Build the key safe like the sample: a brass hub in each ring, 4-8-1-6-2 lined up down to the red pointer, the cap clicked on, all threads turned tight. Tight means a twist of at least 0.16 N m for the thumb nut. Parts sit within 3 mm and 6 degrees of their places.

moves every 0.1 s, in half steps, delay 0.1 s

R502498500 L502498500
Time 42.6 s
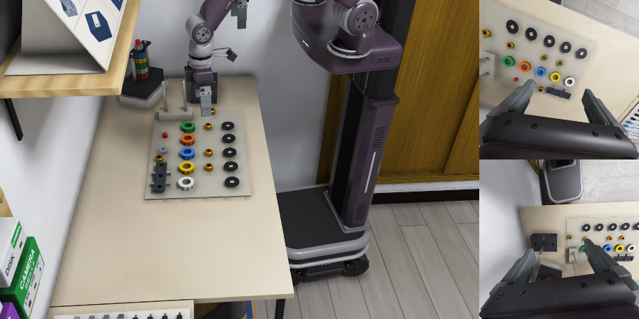C539 R503673643500600501521501402094e545563665 L477693548499600500520500402094e525589564

hold
B500501502
B501502504
B502504505
B502505506
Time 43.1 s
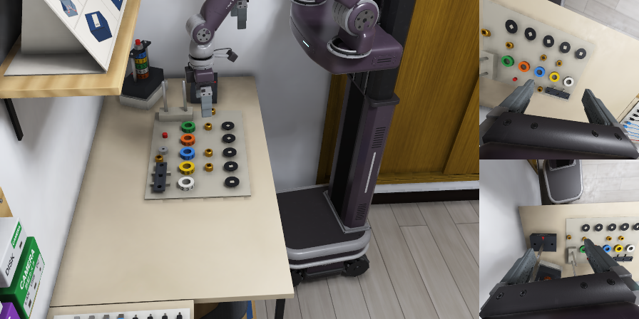C539 R503673642500600501521500402094e544563664 L477693547500600500521500402094e526589563

B502506508
B503506510
B503507511
B503508512
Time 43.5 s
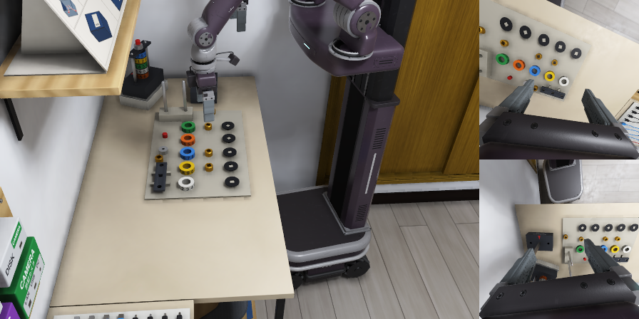C539 R502673637500600501524501403094e543563660 L479693541500600500524500403094e527589559

B503509513
B504509514
B504509515
B504510515
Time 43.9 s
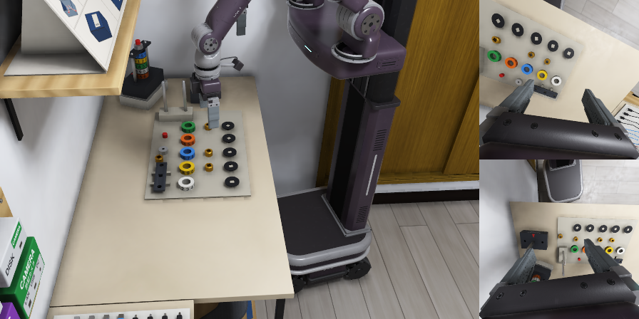C539 R501673630500600501528501404094e541563655 L482693532499600500527500404094e529589553

B504510515
B504510515
B504510515
B504510515
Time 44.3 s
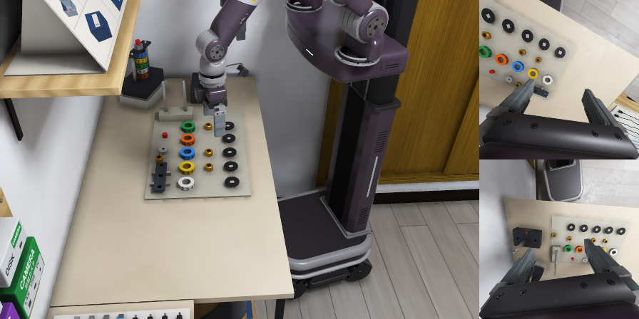C539 R500673621500600501532501405094e540563648 L486693523500600500532500405094e532589545

B503509514
B503508513
B503508512
B503507511
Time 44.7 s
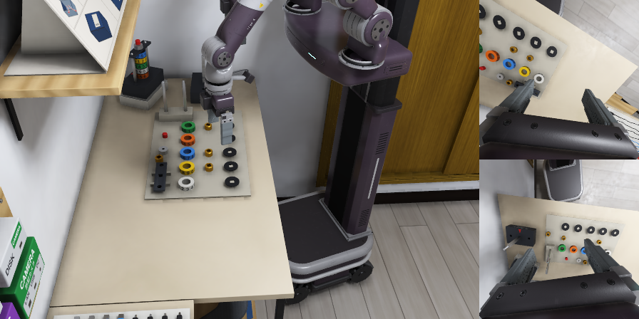C539 R500673613500600501536501407094e538563642 L490693515499600500536500407094e535589539

B503506509
B502505508
B502505506
B501503505
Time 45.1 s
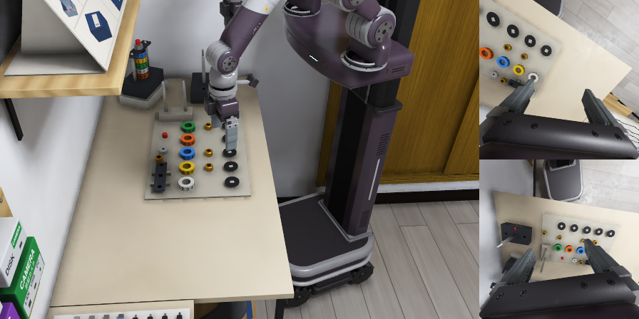C539 R500673608500600501538501408094e538563637 L492694509500600500538500408094e537589534

B501502503
hold
hold
L501498503
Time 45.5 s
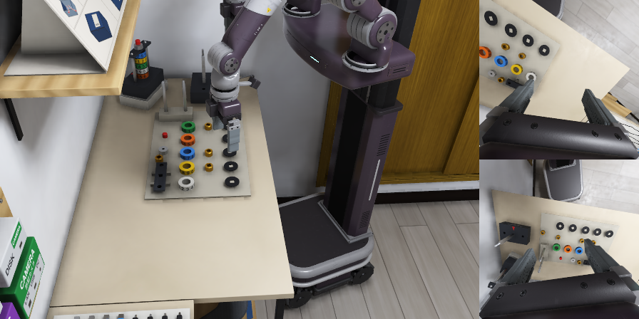C539 R500673607500600501539501408094e537563636 L493693508499600500539500408094e538589533

hold
hold
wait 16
B500502500
B500512500
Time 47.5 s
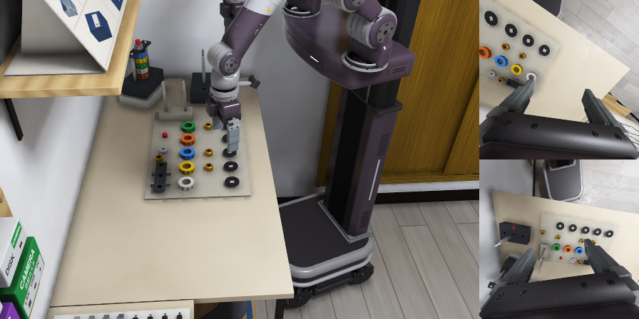C539 R500673607500600501539501408094e537563636 L493693508500600500539500408094e538589533

B500526500
B499540500
B499550500
B499557500
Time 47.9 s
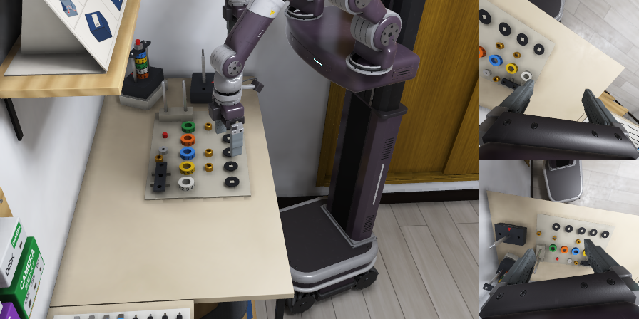C539 R504673599500600500539500408094e541563627 L496693501500600499539499408094e542589524

B499558501
B499553501
B500544500
B500531500
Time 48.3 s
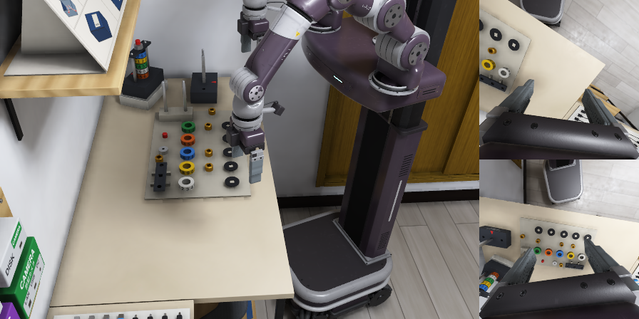C539 R514673575500600501539501408094e551563605 L507694476499600500539501408094e552589502

B500517500
B500505503
B500499512
B500498525
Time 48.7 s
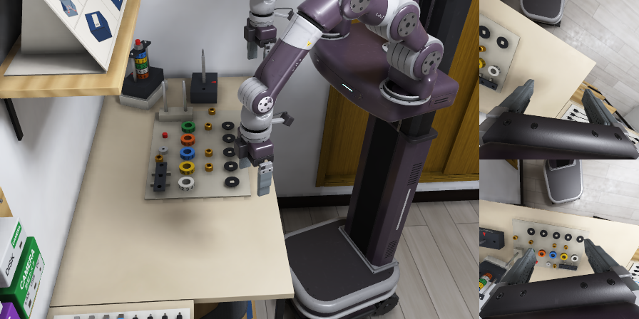C539 R518673567500600501539501408094e554563597 L511694468499600500539500408094e555589494

B500500538
B500501549
B500501558
B500500566
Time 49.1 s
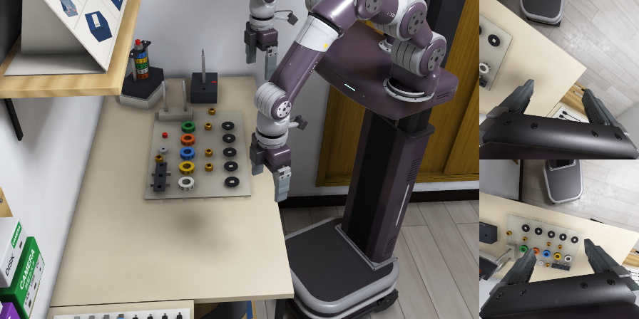C539 R518673559500600500549500413094e552563591 L522693460500600500548500413094e564589489

B500500572
B500500576
B499500578
B499500577
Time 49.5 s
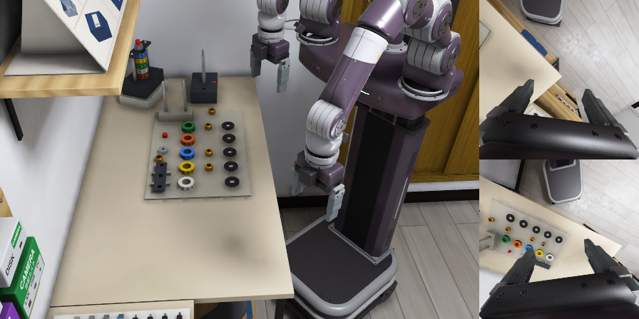C539 R523673541500600501566501425094e550563580 L548693445500600500566500425094e582589482

B500500575
B501500571
B500500564
B500500556
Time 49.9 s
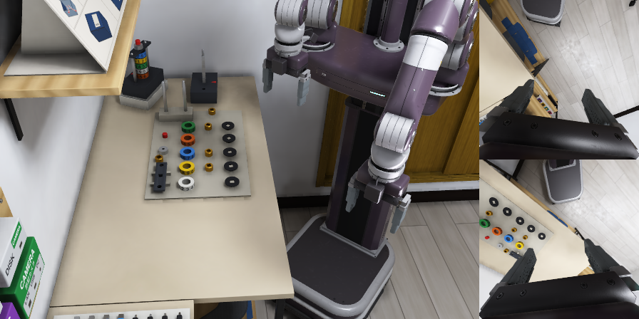C539 R533673523500600501581501441094e550563567 L578693435499600500581500441094e603589480

B500500546
B500500535
B500500522
B500500510
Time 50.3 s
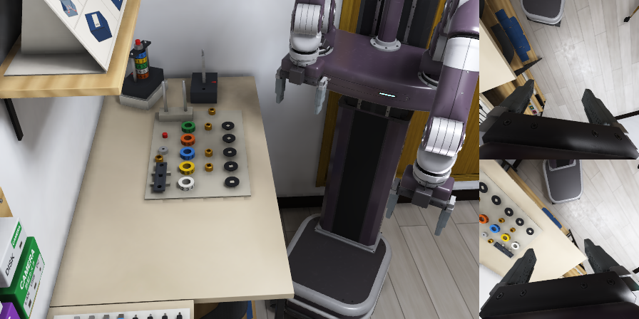C539 R541673514500600501589501454094e551563560 L598693433499600500588500453094e617589480

hold
hold
hold
hold
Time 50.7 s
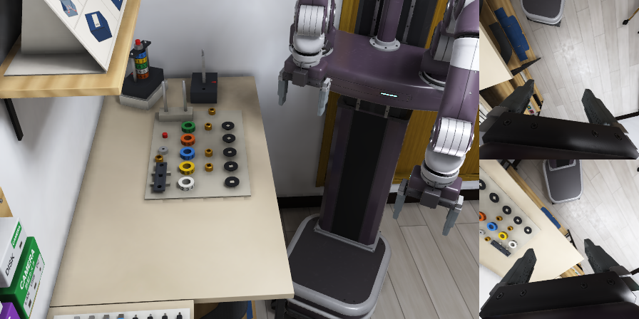C539 R542673513500600501589501455094e551563559 L600693433500600500589500455094e618589481

E499500
E488500
E465499
E434498
E402497
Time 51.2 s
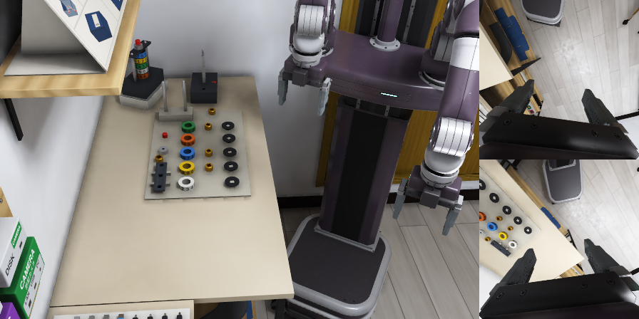C539 R542673513500600501589501455094e551563559 L600693433500600500589500455094e618589481

E374497
E354496
E342496
E340496
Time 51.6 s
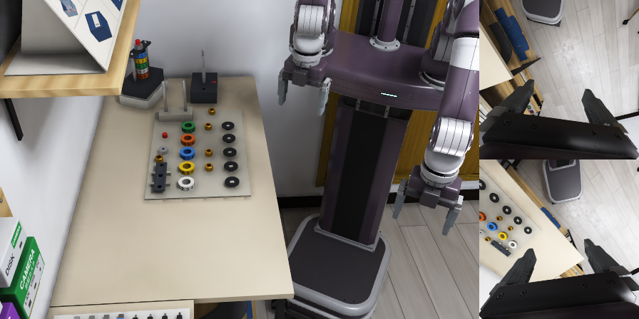C539 R542673513500600501589501455094e551563559 L600693433500600500589500455094e618589481

E347496
E364496
E389497
E420498
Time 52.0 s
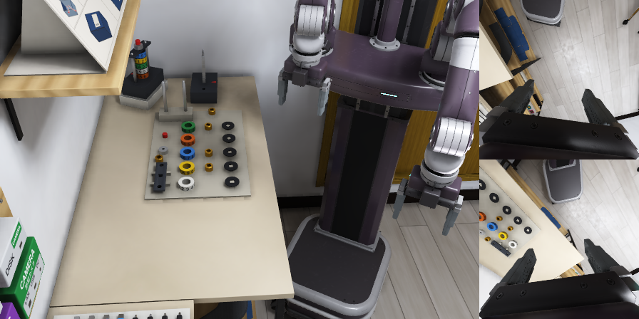C539 R542673513500600501589501455094e551563559 L600693433500600500589500455094e618589481

E453499
hold
hold
hold
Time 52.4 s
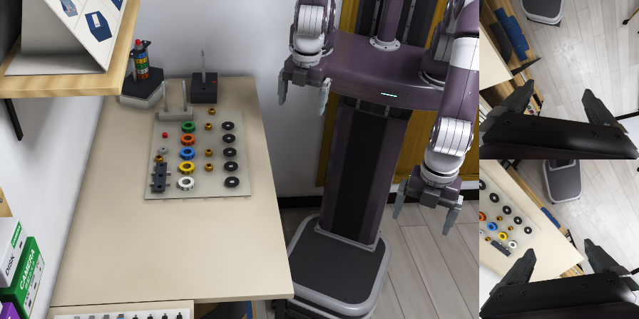C539 R542673513500600501589501455094e551563559 L600693433500600500589500455094e618589481

hold
hold
hold
R496504512
R489510523502498499460
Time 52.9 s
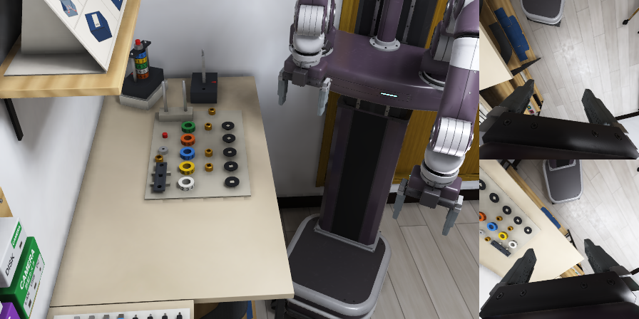C539 R542673513500600500589501455094e551563559 L600693433500600500589500455094e618589481

R478520541506496498460
R469530557508494497460
R461540572508494497500
R454546583509492497500
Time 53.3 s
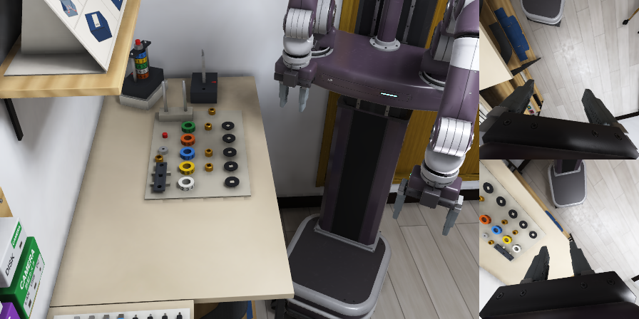C539 R536678522502600504591500458040e549564559 L600693433500600500589500455094e618589481

R452550588511492496500
R450550591511492496500
R450548591512492498500
R450548591512490498500
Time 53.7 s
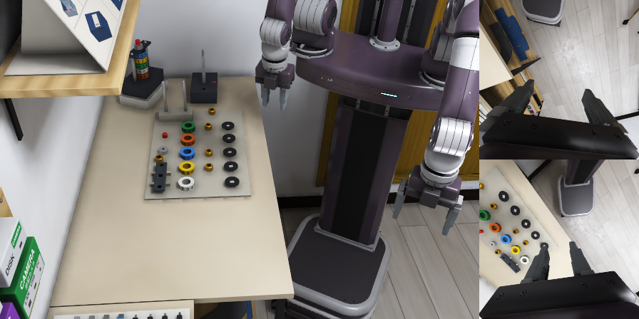C539 R526689541505599512593499463040e540567557 L600693433500600500589500455094e618589481

R452548588512490498500
R452548590513492500500
R450546591513492500500
R450546591513490500500
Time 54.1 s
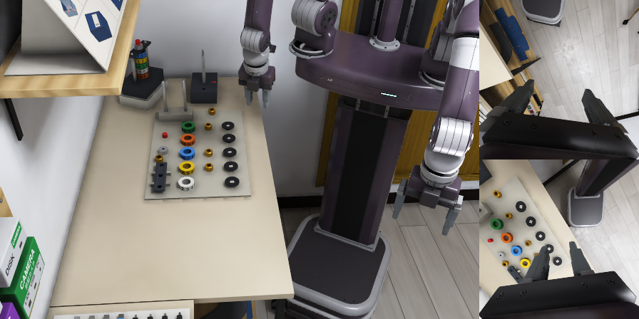C539 R516700559507598520595499469040e526574557 L600693433500600500589500455094e618589481

R450546589513490500500
R450546589513492500500
R450546589513492500500
R450546589515490501500
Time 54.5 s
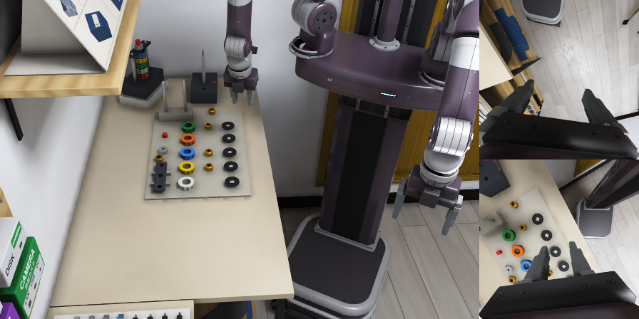C539 R506710578508596527597499475040e512585564 L600693433500600500589500455094e618589481

R450546589515490501500
R450546591513490500500
R450544591513492500500
R450544589515492501500
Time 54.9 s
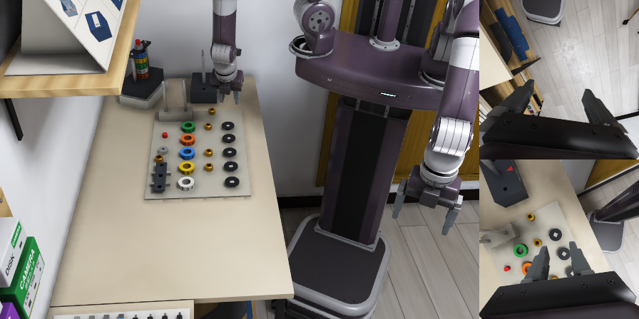C539 R496721596508593536598498482040e503597575 L600693433500600500589500455094e618589481

R450546589515490501500
R450546589513490502500
R454546583511492501500
R458548575511492501500
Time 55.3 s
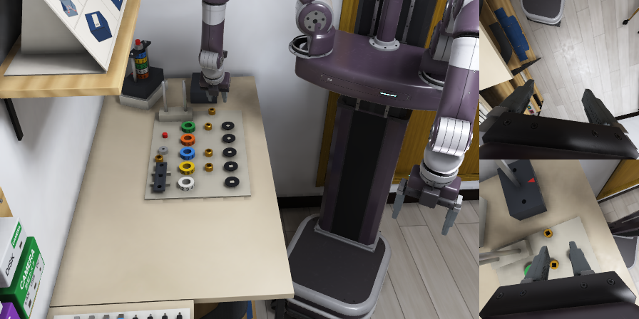C539 R485732615506590544599499487040e496610586 L600693433500600500589500455094e618589481

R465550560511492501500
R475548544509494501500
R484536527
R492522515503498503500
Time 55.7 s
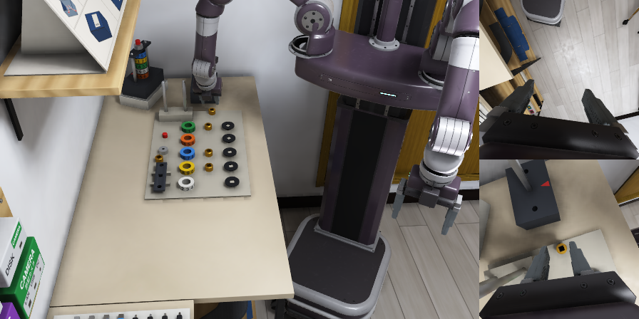C539 R479743626505587549600499491040e492623594 L600693433500600500589500455094e618589480

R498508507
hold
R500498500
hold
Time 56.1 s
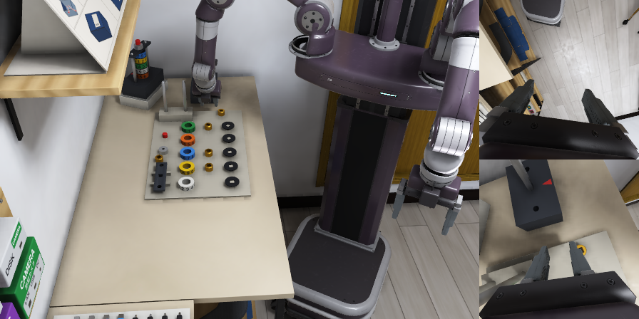C539 R478745627504587550600500492040e491627595 L600693433500600500589500455094e618589480

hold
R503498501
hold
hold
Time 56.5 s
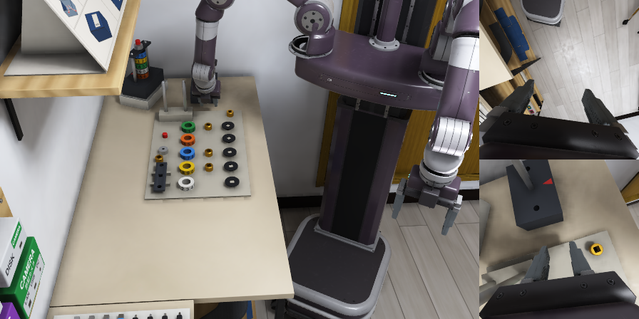C539 R478745627504587550600500492040e491627595 L600693433500600500589500455094e618589480

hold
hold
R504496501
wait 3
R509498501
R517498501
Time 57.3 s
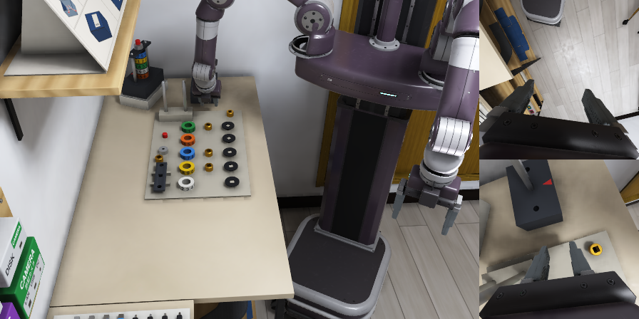C539 R478744627504587550600500492040e491626595 L600693433500600500589500455094e618589480

R528498497
R540498495
R552498493
R561498492500502500500
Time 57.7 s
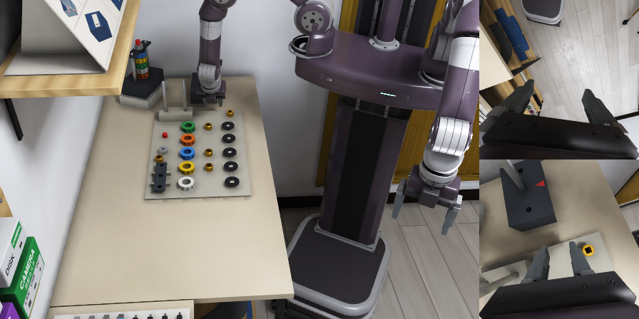C539 R484744626504587550600500492040e494626595 L600693433500600500589500455094e618589480

R559500493
R549500494
R535498497
R521498499
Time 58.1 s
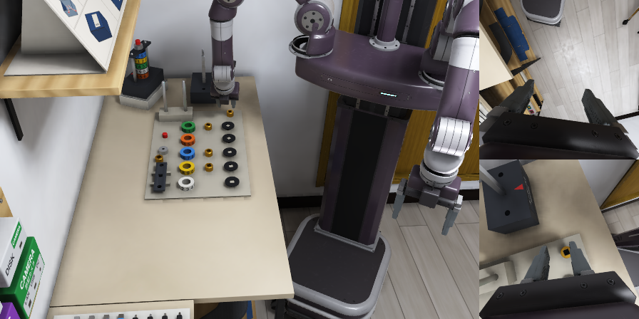C539 R495745625505587550600500491040e499625594 L600693433500600500589500455094e618589480

R511500501
hold
R502498499
hold
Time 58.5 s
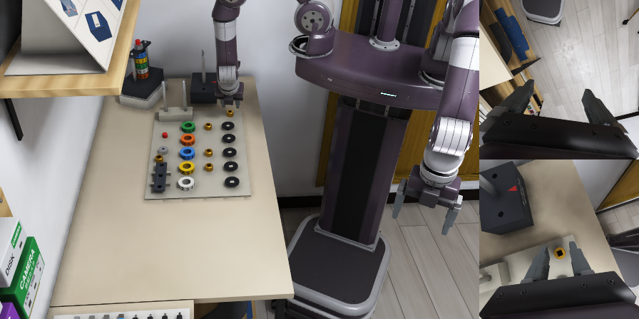C539 R498745624505587550600500491040e500625594 L600693433500600500589500455094e618589480

hold
hold
R501504502
R500510500
R500518500
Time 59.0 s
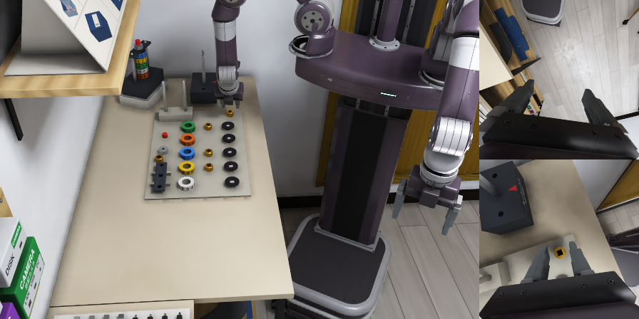C539 R498745624505587550600499491040e500625594 L600693433500600500589500455094e618589480

R499524498
R500524500
R502522499499500503500
R503516501
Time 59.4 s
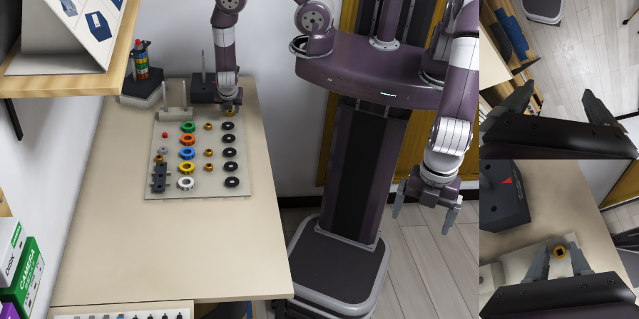C539 R497750624505586550600499491040e499630594 L600693433500600500589500455094e618589480

R503508501
hold
R502500499500500500500
hold
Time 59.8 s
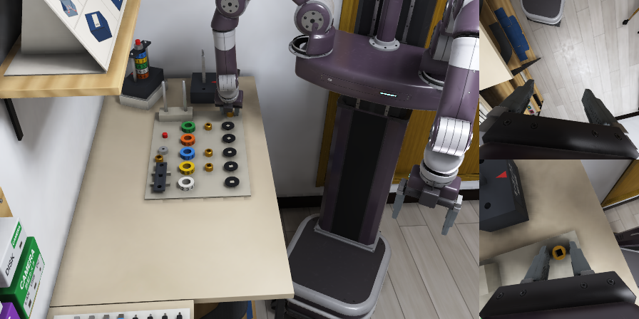C539 R497752624504587550600500491040e499633594 L600693433500600500589500455094e618589480

R503498501500500500478
R501498502
hold
hold
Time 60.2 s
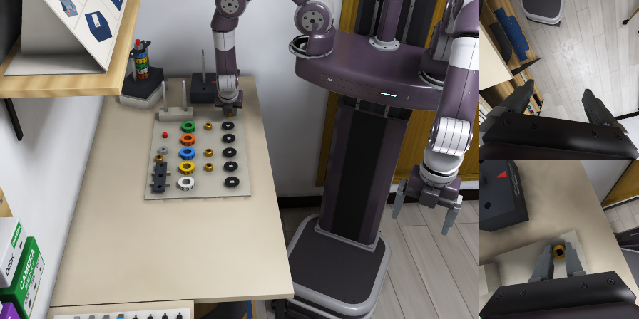C539 R497752624504587550600500491025e499633594 L600693433500600500589500455094e618589480

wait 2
R503490501
R503480501500502500500
R500462506
R492444515500504500500
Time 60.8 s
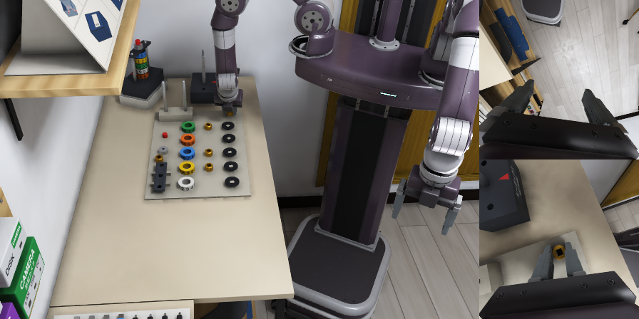C539 R497751624505587550600500491025e499631594 L600693433500600500589500455094e618589480

R485430530500506500500
R477422544500506500500
R468418555500506500500
R464416561501506497500
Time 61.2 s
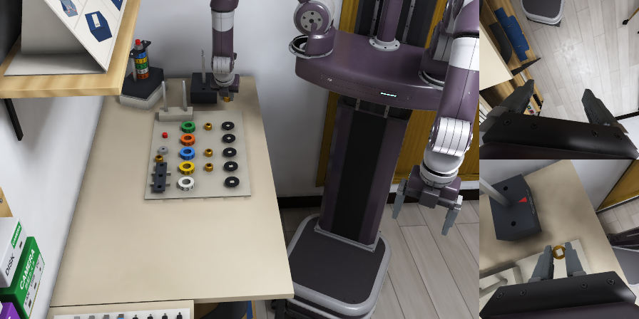C539 R493737629506587549599501488025e500618598 L600693433500600500589500455094e618589480

R460416564501506497500
R460416564500506500500
R460418564500506500500
R460424564502506499500
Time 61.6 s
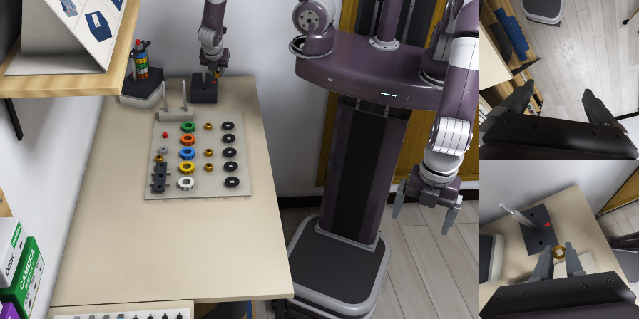C539 R484719642508587548599500484025e501603605 L600693433500600500589500455094e618589480

R460438564502504499500
R460452564500504500500
R462470557500504500500
R468482549500504500500
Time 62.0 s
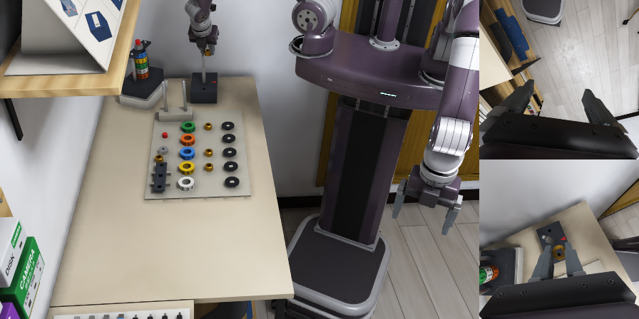C539 R475706656510587548598500480025e501596611 L600693433500600500589500455094e618589480

R478492535
R488496521
R497498510
hold
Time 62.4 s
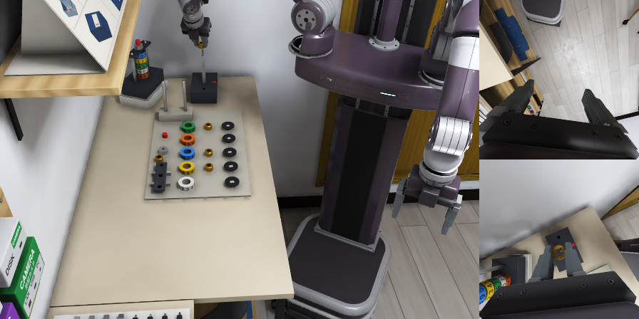C539 R470704664511587548598500478025e500598614 L600693433500600500589500455094e618589480

hold
hold
hold
R500498500
hold
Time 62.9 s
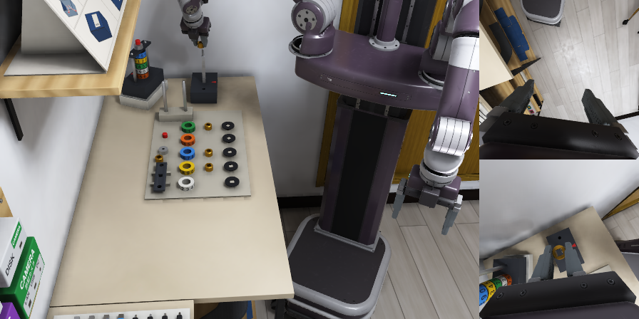C539 R469704665511587548598500478025e500599615 L600693433500600500589500455094e618589480

R506498500
R511498502
R511496502
R509496501
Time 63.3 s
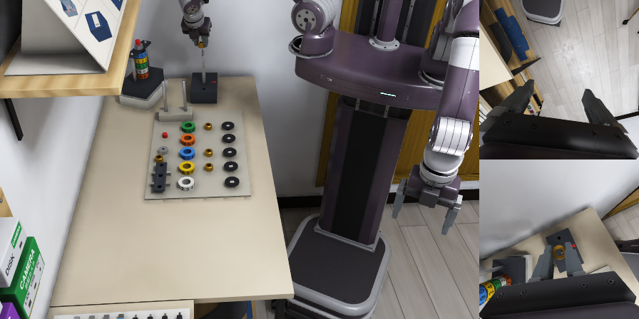C539 R470704665511587548598500478025e500598615 L600693433500600500589500455094e618589480

hold
R504498501
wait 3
R503502501
R503506501
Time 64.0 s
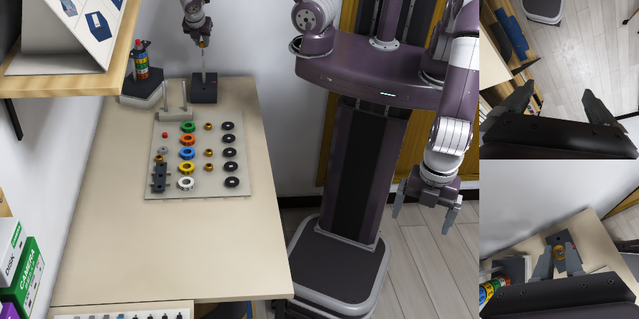C539 R471704665511587548598500478025e500598615 L600693433500600500589500455094e618589480

R503512501
R503520501
R503526501
R503528501
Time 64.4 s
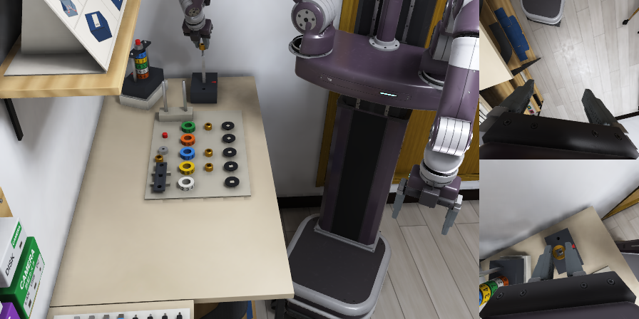C539 R471707665511587548598500478025e500600616 L600693433500600500589500455094e618589480

R503528501
R502530499
R502534499
R502542499
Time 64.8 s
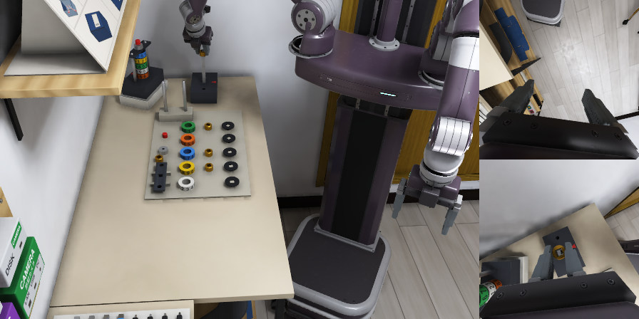C539 R471714665511587548598500478025e498605617 L600693433500600500589500455094e618589480

R503546501503500501500
R501548502
R501548502
R501548502
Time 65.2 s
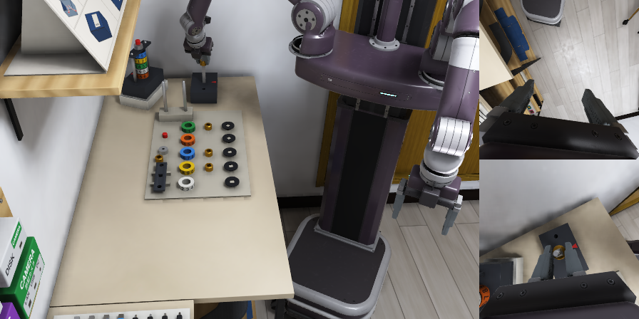C539 R471724665511586549597500478025e495614618 L600693433500600500589500455094e618589480

R501550502
R501550502
R501546502
R501538502
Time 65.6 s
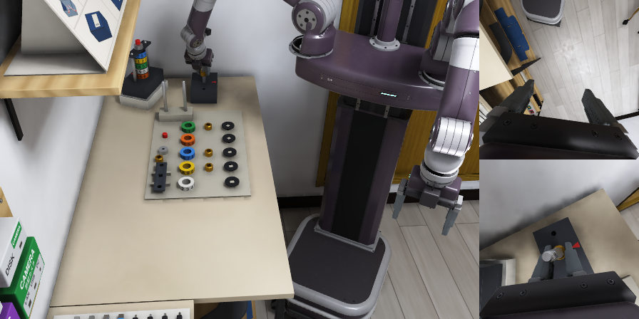C539 R471735665511586549598500478025e493624619 L600693433500600500589500455094e618589480

R501524502
R501512502498500501511
R501504502
R503500501500500500500
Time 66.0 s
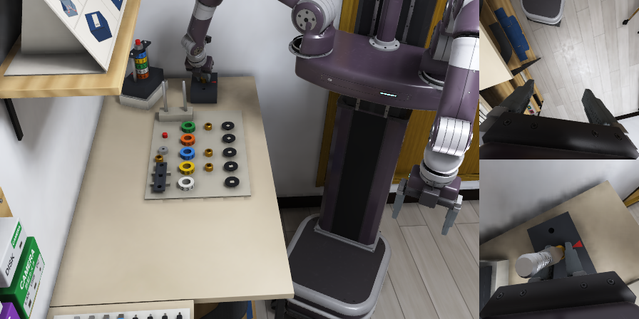C539 R471742665511587549598500478035e492630620 L600693433500600500589500455094e618589480

hold
hold
hold
hold
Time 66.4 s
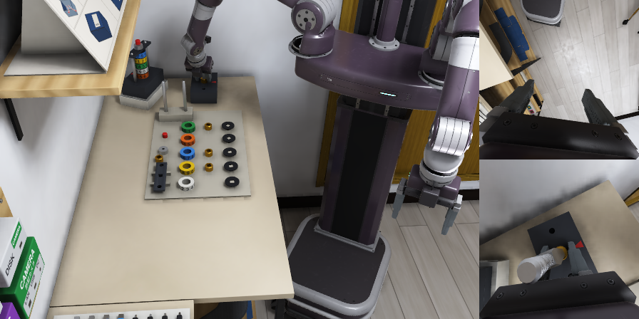C539 R471742665511587549598500478036e492630620 L600693433500600500589500455094e618589480

R501490496
R501480489
R497460480
R496444470
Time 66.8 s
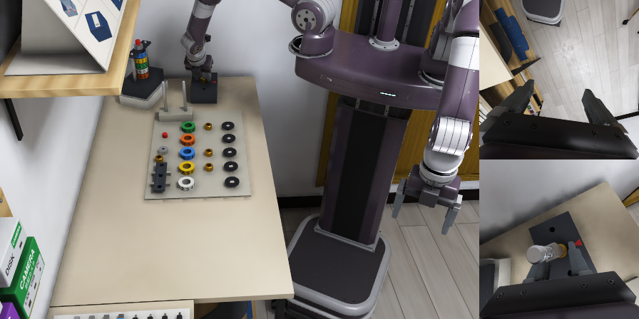C539 R471739663511587549598500478036e492628619 L600693433500600500589500455094e618589480

R497434459498502501500
R500432449494508502500
R508442442487520504500
R514454436480530505500
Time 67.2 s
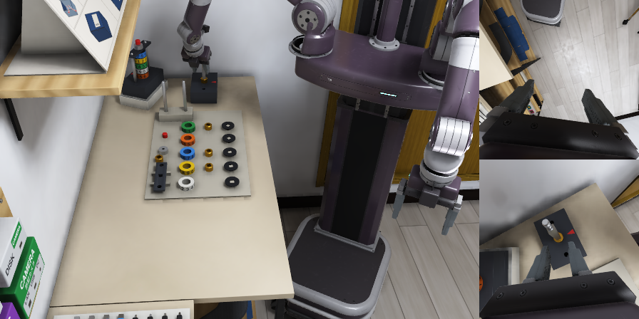C539 R470725654512588546597501474036e493615613 L600693433500600500589500455094e618589480

R519472430475544508500
R521486425474558511500
R517494425477568514500
R511496427482574515500
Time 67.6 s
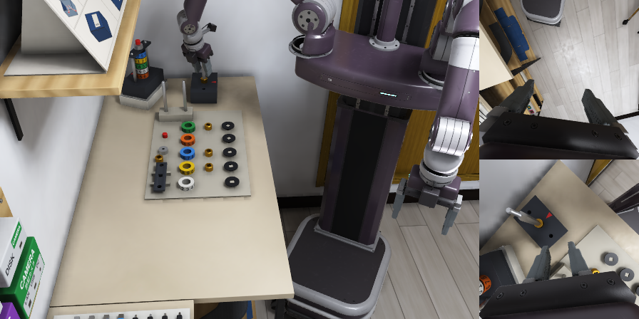C539 R473720639518595526581501442036e494605610 L600693433500600500589500455094e618589480

R503498434487576513500
R496498438491578510500
R488500441493580504500
R485500442496582501500
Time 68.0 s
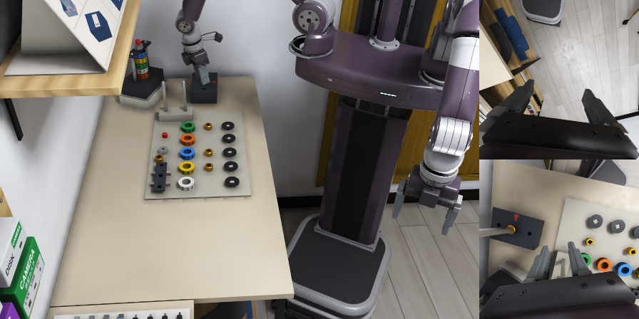C539 R473720625519598509538501407036e494603607 L600693433500600500589500455094e618589480

R481500443498582501500
R481498445498582501500
R481498445498582501500
R481498445498582501500
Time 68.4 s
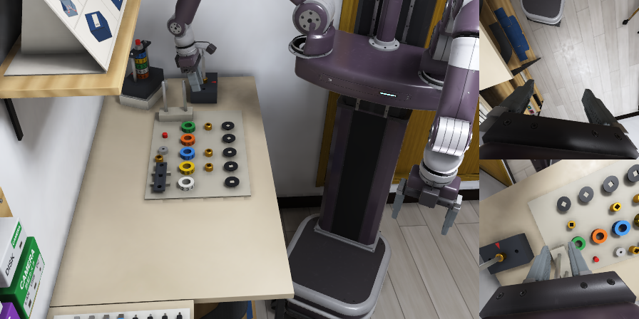C539 R469720613521598496479501402036e492604604 L600693433500600500589500455094e618589480

R481498445498582501500
R481500445496582501500
R482506447496580499500
R480514448492580496526
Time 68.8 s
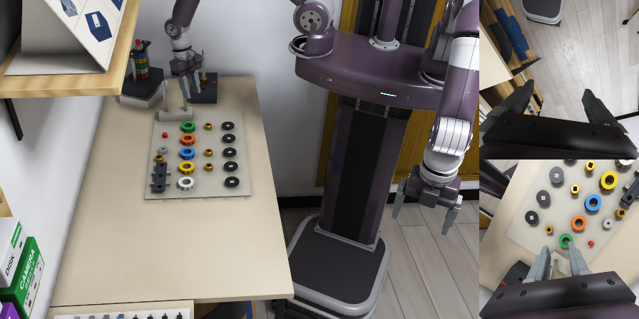C539 R464721602515598485427501431036e491604601 L600693433500600500589500455094e618589480

R481526445485578494500
R482536447479574494500
R483548451473570496500
R483558455472564499500
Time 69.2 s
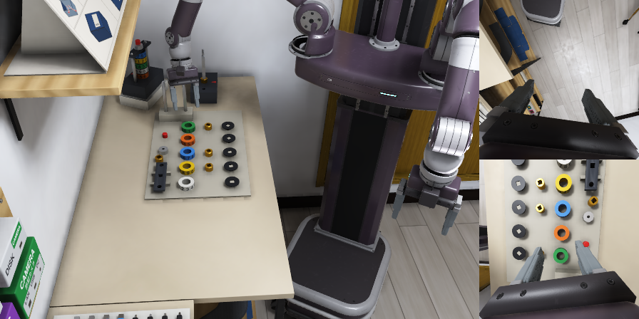C539 R460727590507595469402501480062e488609600 L600693433500600500589500455094e618589480

R486564465473550501500
R491564473476536504500
R495550485484524503500
R498532494492514503500
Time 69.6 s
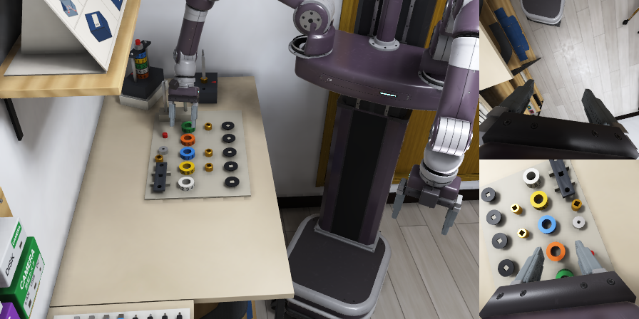C539 R458741583495588452401501513062e486624603 L600693433500600500589500455094e618589480

R499514498
hold
hold
R503498501
hold
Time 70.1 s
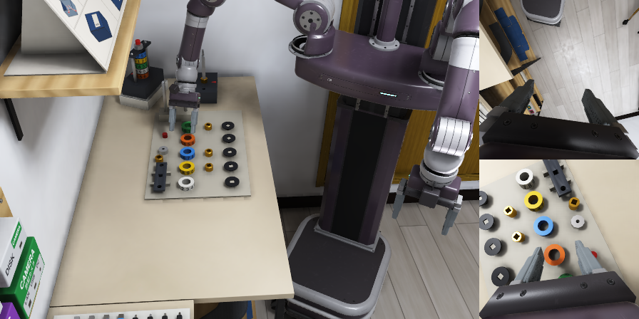C539 R457744582492587451401500517062e486629604 L600693433500600500589500455094e618589480

hold
R507502502
R513508502
R518518502
R520524502
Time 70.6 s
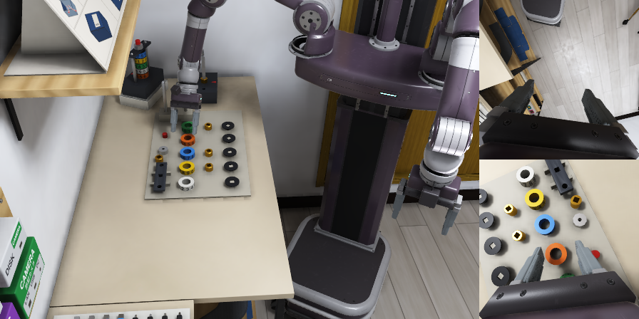C539 R459745582492587451401500517062e487629604 L600693433500600500589500455094e618589480

R515528501500498500500
R509526501
R504520501
R504512501
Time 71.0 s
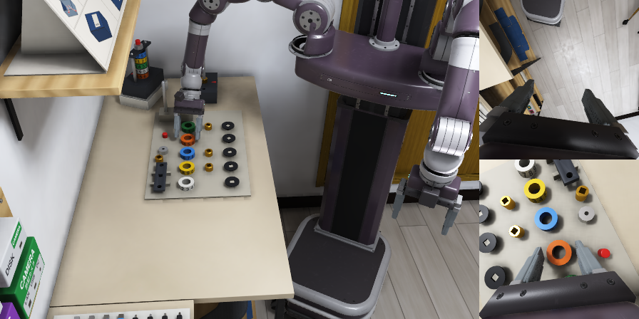C539 R461752582493587451401500516062e487635605 L600693433500600500589500455094e618589480

hold
hold
R503498501501500502479
hold
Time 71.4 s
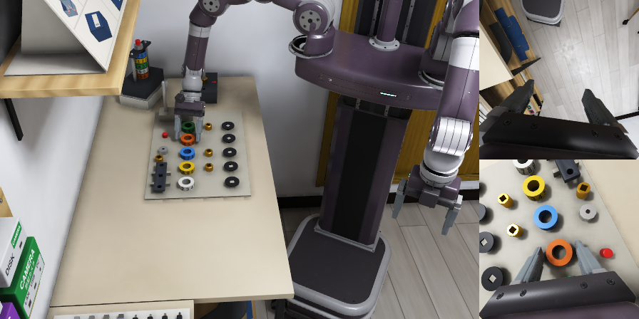C539 R461753582492587451401500516060e487636605 L600693433500600500589500455094e618589480

hold
hold
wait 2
R503490501500498500500
R503478501504494499500
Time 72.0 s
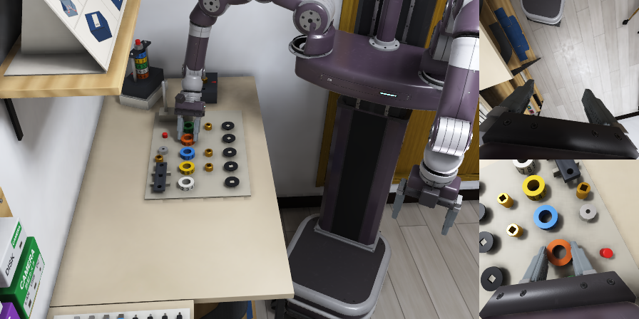C539 R461753582492587451401500515044e487636605 L600693433500600500589500455094e618589480

R503456503508486499500
R504438507513480500500
R504418513516474499500
R506402519518472498500
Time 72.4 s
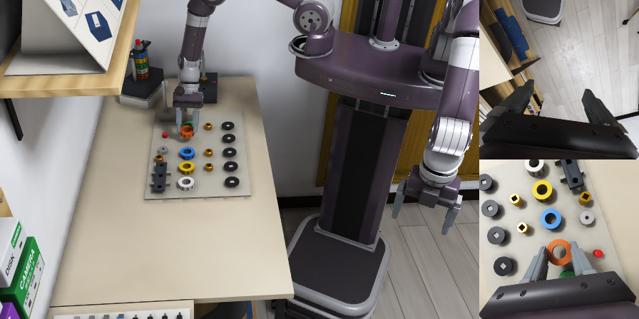C539 R462743584497590457400499504044e487627603 L600693433500600500589500455094e618589480

R506392525519470500500
R506392530519468500500
R505400534517462501500
R508412535515458501500
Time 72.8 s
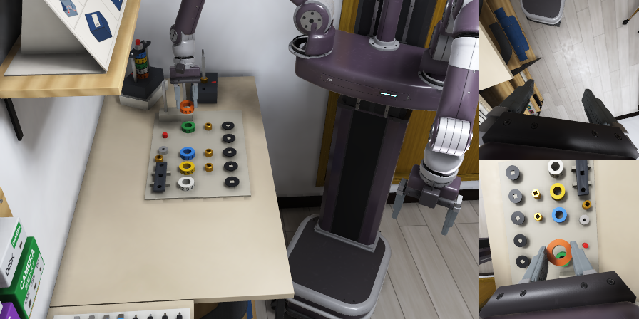C539 R462721589504595470402499481044e490606599 L600693433500600500589500455094e618589480

R509428539513452502500
R512442540511444502500
R515460545507436502500
R519474549505430503500
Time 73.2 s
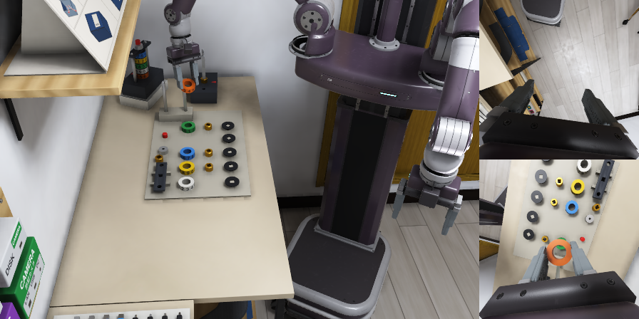C539 R463707597511598481416499446044e496594598 L600693433500600500589500455094e618589481

R519486551503424501500
R520494552503420501500
R522498554502420499500
R522498554502418499500
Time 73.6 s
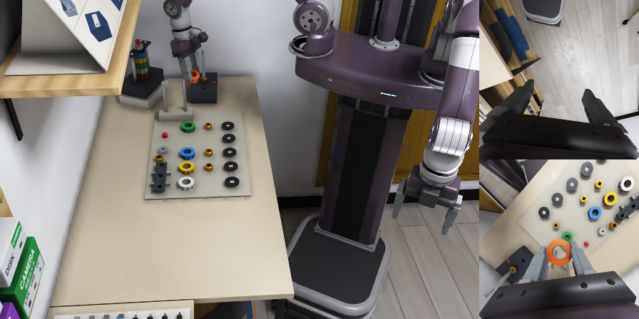C539 R467704608518598491457499410044e497593600 L600693433500600500589500455094e618589480

R522498554502418499500
R522498552502418499500
R524500553502418499500
R522500554502418499500
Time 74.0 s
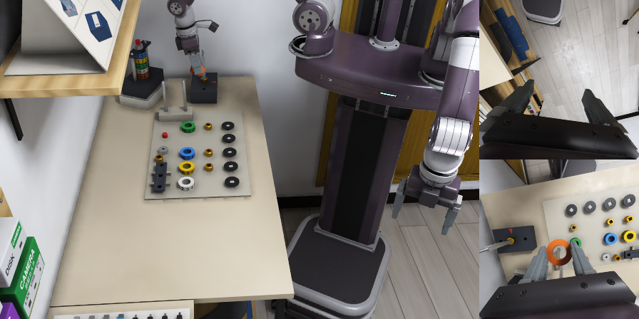C539 R471704619521598503516500401044e498592602 L600693433500600500589500455094e618589480

R519498555502420499500
R515498558504422499500
R509498564505426496500
R501498571508432493500
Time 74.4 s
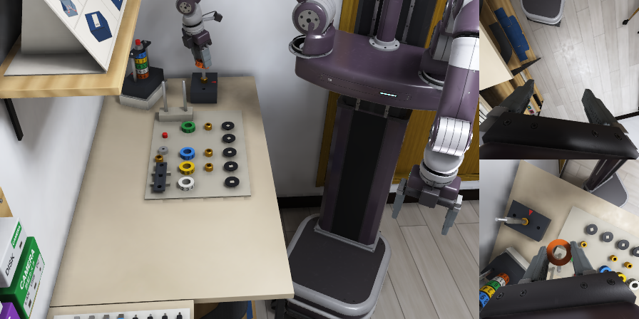C539 R474705630516598515568500426044e501591605 L600693433500600500589500455094e618589480

R493498580512438492500
R488498584516444492500
R488498589523450492500
R492498589525454494500
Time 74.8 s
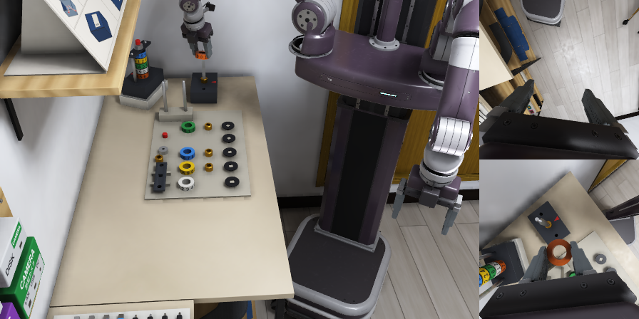C539 R472705647512595529593500462044e501593610 L600693433500600500589500455094e618589480

R498498583526460495500
R504498568522466497500
R505498547516476499500
R503498528511486501500
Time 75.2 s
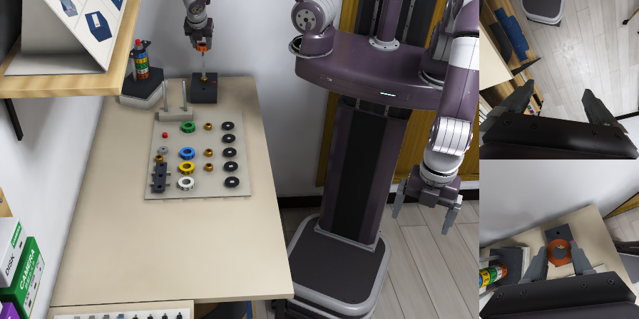C539 R471705662505588546599500489044e502596614 L600693433500600500589500455094e618589480

R503498514506494500500
hold
hold
hold
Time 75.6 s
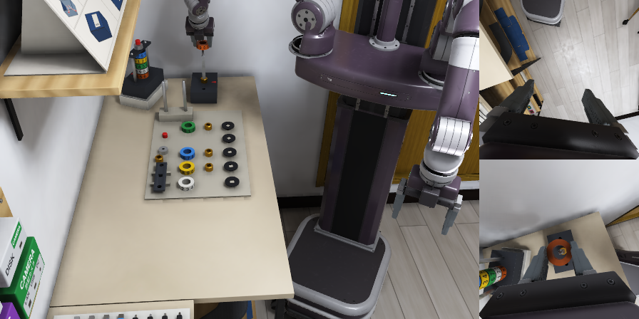C539 R471705665503587550600500493044e503597615 L600693433500600500589500455094e618589480

hold
R503502501500498500500
R501512502
R500530500
R502548499
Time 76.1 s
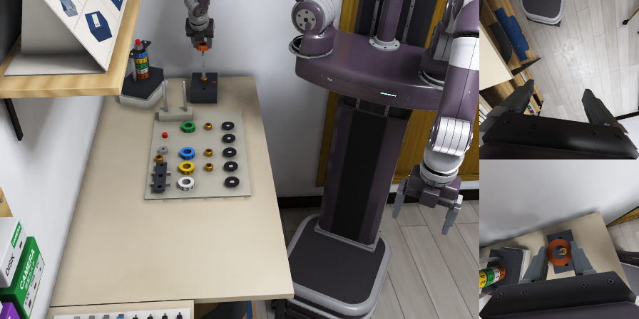C539 R471707665503587550600500494044e503598615 L600693433500600500589500455094e618589480

R502560499
R502566499
R502568499
R502566499
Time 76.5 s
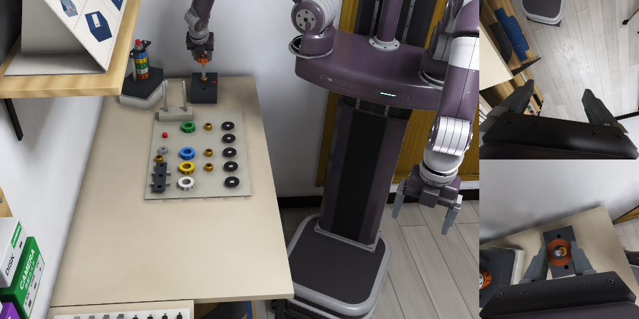C539 R471721665503587550600499494044e499608617 L600693433500600500589500455094e618589480

R502564499
R502558499
R502540499
R502524499
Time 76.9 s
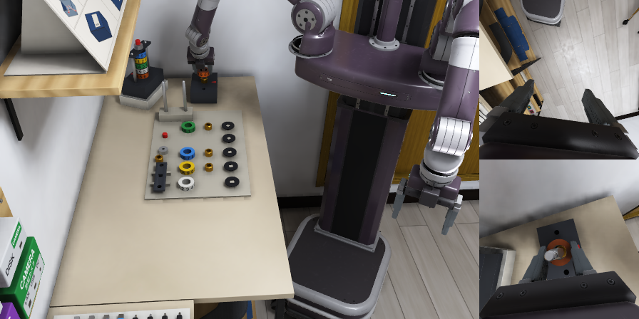C539 R471734665503587550600499494044e496621619 L600693433500600500589500455094e618589480

R504510499
hold
hold
hold
hold
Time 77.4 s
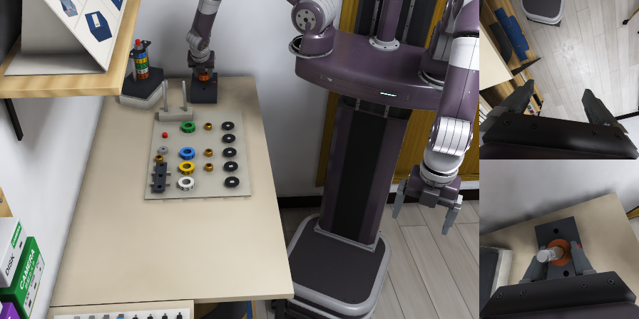C539 R471736664503587550600500494044e496624619 L600693433500600500589500455094e618589480

R503500501
R503504501
R503508501
R502512499
R502516499
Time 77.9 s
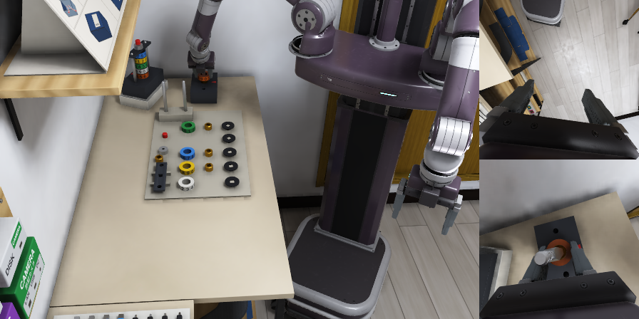C539 R471738664503587550600500494044e496625619 L600693433500600500589500455094e618589480

R502518499
R503514501
R503508501500498500514
R503502501
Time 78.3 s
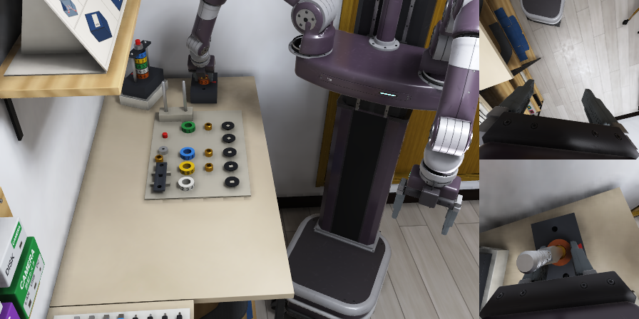C539 R471742664503587550600500494044e496629619 L600693433500600500589500455094e618589480

hold
hold
R502498499
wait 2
R501490496
R501480491
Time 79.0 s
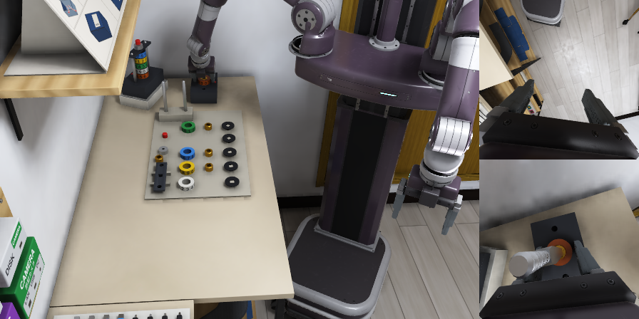C539 R471742664503587550600500495058e496629619 L600693433500600500589500455094e618589480

R502464480
R503450472
R504440461500502500500e496438476 Le501500502
R504436454
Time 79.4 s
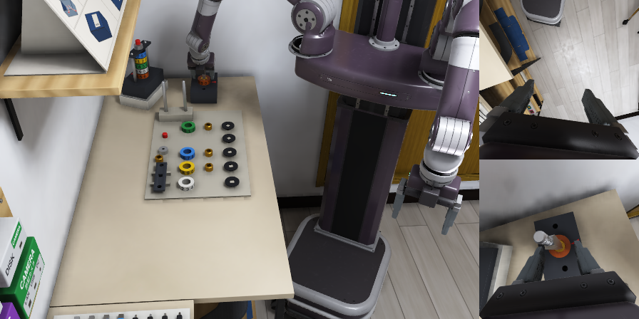C539 R471735661503587550600500495058e496622616 L600693433500600500589500455094e618589480

R509448446500506500500
R519464437498510501500
R528486427497514499500
R536504420499518498500
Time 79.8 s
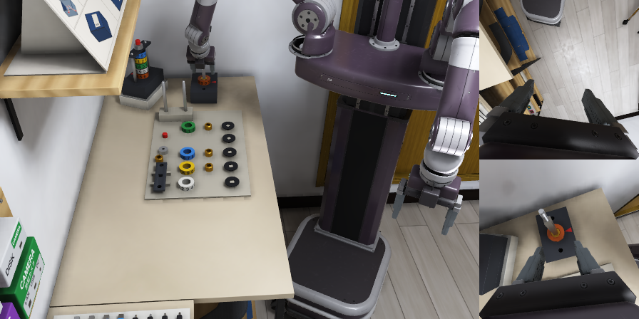C539 R473724649504587550600501491058e496610609 L600693433500600500589500455094e618589481

R543520414500520500500
R547530408500522500500
R549534407498524501500
R549534407498524501500
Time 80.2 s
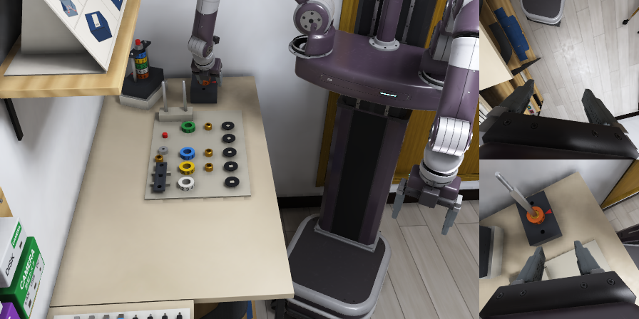C539 R481728631511586549597500477058e494611597 L600693433500600500589500455094e618589481

R547536414497522499500
R543538422497520499500
R534542438498516501500
R526542453498512501500
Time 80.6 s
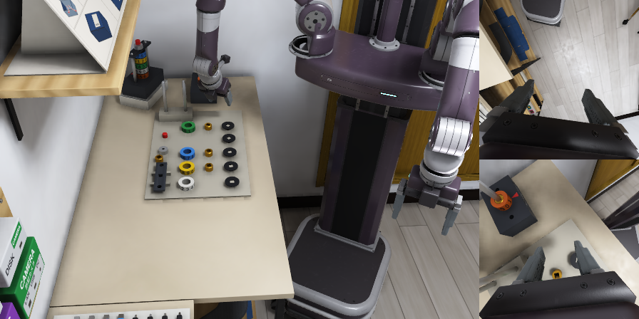C539 R490735613519586547592500462058e492617585 L600693433500600500589500455094e618589481

R518534473498508501500
R510522486
R505510496
R502502499
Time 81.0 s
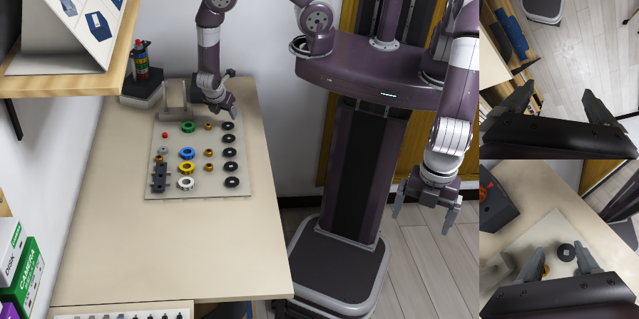C539 R494742606522586545590500456058e491623580 L600693433500600500589500455094e618589481

hold
hold
hold
R506502500
R510510499
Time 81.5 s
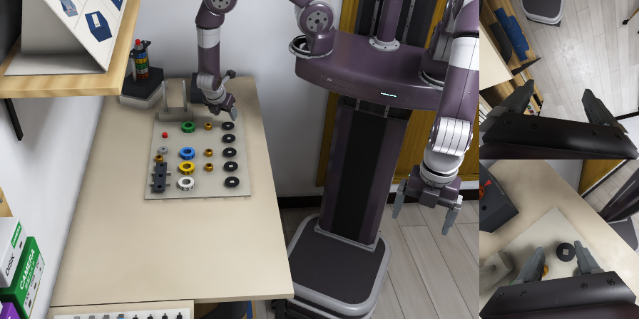C539 R494743606522587545590500456058e491624580 L600693433500600500589500455094e618589481

R514518497
R514526497
R510528499500502500500
R506526500
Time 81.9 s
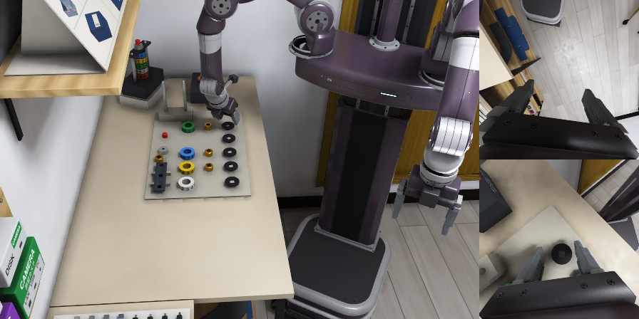C539 R496748605522587545590500456058e491627580 L600693433500600500589500455094e618589481

R503518501500500500500
R503512501
hold
hold
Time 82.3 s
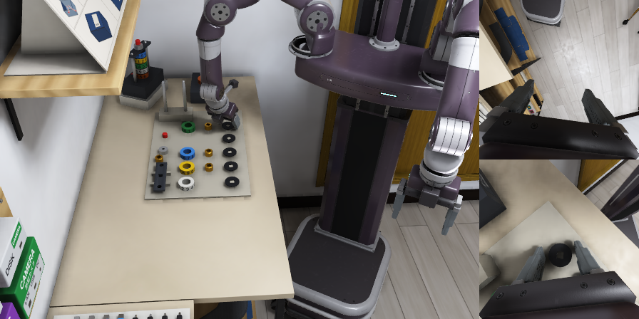C539 R496752605522586545590500456058e490632579 L600693433500600500589500455094e618589481

hold
R503498501500500500479
hold
hold
hold
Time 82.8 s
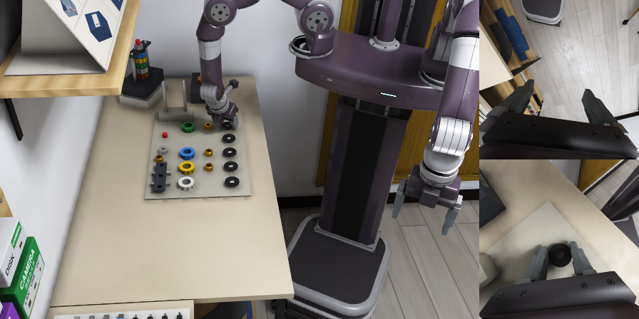C539 R496752606522586545590500456044e490632579 L600693433500600500589500455094e618589481

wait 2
R502490499500498500500
R503480501500494500500
R499464509500488500500
R494448521500484500500
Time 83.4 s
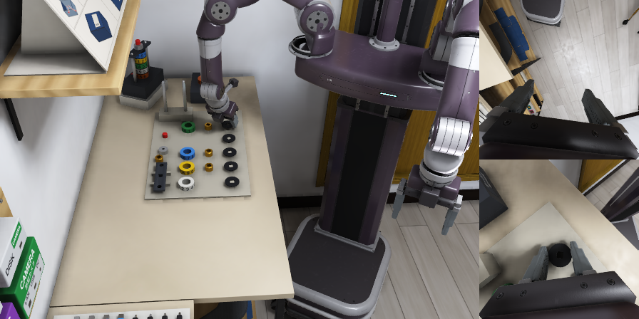C539 R496750605522586545591500458044e491630579 L600693433500600500589500455094e618589481

R488436538500480500500
R479432558500476500500
R472432573502474499500
R469432582502474499500
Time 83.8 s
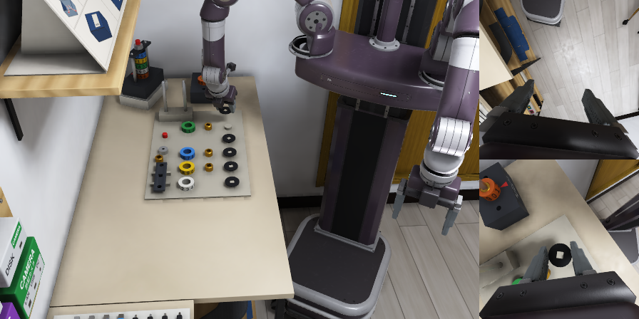C539 R493738613514587547596500472044e494618585 L600693433500600500589500455094e618589481

R468432587502476499500
R466430587503476501500
R466432587503474501500
R466432587502474499500
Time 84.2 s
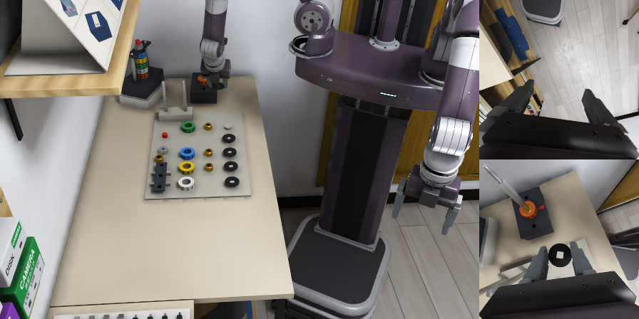C539 R485723630505587549600500490044e500606597 L600693433500600500589500455094e618589481

R467436585502476499500
R467444583502476499500
R469456582502474499500
R469468578500474500500
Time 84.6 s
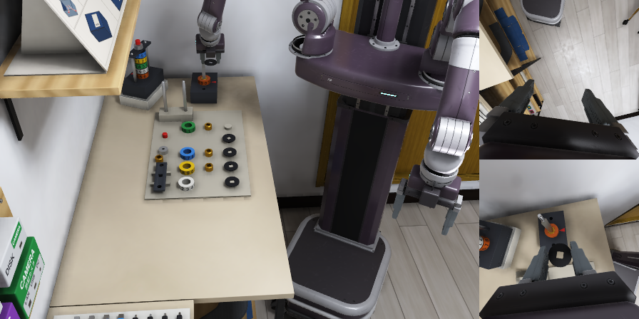C539 R478711648496587549600499509044e505596607 L600693433500600500589500455094e618589481

R472482568501478502500
R477492556501482502500
R484496539503486501500
R491498524501492502500
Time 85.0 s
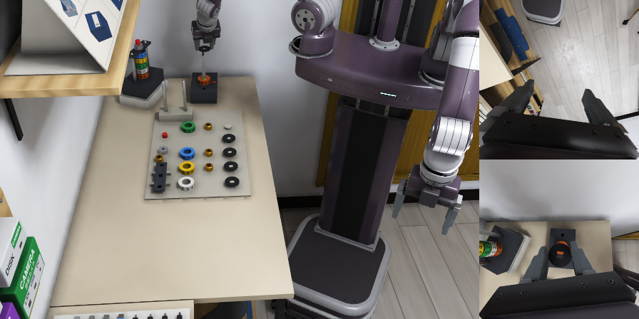C539 R471707663488587548597500526044e507596615 L600693433500600500589500455094e618589481

R498498511500496500500
hold
hold
hold
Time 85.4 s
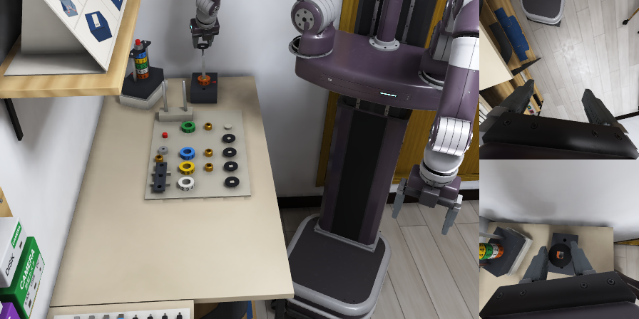C539 R470707666486587548595499530044e507596617 L600693433500600500589500455094e618589481

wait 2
R503500497
R503506497501500502500
R503514497
R503520497
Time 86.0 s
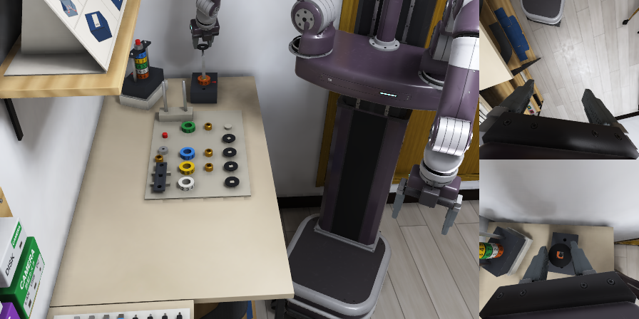C539 R470707666485587548595500530044e507597617 L600693433500600500589500455094e618589481

R502524499
R502526499
R502528499
R502532499
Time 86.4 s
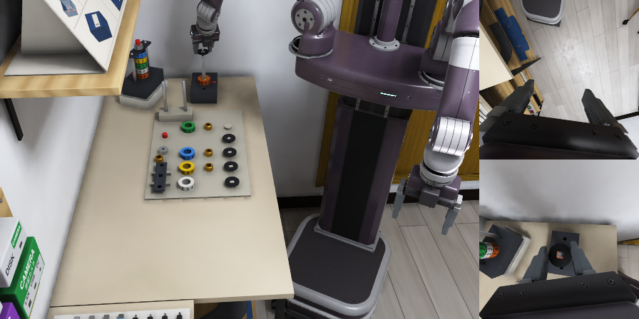C539 R470713666485587548596500530044e506602618 L600693433500600500589500455094e618589481

R502536499
R502542499
R502546499
R502548499
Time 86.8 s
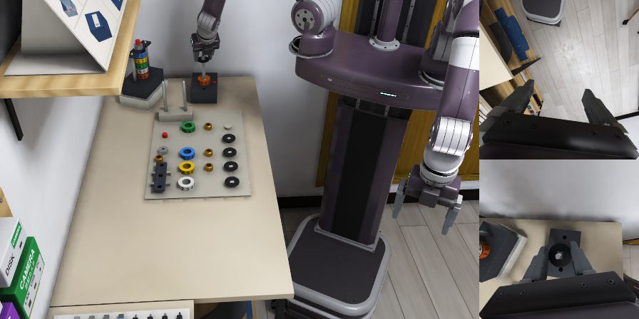C539 R470721665485587548596500530044e505609619 L600693433500600500589500455094e618589481

R502548499
R502548499
R502544499
R502536499
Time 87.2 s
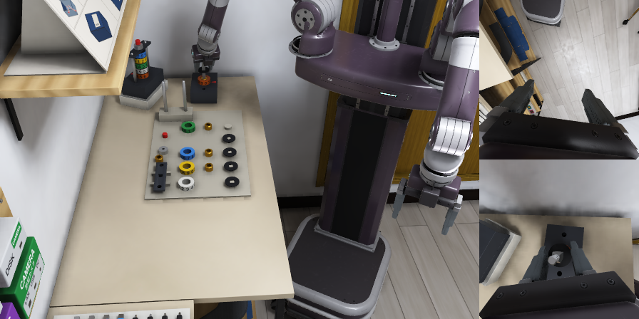C539 R470732665485587548595500530044e503619620 L600693433500600500589500455094e618589481

R502522499
R502512499500500500511
hold
hold
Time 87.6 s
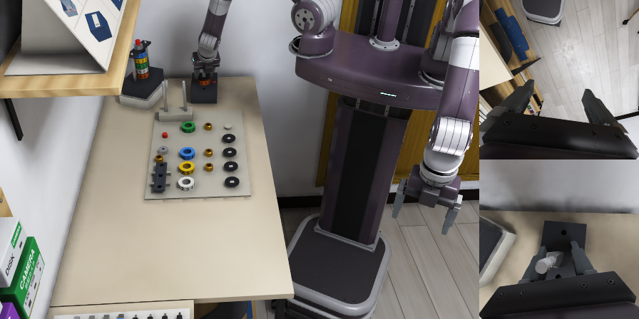C539 R471738665485587548596500530055e503625620 L600693433500600500589500455094e618589481

hold
hold
hold
R504490494
R505480490
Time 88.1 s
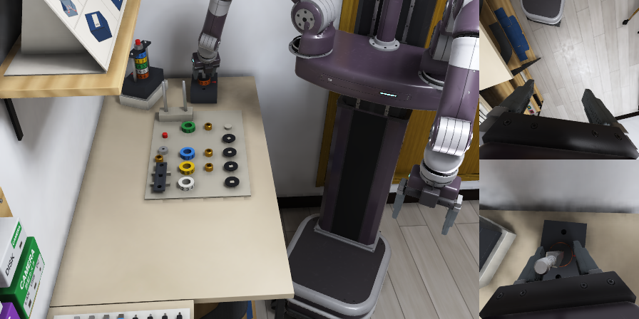C539 R471738665486587548596500530055e503625620 L600693433500600500589500455094e618589481

R509466482
R512452473
R513440464
R512436456500502500480
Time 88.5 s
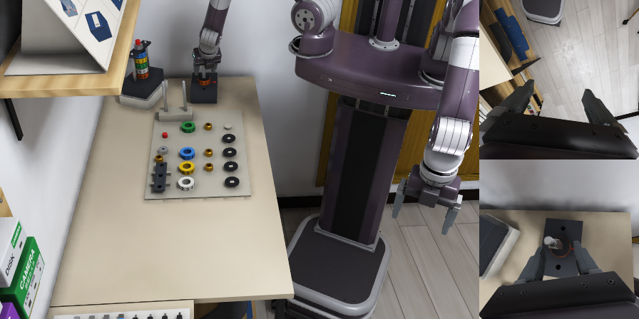C539 R472730660485586548595500530055e504618617 L600693433500600500589500455094e618589481

R513450445500504500500
R512468435500508500500
R509492425498512501500
R505512416497514499500
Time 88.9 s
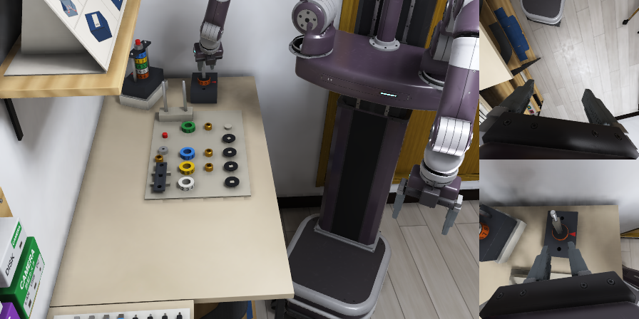C539 R474721648487586549597500526035e506607609 L600693433500600500589500455094e618589481

R505528408497518499500
R503538402498520501500
R502542400498520501500
R503542402498518501500
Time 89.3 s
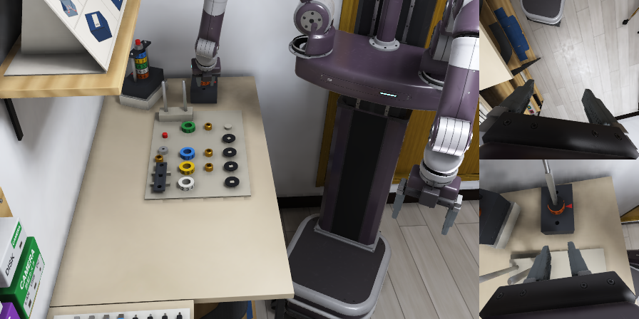C539 R474727628493586550599500513035e500610596 L600693433500600500589500455094e618589481

R505544408498518501500
R504546418498516501500
R503548435498512501500
R500546451498510501500
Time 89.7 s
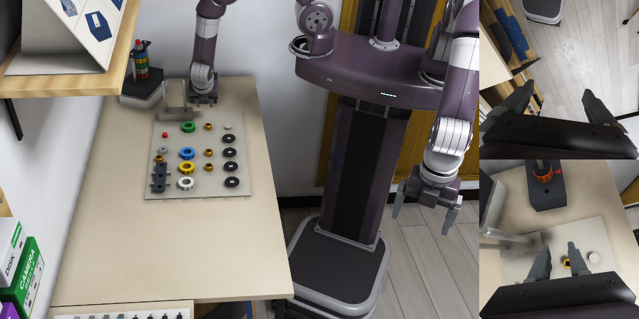C539 R475737610500586551600500500035e494618582 L600693433500600500589500455094e618589481

R500536470
R502522487498502501500
R503510497
hold
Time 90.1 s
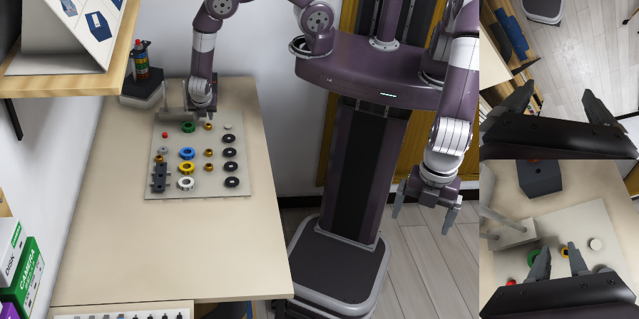C539 R475744604502586550600500497035e491626576 L600693433500600500589500455094e618589481

hold
hold
hold
R506502500500500500506
R510508499
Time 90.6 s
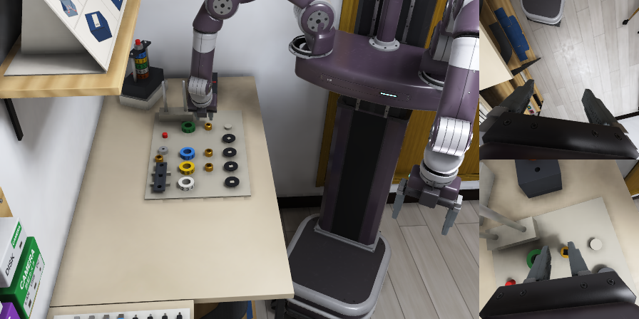C539 R475744604501587550600500497036e491626576 L600693433500600500589500455094e618589481

R514518497
R516526499
R513528500
R508526499
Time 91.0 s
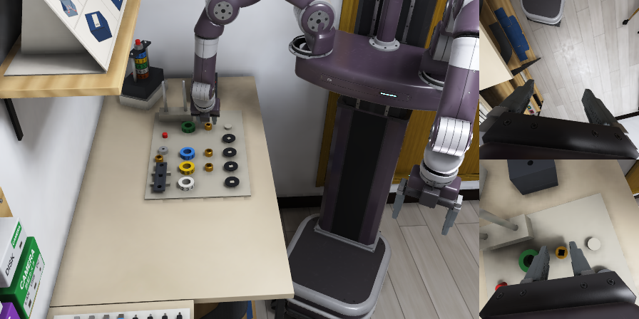C539 R478749604502586550600500496041e491630576 L600693433500600500589500455094e618589481

R502518499
R502510499
R502504499
hold
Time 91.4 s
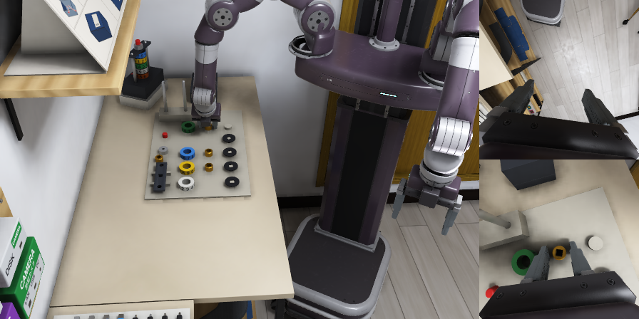C539 R478752604502586550600500496041e491634576 L600693433500600500589500455094e618589481

hold
R503498501500500500478
hold
hold
hold
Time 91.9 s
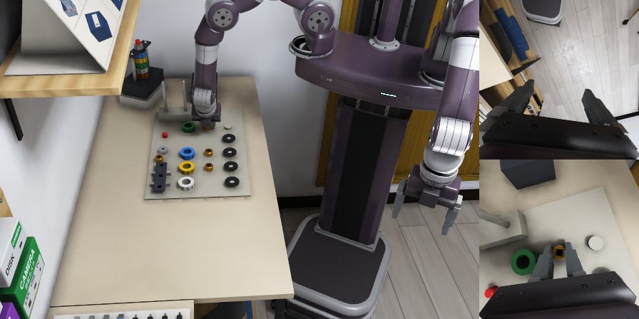C539 R478753604502586550600500497025e491634576 L600693433500600500589500455094e618589481

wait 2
R501490502
R501480502500498500500
R501464508500494500500
R502450518500492500500
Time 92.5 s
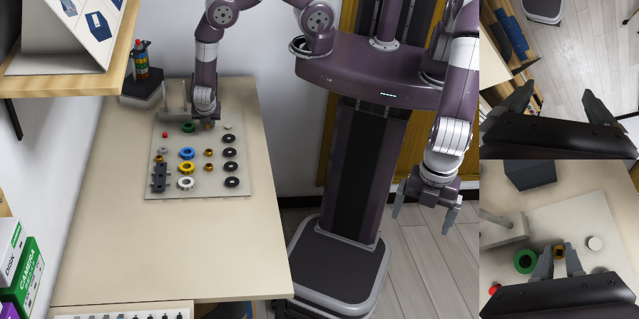C539 R478750604501587550600500498025e491632576 L600693433500600500589500455094e618589481

R500438536500492500500
R497432554500490500500
R497430571502490499500
R494428582502490499500
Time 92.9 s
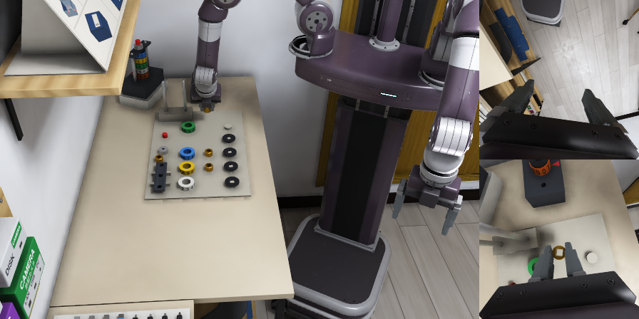C539 R477737612497587549600500505025e495620582 L600693433500600500589500455094e618589481

R492428587502488499500
R493430587502488499500
R493430587502490499500
R493428587502490499500
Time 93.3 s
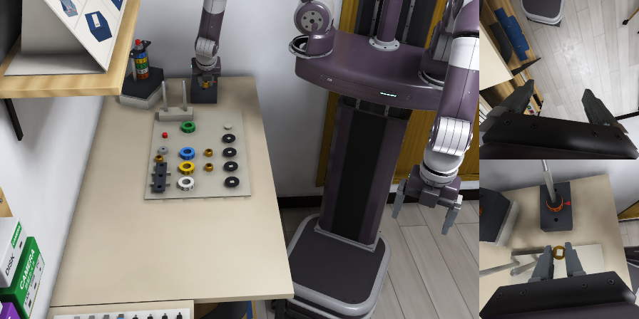C539 R475722630493587549599500514025e500608595 L600693433500600500589500455094e618589481

R493432585502490499500
R493438585502490499500
R492450583502488499500
R493462580500488500500
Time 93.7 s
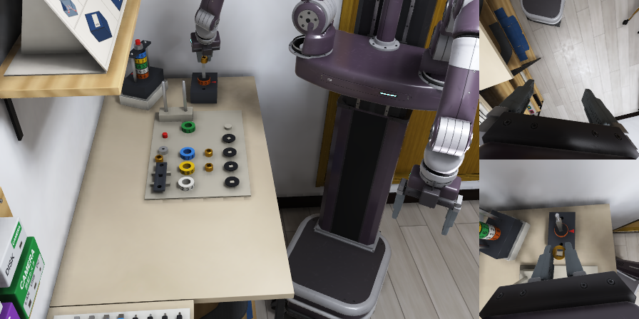C539 R472709648489587548598500522025e506597605 L600693433500600500589500455094e618589481

R495476571501490502500
R496486558501492502500
R497494541
R498496524502498499500
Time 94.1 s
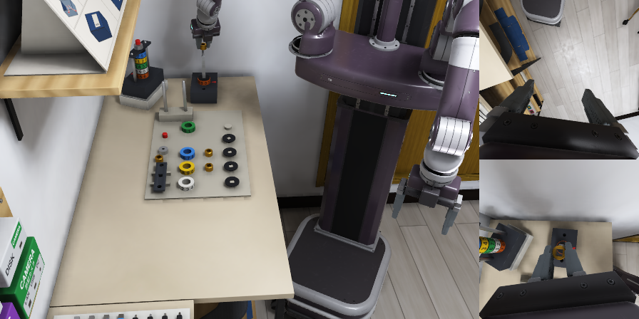C539 R471705663486587547596500529025e509595614 L600693433500600500589500455094e618589481

R499498511502498499500
hold
hold
hold
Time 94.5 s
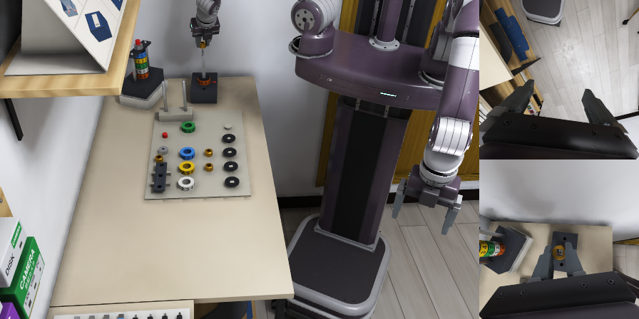C539 R470705665485587548595500530025e509595616 L600693433500600500589500455094e618589481

hold
R504500499
R502506499
R502514499
R503520501501500502500
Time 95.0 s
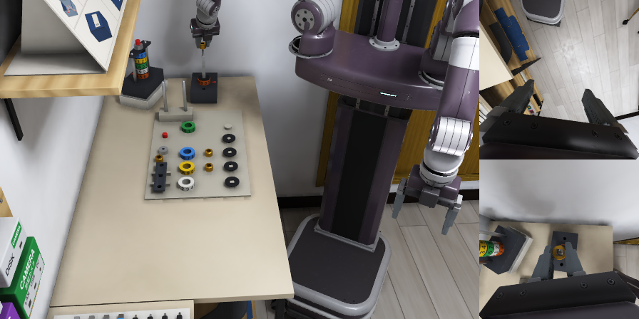C539 R470706665485587548595500530025e509596616 L600693433500600500589500455094e618589481

R503524501
R504526499
R504530499
R502532499
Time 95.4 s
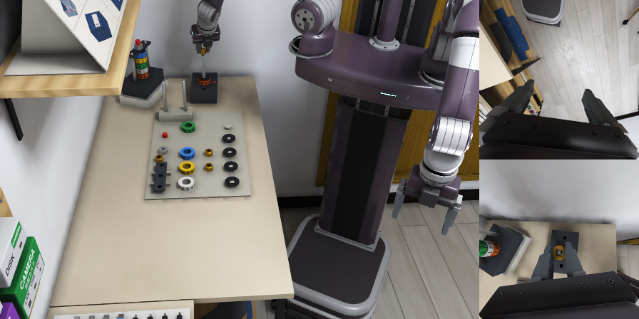C539 R471712664485587548595500530025e508601616 L600693433500600500589500455094e618589481

R502536499
R502542499
R502546499
R502546499
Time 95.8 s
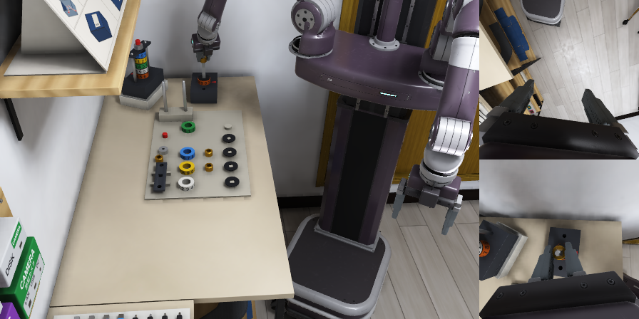C539 R471721664485587548595500530025e506608617 L600693433500600500589500455094e618589481

R502546499
R504546499
R504542499
R502536499
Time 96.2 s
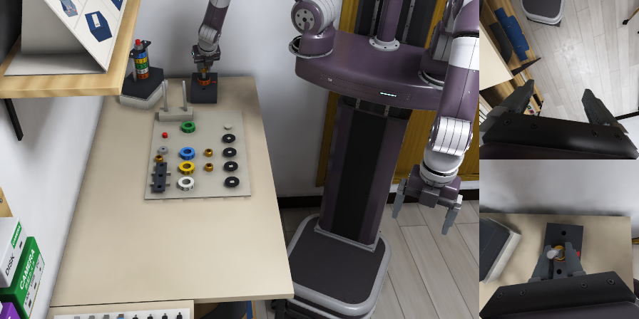C539 R471732664485587548596500530025e505618618 L600693433500600500589500455094e618589481

R502524499
R502512499500498500511
hold
hold
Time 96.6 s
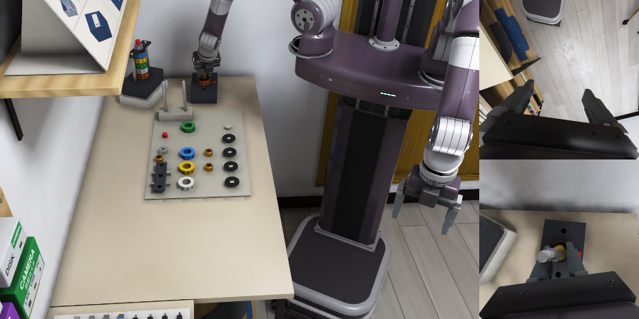C539 R471737664485587548595500530036e504624619 L600693433500600500589500455094e618589481

hold
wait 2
R503492497
R505480490
R510464480
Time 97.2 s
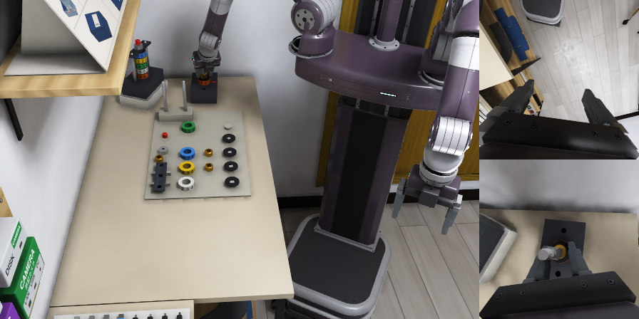C539 R471736664485587548595500530036e504623618 L600693433500600500589500455094e618589481

R511450471
R512440462
R513440451500500500526e508436468 Le502500499
R509452438500498500500
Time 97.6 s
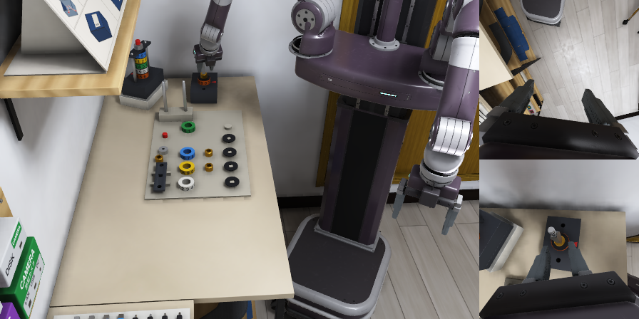C539 R473725657485586548595500531036e507614614 L600693433500600500589500455094e618589481

R502468425500494500500
R496486415498492501500
R493502403498490501500
R490512396499490498500
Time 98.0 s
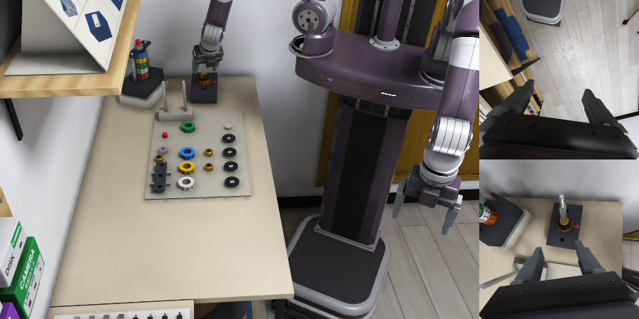C539 R473719640482586547594501535062e508605604 L600693433500600500589500455094e618589481

R489516394499490498500
R489518392498488501500
R489518392498488501500
R489516392498488501500
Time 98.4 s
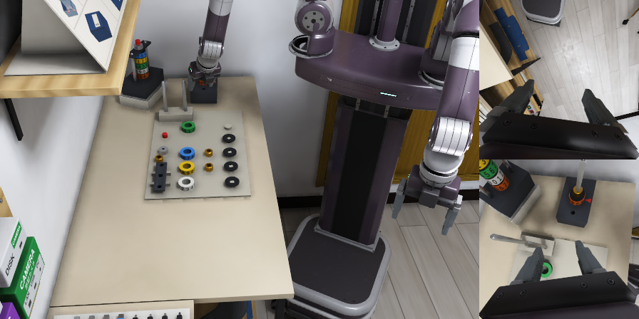C539 R470723618479586546591500542062e505606590 L600693433500600500589500455094e618589481

R491516391498488501500
R488518390498488501500
R488518390497488499500
R489518392497488499500
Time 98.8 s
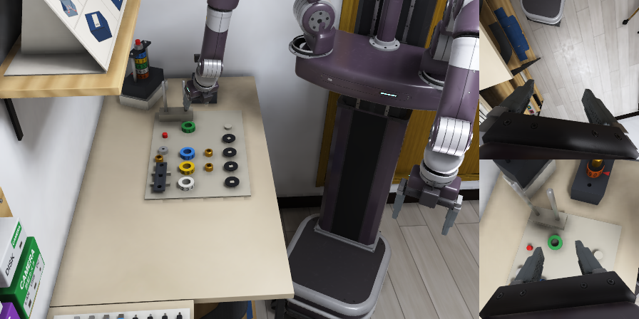C539 R468727595475586544587500549062e503609574 L600693433500600500589500455094e618589481

R491516391498488501500
R491516391498488501500
R491516391497488499500
R488516390497488499500
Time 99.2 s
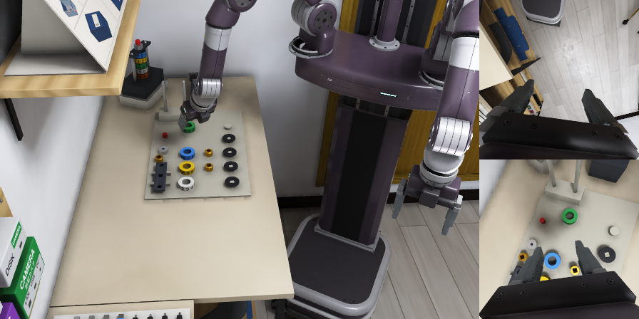C539 R465730572472586542583499556062e502613558 L600693433500600500589500455094e618589481

R488518390497488499500
R489518392498488501500
R491516393498488501500
R491520399497488499500
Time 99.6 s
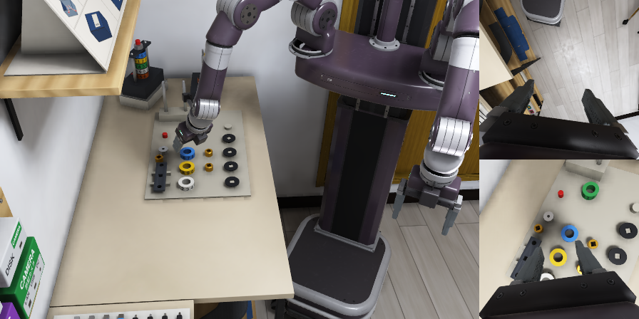C539 R462734549468586540578499563062e502619544 L600693433500600500589500455094e618589481

R493524410497490499500
R494530426498492501500
R496534444498494501500
R497528467
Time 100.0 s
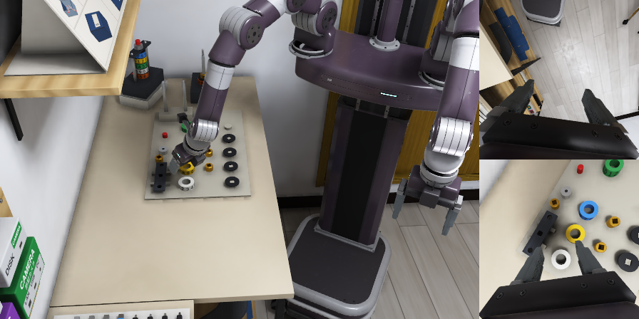C539 R461740532466586538574499568062e504627533 L600693433500600500589500455094e618589481

R499520485498498501500
R501510496498498501500
hold
hold
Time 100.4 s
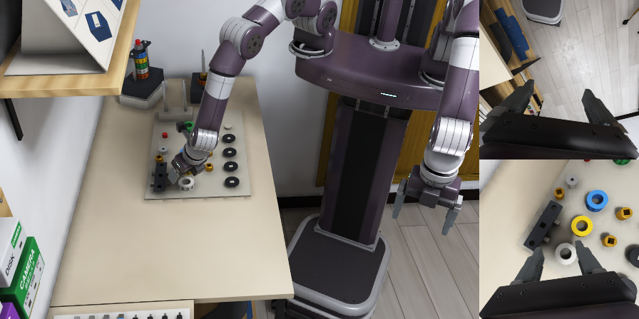C539 R460744528466587536572500569062e504632531 L600693433500600500589500455094e618589481

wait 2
R505502503
R510508503
R514518504
R515526506
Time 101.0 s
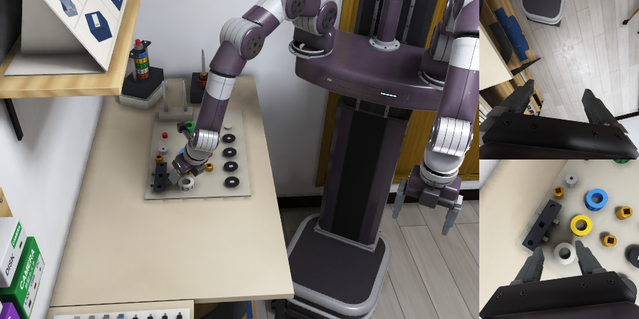C539 R461745529466587536573500569062e505633531 L600693433500600500589500455094e618589481

R510530505
R507526502
R503518501
R503512501
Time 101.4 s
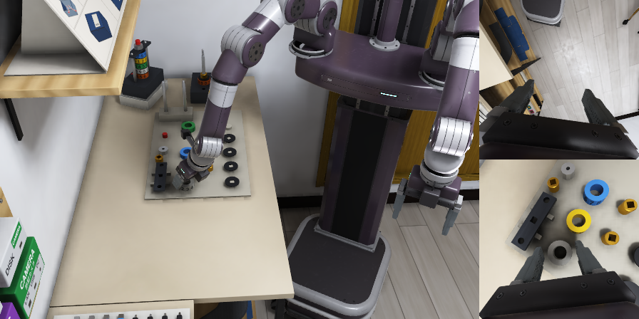C539 R463751529466587536573500569062e505638530 L600693433500600500589500455094e618589481

hold
hold
hold
R501498502500500500479
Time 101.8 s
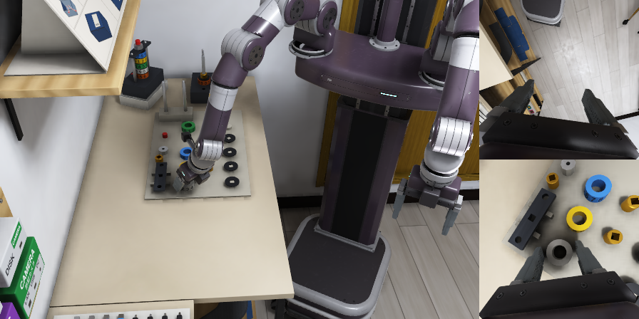C539 R463753529466587536572500569062e505640530 L600693433500600500589500455094e618589481

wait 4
R503498501500500500493
R503498501500500500504
hold
hold
R501498502
hold
hold
R503490501
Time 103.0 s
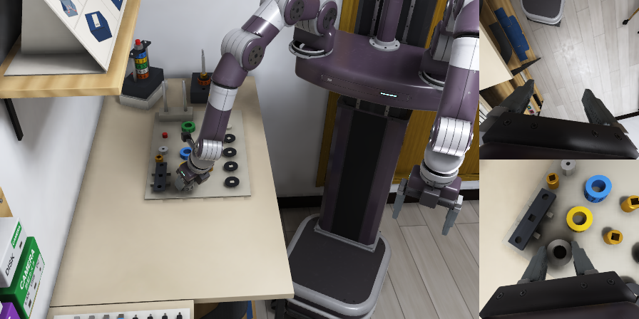C539 R463753529466587536572500569047e505640530 L600693433500600500589500455094e618589481

R501482504500502500500
R501468510500504500500
R503458522500506500500
R504452543500508500500
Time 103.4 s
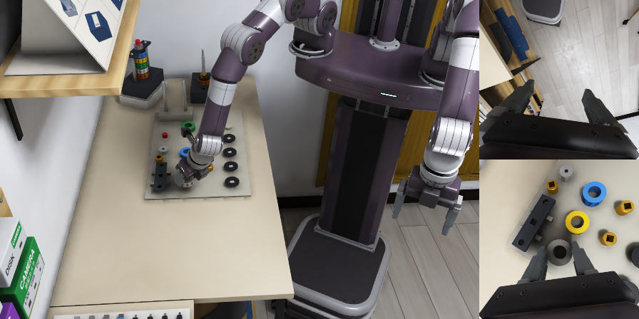C539 R463748530466587537574500568047e505636531 L600693433500600500589500455094e618589481

R505452564500510500500
R505456585500512500500
R506462597502512499500
R506464604503512501500
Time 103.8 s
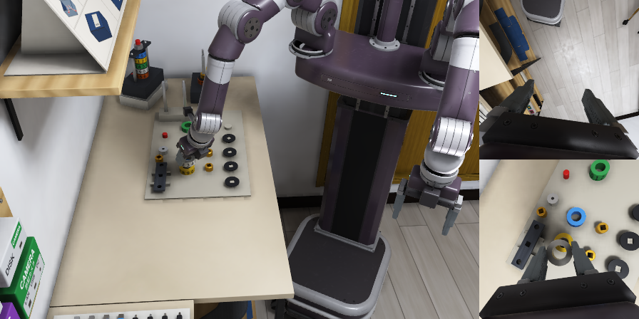C539 R464739545469587538578500562047e503625538 L600693433500600500589500455094e618589481

R506466606503510501500
R507466607502510499500
R509464607502512499500
R509464607503512501500
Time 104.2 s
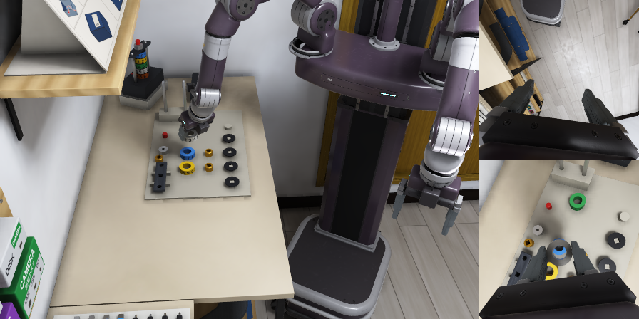C539 R465732567473587541583500556047e501616551 L600693433500600500589500455094e618589481

R506464606503510501500
R506464606502510499500
R509464607502512499500
R509464607503512501500
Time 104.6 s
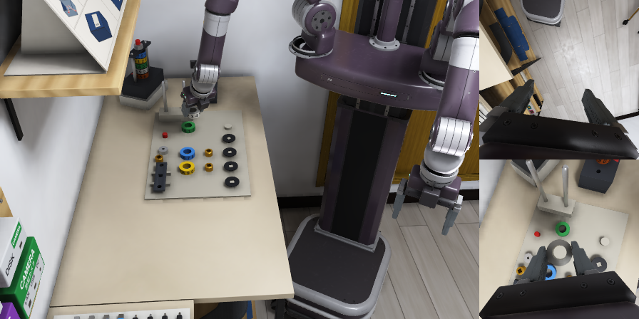C539 R466724588476587543587500549047e502608567 L600693433500600500589500455094e618589481

R508464605503510501500
R508464605502510499500
R506464606502512499500
R507464607502512499500
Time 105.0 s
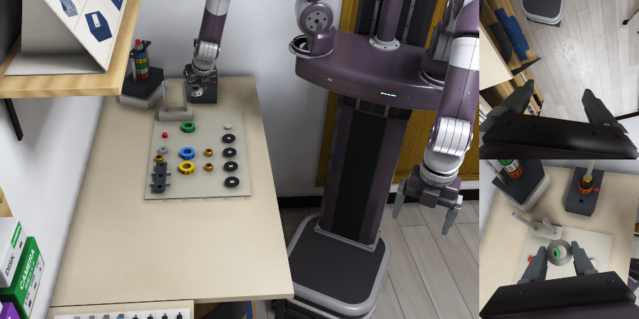C539 R468717610479587544591500543047e504602582 L600693433500600500589500455094e618589481

R509464607502510499500
R508464605503510501500
R508464605503512501500
R507466603502512499500
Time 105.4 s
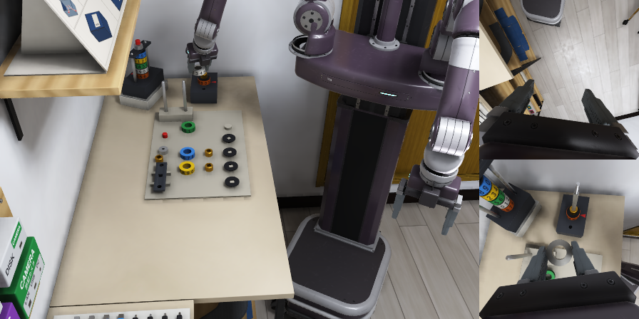C539 R469710632482587546593500535047e507597595 L600693433500600500589500455094e618589481

R508472599502512499500
R507478595502510499500
R507484589502510499500
R507490576500510500500
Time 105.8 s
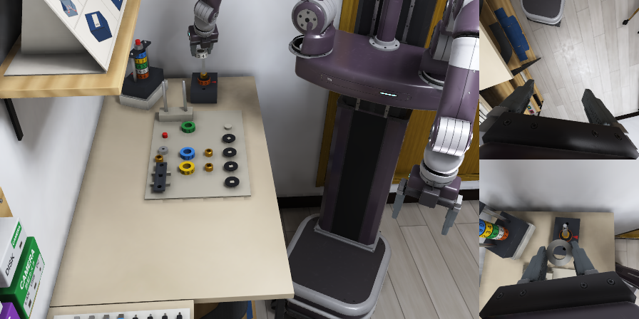C539 R470705652487587548596500528047e508594607 L600693433500600500589500455094e618589481

R505496559501508502500
R503498541503506501500
R502498525
R502498512
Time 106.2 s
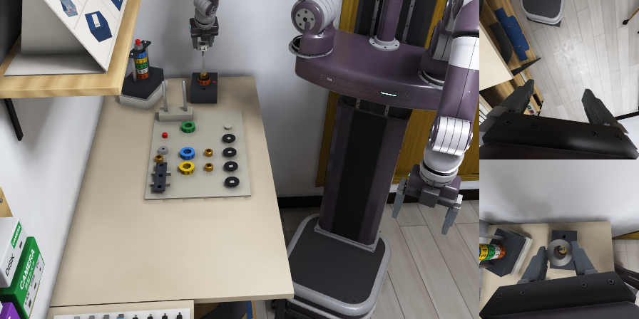C539 R470705664489587549597500523047e508595614 L600693433500600500589500455094e618589481

R503498503500500500500
hold
hold
hold
R503502501
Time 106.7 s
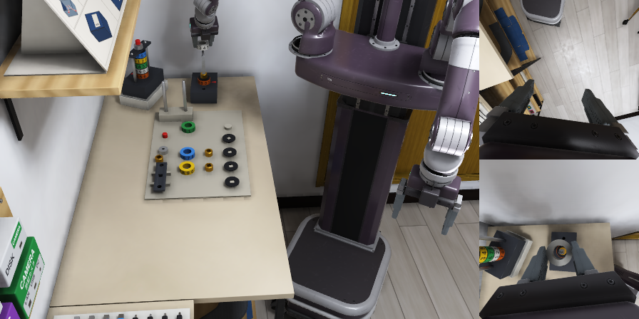C539 R471705665489587549597500522047e508596615 L600693433500600500589500455094e618589481

R503508501
R504524499
R504540499
R503550501
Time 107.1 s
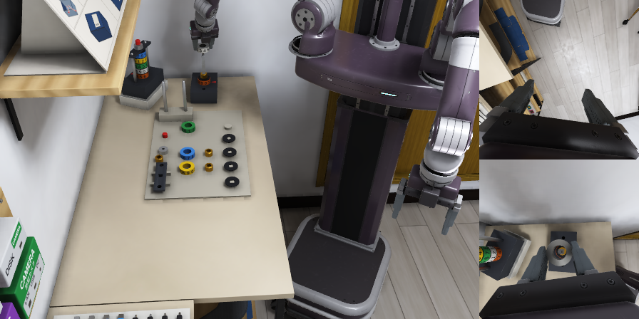C539 R471709664489587549597500522047e507598615 L600693433500600500589500455094e618589481

R503556501
R502558499
R502556499
R504552499
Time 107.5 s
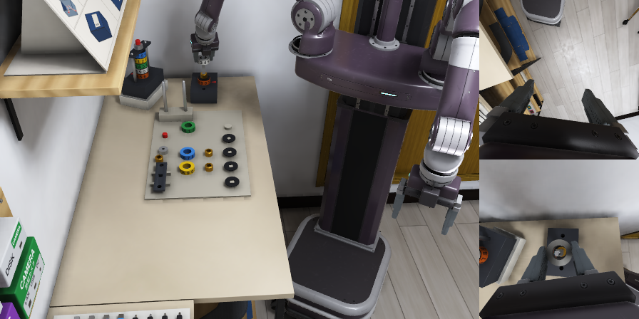C539 R471722664490587549597499522047e504608617 L600693433500600500589500455094e618589481

R504544499
R502530499
R502516499
R502506499
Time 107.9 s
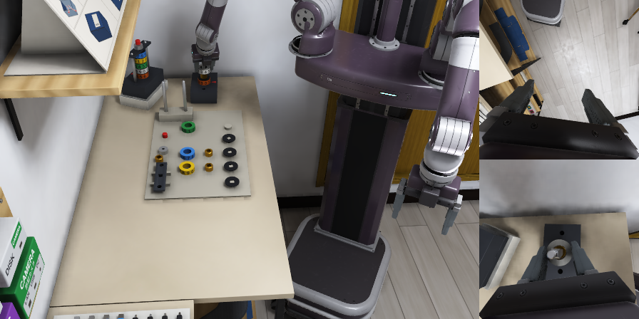C539 R471730664489587549597500522047e503617618 L600693433500600500589500455094e618589481

hold
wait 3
R503500501
R503504501
R502508499
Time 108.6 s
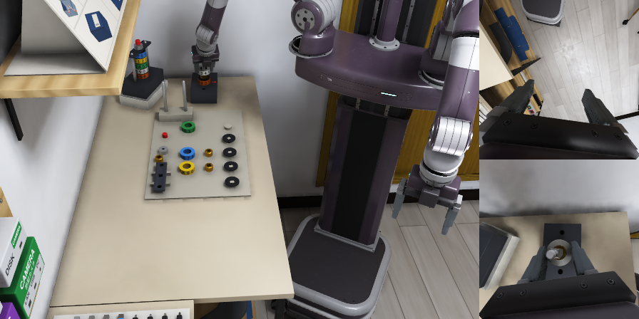C539 R471731664489587549597500522047e503618618 L600693433500600500589500455094e618589481

R502512499
R502518499
R503518501
R503514501
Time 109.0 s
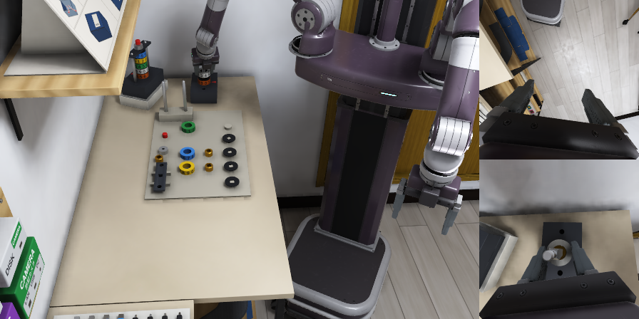C539 R471734664489587549598500522047e503621618 L600693433500600500589500455094e618589481

R502508499500500500511
R502502499
hold
hold
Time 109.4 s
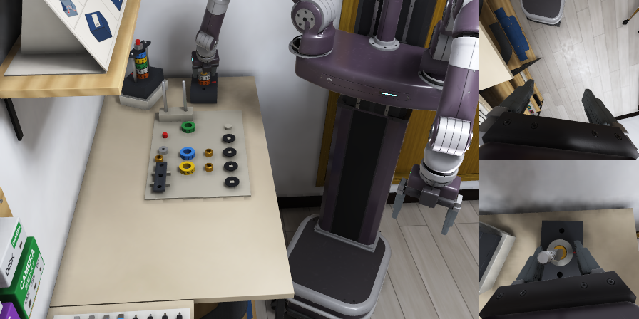C539 R471737664489587549597499522058e502624619 L600693433500600500589500455094e618589481

hold
R503490497
R505480490
R506464481
R509452471
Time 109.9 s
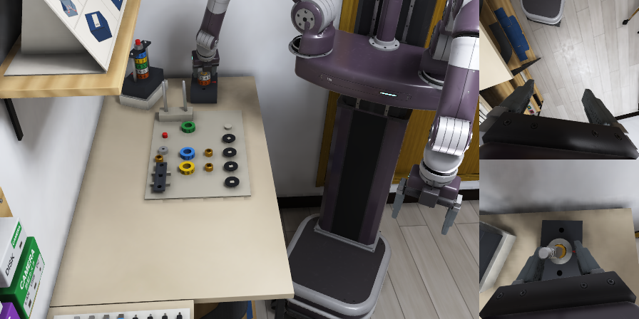C539 R471735663489587549597500522058e503622618 L600693433500600500589500455094e618589481

R512444462
R514442453
R516452442500500500500
R519468430
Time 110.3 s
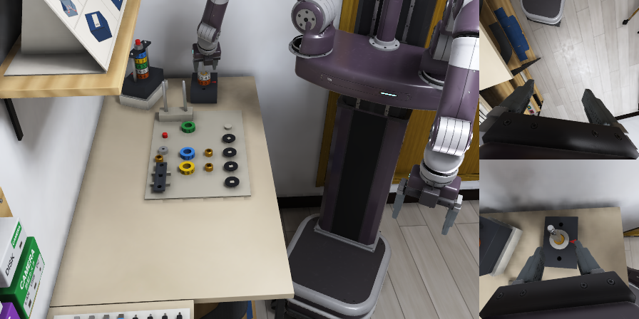C539 R473724655489587549597500523058e505611612 L600693433500600500589500455094e618589481

R521488419
R522504410
R524516403498498501500
R527522400
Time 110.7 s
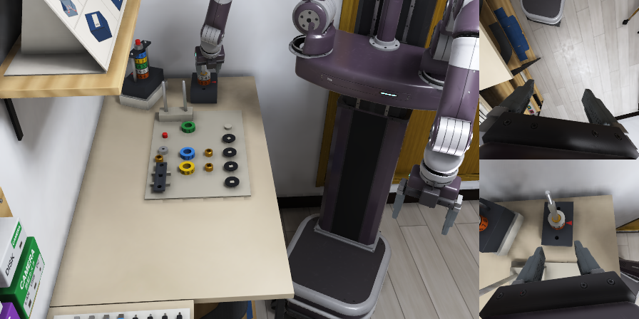C539 R477720639489586549597500522058e507605601 L600693433500600500589500455094e618589481

R527524398
R527524398
R527524398
R527524398
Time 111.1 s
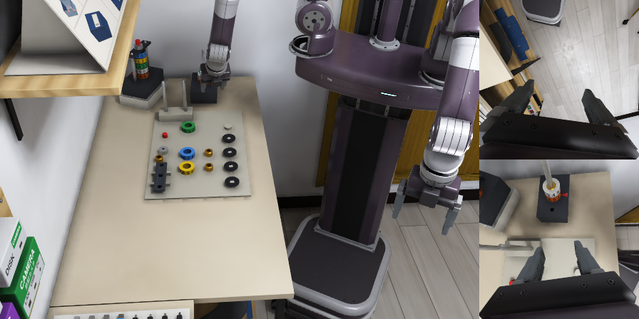C539 R482725617488586549597500523058e507608587 L600693433500600500589500455094e618589481

R526524396
R526524396
R527526398497498499500
R527526398
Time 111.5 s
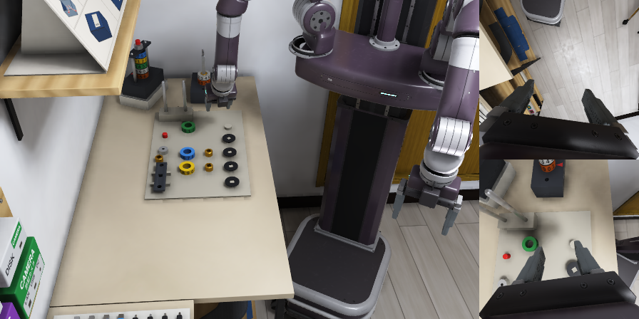C539 R487730596488586550597500523058e507612570 L600693433500600500589500455094e618589481

R525528405
R524532416
R519536432
R512536449
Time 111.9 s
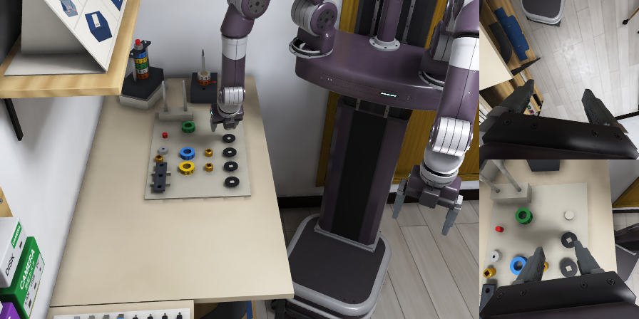C539 R492736576488586550597500524058e509617553 L600693433500600500589500455094e618589481

R509530470
R506520485
R503510497
hold
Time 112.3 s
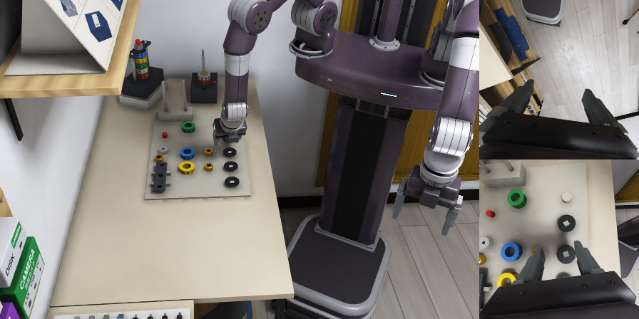C539 R494742569488586550597500524058e509624546 L600693433500600500589500455094e618589481

R503500501498500501500
hold
hold
R501498502
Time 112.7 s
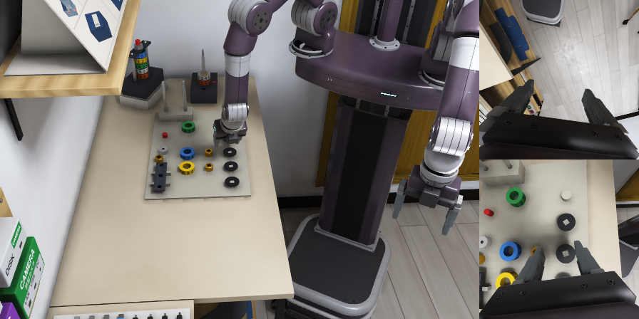C539 R494743568488587549597500524058e509624546 L600693433500600500589500455094e618589481

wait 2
R505504503
R509510501
R511518502
R514524504
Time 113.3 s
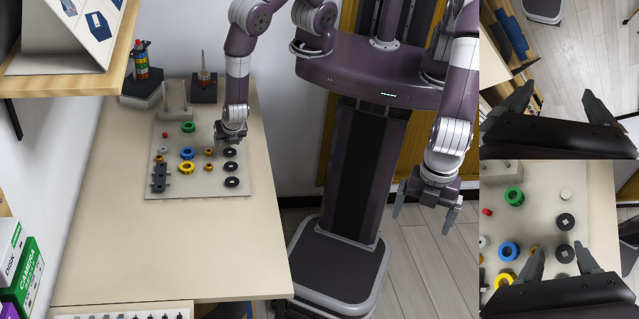C539 R495744569488587549597500524058e510625546 L600693433500600500589500455094e618589481

R510528503
R507526502
R503518501
R500510500
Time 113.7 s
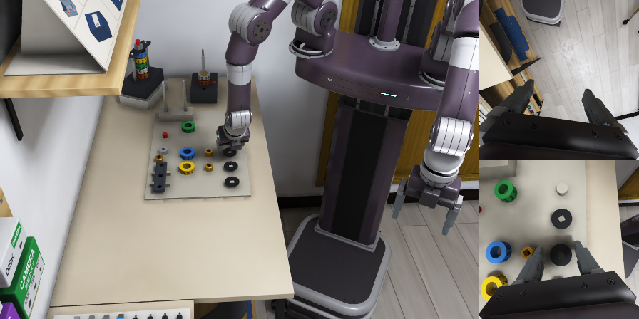C539 R496750569488586549597500524058e510631545 L600693433500600500589500455094e618589481

hold
R503500501
R503498501500500500479
hold
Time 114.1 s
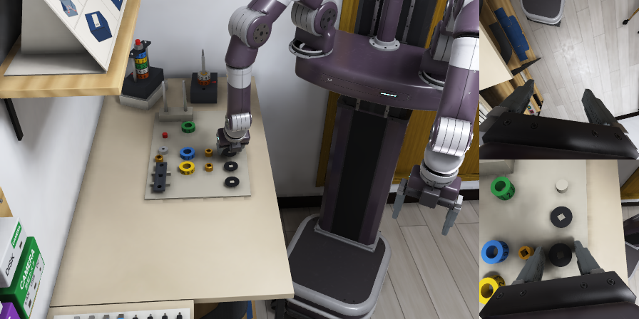C539 R497751569488587549597500524058e510632545 L600693433500600500589500455094e618589481

hold
hold
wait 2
R501492502
R501482504498502501500
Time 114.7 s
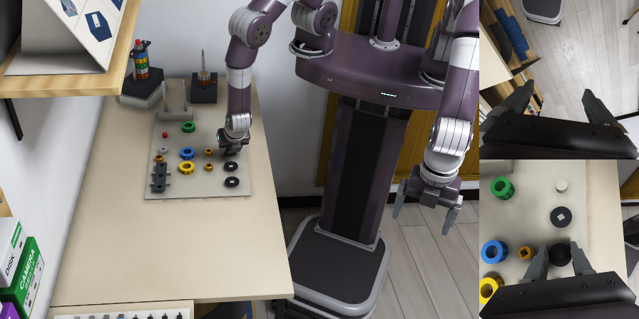C539 R497751569488586549597500524043e510632545 L600693433500600500589500455094e618589481

R499468511500504500500
R496456520500506500500
R493450541500510500500
R487448561502510499500
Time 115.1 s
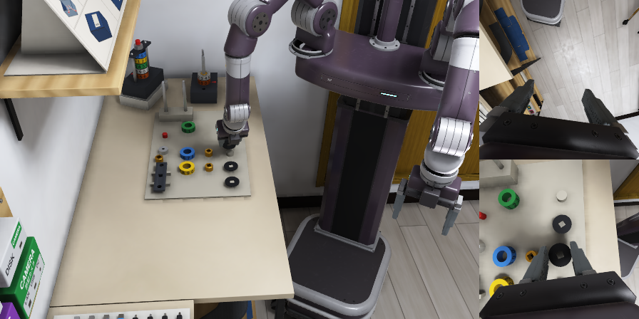C539 R496744572490587548598500520043e509626548 L600693433500600500589500455094e618589481

R481450580502510499500
R477454594502512499500
R477456601503512501500
R477454601503510501500
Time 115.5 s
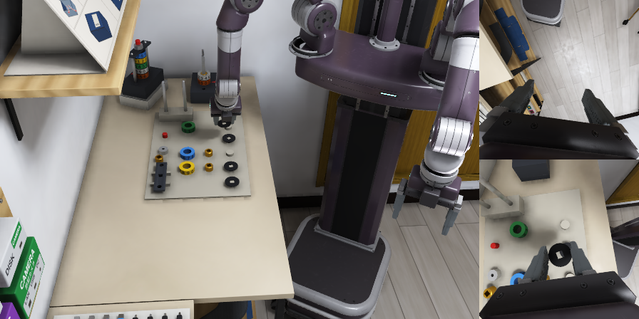C539 R491734589495587549599499512043e506616562 L600693433500600500589500455094e618589481

R476454599503510501500
R476454599502510499500
R477454601502510499500
R479456600504510499500
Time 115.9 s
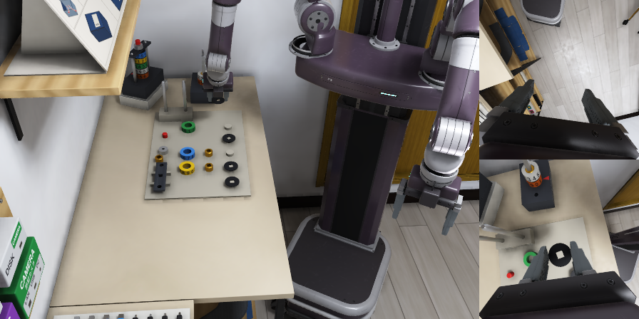C539 R486725609498587549600500505043e504608579 L600693433500600500589500455094e618589481

R478456598504512501500
R476454599503512501500
R476454599502510499500
R478456598502510499500
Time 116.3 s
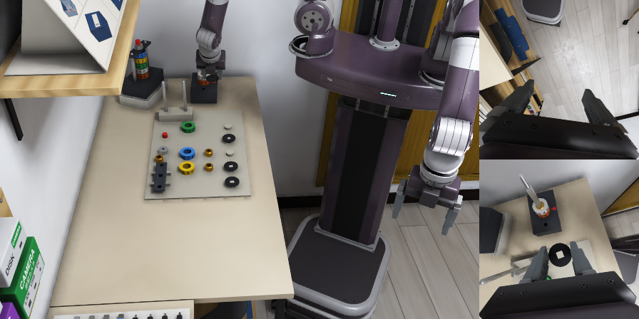C539 R481716630502587549600500497043e505601593 L600693433500600500589500455094e618589481

R480460596500510500500
R479464594500510500500
R478472590502510499500
R480480583503510501500
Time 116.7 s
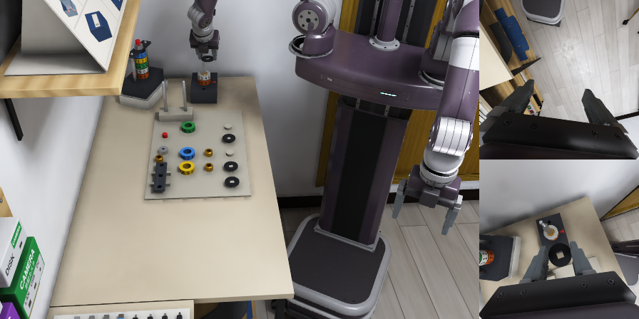C539 R476708650506587549599499489043e504597605 L600693433500600500589500455094e618589481

R484490571501510502500
R488496557500508500500
R490498539502506499500
R493498523
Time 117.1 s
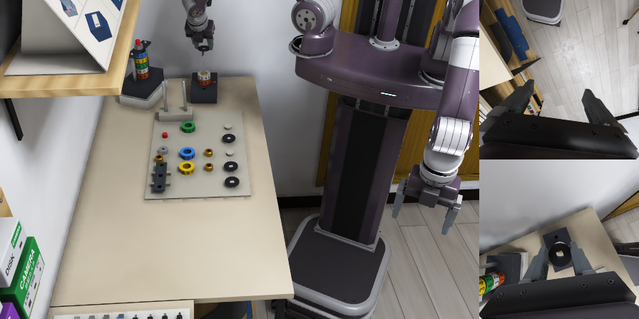C539 R472706664509587549598499482043e503600613 L600693433500600500589500455094e618589481

hold
hold
R503498501
hold
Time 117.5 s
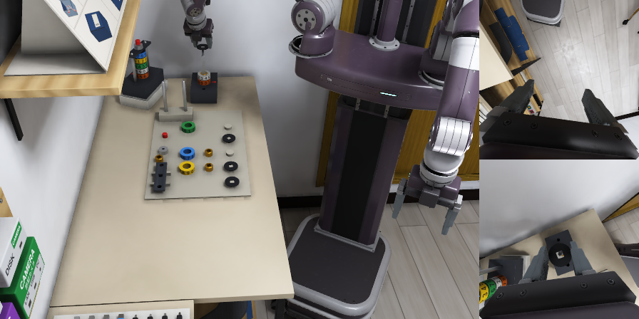C539 R471706666510586549598499482043e502601615 L600693433500600500589500455094e618589481

hold
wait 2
R503500501
R503506501
R501514502
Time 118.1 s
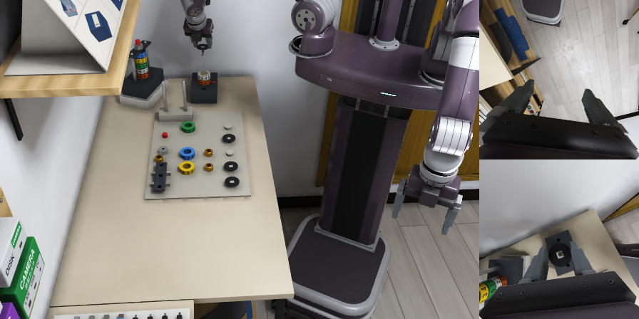C539 R471707666510586549598499482043e502601615 L600693433500600500589500455094e618589481

R501522502501498502500
R503526501
R504528499
R502528499
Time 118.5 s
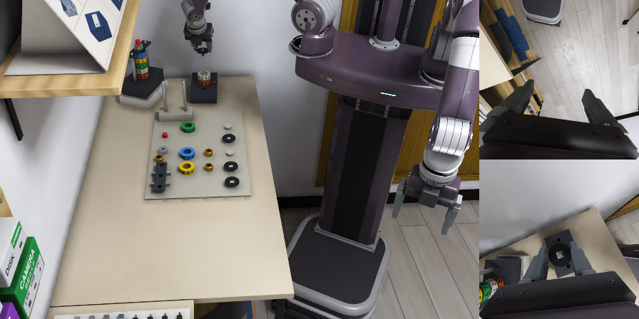C539 R471711666509586549598500483043e501605616 L600693433500600500589500455094e618589481

R502532499
R504538501
R504544501
R503546501
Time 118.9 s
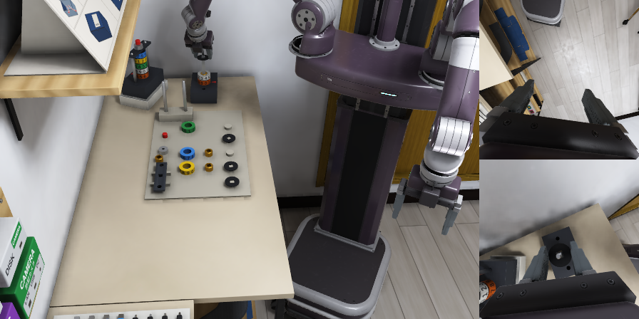C539 R471719666509587549598500483043e499611617 L600693433500600500589500455094e618589481

R502548499
R502544499
R502536499
R502524499
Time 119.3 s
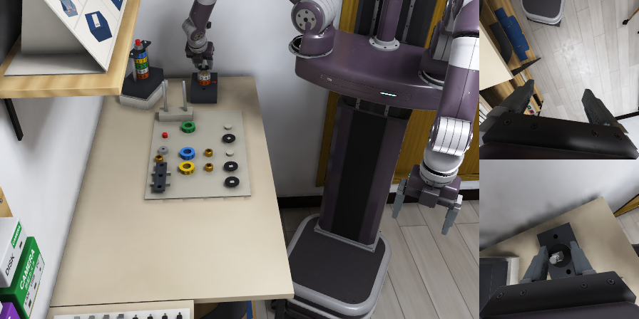C539 R471729666509587549598500482043e497619618 L600693433500600500589500455094e618589481

R502512499500500500512
hold
hold
hold
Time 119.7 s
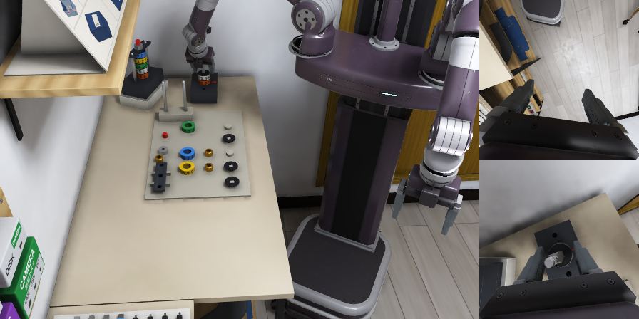C539 R471733666509586549598499483055e496623618 L600693433500600500589500455094e618589481

hold
hold
R503490495
R501480489
R499462479
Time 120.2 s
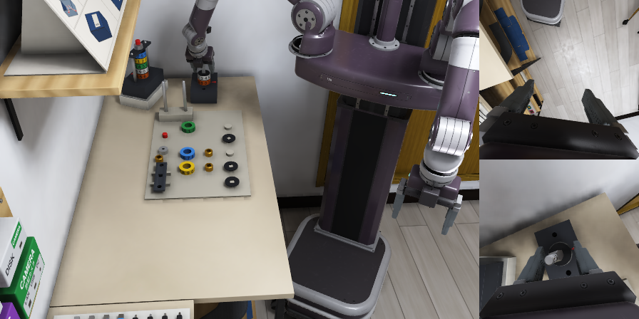C539 R471732665509587549598500483055e496622618 L600693433500600500589500455094e618589481

R498448469
R498440456
R498444446500498500480
R500458432500494500500
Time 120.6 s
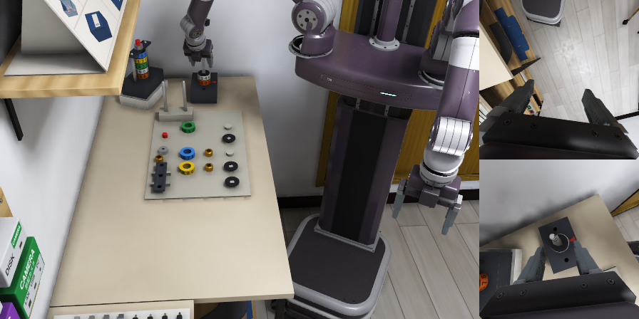C539 R470721658509586550599500483055e497613613 L600693433500600500589500455094e618589481

R502474419500492500500
R505496408499490498500
R508512398497490499500
R508520394498488501500
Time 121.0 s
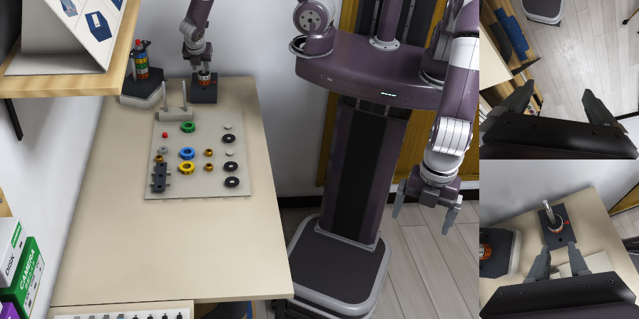C539 R471717640506586551599500489035e498605602 L600693433500600500589500455094e618589481

R510522391498486501500
R511524389498486501500
R511524389498486501500
R512526391497486499500
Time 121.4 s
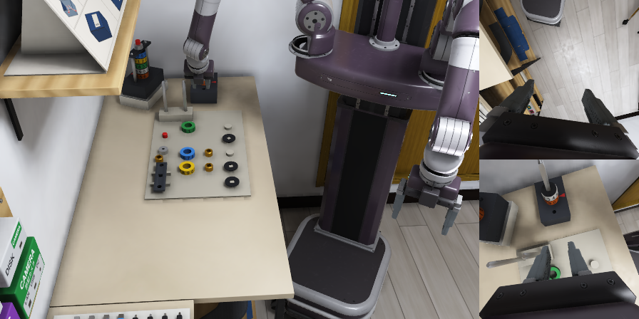C539 R472722617500586551600500499035e497607587 L600693433500600500589500455094e618589481

R512526391497486499500
R511524389498486501500
R511524389498486501500
R511524389497486499500
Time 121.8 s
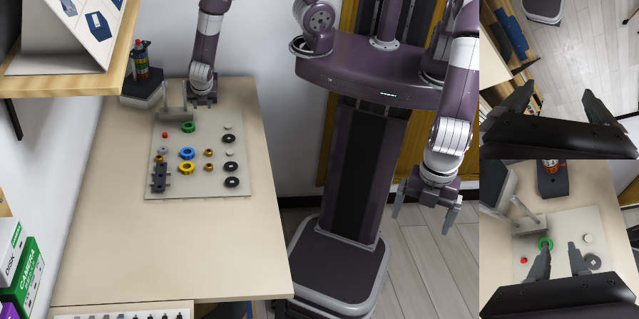C539 R474727593495586551600500509035e498610571 L600693433500600500589500455094e618589481

R511524389497486499500
R512526391497486499500
R510526391498486501500
R509528396498486501500
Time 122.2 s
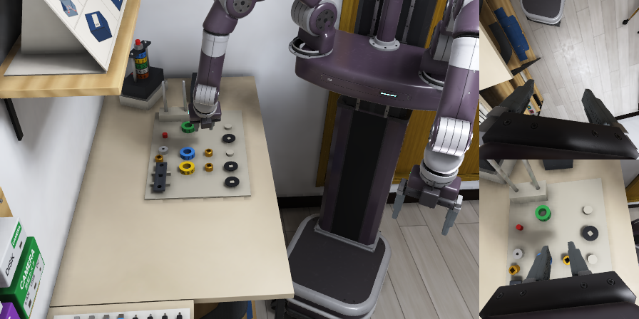C539 R476733570491586550598500519035e500615553 L600693433500600500589500455094e618589481

R510530406497488499500
R510534423497490499500
R506538443498492501500
R503532465
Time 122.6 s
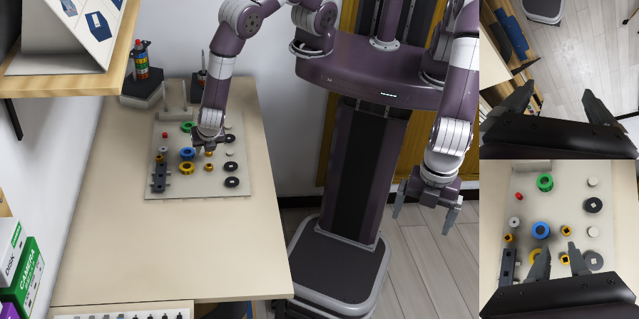C539 R477739552486586549596500527035e504623540 L600693433500600500589500455094e618589481

R502522482497498499500
R503512495497498499500
hold
hold
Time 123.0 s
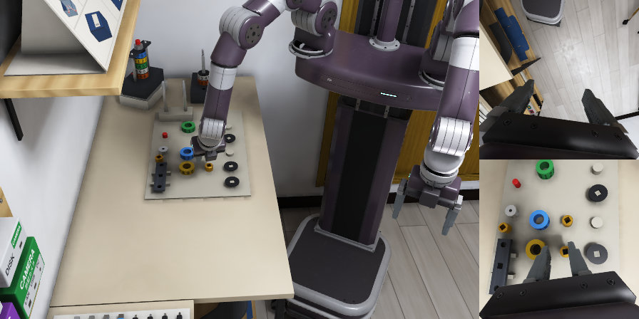C539 R477744548486586548596499529035e504628536 L600693433500600500589500455094e618589481

hold
hold
R504502501500500500505
R510510503
R512520504
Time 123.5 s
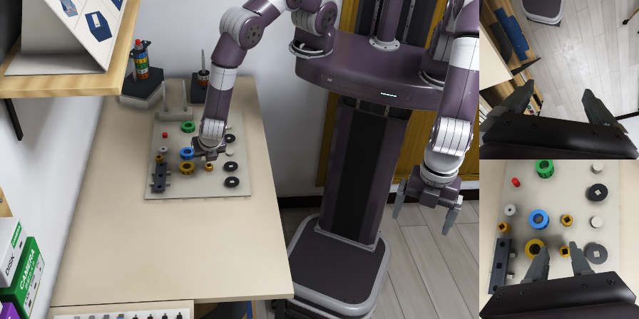C539 R478744548486587548596499529040e504628536 L600693433500600500589500455094e618589481

R514526504
R512528504
R508526504
R503520501
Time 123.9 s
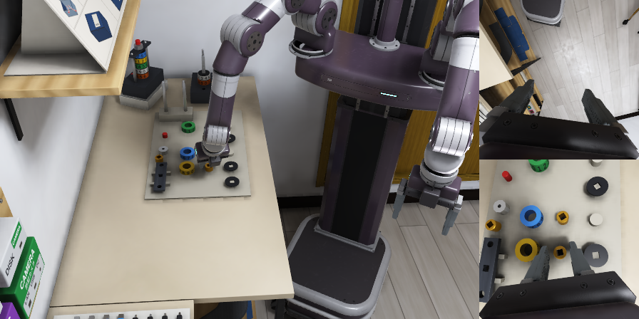C539 R480750549486586548596499529040e505633536 L600693433500600500589500455094e618589481

R500512500
hold
hold
R503498501498500501478
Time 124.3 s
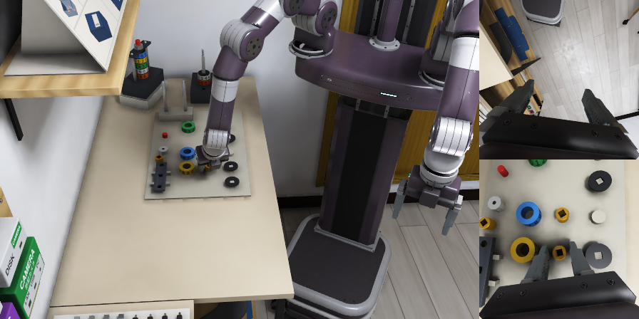C539 R480753549486587548596499529040e504636535 L600693433500600500589500455094e618589481

hold
hold
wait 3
R501490502
R501480504
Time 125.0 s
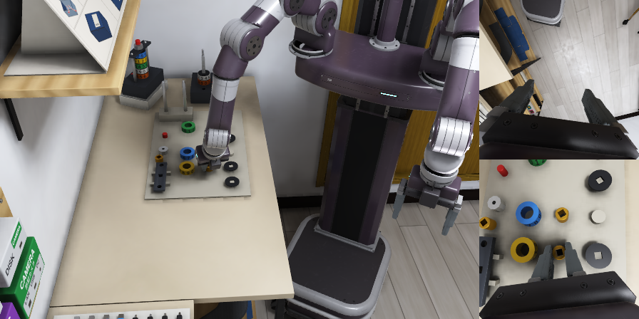C539 R480753549486587547596500529025e505636536 L600693433500600500589500455094e618589481

R502466512500504500500
R499456523500506500500
R498450543502506499500
R495450567503508501500
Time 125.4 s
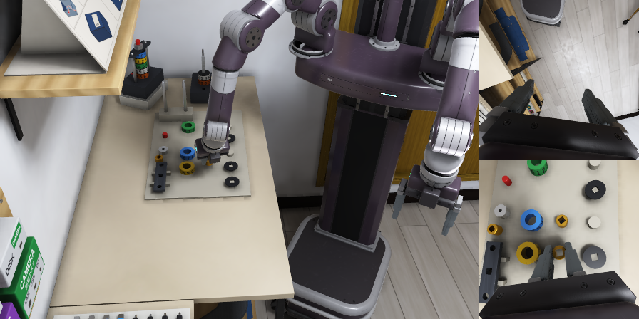C539 R480747551487587547596500527025e504630538 L600693433500600500589500455094e618589481

R493452587501508502500
R494456599502508499500
R494458606502508499500
R494460608503508501500
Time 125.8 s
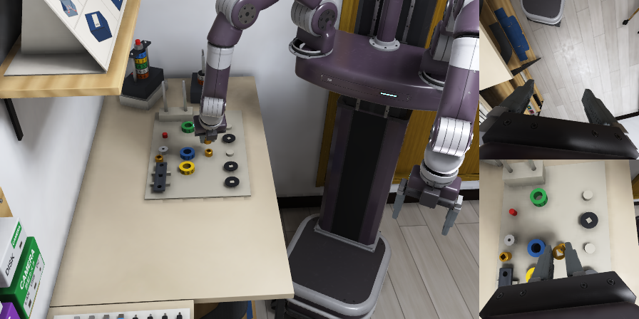C539 R478737568489587548598500522025e501619549 L600693433500600500589500455094e618589481

R494460606503508501500
R494458606503508501500
R494458606503508501500
R494458606502508499500
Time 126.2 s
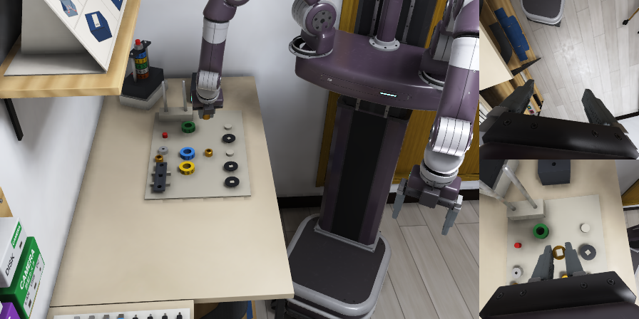C539 R477728590492587548599500516025e500611566 L600693433500600500589500455094e618589481

R494458608502508499500
R492458606503508501500
R492458606503508501500
R494458606502508499500
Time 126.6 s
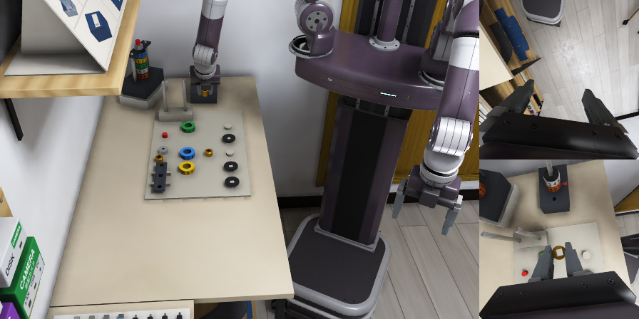C539 R475720612495587549599500510025e501604583 L600693433500600500589500455094e618589481

R494458606502508499500
R494458606502508499500
R493460604503508501500
R495462603503508501500
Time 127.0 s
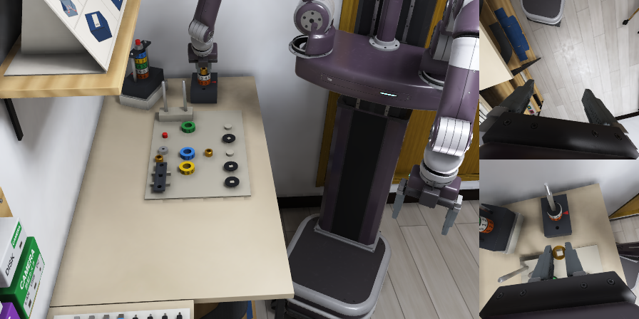C539 R473712634498587549600499505025e503598597 L600693433500600500589500455094e618589481

R495468599502508499500
R495476592500508500500
R495484580500506500500
R495490565503504501500
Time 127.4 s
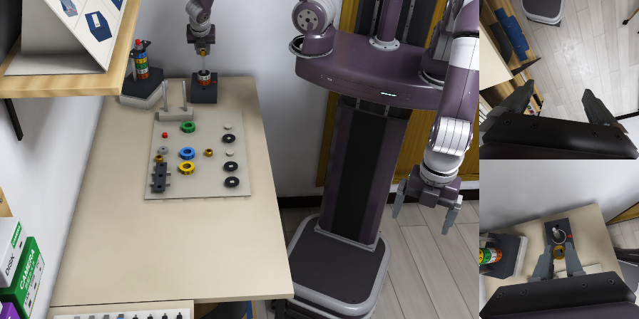C539 R472706655501587549600499498025e504596609 L600693433500600500589500455094e618589481

R496496544503504501500
R498496526
R502498512
hold
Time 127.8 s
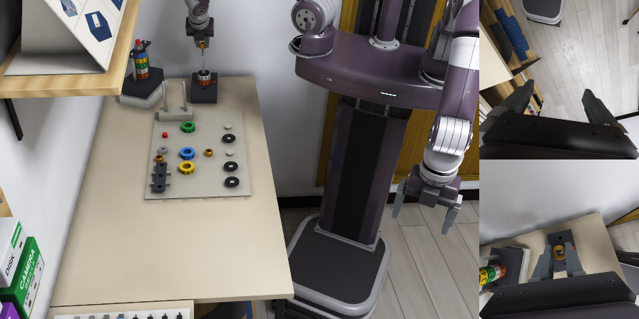C539 R471705665502587550600500496025e504598614 L600693433500600500589500455094e618589481

hold
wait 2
R502500499
R504506499
R503514497
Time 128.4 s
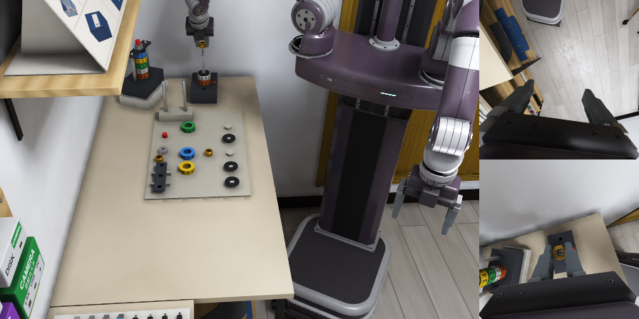C539 R471705665502587550600500496025e504598615 L600693433500600500589500455094e618589481

R502520499
R502526499
R504528499
R504530499
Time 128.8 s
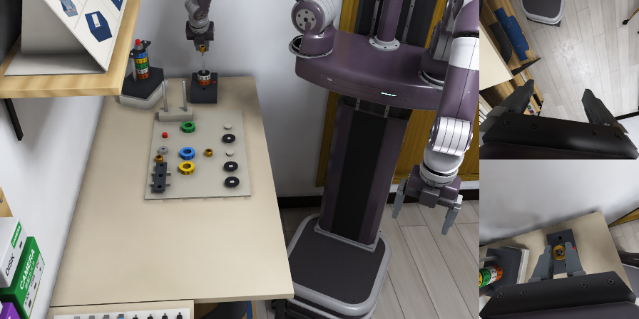C539 R471710665502587550600500496025e502602615 L600693433500600500589500455094e618589481

R504532501
R503536501
R502542499
R502546499
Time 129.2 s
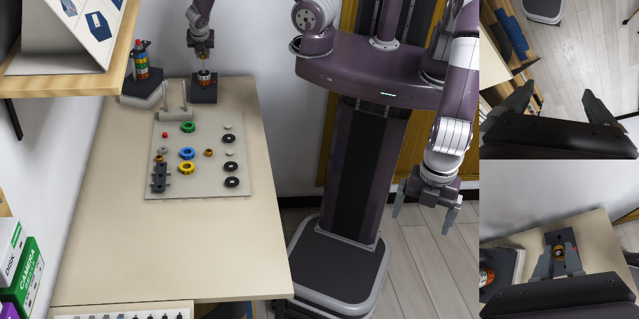C539 R471717665502587550600500496025e501608616 L600693433500600500589500455094e618589481

R502546499
R502542499
R504536499
R504524499
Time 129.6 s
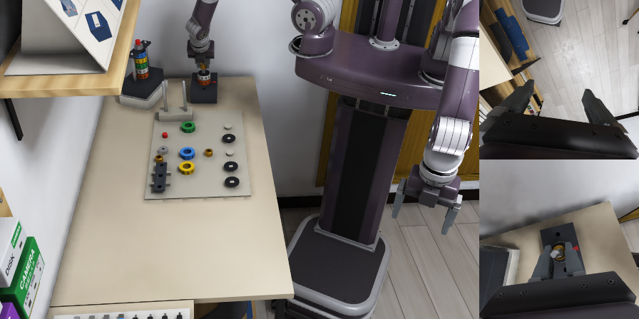C539 R471728665503587550600500496025e498616618 L600693433500600500589500455094e618589481

R503512501500500500511
R503504501
hold
hold
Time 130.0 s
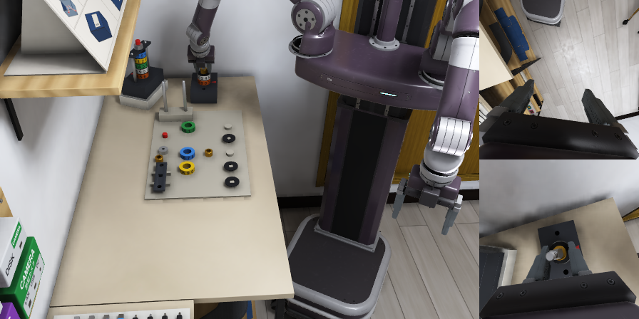C539 R471732665503587550600500496036e498620618 L600693433500600500589500455094e618589481

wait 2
R503490495
R502480489
R502466480
R503454472
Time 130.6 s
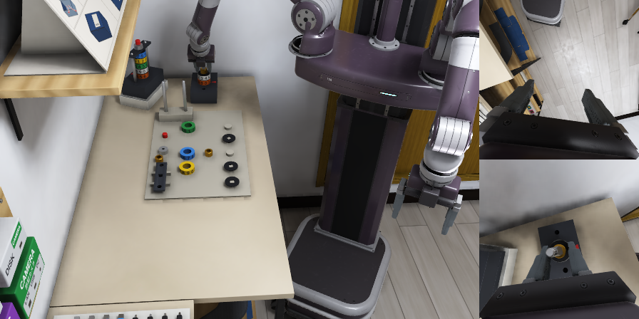C539 R471730664502587550600500496036e498618617 L600693433500600500589500455094e618589481

R506450460
R510456448500496500500
R519472437500494500500
R527488430498492501500
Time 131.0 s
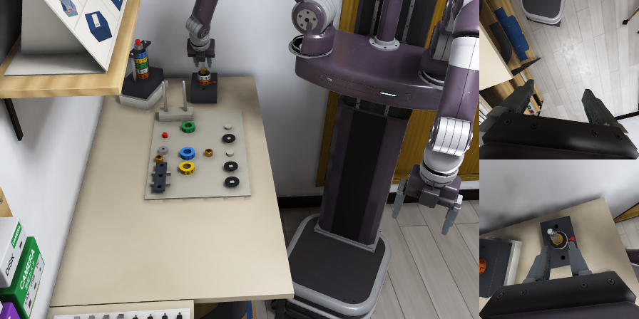C539 R472720655502587550600500497036e500609611 L600693433500600500589500455094e618589481

R531508422498490501500
R532522415500488500500
R524530414500486500500
R510532416500486500526
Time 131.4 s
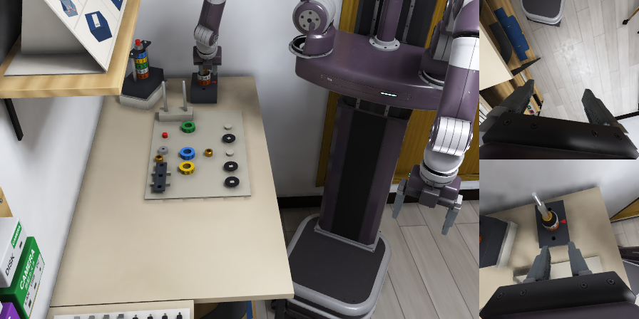C539 R478721639498587550600500504036e503606601 L600693433500600500589500455094e618589481

R494534420498486501500
R480534422498486501500
R464534426497488499500
R448534429497488499500
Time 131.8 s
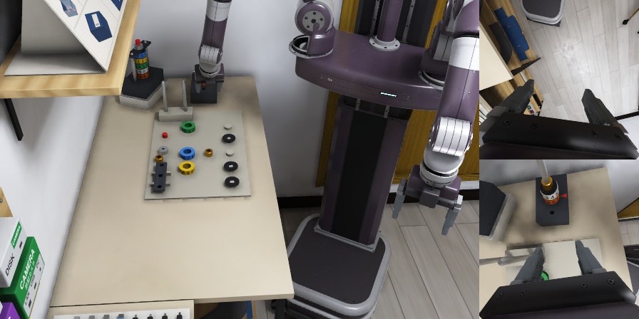C539 R477728621493586550599500515062e501612589 L600693433500600500589500455094e618589481

R442536435498486501500
R443538445498488501500
R452538457498490501500
R464538468499492503500
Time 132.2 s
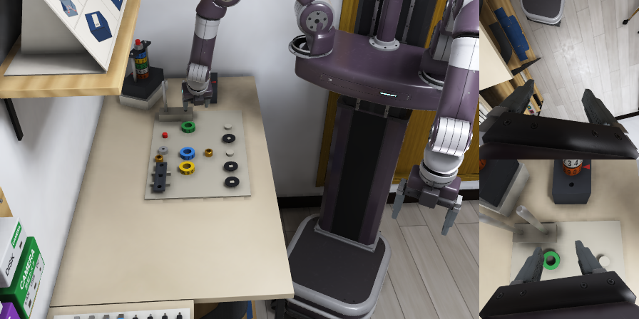C539 R465736608489587549597499523062e494620580 L600693433500600500589500455094e618589481

R479530482
R491520492
R497508499
R500502500500498500500
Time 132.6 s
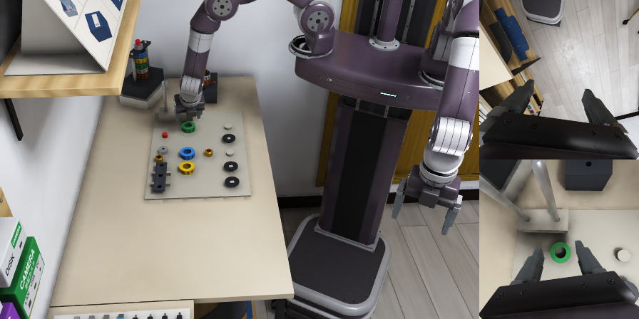C539 R460743603487587548596500526062e491627576 L600693433500600500589500455094e618589481

hold
R503498501500500500500
hold
hold
R503502501
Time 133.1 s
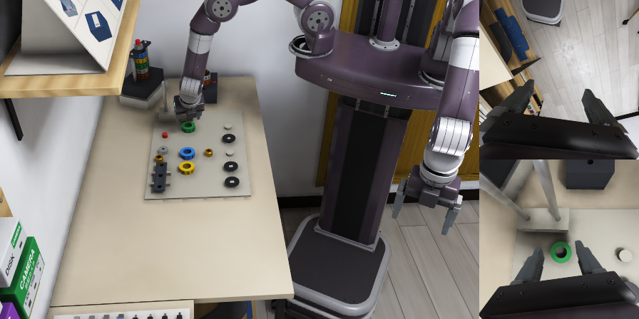C539 R460744603487587548596500527062e491628576 L600693433500600500589500455094e618589481

R503510501
R503520501500498500500
R504526501
R504526501
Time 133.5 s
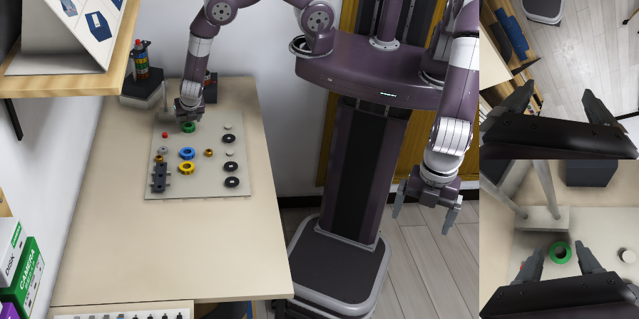C539 R460747603487587548596499528062e490630576 L600693433500600500589500455094e618589481

R504524501
R502516499
R502510499
hold
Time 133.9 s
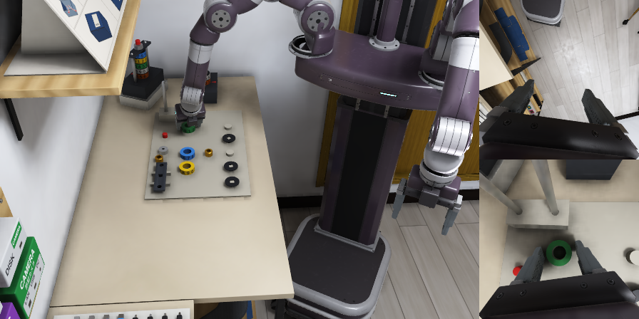C539 R460752603487587548596499528062e490635576 L600693433500600500589500455094e618589481

hold
hold
R503498501498500501479
hold
hold
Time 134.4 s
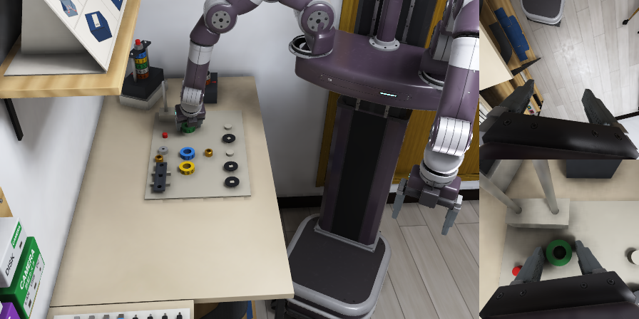C539 R460753603486587548596500528058e490636576 L600693433500600500589500455094e618589481

hold
hold
R503498501500500500493
R503498501500500500504
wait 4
R502490499498504501500
R503478501496510499500
R505460503491522499500
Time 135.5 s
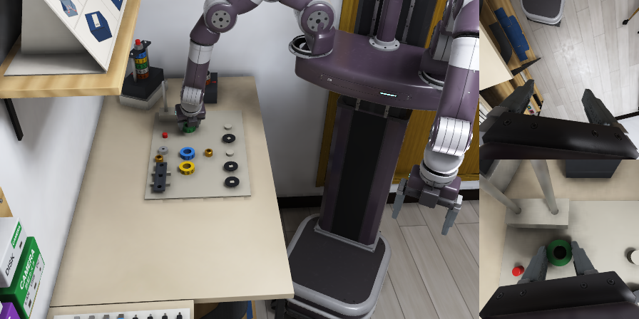C539 R460752603487587547596500527047e490635577 L600693433500600500589500455094e618589481

R508440504489532498500
R511418507484540497500
R512402511480546498500
R513394514480550498500
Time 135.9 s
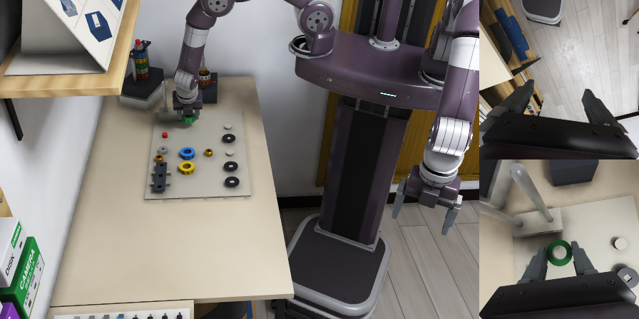C539 R461740603497591542600501506047e489622580 L600693433500600500589500455094e618589481

R514392516481552500500
R516400516482554502500
R514412516484556503500
R514428516489560504500
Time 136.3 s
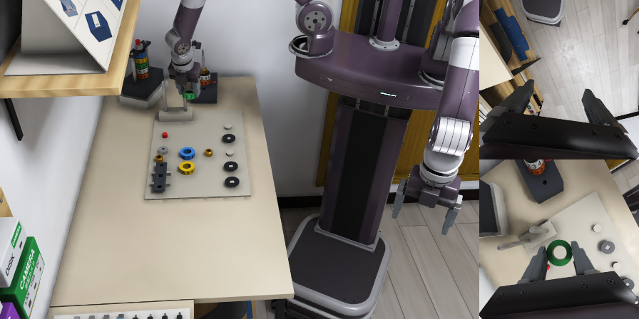C539 R463718607509596528595501469047e492602587 L600693433500600500589500455094e618589481

R513442519491564503500
R513458519493568504500
R511472520497572503500
R511486521498576501500
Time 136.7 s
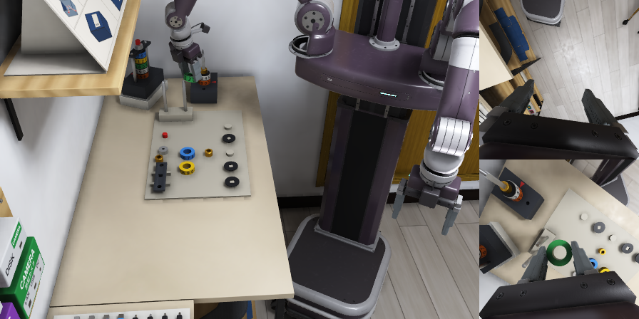C539 R465706610515598515570500429047e497593593 L600693433500600500589500455094e618589481

R511494521498578501500
R511496521500578500500
R513496521500580500500
R513498521500580500500
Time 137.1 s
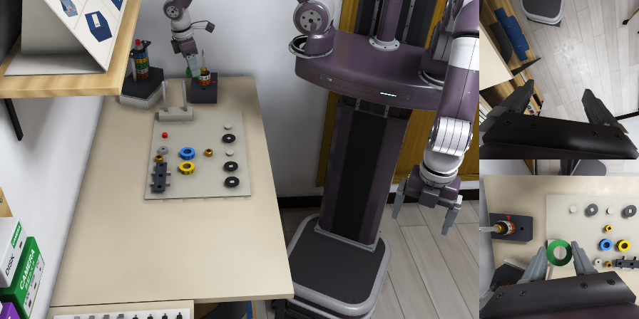C539 R467704615521598504520500402047e498594599 L600693433500600500589500455094e618589481

R513498521500578500500
R511498521500578500500
R511498521498578501500
R513498521498578501500
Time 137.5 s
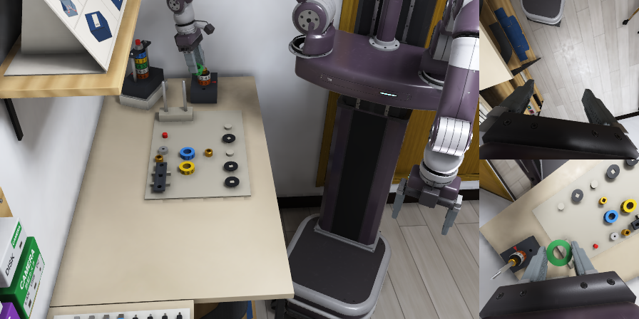C539 R469704619519598492461500408047e500595606 L600693433500600500589500455094e618589481

R513498521500578500500
R513498521500578500500
R511498521500578500500
R511496521500578500500
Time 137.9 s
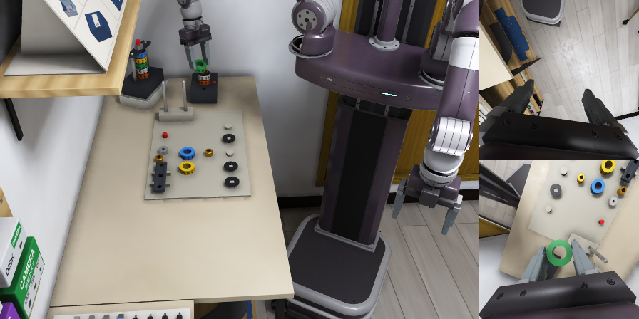C539 R471704623512598482417500445047e503594612 L600693433500600500589500455094e618589481

R511496521500580500500
R511498521500580500500
R511498520500578500500
R513498519500578500500
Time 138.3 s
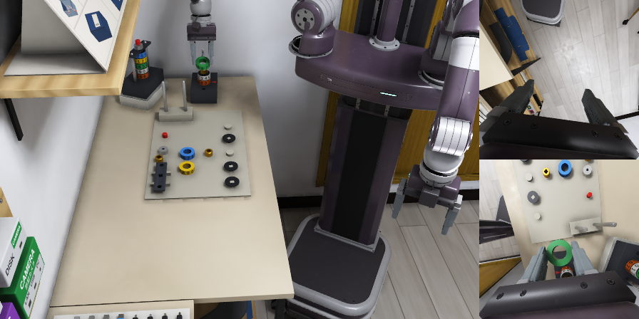C539 R473704628500598479400500501047e508592616 L600693433500600500589500455094e618589481

R513498521500578500500
R508496525498578501500
R503498528499578503500
R496498537496576506500
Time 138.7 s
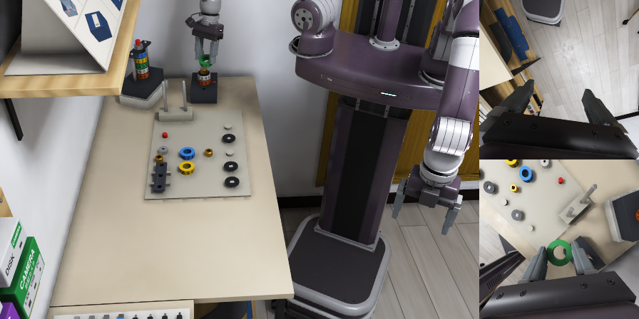C539 R475704632488598482418500557047e512590618 L600693433500600500589500455094e618589481

R486498547494574508500
R479498558493572511500
R478498567493570517500
R481498574495570523500
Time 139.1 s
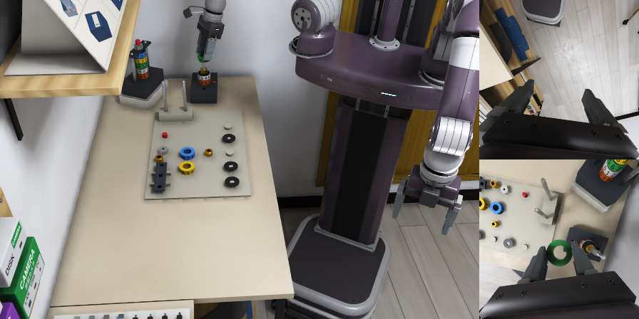C539 R472704642475596489460500592047e515591622 L600693433500600500589500455094e618589481

R486498577498566524500
R495496571501560523500
R502496563505552521500
R505498545505536515500
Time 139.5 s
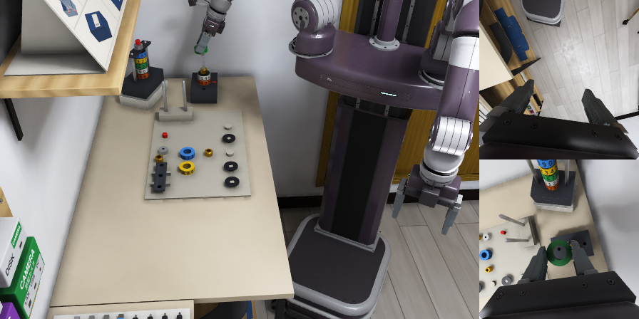C539 R469705657458591503509501600047e519595626 L600693433500600500589500455094e618589481

R505498526503520509500
R503498514502510506500
hold
R502496499
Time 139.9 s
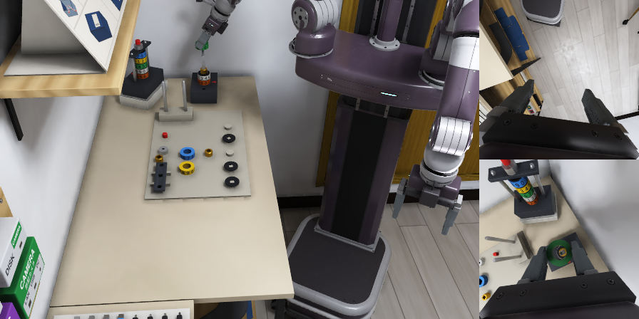C539 R470705664452587514528500596047e522597625 L600693433500600500589500455094e618589481

hold
hold
hold
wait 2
R504502501
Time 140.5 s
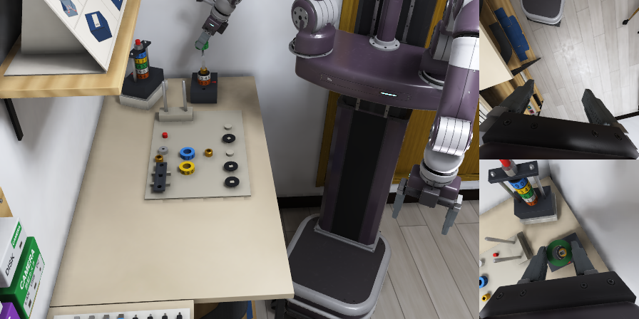C539 R470705664452587514528500596047e523597625 L600693433500600500589500455094e618589481

R504508501499502498500
R506524500
R506540498
R504554499
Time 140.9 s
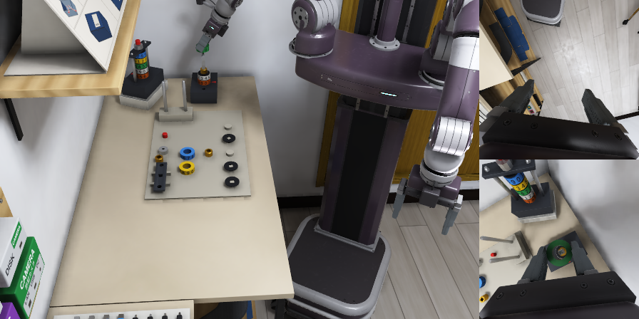C539 R470709664453587514528500596047e522599625 L600693433500600500589500455094e618589481

R503560501
R503558501
R502550499
R502536499
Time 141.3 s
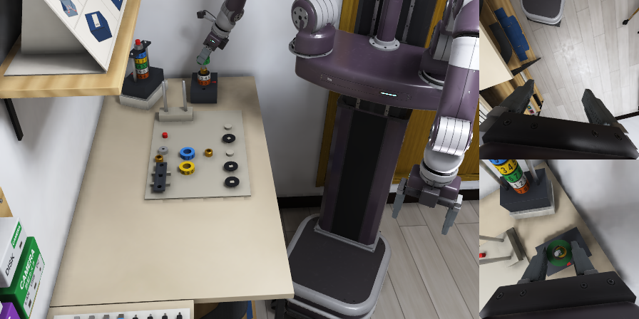C539 R471722664453587514528500596047e521610627 L600693433500600500589500455094e618589481

R502520499
R503508501
R504502499
hold
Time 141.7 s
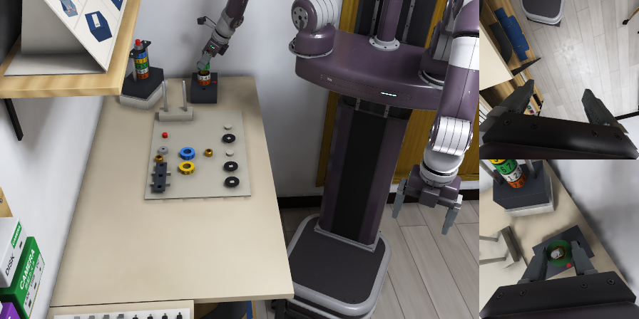C539 R471726664453587514529500596047e520616628 L600693433500600500589500455094e618589481

hold
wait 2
R504502499
R504508499
R503514501
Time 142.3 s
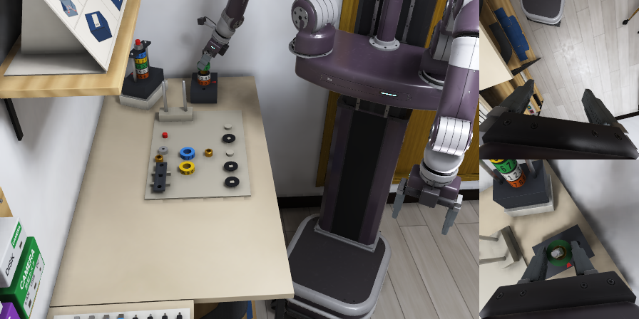C539 R471726664453587514529500596047e520616628 L600693433500600500589500455094e618589481

R503516501
R502518499
R502514499
R502508499500500500511
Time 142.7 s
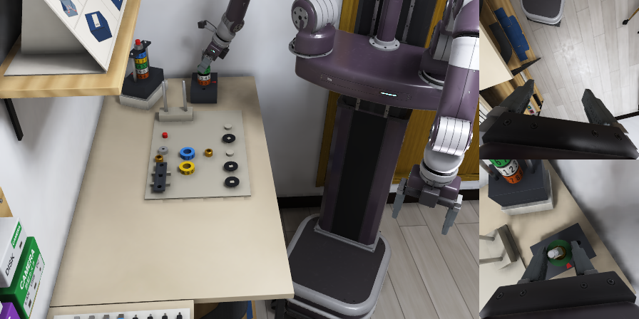C539 R471730664453587514529500596047e520619628 L600693433500600500589500455094e618589481

hold
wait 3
R503498501
hold
hold
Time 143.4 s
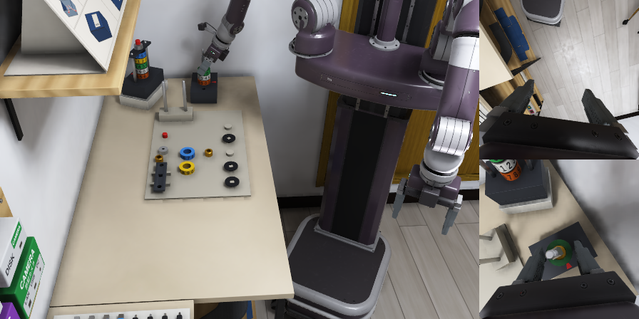C539 R471731664453587514529500596058e520621628 L600693433500600500589500455094e618589481

hold
hold
hold
R501498497
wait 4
R502498499501502502500
hold
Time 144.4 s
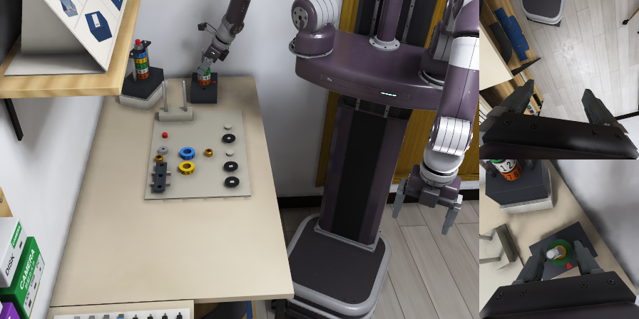C539 R471731664453587514529500596058e520621628 L600693433500600500589500455094e618589481

R502498499500500500500
R502498499500498500500
R502498499500496500500
hold
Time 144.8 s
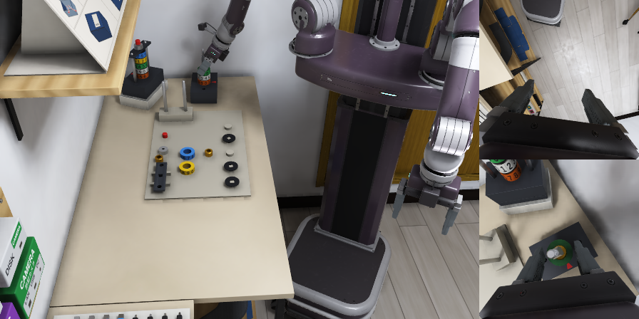C539 R471731663453587514529500596058e520621628 L600693433500600500589500455094e618589481

hold
hold
R502498499500500500483
hold
hold
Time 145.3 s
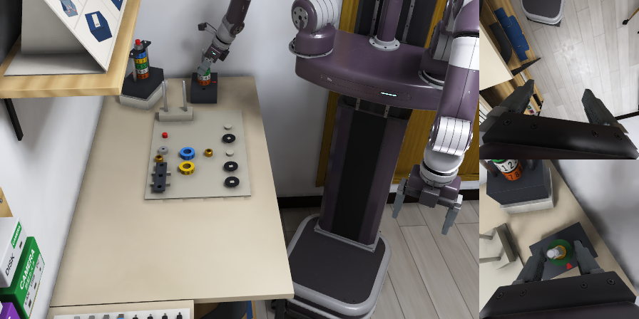C539 R471731663452587513528500596054e520621628 L600693433500600500589500455094e618589481

hold
R502498499500498500500
R502494499500494500493
R502494499500484500504
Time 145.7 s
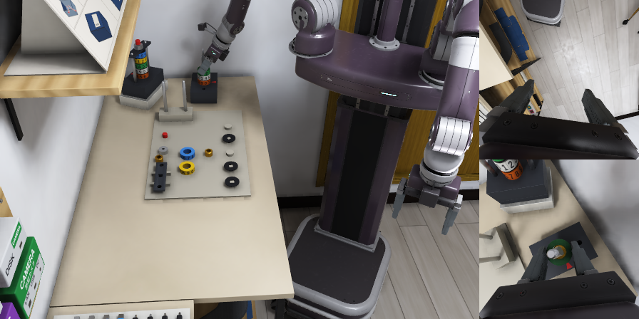C539 R471731663452587513527500596047e520621628 L600693433500600500589500455094e618589481

R502494499500474500500
R504498499500466500500
R503500497502464499500
R503500497500470500500
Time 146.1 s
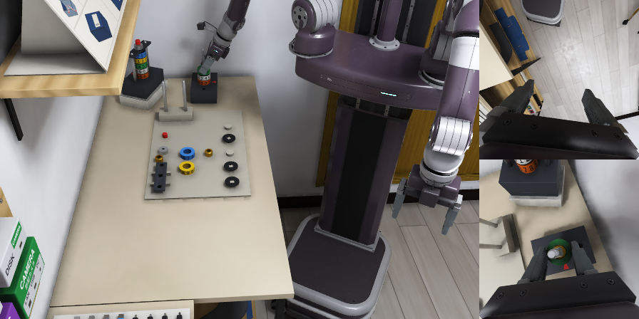C539 R471731663451587503506500600047e520620632 L600693433500600500589500455094e618589481

R503502497500480500500
R503502497501490502500
hold
R501498497500500500511
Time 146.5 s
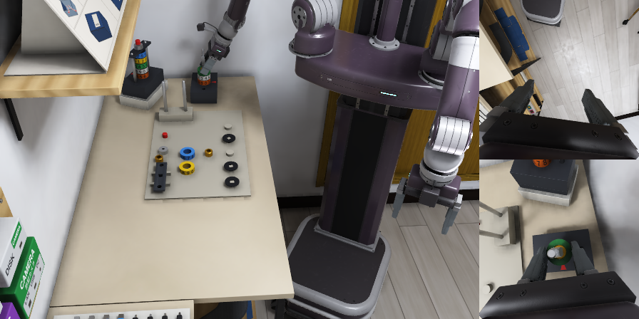C539 R471731663450587497493500600047e520621635 L600693433500600500589500455094e618589481

hold
hold
R503498501500500500500
R503498501
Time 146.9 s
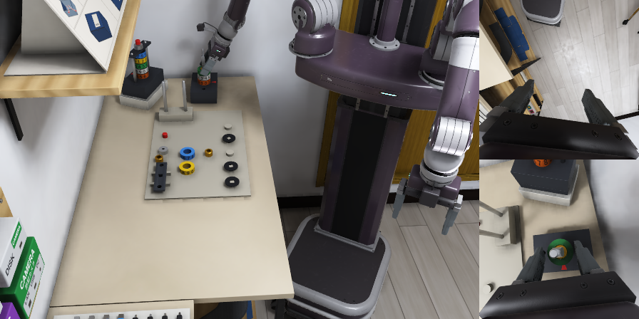C539 R471731663451587497493500600058e520621635 L600693433500600500589500455094e618589481

hold
hold
R506490500
R513478500
R523462501
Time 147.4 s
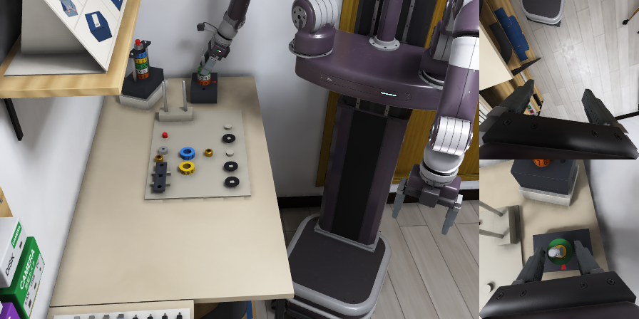C539 R471731663451587496493500600058e520621635 L600693433500600500589500455094e618589481

R534450499500496500500
R542446492500486500500
R545450483500476500500
R547468471499460498500
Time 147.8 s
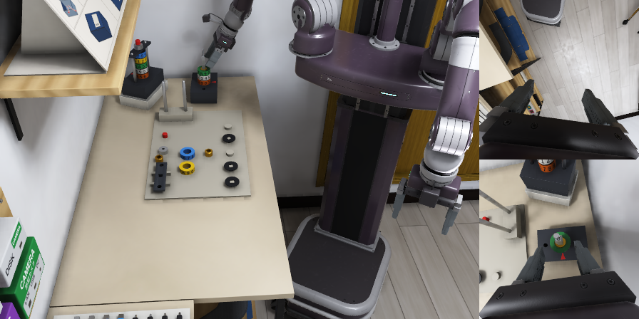C539 R477721663451587495489500599058e525612634 L600693433500600500589500455094e618589481

R549484462499446498500
R547502452499432498500
R548514443500424500500
R550518441500420500500
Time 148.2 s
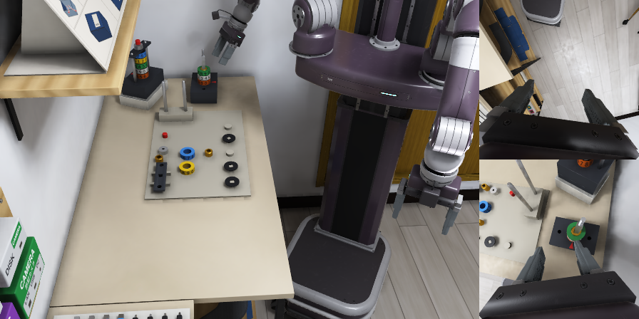C539 R487717655456587478454499589058e529608636 L600693433500600500589500455094e618589481

R549518439499418498500
R549518439499418498500
R549518439499418498500
R545518440499418498500
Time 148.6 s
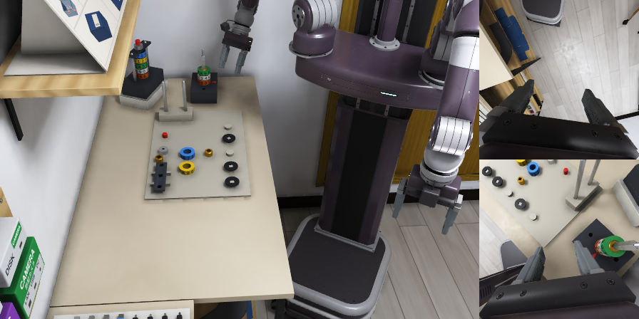C539 R497721643476587457412499548058e527611637 L600693433500600500589500455094e618589481

R541518440499418498500
R531518437499418498500
R522516435499418498500
R514516434499420498500
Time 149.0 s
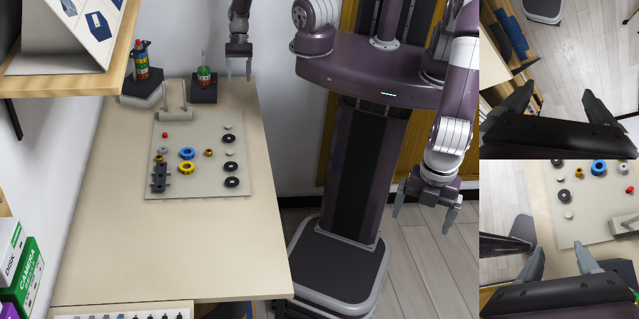C539 R505725630505587451401500489058e520613633 L600693433500600499589500455094e618589481

R505516433500420500500
R496516432500420500500
R490516432500420500500
R485516431500422500500
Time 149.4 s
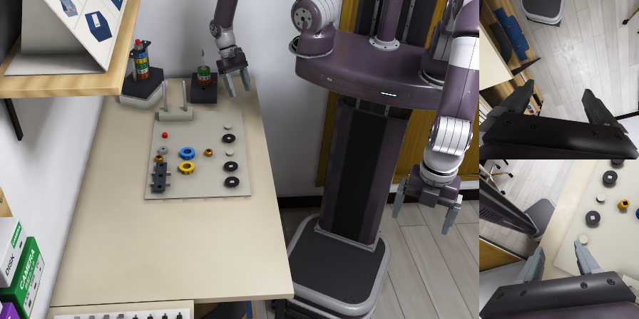C539 R506729616533587463424500435058e508614621 L600693433500600499589500455094e618589481

R485516431500422500500
R485516431498422501500
R485516431498422501500
R486518435500426500500
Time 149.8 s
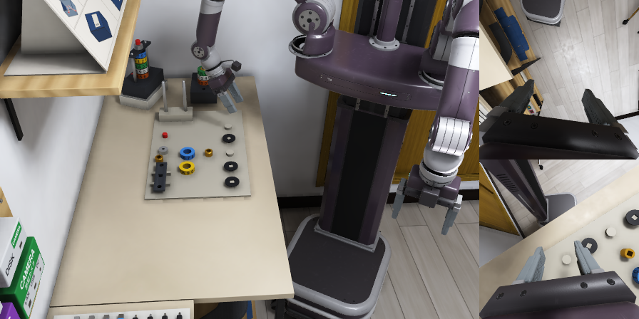C539 R502733601548587488474500403058e496617601 L600693433500600499589500455094e618589481

R486522441500432500500
R488530453498446501500
R493534467498460501500
R497528480498476501500
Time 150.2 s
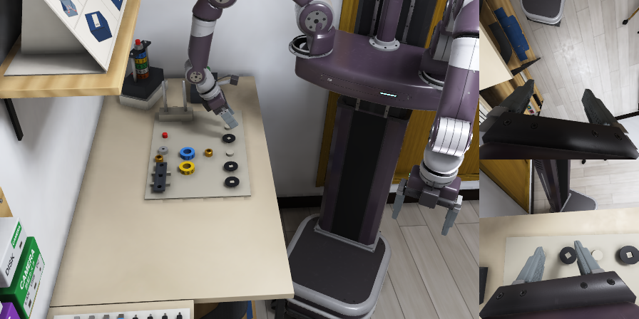C539 R499738589549586513524500403058e492622582 L600693433500600500589500455094e618589481

R499520492499488503500
R501510497
hold
hold
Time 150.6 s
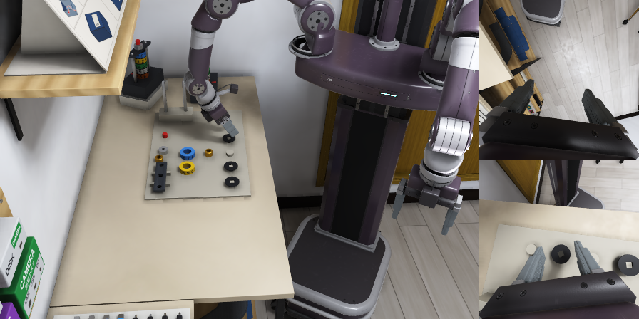C539 R498743586547587518536500407058e491626577 L600693433500600500589500455094e618589481

hold
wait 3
R501498502
R501498504
hold
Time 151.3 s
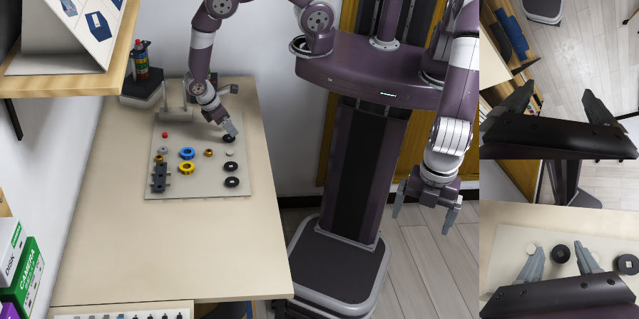C539 R498743586546587518536500407058e491626577 L600693433500600500589500455094e618589481

R503498501
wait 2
R503504501
R503510501
R503520501
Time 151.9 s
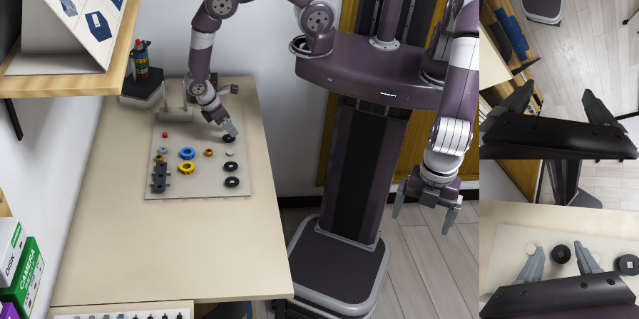C539 R498744586547587518536500407058e491626577 L600693433500600500589500455094e618589481

R503526501
R503526501500500500500
R501524502
R503518501500500500500
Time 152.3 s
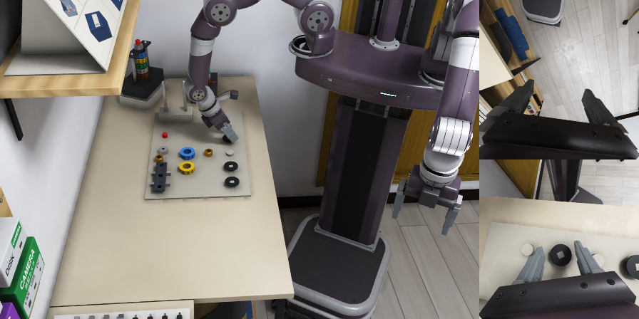C539 R498749586547586518536500407058e490631577 L600693433500600500589500455094e618589481

R501510502
hold
hold
R502498499500500500480
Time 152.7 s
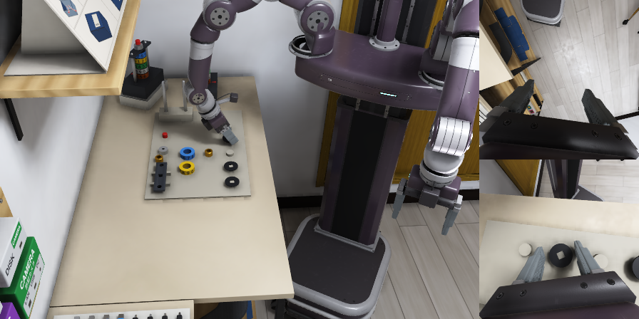C539 R498752587547586518536500407058e489634577 L600693433500600500589500455094e618589481

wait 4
R503498501500500500494
hold
hold
R503492501500498500500
R503482501500494500500
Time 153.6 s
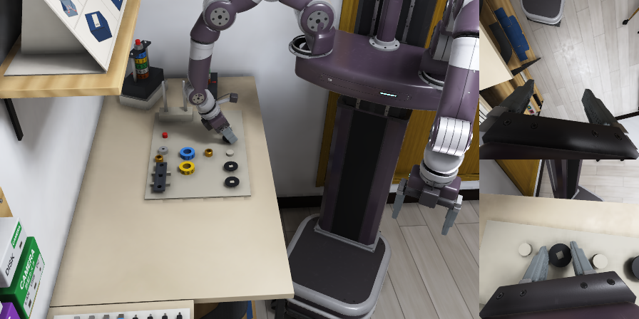C539 R498752586547586518536500407044e489634577 L600693433500600500589500455094e618589481

R501468508500488500500
R498456518500484500500
R493448534500480500500
R486444553500476500500
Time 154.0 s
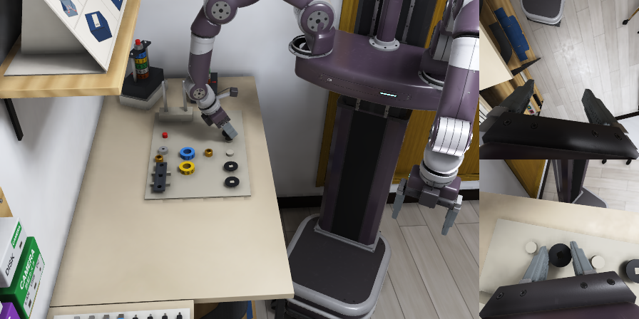C539 R498746588545587521543500410044e490628577 L600693433500600500589500455094e618589481

R480444572500474500500
R476446584502474499500
R475448589502474499500
R474448591502474499500
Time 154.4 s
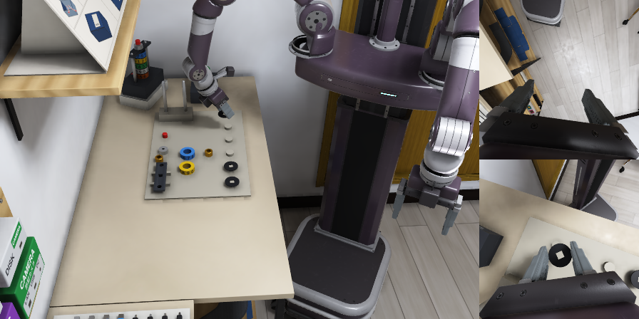C539 R493734602541587528558499419044e493618584 L600693433500600500589500455094e618589481

R474446593502474499500
R474448591504474499500
R474448591503472501500
R474448591503472501500
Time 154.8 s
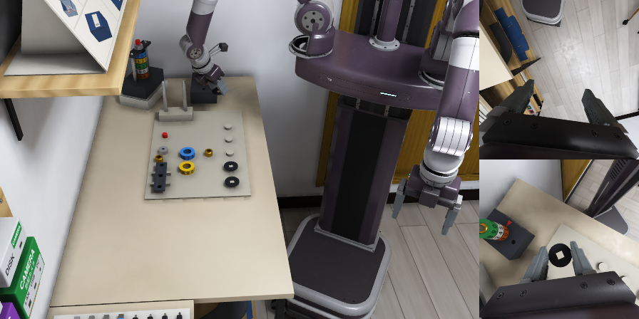C539 R487724621535587536573499431044e496610594 L600693433500600500589500455094e618589481

R474448591502474499500
R472448592502474499500
R474454591503474501500
R474460587503474501500
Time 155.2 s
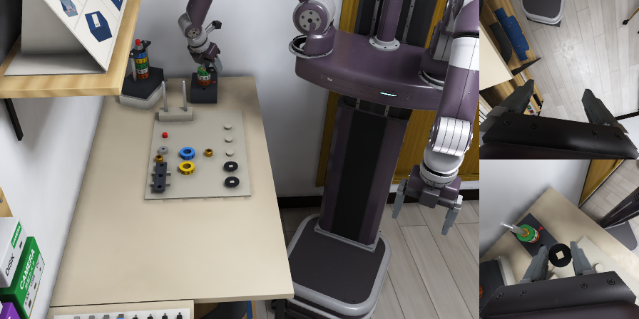C539 R481713640527587542585499447044e500604603 L600693433500600500589500455094e618589481

R475468582502474499500
R478478579500474500500
R481488570501476502500
R485494556503480501500
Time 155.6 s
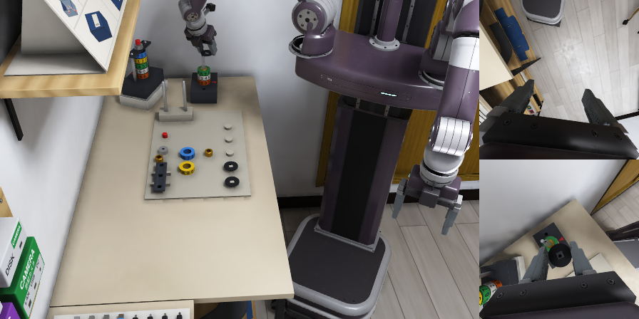C539 R476707657519587546593499464044e502601610 L600693433500600500589500455094e618589481

R489498537503486501500
R493500522501492502500
R498498511500496500500
R501498504500498500500
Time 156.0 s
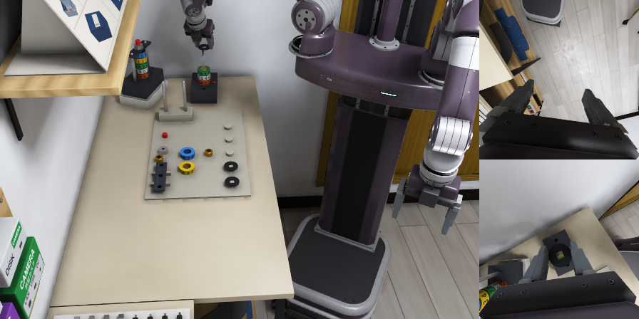C539 R473706666513587548597500474044e503603614 L600693433500600500589500455094e618589481

hold
hold
hold
R500500500
R498504501
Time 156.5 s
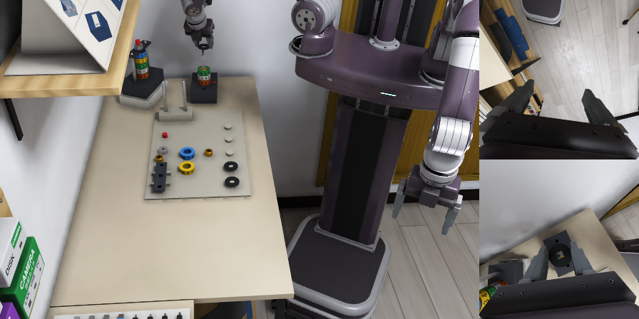C539 R473706666513587548597500475044e503603614 L600693433500600500589500455094e618589481

R496512501
R498520501
R500524500
R502528499
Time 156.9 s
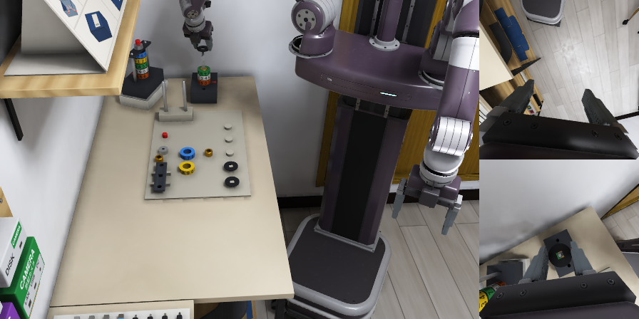C539 R472709666513587548597499475044e502605615 L600693433500600500589500455094e618589481

R502530499503498501500
R502532499
R502538499500500500500
R504544499
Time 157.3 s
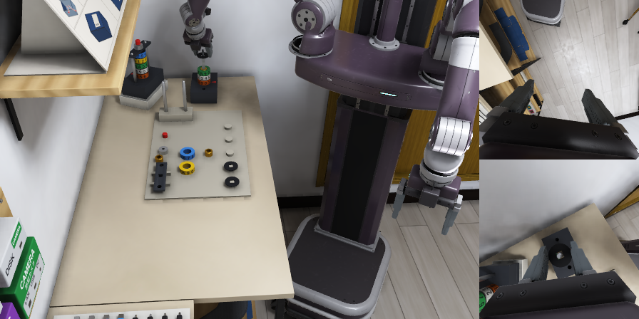C539 R471716666512586549597500476044e500610616 L600693433500600500589500455094e618589481

R503544501
R503538501
R504526499
R502512499501500502511
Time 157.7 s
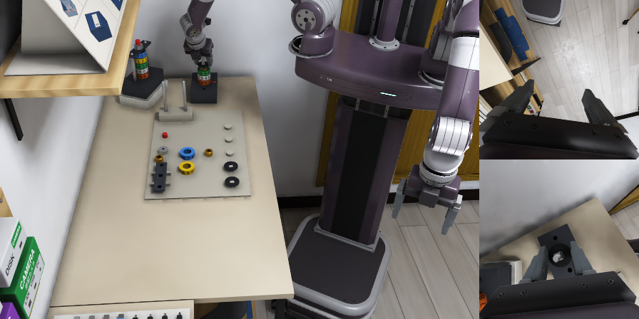C539 R472726666513586549597499475044e498618617 L600693433500600500589500455094e618589481

R502504499
hold
hold
R503498501
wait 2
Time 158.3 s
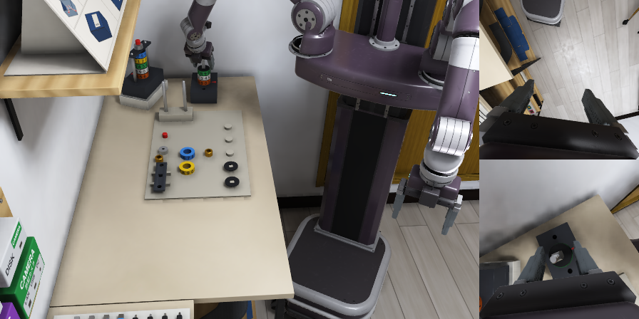C539 R472728666512586549597500475055e498620617 L600693433500600500589500455094e618589481

R501490496
R501480489
R499464479
R496452470500498500485
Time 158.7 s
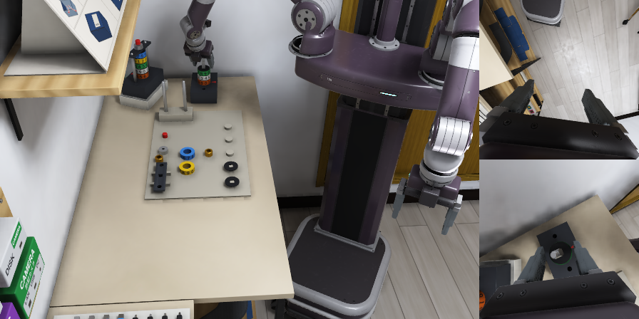C539 R471725664512586549597500475055e498618616 L600693433500600500589500455094e618589481

R495450455500494500500
R498456444500488500500
R499472435499482498500
R503490427499476498500
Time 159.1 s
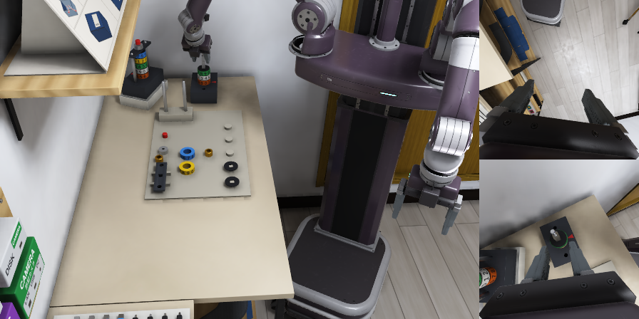C539 R470715654509586550598501482040e499608610 L600693433500600500589500455094e618589481

R505506420500470500500
R505518414498464501500
R508524411498462501500
R508524411498462501500
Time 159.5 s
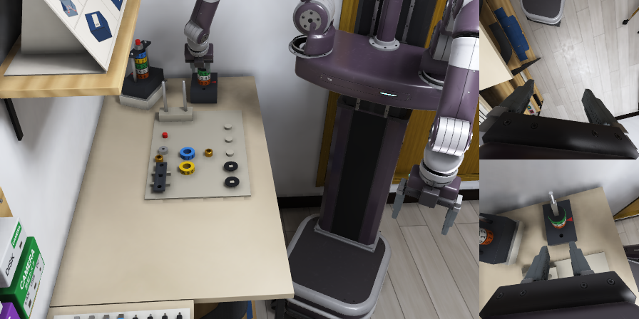C539 R470717637497586551600500505040e502605599 L600693433500600500589500455094e618589481

R508524411500462500500
R508526411500462500500
R506526411498462501500
R506524411497462499500
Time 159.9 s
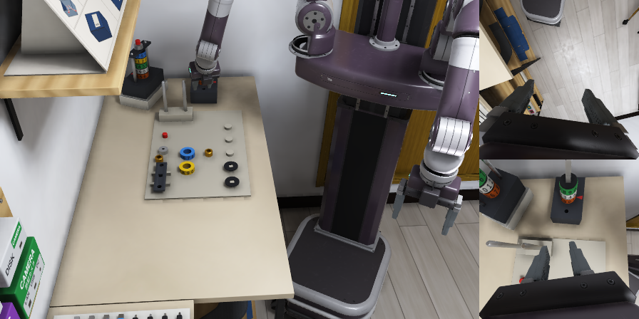C539 R472723617484586548595500532040e506608588 L600693433500600500589500455094e618589481

R505524410497462499500
R507526409498462501500
R505526410498462501500e512518454
R507526409498462501500e505516452
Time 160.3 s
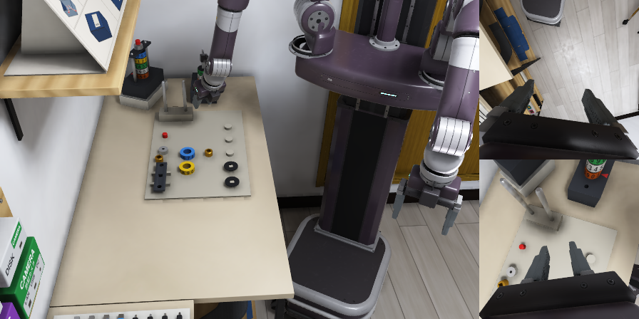C539 R473728598472586542582499557040e510611578 L600693433500600500589500455094e618589481

R507524409498462501500e502516451
R505526410498462501500e502518449
R505528416498464501500e500524449
R505530422498466501500e499526454
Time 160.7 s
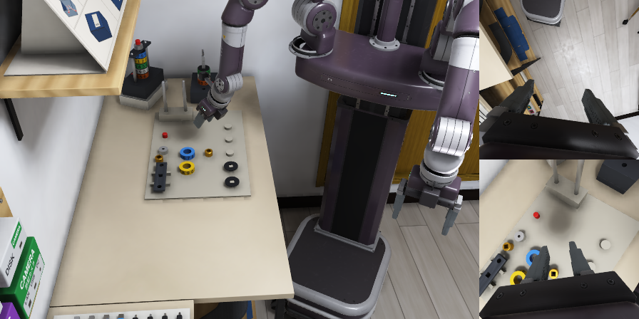C539 R474734579461586533564500577040e510615566 L600693433500600500589500455094e618589481

R506534437497472499500
R505538454497480499500
R501532472498488501500
R502522487
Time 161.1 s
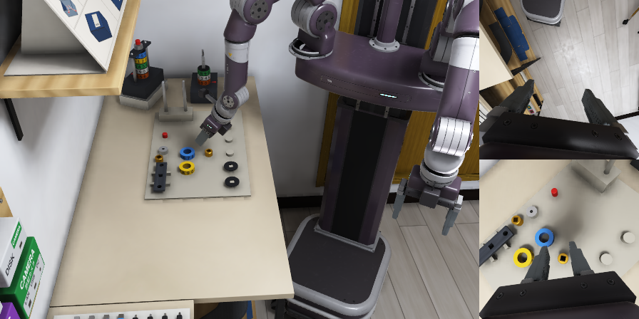C539 R476742567457587525549500587040e510622558 L600693433500600500589500455094e618589481

R503510495500498500500
R502502499
hold
R501498502
hold
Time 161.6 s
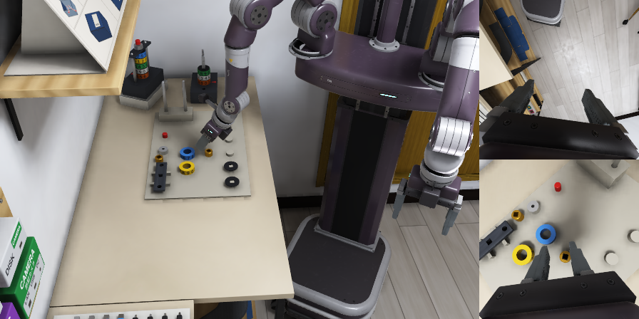C539 R475744566456587524548500588040e510625557 L600693433500600500589500455094e618589481

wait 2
R507504502
R511510502
R516518503498498501500
R516524503e493522492
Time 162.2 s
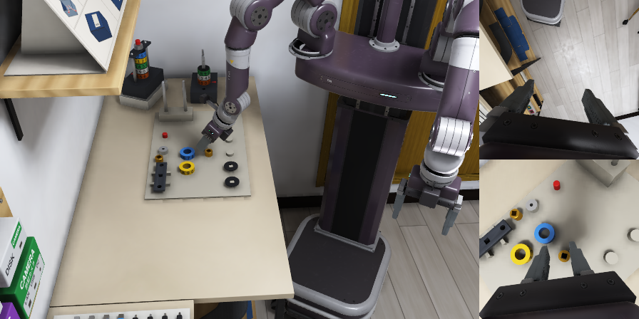C539 R476745566456587525548499588040e510626557 L600693433500600500589500455094e618589481

R514528504e490526491 Le499498498
R507526502e496526495 Le499498498
R503520501
R503512501
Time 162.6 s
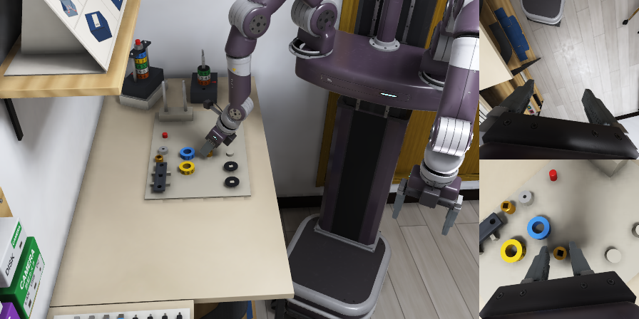C539 R479751567456587524547500588040e510631556 L600693433500600500589500455094e618589481

hold
hold
hold
R500498500500500500479
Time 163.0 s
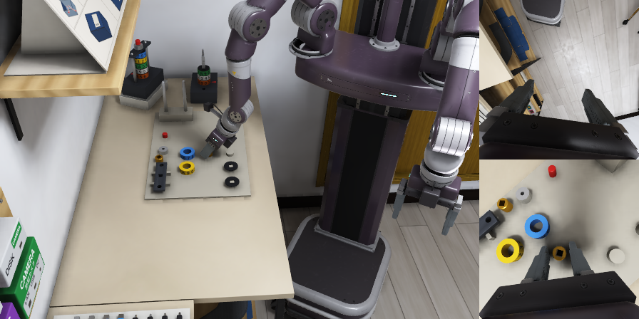C539 R479753567456587523547500588040e509633556 L600693433500600500589500455094e618589481

hold
hold
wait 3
R503492501500502500500
R503482503500504500500
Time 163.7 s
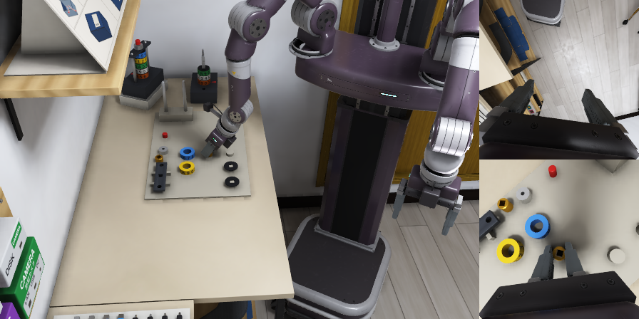C539 R479753567456587524547500588025e509633556 L600693433500600500589500455094e618589481

R501468510500506500500
R499456522500510500500
R499448540500514500500
R497446560500514500500
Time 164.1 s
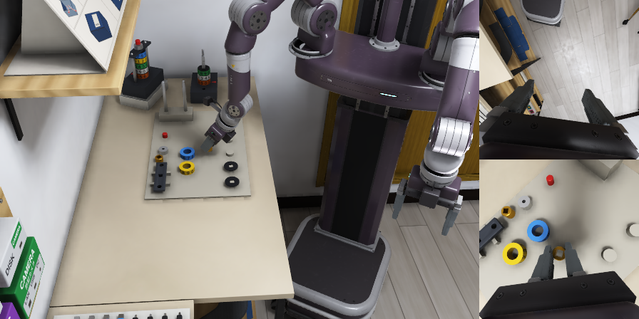C539 R479746569457587525551500586025e510627557 L600693433500600500589500455094e618589481

R496450582502516499500
R492452596503516501500
R492454602503516501500
R492454602502516499500
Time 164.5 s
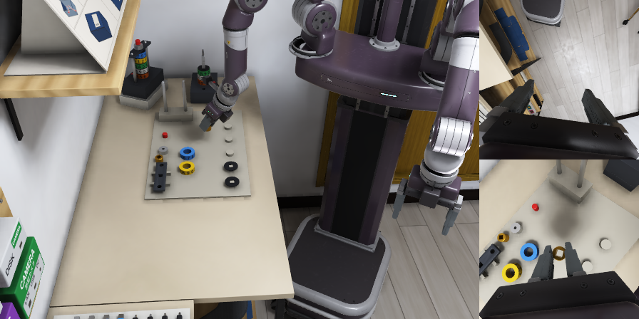C539 R477736584460587529560501580025e509616569 L600693433500600500589500455094e618589481

R494454601502516499500
R494454601503516501500
R494454601503518501500
R495452603502518499500
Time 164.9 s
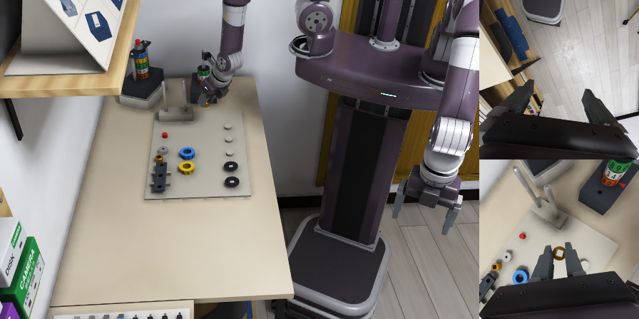C539 R475727605464587534569501572025e511608584 L600693433500600500589500455094e618589481

R495454603502516499500
R494454601502516499500
R494454601502516499500
R494454601502516499500
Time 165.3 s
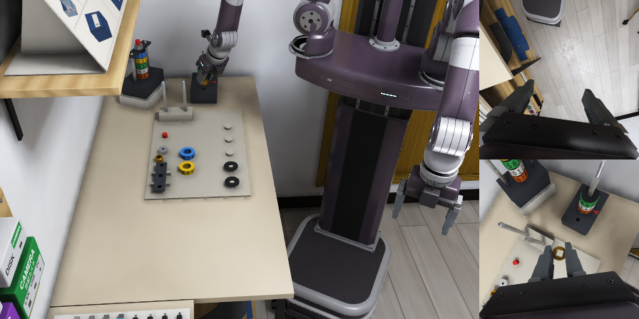C539 R473717626468587538577501564025e513601596 L600693433500600500589500455094e618589481

R494456599502516499500
R495460597502516499500
R495468592502516499500
R496476588500516500500
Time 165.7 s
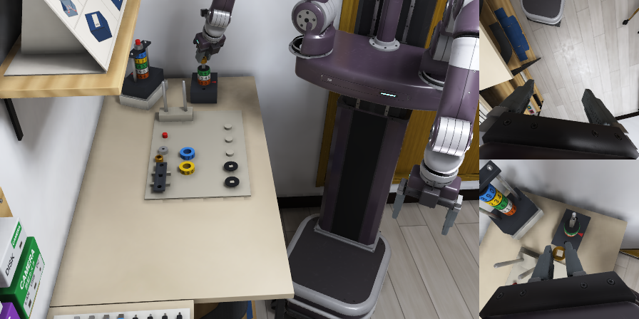C539 R472708646473587541584500555025e513595607 L600693433500600500589500455094e618589481

R496486575500514500500
R495492561503512501500
R499496540503508501500
R499496523500504500500
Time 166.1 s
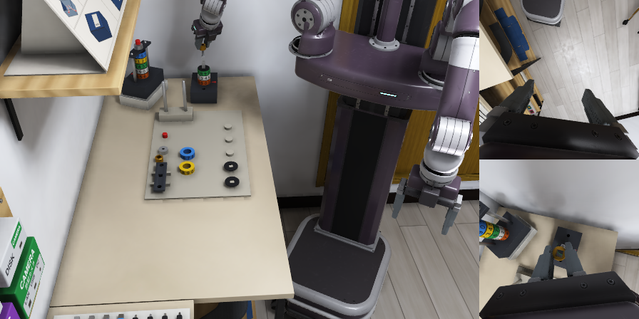C539 R470705662477587544589500546025e511594616 L600693433500600500589500455094e618589481

R501496510500502500500
hold
hold
hold
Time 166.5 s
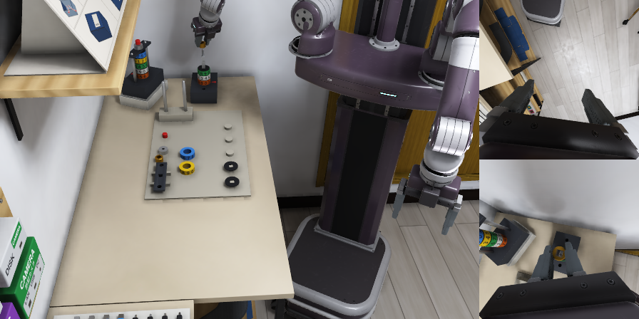C539 R470705666478587545590500544025e510594618 L600693433500600500589500455094e618589481

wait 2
R504500499
R503504497
R503512497
R505518496501500502500
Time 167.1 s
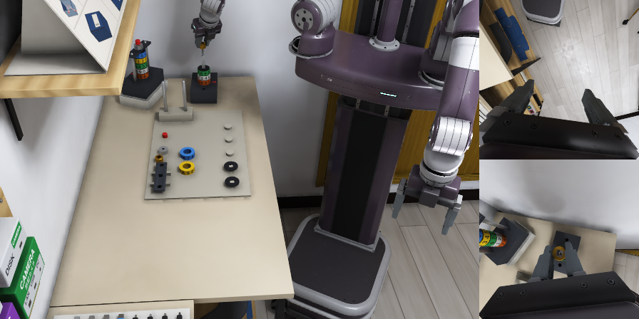C539 R470706665478587545590500544025e510595618 L600693433500600500589500455094e618589481

R505524496
R504528499
R502530499
R502532499
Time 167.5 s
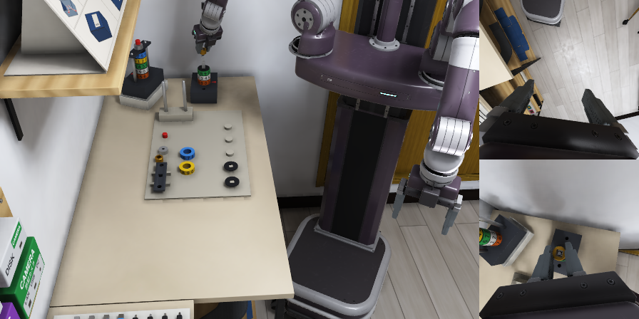C539 R470712665478587545590500544025e510600618 L600693433500600500589500455094e618589481

R502538499
R502542499
R502542499
R502536499
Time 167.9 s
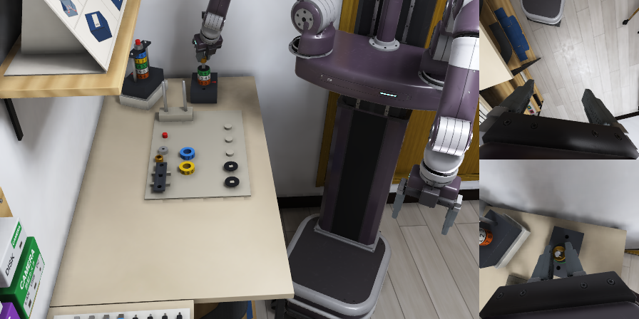C539 R470721664478587545590500544025e508607619 L600693433500600500589500455094e618589481

R502524499
R502514499500500500511
hold
hold
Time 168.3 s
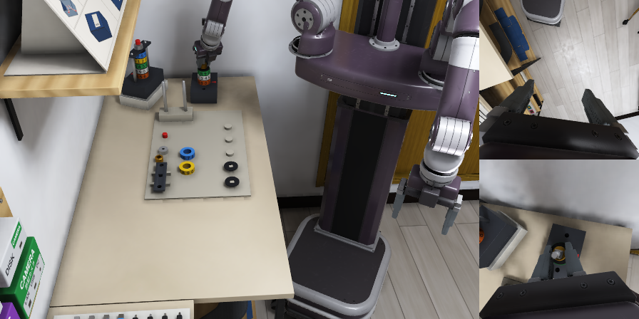C539 R471726664478587545590500544036e507613620 L600693433500600500589500455094e618589481

hold
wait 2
R505490496
R507480489
R513466477500504500500
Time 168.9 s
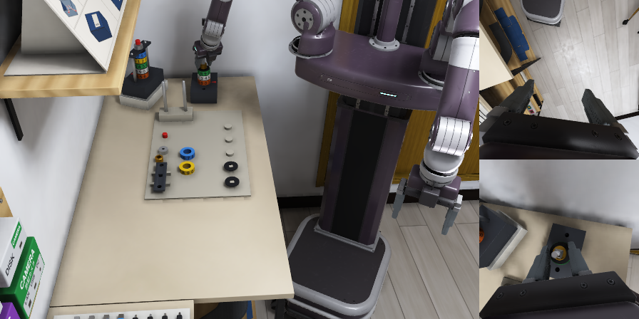C539 R471726664478587545590500544036e508613619 L600693433500600500589500455094e618589481

R518456465500510500500
R522458446500522500500
R525470430498534501500
R528488414498550501500
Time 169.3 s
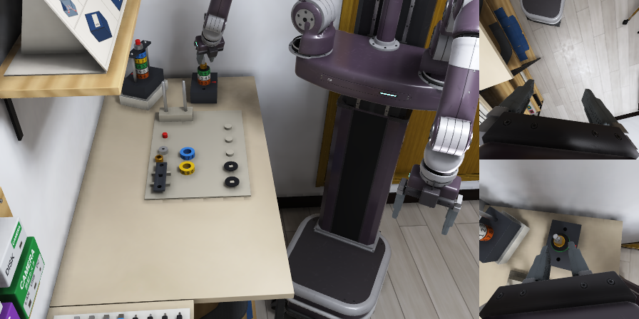C539 R474718657481586547593500536036e508604613 L600693433500600500589500455094e618589481

R531504403497564499500
R532516394497572499500
R534524389497576499500
R534526389497578499500
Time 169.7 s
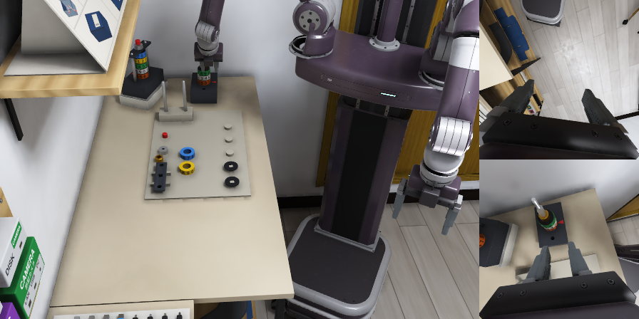C539 R479717637502587550600501494036e500601600 L600693433500600500589500455094e618589481

R532524388497578499500
R525524388497578499500
R517524389497580499526
R507524390496580499500
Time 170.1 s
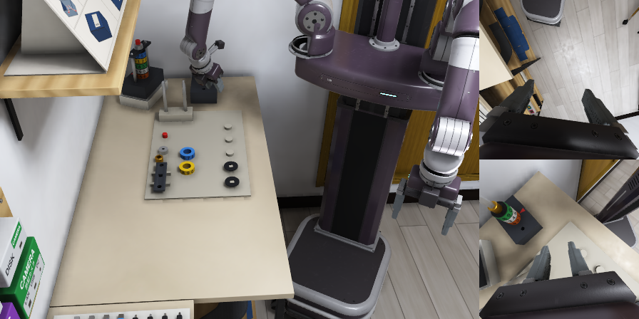C539 R485722614529586541581501441036e491606588 L600693433500600500589500455094e618589481

R497524391496578501500
R485524393496578501500
R472522393496580499500
R464522394496580499500
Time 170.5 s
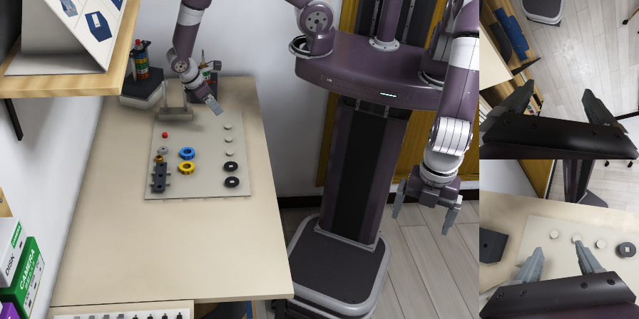C539 R484727591546587519536501407062e486614581 L600693433500600500589500455094e618589481

R456522395496578501500
R454522395496578501500
R452522396496580501500
R454524402496576501500
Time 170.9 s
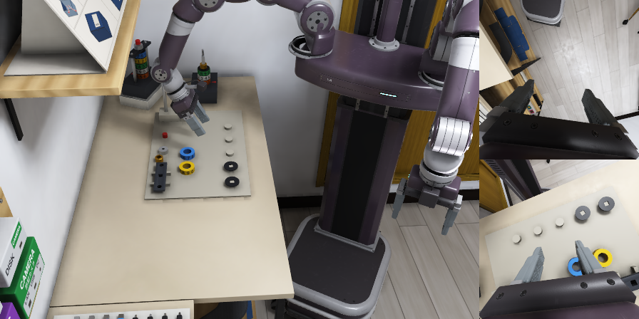C539 R475732569549587491480501402062e482622577 L600693433500600500589500455094e618589481

R457526411498570501500
R467532427498556501500
R475536445497542503500
R483530468497528503500
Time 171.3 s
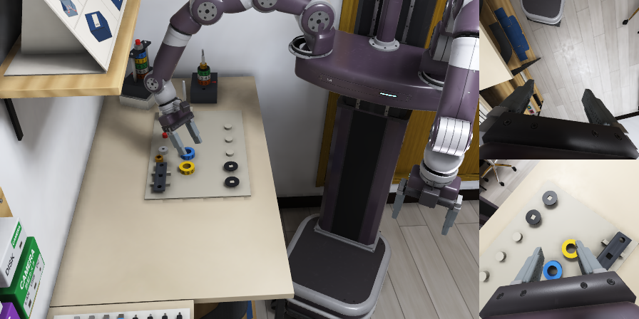C539 R466739550540586469436502423062e481630573 L600693433500600500589500455094e618589481

R492522484499516503500
R498510494
hold
hold
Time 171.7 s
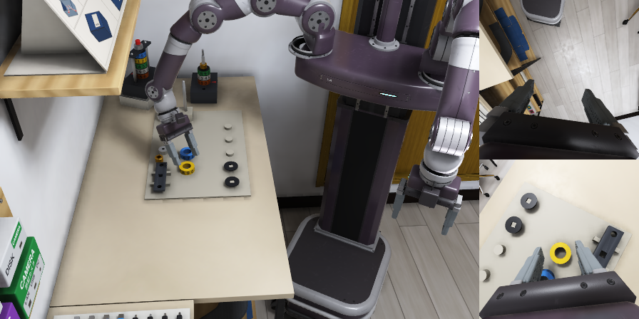C539 R464744546534587464426500432062e481634572 L600693433500600500589500455094e618589481

hold
hold
R503504501
R503510501
R501520504500498500500
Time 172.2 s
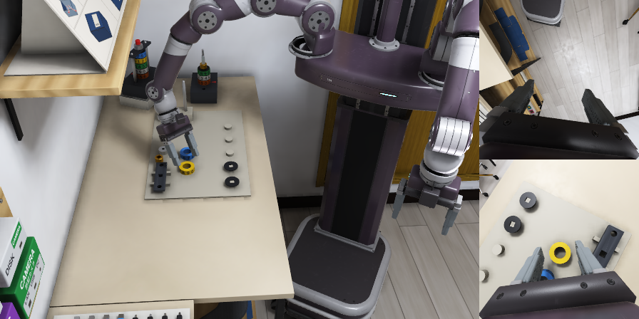C539 R464745546534587463426500432062e481635572 L600693433500600500589500455094e618589481

R501526504
R503528503
R503526501
R503518501
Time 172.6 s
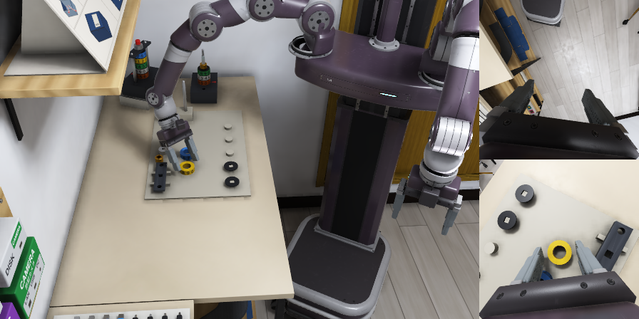C539 R464751546534587464427500432062e480640572 L600693433500600500589500455094e618589481

R503508501
R500502500
hold
R503498501
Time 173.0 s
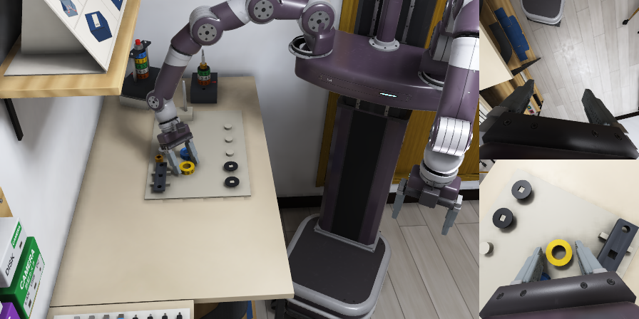C539 R464753546534587464427500432062e480643572 L600693433500600500589500455094e618589481

R503498501500500500479
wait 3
R504498501500500500493
R504498501500500500504
hold
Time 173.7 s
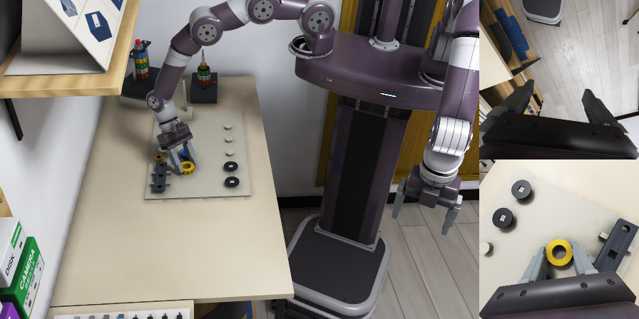C539 R464753546534587464427500432047e480643572 L600693433500600500589500455094e618589481

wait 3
R503490501498496501500
R503482501498492501500
R504468507500484500500
R507456515500474500500
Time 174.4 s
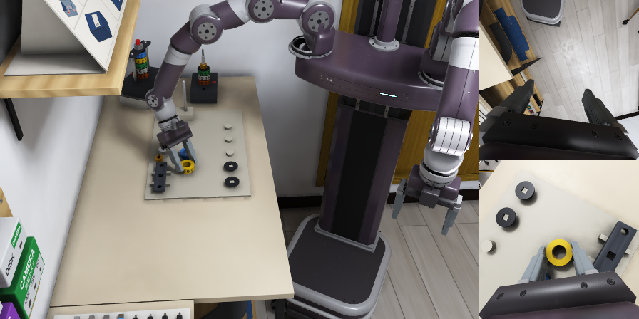C539 R464751546536586465430500429047e480642572 L600693433500600500589500455094e618589481

R511452532500466500500
R517452551502464499500
R522456571502462499500
R524460585502462499500
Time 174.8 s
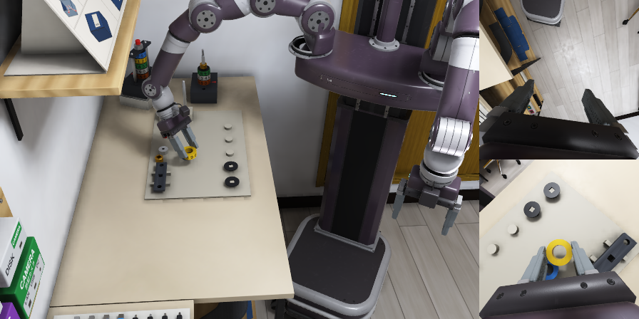C539 R466741554543587474449499414047e480634573 L600693433500600500589500455094e618589481

R526464590502462499500
R528464590502460499500
R528464590502460499500
R526464590502460499500e500462532 Le501502497
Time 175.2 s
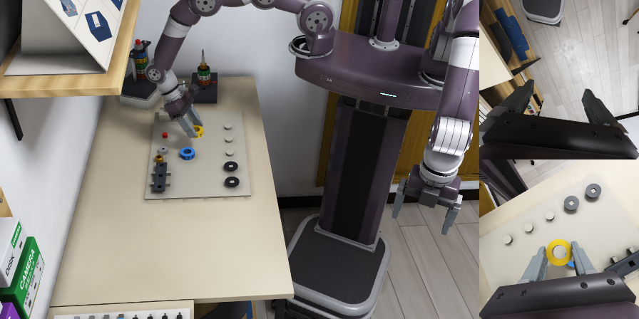C539 R471734573548587487476499403047e480626580 L600693433500600500589500455094e618589481

R524464591502462499500
R523464592502462499500
R517464594502460499500
R512464593502460499500
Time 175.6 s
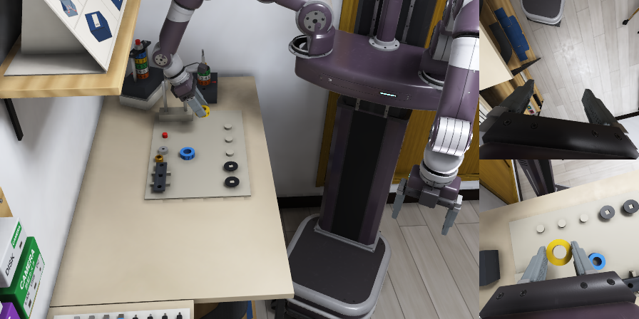C539 R475726592549587501504499400047e482617587 L600693433500600500589500455094e618589481

R506464593502462499500
R502464592502462499500
R497464592504460499500
R493464593502460499500
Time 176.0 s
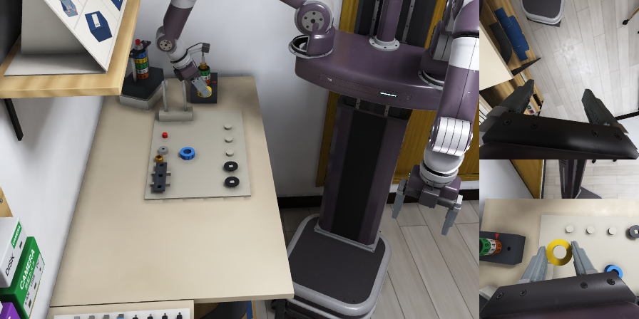C539 R476719611547587515531499405047e485611594 L600693433500600500589500455094e618589481

R492462594502462499500
R492462594503462501500
R492464594503460501500
R493466593502460499500
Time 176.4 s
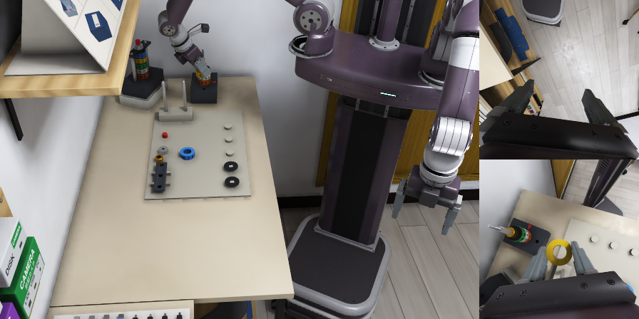C539 R473712630541587528557500418047e488606601 L600693433500600500589500455094e618589481

R495468590502462499500
R495472586503462501500
R498480583503462501500
R501488578503462501500
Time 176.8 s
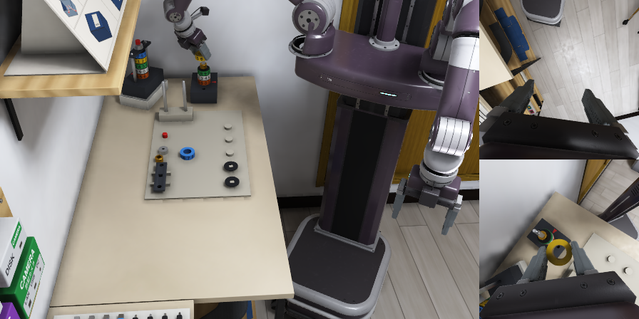C539 R471706649532587539578500437047e493602608 L600693433500600500589500455094e618589481

R504494568502464499500
R506498555500470500500
R505498539500478500500
R504498524501486502500
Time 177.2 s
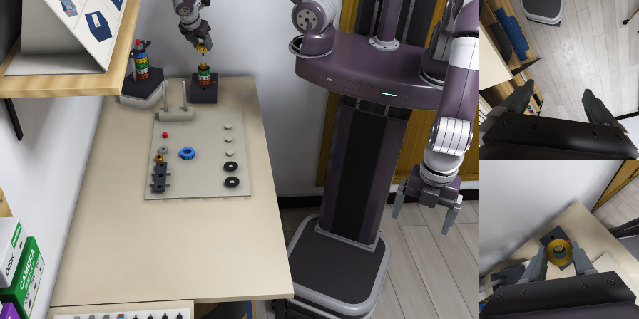C539 R472705662522587545590499457047e497600614 L600693433500600500589500455094e618589481

R502498512
hold
hold
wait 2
R501502502
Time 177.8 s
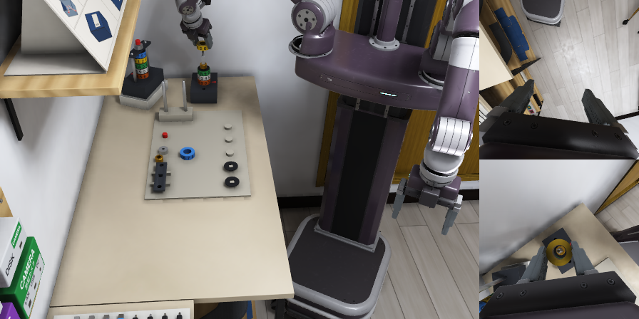C539 R472705664519587546592500461047e498600616 L600693433500600500589500455094e618589481

R499508504500502500500
R500526506
R499544504
R501554502
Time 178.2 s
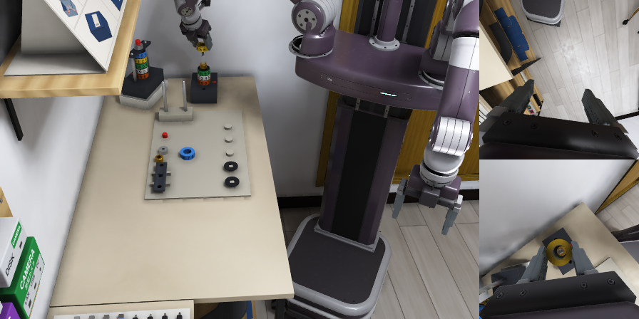C539 R471708665520587546592500460047e497603616 L600693433500600500589500455094e618589481

R502554499
R504542499
R504526499
R504512499501500502500
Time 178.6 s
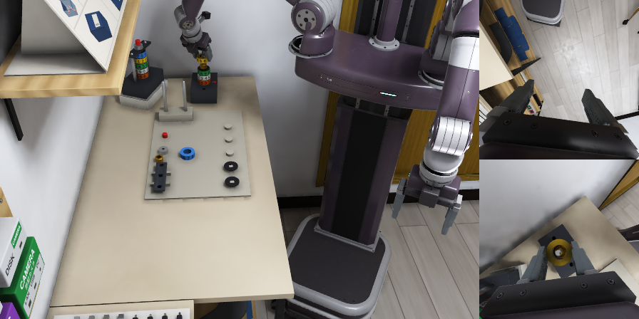C539 R471719665520587546592500460047e494611618 L600693433500600500589500455094e618589481

hold
hold
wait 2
R503500501
R503502501
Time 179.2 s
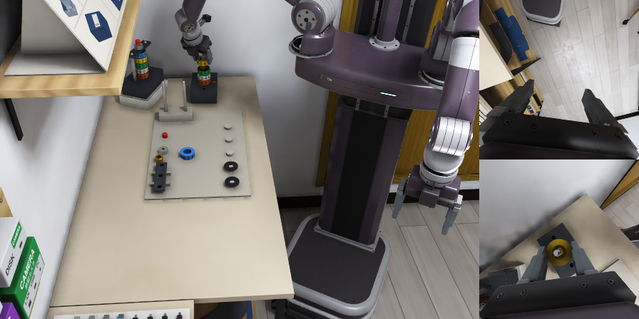C539 R471721665519587546592500460047e493613618 L600693433500600500589500455094e618589481

R502508499
R502512499
R500516500
R503518501
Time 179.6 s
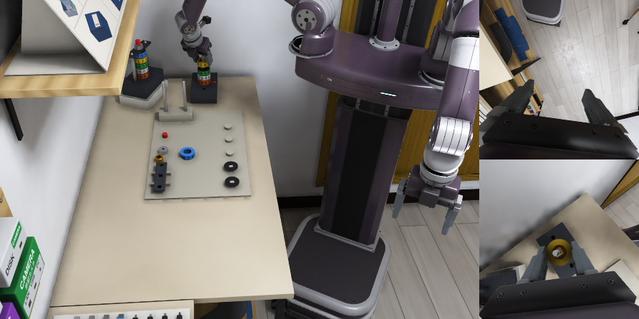C539 R471723665520587546592500460047e493614619 L600693433500600500589500455094e618589481

R503514501
R503508501500500500511
hold
R502500499
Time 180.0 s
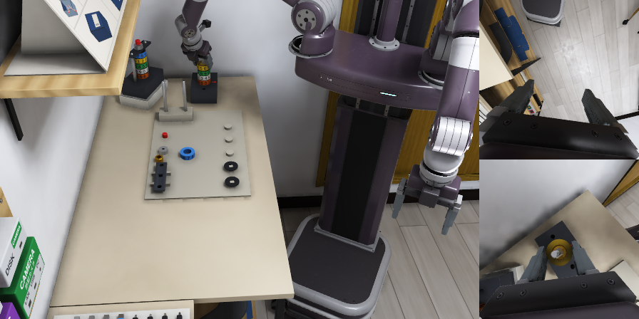C539 R471726665520587546592500460058e492617619 L600693433500600500589500455094e618589481

hold
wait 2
R501490496
R499480490
R497468480
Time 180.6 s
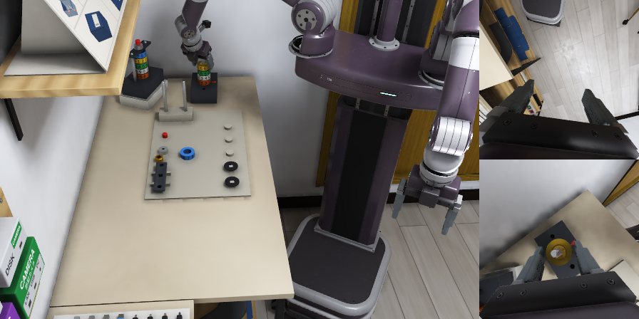C539 R471726664520587546592500460058e492617619 L600693433500600500589500455094e618589481

R495458468500498500500
R500458451500496500500
R506466437500496500500
R512482422500494500500
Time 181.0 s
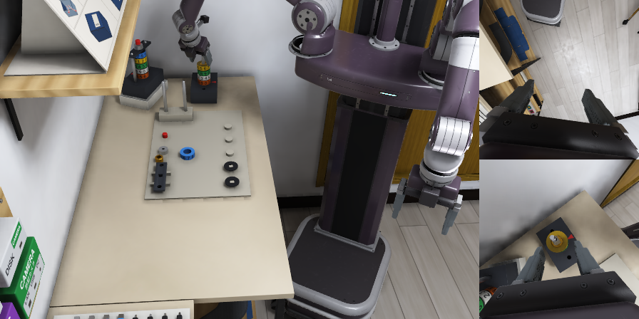C539 R470718658519587546592501462058e493609613 L600693433500600500589500455094e618589481

R519498411499490498500
R525512405499488498500
R530520401500488500500
R531522399498488501500
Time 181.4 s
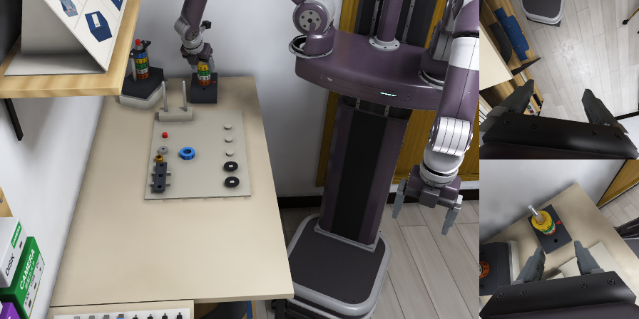C539 R473717639516586548595500468058e492604602 L600693433500600500589500455094e618589481

R531522397498488501500
R532524396498488501500
R532524396498488501500
R531522397497486499500
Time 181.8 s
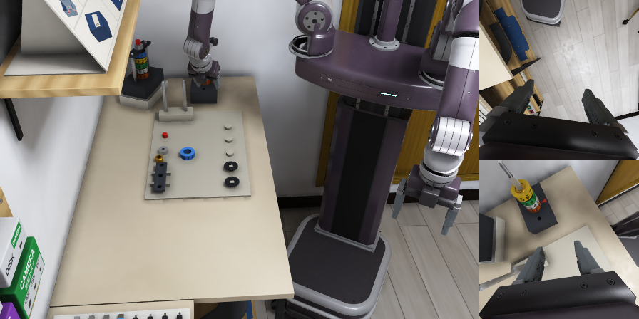C539 R479722617511586549597501477058e492605587 L600693433500600500589500455094e618589481

R531522397497486499500
R532524396497488499500
R532524396498488501500
R532524396498488501500
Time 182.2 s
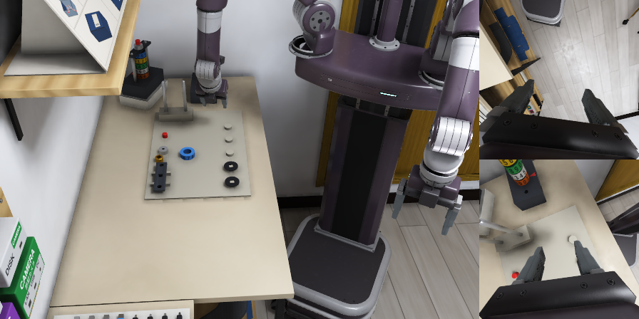C539 R485727595507586550599500486058e494608569 L600693433500600500589500455094e618589481

R531522397497488499500
R531522397497488499500
R531524397497488499500
R531528403497488499500
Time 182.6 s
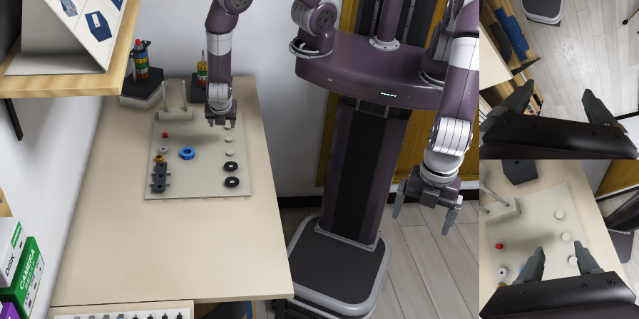C539 R491731574502586551600500496058e499612549 L600693433500600500589500455094e618589481

R527530411497488499500
R521534430497492499500
R516538448497494499500
R511532469
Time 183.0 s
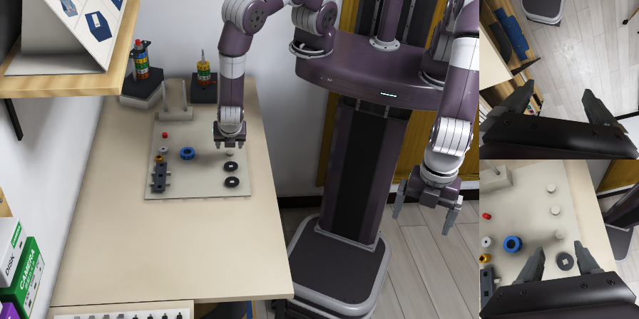C539 R497738555498586551600500504058e506619534 L600693433500600500589500455094e618589481

R506522485
hold
R502502499
hold
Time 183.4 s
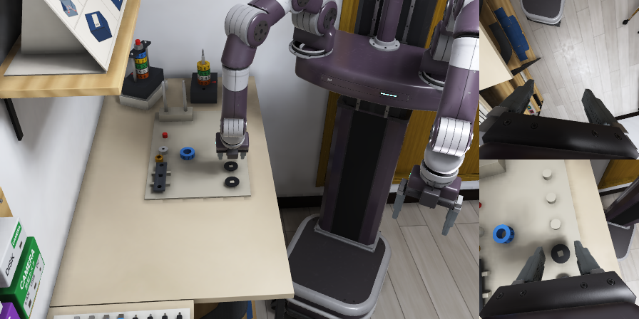C539 R498743551498586550600500505058e508624530 L600693433500600500589500455094e618589481

hold
hold
R501504502
R499510503
R499520503500498500500
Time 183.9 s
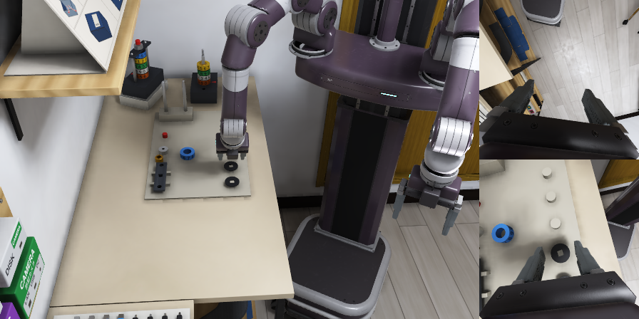C539 R498744551498587550600500505058e507624530 L600693433500600500589500455094e618589481

R499528503
R501528502
R501526502
R501518502
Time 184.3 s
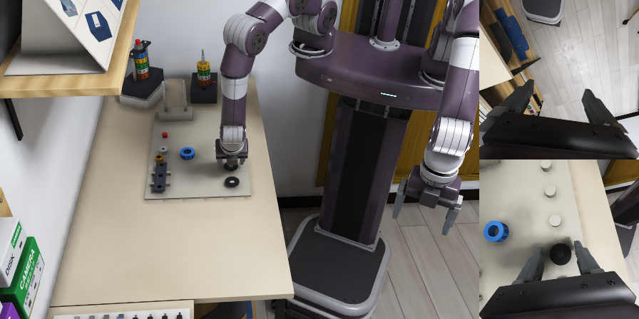C539 R498750551498586550600499506058e507630530 L600693433500600500589500455094e618589481

R501510502
hold
hold
R502498499500500500480
hold
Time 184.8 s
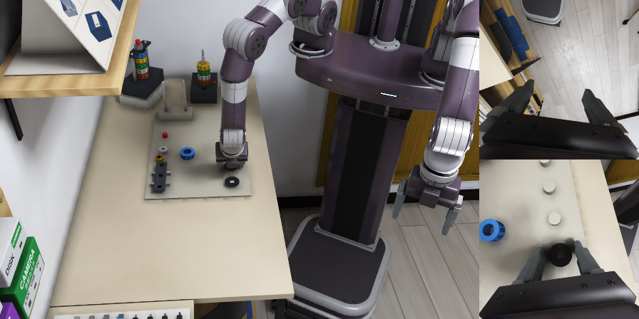C539 R498752551497587550600500506058e506633529 L600693433500600500589500455094e618589481

hold
hold
hold
R501498502499500503494
hold
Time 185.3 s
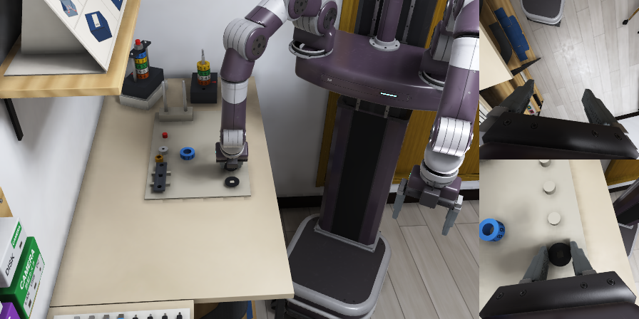C539 R498752551498586550600499506043e507633529 L600693433500600500589500455094e618589481

R501498502500500500500
hold
hold
R503492501
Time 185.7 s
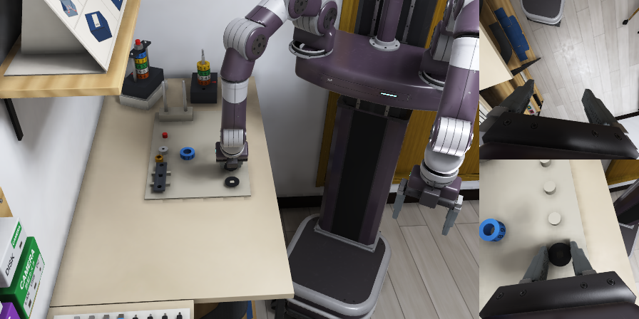C539 R497752551497587550600500506043e507633529 L600693433500600500589500455094e618589481

R501482504500502500500
R500466513
R498456524500504500500
R490450546500506500500
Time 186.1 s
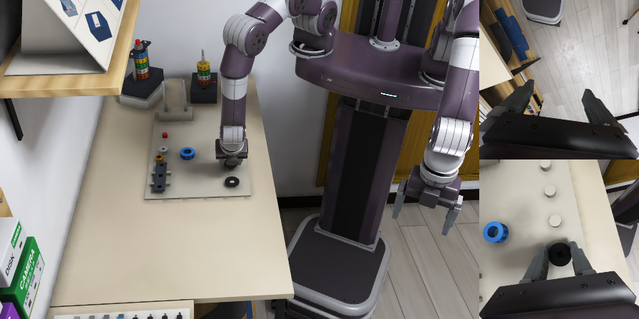C539 R497748552497587550600500505043e506629530 L600693433500600500589500455094e618589481

R485450568
R481454589502504499500
R477460601503506501500
R476462605503506501500
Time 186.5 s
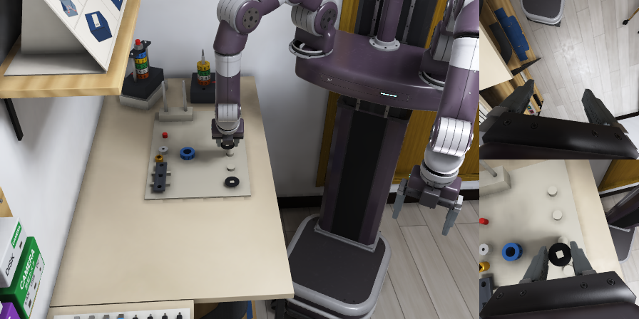C539 R494738565500587549600499502043e502618541 L600693433500600500589500455094e618589481

R477460607503506501500
R477460607503506501500
R477460607503504501500
R479460606503504501500
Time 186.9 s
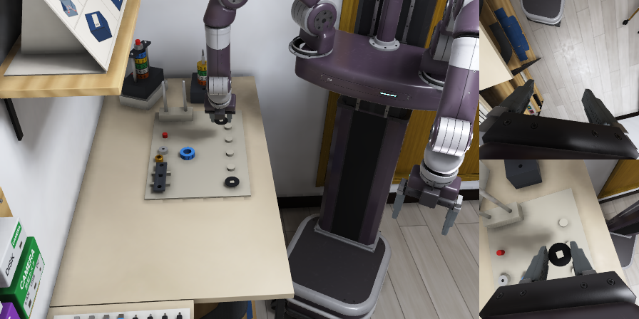C539 R489730586502587549600500497043e497610561 L600693433500600500589500455094e618589481

R479460606503506501500
R479460606504506499500
R477460607504504499500
R477460607503504501500
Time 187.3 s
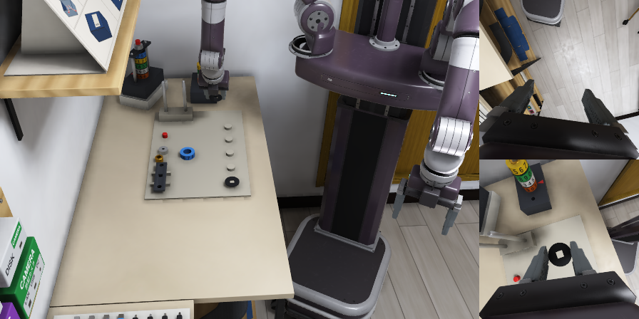C539 R484722608504587549600500493043e496603580 L600693433500600500589500455094e618589481

R479460606503506501500
R479458606502506499500
R478460604502506499500
R480464602
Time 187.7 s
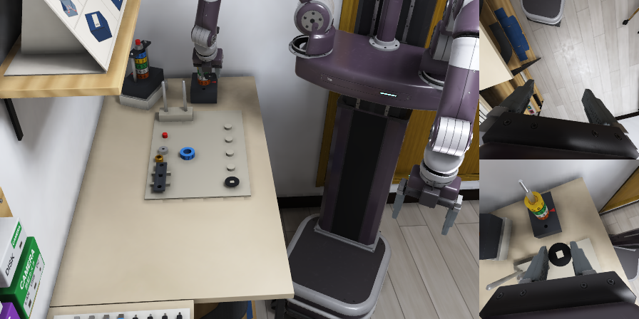C539 R479714630506587549599500490043e498598596 L600693433500600500589500455094e618589481

R479468600503504501500
R480474596503506501500
R481480589502506499500
R484488577500504500500
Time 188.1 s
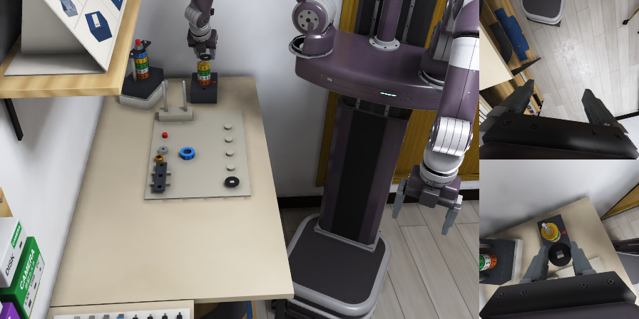C539 R474708651507587549599500486043e500596608 L600693433500600500589500455094e618589481

R488494563500504500500
R491498543
R496498525
R498496511
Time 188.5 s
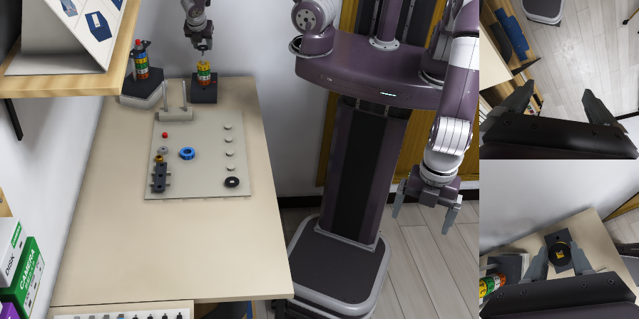C539 R471707665509587549599499483043e500599616 L600693433500600500589500455094e618589481

R501498504
hold
hold
hold
R504502499
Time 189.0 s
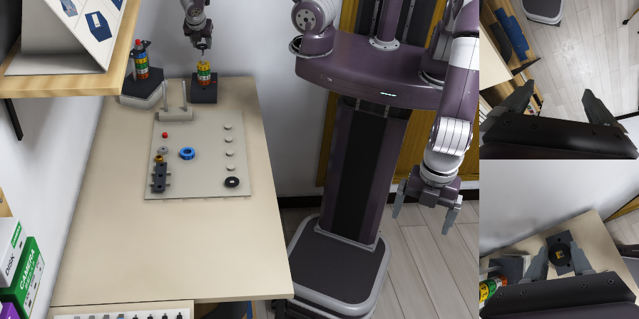C539 R471707666509587549599499483043e500599617 L600693433500600500589500455094e618589481

R504506499501498502500
R504514499
R504520499500498500500
R502526499500498500500
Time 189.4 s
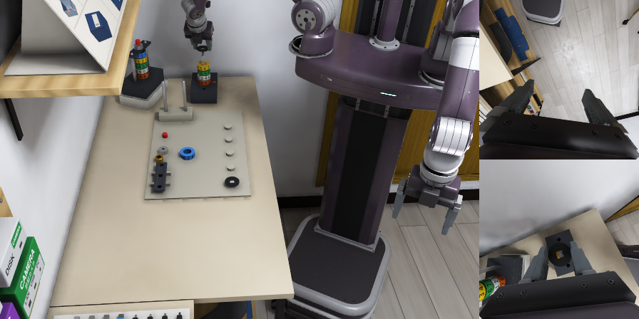C539 R471709666508587549599500484043e499600617 L600693433500600500589500455094e618589481

R503528501
R503530501
R502530499
R502532499
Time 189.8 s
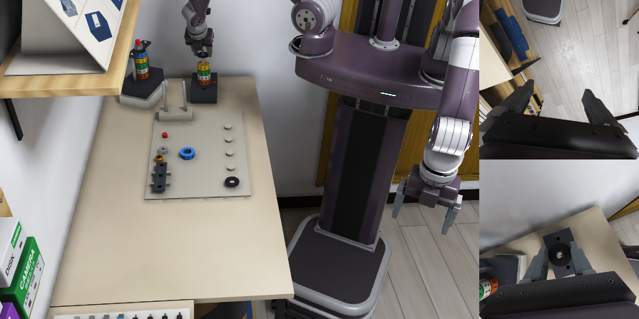C539 R471716666508587549599500485043e498605618 L600693433500600500589500455094e618589481

R503534501
R503524501
R502512499501500502512
hold
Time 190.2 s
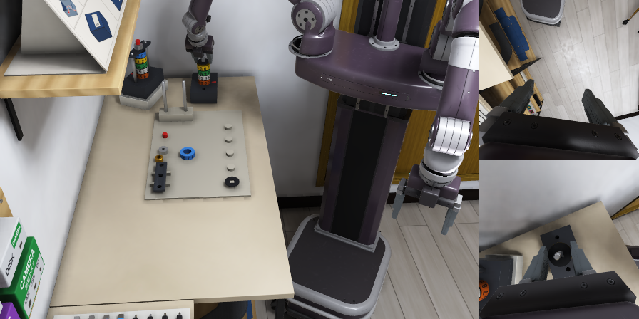C539 R471722666508587549599500485048e496611619 L600693433500600500589500455094e618589481

R504500499500500500500
hold
R503498501
hold
hold
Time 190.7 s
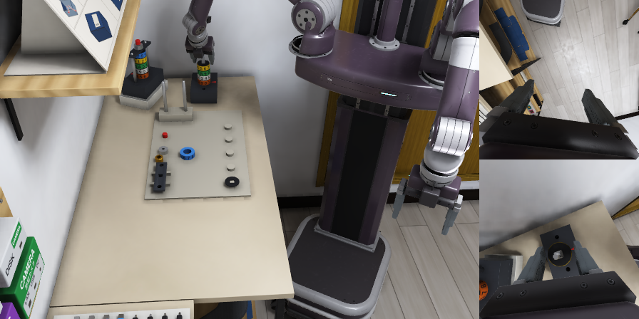C539 R471723666508586550599500485055e496612619 L600693433500600500589500455094e618589481

hold
R503490495
R501480489
R497468478
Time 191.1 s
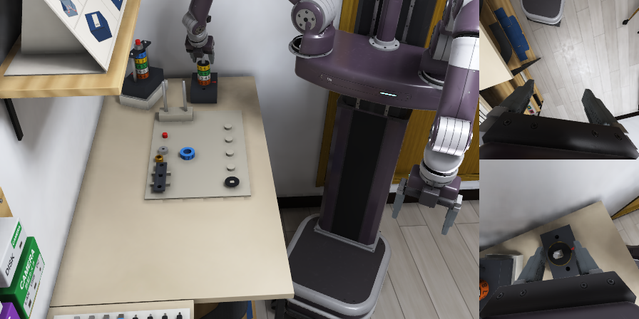C539 R471722665508587550599500485055e496611618 L600693433500600500589500455094e618589481

R495458466500498500500
R489454449500494500500
R486458433500490500500
R479468420500486500500
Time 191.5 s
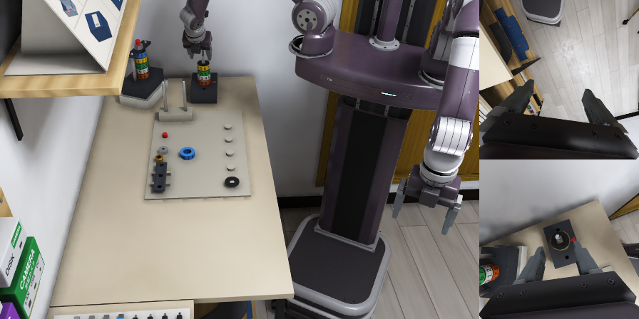C539 R469713656506586550599500488055e497604613 L600693433500600500589500455094e618589481

R472480412498484501500
R467490403497482499500
R466496400499480498500
R467498397500478500500
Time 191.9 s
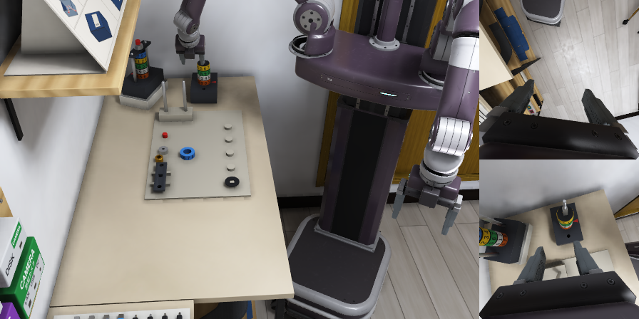C539 R463709637500586550600500500055e495598600 L600693433500600500589500455094e618589481

R467500397498478501500
R468506399498478501500
R469514401498478501480
R467520403498478501500
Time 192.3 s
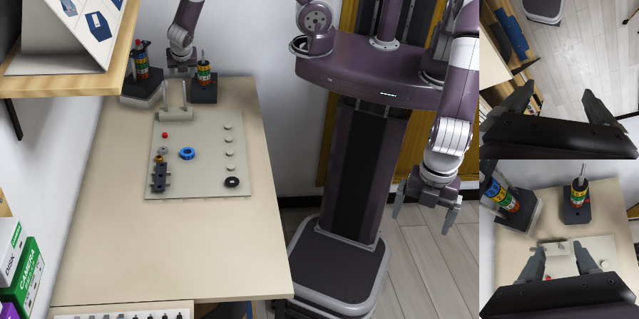C539 R455710615492586550599500516055e493598586 L600693433500600500589500455094e618589481

R468528405498478501500
R468536405498478501500
R469542407498478501500e478540440 Le500502500
R469546409498478501500
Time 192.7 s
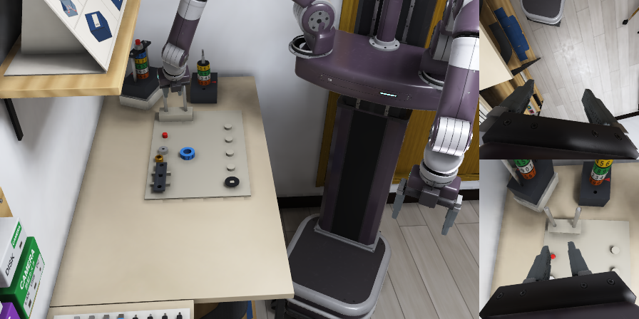C539 R448717595484586548595500531035e490604573 L600693433500600500589500455094e618589481

R471550408498478501500
R469550409498478501500
R469550409500476500500
R473552414498478501500
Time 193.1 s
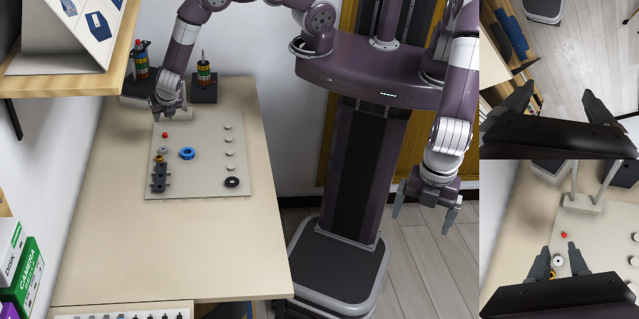C539 R441728576478587545589499546035e486614561 L600693433500600500589500455094e618589481

R476554424498482501500
R481552439498484501500
R485550455499488503500
R491538473499492503500
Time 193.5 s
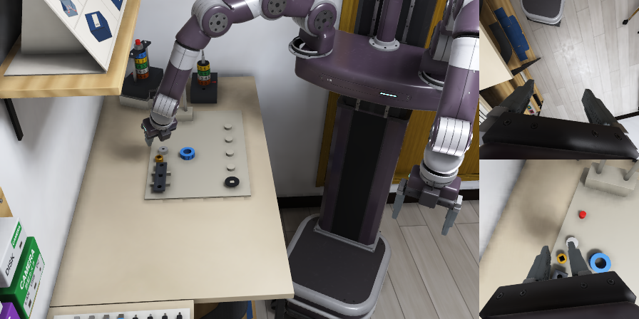C539 R436739561473587542583499556035e486627552 L600693433500600500589500455094e618589481

R497524486
R501510496
hold
hold
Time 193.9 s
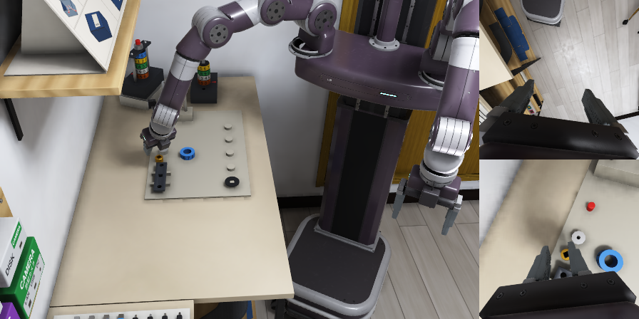C539 R435744559471586541581500558035e486634550 L600693433500600500589500455094e618589481

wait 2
R507504502500502500500
R511510502500504500500
R515518501500506500500
R517524501500506500500
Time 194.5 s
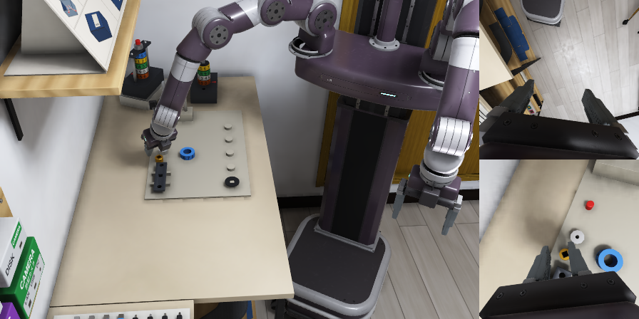C539 R436745559472587541582500557035e486635549 L600693433500600500589500455094e618589481

R513528502500504500500
R509526501
R504520501
R503512501498500501500
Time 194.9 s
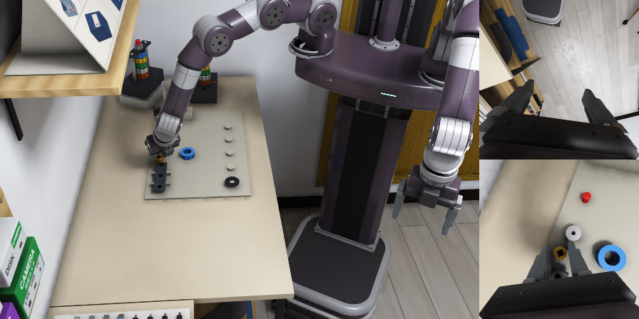C539 R439751559473587542584499554035e486640549 L600693433500600500589500455094e618589481

hold
hold
hold
R502498499500500500483
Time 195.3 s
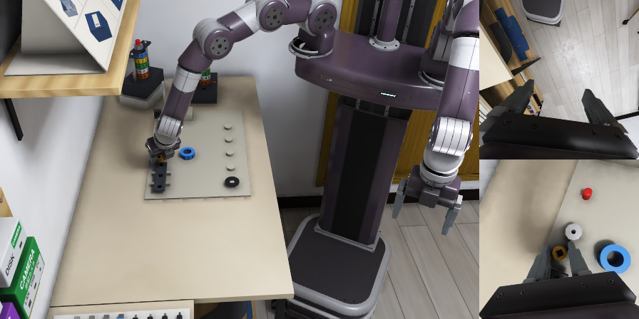C539 R439753559473587542584500554035e486642549 L600693433500600500589500455094e618589481

hold
hold
R503496501
hold
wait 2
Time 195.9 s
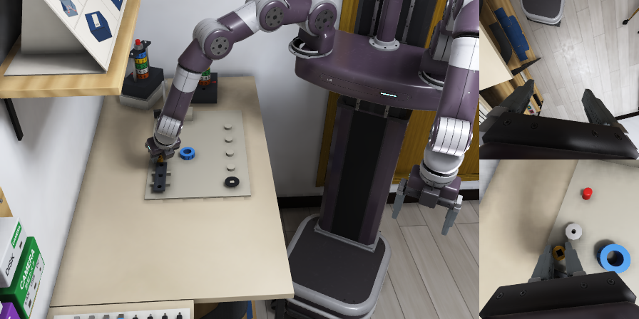C539 R439753559473587542584500554025e486642549 L600693433500600500589500455094e618589481

R503490501500502500500
R503480503500504500500
R507466508500508500500
R513456519500512500500
R521450537500516500500
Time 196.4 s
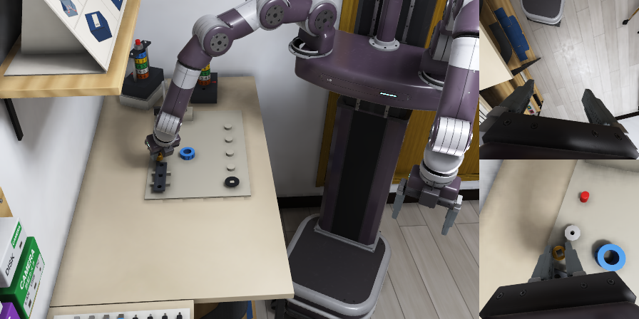C539 R439749559474587542586500552025e486638549 L600693433500600500589500455094e618589481

R532448557500518500500
R542452574502518499500
R548456585502518499500
R550458591502520499500
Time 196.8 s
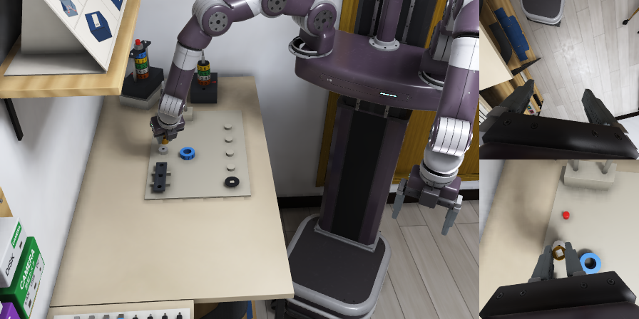C539 R445739570479587545591500541025e486626555 L600693433500600500589500455094e618589481

R550458593502520499500
R549458595502518499500
R545458597502518499500
R541458596502520499500
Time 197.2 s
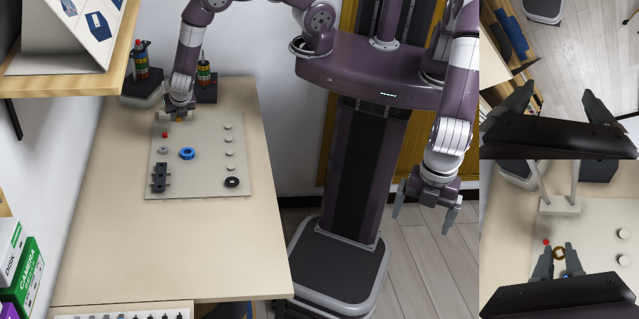C539 R455731589485587547596500529025e487615567 L600693433500600500589500455094e618589481

R537460597502520499500
R531458599502518499500
R528458600502518499500
R521458600502518499500
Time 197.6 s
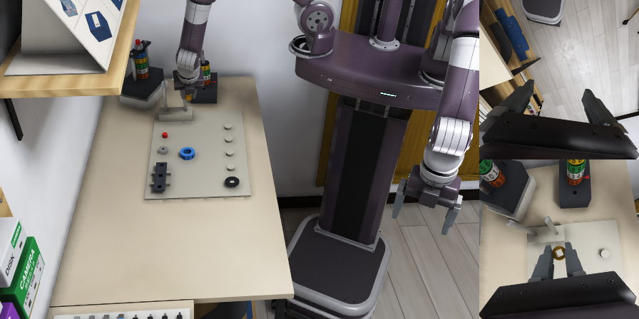C539 R462722609492587549599500516025e490606581 L600693433500600500589500455094e618589481

R518458602502520499500
R516458602500520500500
R514458603500518500500
R514460603502518499500
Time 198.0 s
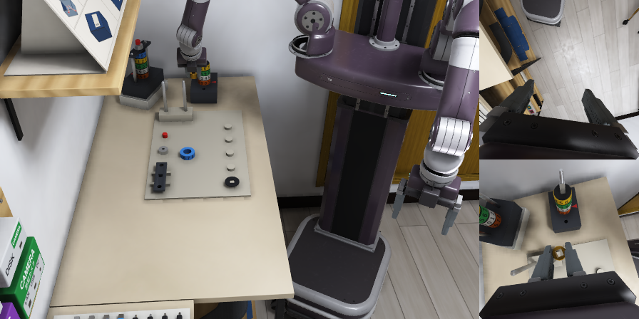C539 R465714630499587549600500502025e494600595 L600693433500600500589500455094e618589481

R515464600502518499500
R517470594502518499500
R517476587502518499500
R519486574500516500500
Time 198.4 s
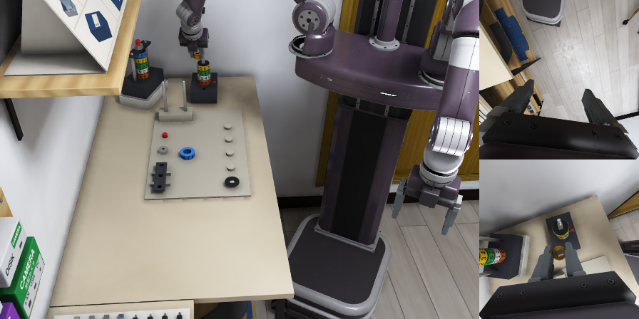C539 R467707651506587549599500489025e497597608 L600693433500600500589500455094e618589481

R518492559501514502500
R513496540503510501500
R508496525502506499500
hold
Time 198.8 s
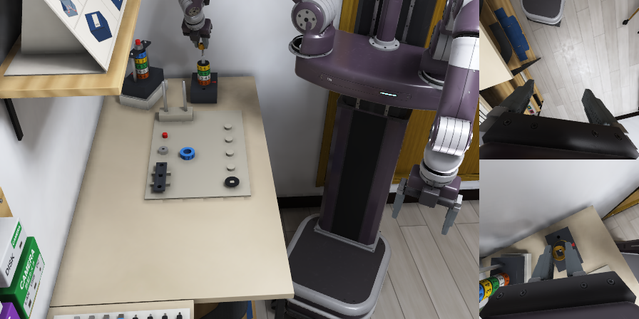C539 R470705664511587549598500479025e499598615 L600693433500600500589500455094e618589481

R503498503
hold
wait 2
R502502499
R502506499
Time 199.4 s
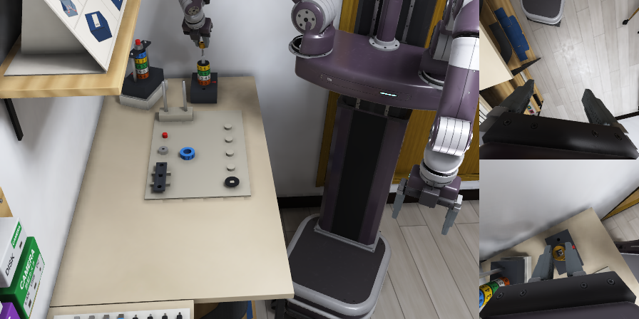C539 R471705665512587549597500478025e499599616 L600693433500600500589500455094e618589481

R502514499
R504522499
R504526501
R503528501
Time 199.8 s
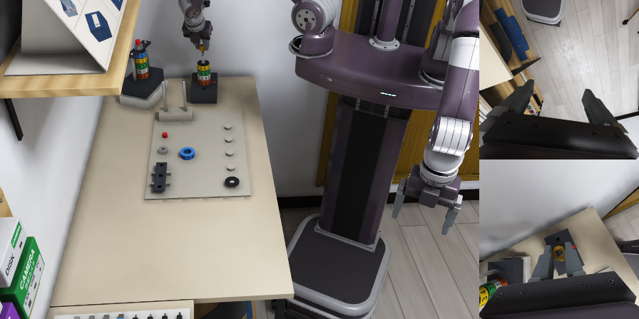C539 R471709665512587549597499477025e498601616 L600693433500600500589500455094e618589481

R502530499
R502532499
R502532499
R502532499
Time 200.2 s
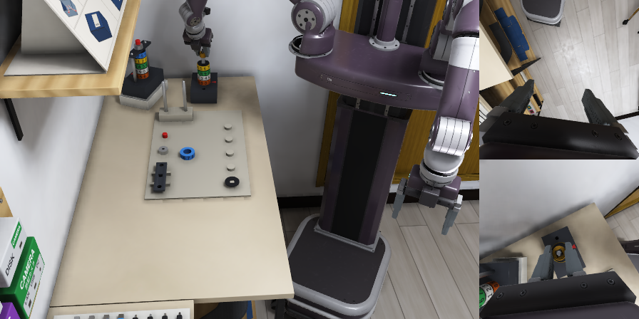C539 R471716665512587549597499477025e496606618 L600693433500600500589500455094e618589481

R502524499
R502514499501500502511
hold
hold
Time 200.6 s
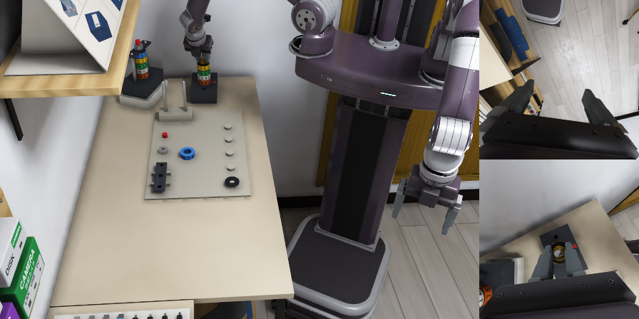C539 R471721665511587549597500478029e495611618 L600693433500600500589500455094e618589481

hold
R503498501
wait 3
R503490495
R501482489
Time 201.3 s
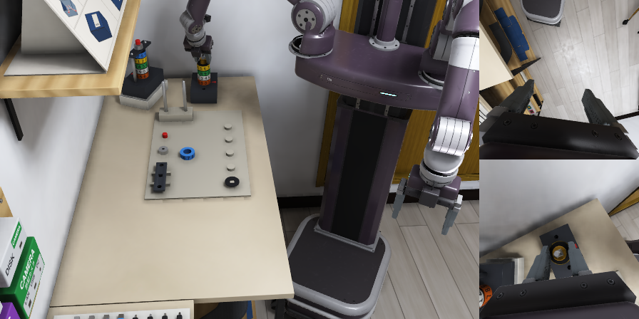C539 R471721665511587549597500477036e495611618 L600693433500600500589500455094e618589481

R501470478498504501500
R502464468498510501500
R505464452500520500500
R512472437500534500500
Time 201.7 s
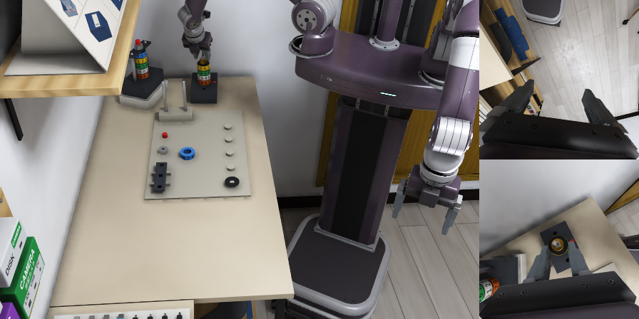C539 R471715660513587548596501473036e495606615 L600693433500600500589500455094e618589481

R521490425497548499500
R527506417497560499500
R531518409497570499500
R532524407498576501500
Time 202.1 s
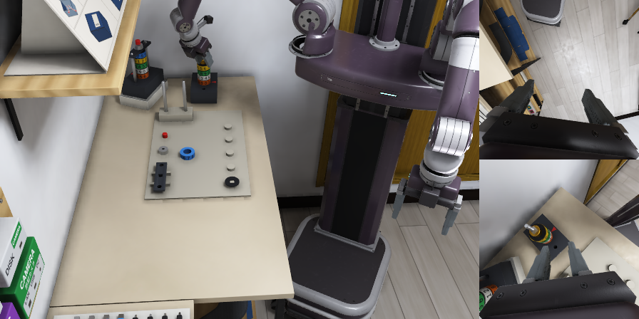C539 R475714643530587540580500439036e492604607 L600693433500600500589500455094e618589481

R534526406498578501500
R533528404497578499500
R525526407497578499500
R517526408497578499526
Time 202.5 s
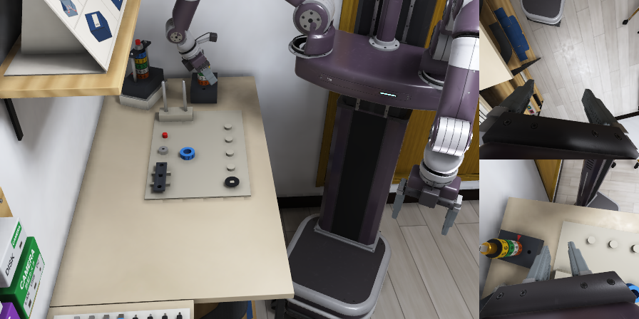C539 R481720623547587518535501406036e488609603 L600693433500600500589500455094e618589481

R505526408498578501500
R496528408498578501500
R484526410496578501500
R474526412496578501500
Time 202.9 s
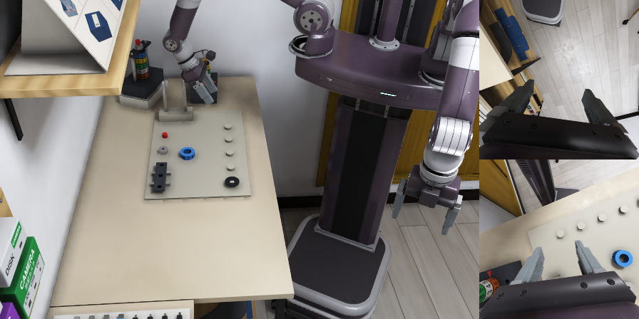C539 R481725604549587491479501402062e486614601 L600693433500600500589500455094e618589481

R466526412498578501500
R458526413498578501500
R453524412496578501500
R454524414496576501500
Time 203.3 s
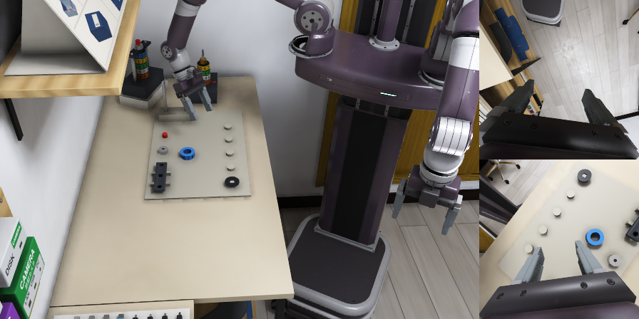C539 R473731585536587466430501429062e484619598 L600693433500600500589500455094e618589481

R458528419499572503500
R462532431499566503500
R469536445497552503500
R478538459496540501500
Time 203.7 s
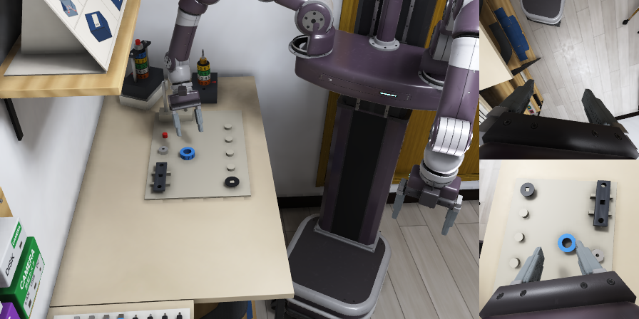C539 R464738569515587453405501470062e483622593 L600693433500600500589500455094e618589481

R488530477498524501500
R494520489501512502500
R499508496
hold
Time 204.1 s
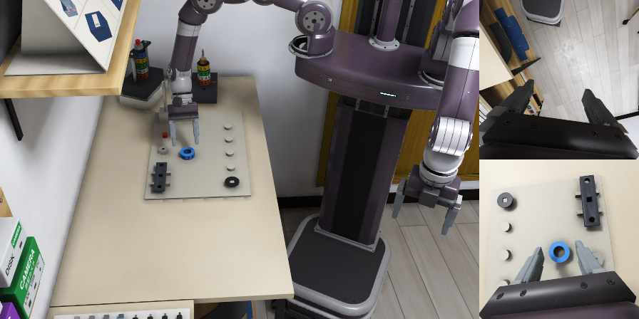C539 R462744564508587451401500485062e482628590 L600693433500600500589500455094e618589481

hold
hold
hold
R503504501
R504510501
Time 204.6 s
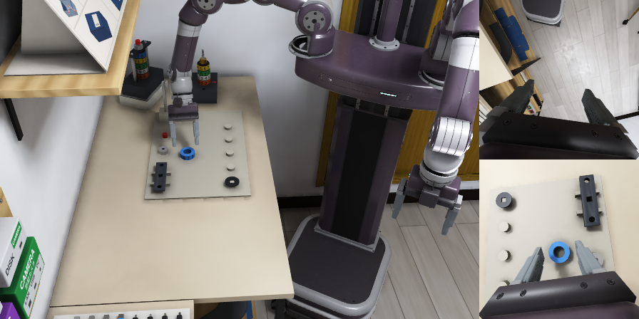C539 R462744564507587451401500485062e482628590 L600693433500600500589500455094e618589481

R506520500
R508526499
R506528500
R504524501
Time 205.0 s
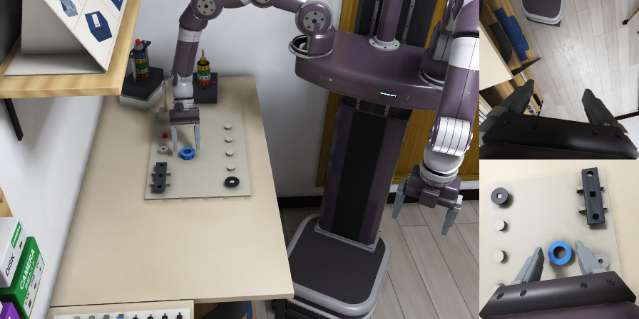C539 R463749564508587451401500485062e482632590 L600693433500600500589500455094e618589481

R503516501
R503510501
hold
hold
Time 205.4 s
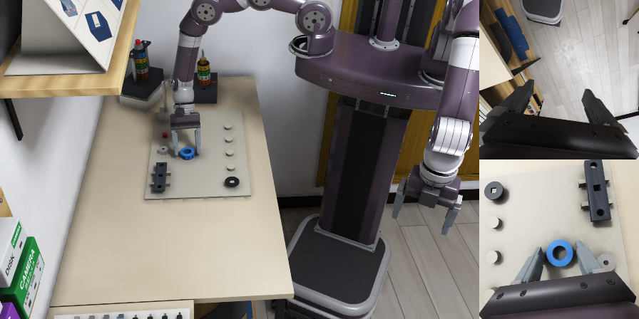C539 R463753564508587451401500485062e481637590 L600693433500600500589500455094e618589481

R501496502500500500479
hold
hold
hold
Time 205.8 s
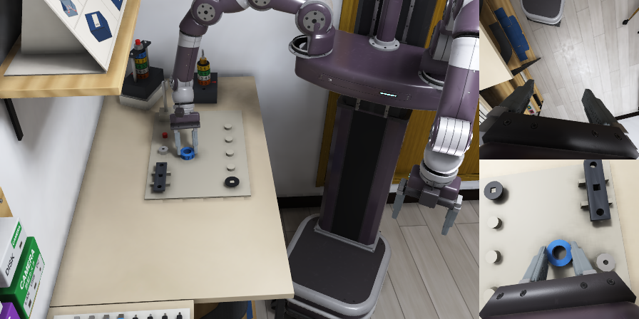C539 R463753564508587451401500485044e481637590 L600693433500600500589500455094e618589481

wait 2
R502490499498492501500
R504482501498482501500
R509468508500468500500
R514458516502454499500
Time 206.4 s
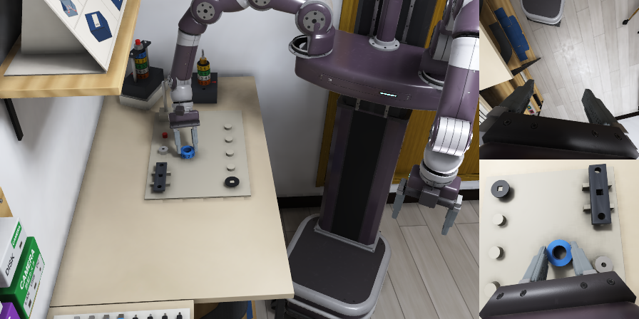C539 R463751564512586451403500476044e481636590 L600693433500600500589500455094e618589481

R524450534502442499500
R532448552500432500500
R543450570500426500500
R551454582502424499500
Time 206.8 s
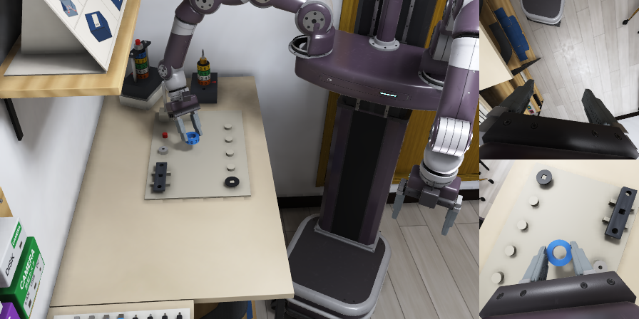C539 R468740573531587461423499437044e481629591 L600693433500600500589500455094e618589481

R553456588502426499500
R554456590502426499500
R547456590504424499500
R539456590504424499500
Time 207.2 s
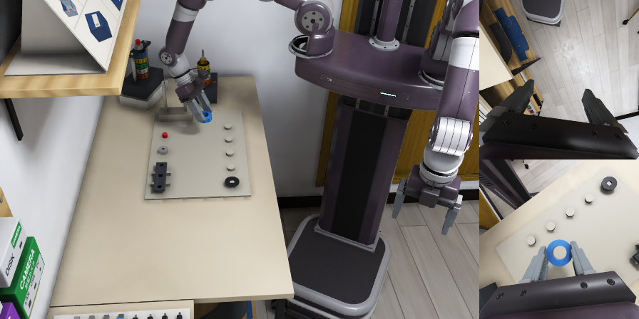C539 R478731591546587482466499406044e483620595 L600693433500600500589500455094e618589481

R529456592503424497500
R517456594502426499500
R504458594502426499500
R493456593502424499500
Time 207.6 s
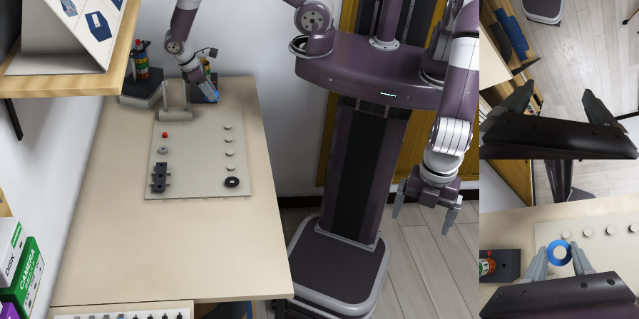C539 R482722610548587509520499402044e486612597 L600693433500600500589500455094e618589481

R483456594504424499500
R473456596504426501500e514462516 Le500502500
R469456597503426501500
R469456595502426499500
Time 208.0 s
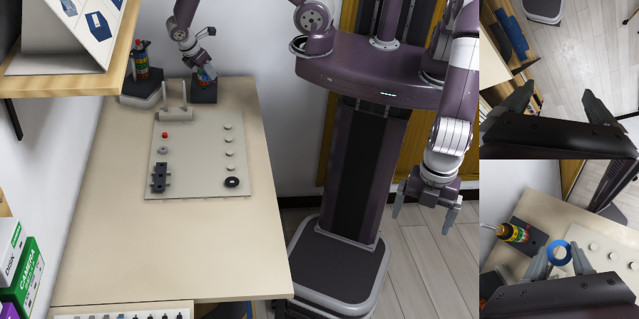C539 R477714630536587534568500427044e490604600 L600693433500600500589500455094e618589481

R473460594502424499500
R476466592503424501500
R484474590503426501500
R490480584503428501500
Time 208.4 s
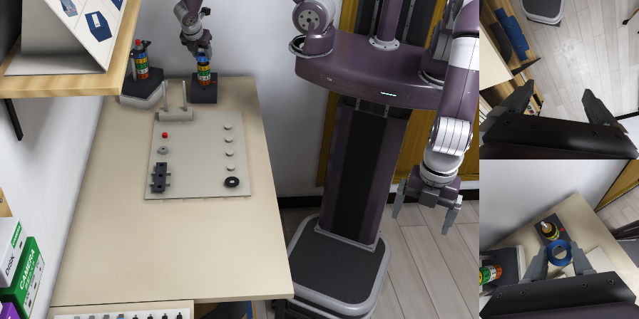C539 R471707649513587548596500473044e496597606 L600693433500600500589500455094e618589481

R497488571503434501500
R500494557500444500500
R503498539500460500500
R505498526500476500500
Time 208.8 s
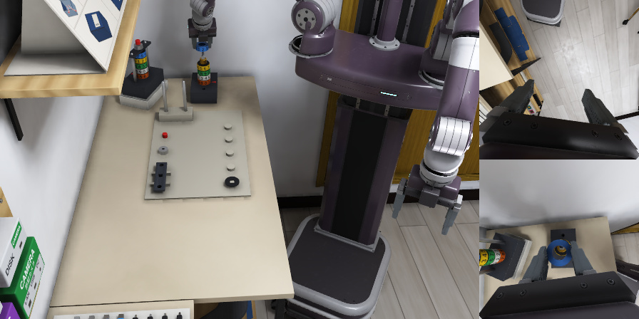C539 R470705663492587549598500518044e504594615 L600693433500600500589500455094e618589481

hold
hold
hold
hold
hold
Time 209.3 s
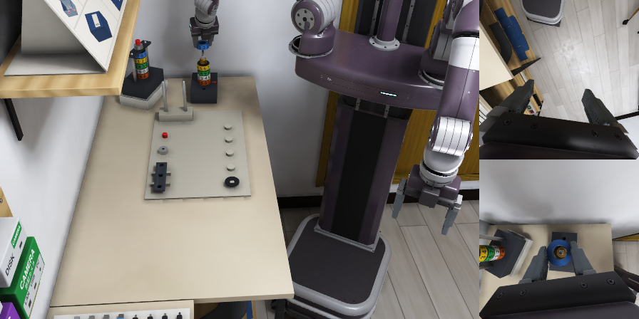C539 R470705665488587548597500524044e506594617 L600693433500600500589500455094e618589481

hold
R504498501501498502500
hold
R504498499500500500500
hold
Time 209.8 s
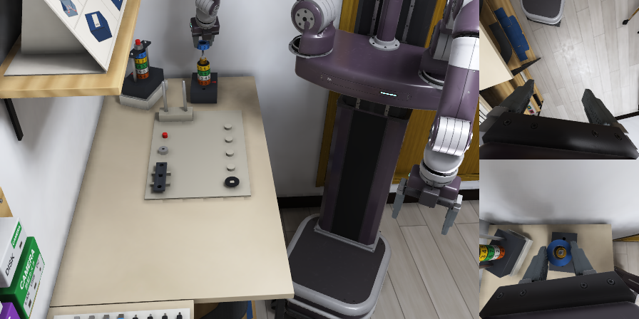C539 R471705665487587548597500525044e507594617 L600693433500600500589500455094e618589481

hold
hold
R502500499
R503506497
R503520497
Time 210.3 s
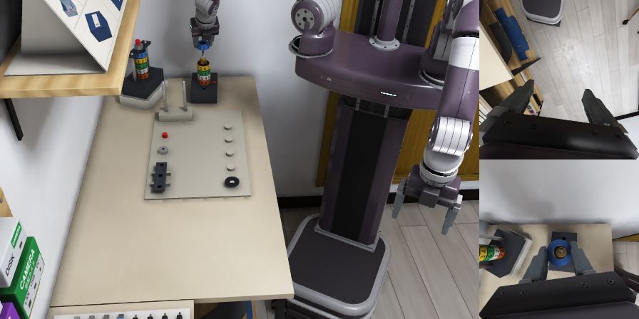C539 R471705665488587548597500525044e506594617 L600693433500600500589500455094e618589481

R501534497
R501540497
R502538499501500502500
R502532499
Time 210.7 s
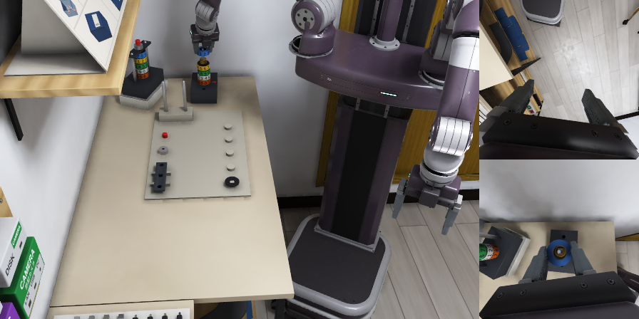C539 R471712664488587548597500525044e504600618 L600693433500600500589500455094e618589481

R502524499
R502520499
R504520499
R504516499
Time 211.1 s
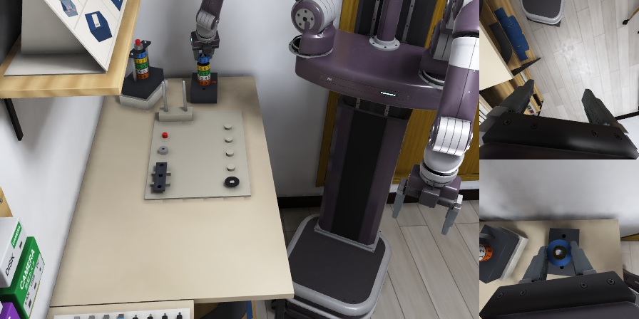C539 R471718664487586549597500525044e503606618 L600693433500600500589500455094e618589481

R503510497500500500514
hold
hold
hold
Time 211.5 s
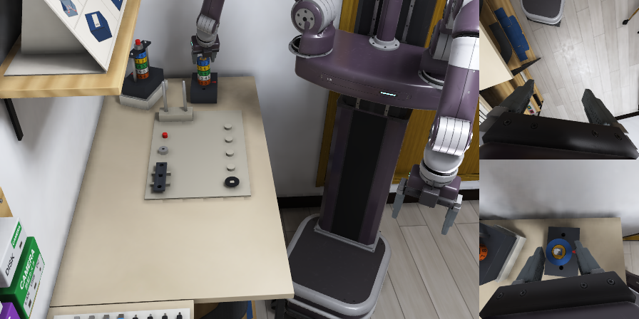C539 R471721664488586549597500525058e503608618 L600693433500600500589500455094e618589481

hold
hold
hold
R503490497
R505480490
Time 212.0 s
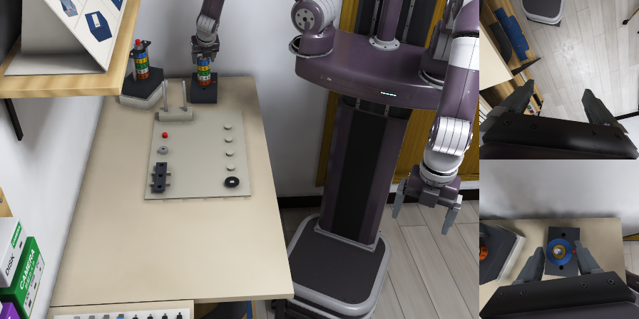C539 R471721664488587549597500525058e503608618 L600693433500600500589500455094e618589481

R509468476
R512462462
R515464444
R518472428
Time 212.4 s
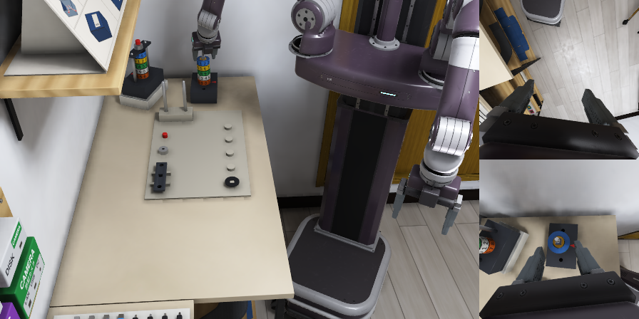C539 R472714658487586549597500525058e504602615 L600693433500600500589500455094e618589481

R519490413
R522508404
R522518397498498501500
R523522393
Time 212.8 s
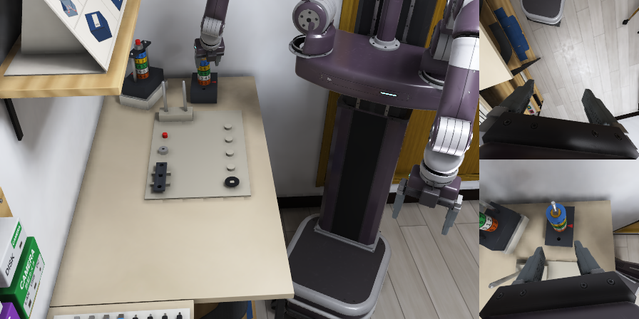C539 R476713639487586549597500525058e505597603 L600693433500600500589500455094e618589481

R525524392
R525524392
R523524393497498499500
R525524392
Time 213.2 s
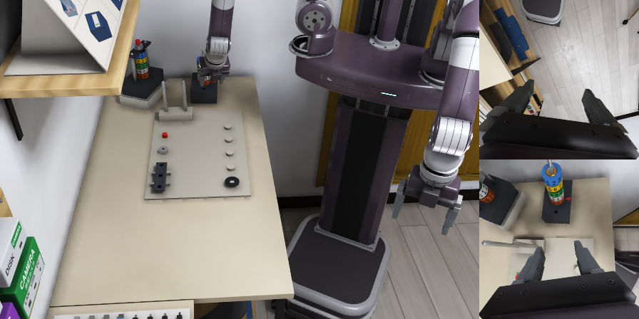C539 R481718616487586549597500526058e504600588 L600693433500600500589500455094e618589481

R524526390
R524526390
R525524392498498501500
R525524392
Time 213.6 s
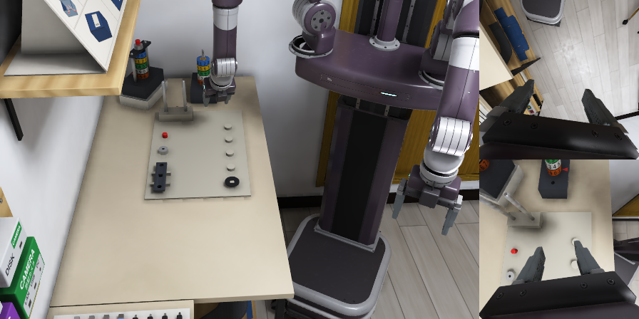C539 R485723593487586549596500526058e503604569 L600693433500600500589500455094e618589481

R525524392
R524524390
R524524390497498499500
R524524390
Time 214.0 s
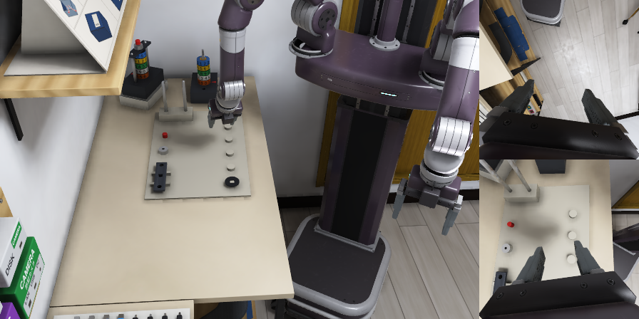C539 R490728570486586549596501527058e506609549 L600693433500600500589500455094e618589481

R525524392
R525524394497500497500
R525526399
R522530408
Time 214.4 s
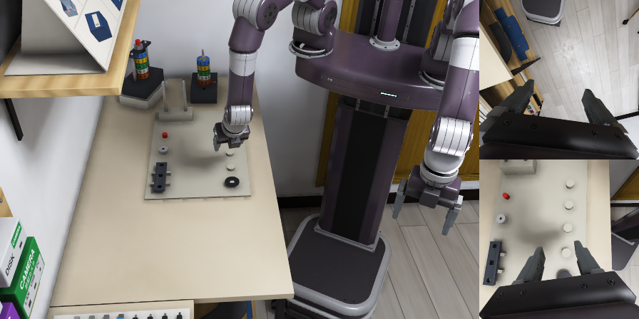C539 R495733548486586549596500528058e512614532 L600693433500600500589500455094e618589481

R517536425497498499500
R513538445
R508532468
R503524484
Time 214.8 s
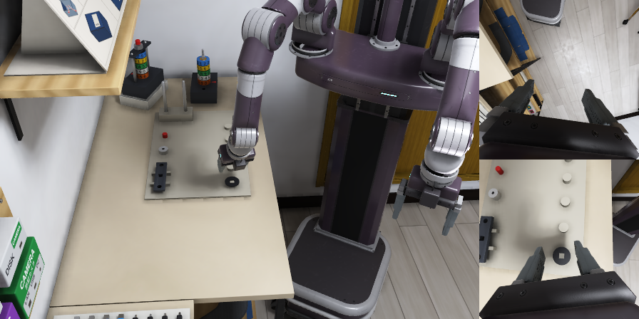C539 R498741533486586549596500529058e517623522 L600693433500600500589500455094e618589481

R503512495
hold
hold
hold
hold
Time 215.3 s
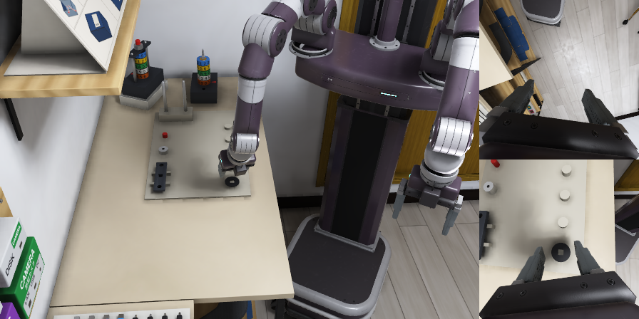C539 R498743532486587548596500529058e518626521 L600693433500600500589500455094e618589481

hold
hold
R499498503
hold
R499498503
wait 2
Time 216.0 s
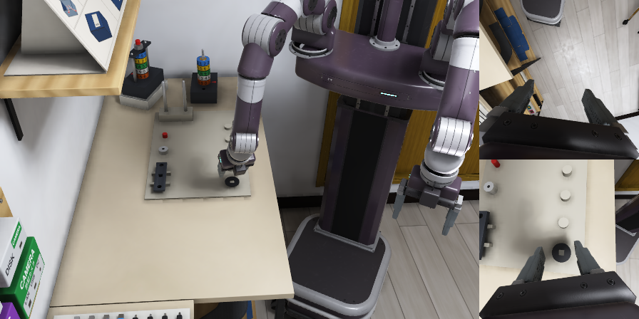C539 R498743532486587548596500529058e517626521 L600693433500600500589500455094e618589481

R501504502
R499512504
R499520504
R499526504
R499528504
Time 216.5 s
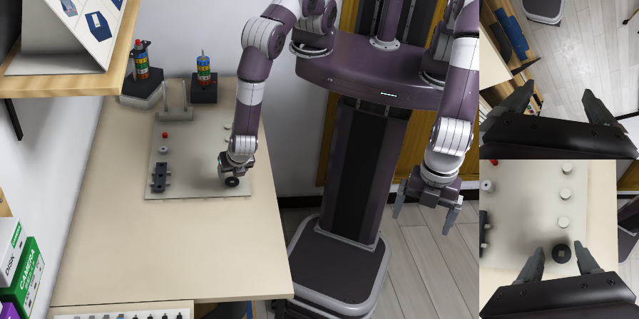C539 R497746532486587548596500529058e517629521 L600693433500600500589500455094e618589481

R501524502
R501516502
R501510502
R501504502
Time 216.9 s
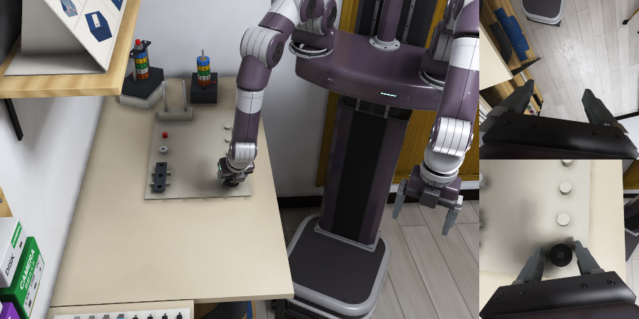C539 R497751533486586548596500529058e516634521 L600693433500600500589500455094e618589481

hold
hold
R503498501500500500479
hold
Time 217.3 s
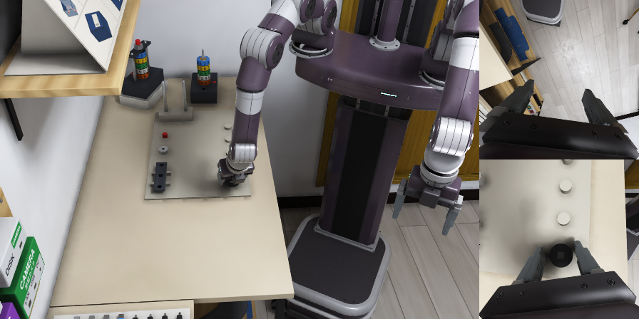C539 R497752533486587548596500529058e516634521 L600693433500600500589500455094e618589481

hold
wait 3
R501492502
R501482504
R499468511
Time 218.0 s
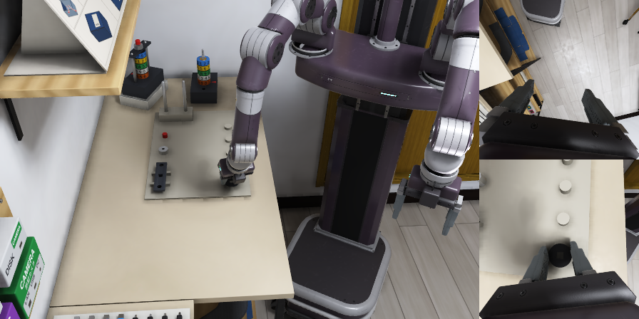C539 R497751533486587548596500529043e516634521 L600693433500600500589500455094e618589481

R496458520
R491454541
R488456563
R483460582501502502500
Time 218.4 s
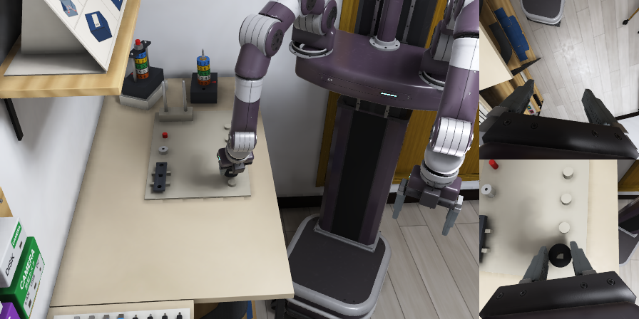C539 R497743537486587548596500529043e515626524 L600693433500600500589500455094e618589481

R480464596
R478466603
R478466604
R480468604
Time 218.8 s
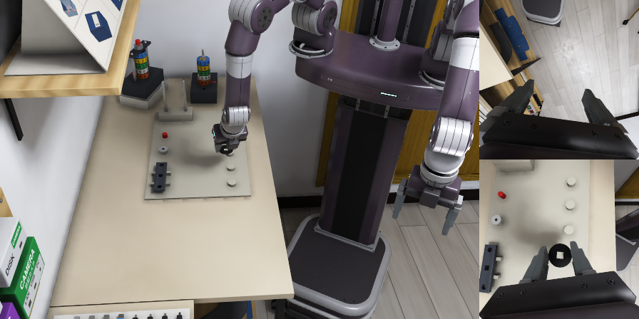C539 R493736556486587547596500528043e509616536 L600693433500600500589500455094e618589481

R480468604503502501500
R480466604
R478466604e479470581 Le499504498
R478466604
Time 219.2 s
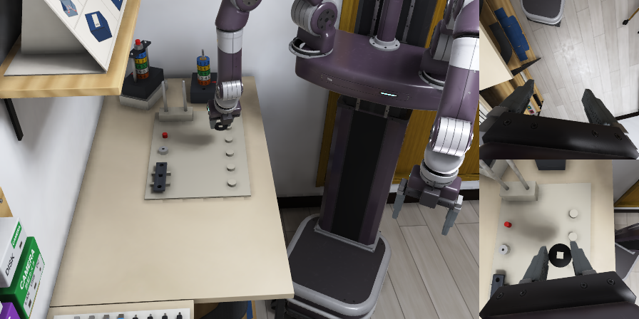C539 R488729577487587547596500527043e504609554 L600693433500600500589500455094e618589481

R478466604
R480466604503502501500
R481466606
R481466606
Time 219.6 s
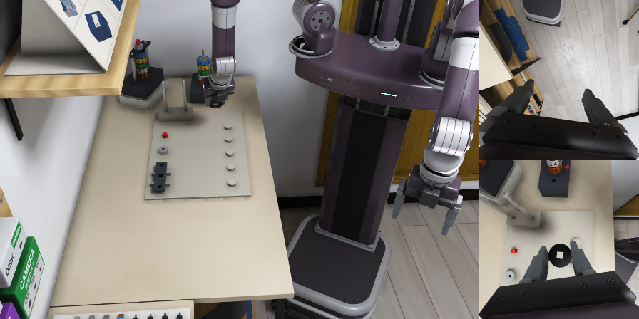C539 R484723599487587547596500527043e502603573 L600693433500600500589500455094e618589481

R480466604
R480464604504502501500
R481464606
R480466604
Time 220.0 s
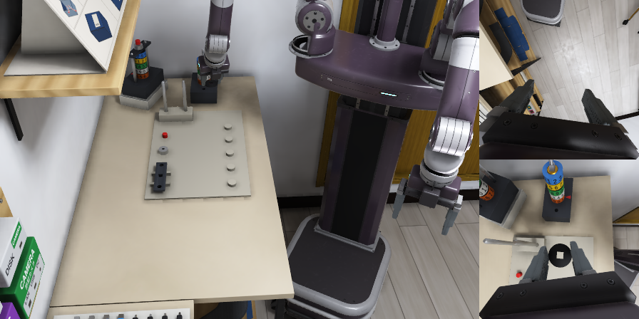C539 R479716620487587547597500526043e504598590 L600693433500600500589500455094e618589481

R480466604
R481468601
R483472599502502499500
R483480594
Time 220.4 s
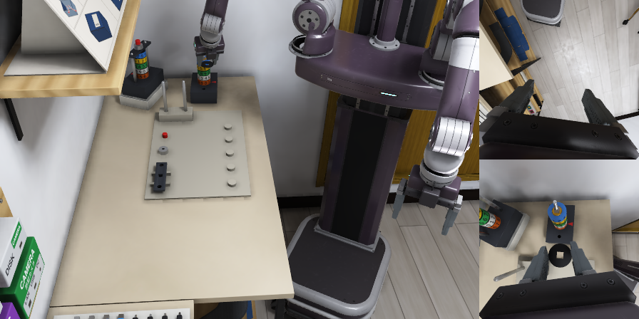C539 R475709642487587548597500526043e506594604 L600693433500600500589500455094e618590481

R483484588
R487490574
R490494558
R492498539
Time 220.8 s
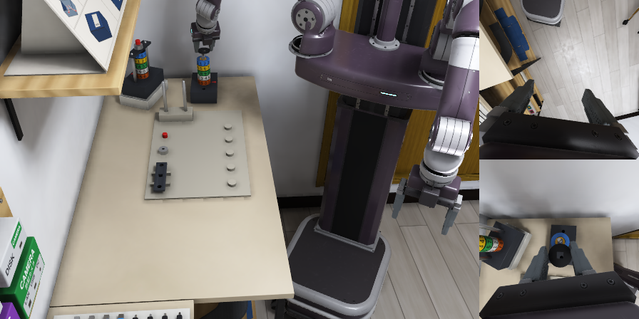C539 R472707660488587548597500525043e506594614 L600693433500600500589500455094e618590481

R496498525
hold
R501498504500502500500
hold
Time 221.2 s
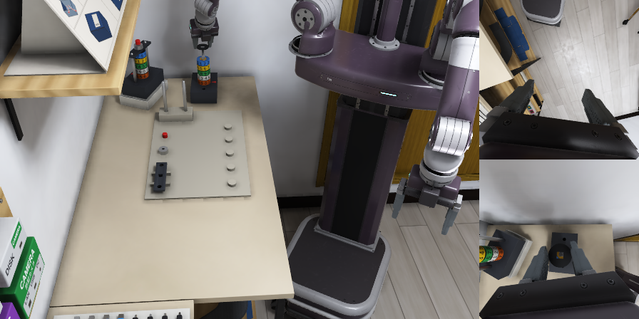C539 R470707666488587548597500525043e506596617 L600693433500600500589500455094e618590481

hold
hold
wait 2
R504496499
R506496498
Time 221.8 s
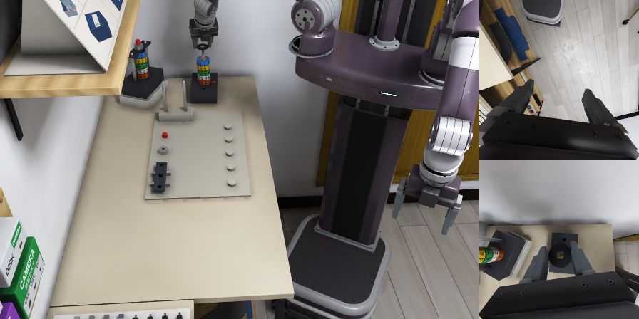C539 R470707666488587548597500524043e505596617 L600693433500600500589500455094e618590481

hold
hold
hold
R502502499
R504506499
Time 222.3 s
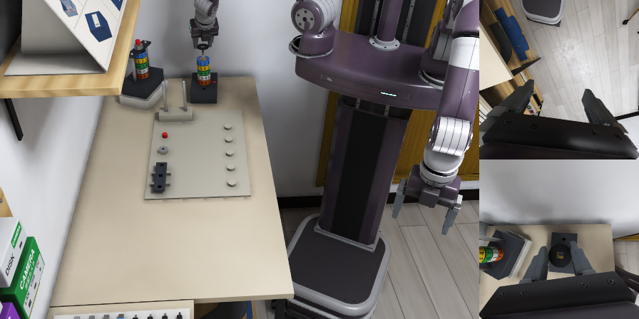C539 R470707666488587548597500524043e506596617 L600693433500600500589500455094e618590481

R504512499501502502500
R504520501
R504524501
R504526499
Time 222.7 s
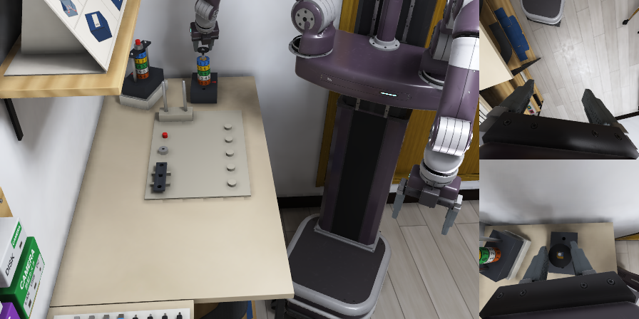C539 R471710665488587549597500523043e505598618 L600693433500600500589500455094e618590481

R502526499
R502524499
R502518499
R502510499500500500512
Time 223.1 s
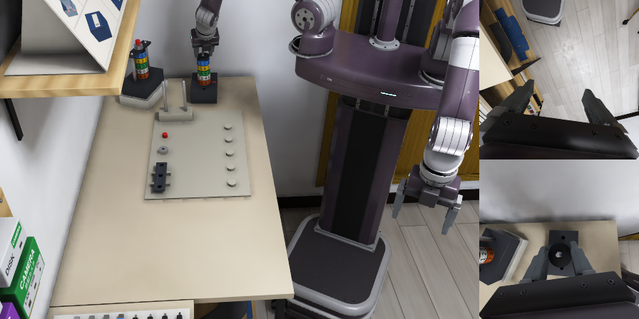C539 R471716665488586549597500523043e504603619 L600693433500600500589500455094e618590481

hold
hold
hold
hold
hold
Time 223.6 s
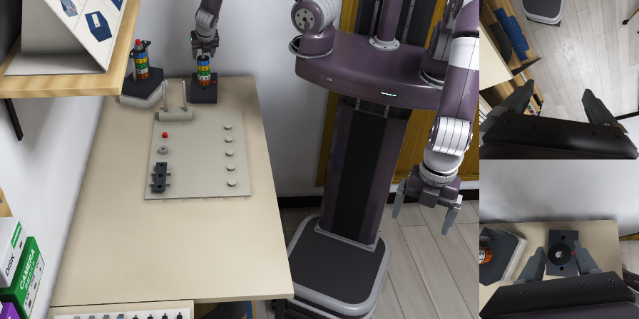C539 R471717665489587549597500523055e503605619 L600693433500600500589500455094e618590481

R503492497
R505482490
R505468477498504501500
R503460465496508499473
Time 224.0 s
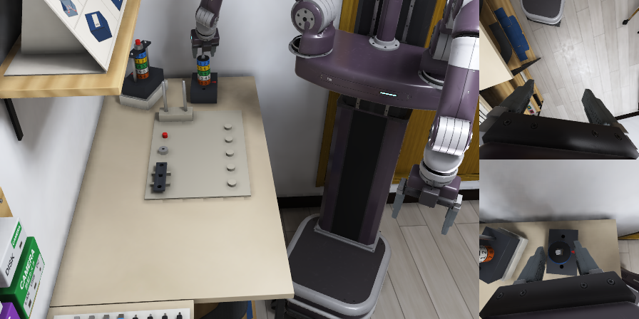C539 R471715664489587549597500523055e504603618 L600693433500600500589500455094e618590481

R496460451490518497500
R489464436482530498500
R478476423474542498500
R468490412468552500500
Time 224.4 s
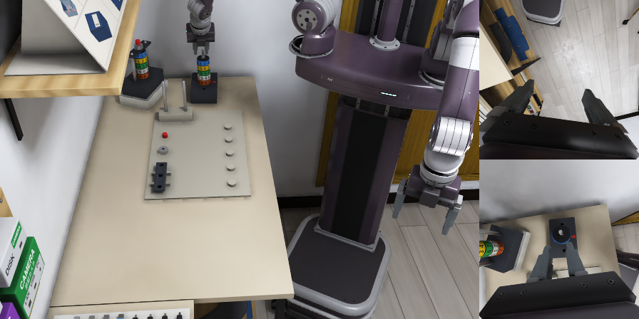C539 R469707653497591542600500506028e502594612 L600693433500600500589500455094e618590481

R461500403463560504500
R458504400461564509500
R458508408464562512500
R462512420469556515500
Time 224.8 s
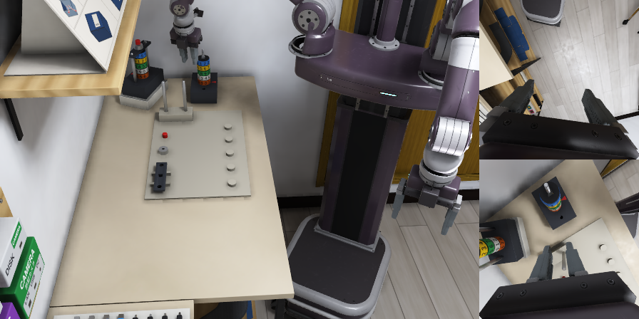C539 R460707633507598518593500463028e496593607 L600693433500600500589500455094e618589481

R470520436475544513500
R478524453481532513500
R488524470488520508500
R496518487493510504500
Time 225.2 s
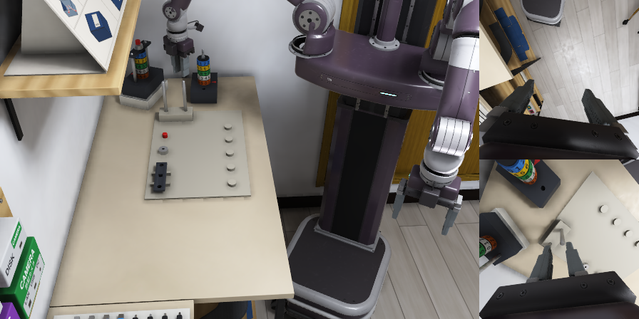C539 R454711621501600502578500437028e493597605 L600693433500600500589500455094e618590481

R499508496
hold
R503498501501502502500
hold
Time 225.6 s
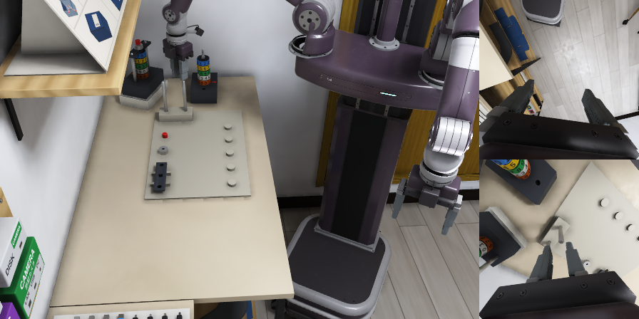C539 R454713620500600500576500435028e492598606 L600693433500600500589500455094e618589481

R502498499500500500500
hold
R503498501
hold
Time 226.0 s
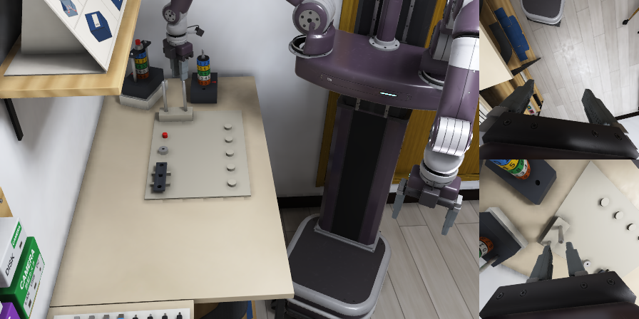C539 R454713620500600500576500435028e492598605 L600693433500600500589500455094e618590481

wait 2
R507502502
R511508502
R514518504
R514528504
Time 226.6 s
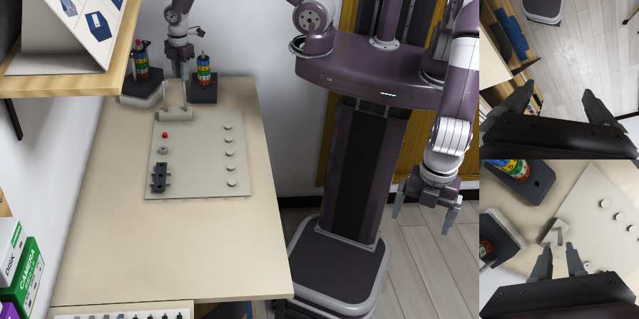C539 R455715620500600500576500435028e492599606 L600693433500600500589500455094e618590481

R511534502
R507532502
R503524501
R503514501
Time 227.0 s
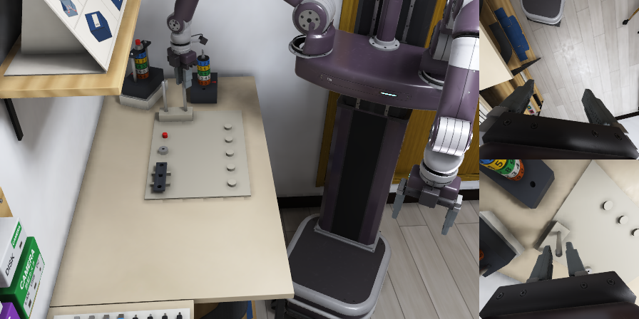C539 R456722620500600500576500435028e490603607 L600693433500600500589500455094e618590481

hold
R503500501
hold
R502498499500500500479
hold
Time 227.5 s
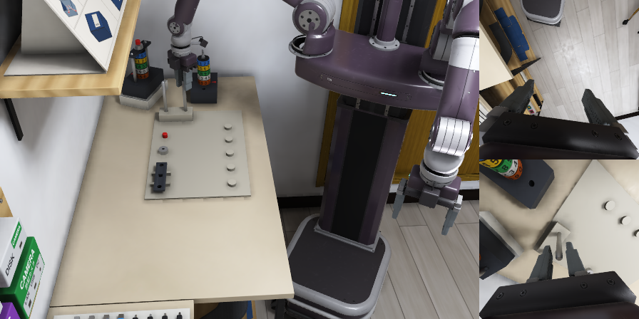C539 R457724620500600500576500435028e489605608 L600693433500600500589500455094e618590481

hold
hold
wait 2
R503492501
R503486501
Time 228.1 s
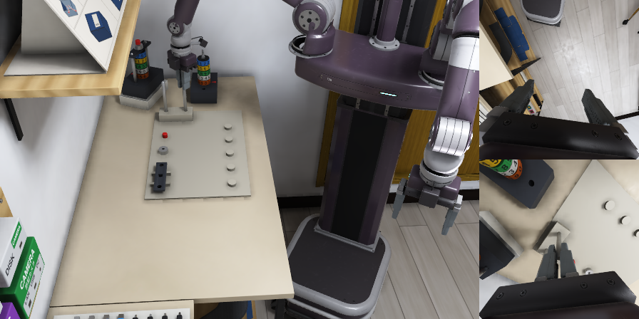C539 R456724620500600500576500435011e489605607 L600693433500600500589500455094e618590481

R503476501
R503466501
R505456503500504500500
R506452506500510500500
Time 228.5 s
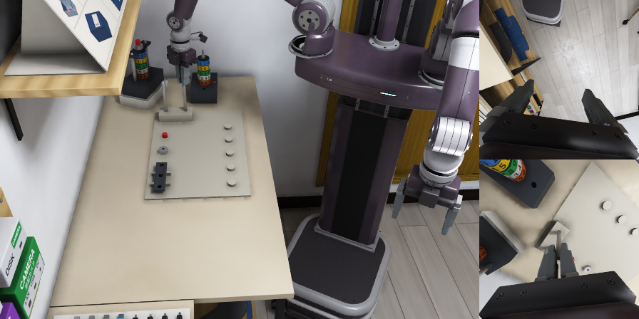C539 R456718620500600500576500435011e491602607 L600693433500600500589500455094e618590481

R514456516500520500500
R522466528500530500500
R532480544498536501500
R540490556500536500500
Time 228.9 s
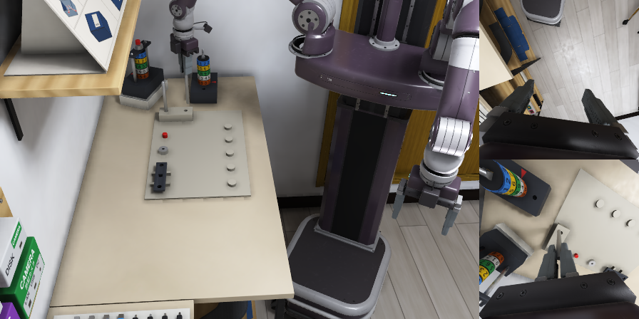C539 R459710625500600500563500423011e495595608 L600693433500600500589500455094e618590481

R547496564500536500500
R548498568500536500500
R546500567499538498500
R543500564501538497500
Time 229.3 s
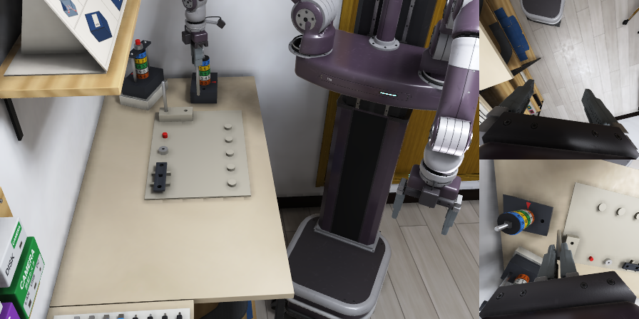C539 R469710638500600499540500408011e501594616 L600693433500600500589500455094e618590481

R529500554502536499500
R510500543502534499500
R495500529500532500500
R487500517500528500500
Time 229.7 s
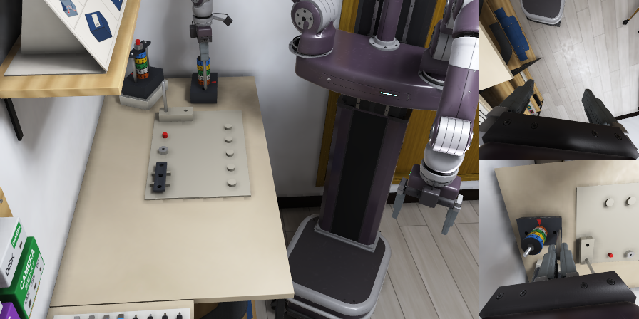C539 R473711649501600500514500401011e504595623 L600693433500600500589500455094e618590481

R486498509501520502500
R488498502501510502500
R494498500501504502500
R500496500500502500500
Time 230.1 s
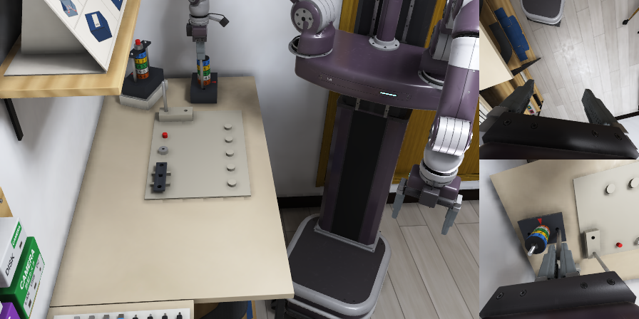C539 R470711650500600500502500400011e503597624 L600693433500600500589500455094e618590481

hold
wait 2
R505498503
R508500506
R508504506
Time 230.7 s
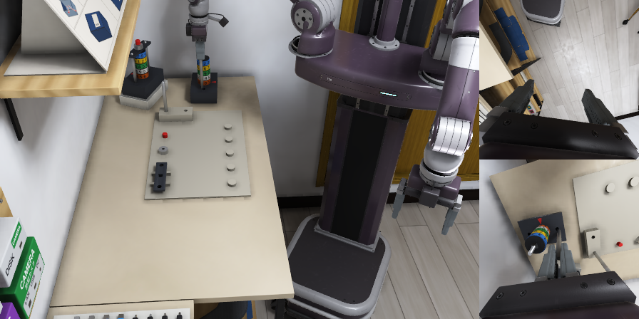C539 R470711651500600500501500400011e503598624 L600693433500600500589500455094e618590481

R508506506
R506510504
R504516501499500498500
R504522499
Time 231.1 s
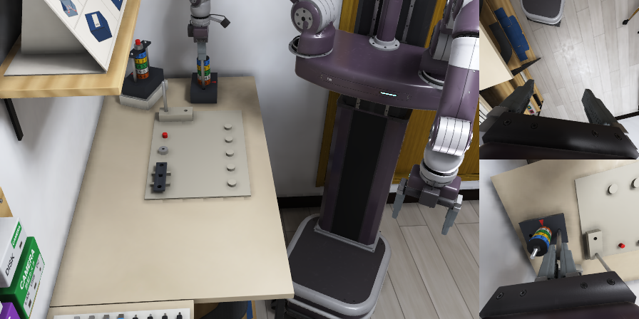C539 R471713652500600500501500400011e503599625 L600693433500600500589500455094e618590481

R502526499
R502526499
R502524499
R502516499
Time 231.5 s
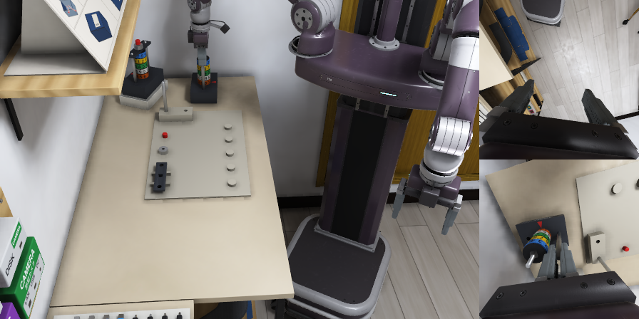C539 R471719652501600499501499400011e501603627 L600693433500600500589500455094e618590481

R502508499501500502510
R502502499501500502509
R503498501500500500500
R503498501
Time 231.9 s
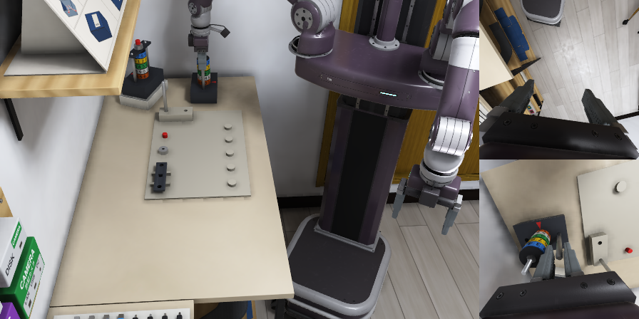C539 R471722652500600500501500400020e501605627 L600693433500600500589500455094e618590481

hold
hold
R502498499
hold
hold
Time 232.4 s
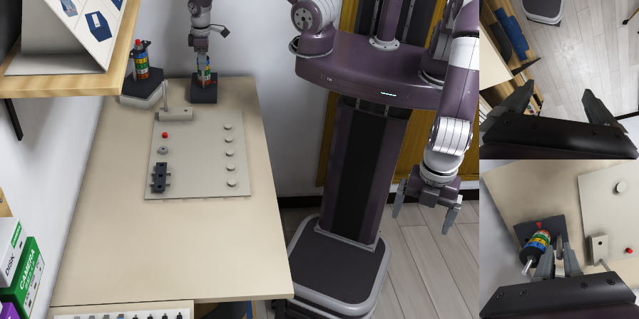C539 R471722652501600500501500400020e501605627 L600693433500600500589500455094e618590481

R502490499
R502478499
R496466495501498502500
R489458487499498504508
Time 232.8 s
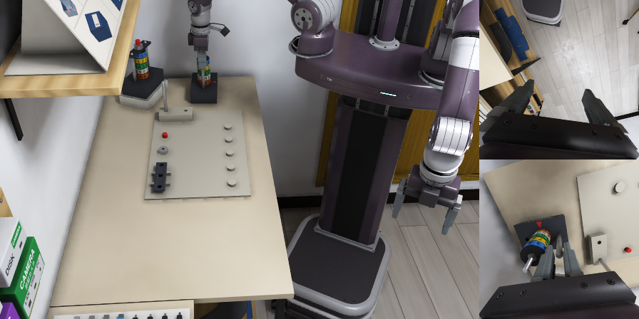C539 R471720652501600500501500400020e501604627 L600693433500600500589500455094e618590481

R476454472500496506500
R463458460499492509500
R448470446498490511500
R438482435499488515500
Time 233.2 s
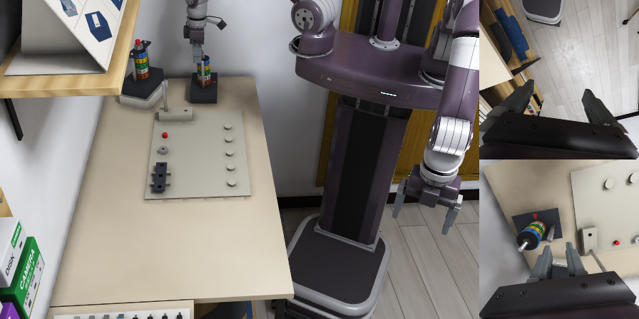C539 R466711646496600500504500400028e502597622 L600693433500600500589500455094e618590481

R429488429498488518500
R426492426498488518500
R432498430498486518500
R440506436497488516500
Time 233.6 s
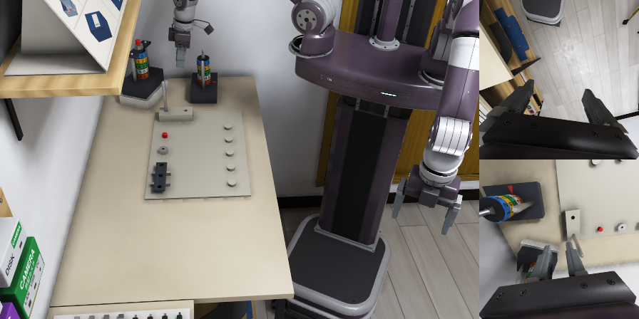C539 R451708632485599498513500401028e497596613 L600693433500600500589500455094e618589481

R452514451496490514500
R464520463498494511500
R478520478498496507500
R490516491
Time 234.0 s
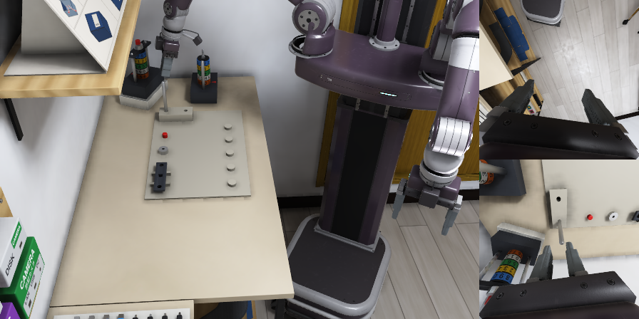C539 R440711621476597496520500402028e493599607 L600693433500600500589500455094e618590481

R499508496499498503500
hold
hold
hold
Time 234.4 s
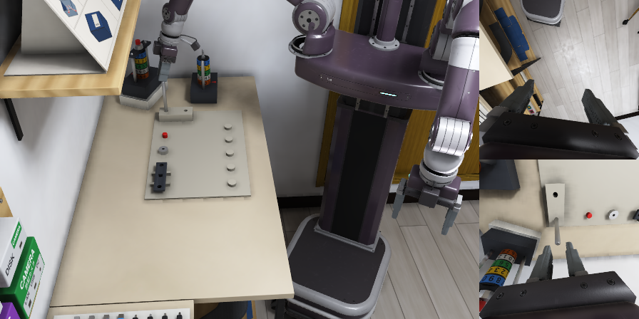C539 R438714619475597495521500402028e492601607 L600693433500600500589500455094e618589481

hold
R503502501
R503510503
R503522503
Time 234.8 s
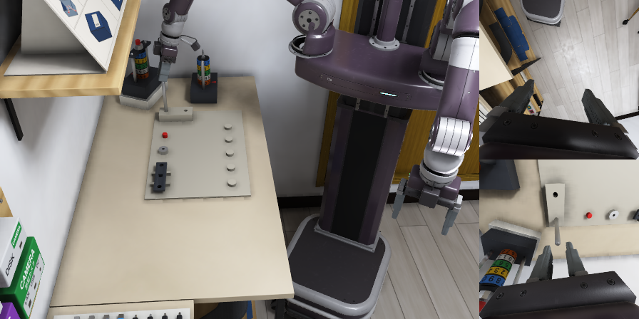C539 R438714619475597495521500402028e492601607 L600693433500600500589500455094e618590481

R503530501
R503532501
R504530501
R503522501
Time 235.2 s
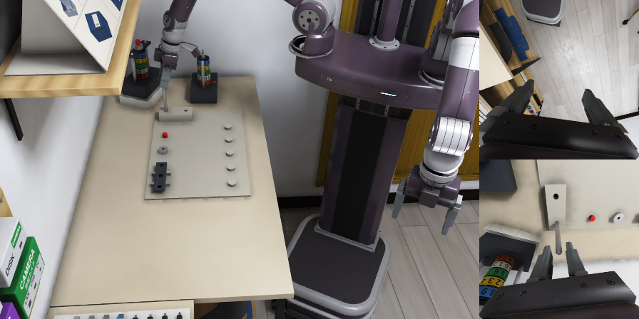C539 R439721619475597494521500402028e490606608 L600693433500600500589500455094e618590481

R503512501
hold
hold
hold
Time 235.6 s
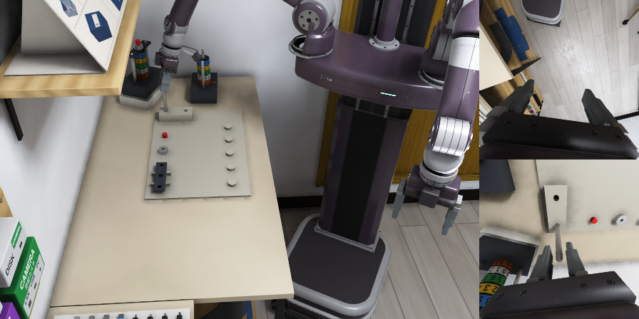C539 R439724619475597495521500402028e489609608 L600693433500600500589500455094e618590481

R502498499500500500479
hold
hold
hold
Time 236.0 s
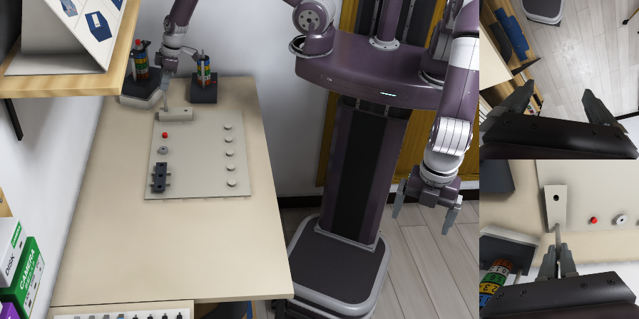C539 R439724619475597495521500402011e489609608 L600693433500600500589500455094e618590481

R503498501
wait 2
R503492501
R503486501
R503474501
R504464501
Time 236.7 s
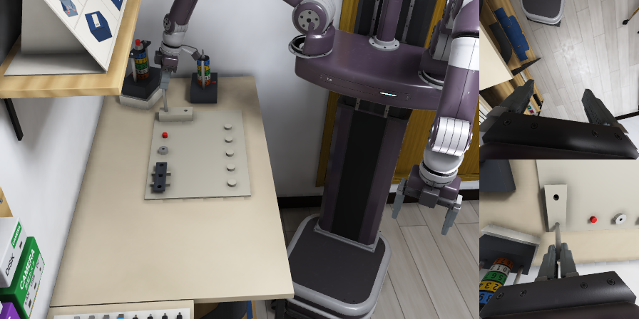C539 R438722619475597495521500402011e489608608 L600693433500600500589500455094e618590481

R504454505
R504452513500502500500
R503456535500504500504
R505466558498506501500
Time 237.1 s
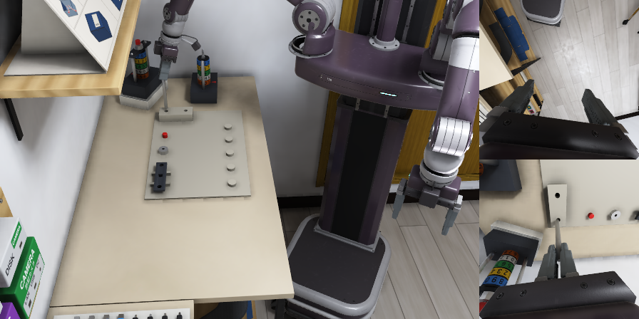C539 R439713621475597495520500402011e492602608 L600693433500600500589500455094e618590481

R505478583499506503500
R511490600501506502500
R516496604502506499500
R521498600502506499500
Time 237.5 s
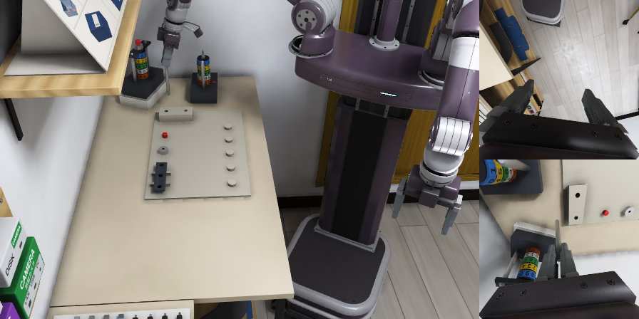C539 R440710639474597495516499401011e495602616 L600693433500600500589500455094e618589481

R533498592503506501500
R548498585501506502500
R561498574500506500500
R571498567502506499500
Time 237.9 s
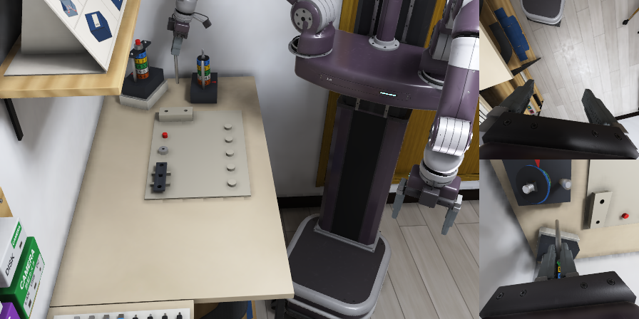C539 R448710658474597496512499401011e500605627 L600693433500600500589500455094e618590481

R583498558502506499500
R589498550500506500500
R575500542500506500500e536486532 Le500502500
R556500536500506500500
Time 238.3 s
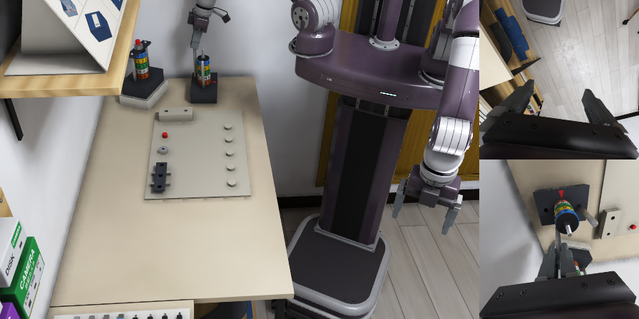C539 R465710671474596498508500400011e510603635 L600693433500600500589500455094e618590481

R532502525
R511500515502504499500
R496498508502504499500
R490498501
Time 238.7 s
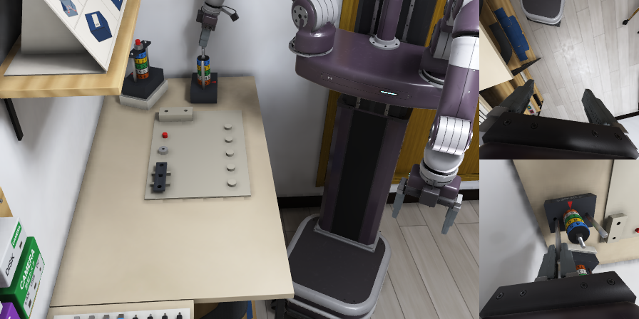C539 R470711676474597499504500400011e513603639 L600693433500600499589500455094e618590481

hold
hold
hold
hold
hold
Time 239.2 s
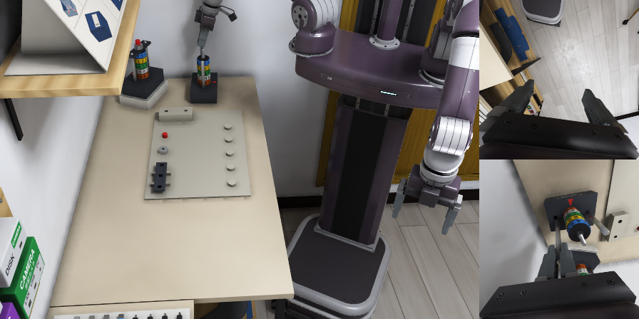C539 R469711676474597499504500400011e513604639 L600693433500600500589500455094e618590481

R504498501
R508498504
R510502505499500498500
R512508504
R507512502
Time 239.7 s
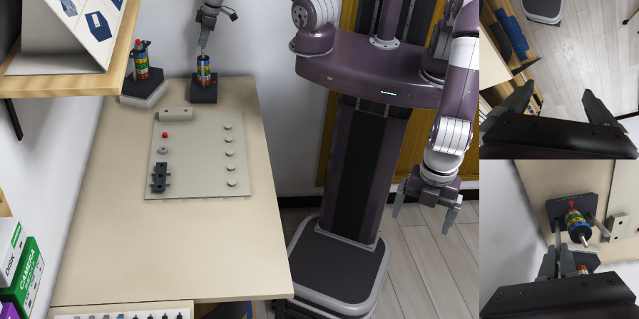C539 R470712676475597499504500400011e513604639 L600693433500600500589500455094e618590481

R504514501
R502520499
R502526499
R502526499
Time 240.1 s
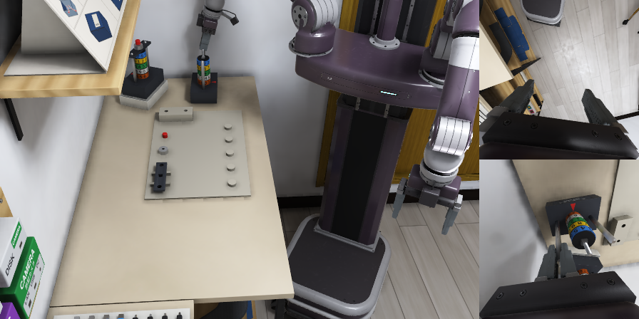C539 R471716677475597499504500400011e513607640 L600693433500600500589500455094e618590481

R502522499
R502518499
R502510499500502500510
R502502499500502500509
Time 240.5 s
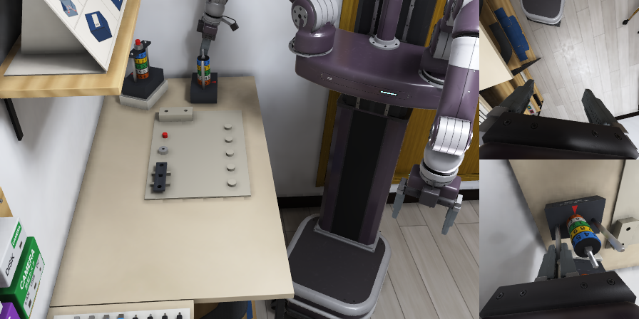C539 R471721677475597499504500400013e512611642 L600693433500600500589500455094e618590481

hold
hold
hold
hold
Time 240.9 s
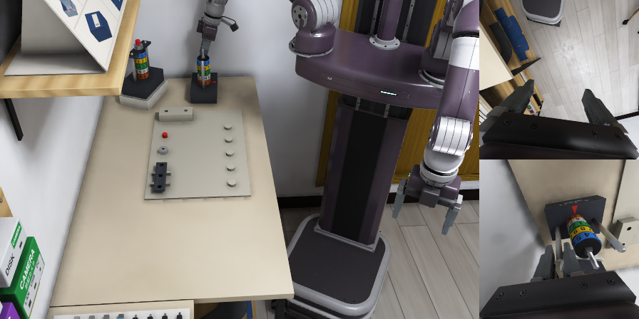C539 R471722677475597499503500400020e512612642 L600693433500600500589500455094e618590481

hold
hold
R502488499
R504474499
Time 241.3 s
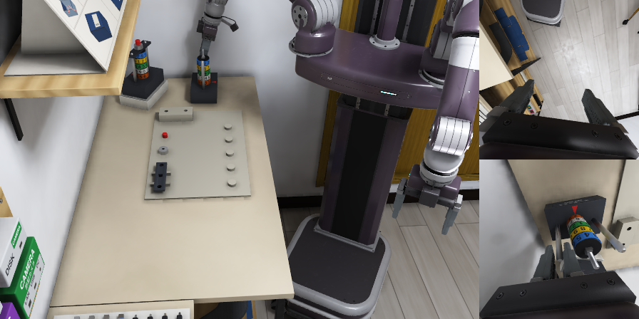C539 R471721677475597499503500400020e512612642 L600693433500600500589500455094e618590481

R504452499
R504436494
R502430482500504500500
R499438465499510498500
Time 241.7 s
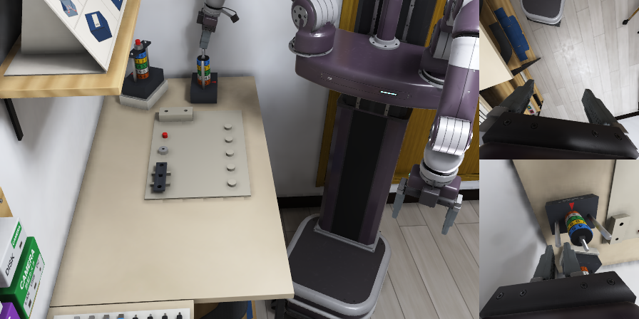C539 R471711676475597499503500400020e513604639 L600693433500600499589500455094e618590481

R492456444499518496500
R488476426499522496500
R484496408498526494500
R482508396498530494500
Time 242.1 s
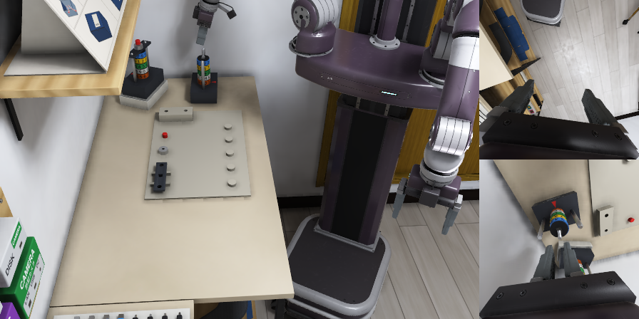C539 R469703663477597503489500401020e513593631 L600693433500600499589500455094e618590481

R481514393498534494500
R482514392498534494500
R482514392496534495500
R482514392496534495500
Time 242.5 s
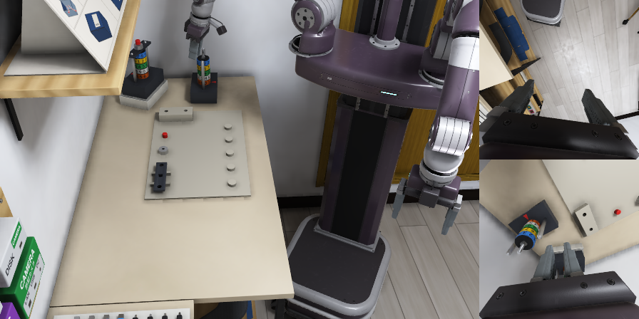C539 R464706640482598507465501406020e505589618 L600693433500600499589500455094e618590481

R481514393496534495500
R481516393496534495500
R481518393494534496500
R482520392495534497528
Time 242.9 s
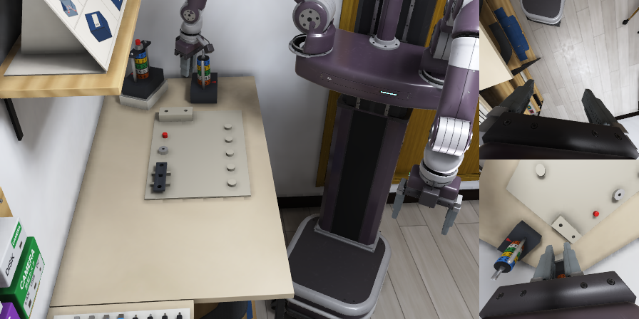C539 R459710617488599509443501418020e497590603 L600693433500600500589500455094e618590481

R483522394495534497500
R483526394494534496500
R483530394494534496500
R482532396493534498500
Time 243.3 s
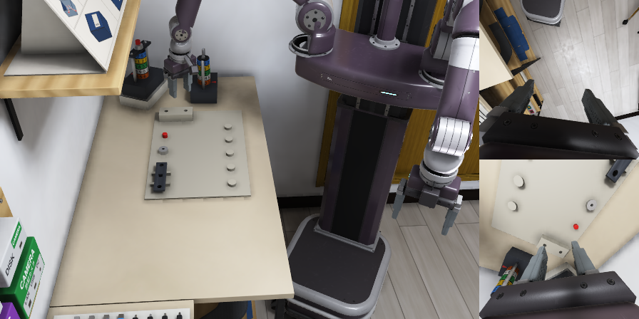C539 R455715594493599509425501434048e491594588 L600693433500600500589500455094e618590481

R482534396493534498500
R484534396493534498500
R483534394493534498500
R481534394493534498500
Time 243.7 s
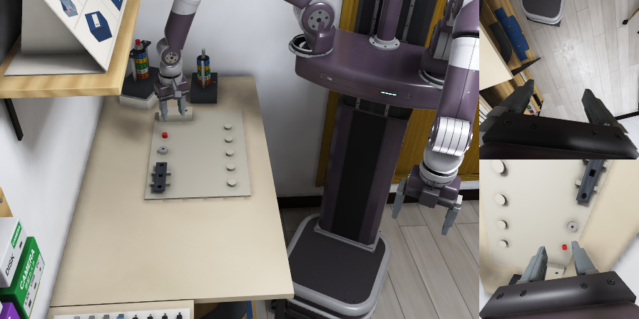C539 R451723572497600507411501454048e487603574 L600693433500600500589500455094e618590481

R481536394491534499500
R480536397491534499500
R482536403492532501500
R484538410494530500500
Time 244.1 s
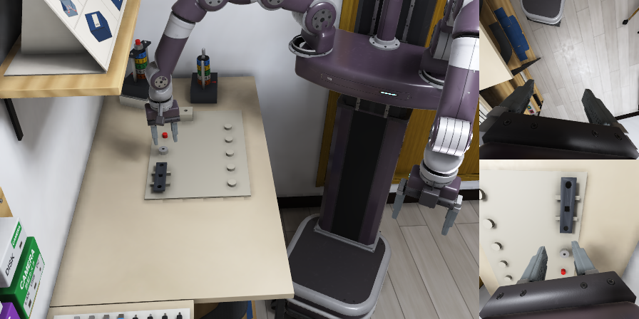C539 R447731549500600504403501477048e484614561 L600693433500600500589500455094e618589481

R488540426494524500500
R490542446494518500500
R494534468496512501500
R497522484496506501500
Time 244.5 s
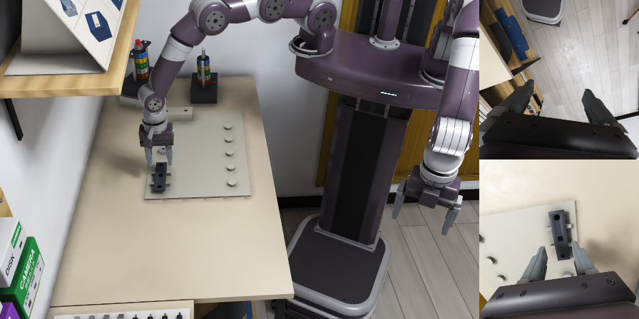C539 R444740535501600501400501493048e484626552 L600693433500600500589500455094e619589481

R500510494
R502502499498502501500
hold
hold
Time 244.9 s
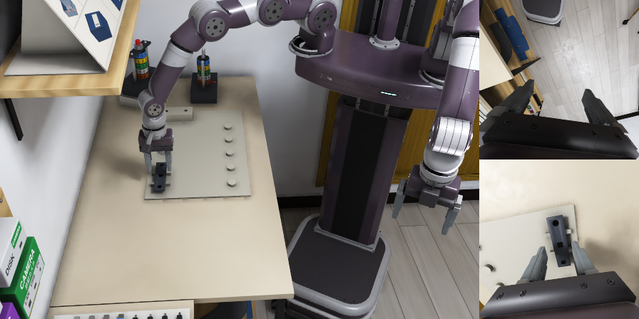C539 R444743534500600500400500495048e484630551 L600693433500600500589500455094e619589481

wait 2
R501502504
R502510506
R500522506
R500530506
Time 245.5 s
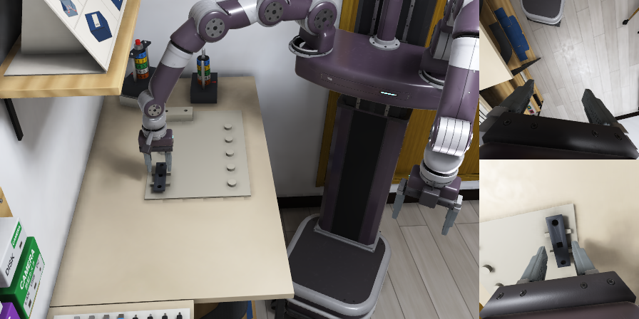C539 R443744534500600500400500495048e483631551 L600693433500600500589500455094e619589481

R499530504
R501526504
R503518501501498502500
R503510501
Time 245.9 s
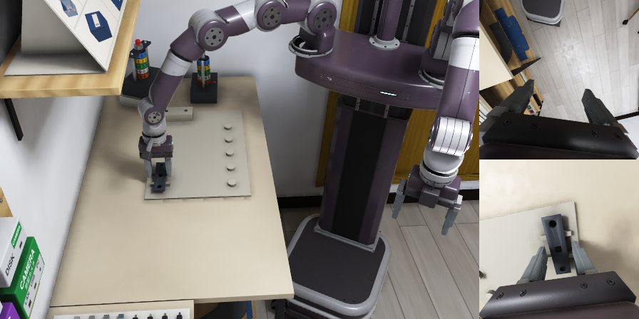C539 R443750535501600500400501495048e483638552 L600693433500600500589500455094e619589481

R503504501500500500500
hold
hold
R503496501500500500478
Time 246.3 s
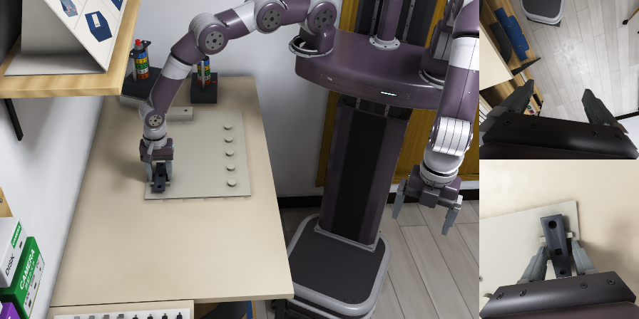C539 R443752535500600500400500495048e483639552 L600693433500600500589500455094e619589481

hold
hold
hold
hold
hold
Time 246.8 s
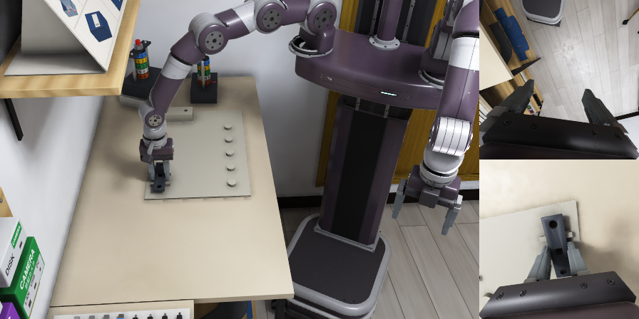C539 R443752535501600500400501495034e483639552 L600693433500600500589500455094e619589481

R502490499
R503480501
R504464507
R510452516
R515446531
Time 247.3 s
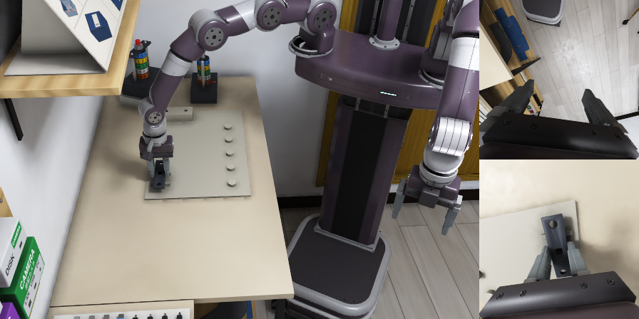C539 R443749536500600500400500495034e483635552 L600693433500600500589500455094e619589481

R519446551500502500500
R529450573
R534454588
R537456595
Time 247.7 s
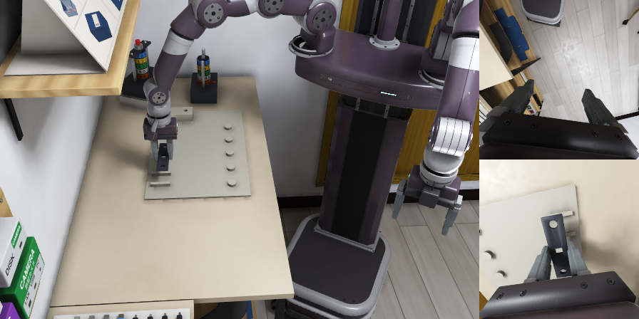C539 R447738545500600500400500495034e483621558 L600693433500600500589500455094e619589481

R537458597
R537458597
R537460597502502499500
R537460597e510452562 Le499504498
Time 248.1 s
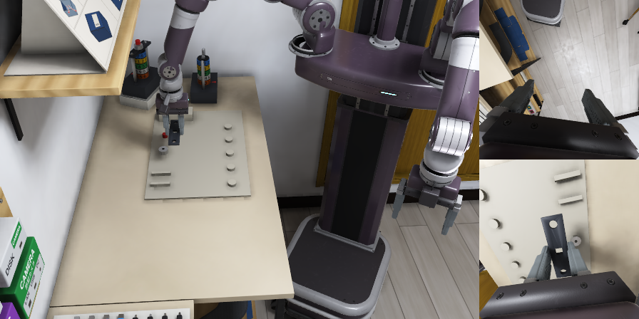C539 R454729566500600499400500495034e485609571 L600693433500600500589500455094e619589481

R537458597
R537458597
R537460597
R537464597
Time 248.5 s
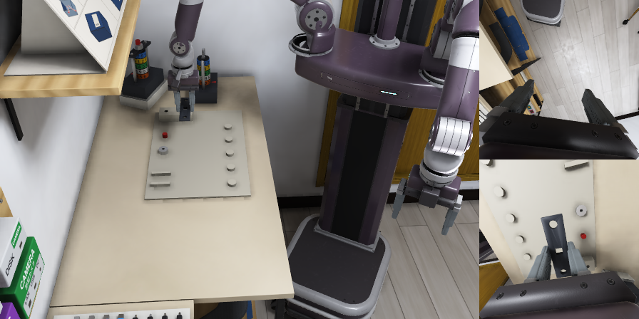C539 R461721586500600499400500496034e489598585 L600693433500600500589500455094e619590481

R538468599
R538470601502502499500
R538474601
R539480603
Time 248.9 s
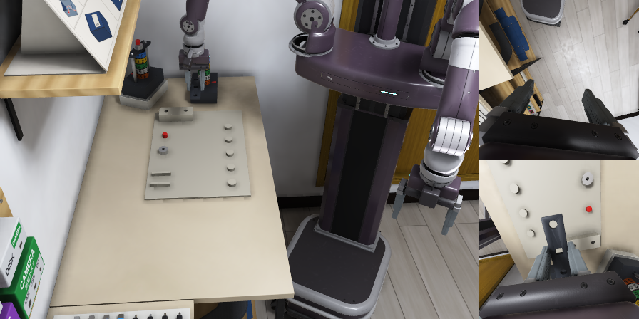C539 R469714606500600499400500497034e496592599 L600693433500600500589500455094e619590481

R539482603
R539484603
R540484605
R540484605
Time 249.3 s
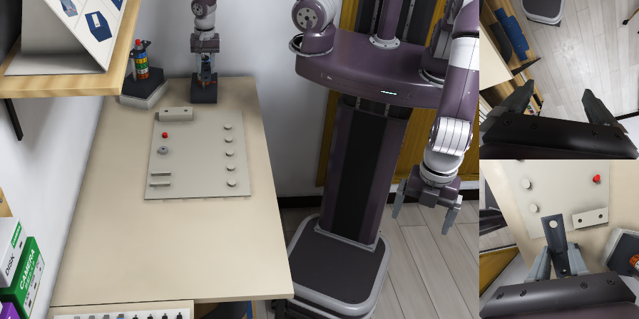C539 R477711628500600499400500497034e503590613 L600693433500600500589500455094e618590481

R537484604502502499500
R531488599
R523488592
R507490584
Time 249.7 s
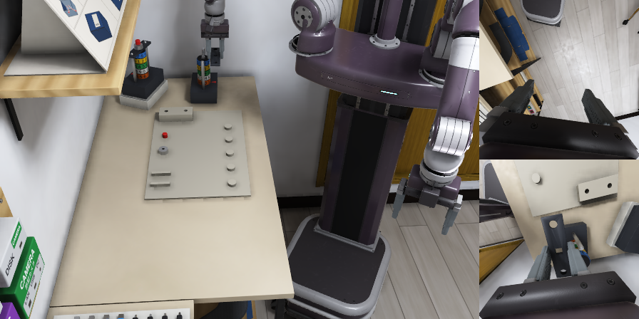C539 R484708649500600499400500498034e510590624 L600693433500600500589500455094e618590481

R495494573
R484496558
R477498544
R480498528
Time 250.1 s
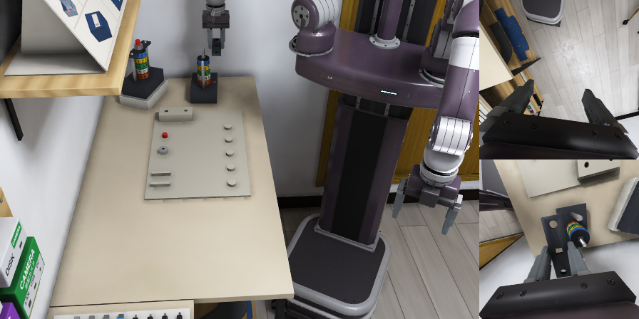C539 R483707665501600500400501498034e512595631 L600693433500600500589500455094e618590481

R489498516
hold
R501496502
hold
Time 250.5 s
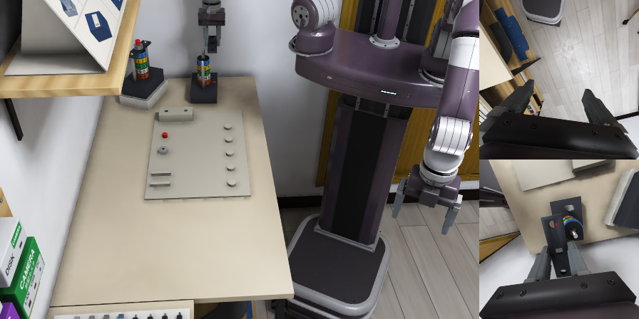C539 R480707669501600500400501498034e511598633 L600693433500600500589500455094e619590481

hold
hold
R497498497
R492498494
R482498489500502500500
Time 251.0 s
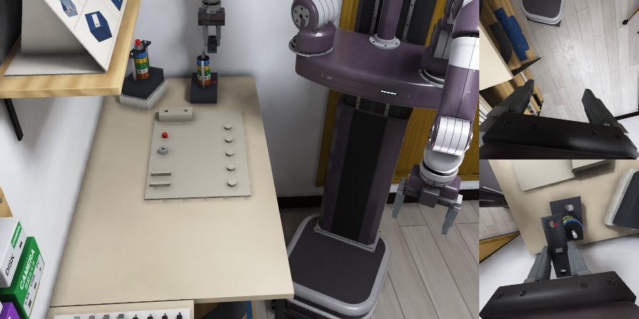C539 R479707669500600500400500498034e511598633 L600693433500600500589500455094e619590481

R474500486
R471500484
R473500484
R482498489
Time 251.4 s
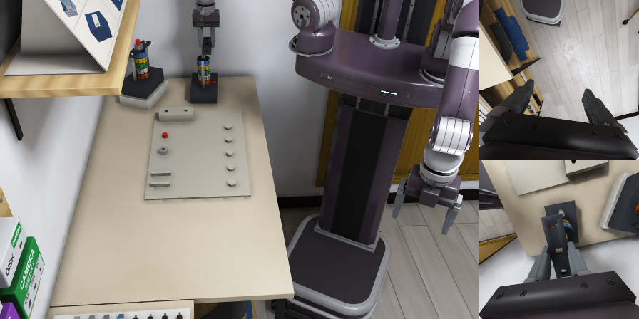C539 R474708666501600500400501499034e508599631 L600693433500600500589500455094e619590481

R489498493
R497500497
R502504499
R503508501
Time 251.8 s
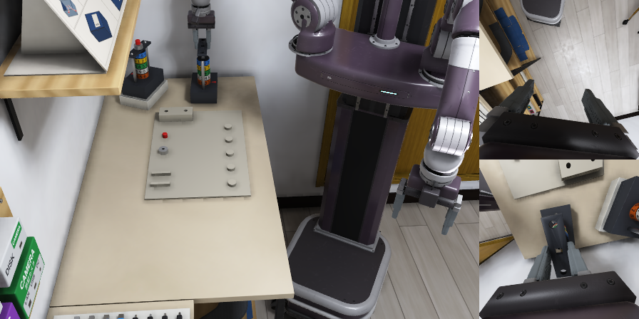C539 R471708664501600500400501499034e506600630 L600693433500600500589500455094e619590481

R503512501
R502514499500502500500
R502514499
R502512499
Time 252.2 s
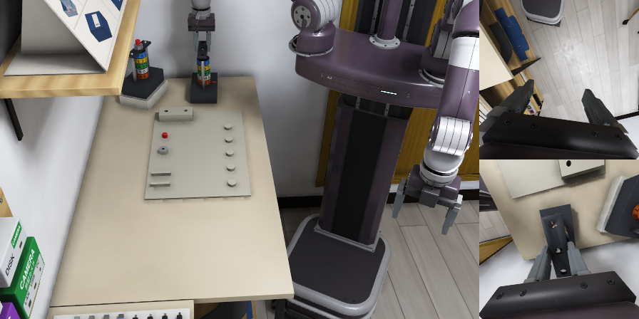C539 R471711664501600500400501499034e505602631 L600693433500600500589500455094e619590481

R502512499
R502514499
R503514501
R503514501
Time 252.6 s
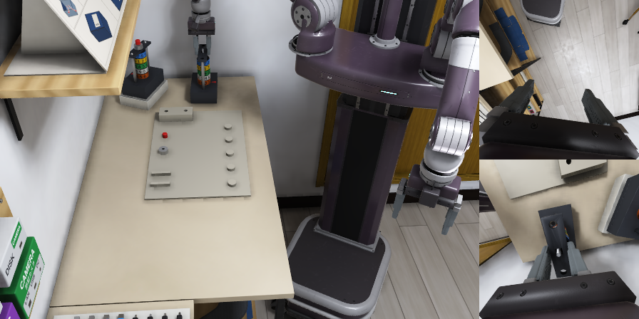C539 R471715664501600500400501500034e504605632 L600693433500600500589500455094e619590481

R504512499
R504508499
R502504499500500500512
hold
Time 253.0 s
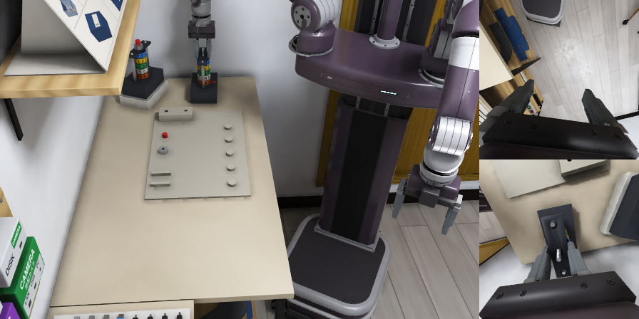C539 R471718664501600500400501500034e504607632 L600693433500600500589500455094e619590481

hold
hold
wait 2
R502494499
R502488499
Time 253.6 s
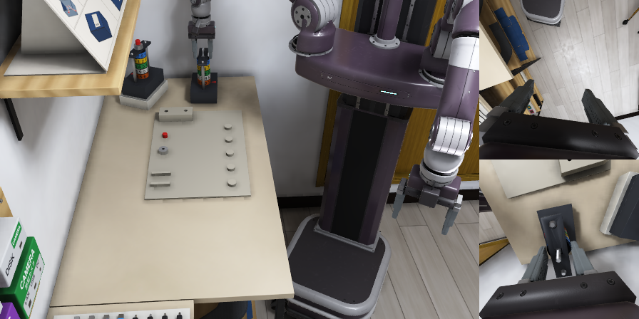C539 R471718664501600500400501500046e504607632 L600693433500600500589500455094e619590481

R502476493499500504500
R499468485497500510500
R494466470496502512500
R488472453493504511500
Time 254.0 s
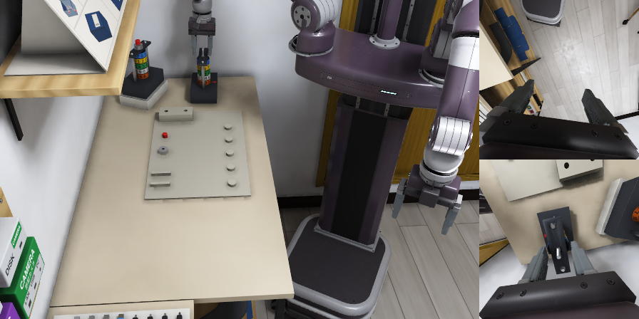C539 R470713662496600499400496500046e505603631 L600693433500600500589500455094e619590481

R479492433488506508500
R474512416484506503500
R472522406484506501500
R470528400483506499500
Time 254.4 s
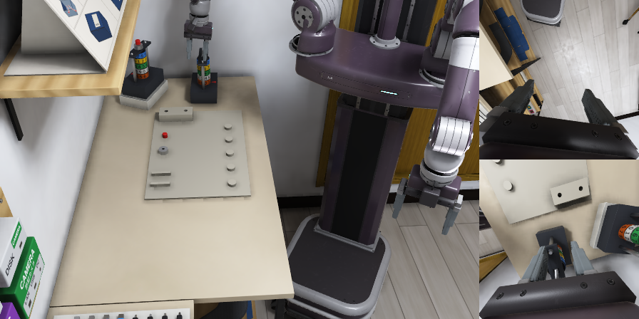C539 R466712647492599491400492505046e504599626 L600693433500600500589500455094e618590481

R470532398483508499500
R471532396483508499500
R471530396483506499500
R469530396483506499500
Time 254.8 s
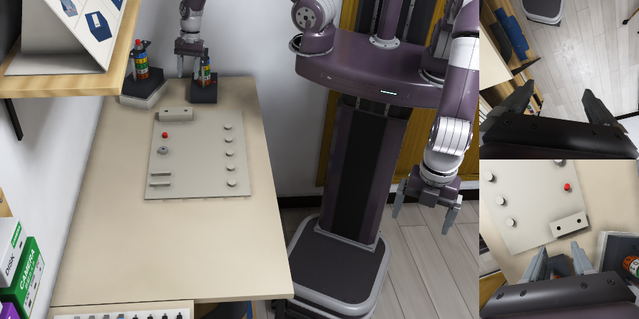C539 R459719625492598480401494511046e497603619 L600693433500600500589500455094e618590481

R470532398483508499500
R470532398481508500500
R469530396482506502500
R469530396482506502500
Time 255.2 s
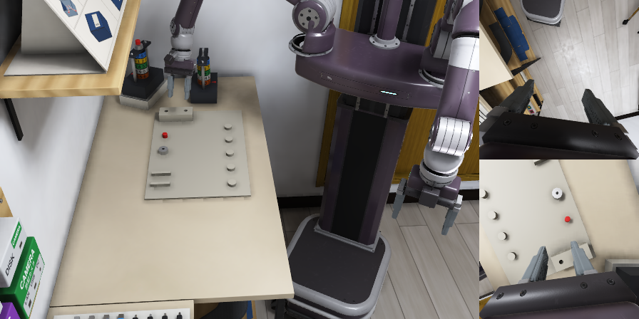C539 R452726604492595469402497517046e490609610 L600693433500600500589500455094e619590481

R472530398482506502500
R470530398482506502500
R470532405484506501500
R475536413484506503500e474548460 Le500502500
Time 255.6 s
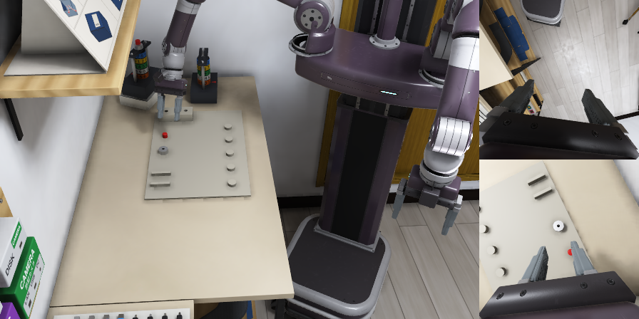C539 R445733582490591459402499522046e484618600 L600693433500600500589500455094e619590481

R481540431488504502500
R485540450491504503500
R490530470
R497520484496502501500
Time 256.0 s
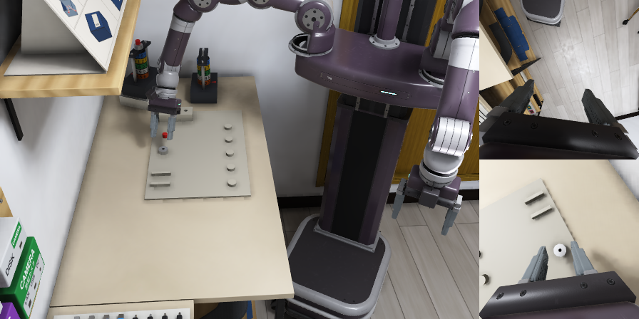C539 R441742569488587453403500525046e480628593 L600693433500600500589500455094e619590481

R501510496
R502502499
hold
hold
hold
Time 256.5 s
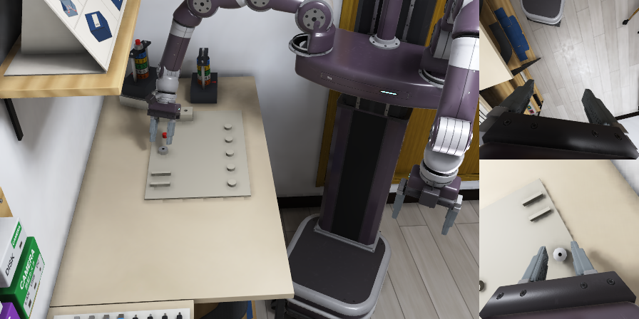C539 R441744567487587452403500525046e479631592 L600693433500600500589500455094e619590481

R503504501
R505510503
R506518504
R506526504
R505528503
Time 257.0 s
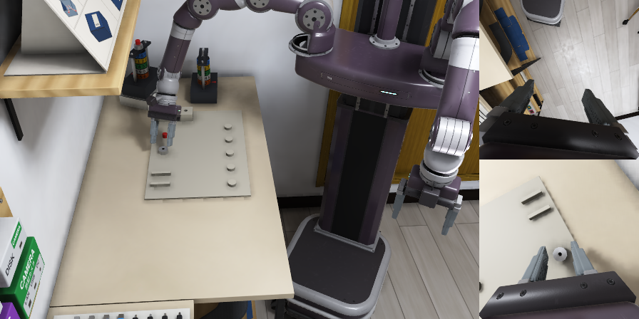C539 R441747568487587452403500525046e479634592 L600693433500600500589500455094e619590481

R505524503
R503516501
R503510501500502500500
hold
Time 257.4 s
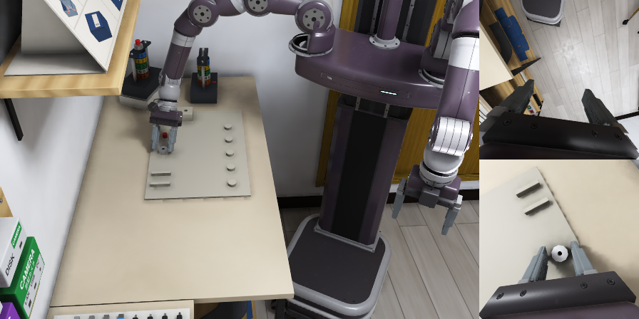C539 R442752568488587452403500525046e479639592 L600693433500600500589500455094e619590481

hold
hold
R503498501501500502479
hold
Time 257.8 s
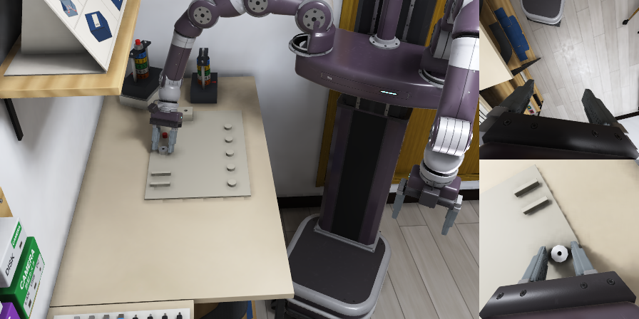C539 R442753568487587452403500526046e479640592 L600693433500600500589500455094e619590481

hold
hold
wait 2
R502488499500492500500
R503478501500482500500
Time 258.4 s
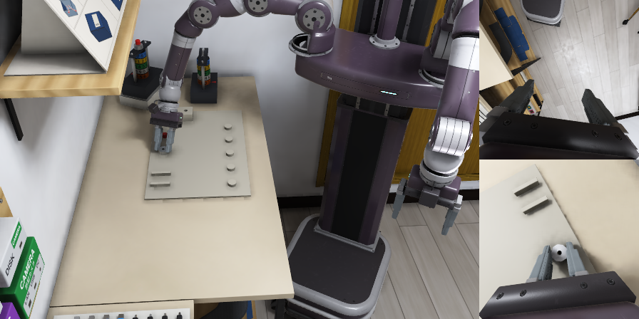C539 R442753568487587452403500526029e479640592 L600693433500600500589500455094e619590481

R510462505500466500500
R521450512500450500500
R538444525499438498500
R556446540499430498500
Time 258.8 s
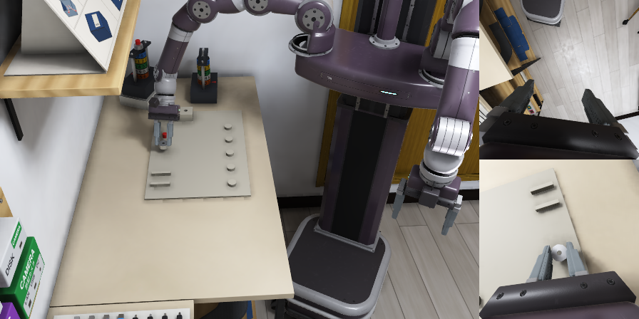C539 R443746569498587450400499503029e479635593 L600693433500600500589500455094e619590481

R573450553502424499500
R585454564502424499500
R592456566501424497500
R591456569501424497500
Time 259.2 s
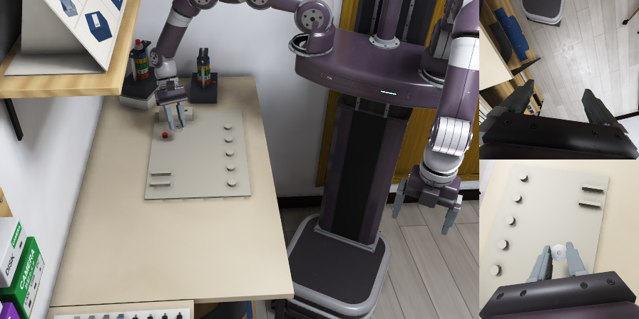C539 R457736580523587456412499452029e480626598 L600693433500600500589500455094e619590481

R583456571501424497500
R574456576501424497500
R564456584501424497500
R554456590504424499500
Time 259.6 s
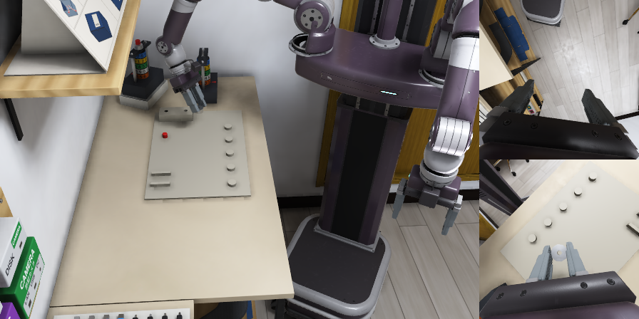C539 R473727595543587475451499413029e483616601 L600693433500600500589500455094e619590481

R540456594504424499500
R530456600502424499500
R521456605501424497500
R514456609504424499500
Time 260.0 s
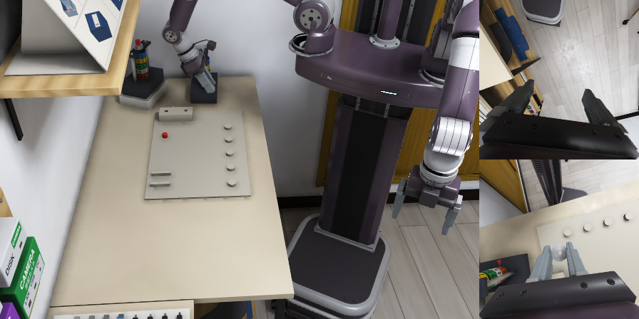C539 R482718614549587501504499400029e487607603 L600693433500600500589500455094e619590481

R509458609504424499500
R506458606502424499500
R499464597502424499500
R488472589502424499500
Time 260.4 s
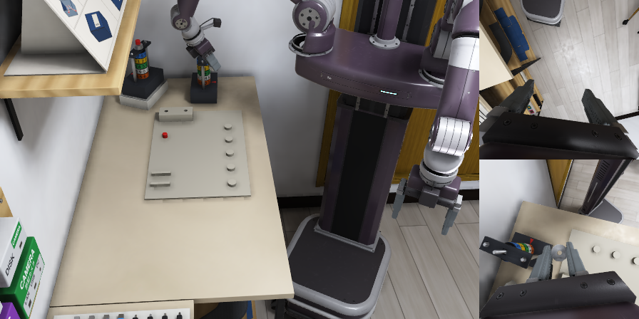C539 R483709637541587527556499417029e493599607 L600693433500600500589500455094e619590481

R473480577502424499500
R465488565503426501500
R460494551503432501500
R463498540503440501500
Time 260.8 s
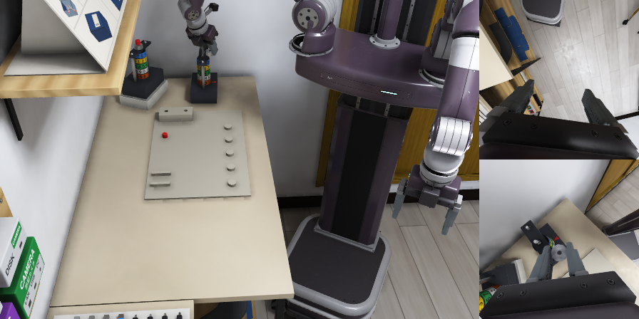C539 R478705653521587545591500458029e498595611 L600693433500600500589500455094e619590481

R471498527503458501500
R484498516500474500500
R494498506500486500500
hold
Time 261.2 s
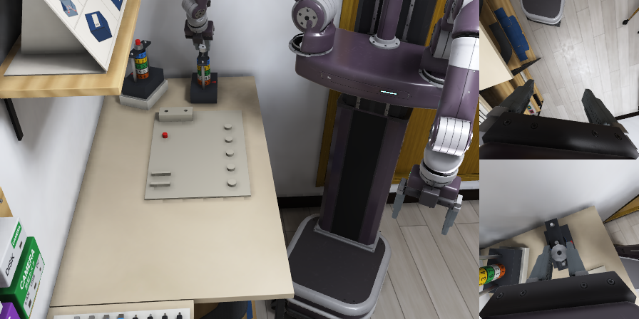C539 R471705660506587550599500489029e499595613 L600693433500600500589500455094e619590481

hold
hold
hold
R502498506
R502498512
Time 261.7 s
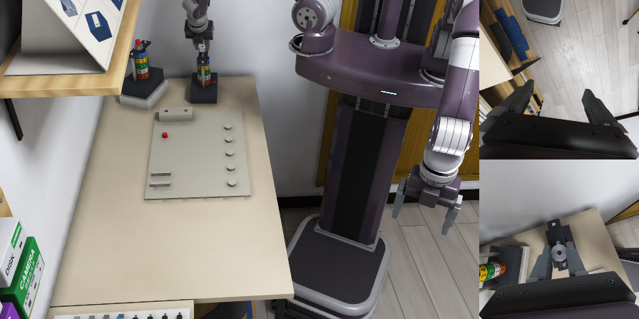C539 R471705660504586550600500492029e499595613 L600693433500600500589500455094e619590481

R504498518
R503498522
R504498518
R502498512
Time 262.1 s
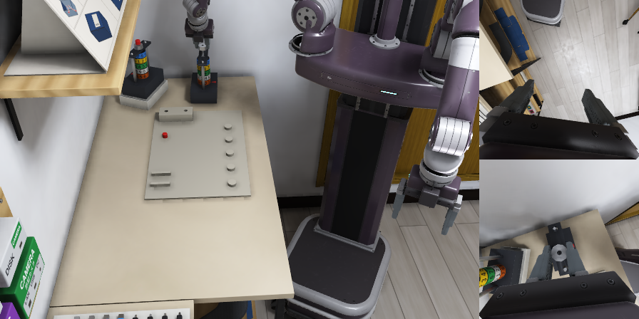C539 R471706663504587550600500492029e500596615 L600693433500600500589500455094e619590481

R502500506
R503506501
R503512501
R503514501
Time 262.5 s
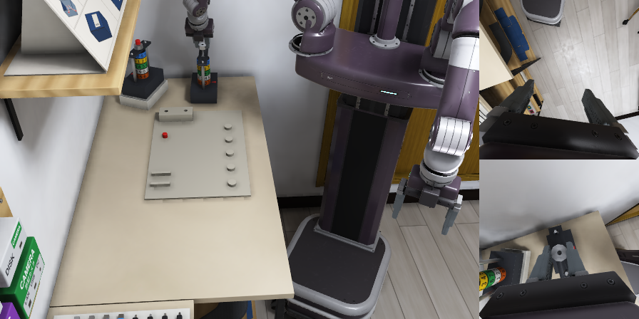C539 R471706665504587550600500492029e500597616 L600693433500600500589500455094e619590481

R503518501
R502524499
R502516499
R502508499
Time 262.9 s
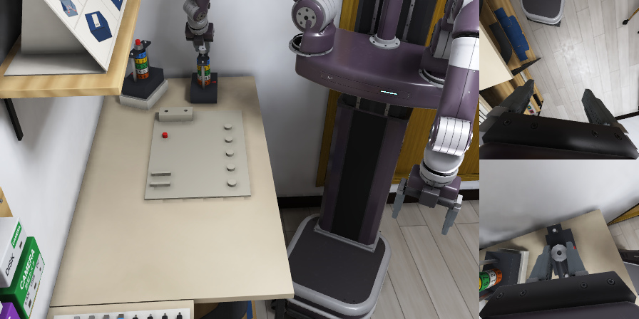C539 R471711665505586550600500492029e498600617 L600693433500600500589500455094e619590481

R504502499
R504500499500500500513
hold
R502498499
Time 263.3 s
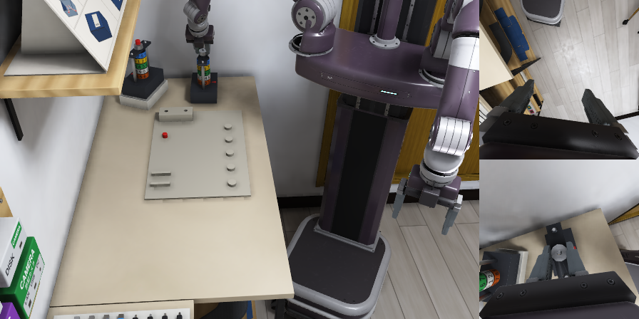C539 R471712665504586550600500492037e498601617 L600693433500600500589500455094e619590481

hold
hold
hold
R502498499496496501500
R502500499492490503500
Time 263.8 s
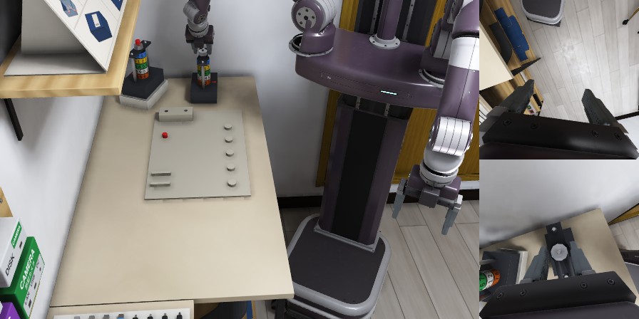C539 R471712665504587550600500492042e498601617 L600693433500600500589500455094e619590481

R502500499485482501500
R502502499478474499500
R502504499474470498500
R503504497472468497500
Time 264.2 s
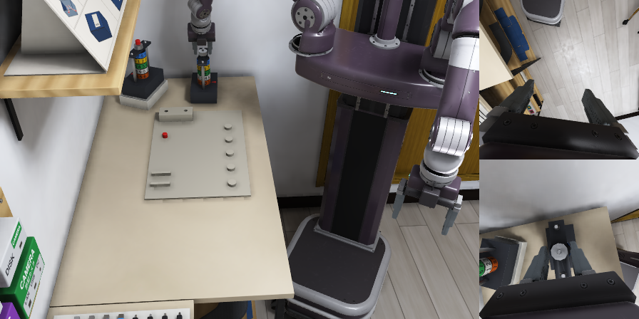C539 R471713664498592539600499507042e500599620 L600693433500600500589500455094e619590481

R503502495471466495500
R503502495471464495500
R503502495472466493500
R501502496474466492500
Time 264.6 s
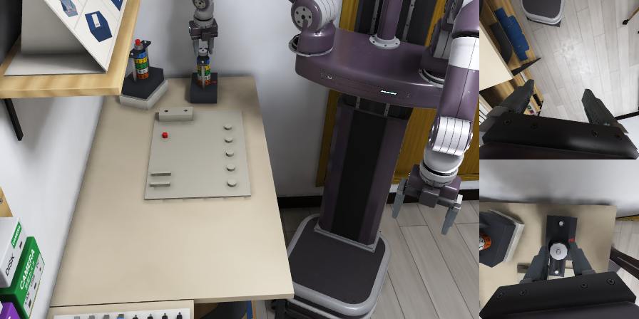C539 R471714664495598519595499531042e503598627 L600693433500600500589500455094e619590481

R500502494476470491500
R501500496481474494500
R501500497486482496500
R502500499492490496500
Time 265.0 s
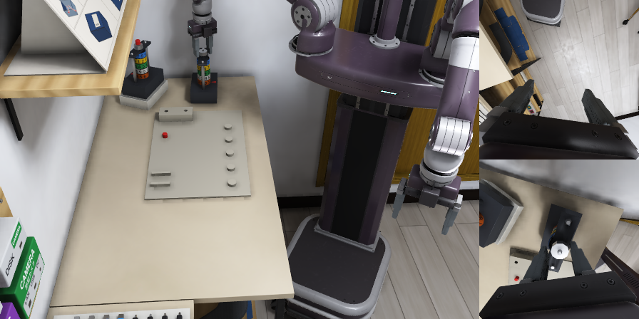C539 R471714663499600502587500549042e504601631 L600693433500600500589500455094e619590481

R502498499
R502498499500498500500
hold
hold
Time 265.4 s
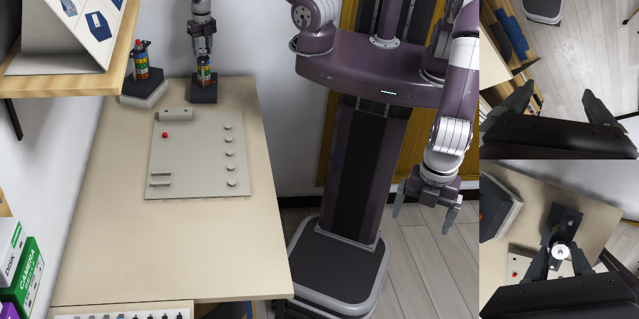C539 R471714663500600500585500552042e503603632 L600693433500600500589500455094e619590481

hold
R502498499500500500476
hold
hold
hold
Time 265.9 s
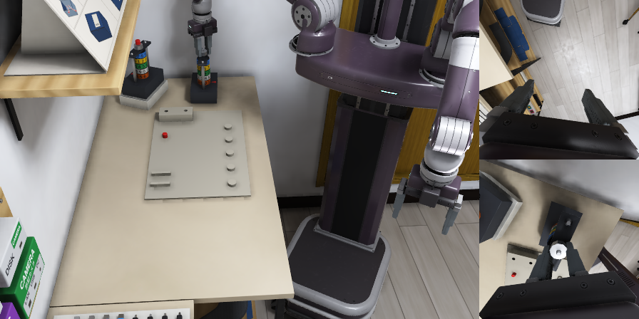C539 R472714663500600500585500552029e504603632 L600693433500600500589500455094e619590481

R498498501500526500500
R499498503500574500500
R501500504500608500500
R501500504500620500500
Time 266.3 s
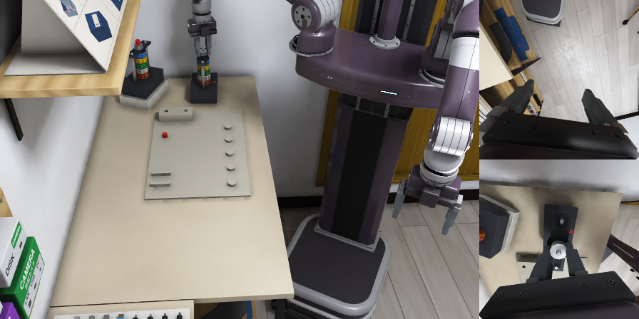C539 R471714663500600500598500520029e503603632 L600693433500600500589500455094e619590481

R503498503500622500500
R503498503500620500500
R505498503500622500500
R507498502500622500500
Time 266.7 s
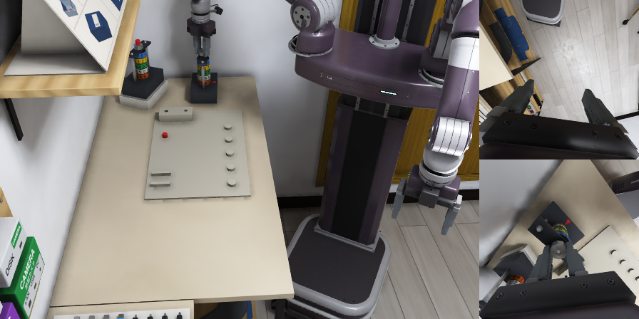C539 R470714663500600500578500437029e503603632 L600693433500600500589500455094e619590481

R509498501498622501500
R511498501498622501500
R510498499499622498500
R511498496497622499500
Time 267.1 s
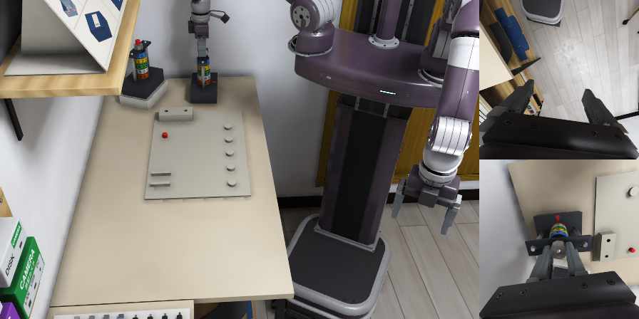C539 R470714664499600500499500400029e504603632 L600693433500600500589500455094e619590481

R511498496497622499500
R511498494497622499500
R510498492497622499500
R510498492497622499500
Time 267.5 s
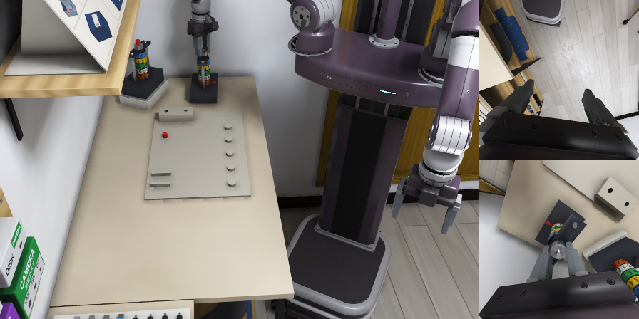C539 R470714665500600501422501438029e504603632 L600693433500600499589500455094e619590481

R508498491496622499500
R507498489496622501500
R505498490498622501500
R503498490498622501500
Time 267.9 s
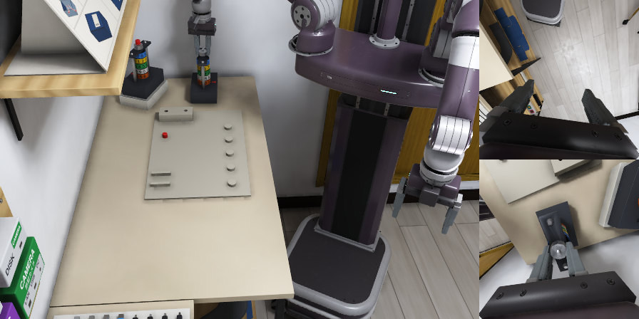C539 R471714665500600501402500522029e504603632 L600693433500600499589500455094e619590481

R501498491496620501500
R501498491498620501500
R499498492498622501500
R497498492498622501500
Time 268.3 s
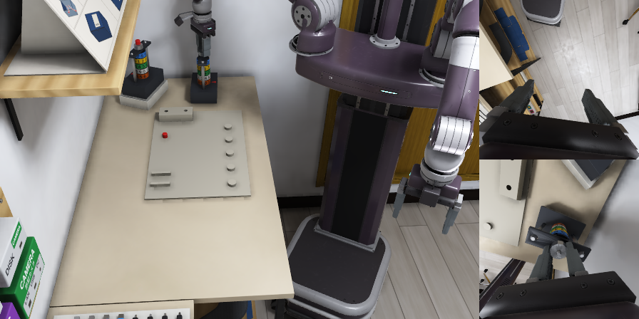C539 R472715665501600501455500589029e504604632 L600693433500600499589500455094e619590481

R498498494499622503500
R496498495499622503500
R497498497499594503500
R497498499499548503500
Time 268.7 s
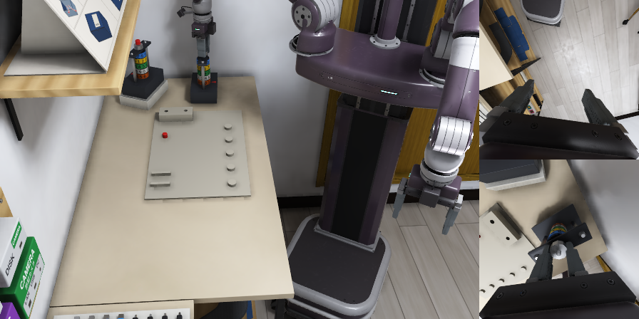C539 R472715664501600500539500592029e504604632 L600693433500600500589500455094e619590481

hold
hold
R497496499501500502510
hold
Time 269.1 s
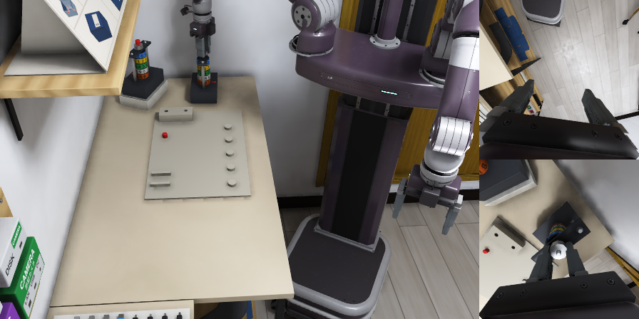C539 R472715664501600500550499587029e504604632 L600693433500600500589500455094e619590481

hold
R502498499
R503498501498492501500
R503498501498452501500
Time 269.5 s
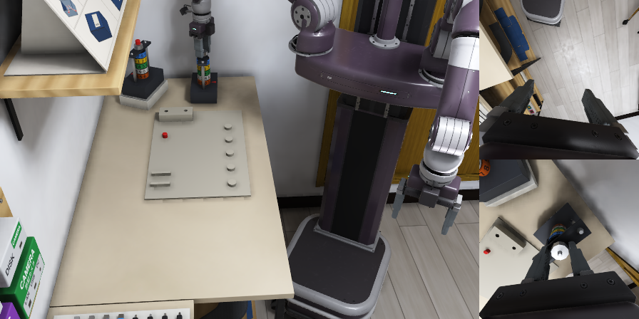C539 R471714664500600500550500587039e504603632 L600693433500600500589500455094e619590481

R502498499500408500500
R502498499500384500500
R502498499501380502500
R502498499501380502500
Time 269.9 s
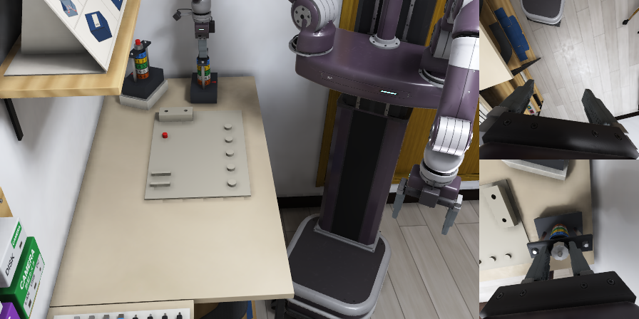C539 R471714664501600500484500599039e504604632 L600693433500600500589500455094e619590481

R503498501500380500500
R503498501500380500500
R502498499501380502500
R502498499501380502500
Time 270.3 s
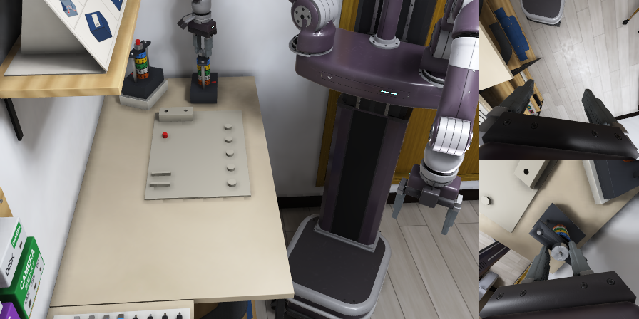C539 R471715664500600500414500550039e504604632 L600693433500600500589500455094e619590481

R502498499500380500500
R502498499500380500500
R502498499500380500500
R503498501500380500500
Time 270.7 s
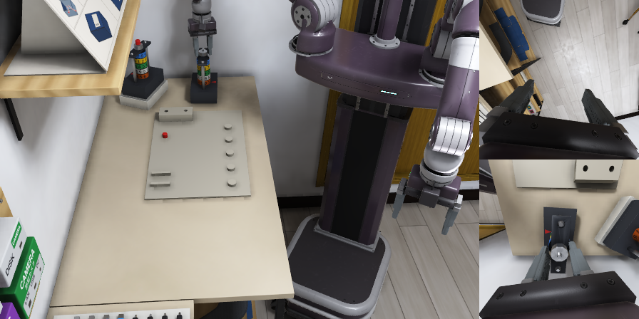C539 R471714664500600500407500464039e504604632 L600693433500600500589500455094e619590481

R503498501500380500500
R502498499501380502500
R502498499501380502500
R504498499502380499500
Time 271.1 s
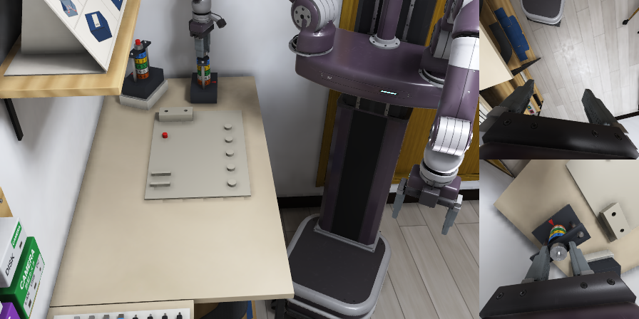C539 R471714664500600499469499405039e504604632 L600693433500600500589500455094e619590481

R502498499502380499500
R502498499500380500500
R502498499500380500500
R503498501501380502500
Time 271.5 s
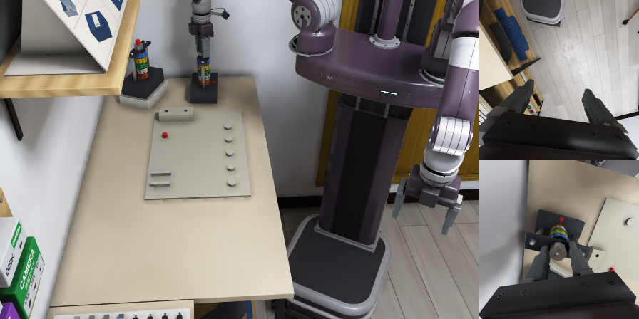C539 R471715664501600500554499416039e504604632 L600693433500600500589500455094e619590481

R503498501501380502500
R502498499500380500500
R502498499500380500500
R502498499500380500500
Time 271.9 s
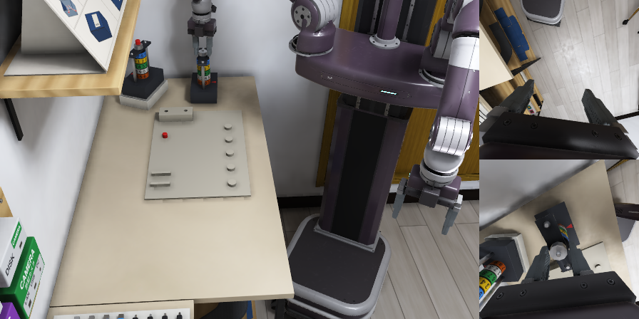C539 R471715664500600500599499490039e504604632 L600693433500600500589500455094e619590481

R502498499501388502500
R502498499501430502500
R503498501500474500500
hold
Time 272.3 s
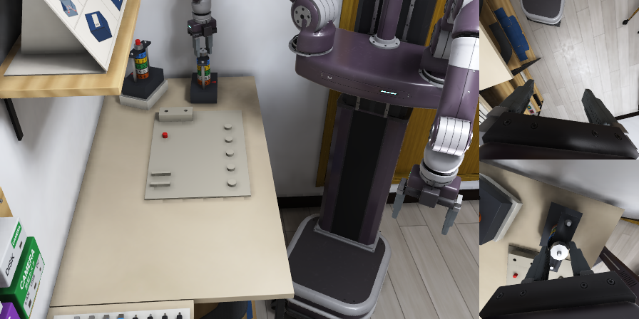C539 R471715664500600500586500552039e504604632 L600693433500600500589500455094e619590481

R502498499
R502496499501502502480
hold
R502498499500500500500
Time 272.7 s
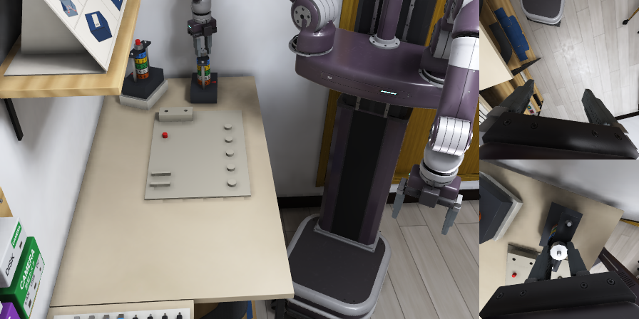C539 R471714664500600500586500552031e504604632 L600693433500600500589500455094e619590481

R502498499
R502498499500508500500
R502498499500550500500
R502498499500594500500
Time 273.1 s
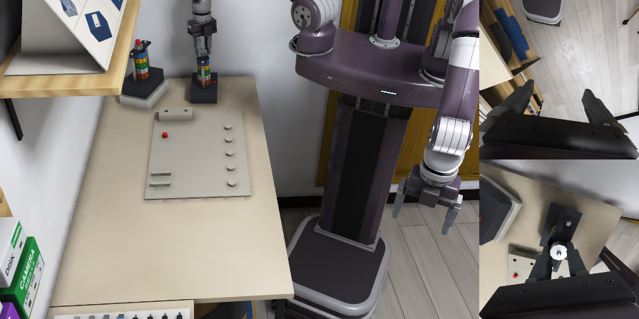C539 R471714664500600500589500546031e504604632 L600693433500600500589500455094e619590481

R502498499500616500500
R504498499500620500500
R504498499500620500500
R504498499498620501500
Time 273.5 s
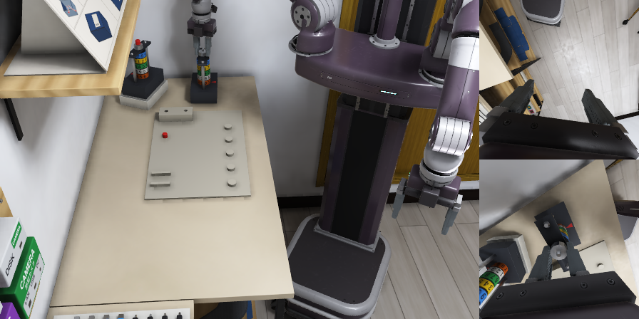C539 R471714664500600500593500464031e504604632 L600693433500600500589500455094e619590481

R506498498498620501500
R506498498497620499500
R506498498499620498500
R506498498499620498500
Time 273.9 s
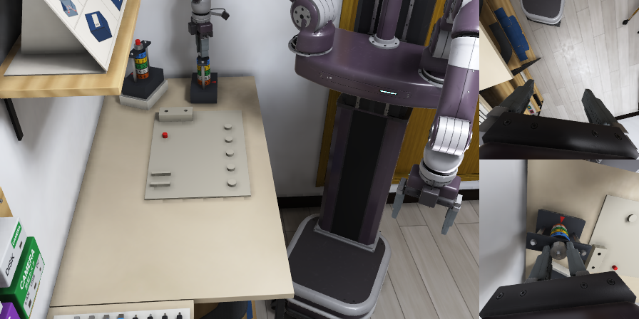C539 R471715664500600500531500405031e504604632 L600693433500600500589500455094e619590481

R508498497497620499500
R507498496498620501500
R507498496498620501500
R507498496497620499500
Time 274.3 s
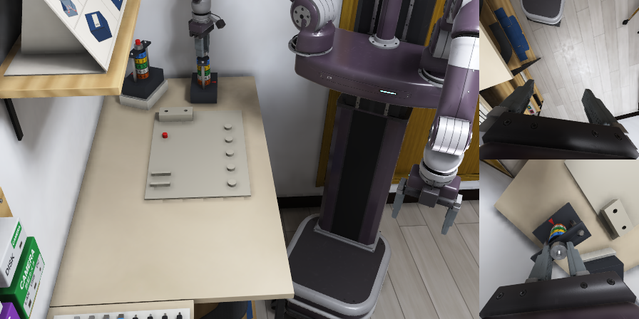C539 R471715664500600501446500416031e505604632 L600693433500600499589500455094e619590481

R507498496497620499500
R504496494498620501500
R504496494498620501500
R504496494498620501500
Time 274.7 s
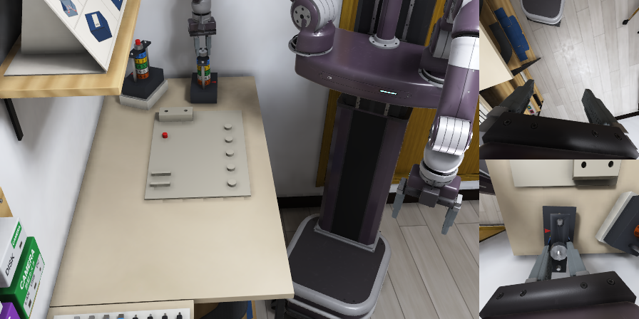C539 R471715664500600501401500489031e505604631 L600693433500600499589500455094e619590481

R503496497498620501500
R504496499498620501500
R504496499498620501500
R506496498498620501500
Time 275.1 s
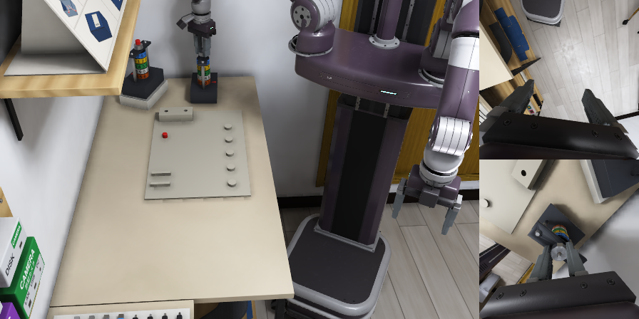C539 R471715664500600500429500570029e505604631 L600693433500600500589500455094e619590481

R506496498498620501500
R506496498498622501500
R506496498500622500500
R507496496498612501500
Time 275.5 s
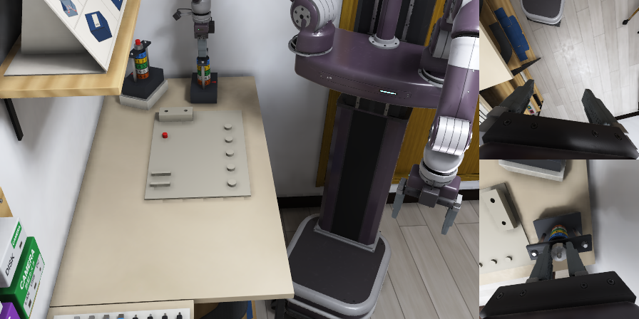C539 R471715664500600500510500599029e505604631 L600693433500600500589500455094e619590481

R507496496498570501500
R507496496499526498500
hold
hold
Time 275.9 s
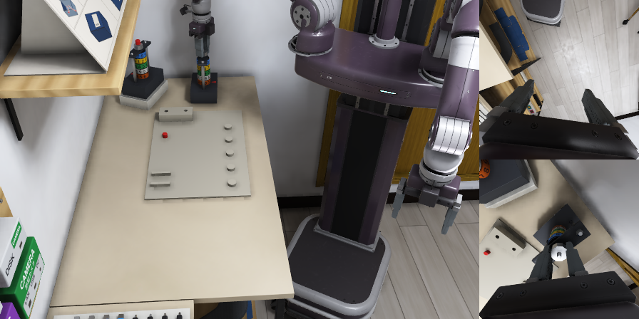C539 R471715664500600501551500586029e505604631 L600693433500600499589500455094e619590481

R507496496497500499510
hold
hold
hold
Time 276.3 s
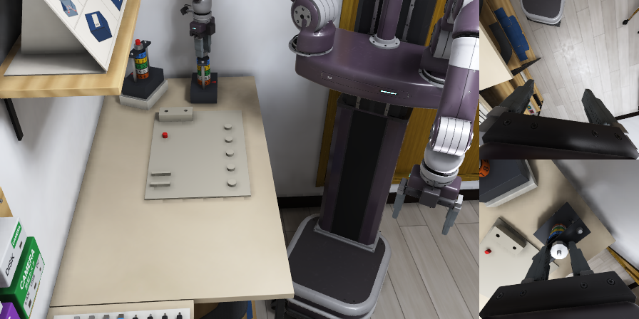C539 R472714664500600500551500586039e505604631 L600693433500600500589500455094e619590481

R500500500500490500500
R500500500500450500500
R502498499500406500500
R504498499501384502500
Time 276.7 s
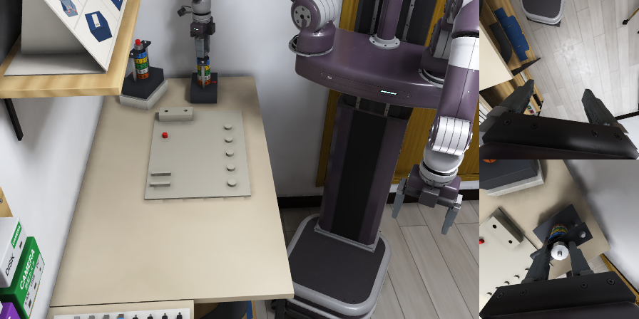C539 R471715664501600500528500596039e505605631 L600693433500600500589500455094e619590481

R502498499501380502500
R502498499500380500500
R503498501500380500500
R503498501501380502500
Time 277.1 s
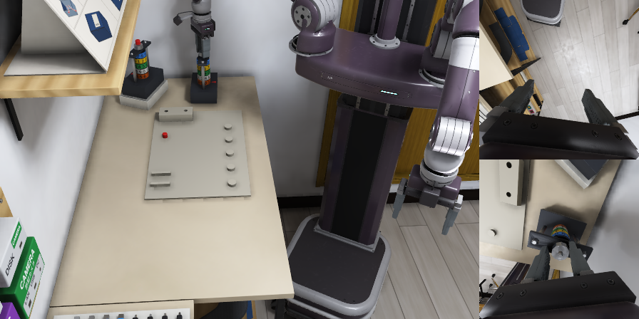C539 R471715664501600500443501582039e505605631 L600693433500600500589500455094e619590481

R502496499501380502500
R502496499500380500500
R502498499500380500500
R502498499500380500500
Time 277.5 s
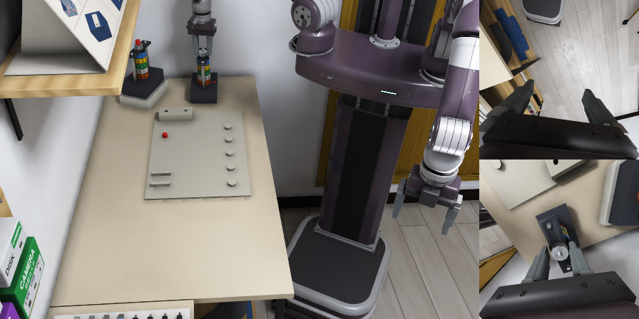C539 R471714664500600500400500508039e505605631 L600693433500600500589500455094e619590481

R503498501500380500500
R503498501501380502500
R502498499501380502500
R502498499502380499500
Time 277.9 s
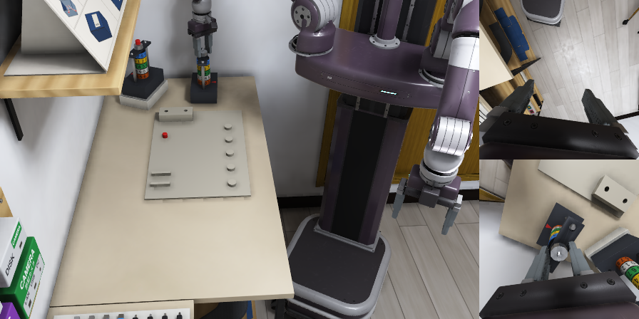C539 R471715664500600500431500427039e505605631 L600693433500600500589500455094e619590481

R502498499502380499500
R502498499500380500500
R502498499500380500500
R503498501500380500500
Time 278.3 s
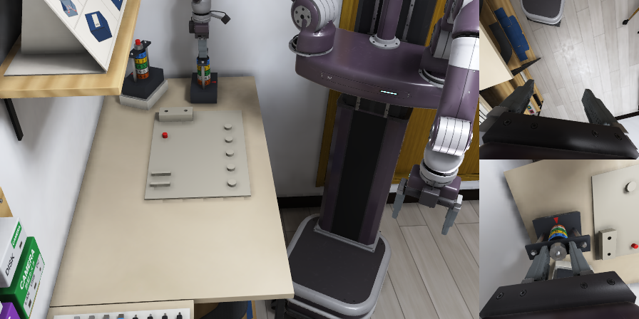C539 R471714664500600500514500401039e505605631 L600693433500600500589500455094e619590481

R503498501501382502500
R502498499501382502500
R502498499500380500500
R502498499502378499500
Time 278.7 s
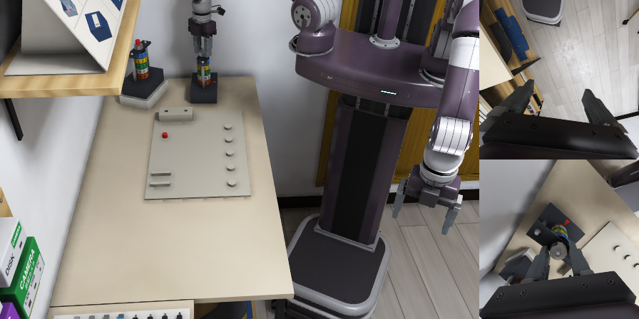C539 R471714664500600500585500448039e505605631 L600693433500600500589500455094e619590481

R502498499501380502500
R502498499500380500500
R504498501500388500500
R502498499500430500500
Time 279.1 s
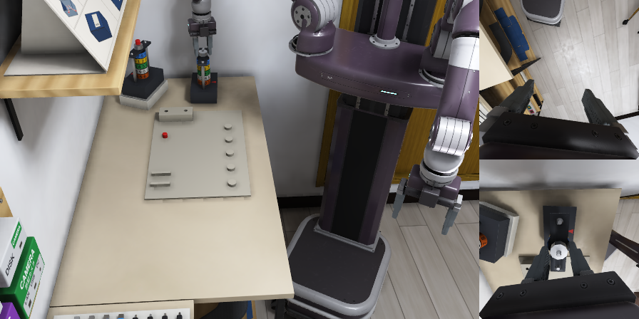C539 R471715664501600500594499533039e505605631 L600693433500600500589500455094e619590481

R502498499501474502500
hold
hold
R502498499500502500480
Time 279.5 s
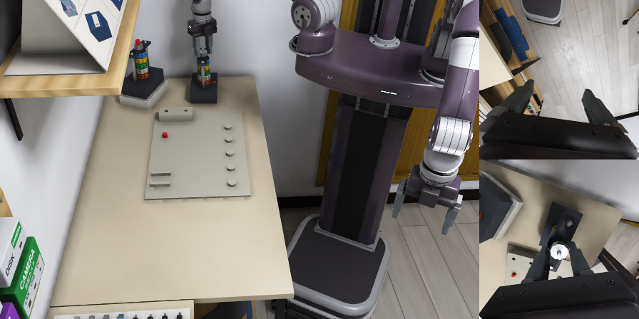C539 R471715664500600500585500552039e505605631 L600693433500600500589500455094e619590481

hold
hold
hold
R502498499500508500500
R502498499500550500500
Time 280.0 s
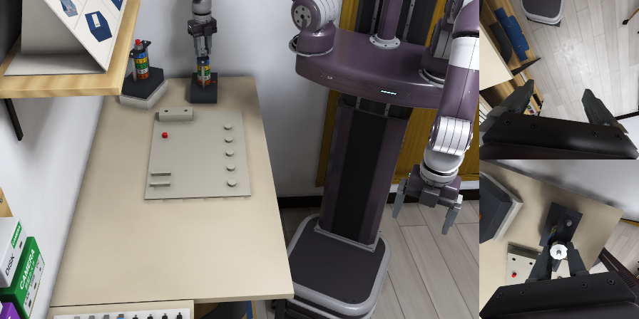C539 R471714664500600500585500552031e505605631 L600693433500600500589500455094e619590481

R502498499500594500500
R503498501500616500500
R503498501498620501500
R504498501498620501500
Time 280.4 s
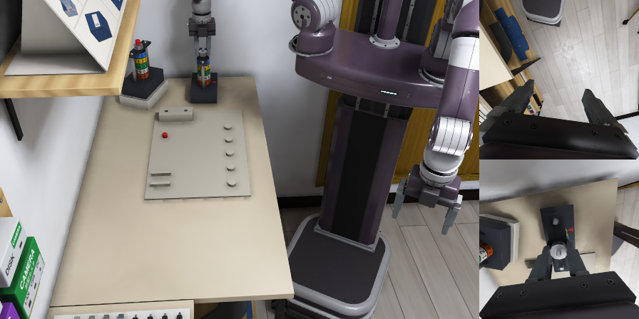C539 R471715664500600500600500497031e505605631 L600693433500600500589500455094e619590481

R504498501499620498500
R506498500499620498500
R506498500500620500500
R506498498498620501500
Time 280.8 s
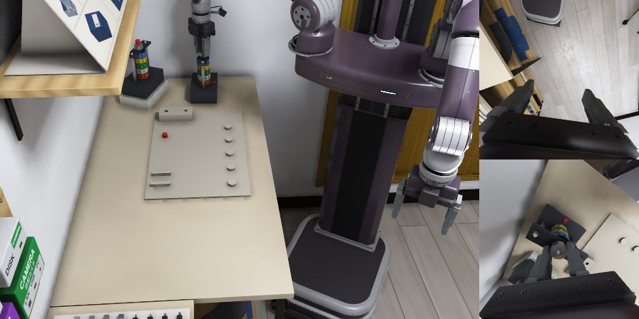C539 R471715664500600500561500420031e505605631 L600693433500600500589500455094e619590481

R508498497498620501500
R508498497497620499500
R508498497497620499500
R507498496497620499500
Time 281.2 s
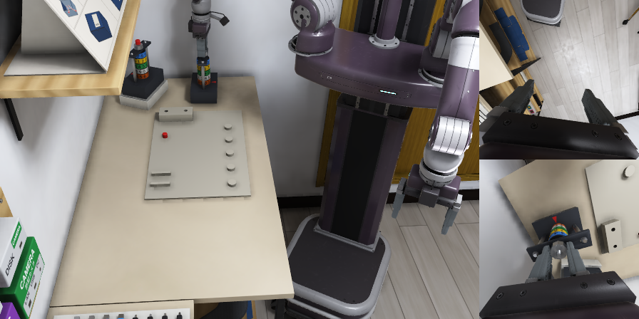C539 R471715664499600501476500403031e505605631 L600693433500600499589500455094e619590481

R507498496497620499500
R506498494497620499500
R506498494497620499500
R506496494498620501500
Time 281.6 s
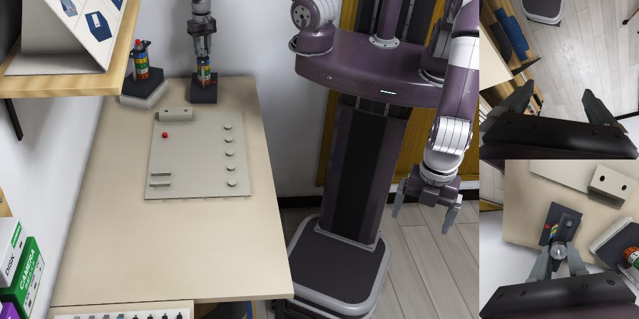C539 R471715665500600501410501457031e505605631 L600693433500600499589500455094e619590481

R504496494498620501500
R504496494498620501500
R503496495498620501500e496496506 Le498502501
R503496497498620501500
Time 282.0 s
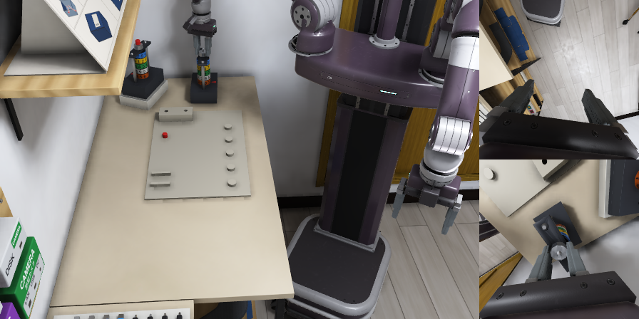C539 R471715664500600501410500543030e505605631 L600693433500600500589500455094e619590481

R505496496498620501500
R505496496498620501500
R505496496498622501500
R505496496498622501500
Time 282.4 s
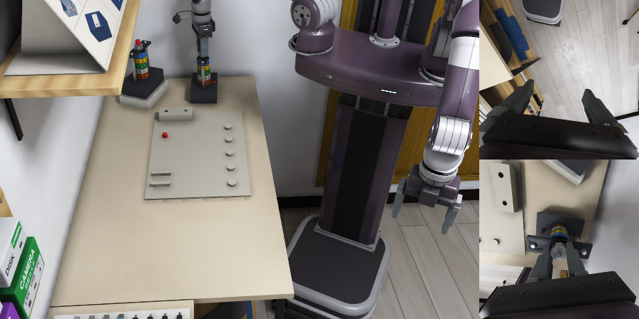C539 R471715664500600500476500597029e505604631 L600693433500600499589500455094e619590481

R505496496500612500500
R505496496500570500500
R505496496498526501500
hold
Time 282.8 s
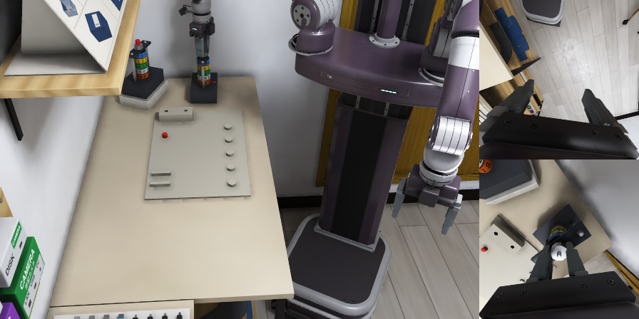C539 R471715664500600501549500587029e505604631 L600693433500600499589500455094e619590481

hold
R505496496498500501510
hold
hold
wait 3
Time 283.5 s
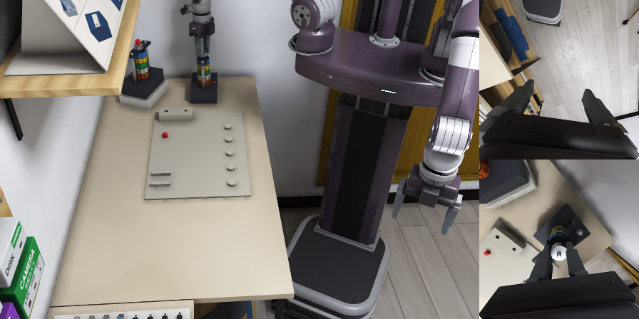C539 R471715664500600500551500586029e505604631 L600693433500600500589500455094e619590481

R502496499500490500500
R500498500500450500500
R500500500500406500500
R502500499500384500500
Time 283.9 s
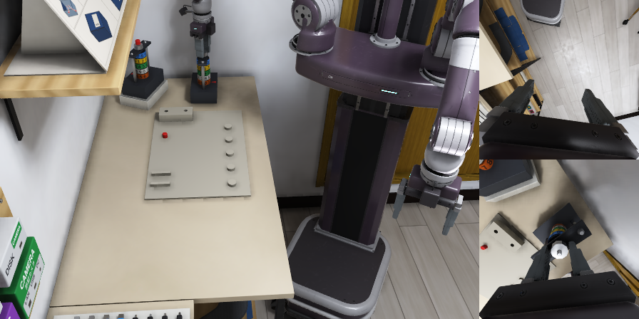C539 R471714664500600500537500593039e505605631 L600693433500600500589500455094e619590481

R504498499500380500500
R502496499500380500500
R502496499500380500500
R503498501501380502500
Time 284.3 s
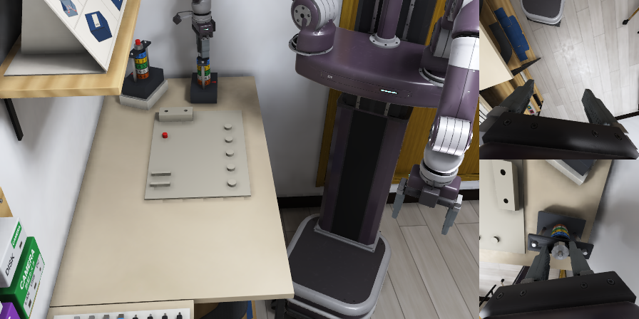C539 R471715664501600500453500588039e505605631 L600693433500600500589500455094e619590481

R503498501501380502500
R502498499500380500500
R502498499500380500500
R502498499500380500500
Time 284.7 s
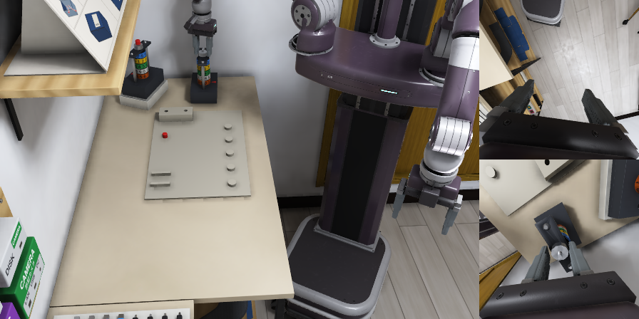C539 R471714664500600500402500519039e505605631 L600693433500600500589500455094e619590481

R502498499500380500500
R504498499500380500500
R504498499500380500500
R503498501500380500500
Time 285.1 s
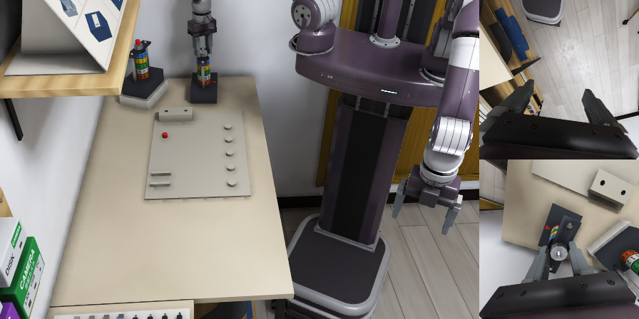C539 R471714664500600500424500436039e505605631 L600693433500600500589500455094e619590481

R503498501500380500500
R503498501501380502500
R502498499501380502500
R502498499503380501500
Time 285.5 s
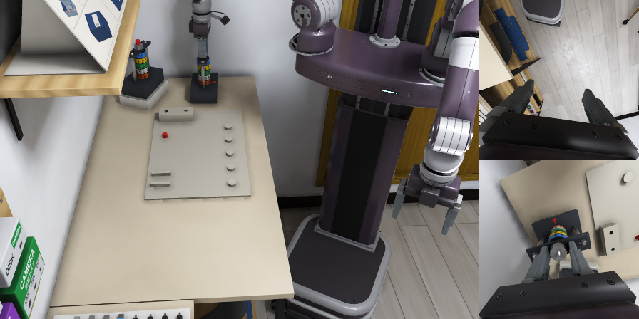C539 R471714664500600499502499400039e505605631 L600693433500600500589500455094e619590481

R500498500502380499500
R502498499500380500500
R502498499500380500500
R503498501501380502500
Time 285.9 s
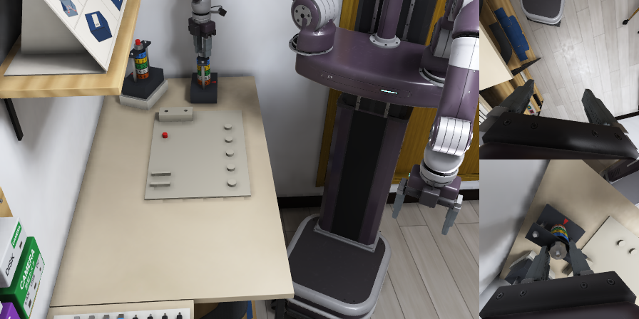C539 R471715664500600500579499439039e505605631 L600693433500600500589500455094e619590481

R502498499501380502500
R502498499500380500500
R502498499500388500500
R502498499501430502500
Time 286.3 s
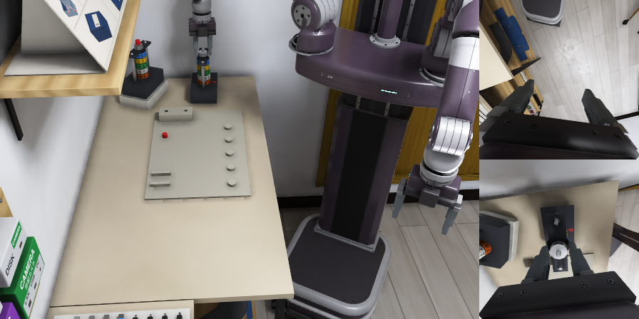C539 R471714664500600500597500523039e505605631 L600693433500600500589500455094e619590481

R502498499501474502500
hold
hold
R503498501500502500480
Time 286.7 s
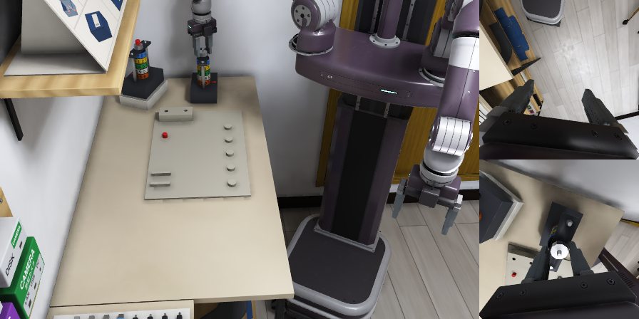C539 R471714664500600500585500552039e505605631 L600693433500600500589500455094e619590481

hold
hold
R502498499
R502498499500508500500
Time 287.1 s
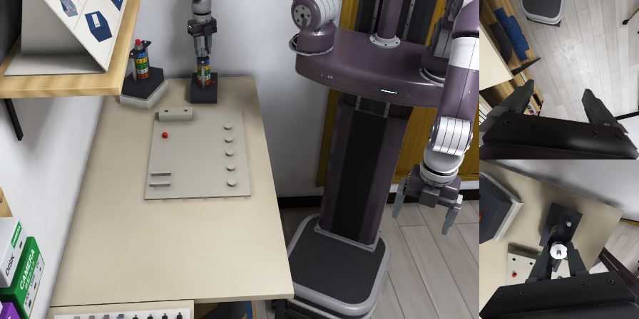C539 R471714664500600500586500552031e505605631 L600693433500600500589500455094e619590481

R502498499500548500500
R502498499500594500500
R502498499500616500500
R504498499500620500500
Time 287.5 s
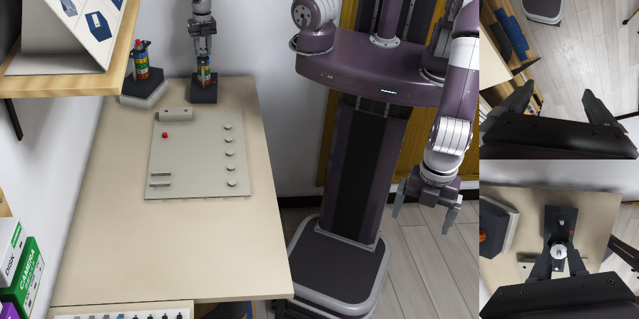C539 R471714664500600500598500519031e505605631 L600693433500600500589500455094e619590481

R504498499500620500500
R504498499498620501500
R506498498498620501500
R506498498498620501500
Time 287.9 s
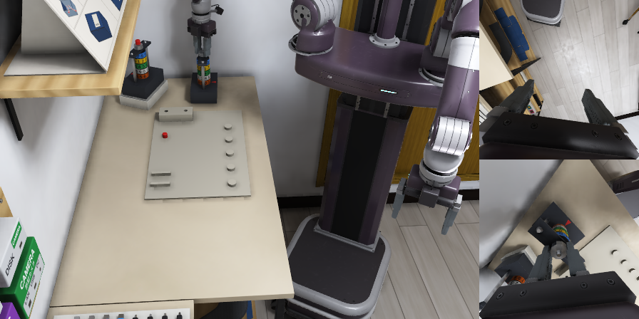C539 R471715664500600500577500436031e505605631 L600693433500600500589500455094e619590481

R506498498499620498500
R506498498497620499500
R508498497497620499500
R507498496497620499500
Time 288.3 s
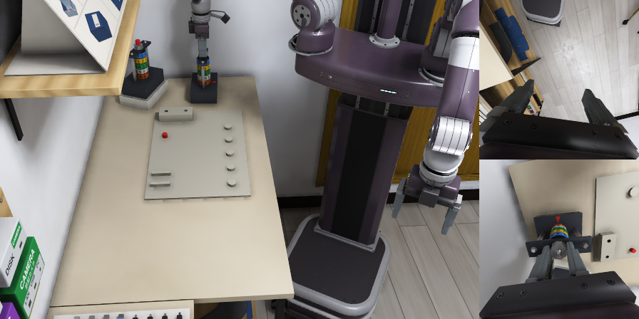C539 R471715664500600501499501400031e505605631 L600693433500600500589500455094e619590481

R507498496497620499500
R507498496497620499500
R507498496498620501500
R504498494498622501500
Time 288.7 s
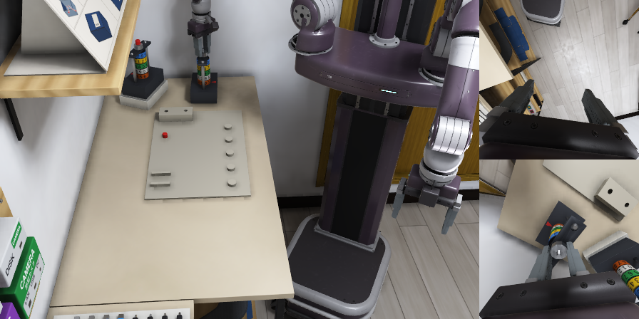C539 R471715664500600501422501438031e505605631 L600693433500600499589500455094e619590481

R504498494497622499500
R503498497497620499500
R504498499498620501500
R504498499498620501500
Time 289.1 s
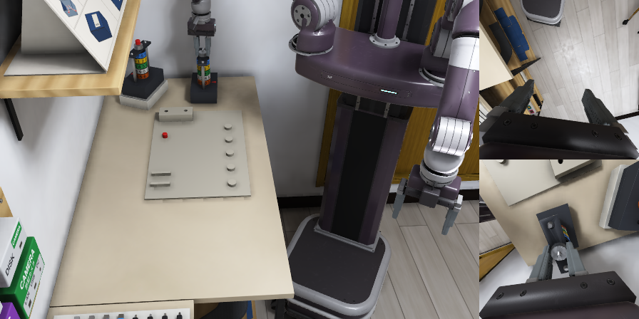C539 R471715664501600500403500522029e505605631 L600693433500600500589500455094e619590481

R506498498498620501500
R506498498500620500500
R506496498500620500500
R506496498500620500500
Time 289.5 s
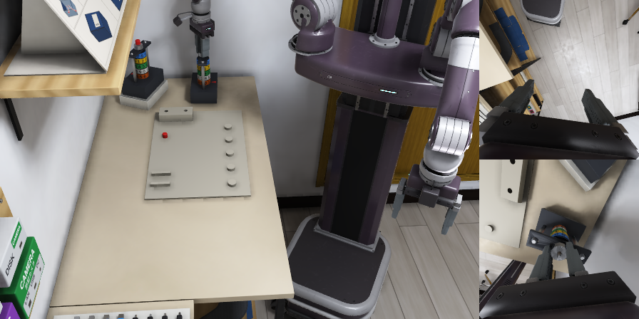C539 R471715664500600500456500590029e505605631 L600693433500600500589500455094e619590481

R508496497500620500500
R508496497500612500500
R507496496500572500500
hold
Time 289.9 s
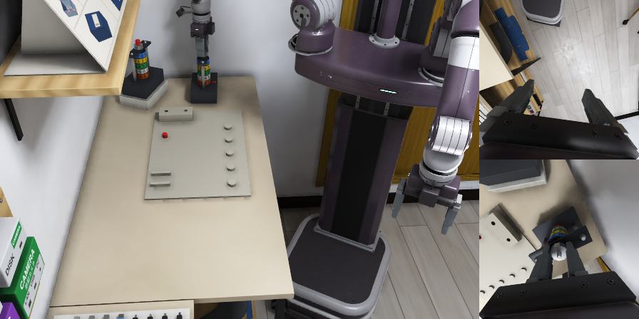C539 R471715664500600500540500592029e505605631 L600693433500600499589500455094e619590481

hold
Re494498506
hold
hold
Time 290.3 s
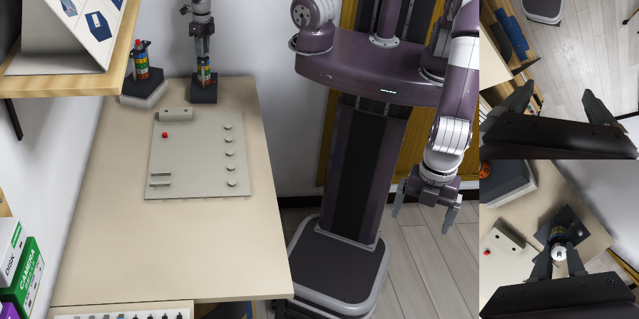C539 R471715664500600501550500586029e505605631 L600693433500600499589500455094e619590481

R507496496498500501510
hold
hold
hold
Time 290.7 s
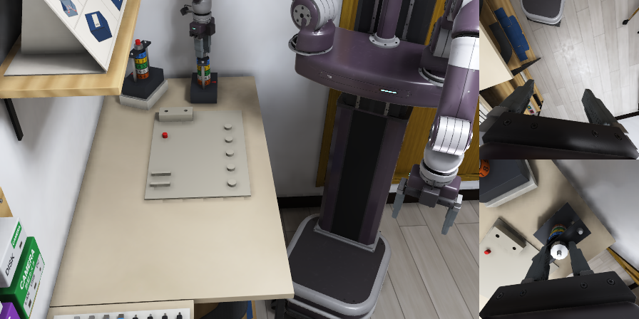C539 R471715664500600500551500586039e505605631 L600693433500600500589500455094e619590481

R500500500499492498500
R500500500500450500500
R500498500500406500500
R503496501500384500500
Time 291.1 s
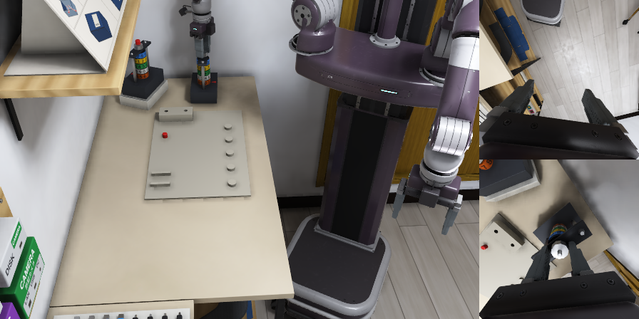C539 R471715664500600500537500593039e505605631 L600693433500600500589500455094e619590481

R504498499501380502500
R504498499501380502500
R502498499500380500500
R503498501500380500500
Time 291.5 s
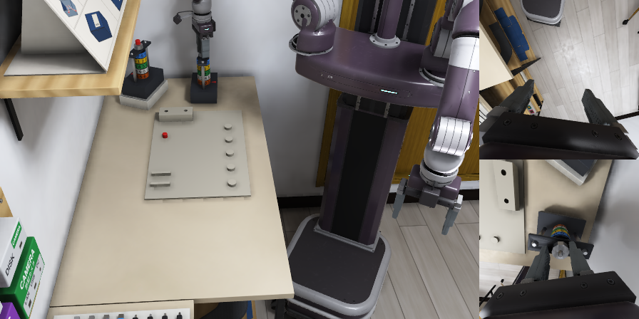C539 R471714664500600500453500588039e505605631 L600693433500600500589500455094e619590481

R502500499500380500500
R502498499501380502500
R502498499501380502500
R503498501500380500500
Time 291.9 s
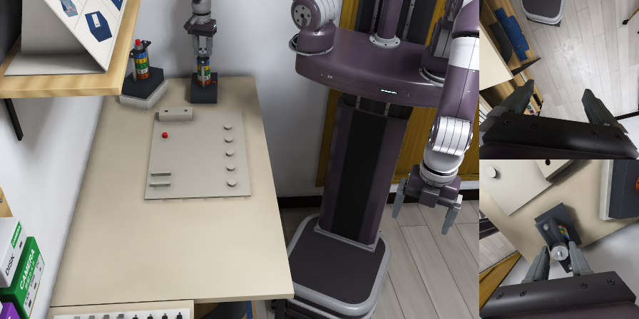C539 R471715664500600500402500519039e505605631 L600693433500600500589500455094e619590481

R503498501500380500500
R502498499500380500500
R502498499500380500500
R502498499502380499500
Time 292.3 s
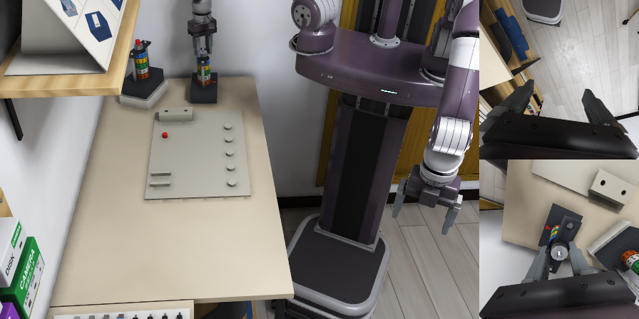C539 R471715664500600500424500435039e505605631 L600693433500600500589500455094e619590481

R502498499501380502500
R502496499501380502500
R503496501500380500500
R503498501502380499500
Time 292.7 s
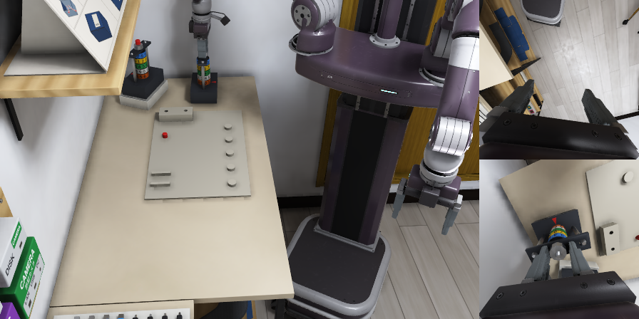C539 R471715664500600500502500400039e505605631 L600693433500600500589500455094e619590481

R502498499500380500500
R502498499500380500500
R502498499501380502500
R502498499501380502500
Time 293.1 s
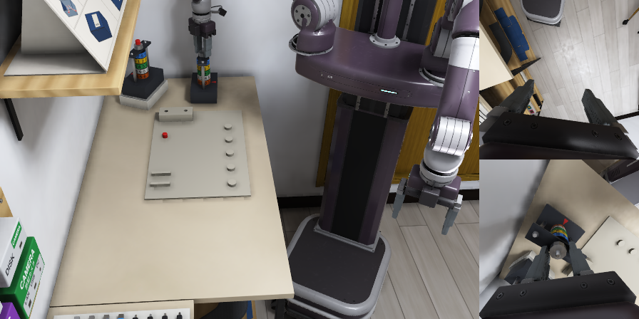C539 R471715664501600500579499439039e505605631 L600693433500600500589500455094e619590481

R503498501500382500500
R503498501500380500500
R502498499501388502500
R502498499501430502500
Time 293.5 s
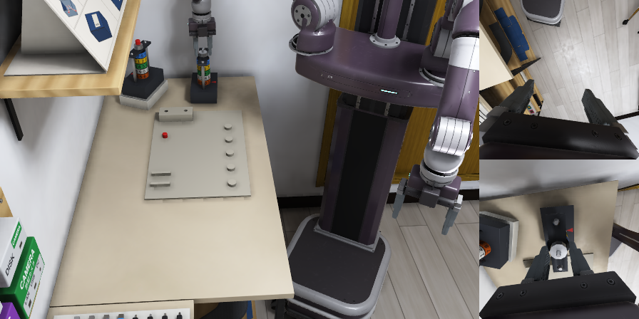C539 R471715664501600500597499523039e505605631 L600693433500600500589500455094e619590481

R502498499500474500500
hold
hold
R502498499500502500480
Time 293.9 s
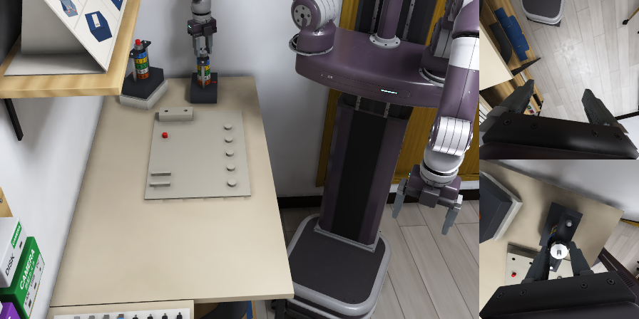C539 R471715664500600500585500552039e505605631 L600693433500600500589500455094e619590481

hold
hold
R502498499
R502498499501508502500
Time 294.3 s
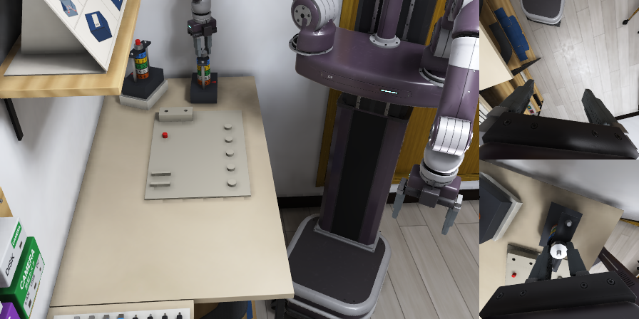C539 R471715664501600500586500552031e505605631 L600693433500600500589500455094e619590481

R502498499501548502500
R502498499500594500500
R502498499498616501500
R504498499498620501500
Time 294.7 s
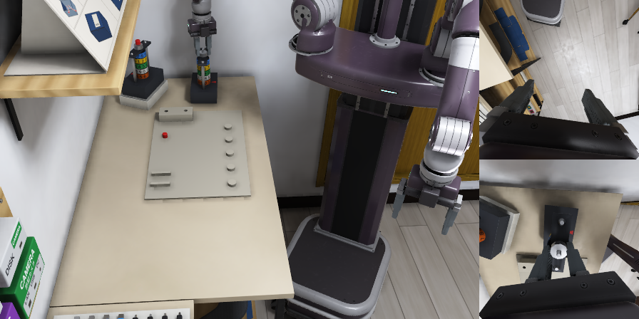C539 R471715664500600500598500519031e505605631 L600693433500600500589500455094e619590481

R504498499500620500500
R504498499500620500500
R504498499498620501500
R506498498498620501500
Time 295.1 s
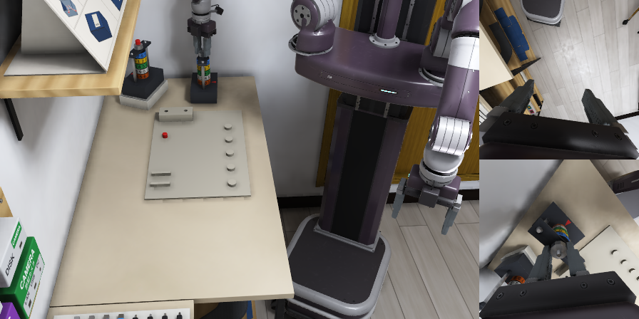C539 R471715664500600500577500436031e505605631 L600693433500600500589500455094e619590481

R506498498499620498500
R506498498499620498500
R508498497498620501500
R507498496498620501500
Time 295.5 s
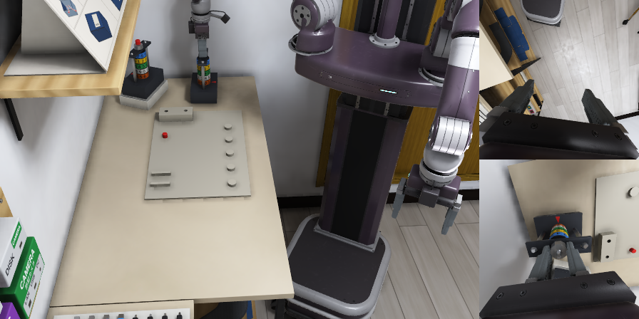C539 R471715664500600501499501400031e505605631 L600693433500600500589500455094e619590481

R507498496497620499500
R507496496497620499500
R507496496497620499500
R504496494497620499500
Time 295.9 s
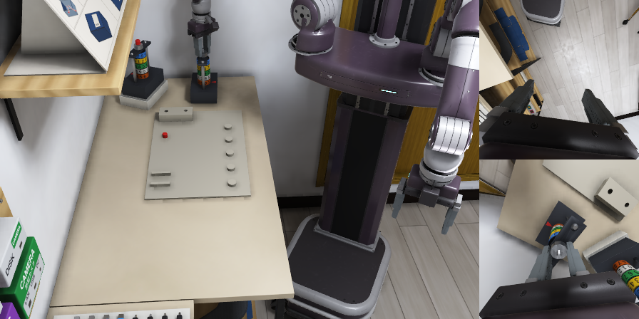C539 R471715664500600501421500438031e505605631 L600693433500600499589500455094e619590481

R503496497498620501500
R502496499498620501500
R504496499498620501500
R504496499500620500500
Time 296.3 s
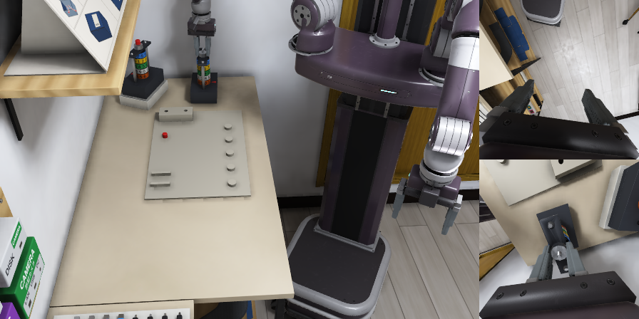C539 R471715664501600500402501522029e505605631 L600693433500600500589500455094e619590481

R506496498500620500500
R506496498500620500500
R506496498500620500500
R506496498500622500500
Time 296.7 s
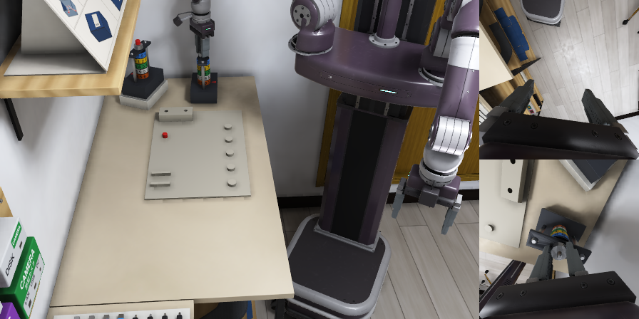C539 R471715664500600500456500590029e505605631 L600693433500600499589500455094e619590481

R508496497500620500500
R508496497500612500500
R507496496500572500500
hold
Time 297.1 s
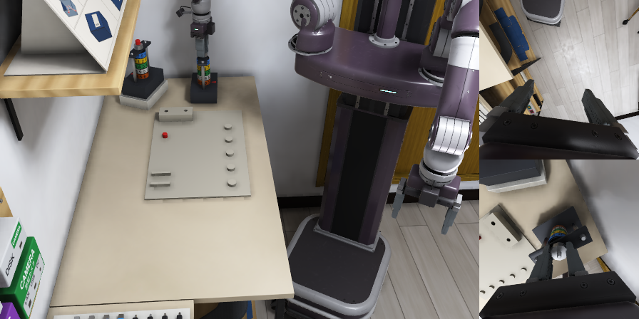C539 R471715664500600500540500592029e505605631 L600693433500600499589500455094e619590481

hold
hold
R507496496497500499510
hold
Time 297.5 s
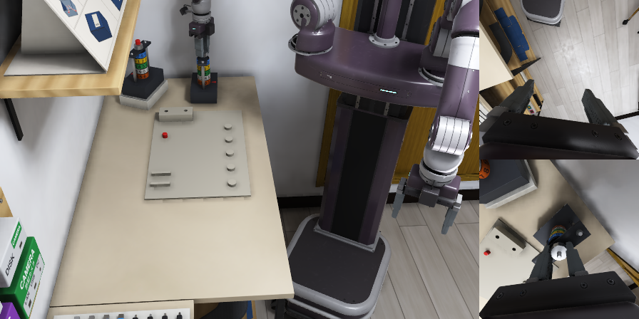C539 R471715664500600501551500586029e505605631 L600693433500600499589500455094e619590481

hold
hold
R500500500500472500500
R500500500500426500500
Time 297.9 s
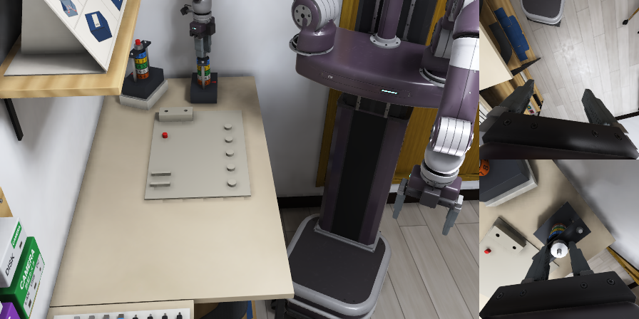C539 R472714664500600500549500587039e505606631 L600693433500600500589500455094e619590481

R502498499501392502500
R502496499501380502500
R503496501501380502500
R503498501500380500500
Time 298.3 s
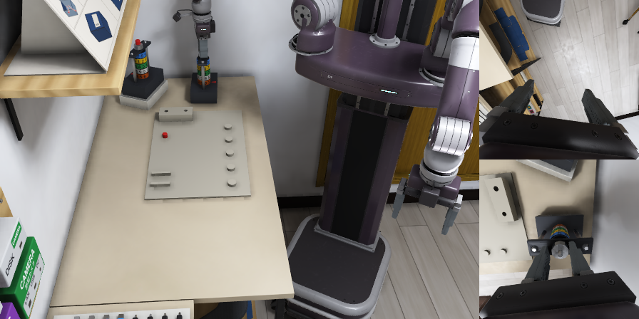C539 R471714664500600500473500596039e505605631 L600693433500600500589500455094e619590481

R502500499500380500500
R502500499500380500500
R502498499501380502500
R502496499501380502500
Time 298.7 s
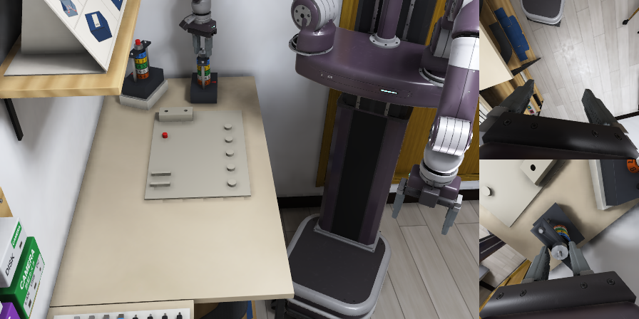C539 R471715664500600500408500540039e505606631 L600693433500600500589500455094e619590481

R504496499500380500500
R503498501502380499500
R503498501500380500500
R502498499500380500500
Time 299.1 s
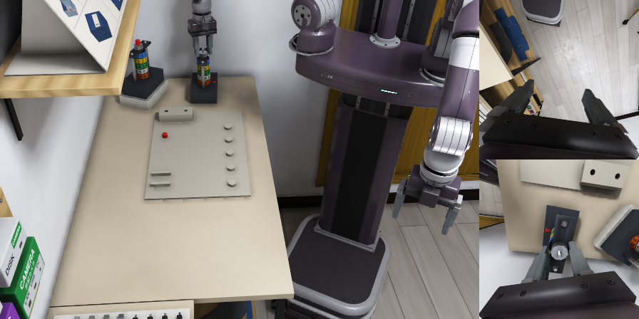C539 R471715664500600500411500454039e505606631 L600693433500600500589500455094e619590481

R502498499500380500500
R502498499500380500500
R502498499501380502500
R502498499501380502500
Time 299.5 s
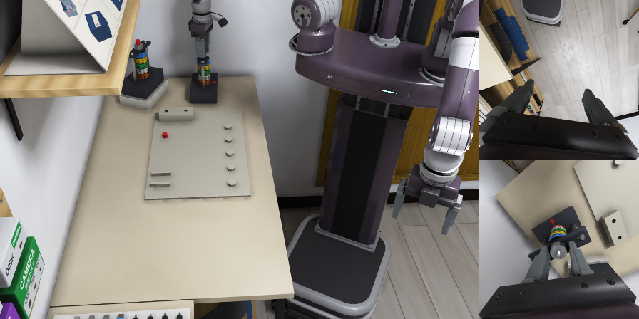C539 R471714664500600500480500402039e505606631 L600693433500600500589500455094e619590481

R503498501500380500500
R503498501502380499500
R502498499502380499500
R502498499500380500500
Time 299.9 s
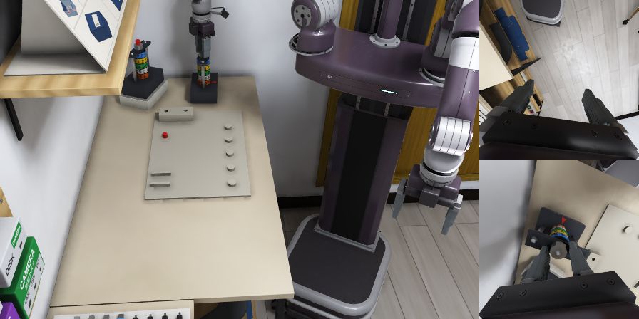C539 R471715664500600500564500423039e505606631 L600693433500600500589500455094e619590481

R502498499500382500500
R504498499501382502500
R502498499501380502500
R503498501500380500500
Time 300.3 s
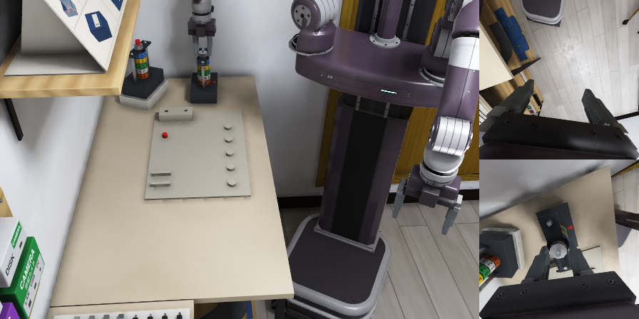C539 R471715664500600500600500500039e505606631 L600693433500600500589500455094e619590481

R502498499500406500500
R502498499500454500500
hold
hold
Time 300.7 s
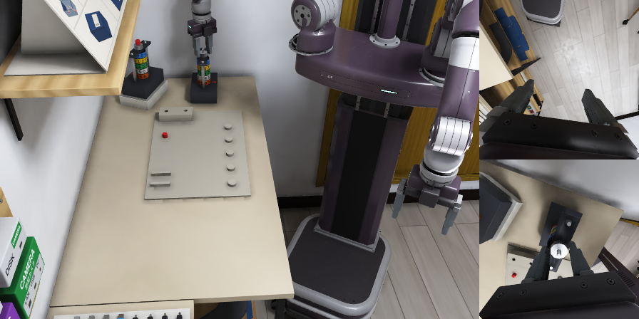C539 R471715664501600500585499552039e505606631 L600693433500600500589500455094e619590481

R502498499501500502480
hold
hold
hold
R502498499500508500500
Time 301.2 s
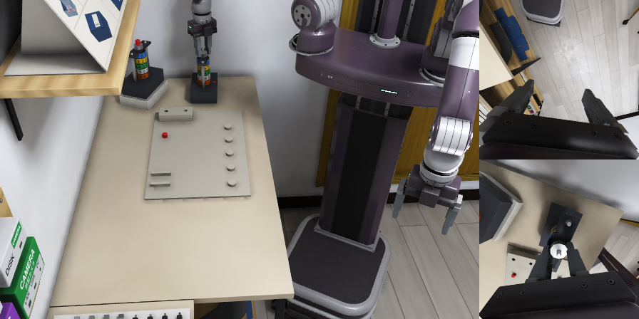C539 R471715664500600500585500552031e506606630 L600693433500600500589500455094e619590481

R502498499498546501500
R502498499498588501500
R502498499500608500500
R503498501500612500500
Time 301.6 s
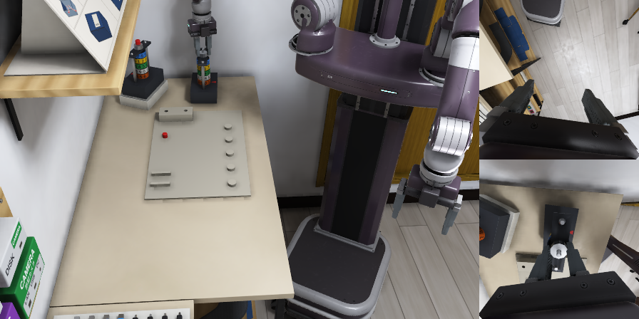C539 R471715664500600500598500521031e506606631 L600693433500600500589500455094e619590481

R504498501500612500500
R504498501498612501500
R504498501498612501500
R506498500500612500500
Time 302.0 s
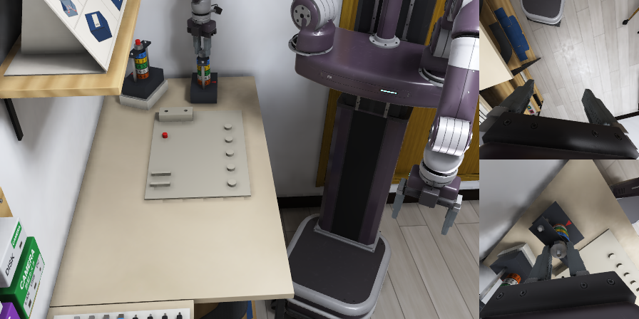C539 R471715664500600500582500442031e506606631 L600693433500600500589500455094e619590481

R506496498499614498500
R506496498499612498500
R508496497497612499500
R508496497498612501500
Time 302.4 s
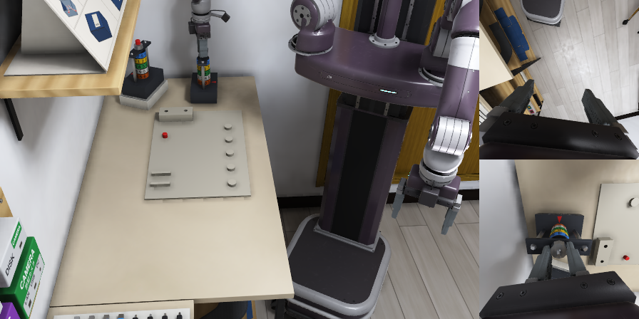C539 R471715664500600501512501401031e506606630 L600693433500600500589500455094e619590481

R508496497497612499500
R507496496497612499500
R507496496497614499500
R507496496497612499500
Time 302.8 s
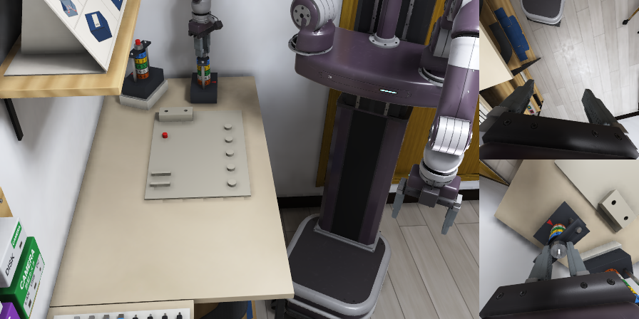C539 R471715664500600501435500424031e506606631 L600693433500600499589500455094e619590481

R504496494498612501500
R503496497500612500500
R504496499498612501500
R504496499498612501500
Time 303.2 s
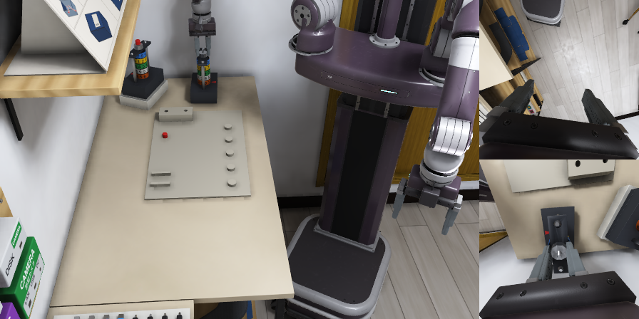C539 R471715664500600500400500497029e506606630 L600693433500600500589500455094e619590481

R504496499500612500500
R504496499500612500500
R506496498500614500500
R506496498500610500500
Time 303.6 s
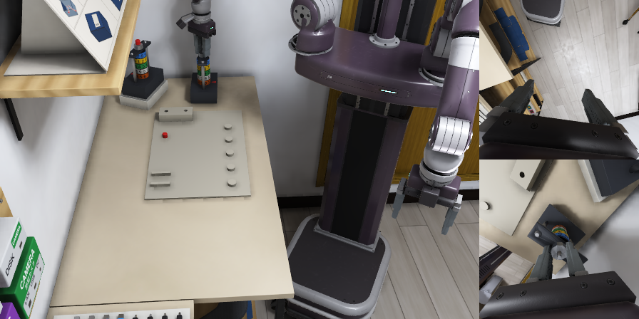C539 R471715664500600500431500572029e506606630 L600693433500600500589500455094e619590481

R506496498500590500500
R506496498498572501500
R506496498498564501500
R505496496499558498500
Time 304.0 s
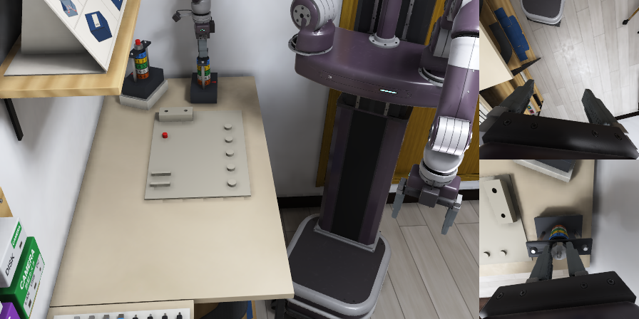C539 R471715664500600500492500600029e506606630 L600693433500600500589500455094e619590481

R507496496499536498500
hold
hold
hold
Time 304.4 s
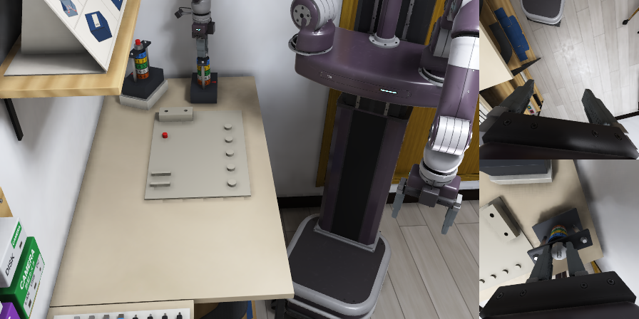C539 R471715664500600500520500598029e506606630 L600693433500600499589500455094e619590481

R507496496498522501500
R507496496498542501500
R507496496499532498500
R505496496499514498500
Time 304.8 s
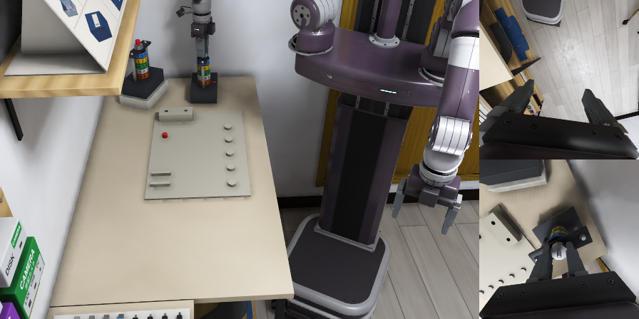C539 R471715664499600500534500594029e506606631 L600693433500600499589500455094e619590481

hold
hold
R503496497498502501510
hold
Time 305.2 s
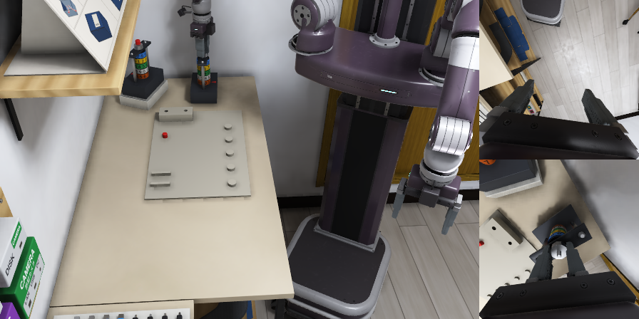C539 R471715664500600501539499592030e506606630 L600693433500600499589500455094e619590481

hold
hold
R502498499500480500500
R502498499500444500500
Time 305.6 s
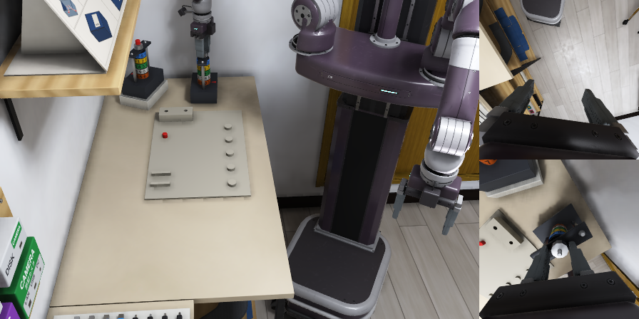C539 R471714664500600500539500592040e506606631 L600693433500600500589500455094e619590481

R502498499500418500500
R503498501500410500500
R503498501500408500500
R502498499500408500500
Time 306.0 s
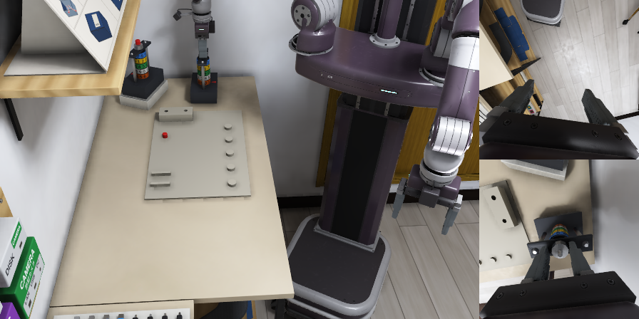C539 R471715664500600500488500599040e506606631 L600693433500600500589500455094e619590481

R502498499501408502500
R502498499501408502500
R502498499500430500500
R502498499500466500500
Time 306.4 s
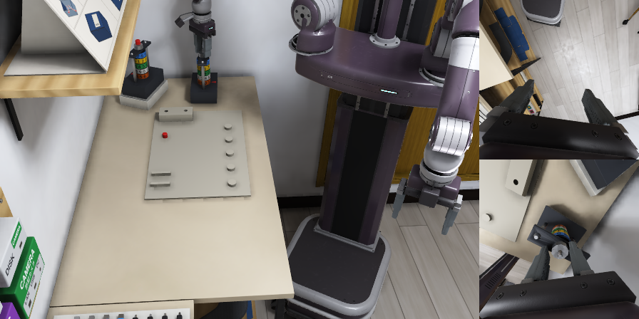C539 R471715664500600500428500569040e506606630 L600693433500600500589500455094e619590481

hold
hold
R503498501500500500479
hold
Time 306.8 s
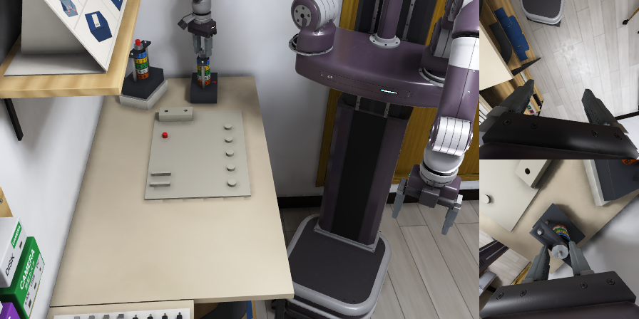C539 R471715664500600500418500558040e506606630 L600693433500600500589500455094e619590481

R504498499
hold
R506498498500504500500
R506498498500522500500
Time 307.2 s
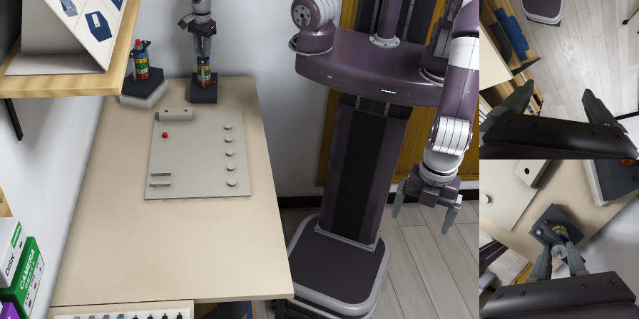C539 R471715664500600500418500558031e506606630 L600693433500600500589500455094e619590481

R506498498499542498500
R506498498499552498500
R506498498500550500500
R505498496500532500500
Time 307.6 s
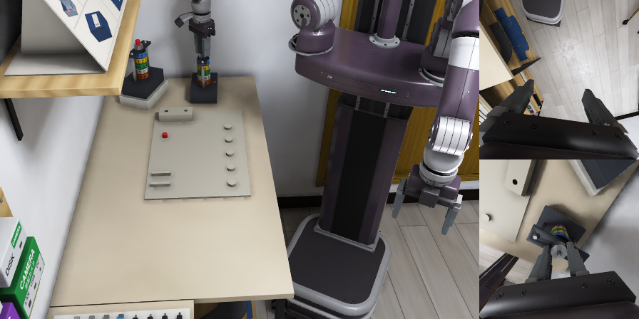C539 R471714664500600500438500578031e506606630 L600693433500600500589500455094e619590481

hold
R503498497497504499500
hold
hold
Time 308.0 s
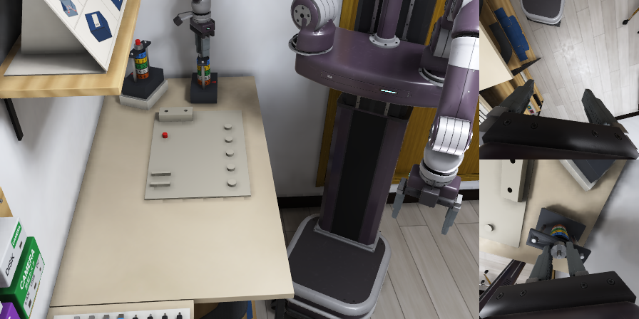C539 R471714664500600500446500584029e506606630 L600693433500600500589500455094e619590481

R505498496500498500513
hold
R504498499500500500500
hold
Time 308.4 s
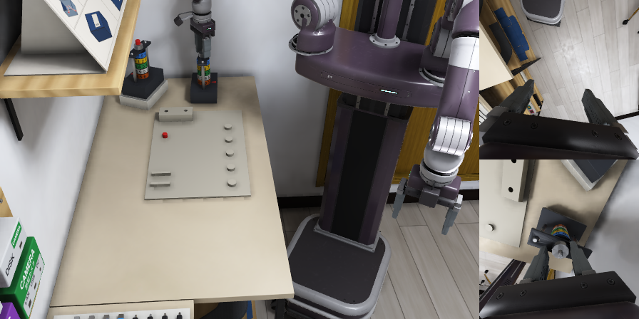C539 R471714664500600500446500584042e506606630 L600693433500600500589500455094e619590481

hold
hold
hold
R502494499499500503500 Le502508506
R501486497497500505500
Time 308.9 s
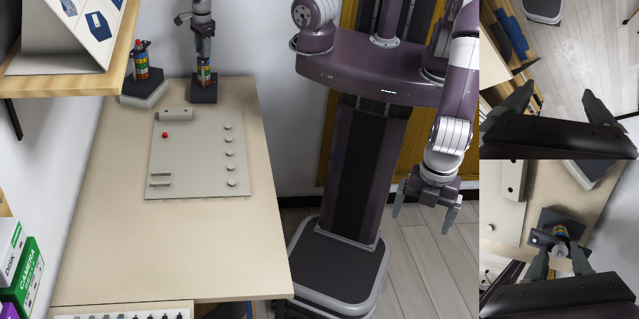C539 R471714664500600500446500584042e506606630 L600693433500600500589500455094e619590481

R499478492494498508500
R492472484492498513490
R484480465489496516500
R476488447487494519500
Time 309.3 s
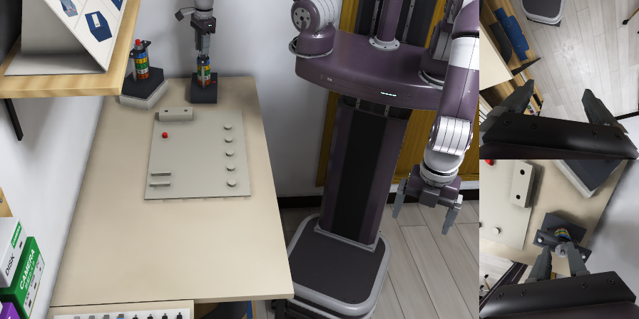C539 R470710661493600495445500584032e508603630 L600693433500600500589500455094e619591482

R467506427487492517500
R460526414488490515500
R456538407490488514500
R455540403490488514500
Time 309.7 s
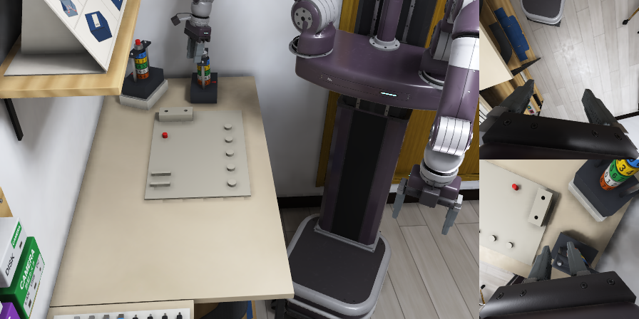C539 R462713645482597486440500580032e507602626 L600693433500600500589500455094e619591482

R456540401489490512500
R456540401489490512500
R456542401489488512500
R456542401489488512500
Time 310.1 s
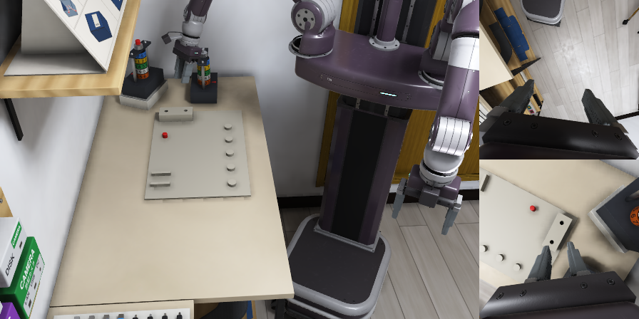C539 R453722625476594478434500575032e500608618 L600693433500600500589500455094e619591482

R456542401489490512500
R457540403489490512500
R458542407489488512500
R462544414489490512500
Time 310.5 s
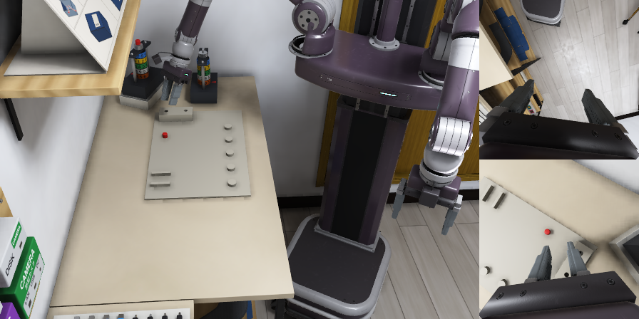C539 R443732604471591469428500569032e493618609 L600693433500600500589500455094e619591482

R470546430491492510500
R478546448494494506500
R488536470495496504500
R495524485
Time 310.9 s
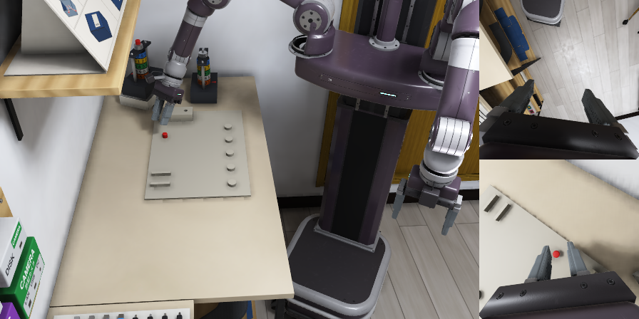C539 R437742590469587463424501565032e489630603 L600693433500600500589500455094e619591482

R498510494499500503500
R502502499
hold
hold
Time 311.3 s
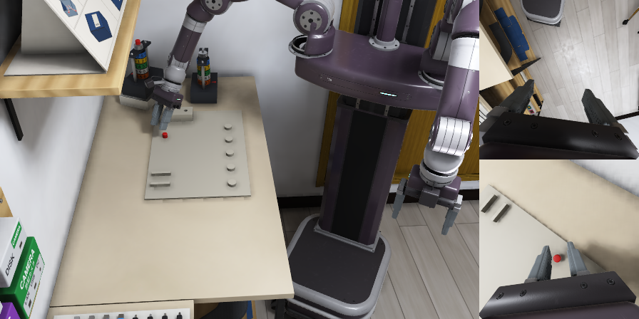C539 R436744589468587462424500565032e488634602 L600693433500600500589500455094e619591482

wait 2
R504498501
R511496501
R515496501
R515498501
R515498501
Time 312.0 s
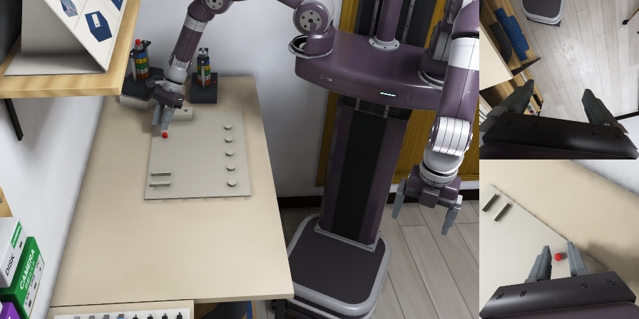C539 R438744589468587462424500565032e489633602 L600693433500600500589500455094e619591482

R513498502501502502500
hold
R504498501500500500500
hold
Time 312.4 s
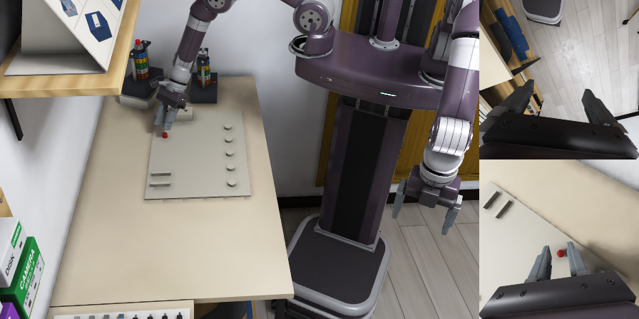C539 R440744589467587462424499565032e490632602 L600693433500600500589500455094e619591482

hold
hold
R503502501
R503510501
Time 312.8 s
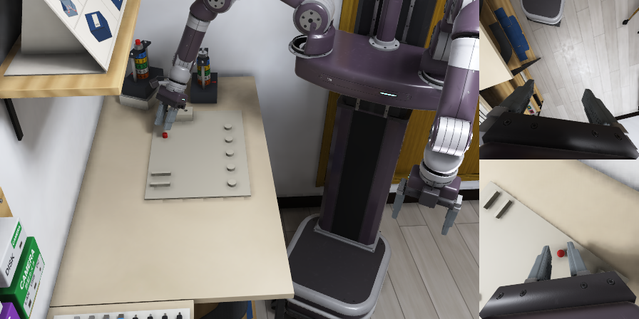C539 R440744589467587462424500565032e490632602 L600693433500600500589500455094e619591482

R503520501
R503526501
R503526501
R503524501
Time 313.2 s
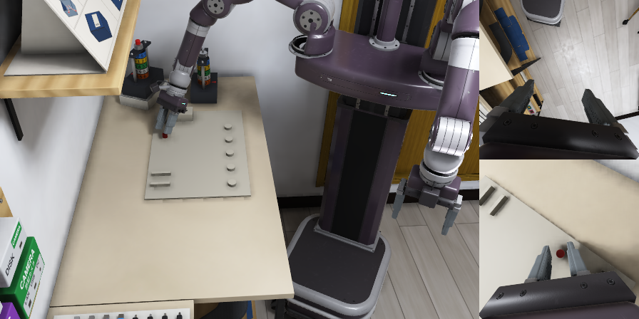C539 R440749589468587462424500565032e490637602 L600693433500600500589500455094e619591482

R503516501
R502508499
R502502499
hold
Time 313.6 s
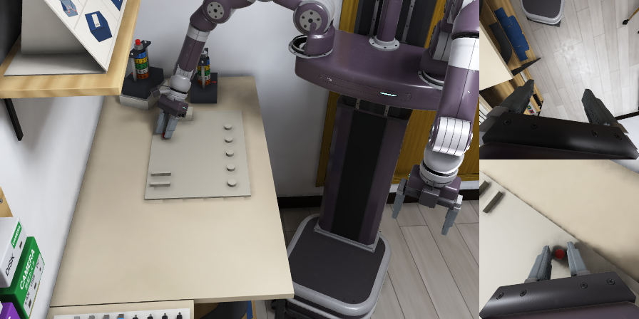C539 R440753589467587462424500565032e490641602 L600693433500600500589500455094e619591482

hold
R503496501500500500478
hold
hold
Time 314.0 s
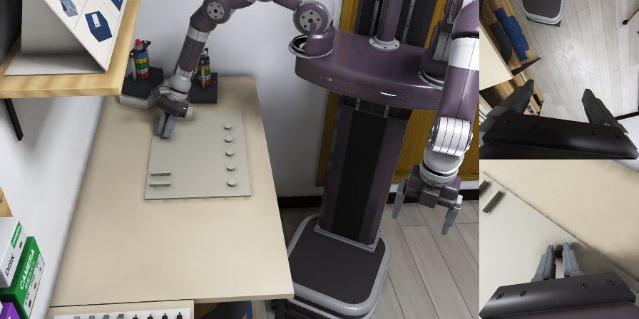C539 R440753589467587462424500565017e490641602 L600693433500600500589500455094e619591482

hold
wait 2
R503490501500504500500
R503480501500508500500
R504464507500514500500
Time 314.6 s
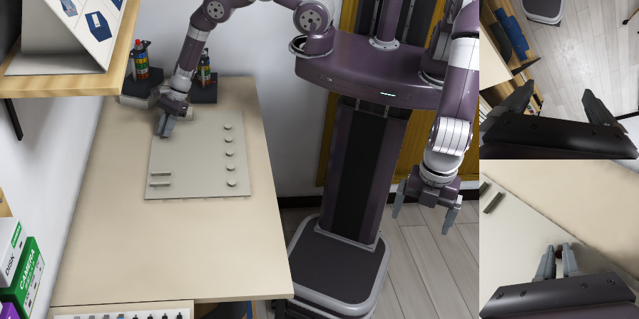C539 R440752589467587463425500567017e490640602 L600693433500600500589500455094e619591482

R511450515500520500500
R522442533498526501500
R534440550498530501500
R546442567500532500500
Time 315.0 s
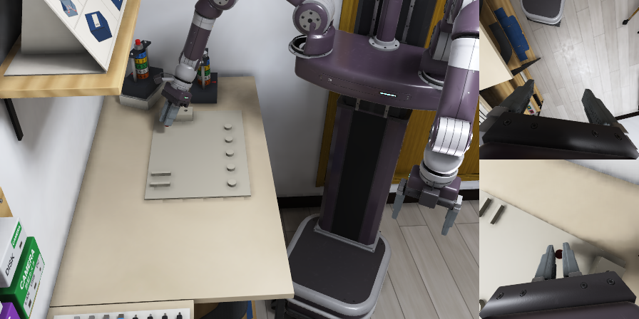C539 R443742594461586469437500578017e494630602 L600693433500600500589500455094e619591482

R552446579500532500500
R556450584499532498500
R557450586499532498500
R557450586500532500500
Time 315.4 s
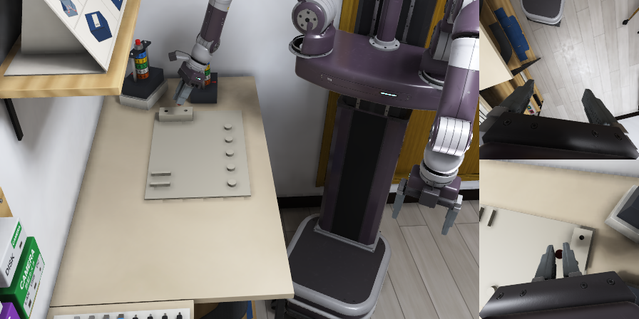C539 R454730611454586479458500591017e504618609 L600693433500600500589500455094e619591482

R557448586502532499500
R559448588501532497500
R559450588499532498500
R557450588500532500500
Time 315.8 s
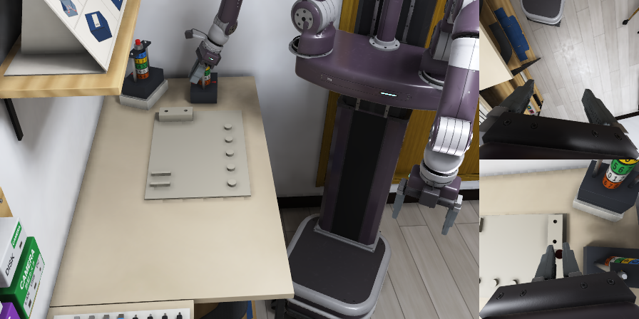C539 R465719629451586490480500598017e515607615 L600693433500600500589500455094e619591482

R555450587500532500500
R550452585499532498500
R540458580499532498500
R521466575499532498500
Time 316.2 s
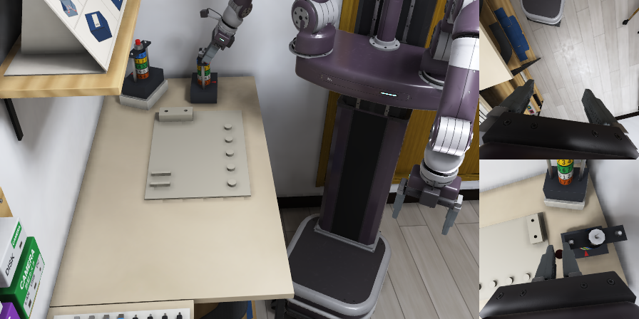C539 R476709646450586501504500600017e525598620 L600693433500600500589500455094e619591482

R502476567500532500500
R487486555502530499500
R477494544502526499500
R478498529500518500500
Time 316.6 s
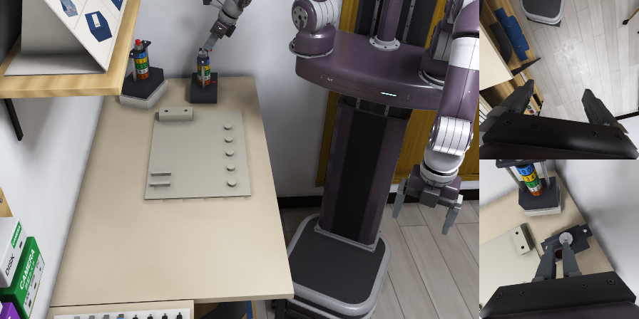C539 R476705659452587513526500597017e526595623 L600693433500600500589500455094e619591482

R485498518501510502500
R494496508
R501496502500502500500
hold
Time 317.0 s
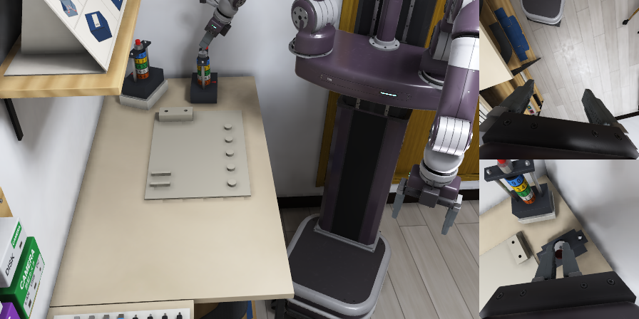C539 R473705663452586516532500595017e523596624 L600693433500600500589500455094e619591482

hold
R502500499
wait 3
R501498502
R497498503
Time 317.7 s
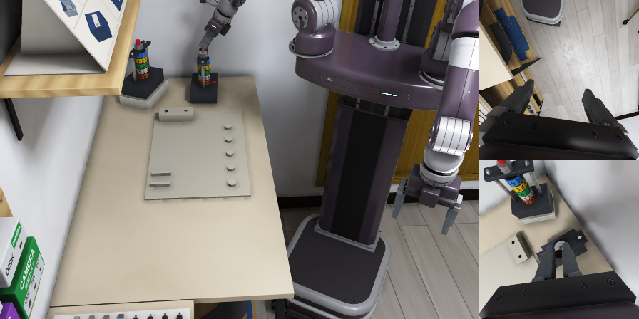C539 R473705663453587516533500594017e523596624 L600693433500600500589500455094e619591482

R491500505
R489500506
R491500505
R495498504
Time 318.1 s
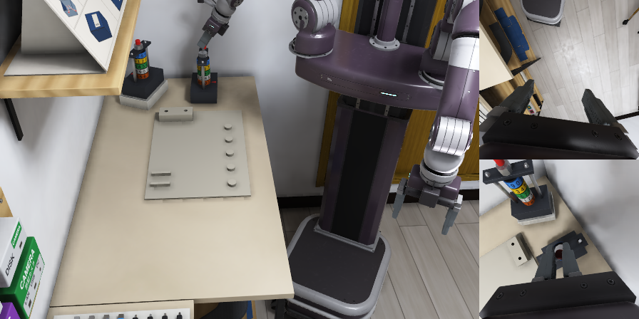C539 R471706664453587516533500595017e522597625 L600693433500600500589500455094e619591482

R499500503
R503504501
R504508499
R502510499
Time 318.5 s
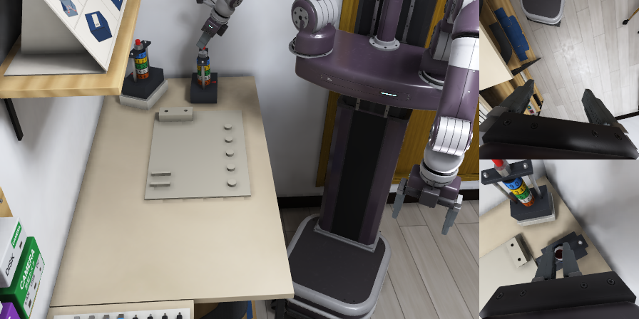C539 R470707664453587516533500595017e521598625 L600693433500600500589500455094e619591482

R502510499
R502510499500500500510
hold
hold
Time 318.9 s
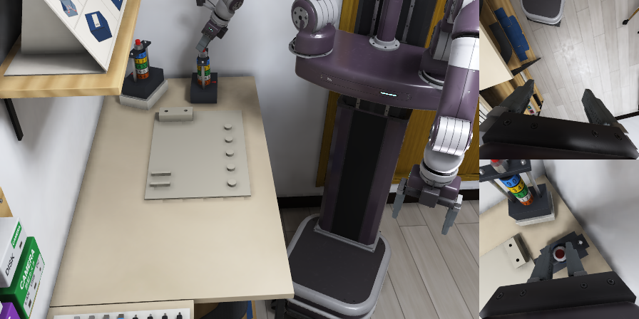C539 R470709664453587516533500594027e521600625 L600693433500600500589500455094e619591482

hold
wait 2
R502494499
R500490500
R498482501
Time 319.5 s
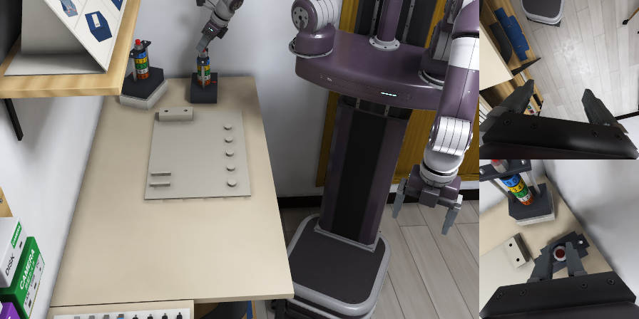C539 R470708664453587516533500594027e521600625 L600693433500600500589500455094e619591482

R498480501
R498482501
R499488503
hold
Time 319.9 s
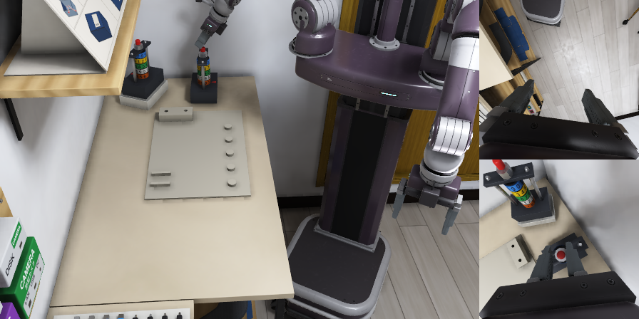C539 R469705665453587516533500594027e521597625 L600693433500600500589500455094e619591482

R502496499
hold
R502498499500500500473
hold
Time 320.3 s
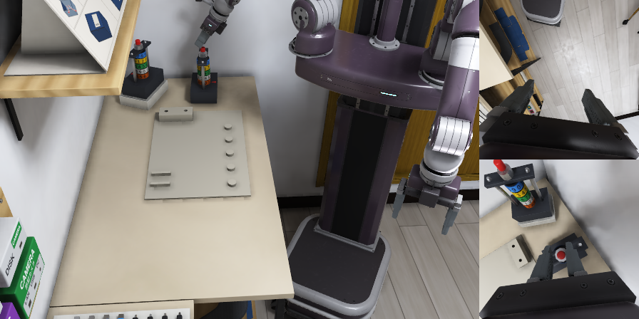C539 R469705664453587516533500594027e521596625 L600693433500600500589500455094e619591482

hold
hold
hold
R503502501
R503508501
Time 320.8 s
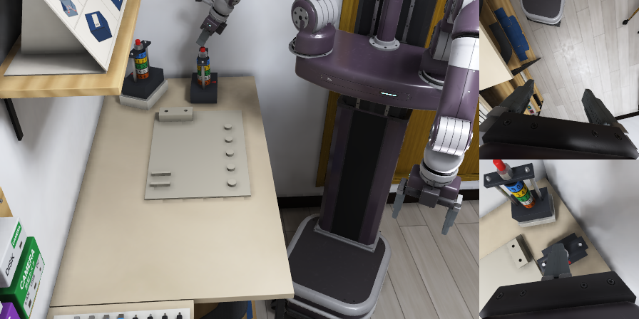C539 R469705665453587516533500594000e521597625 L600693433500600500589500455094e619591482

R502512499
R500514500
R498518501
R498522501
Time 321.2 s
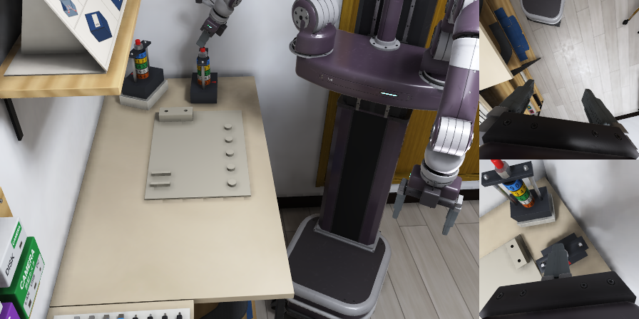C539 R469706665452586517533500594000e521598625 L600693433500600500589500455094e619591482

R496526501
R496526501
hold
hold
R496522501
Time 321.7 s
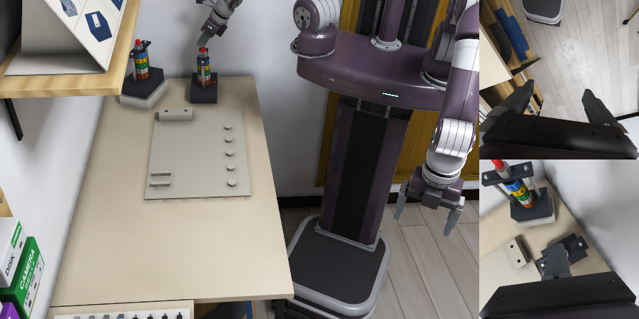C539 R469707665452586517533500594000e520599626 L601694432499600500589500455094e619591482

R496516501
R498508501
R500498500
R500492500
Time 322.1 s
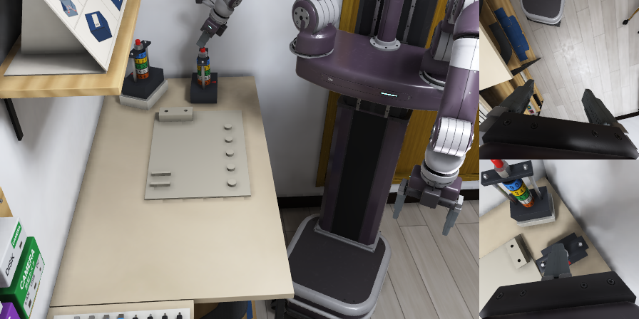C539 R469707665453587516533500594000e521598626 L600693433500600500589500455094e619591482

R502490499500500500527
R504490499
R504494499
hold
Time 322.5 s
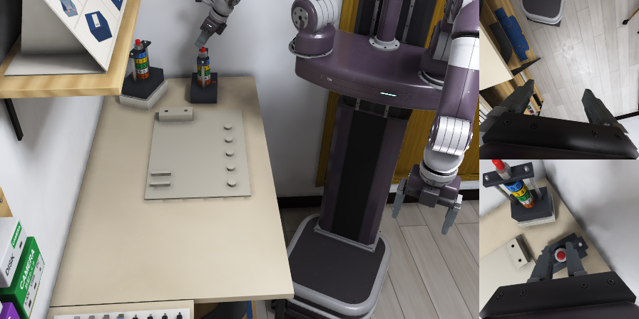C539 R469705665453587516533500594027e521597625 L600693433500600500589500455094e619591482

hold
R503502501
R504506499
R506512498
R506516498
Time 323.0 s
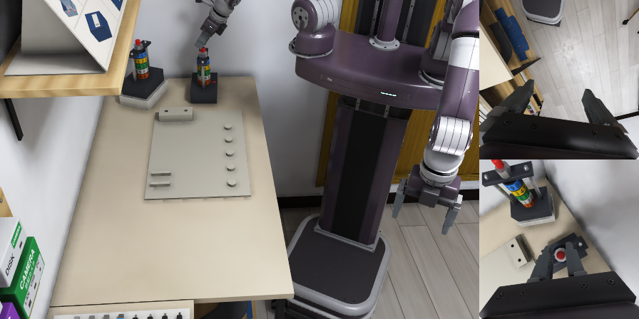C539 R469706665453587516533500595027e521597625 L600693433500600500589500455094e619591482

R506514500
R506508500
hold
hold
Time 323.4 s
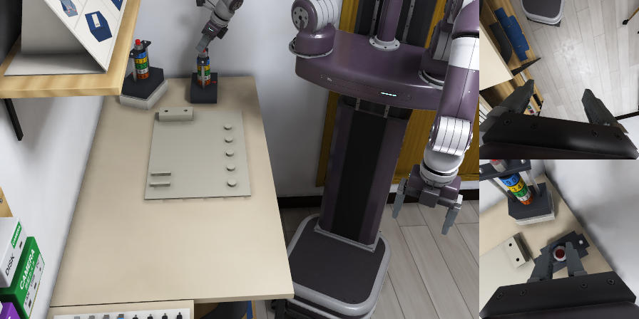C539 R470709664453587516533500595027e521600626 L600693433500600500589500455094e619591482

hold
R502498499500500500484
hold
hold
hold
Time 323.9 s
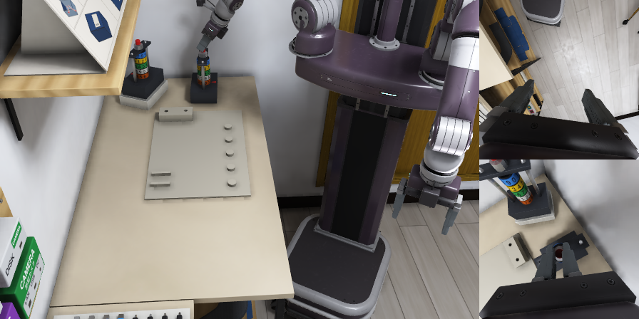C539 R470709664453587516533500595017e521600626 L600693433500600500589500455094e619591482

hold
hold
hold
R502496499
hold
hold
R502496499501500502519
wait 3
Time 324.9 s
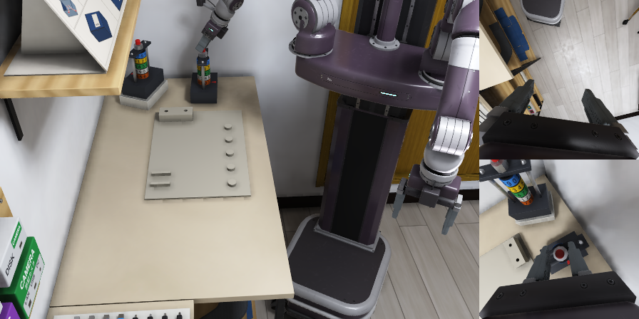C539 R470709664453586516533500595036e521600625 L600693433500600500589500455094e619591482

R502500499
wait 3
R506490498
R511484496
R522478490
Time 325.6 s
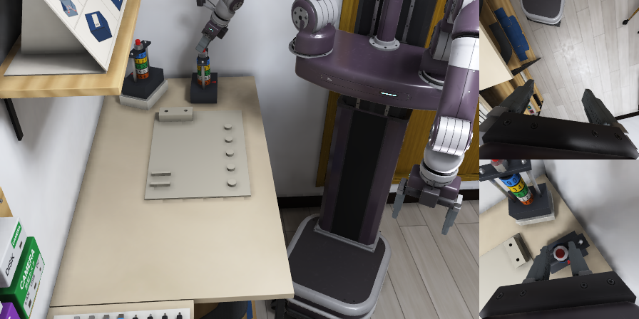C539 R470708664453587516533500595036e521599625 L600693433500600500589500455094e619591482

R530474483500502500540
R539478472501502502540
R547490463501502502536
R550508455501504502500
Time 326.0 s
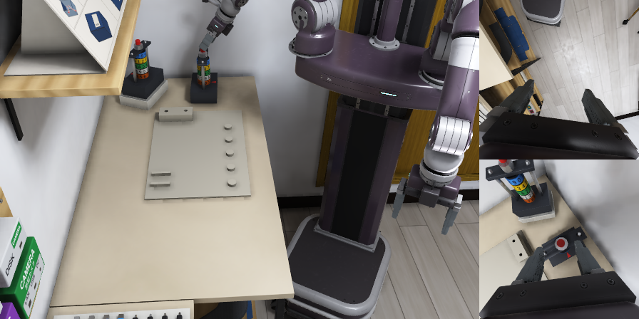C539 R476704661452586517534500594074e526595621 L600693433500600499589500455094e619591482

R551524451501506504500
R552534447501506504500
R552536447501506504500e533526459 Le500498500
R547534452501506504500e523520475
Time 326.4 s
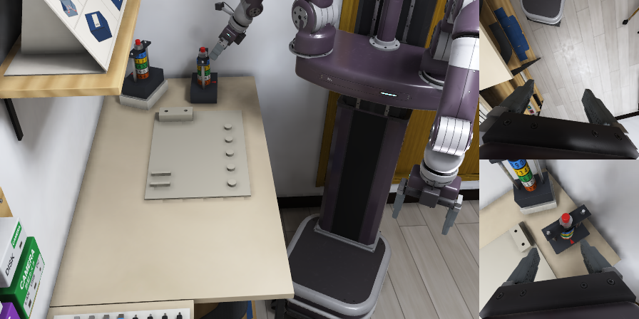C539 R486708650451585520537500593080e535598611 L600693433500600499589500455094e619591482

R543530458501504504500e514514485
R535526467503504501500e507510496
R527520474e502506499
R519514481500502500500e500504500
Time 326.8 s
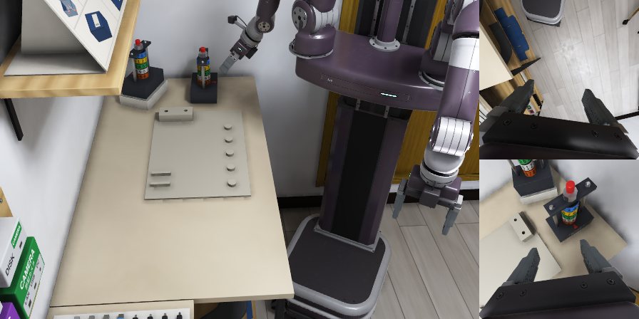C539 R495714641449583523540500591080e539601607 L600693433500600500589500455094e619591482

R511508488e501502502
R505502496e499500503
Re499500503
hold
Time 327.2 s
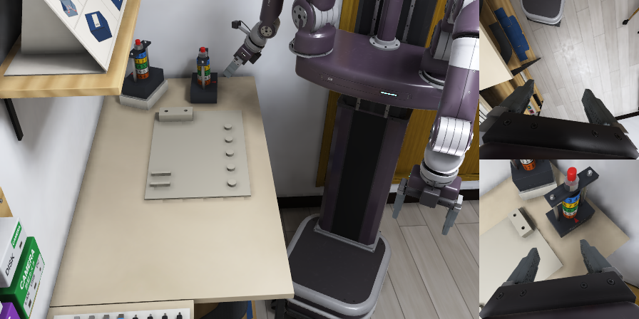C539 R498716638449583523541500591080e539602608 L600693433500600500589500455094e619591482

hold
hold
hold
hold
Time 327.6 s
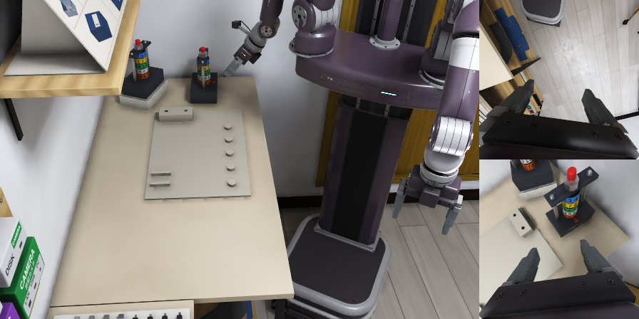C539 R498717638449583523541500591080e539602608 L600693433500600500589500455094e619591482

R501500502
hold
hold
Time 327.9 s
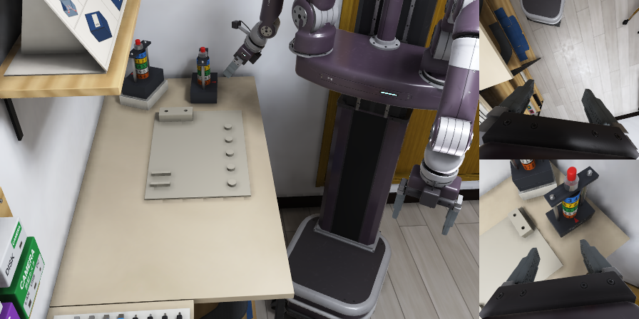C539 R498717638449583523541500591080e539602608 L600693433500600500589500455094e619591482

hold
hold
hold
hold
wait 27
done
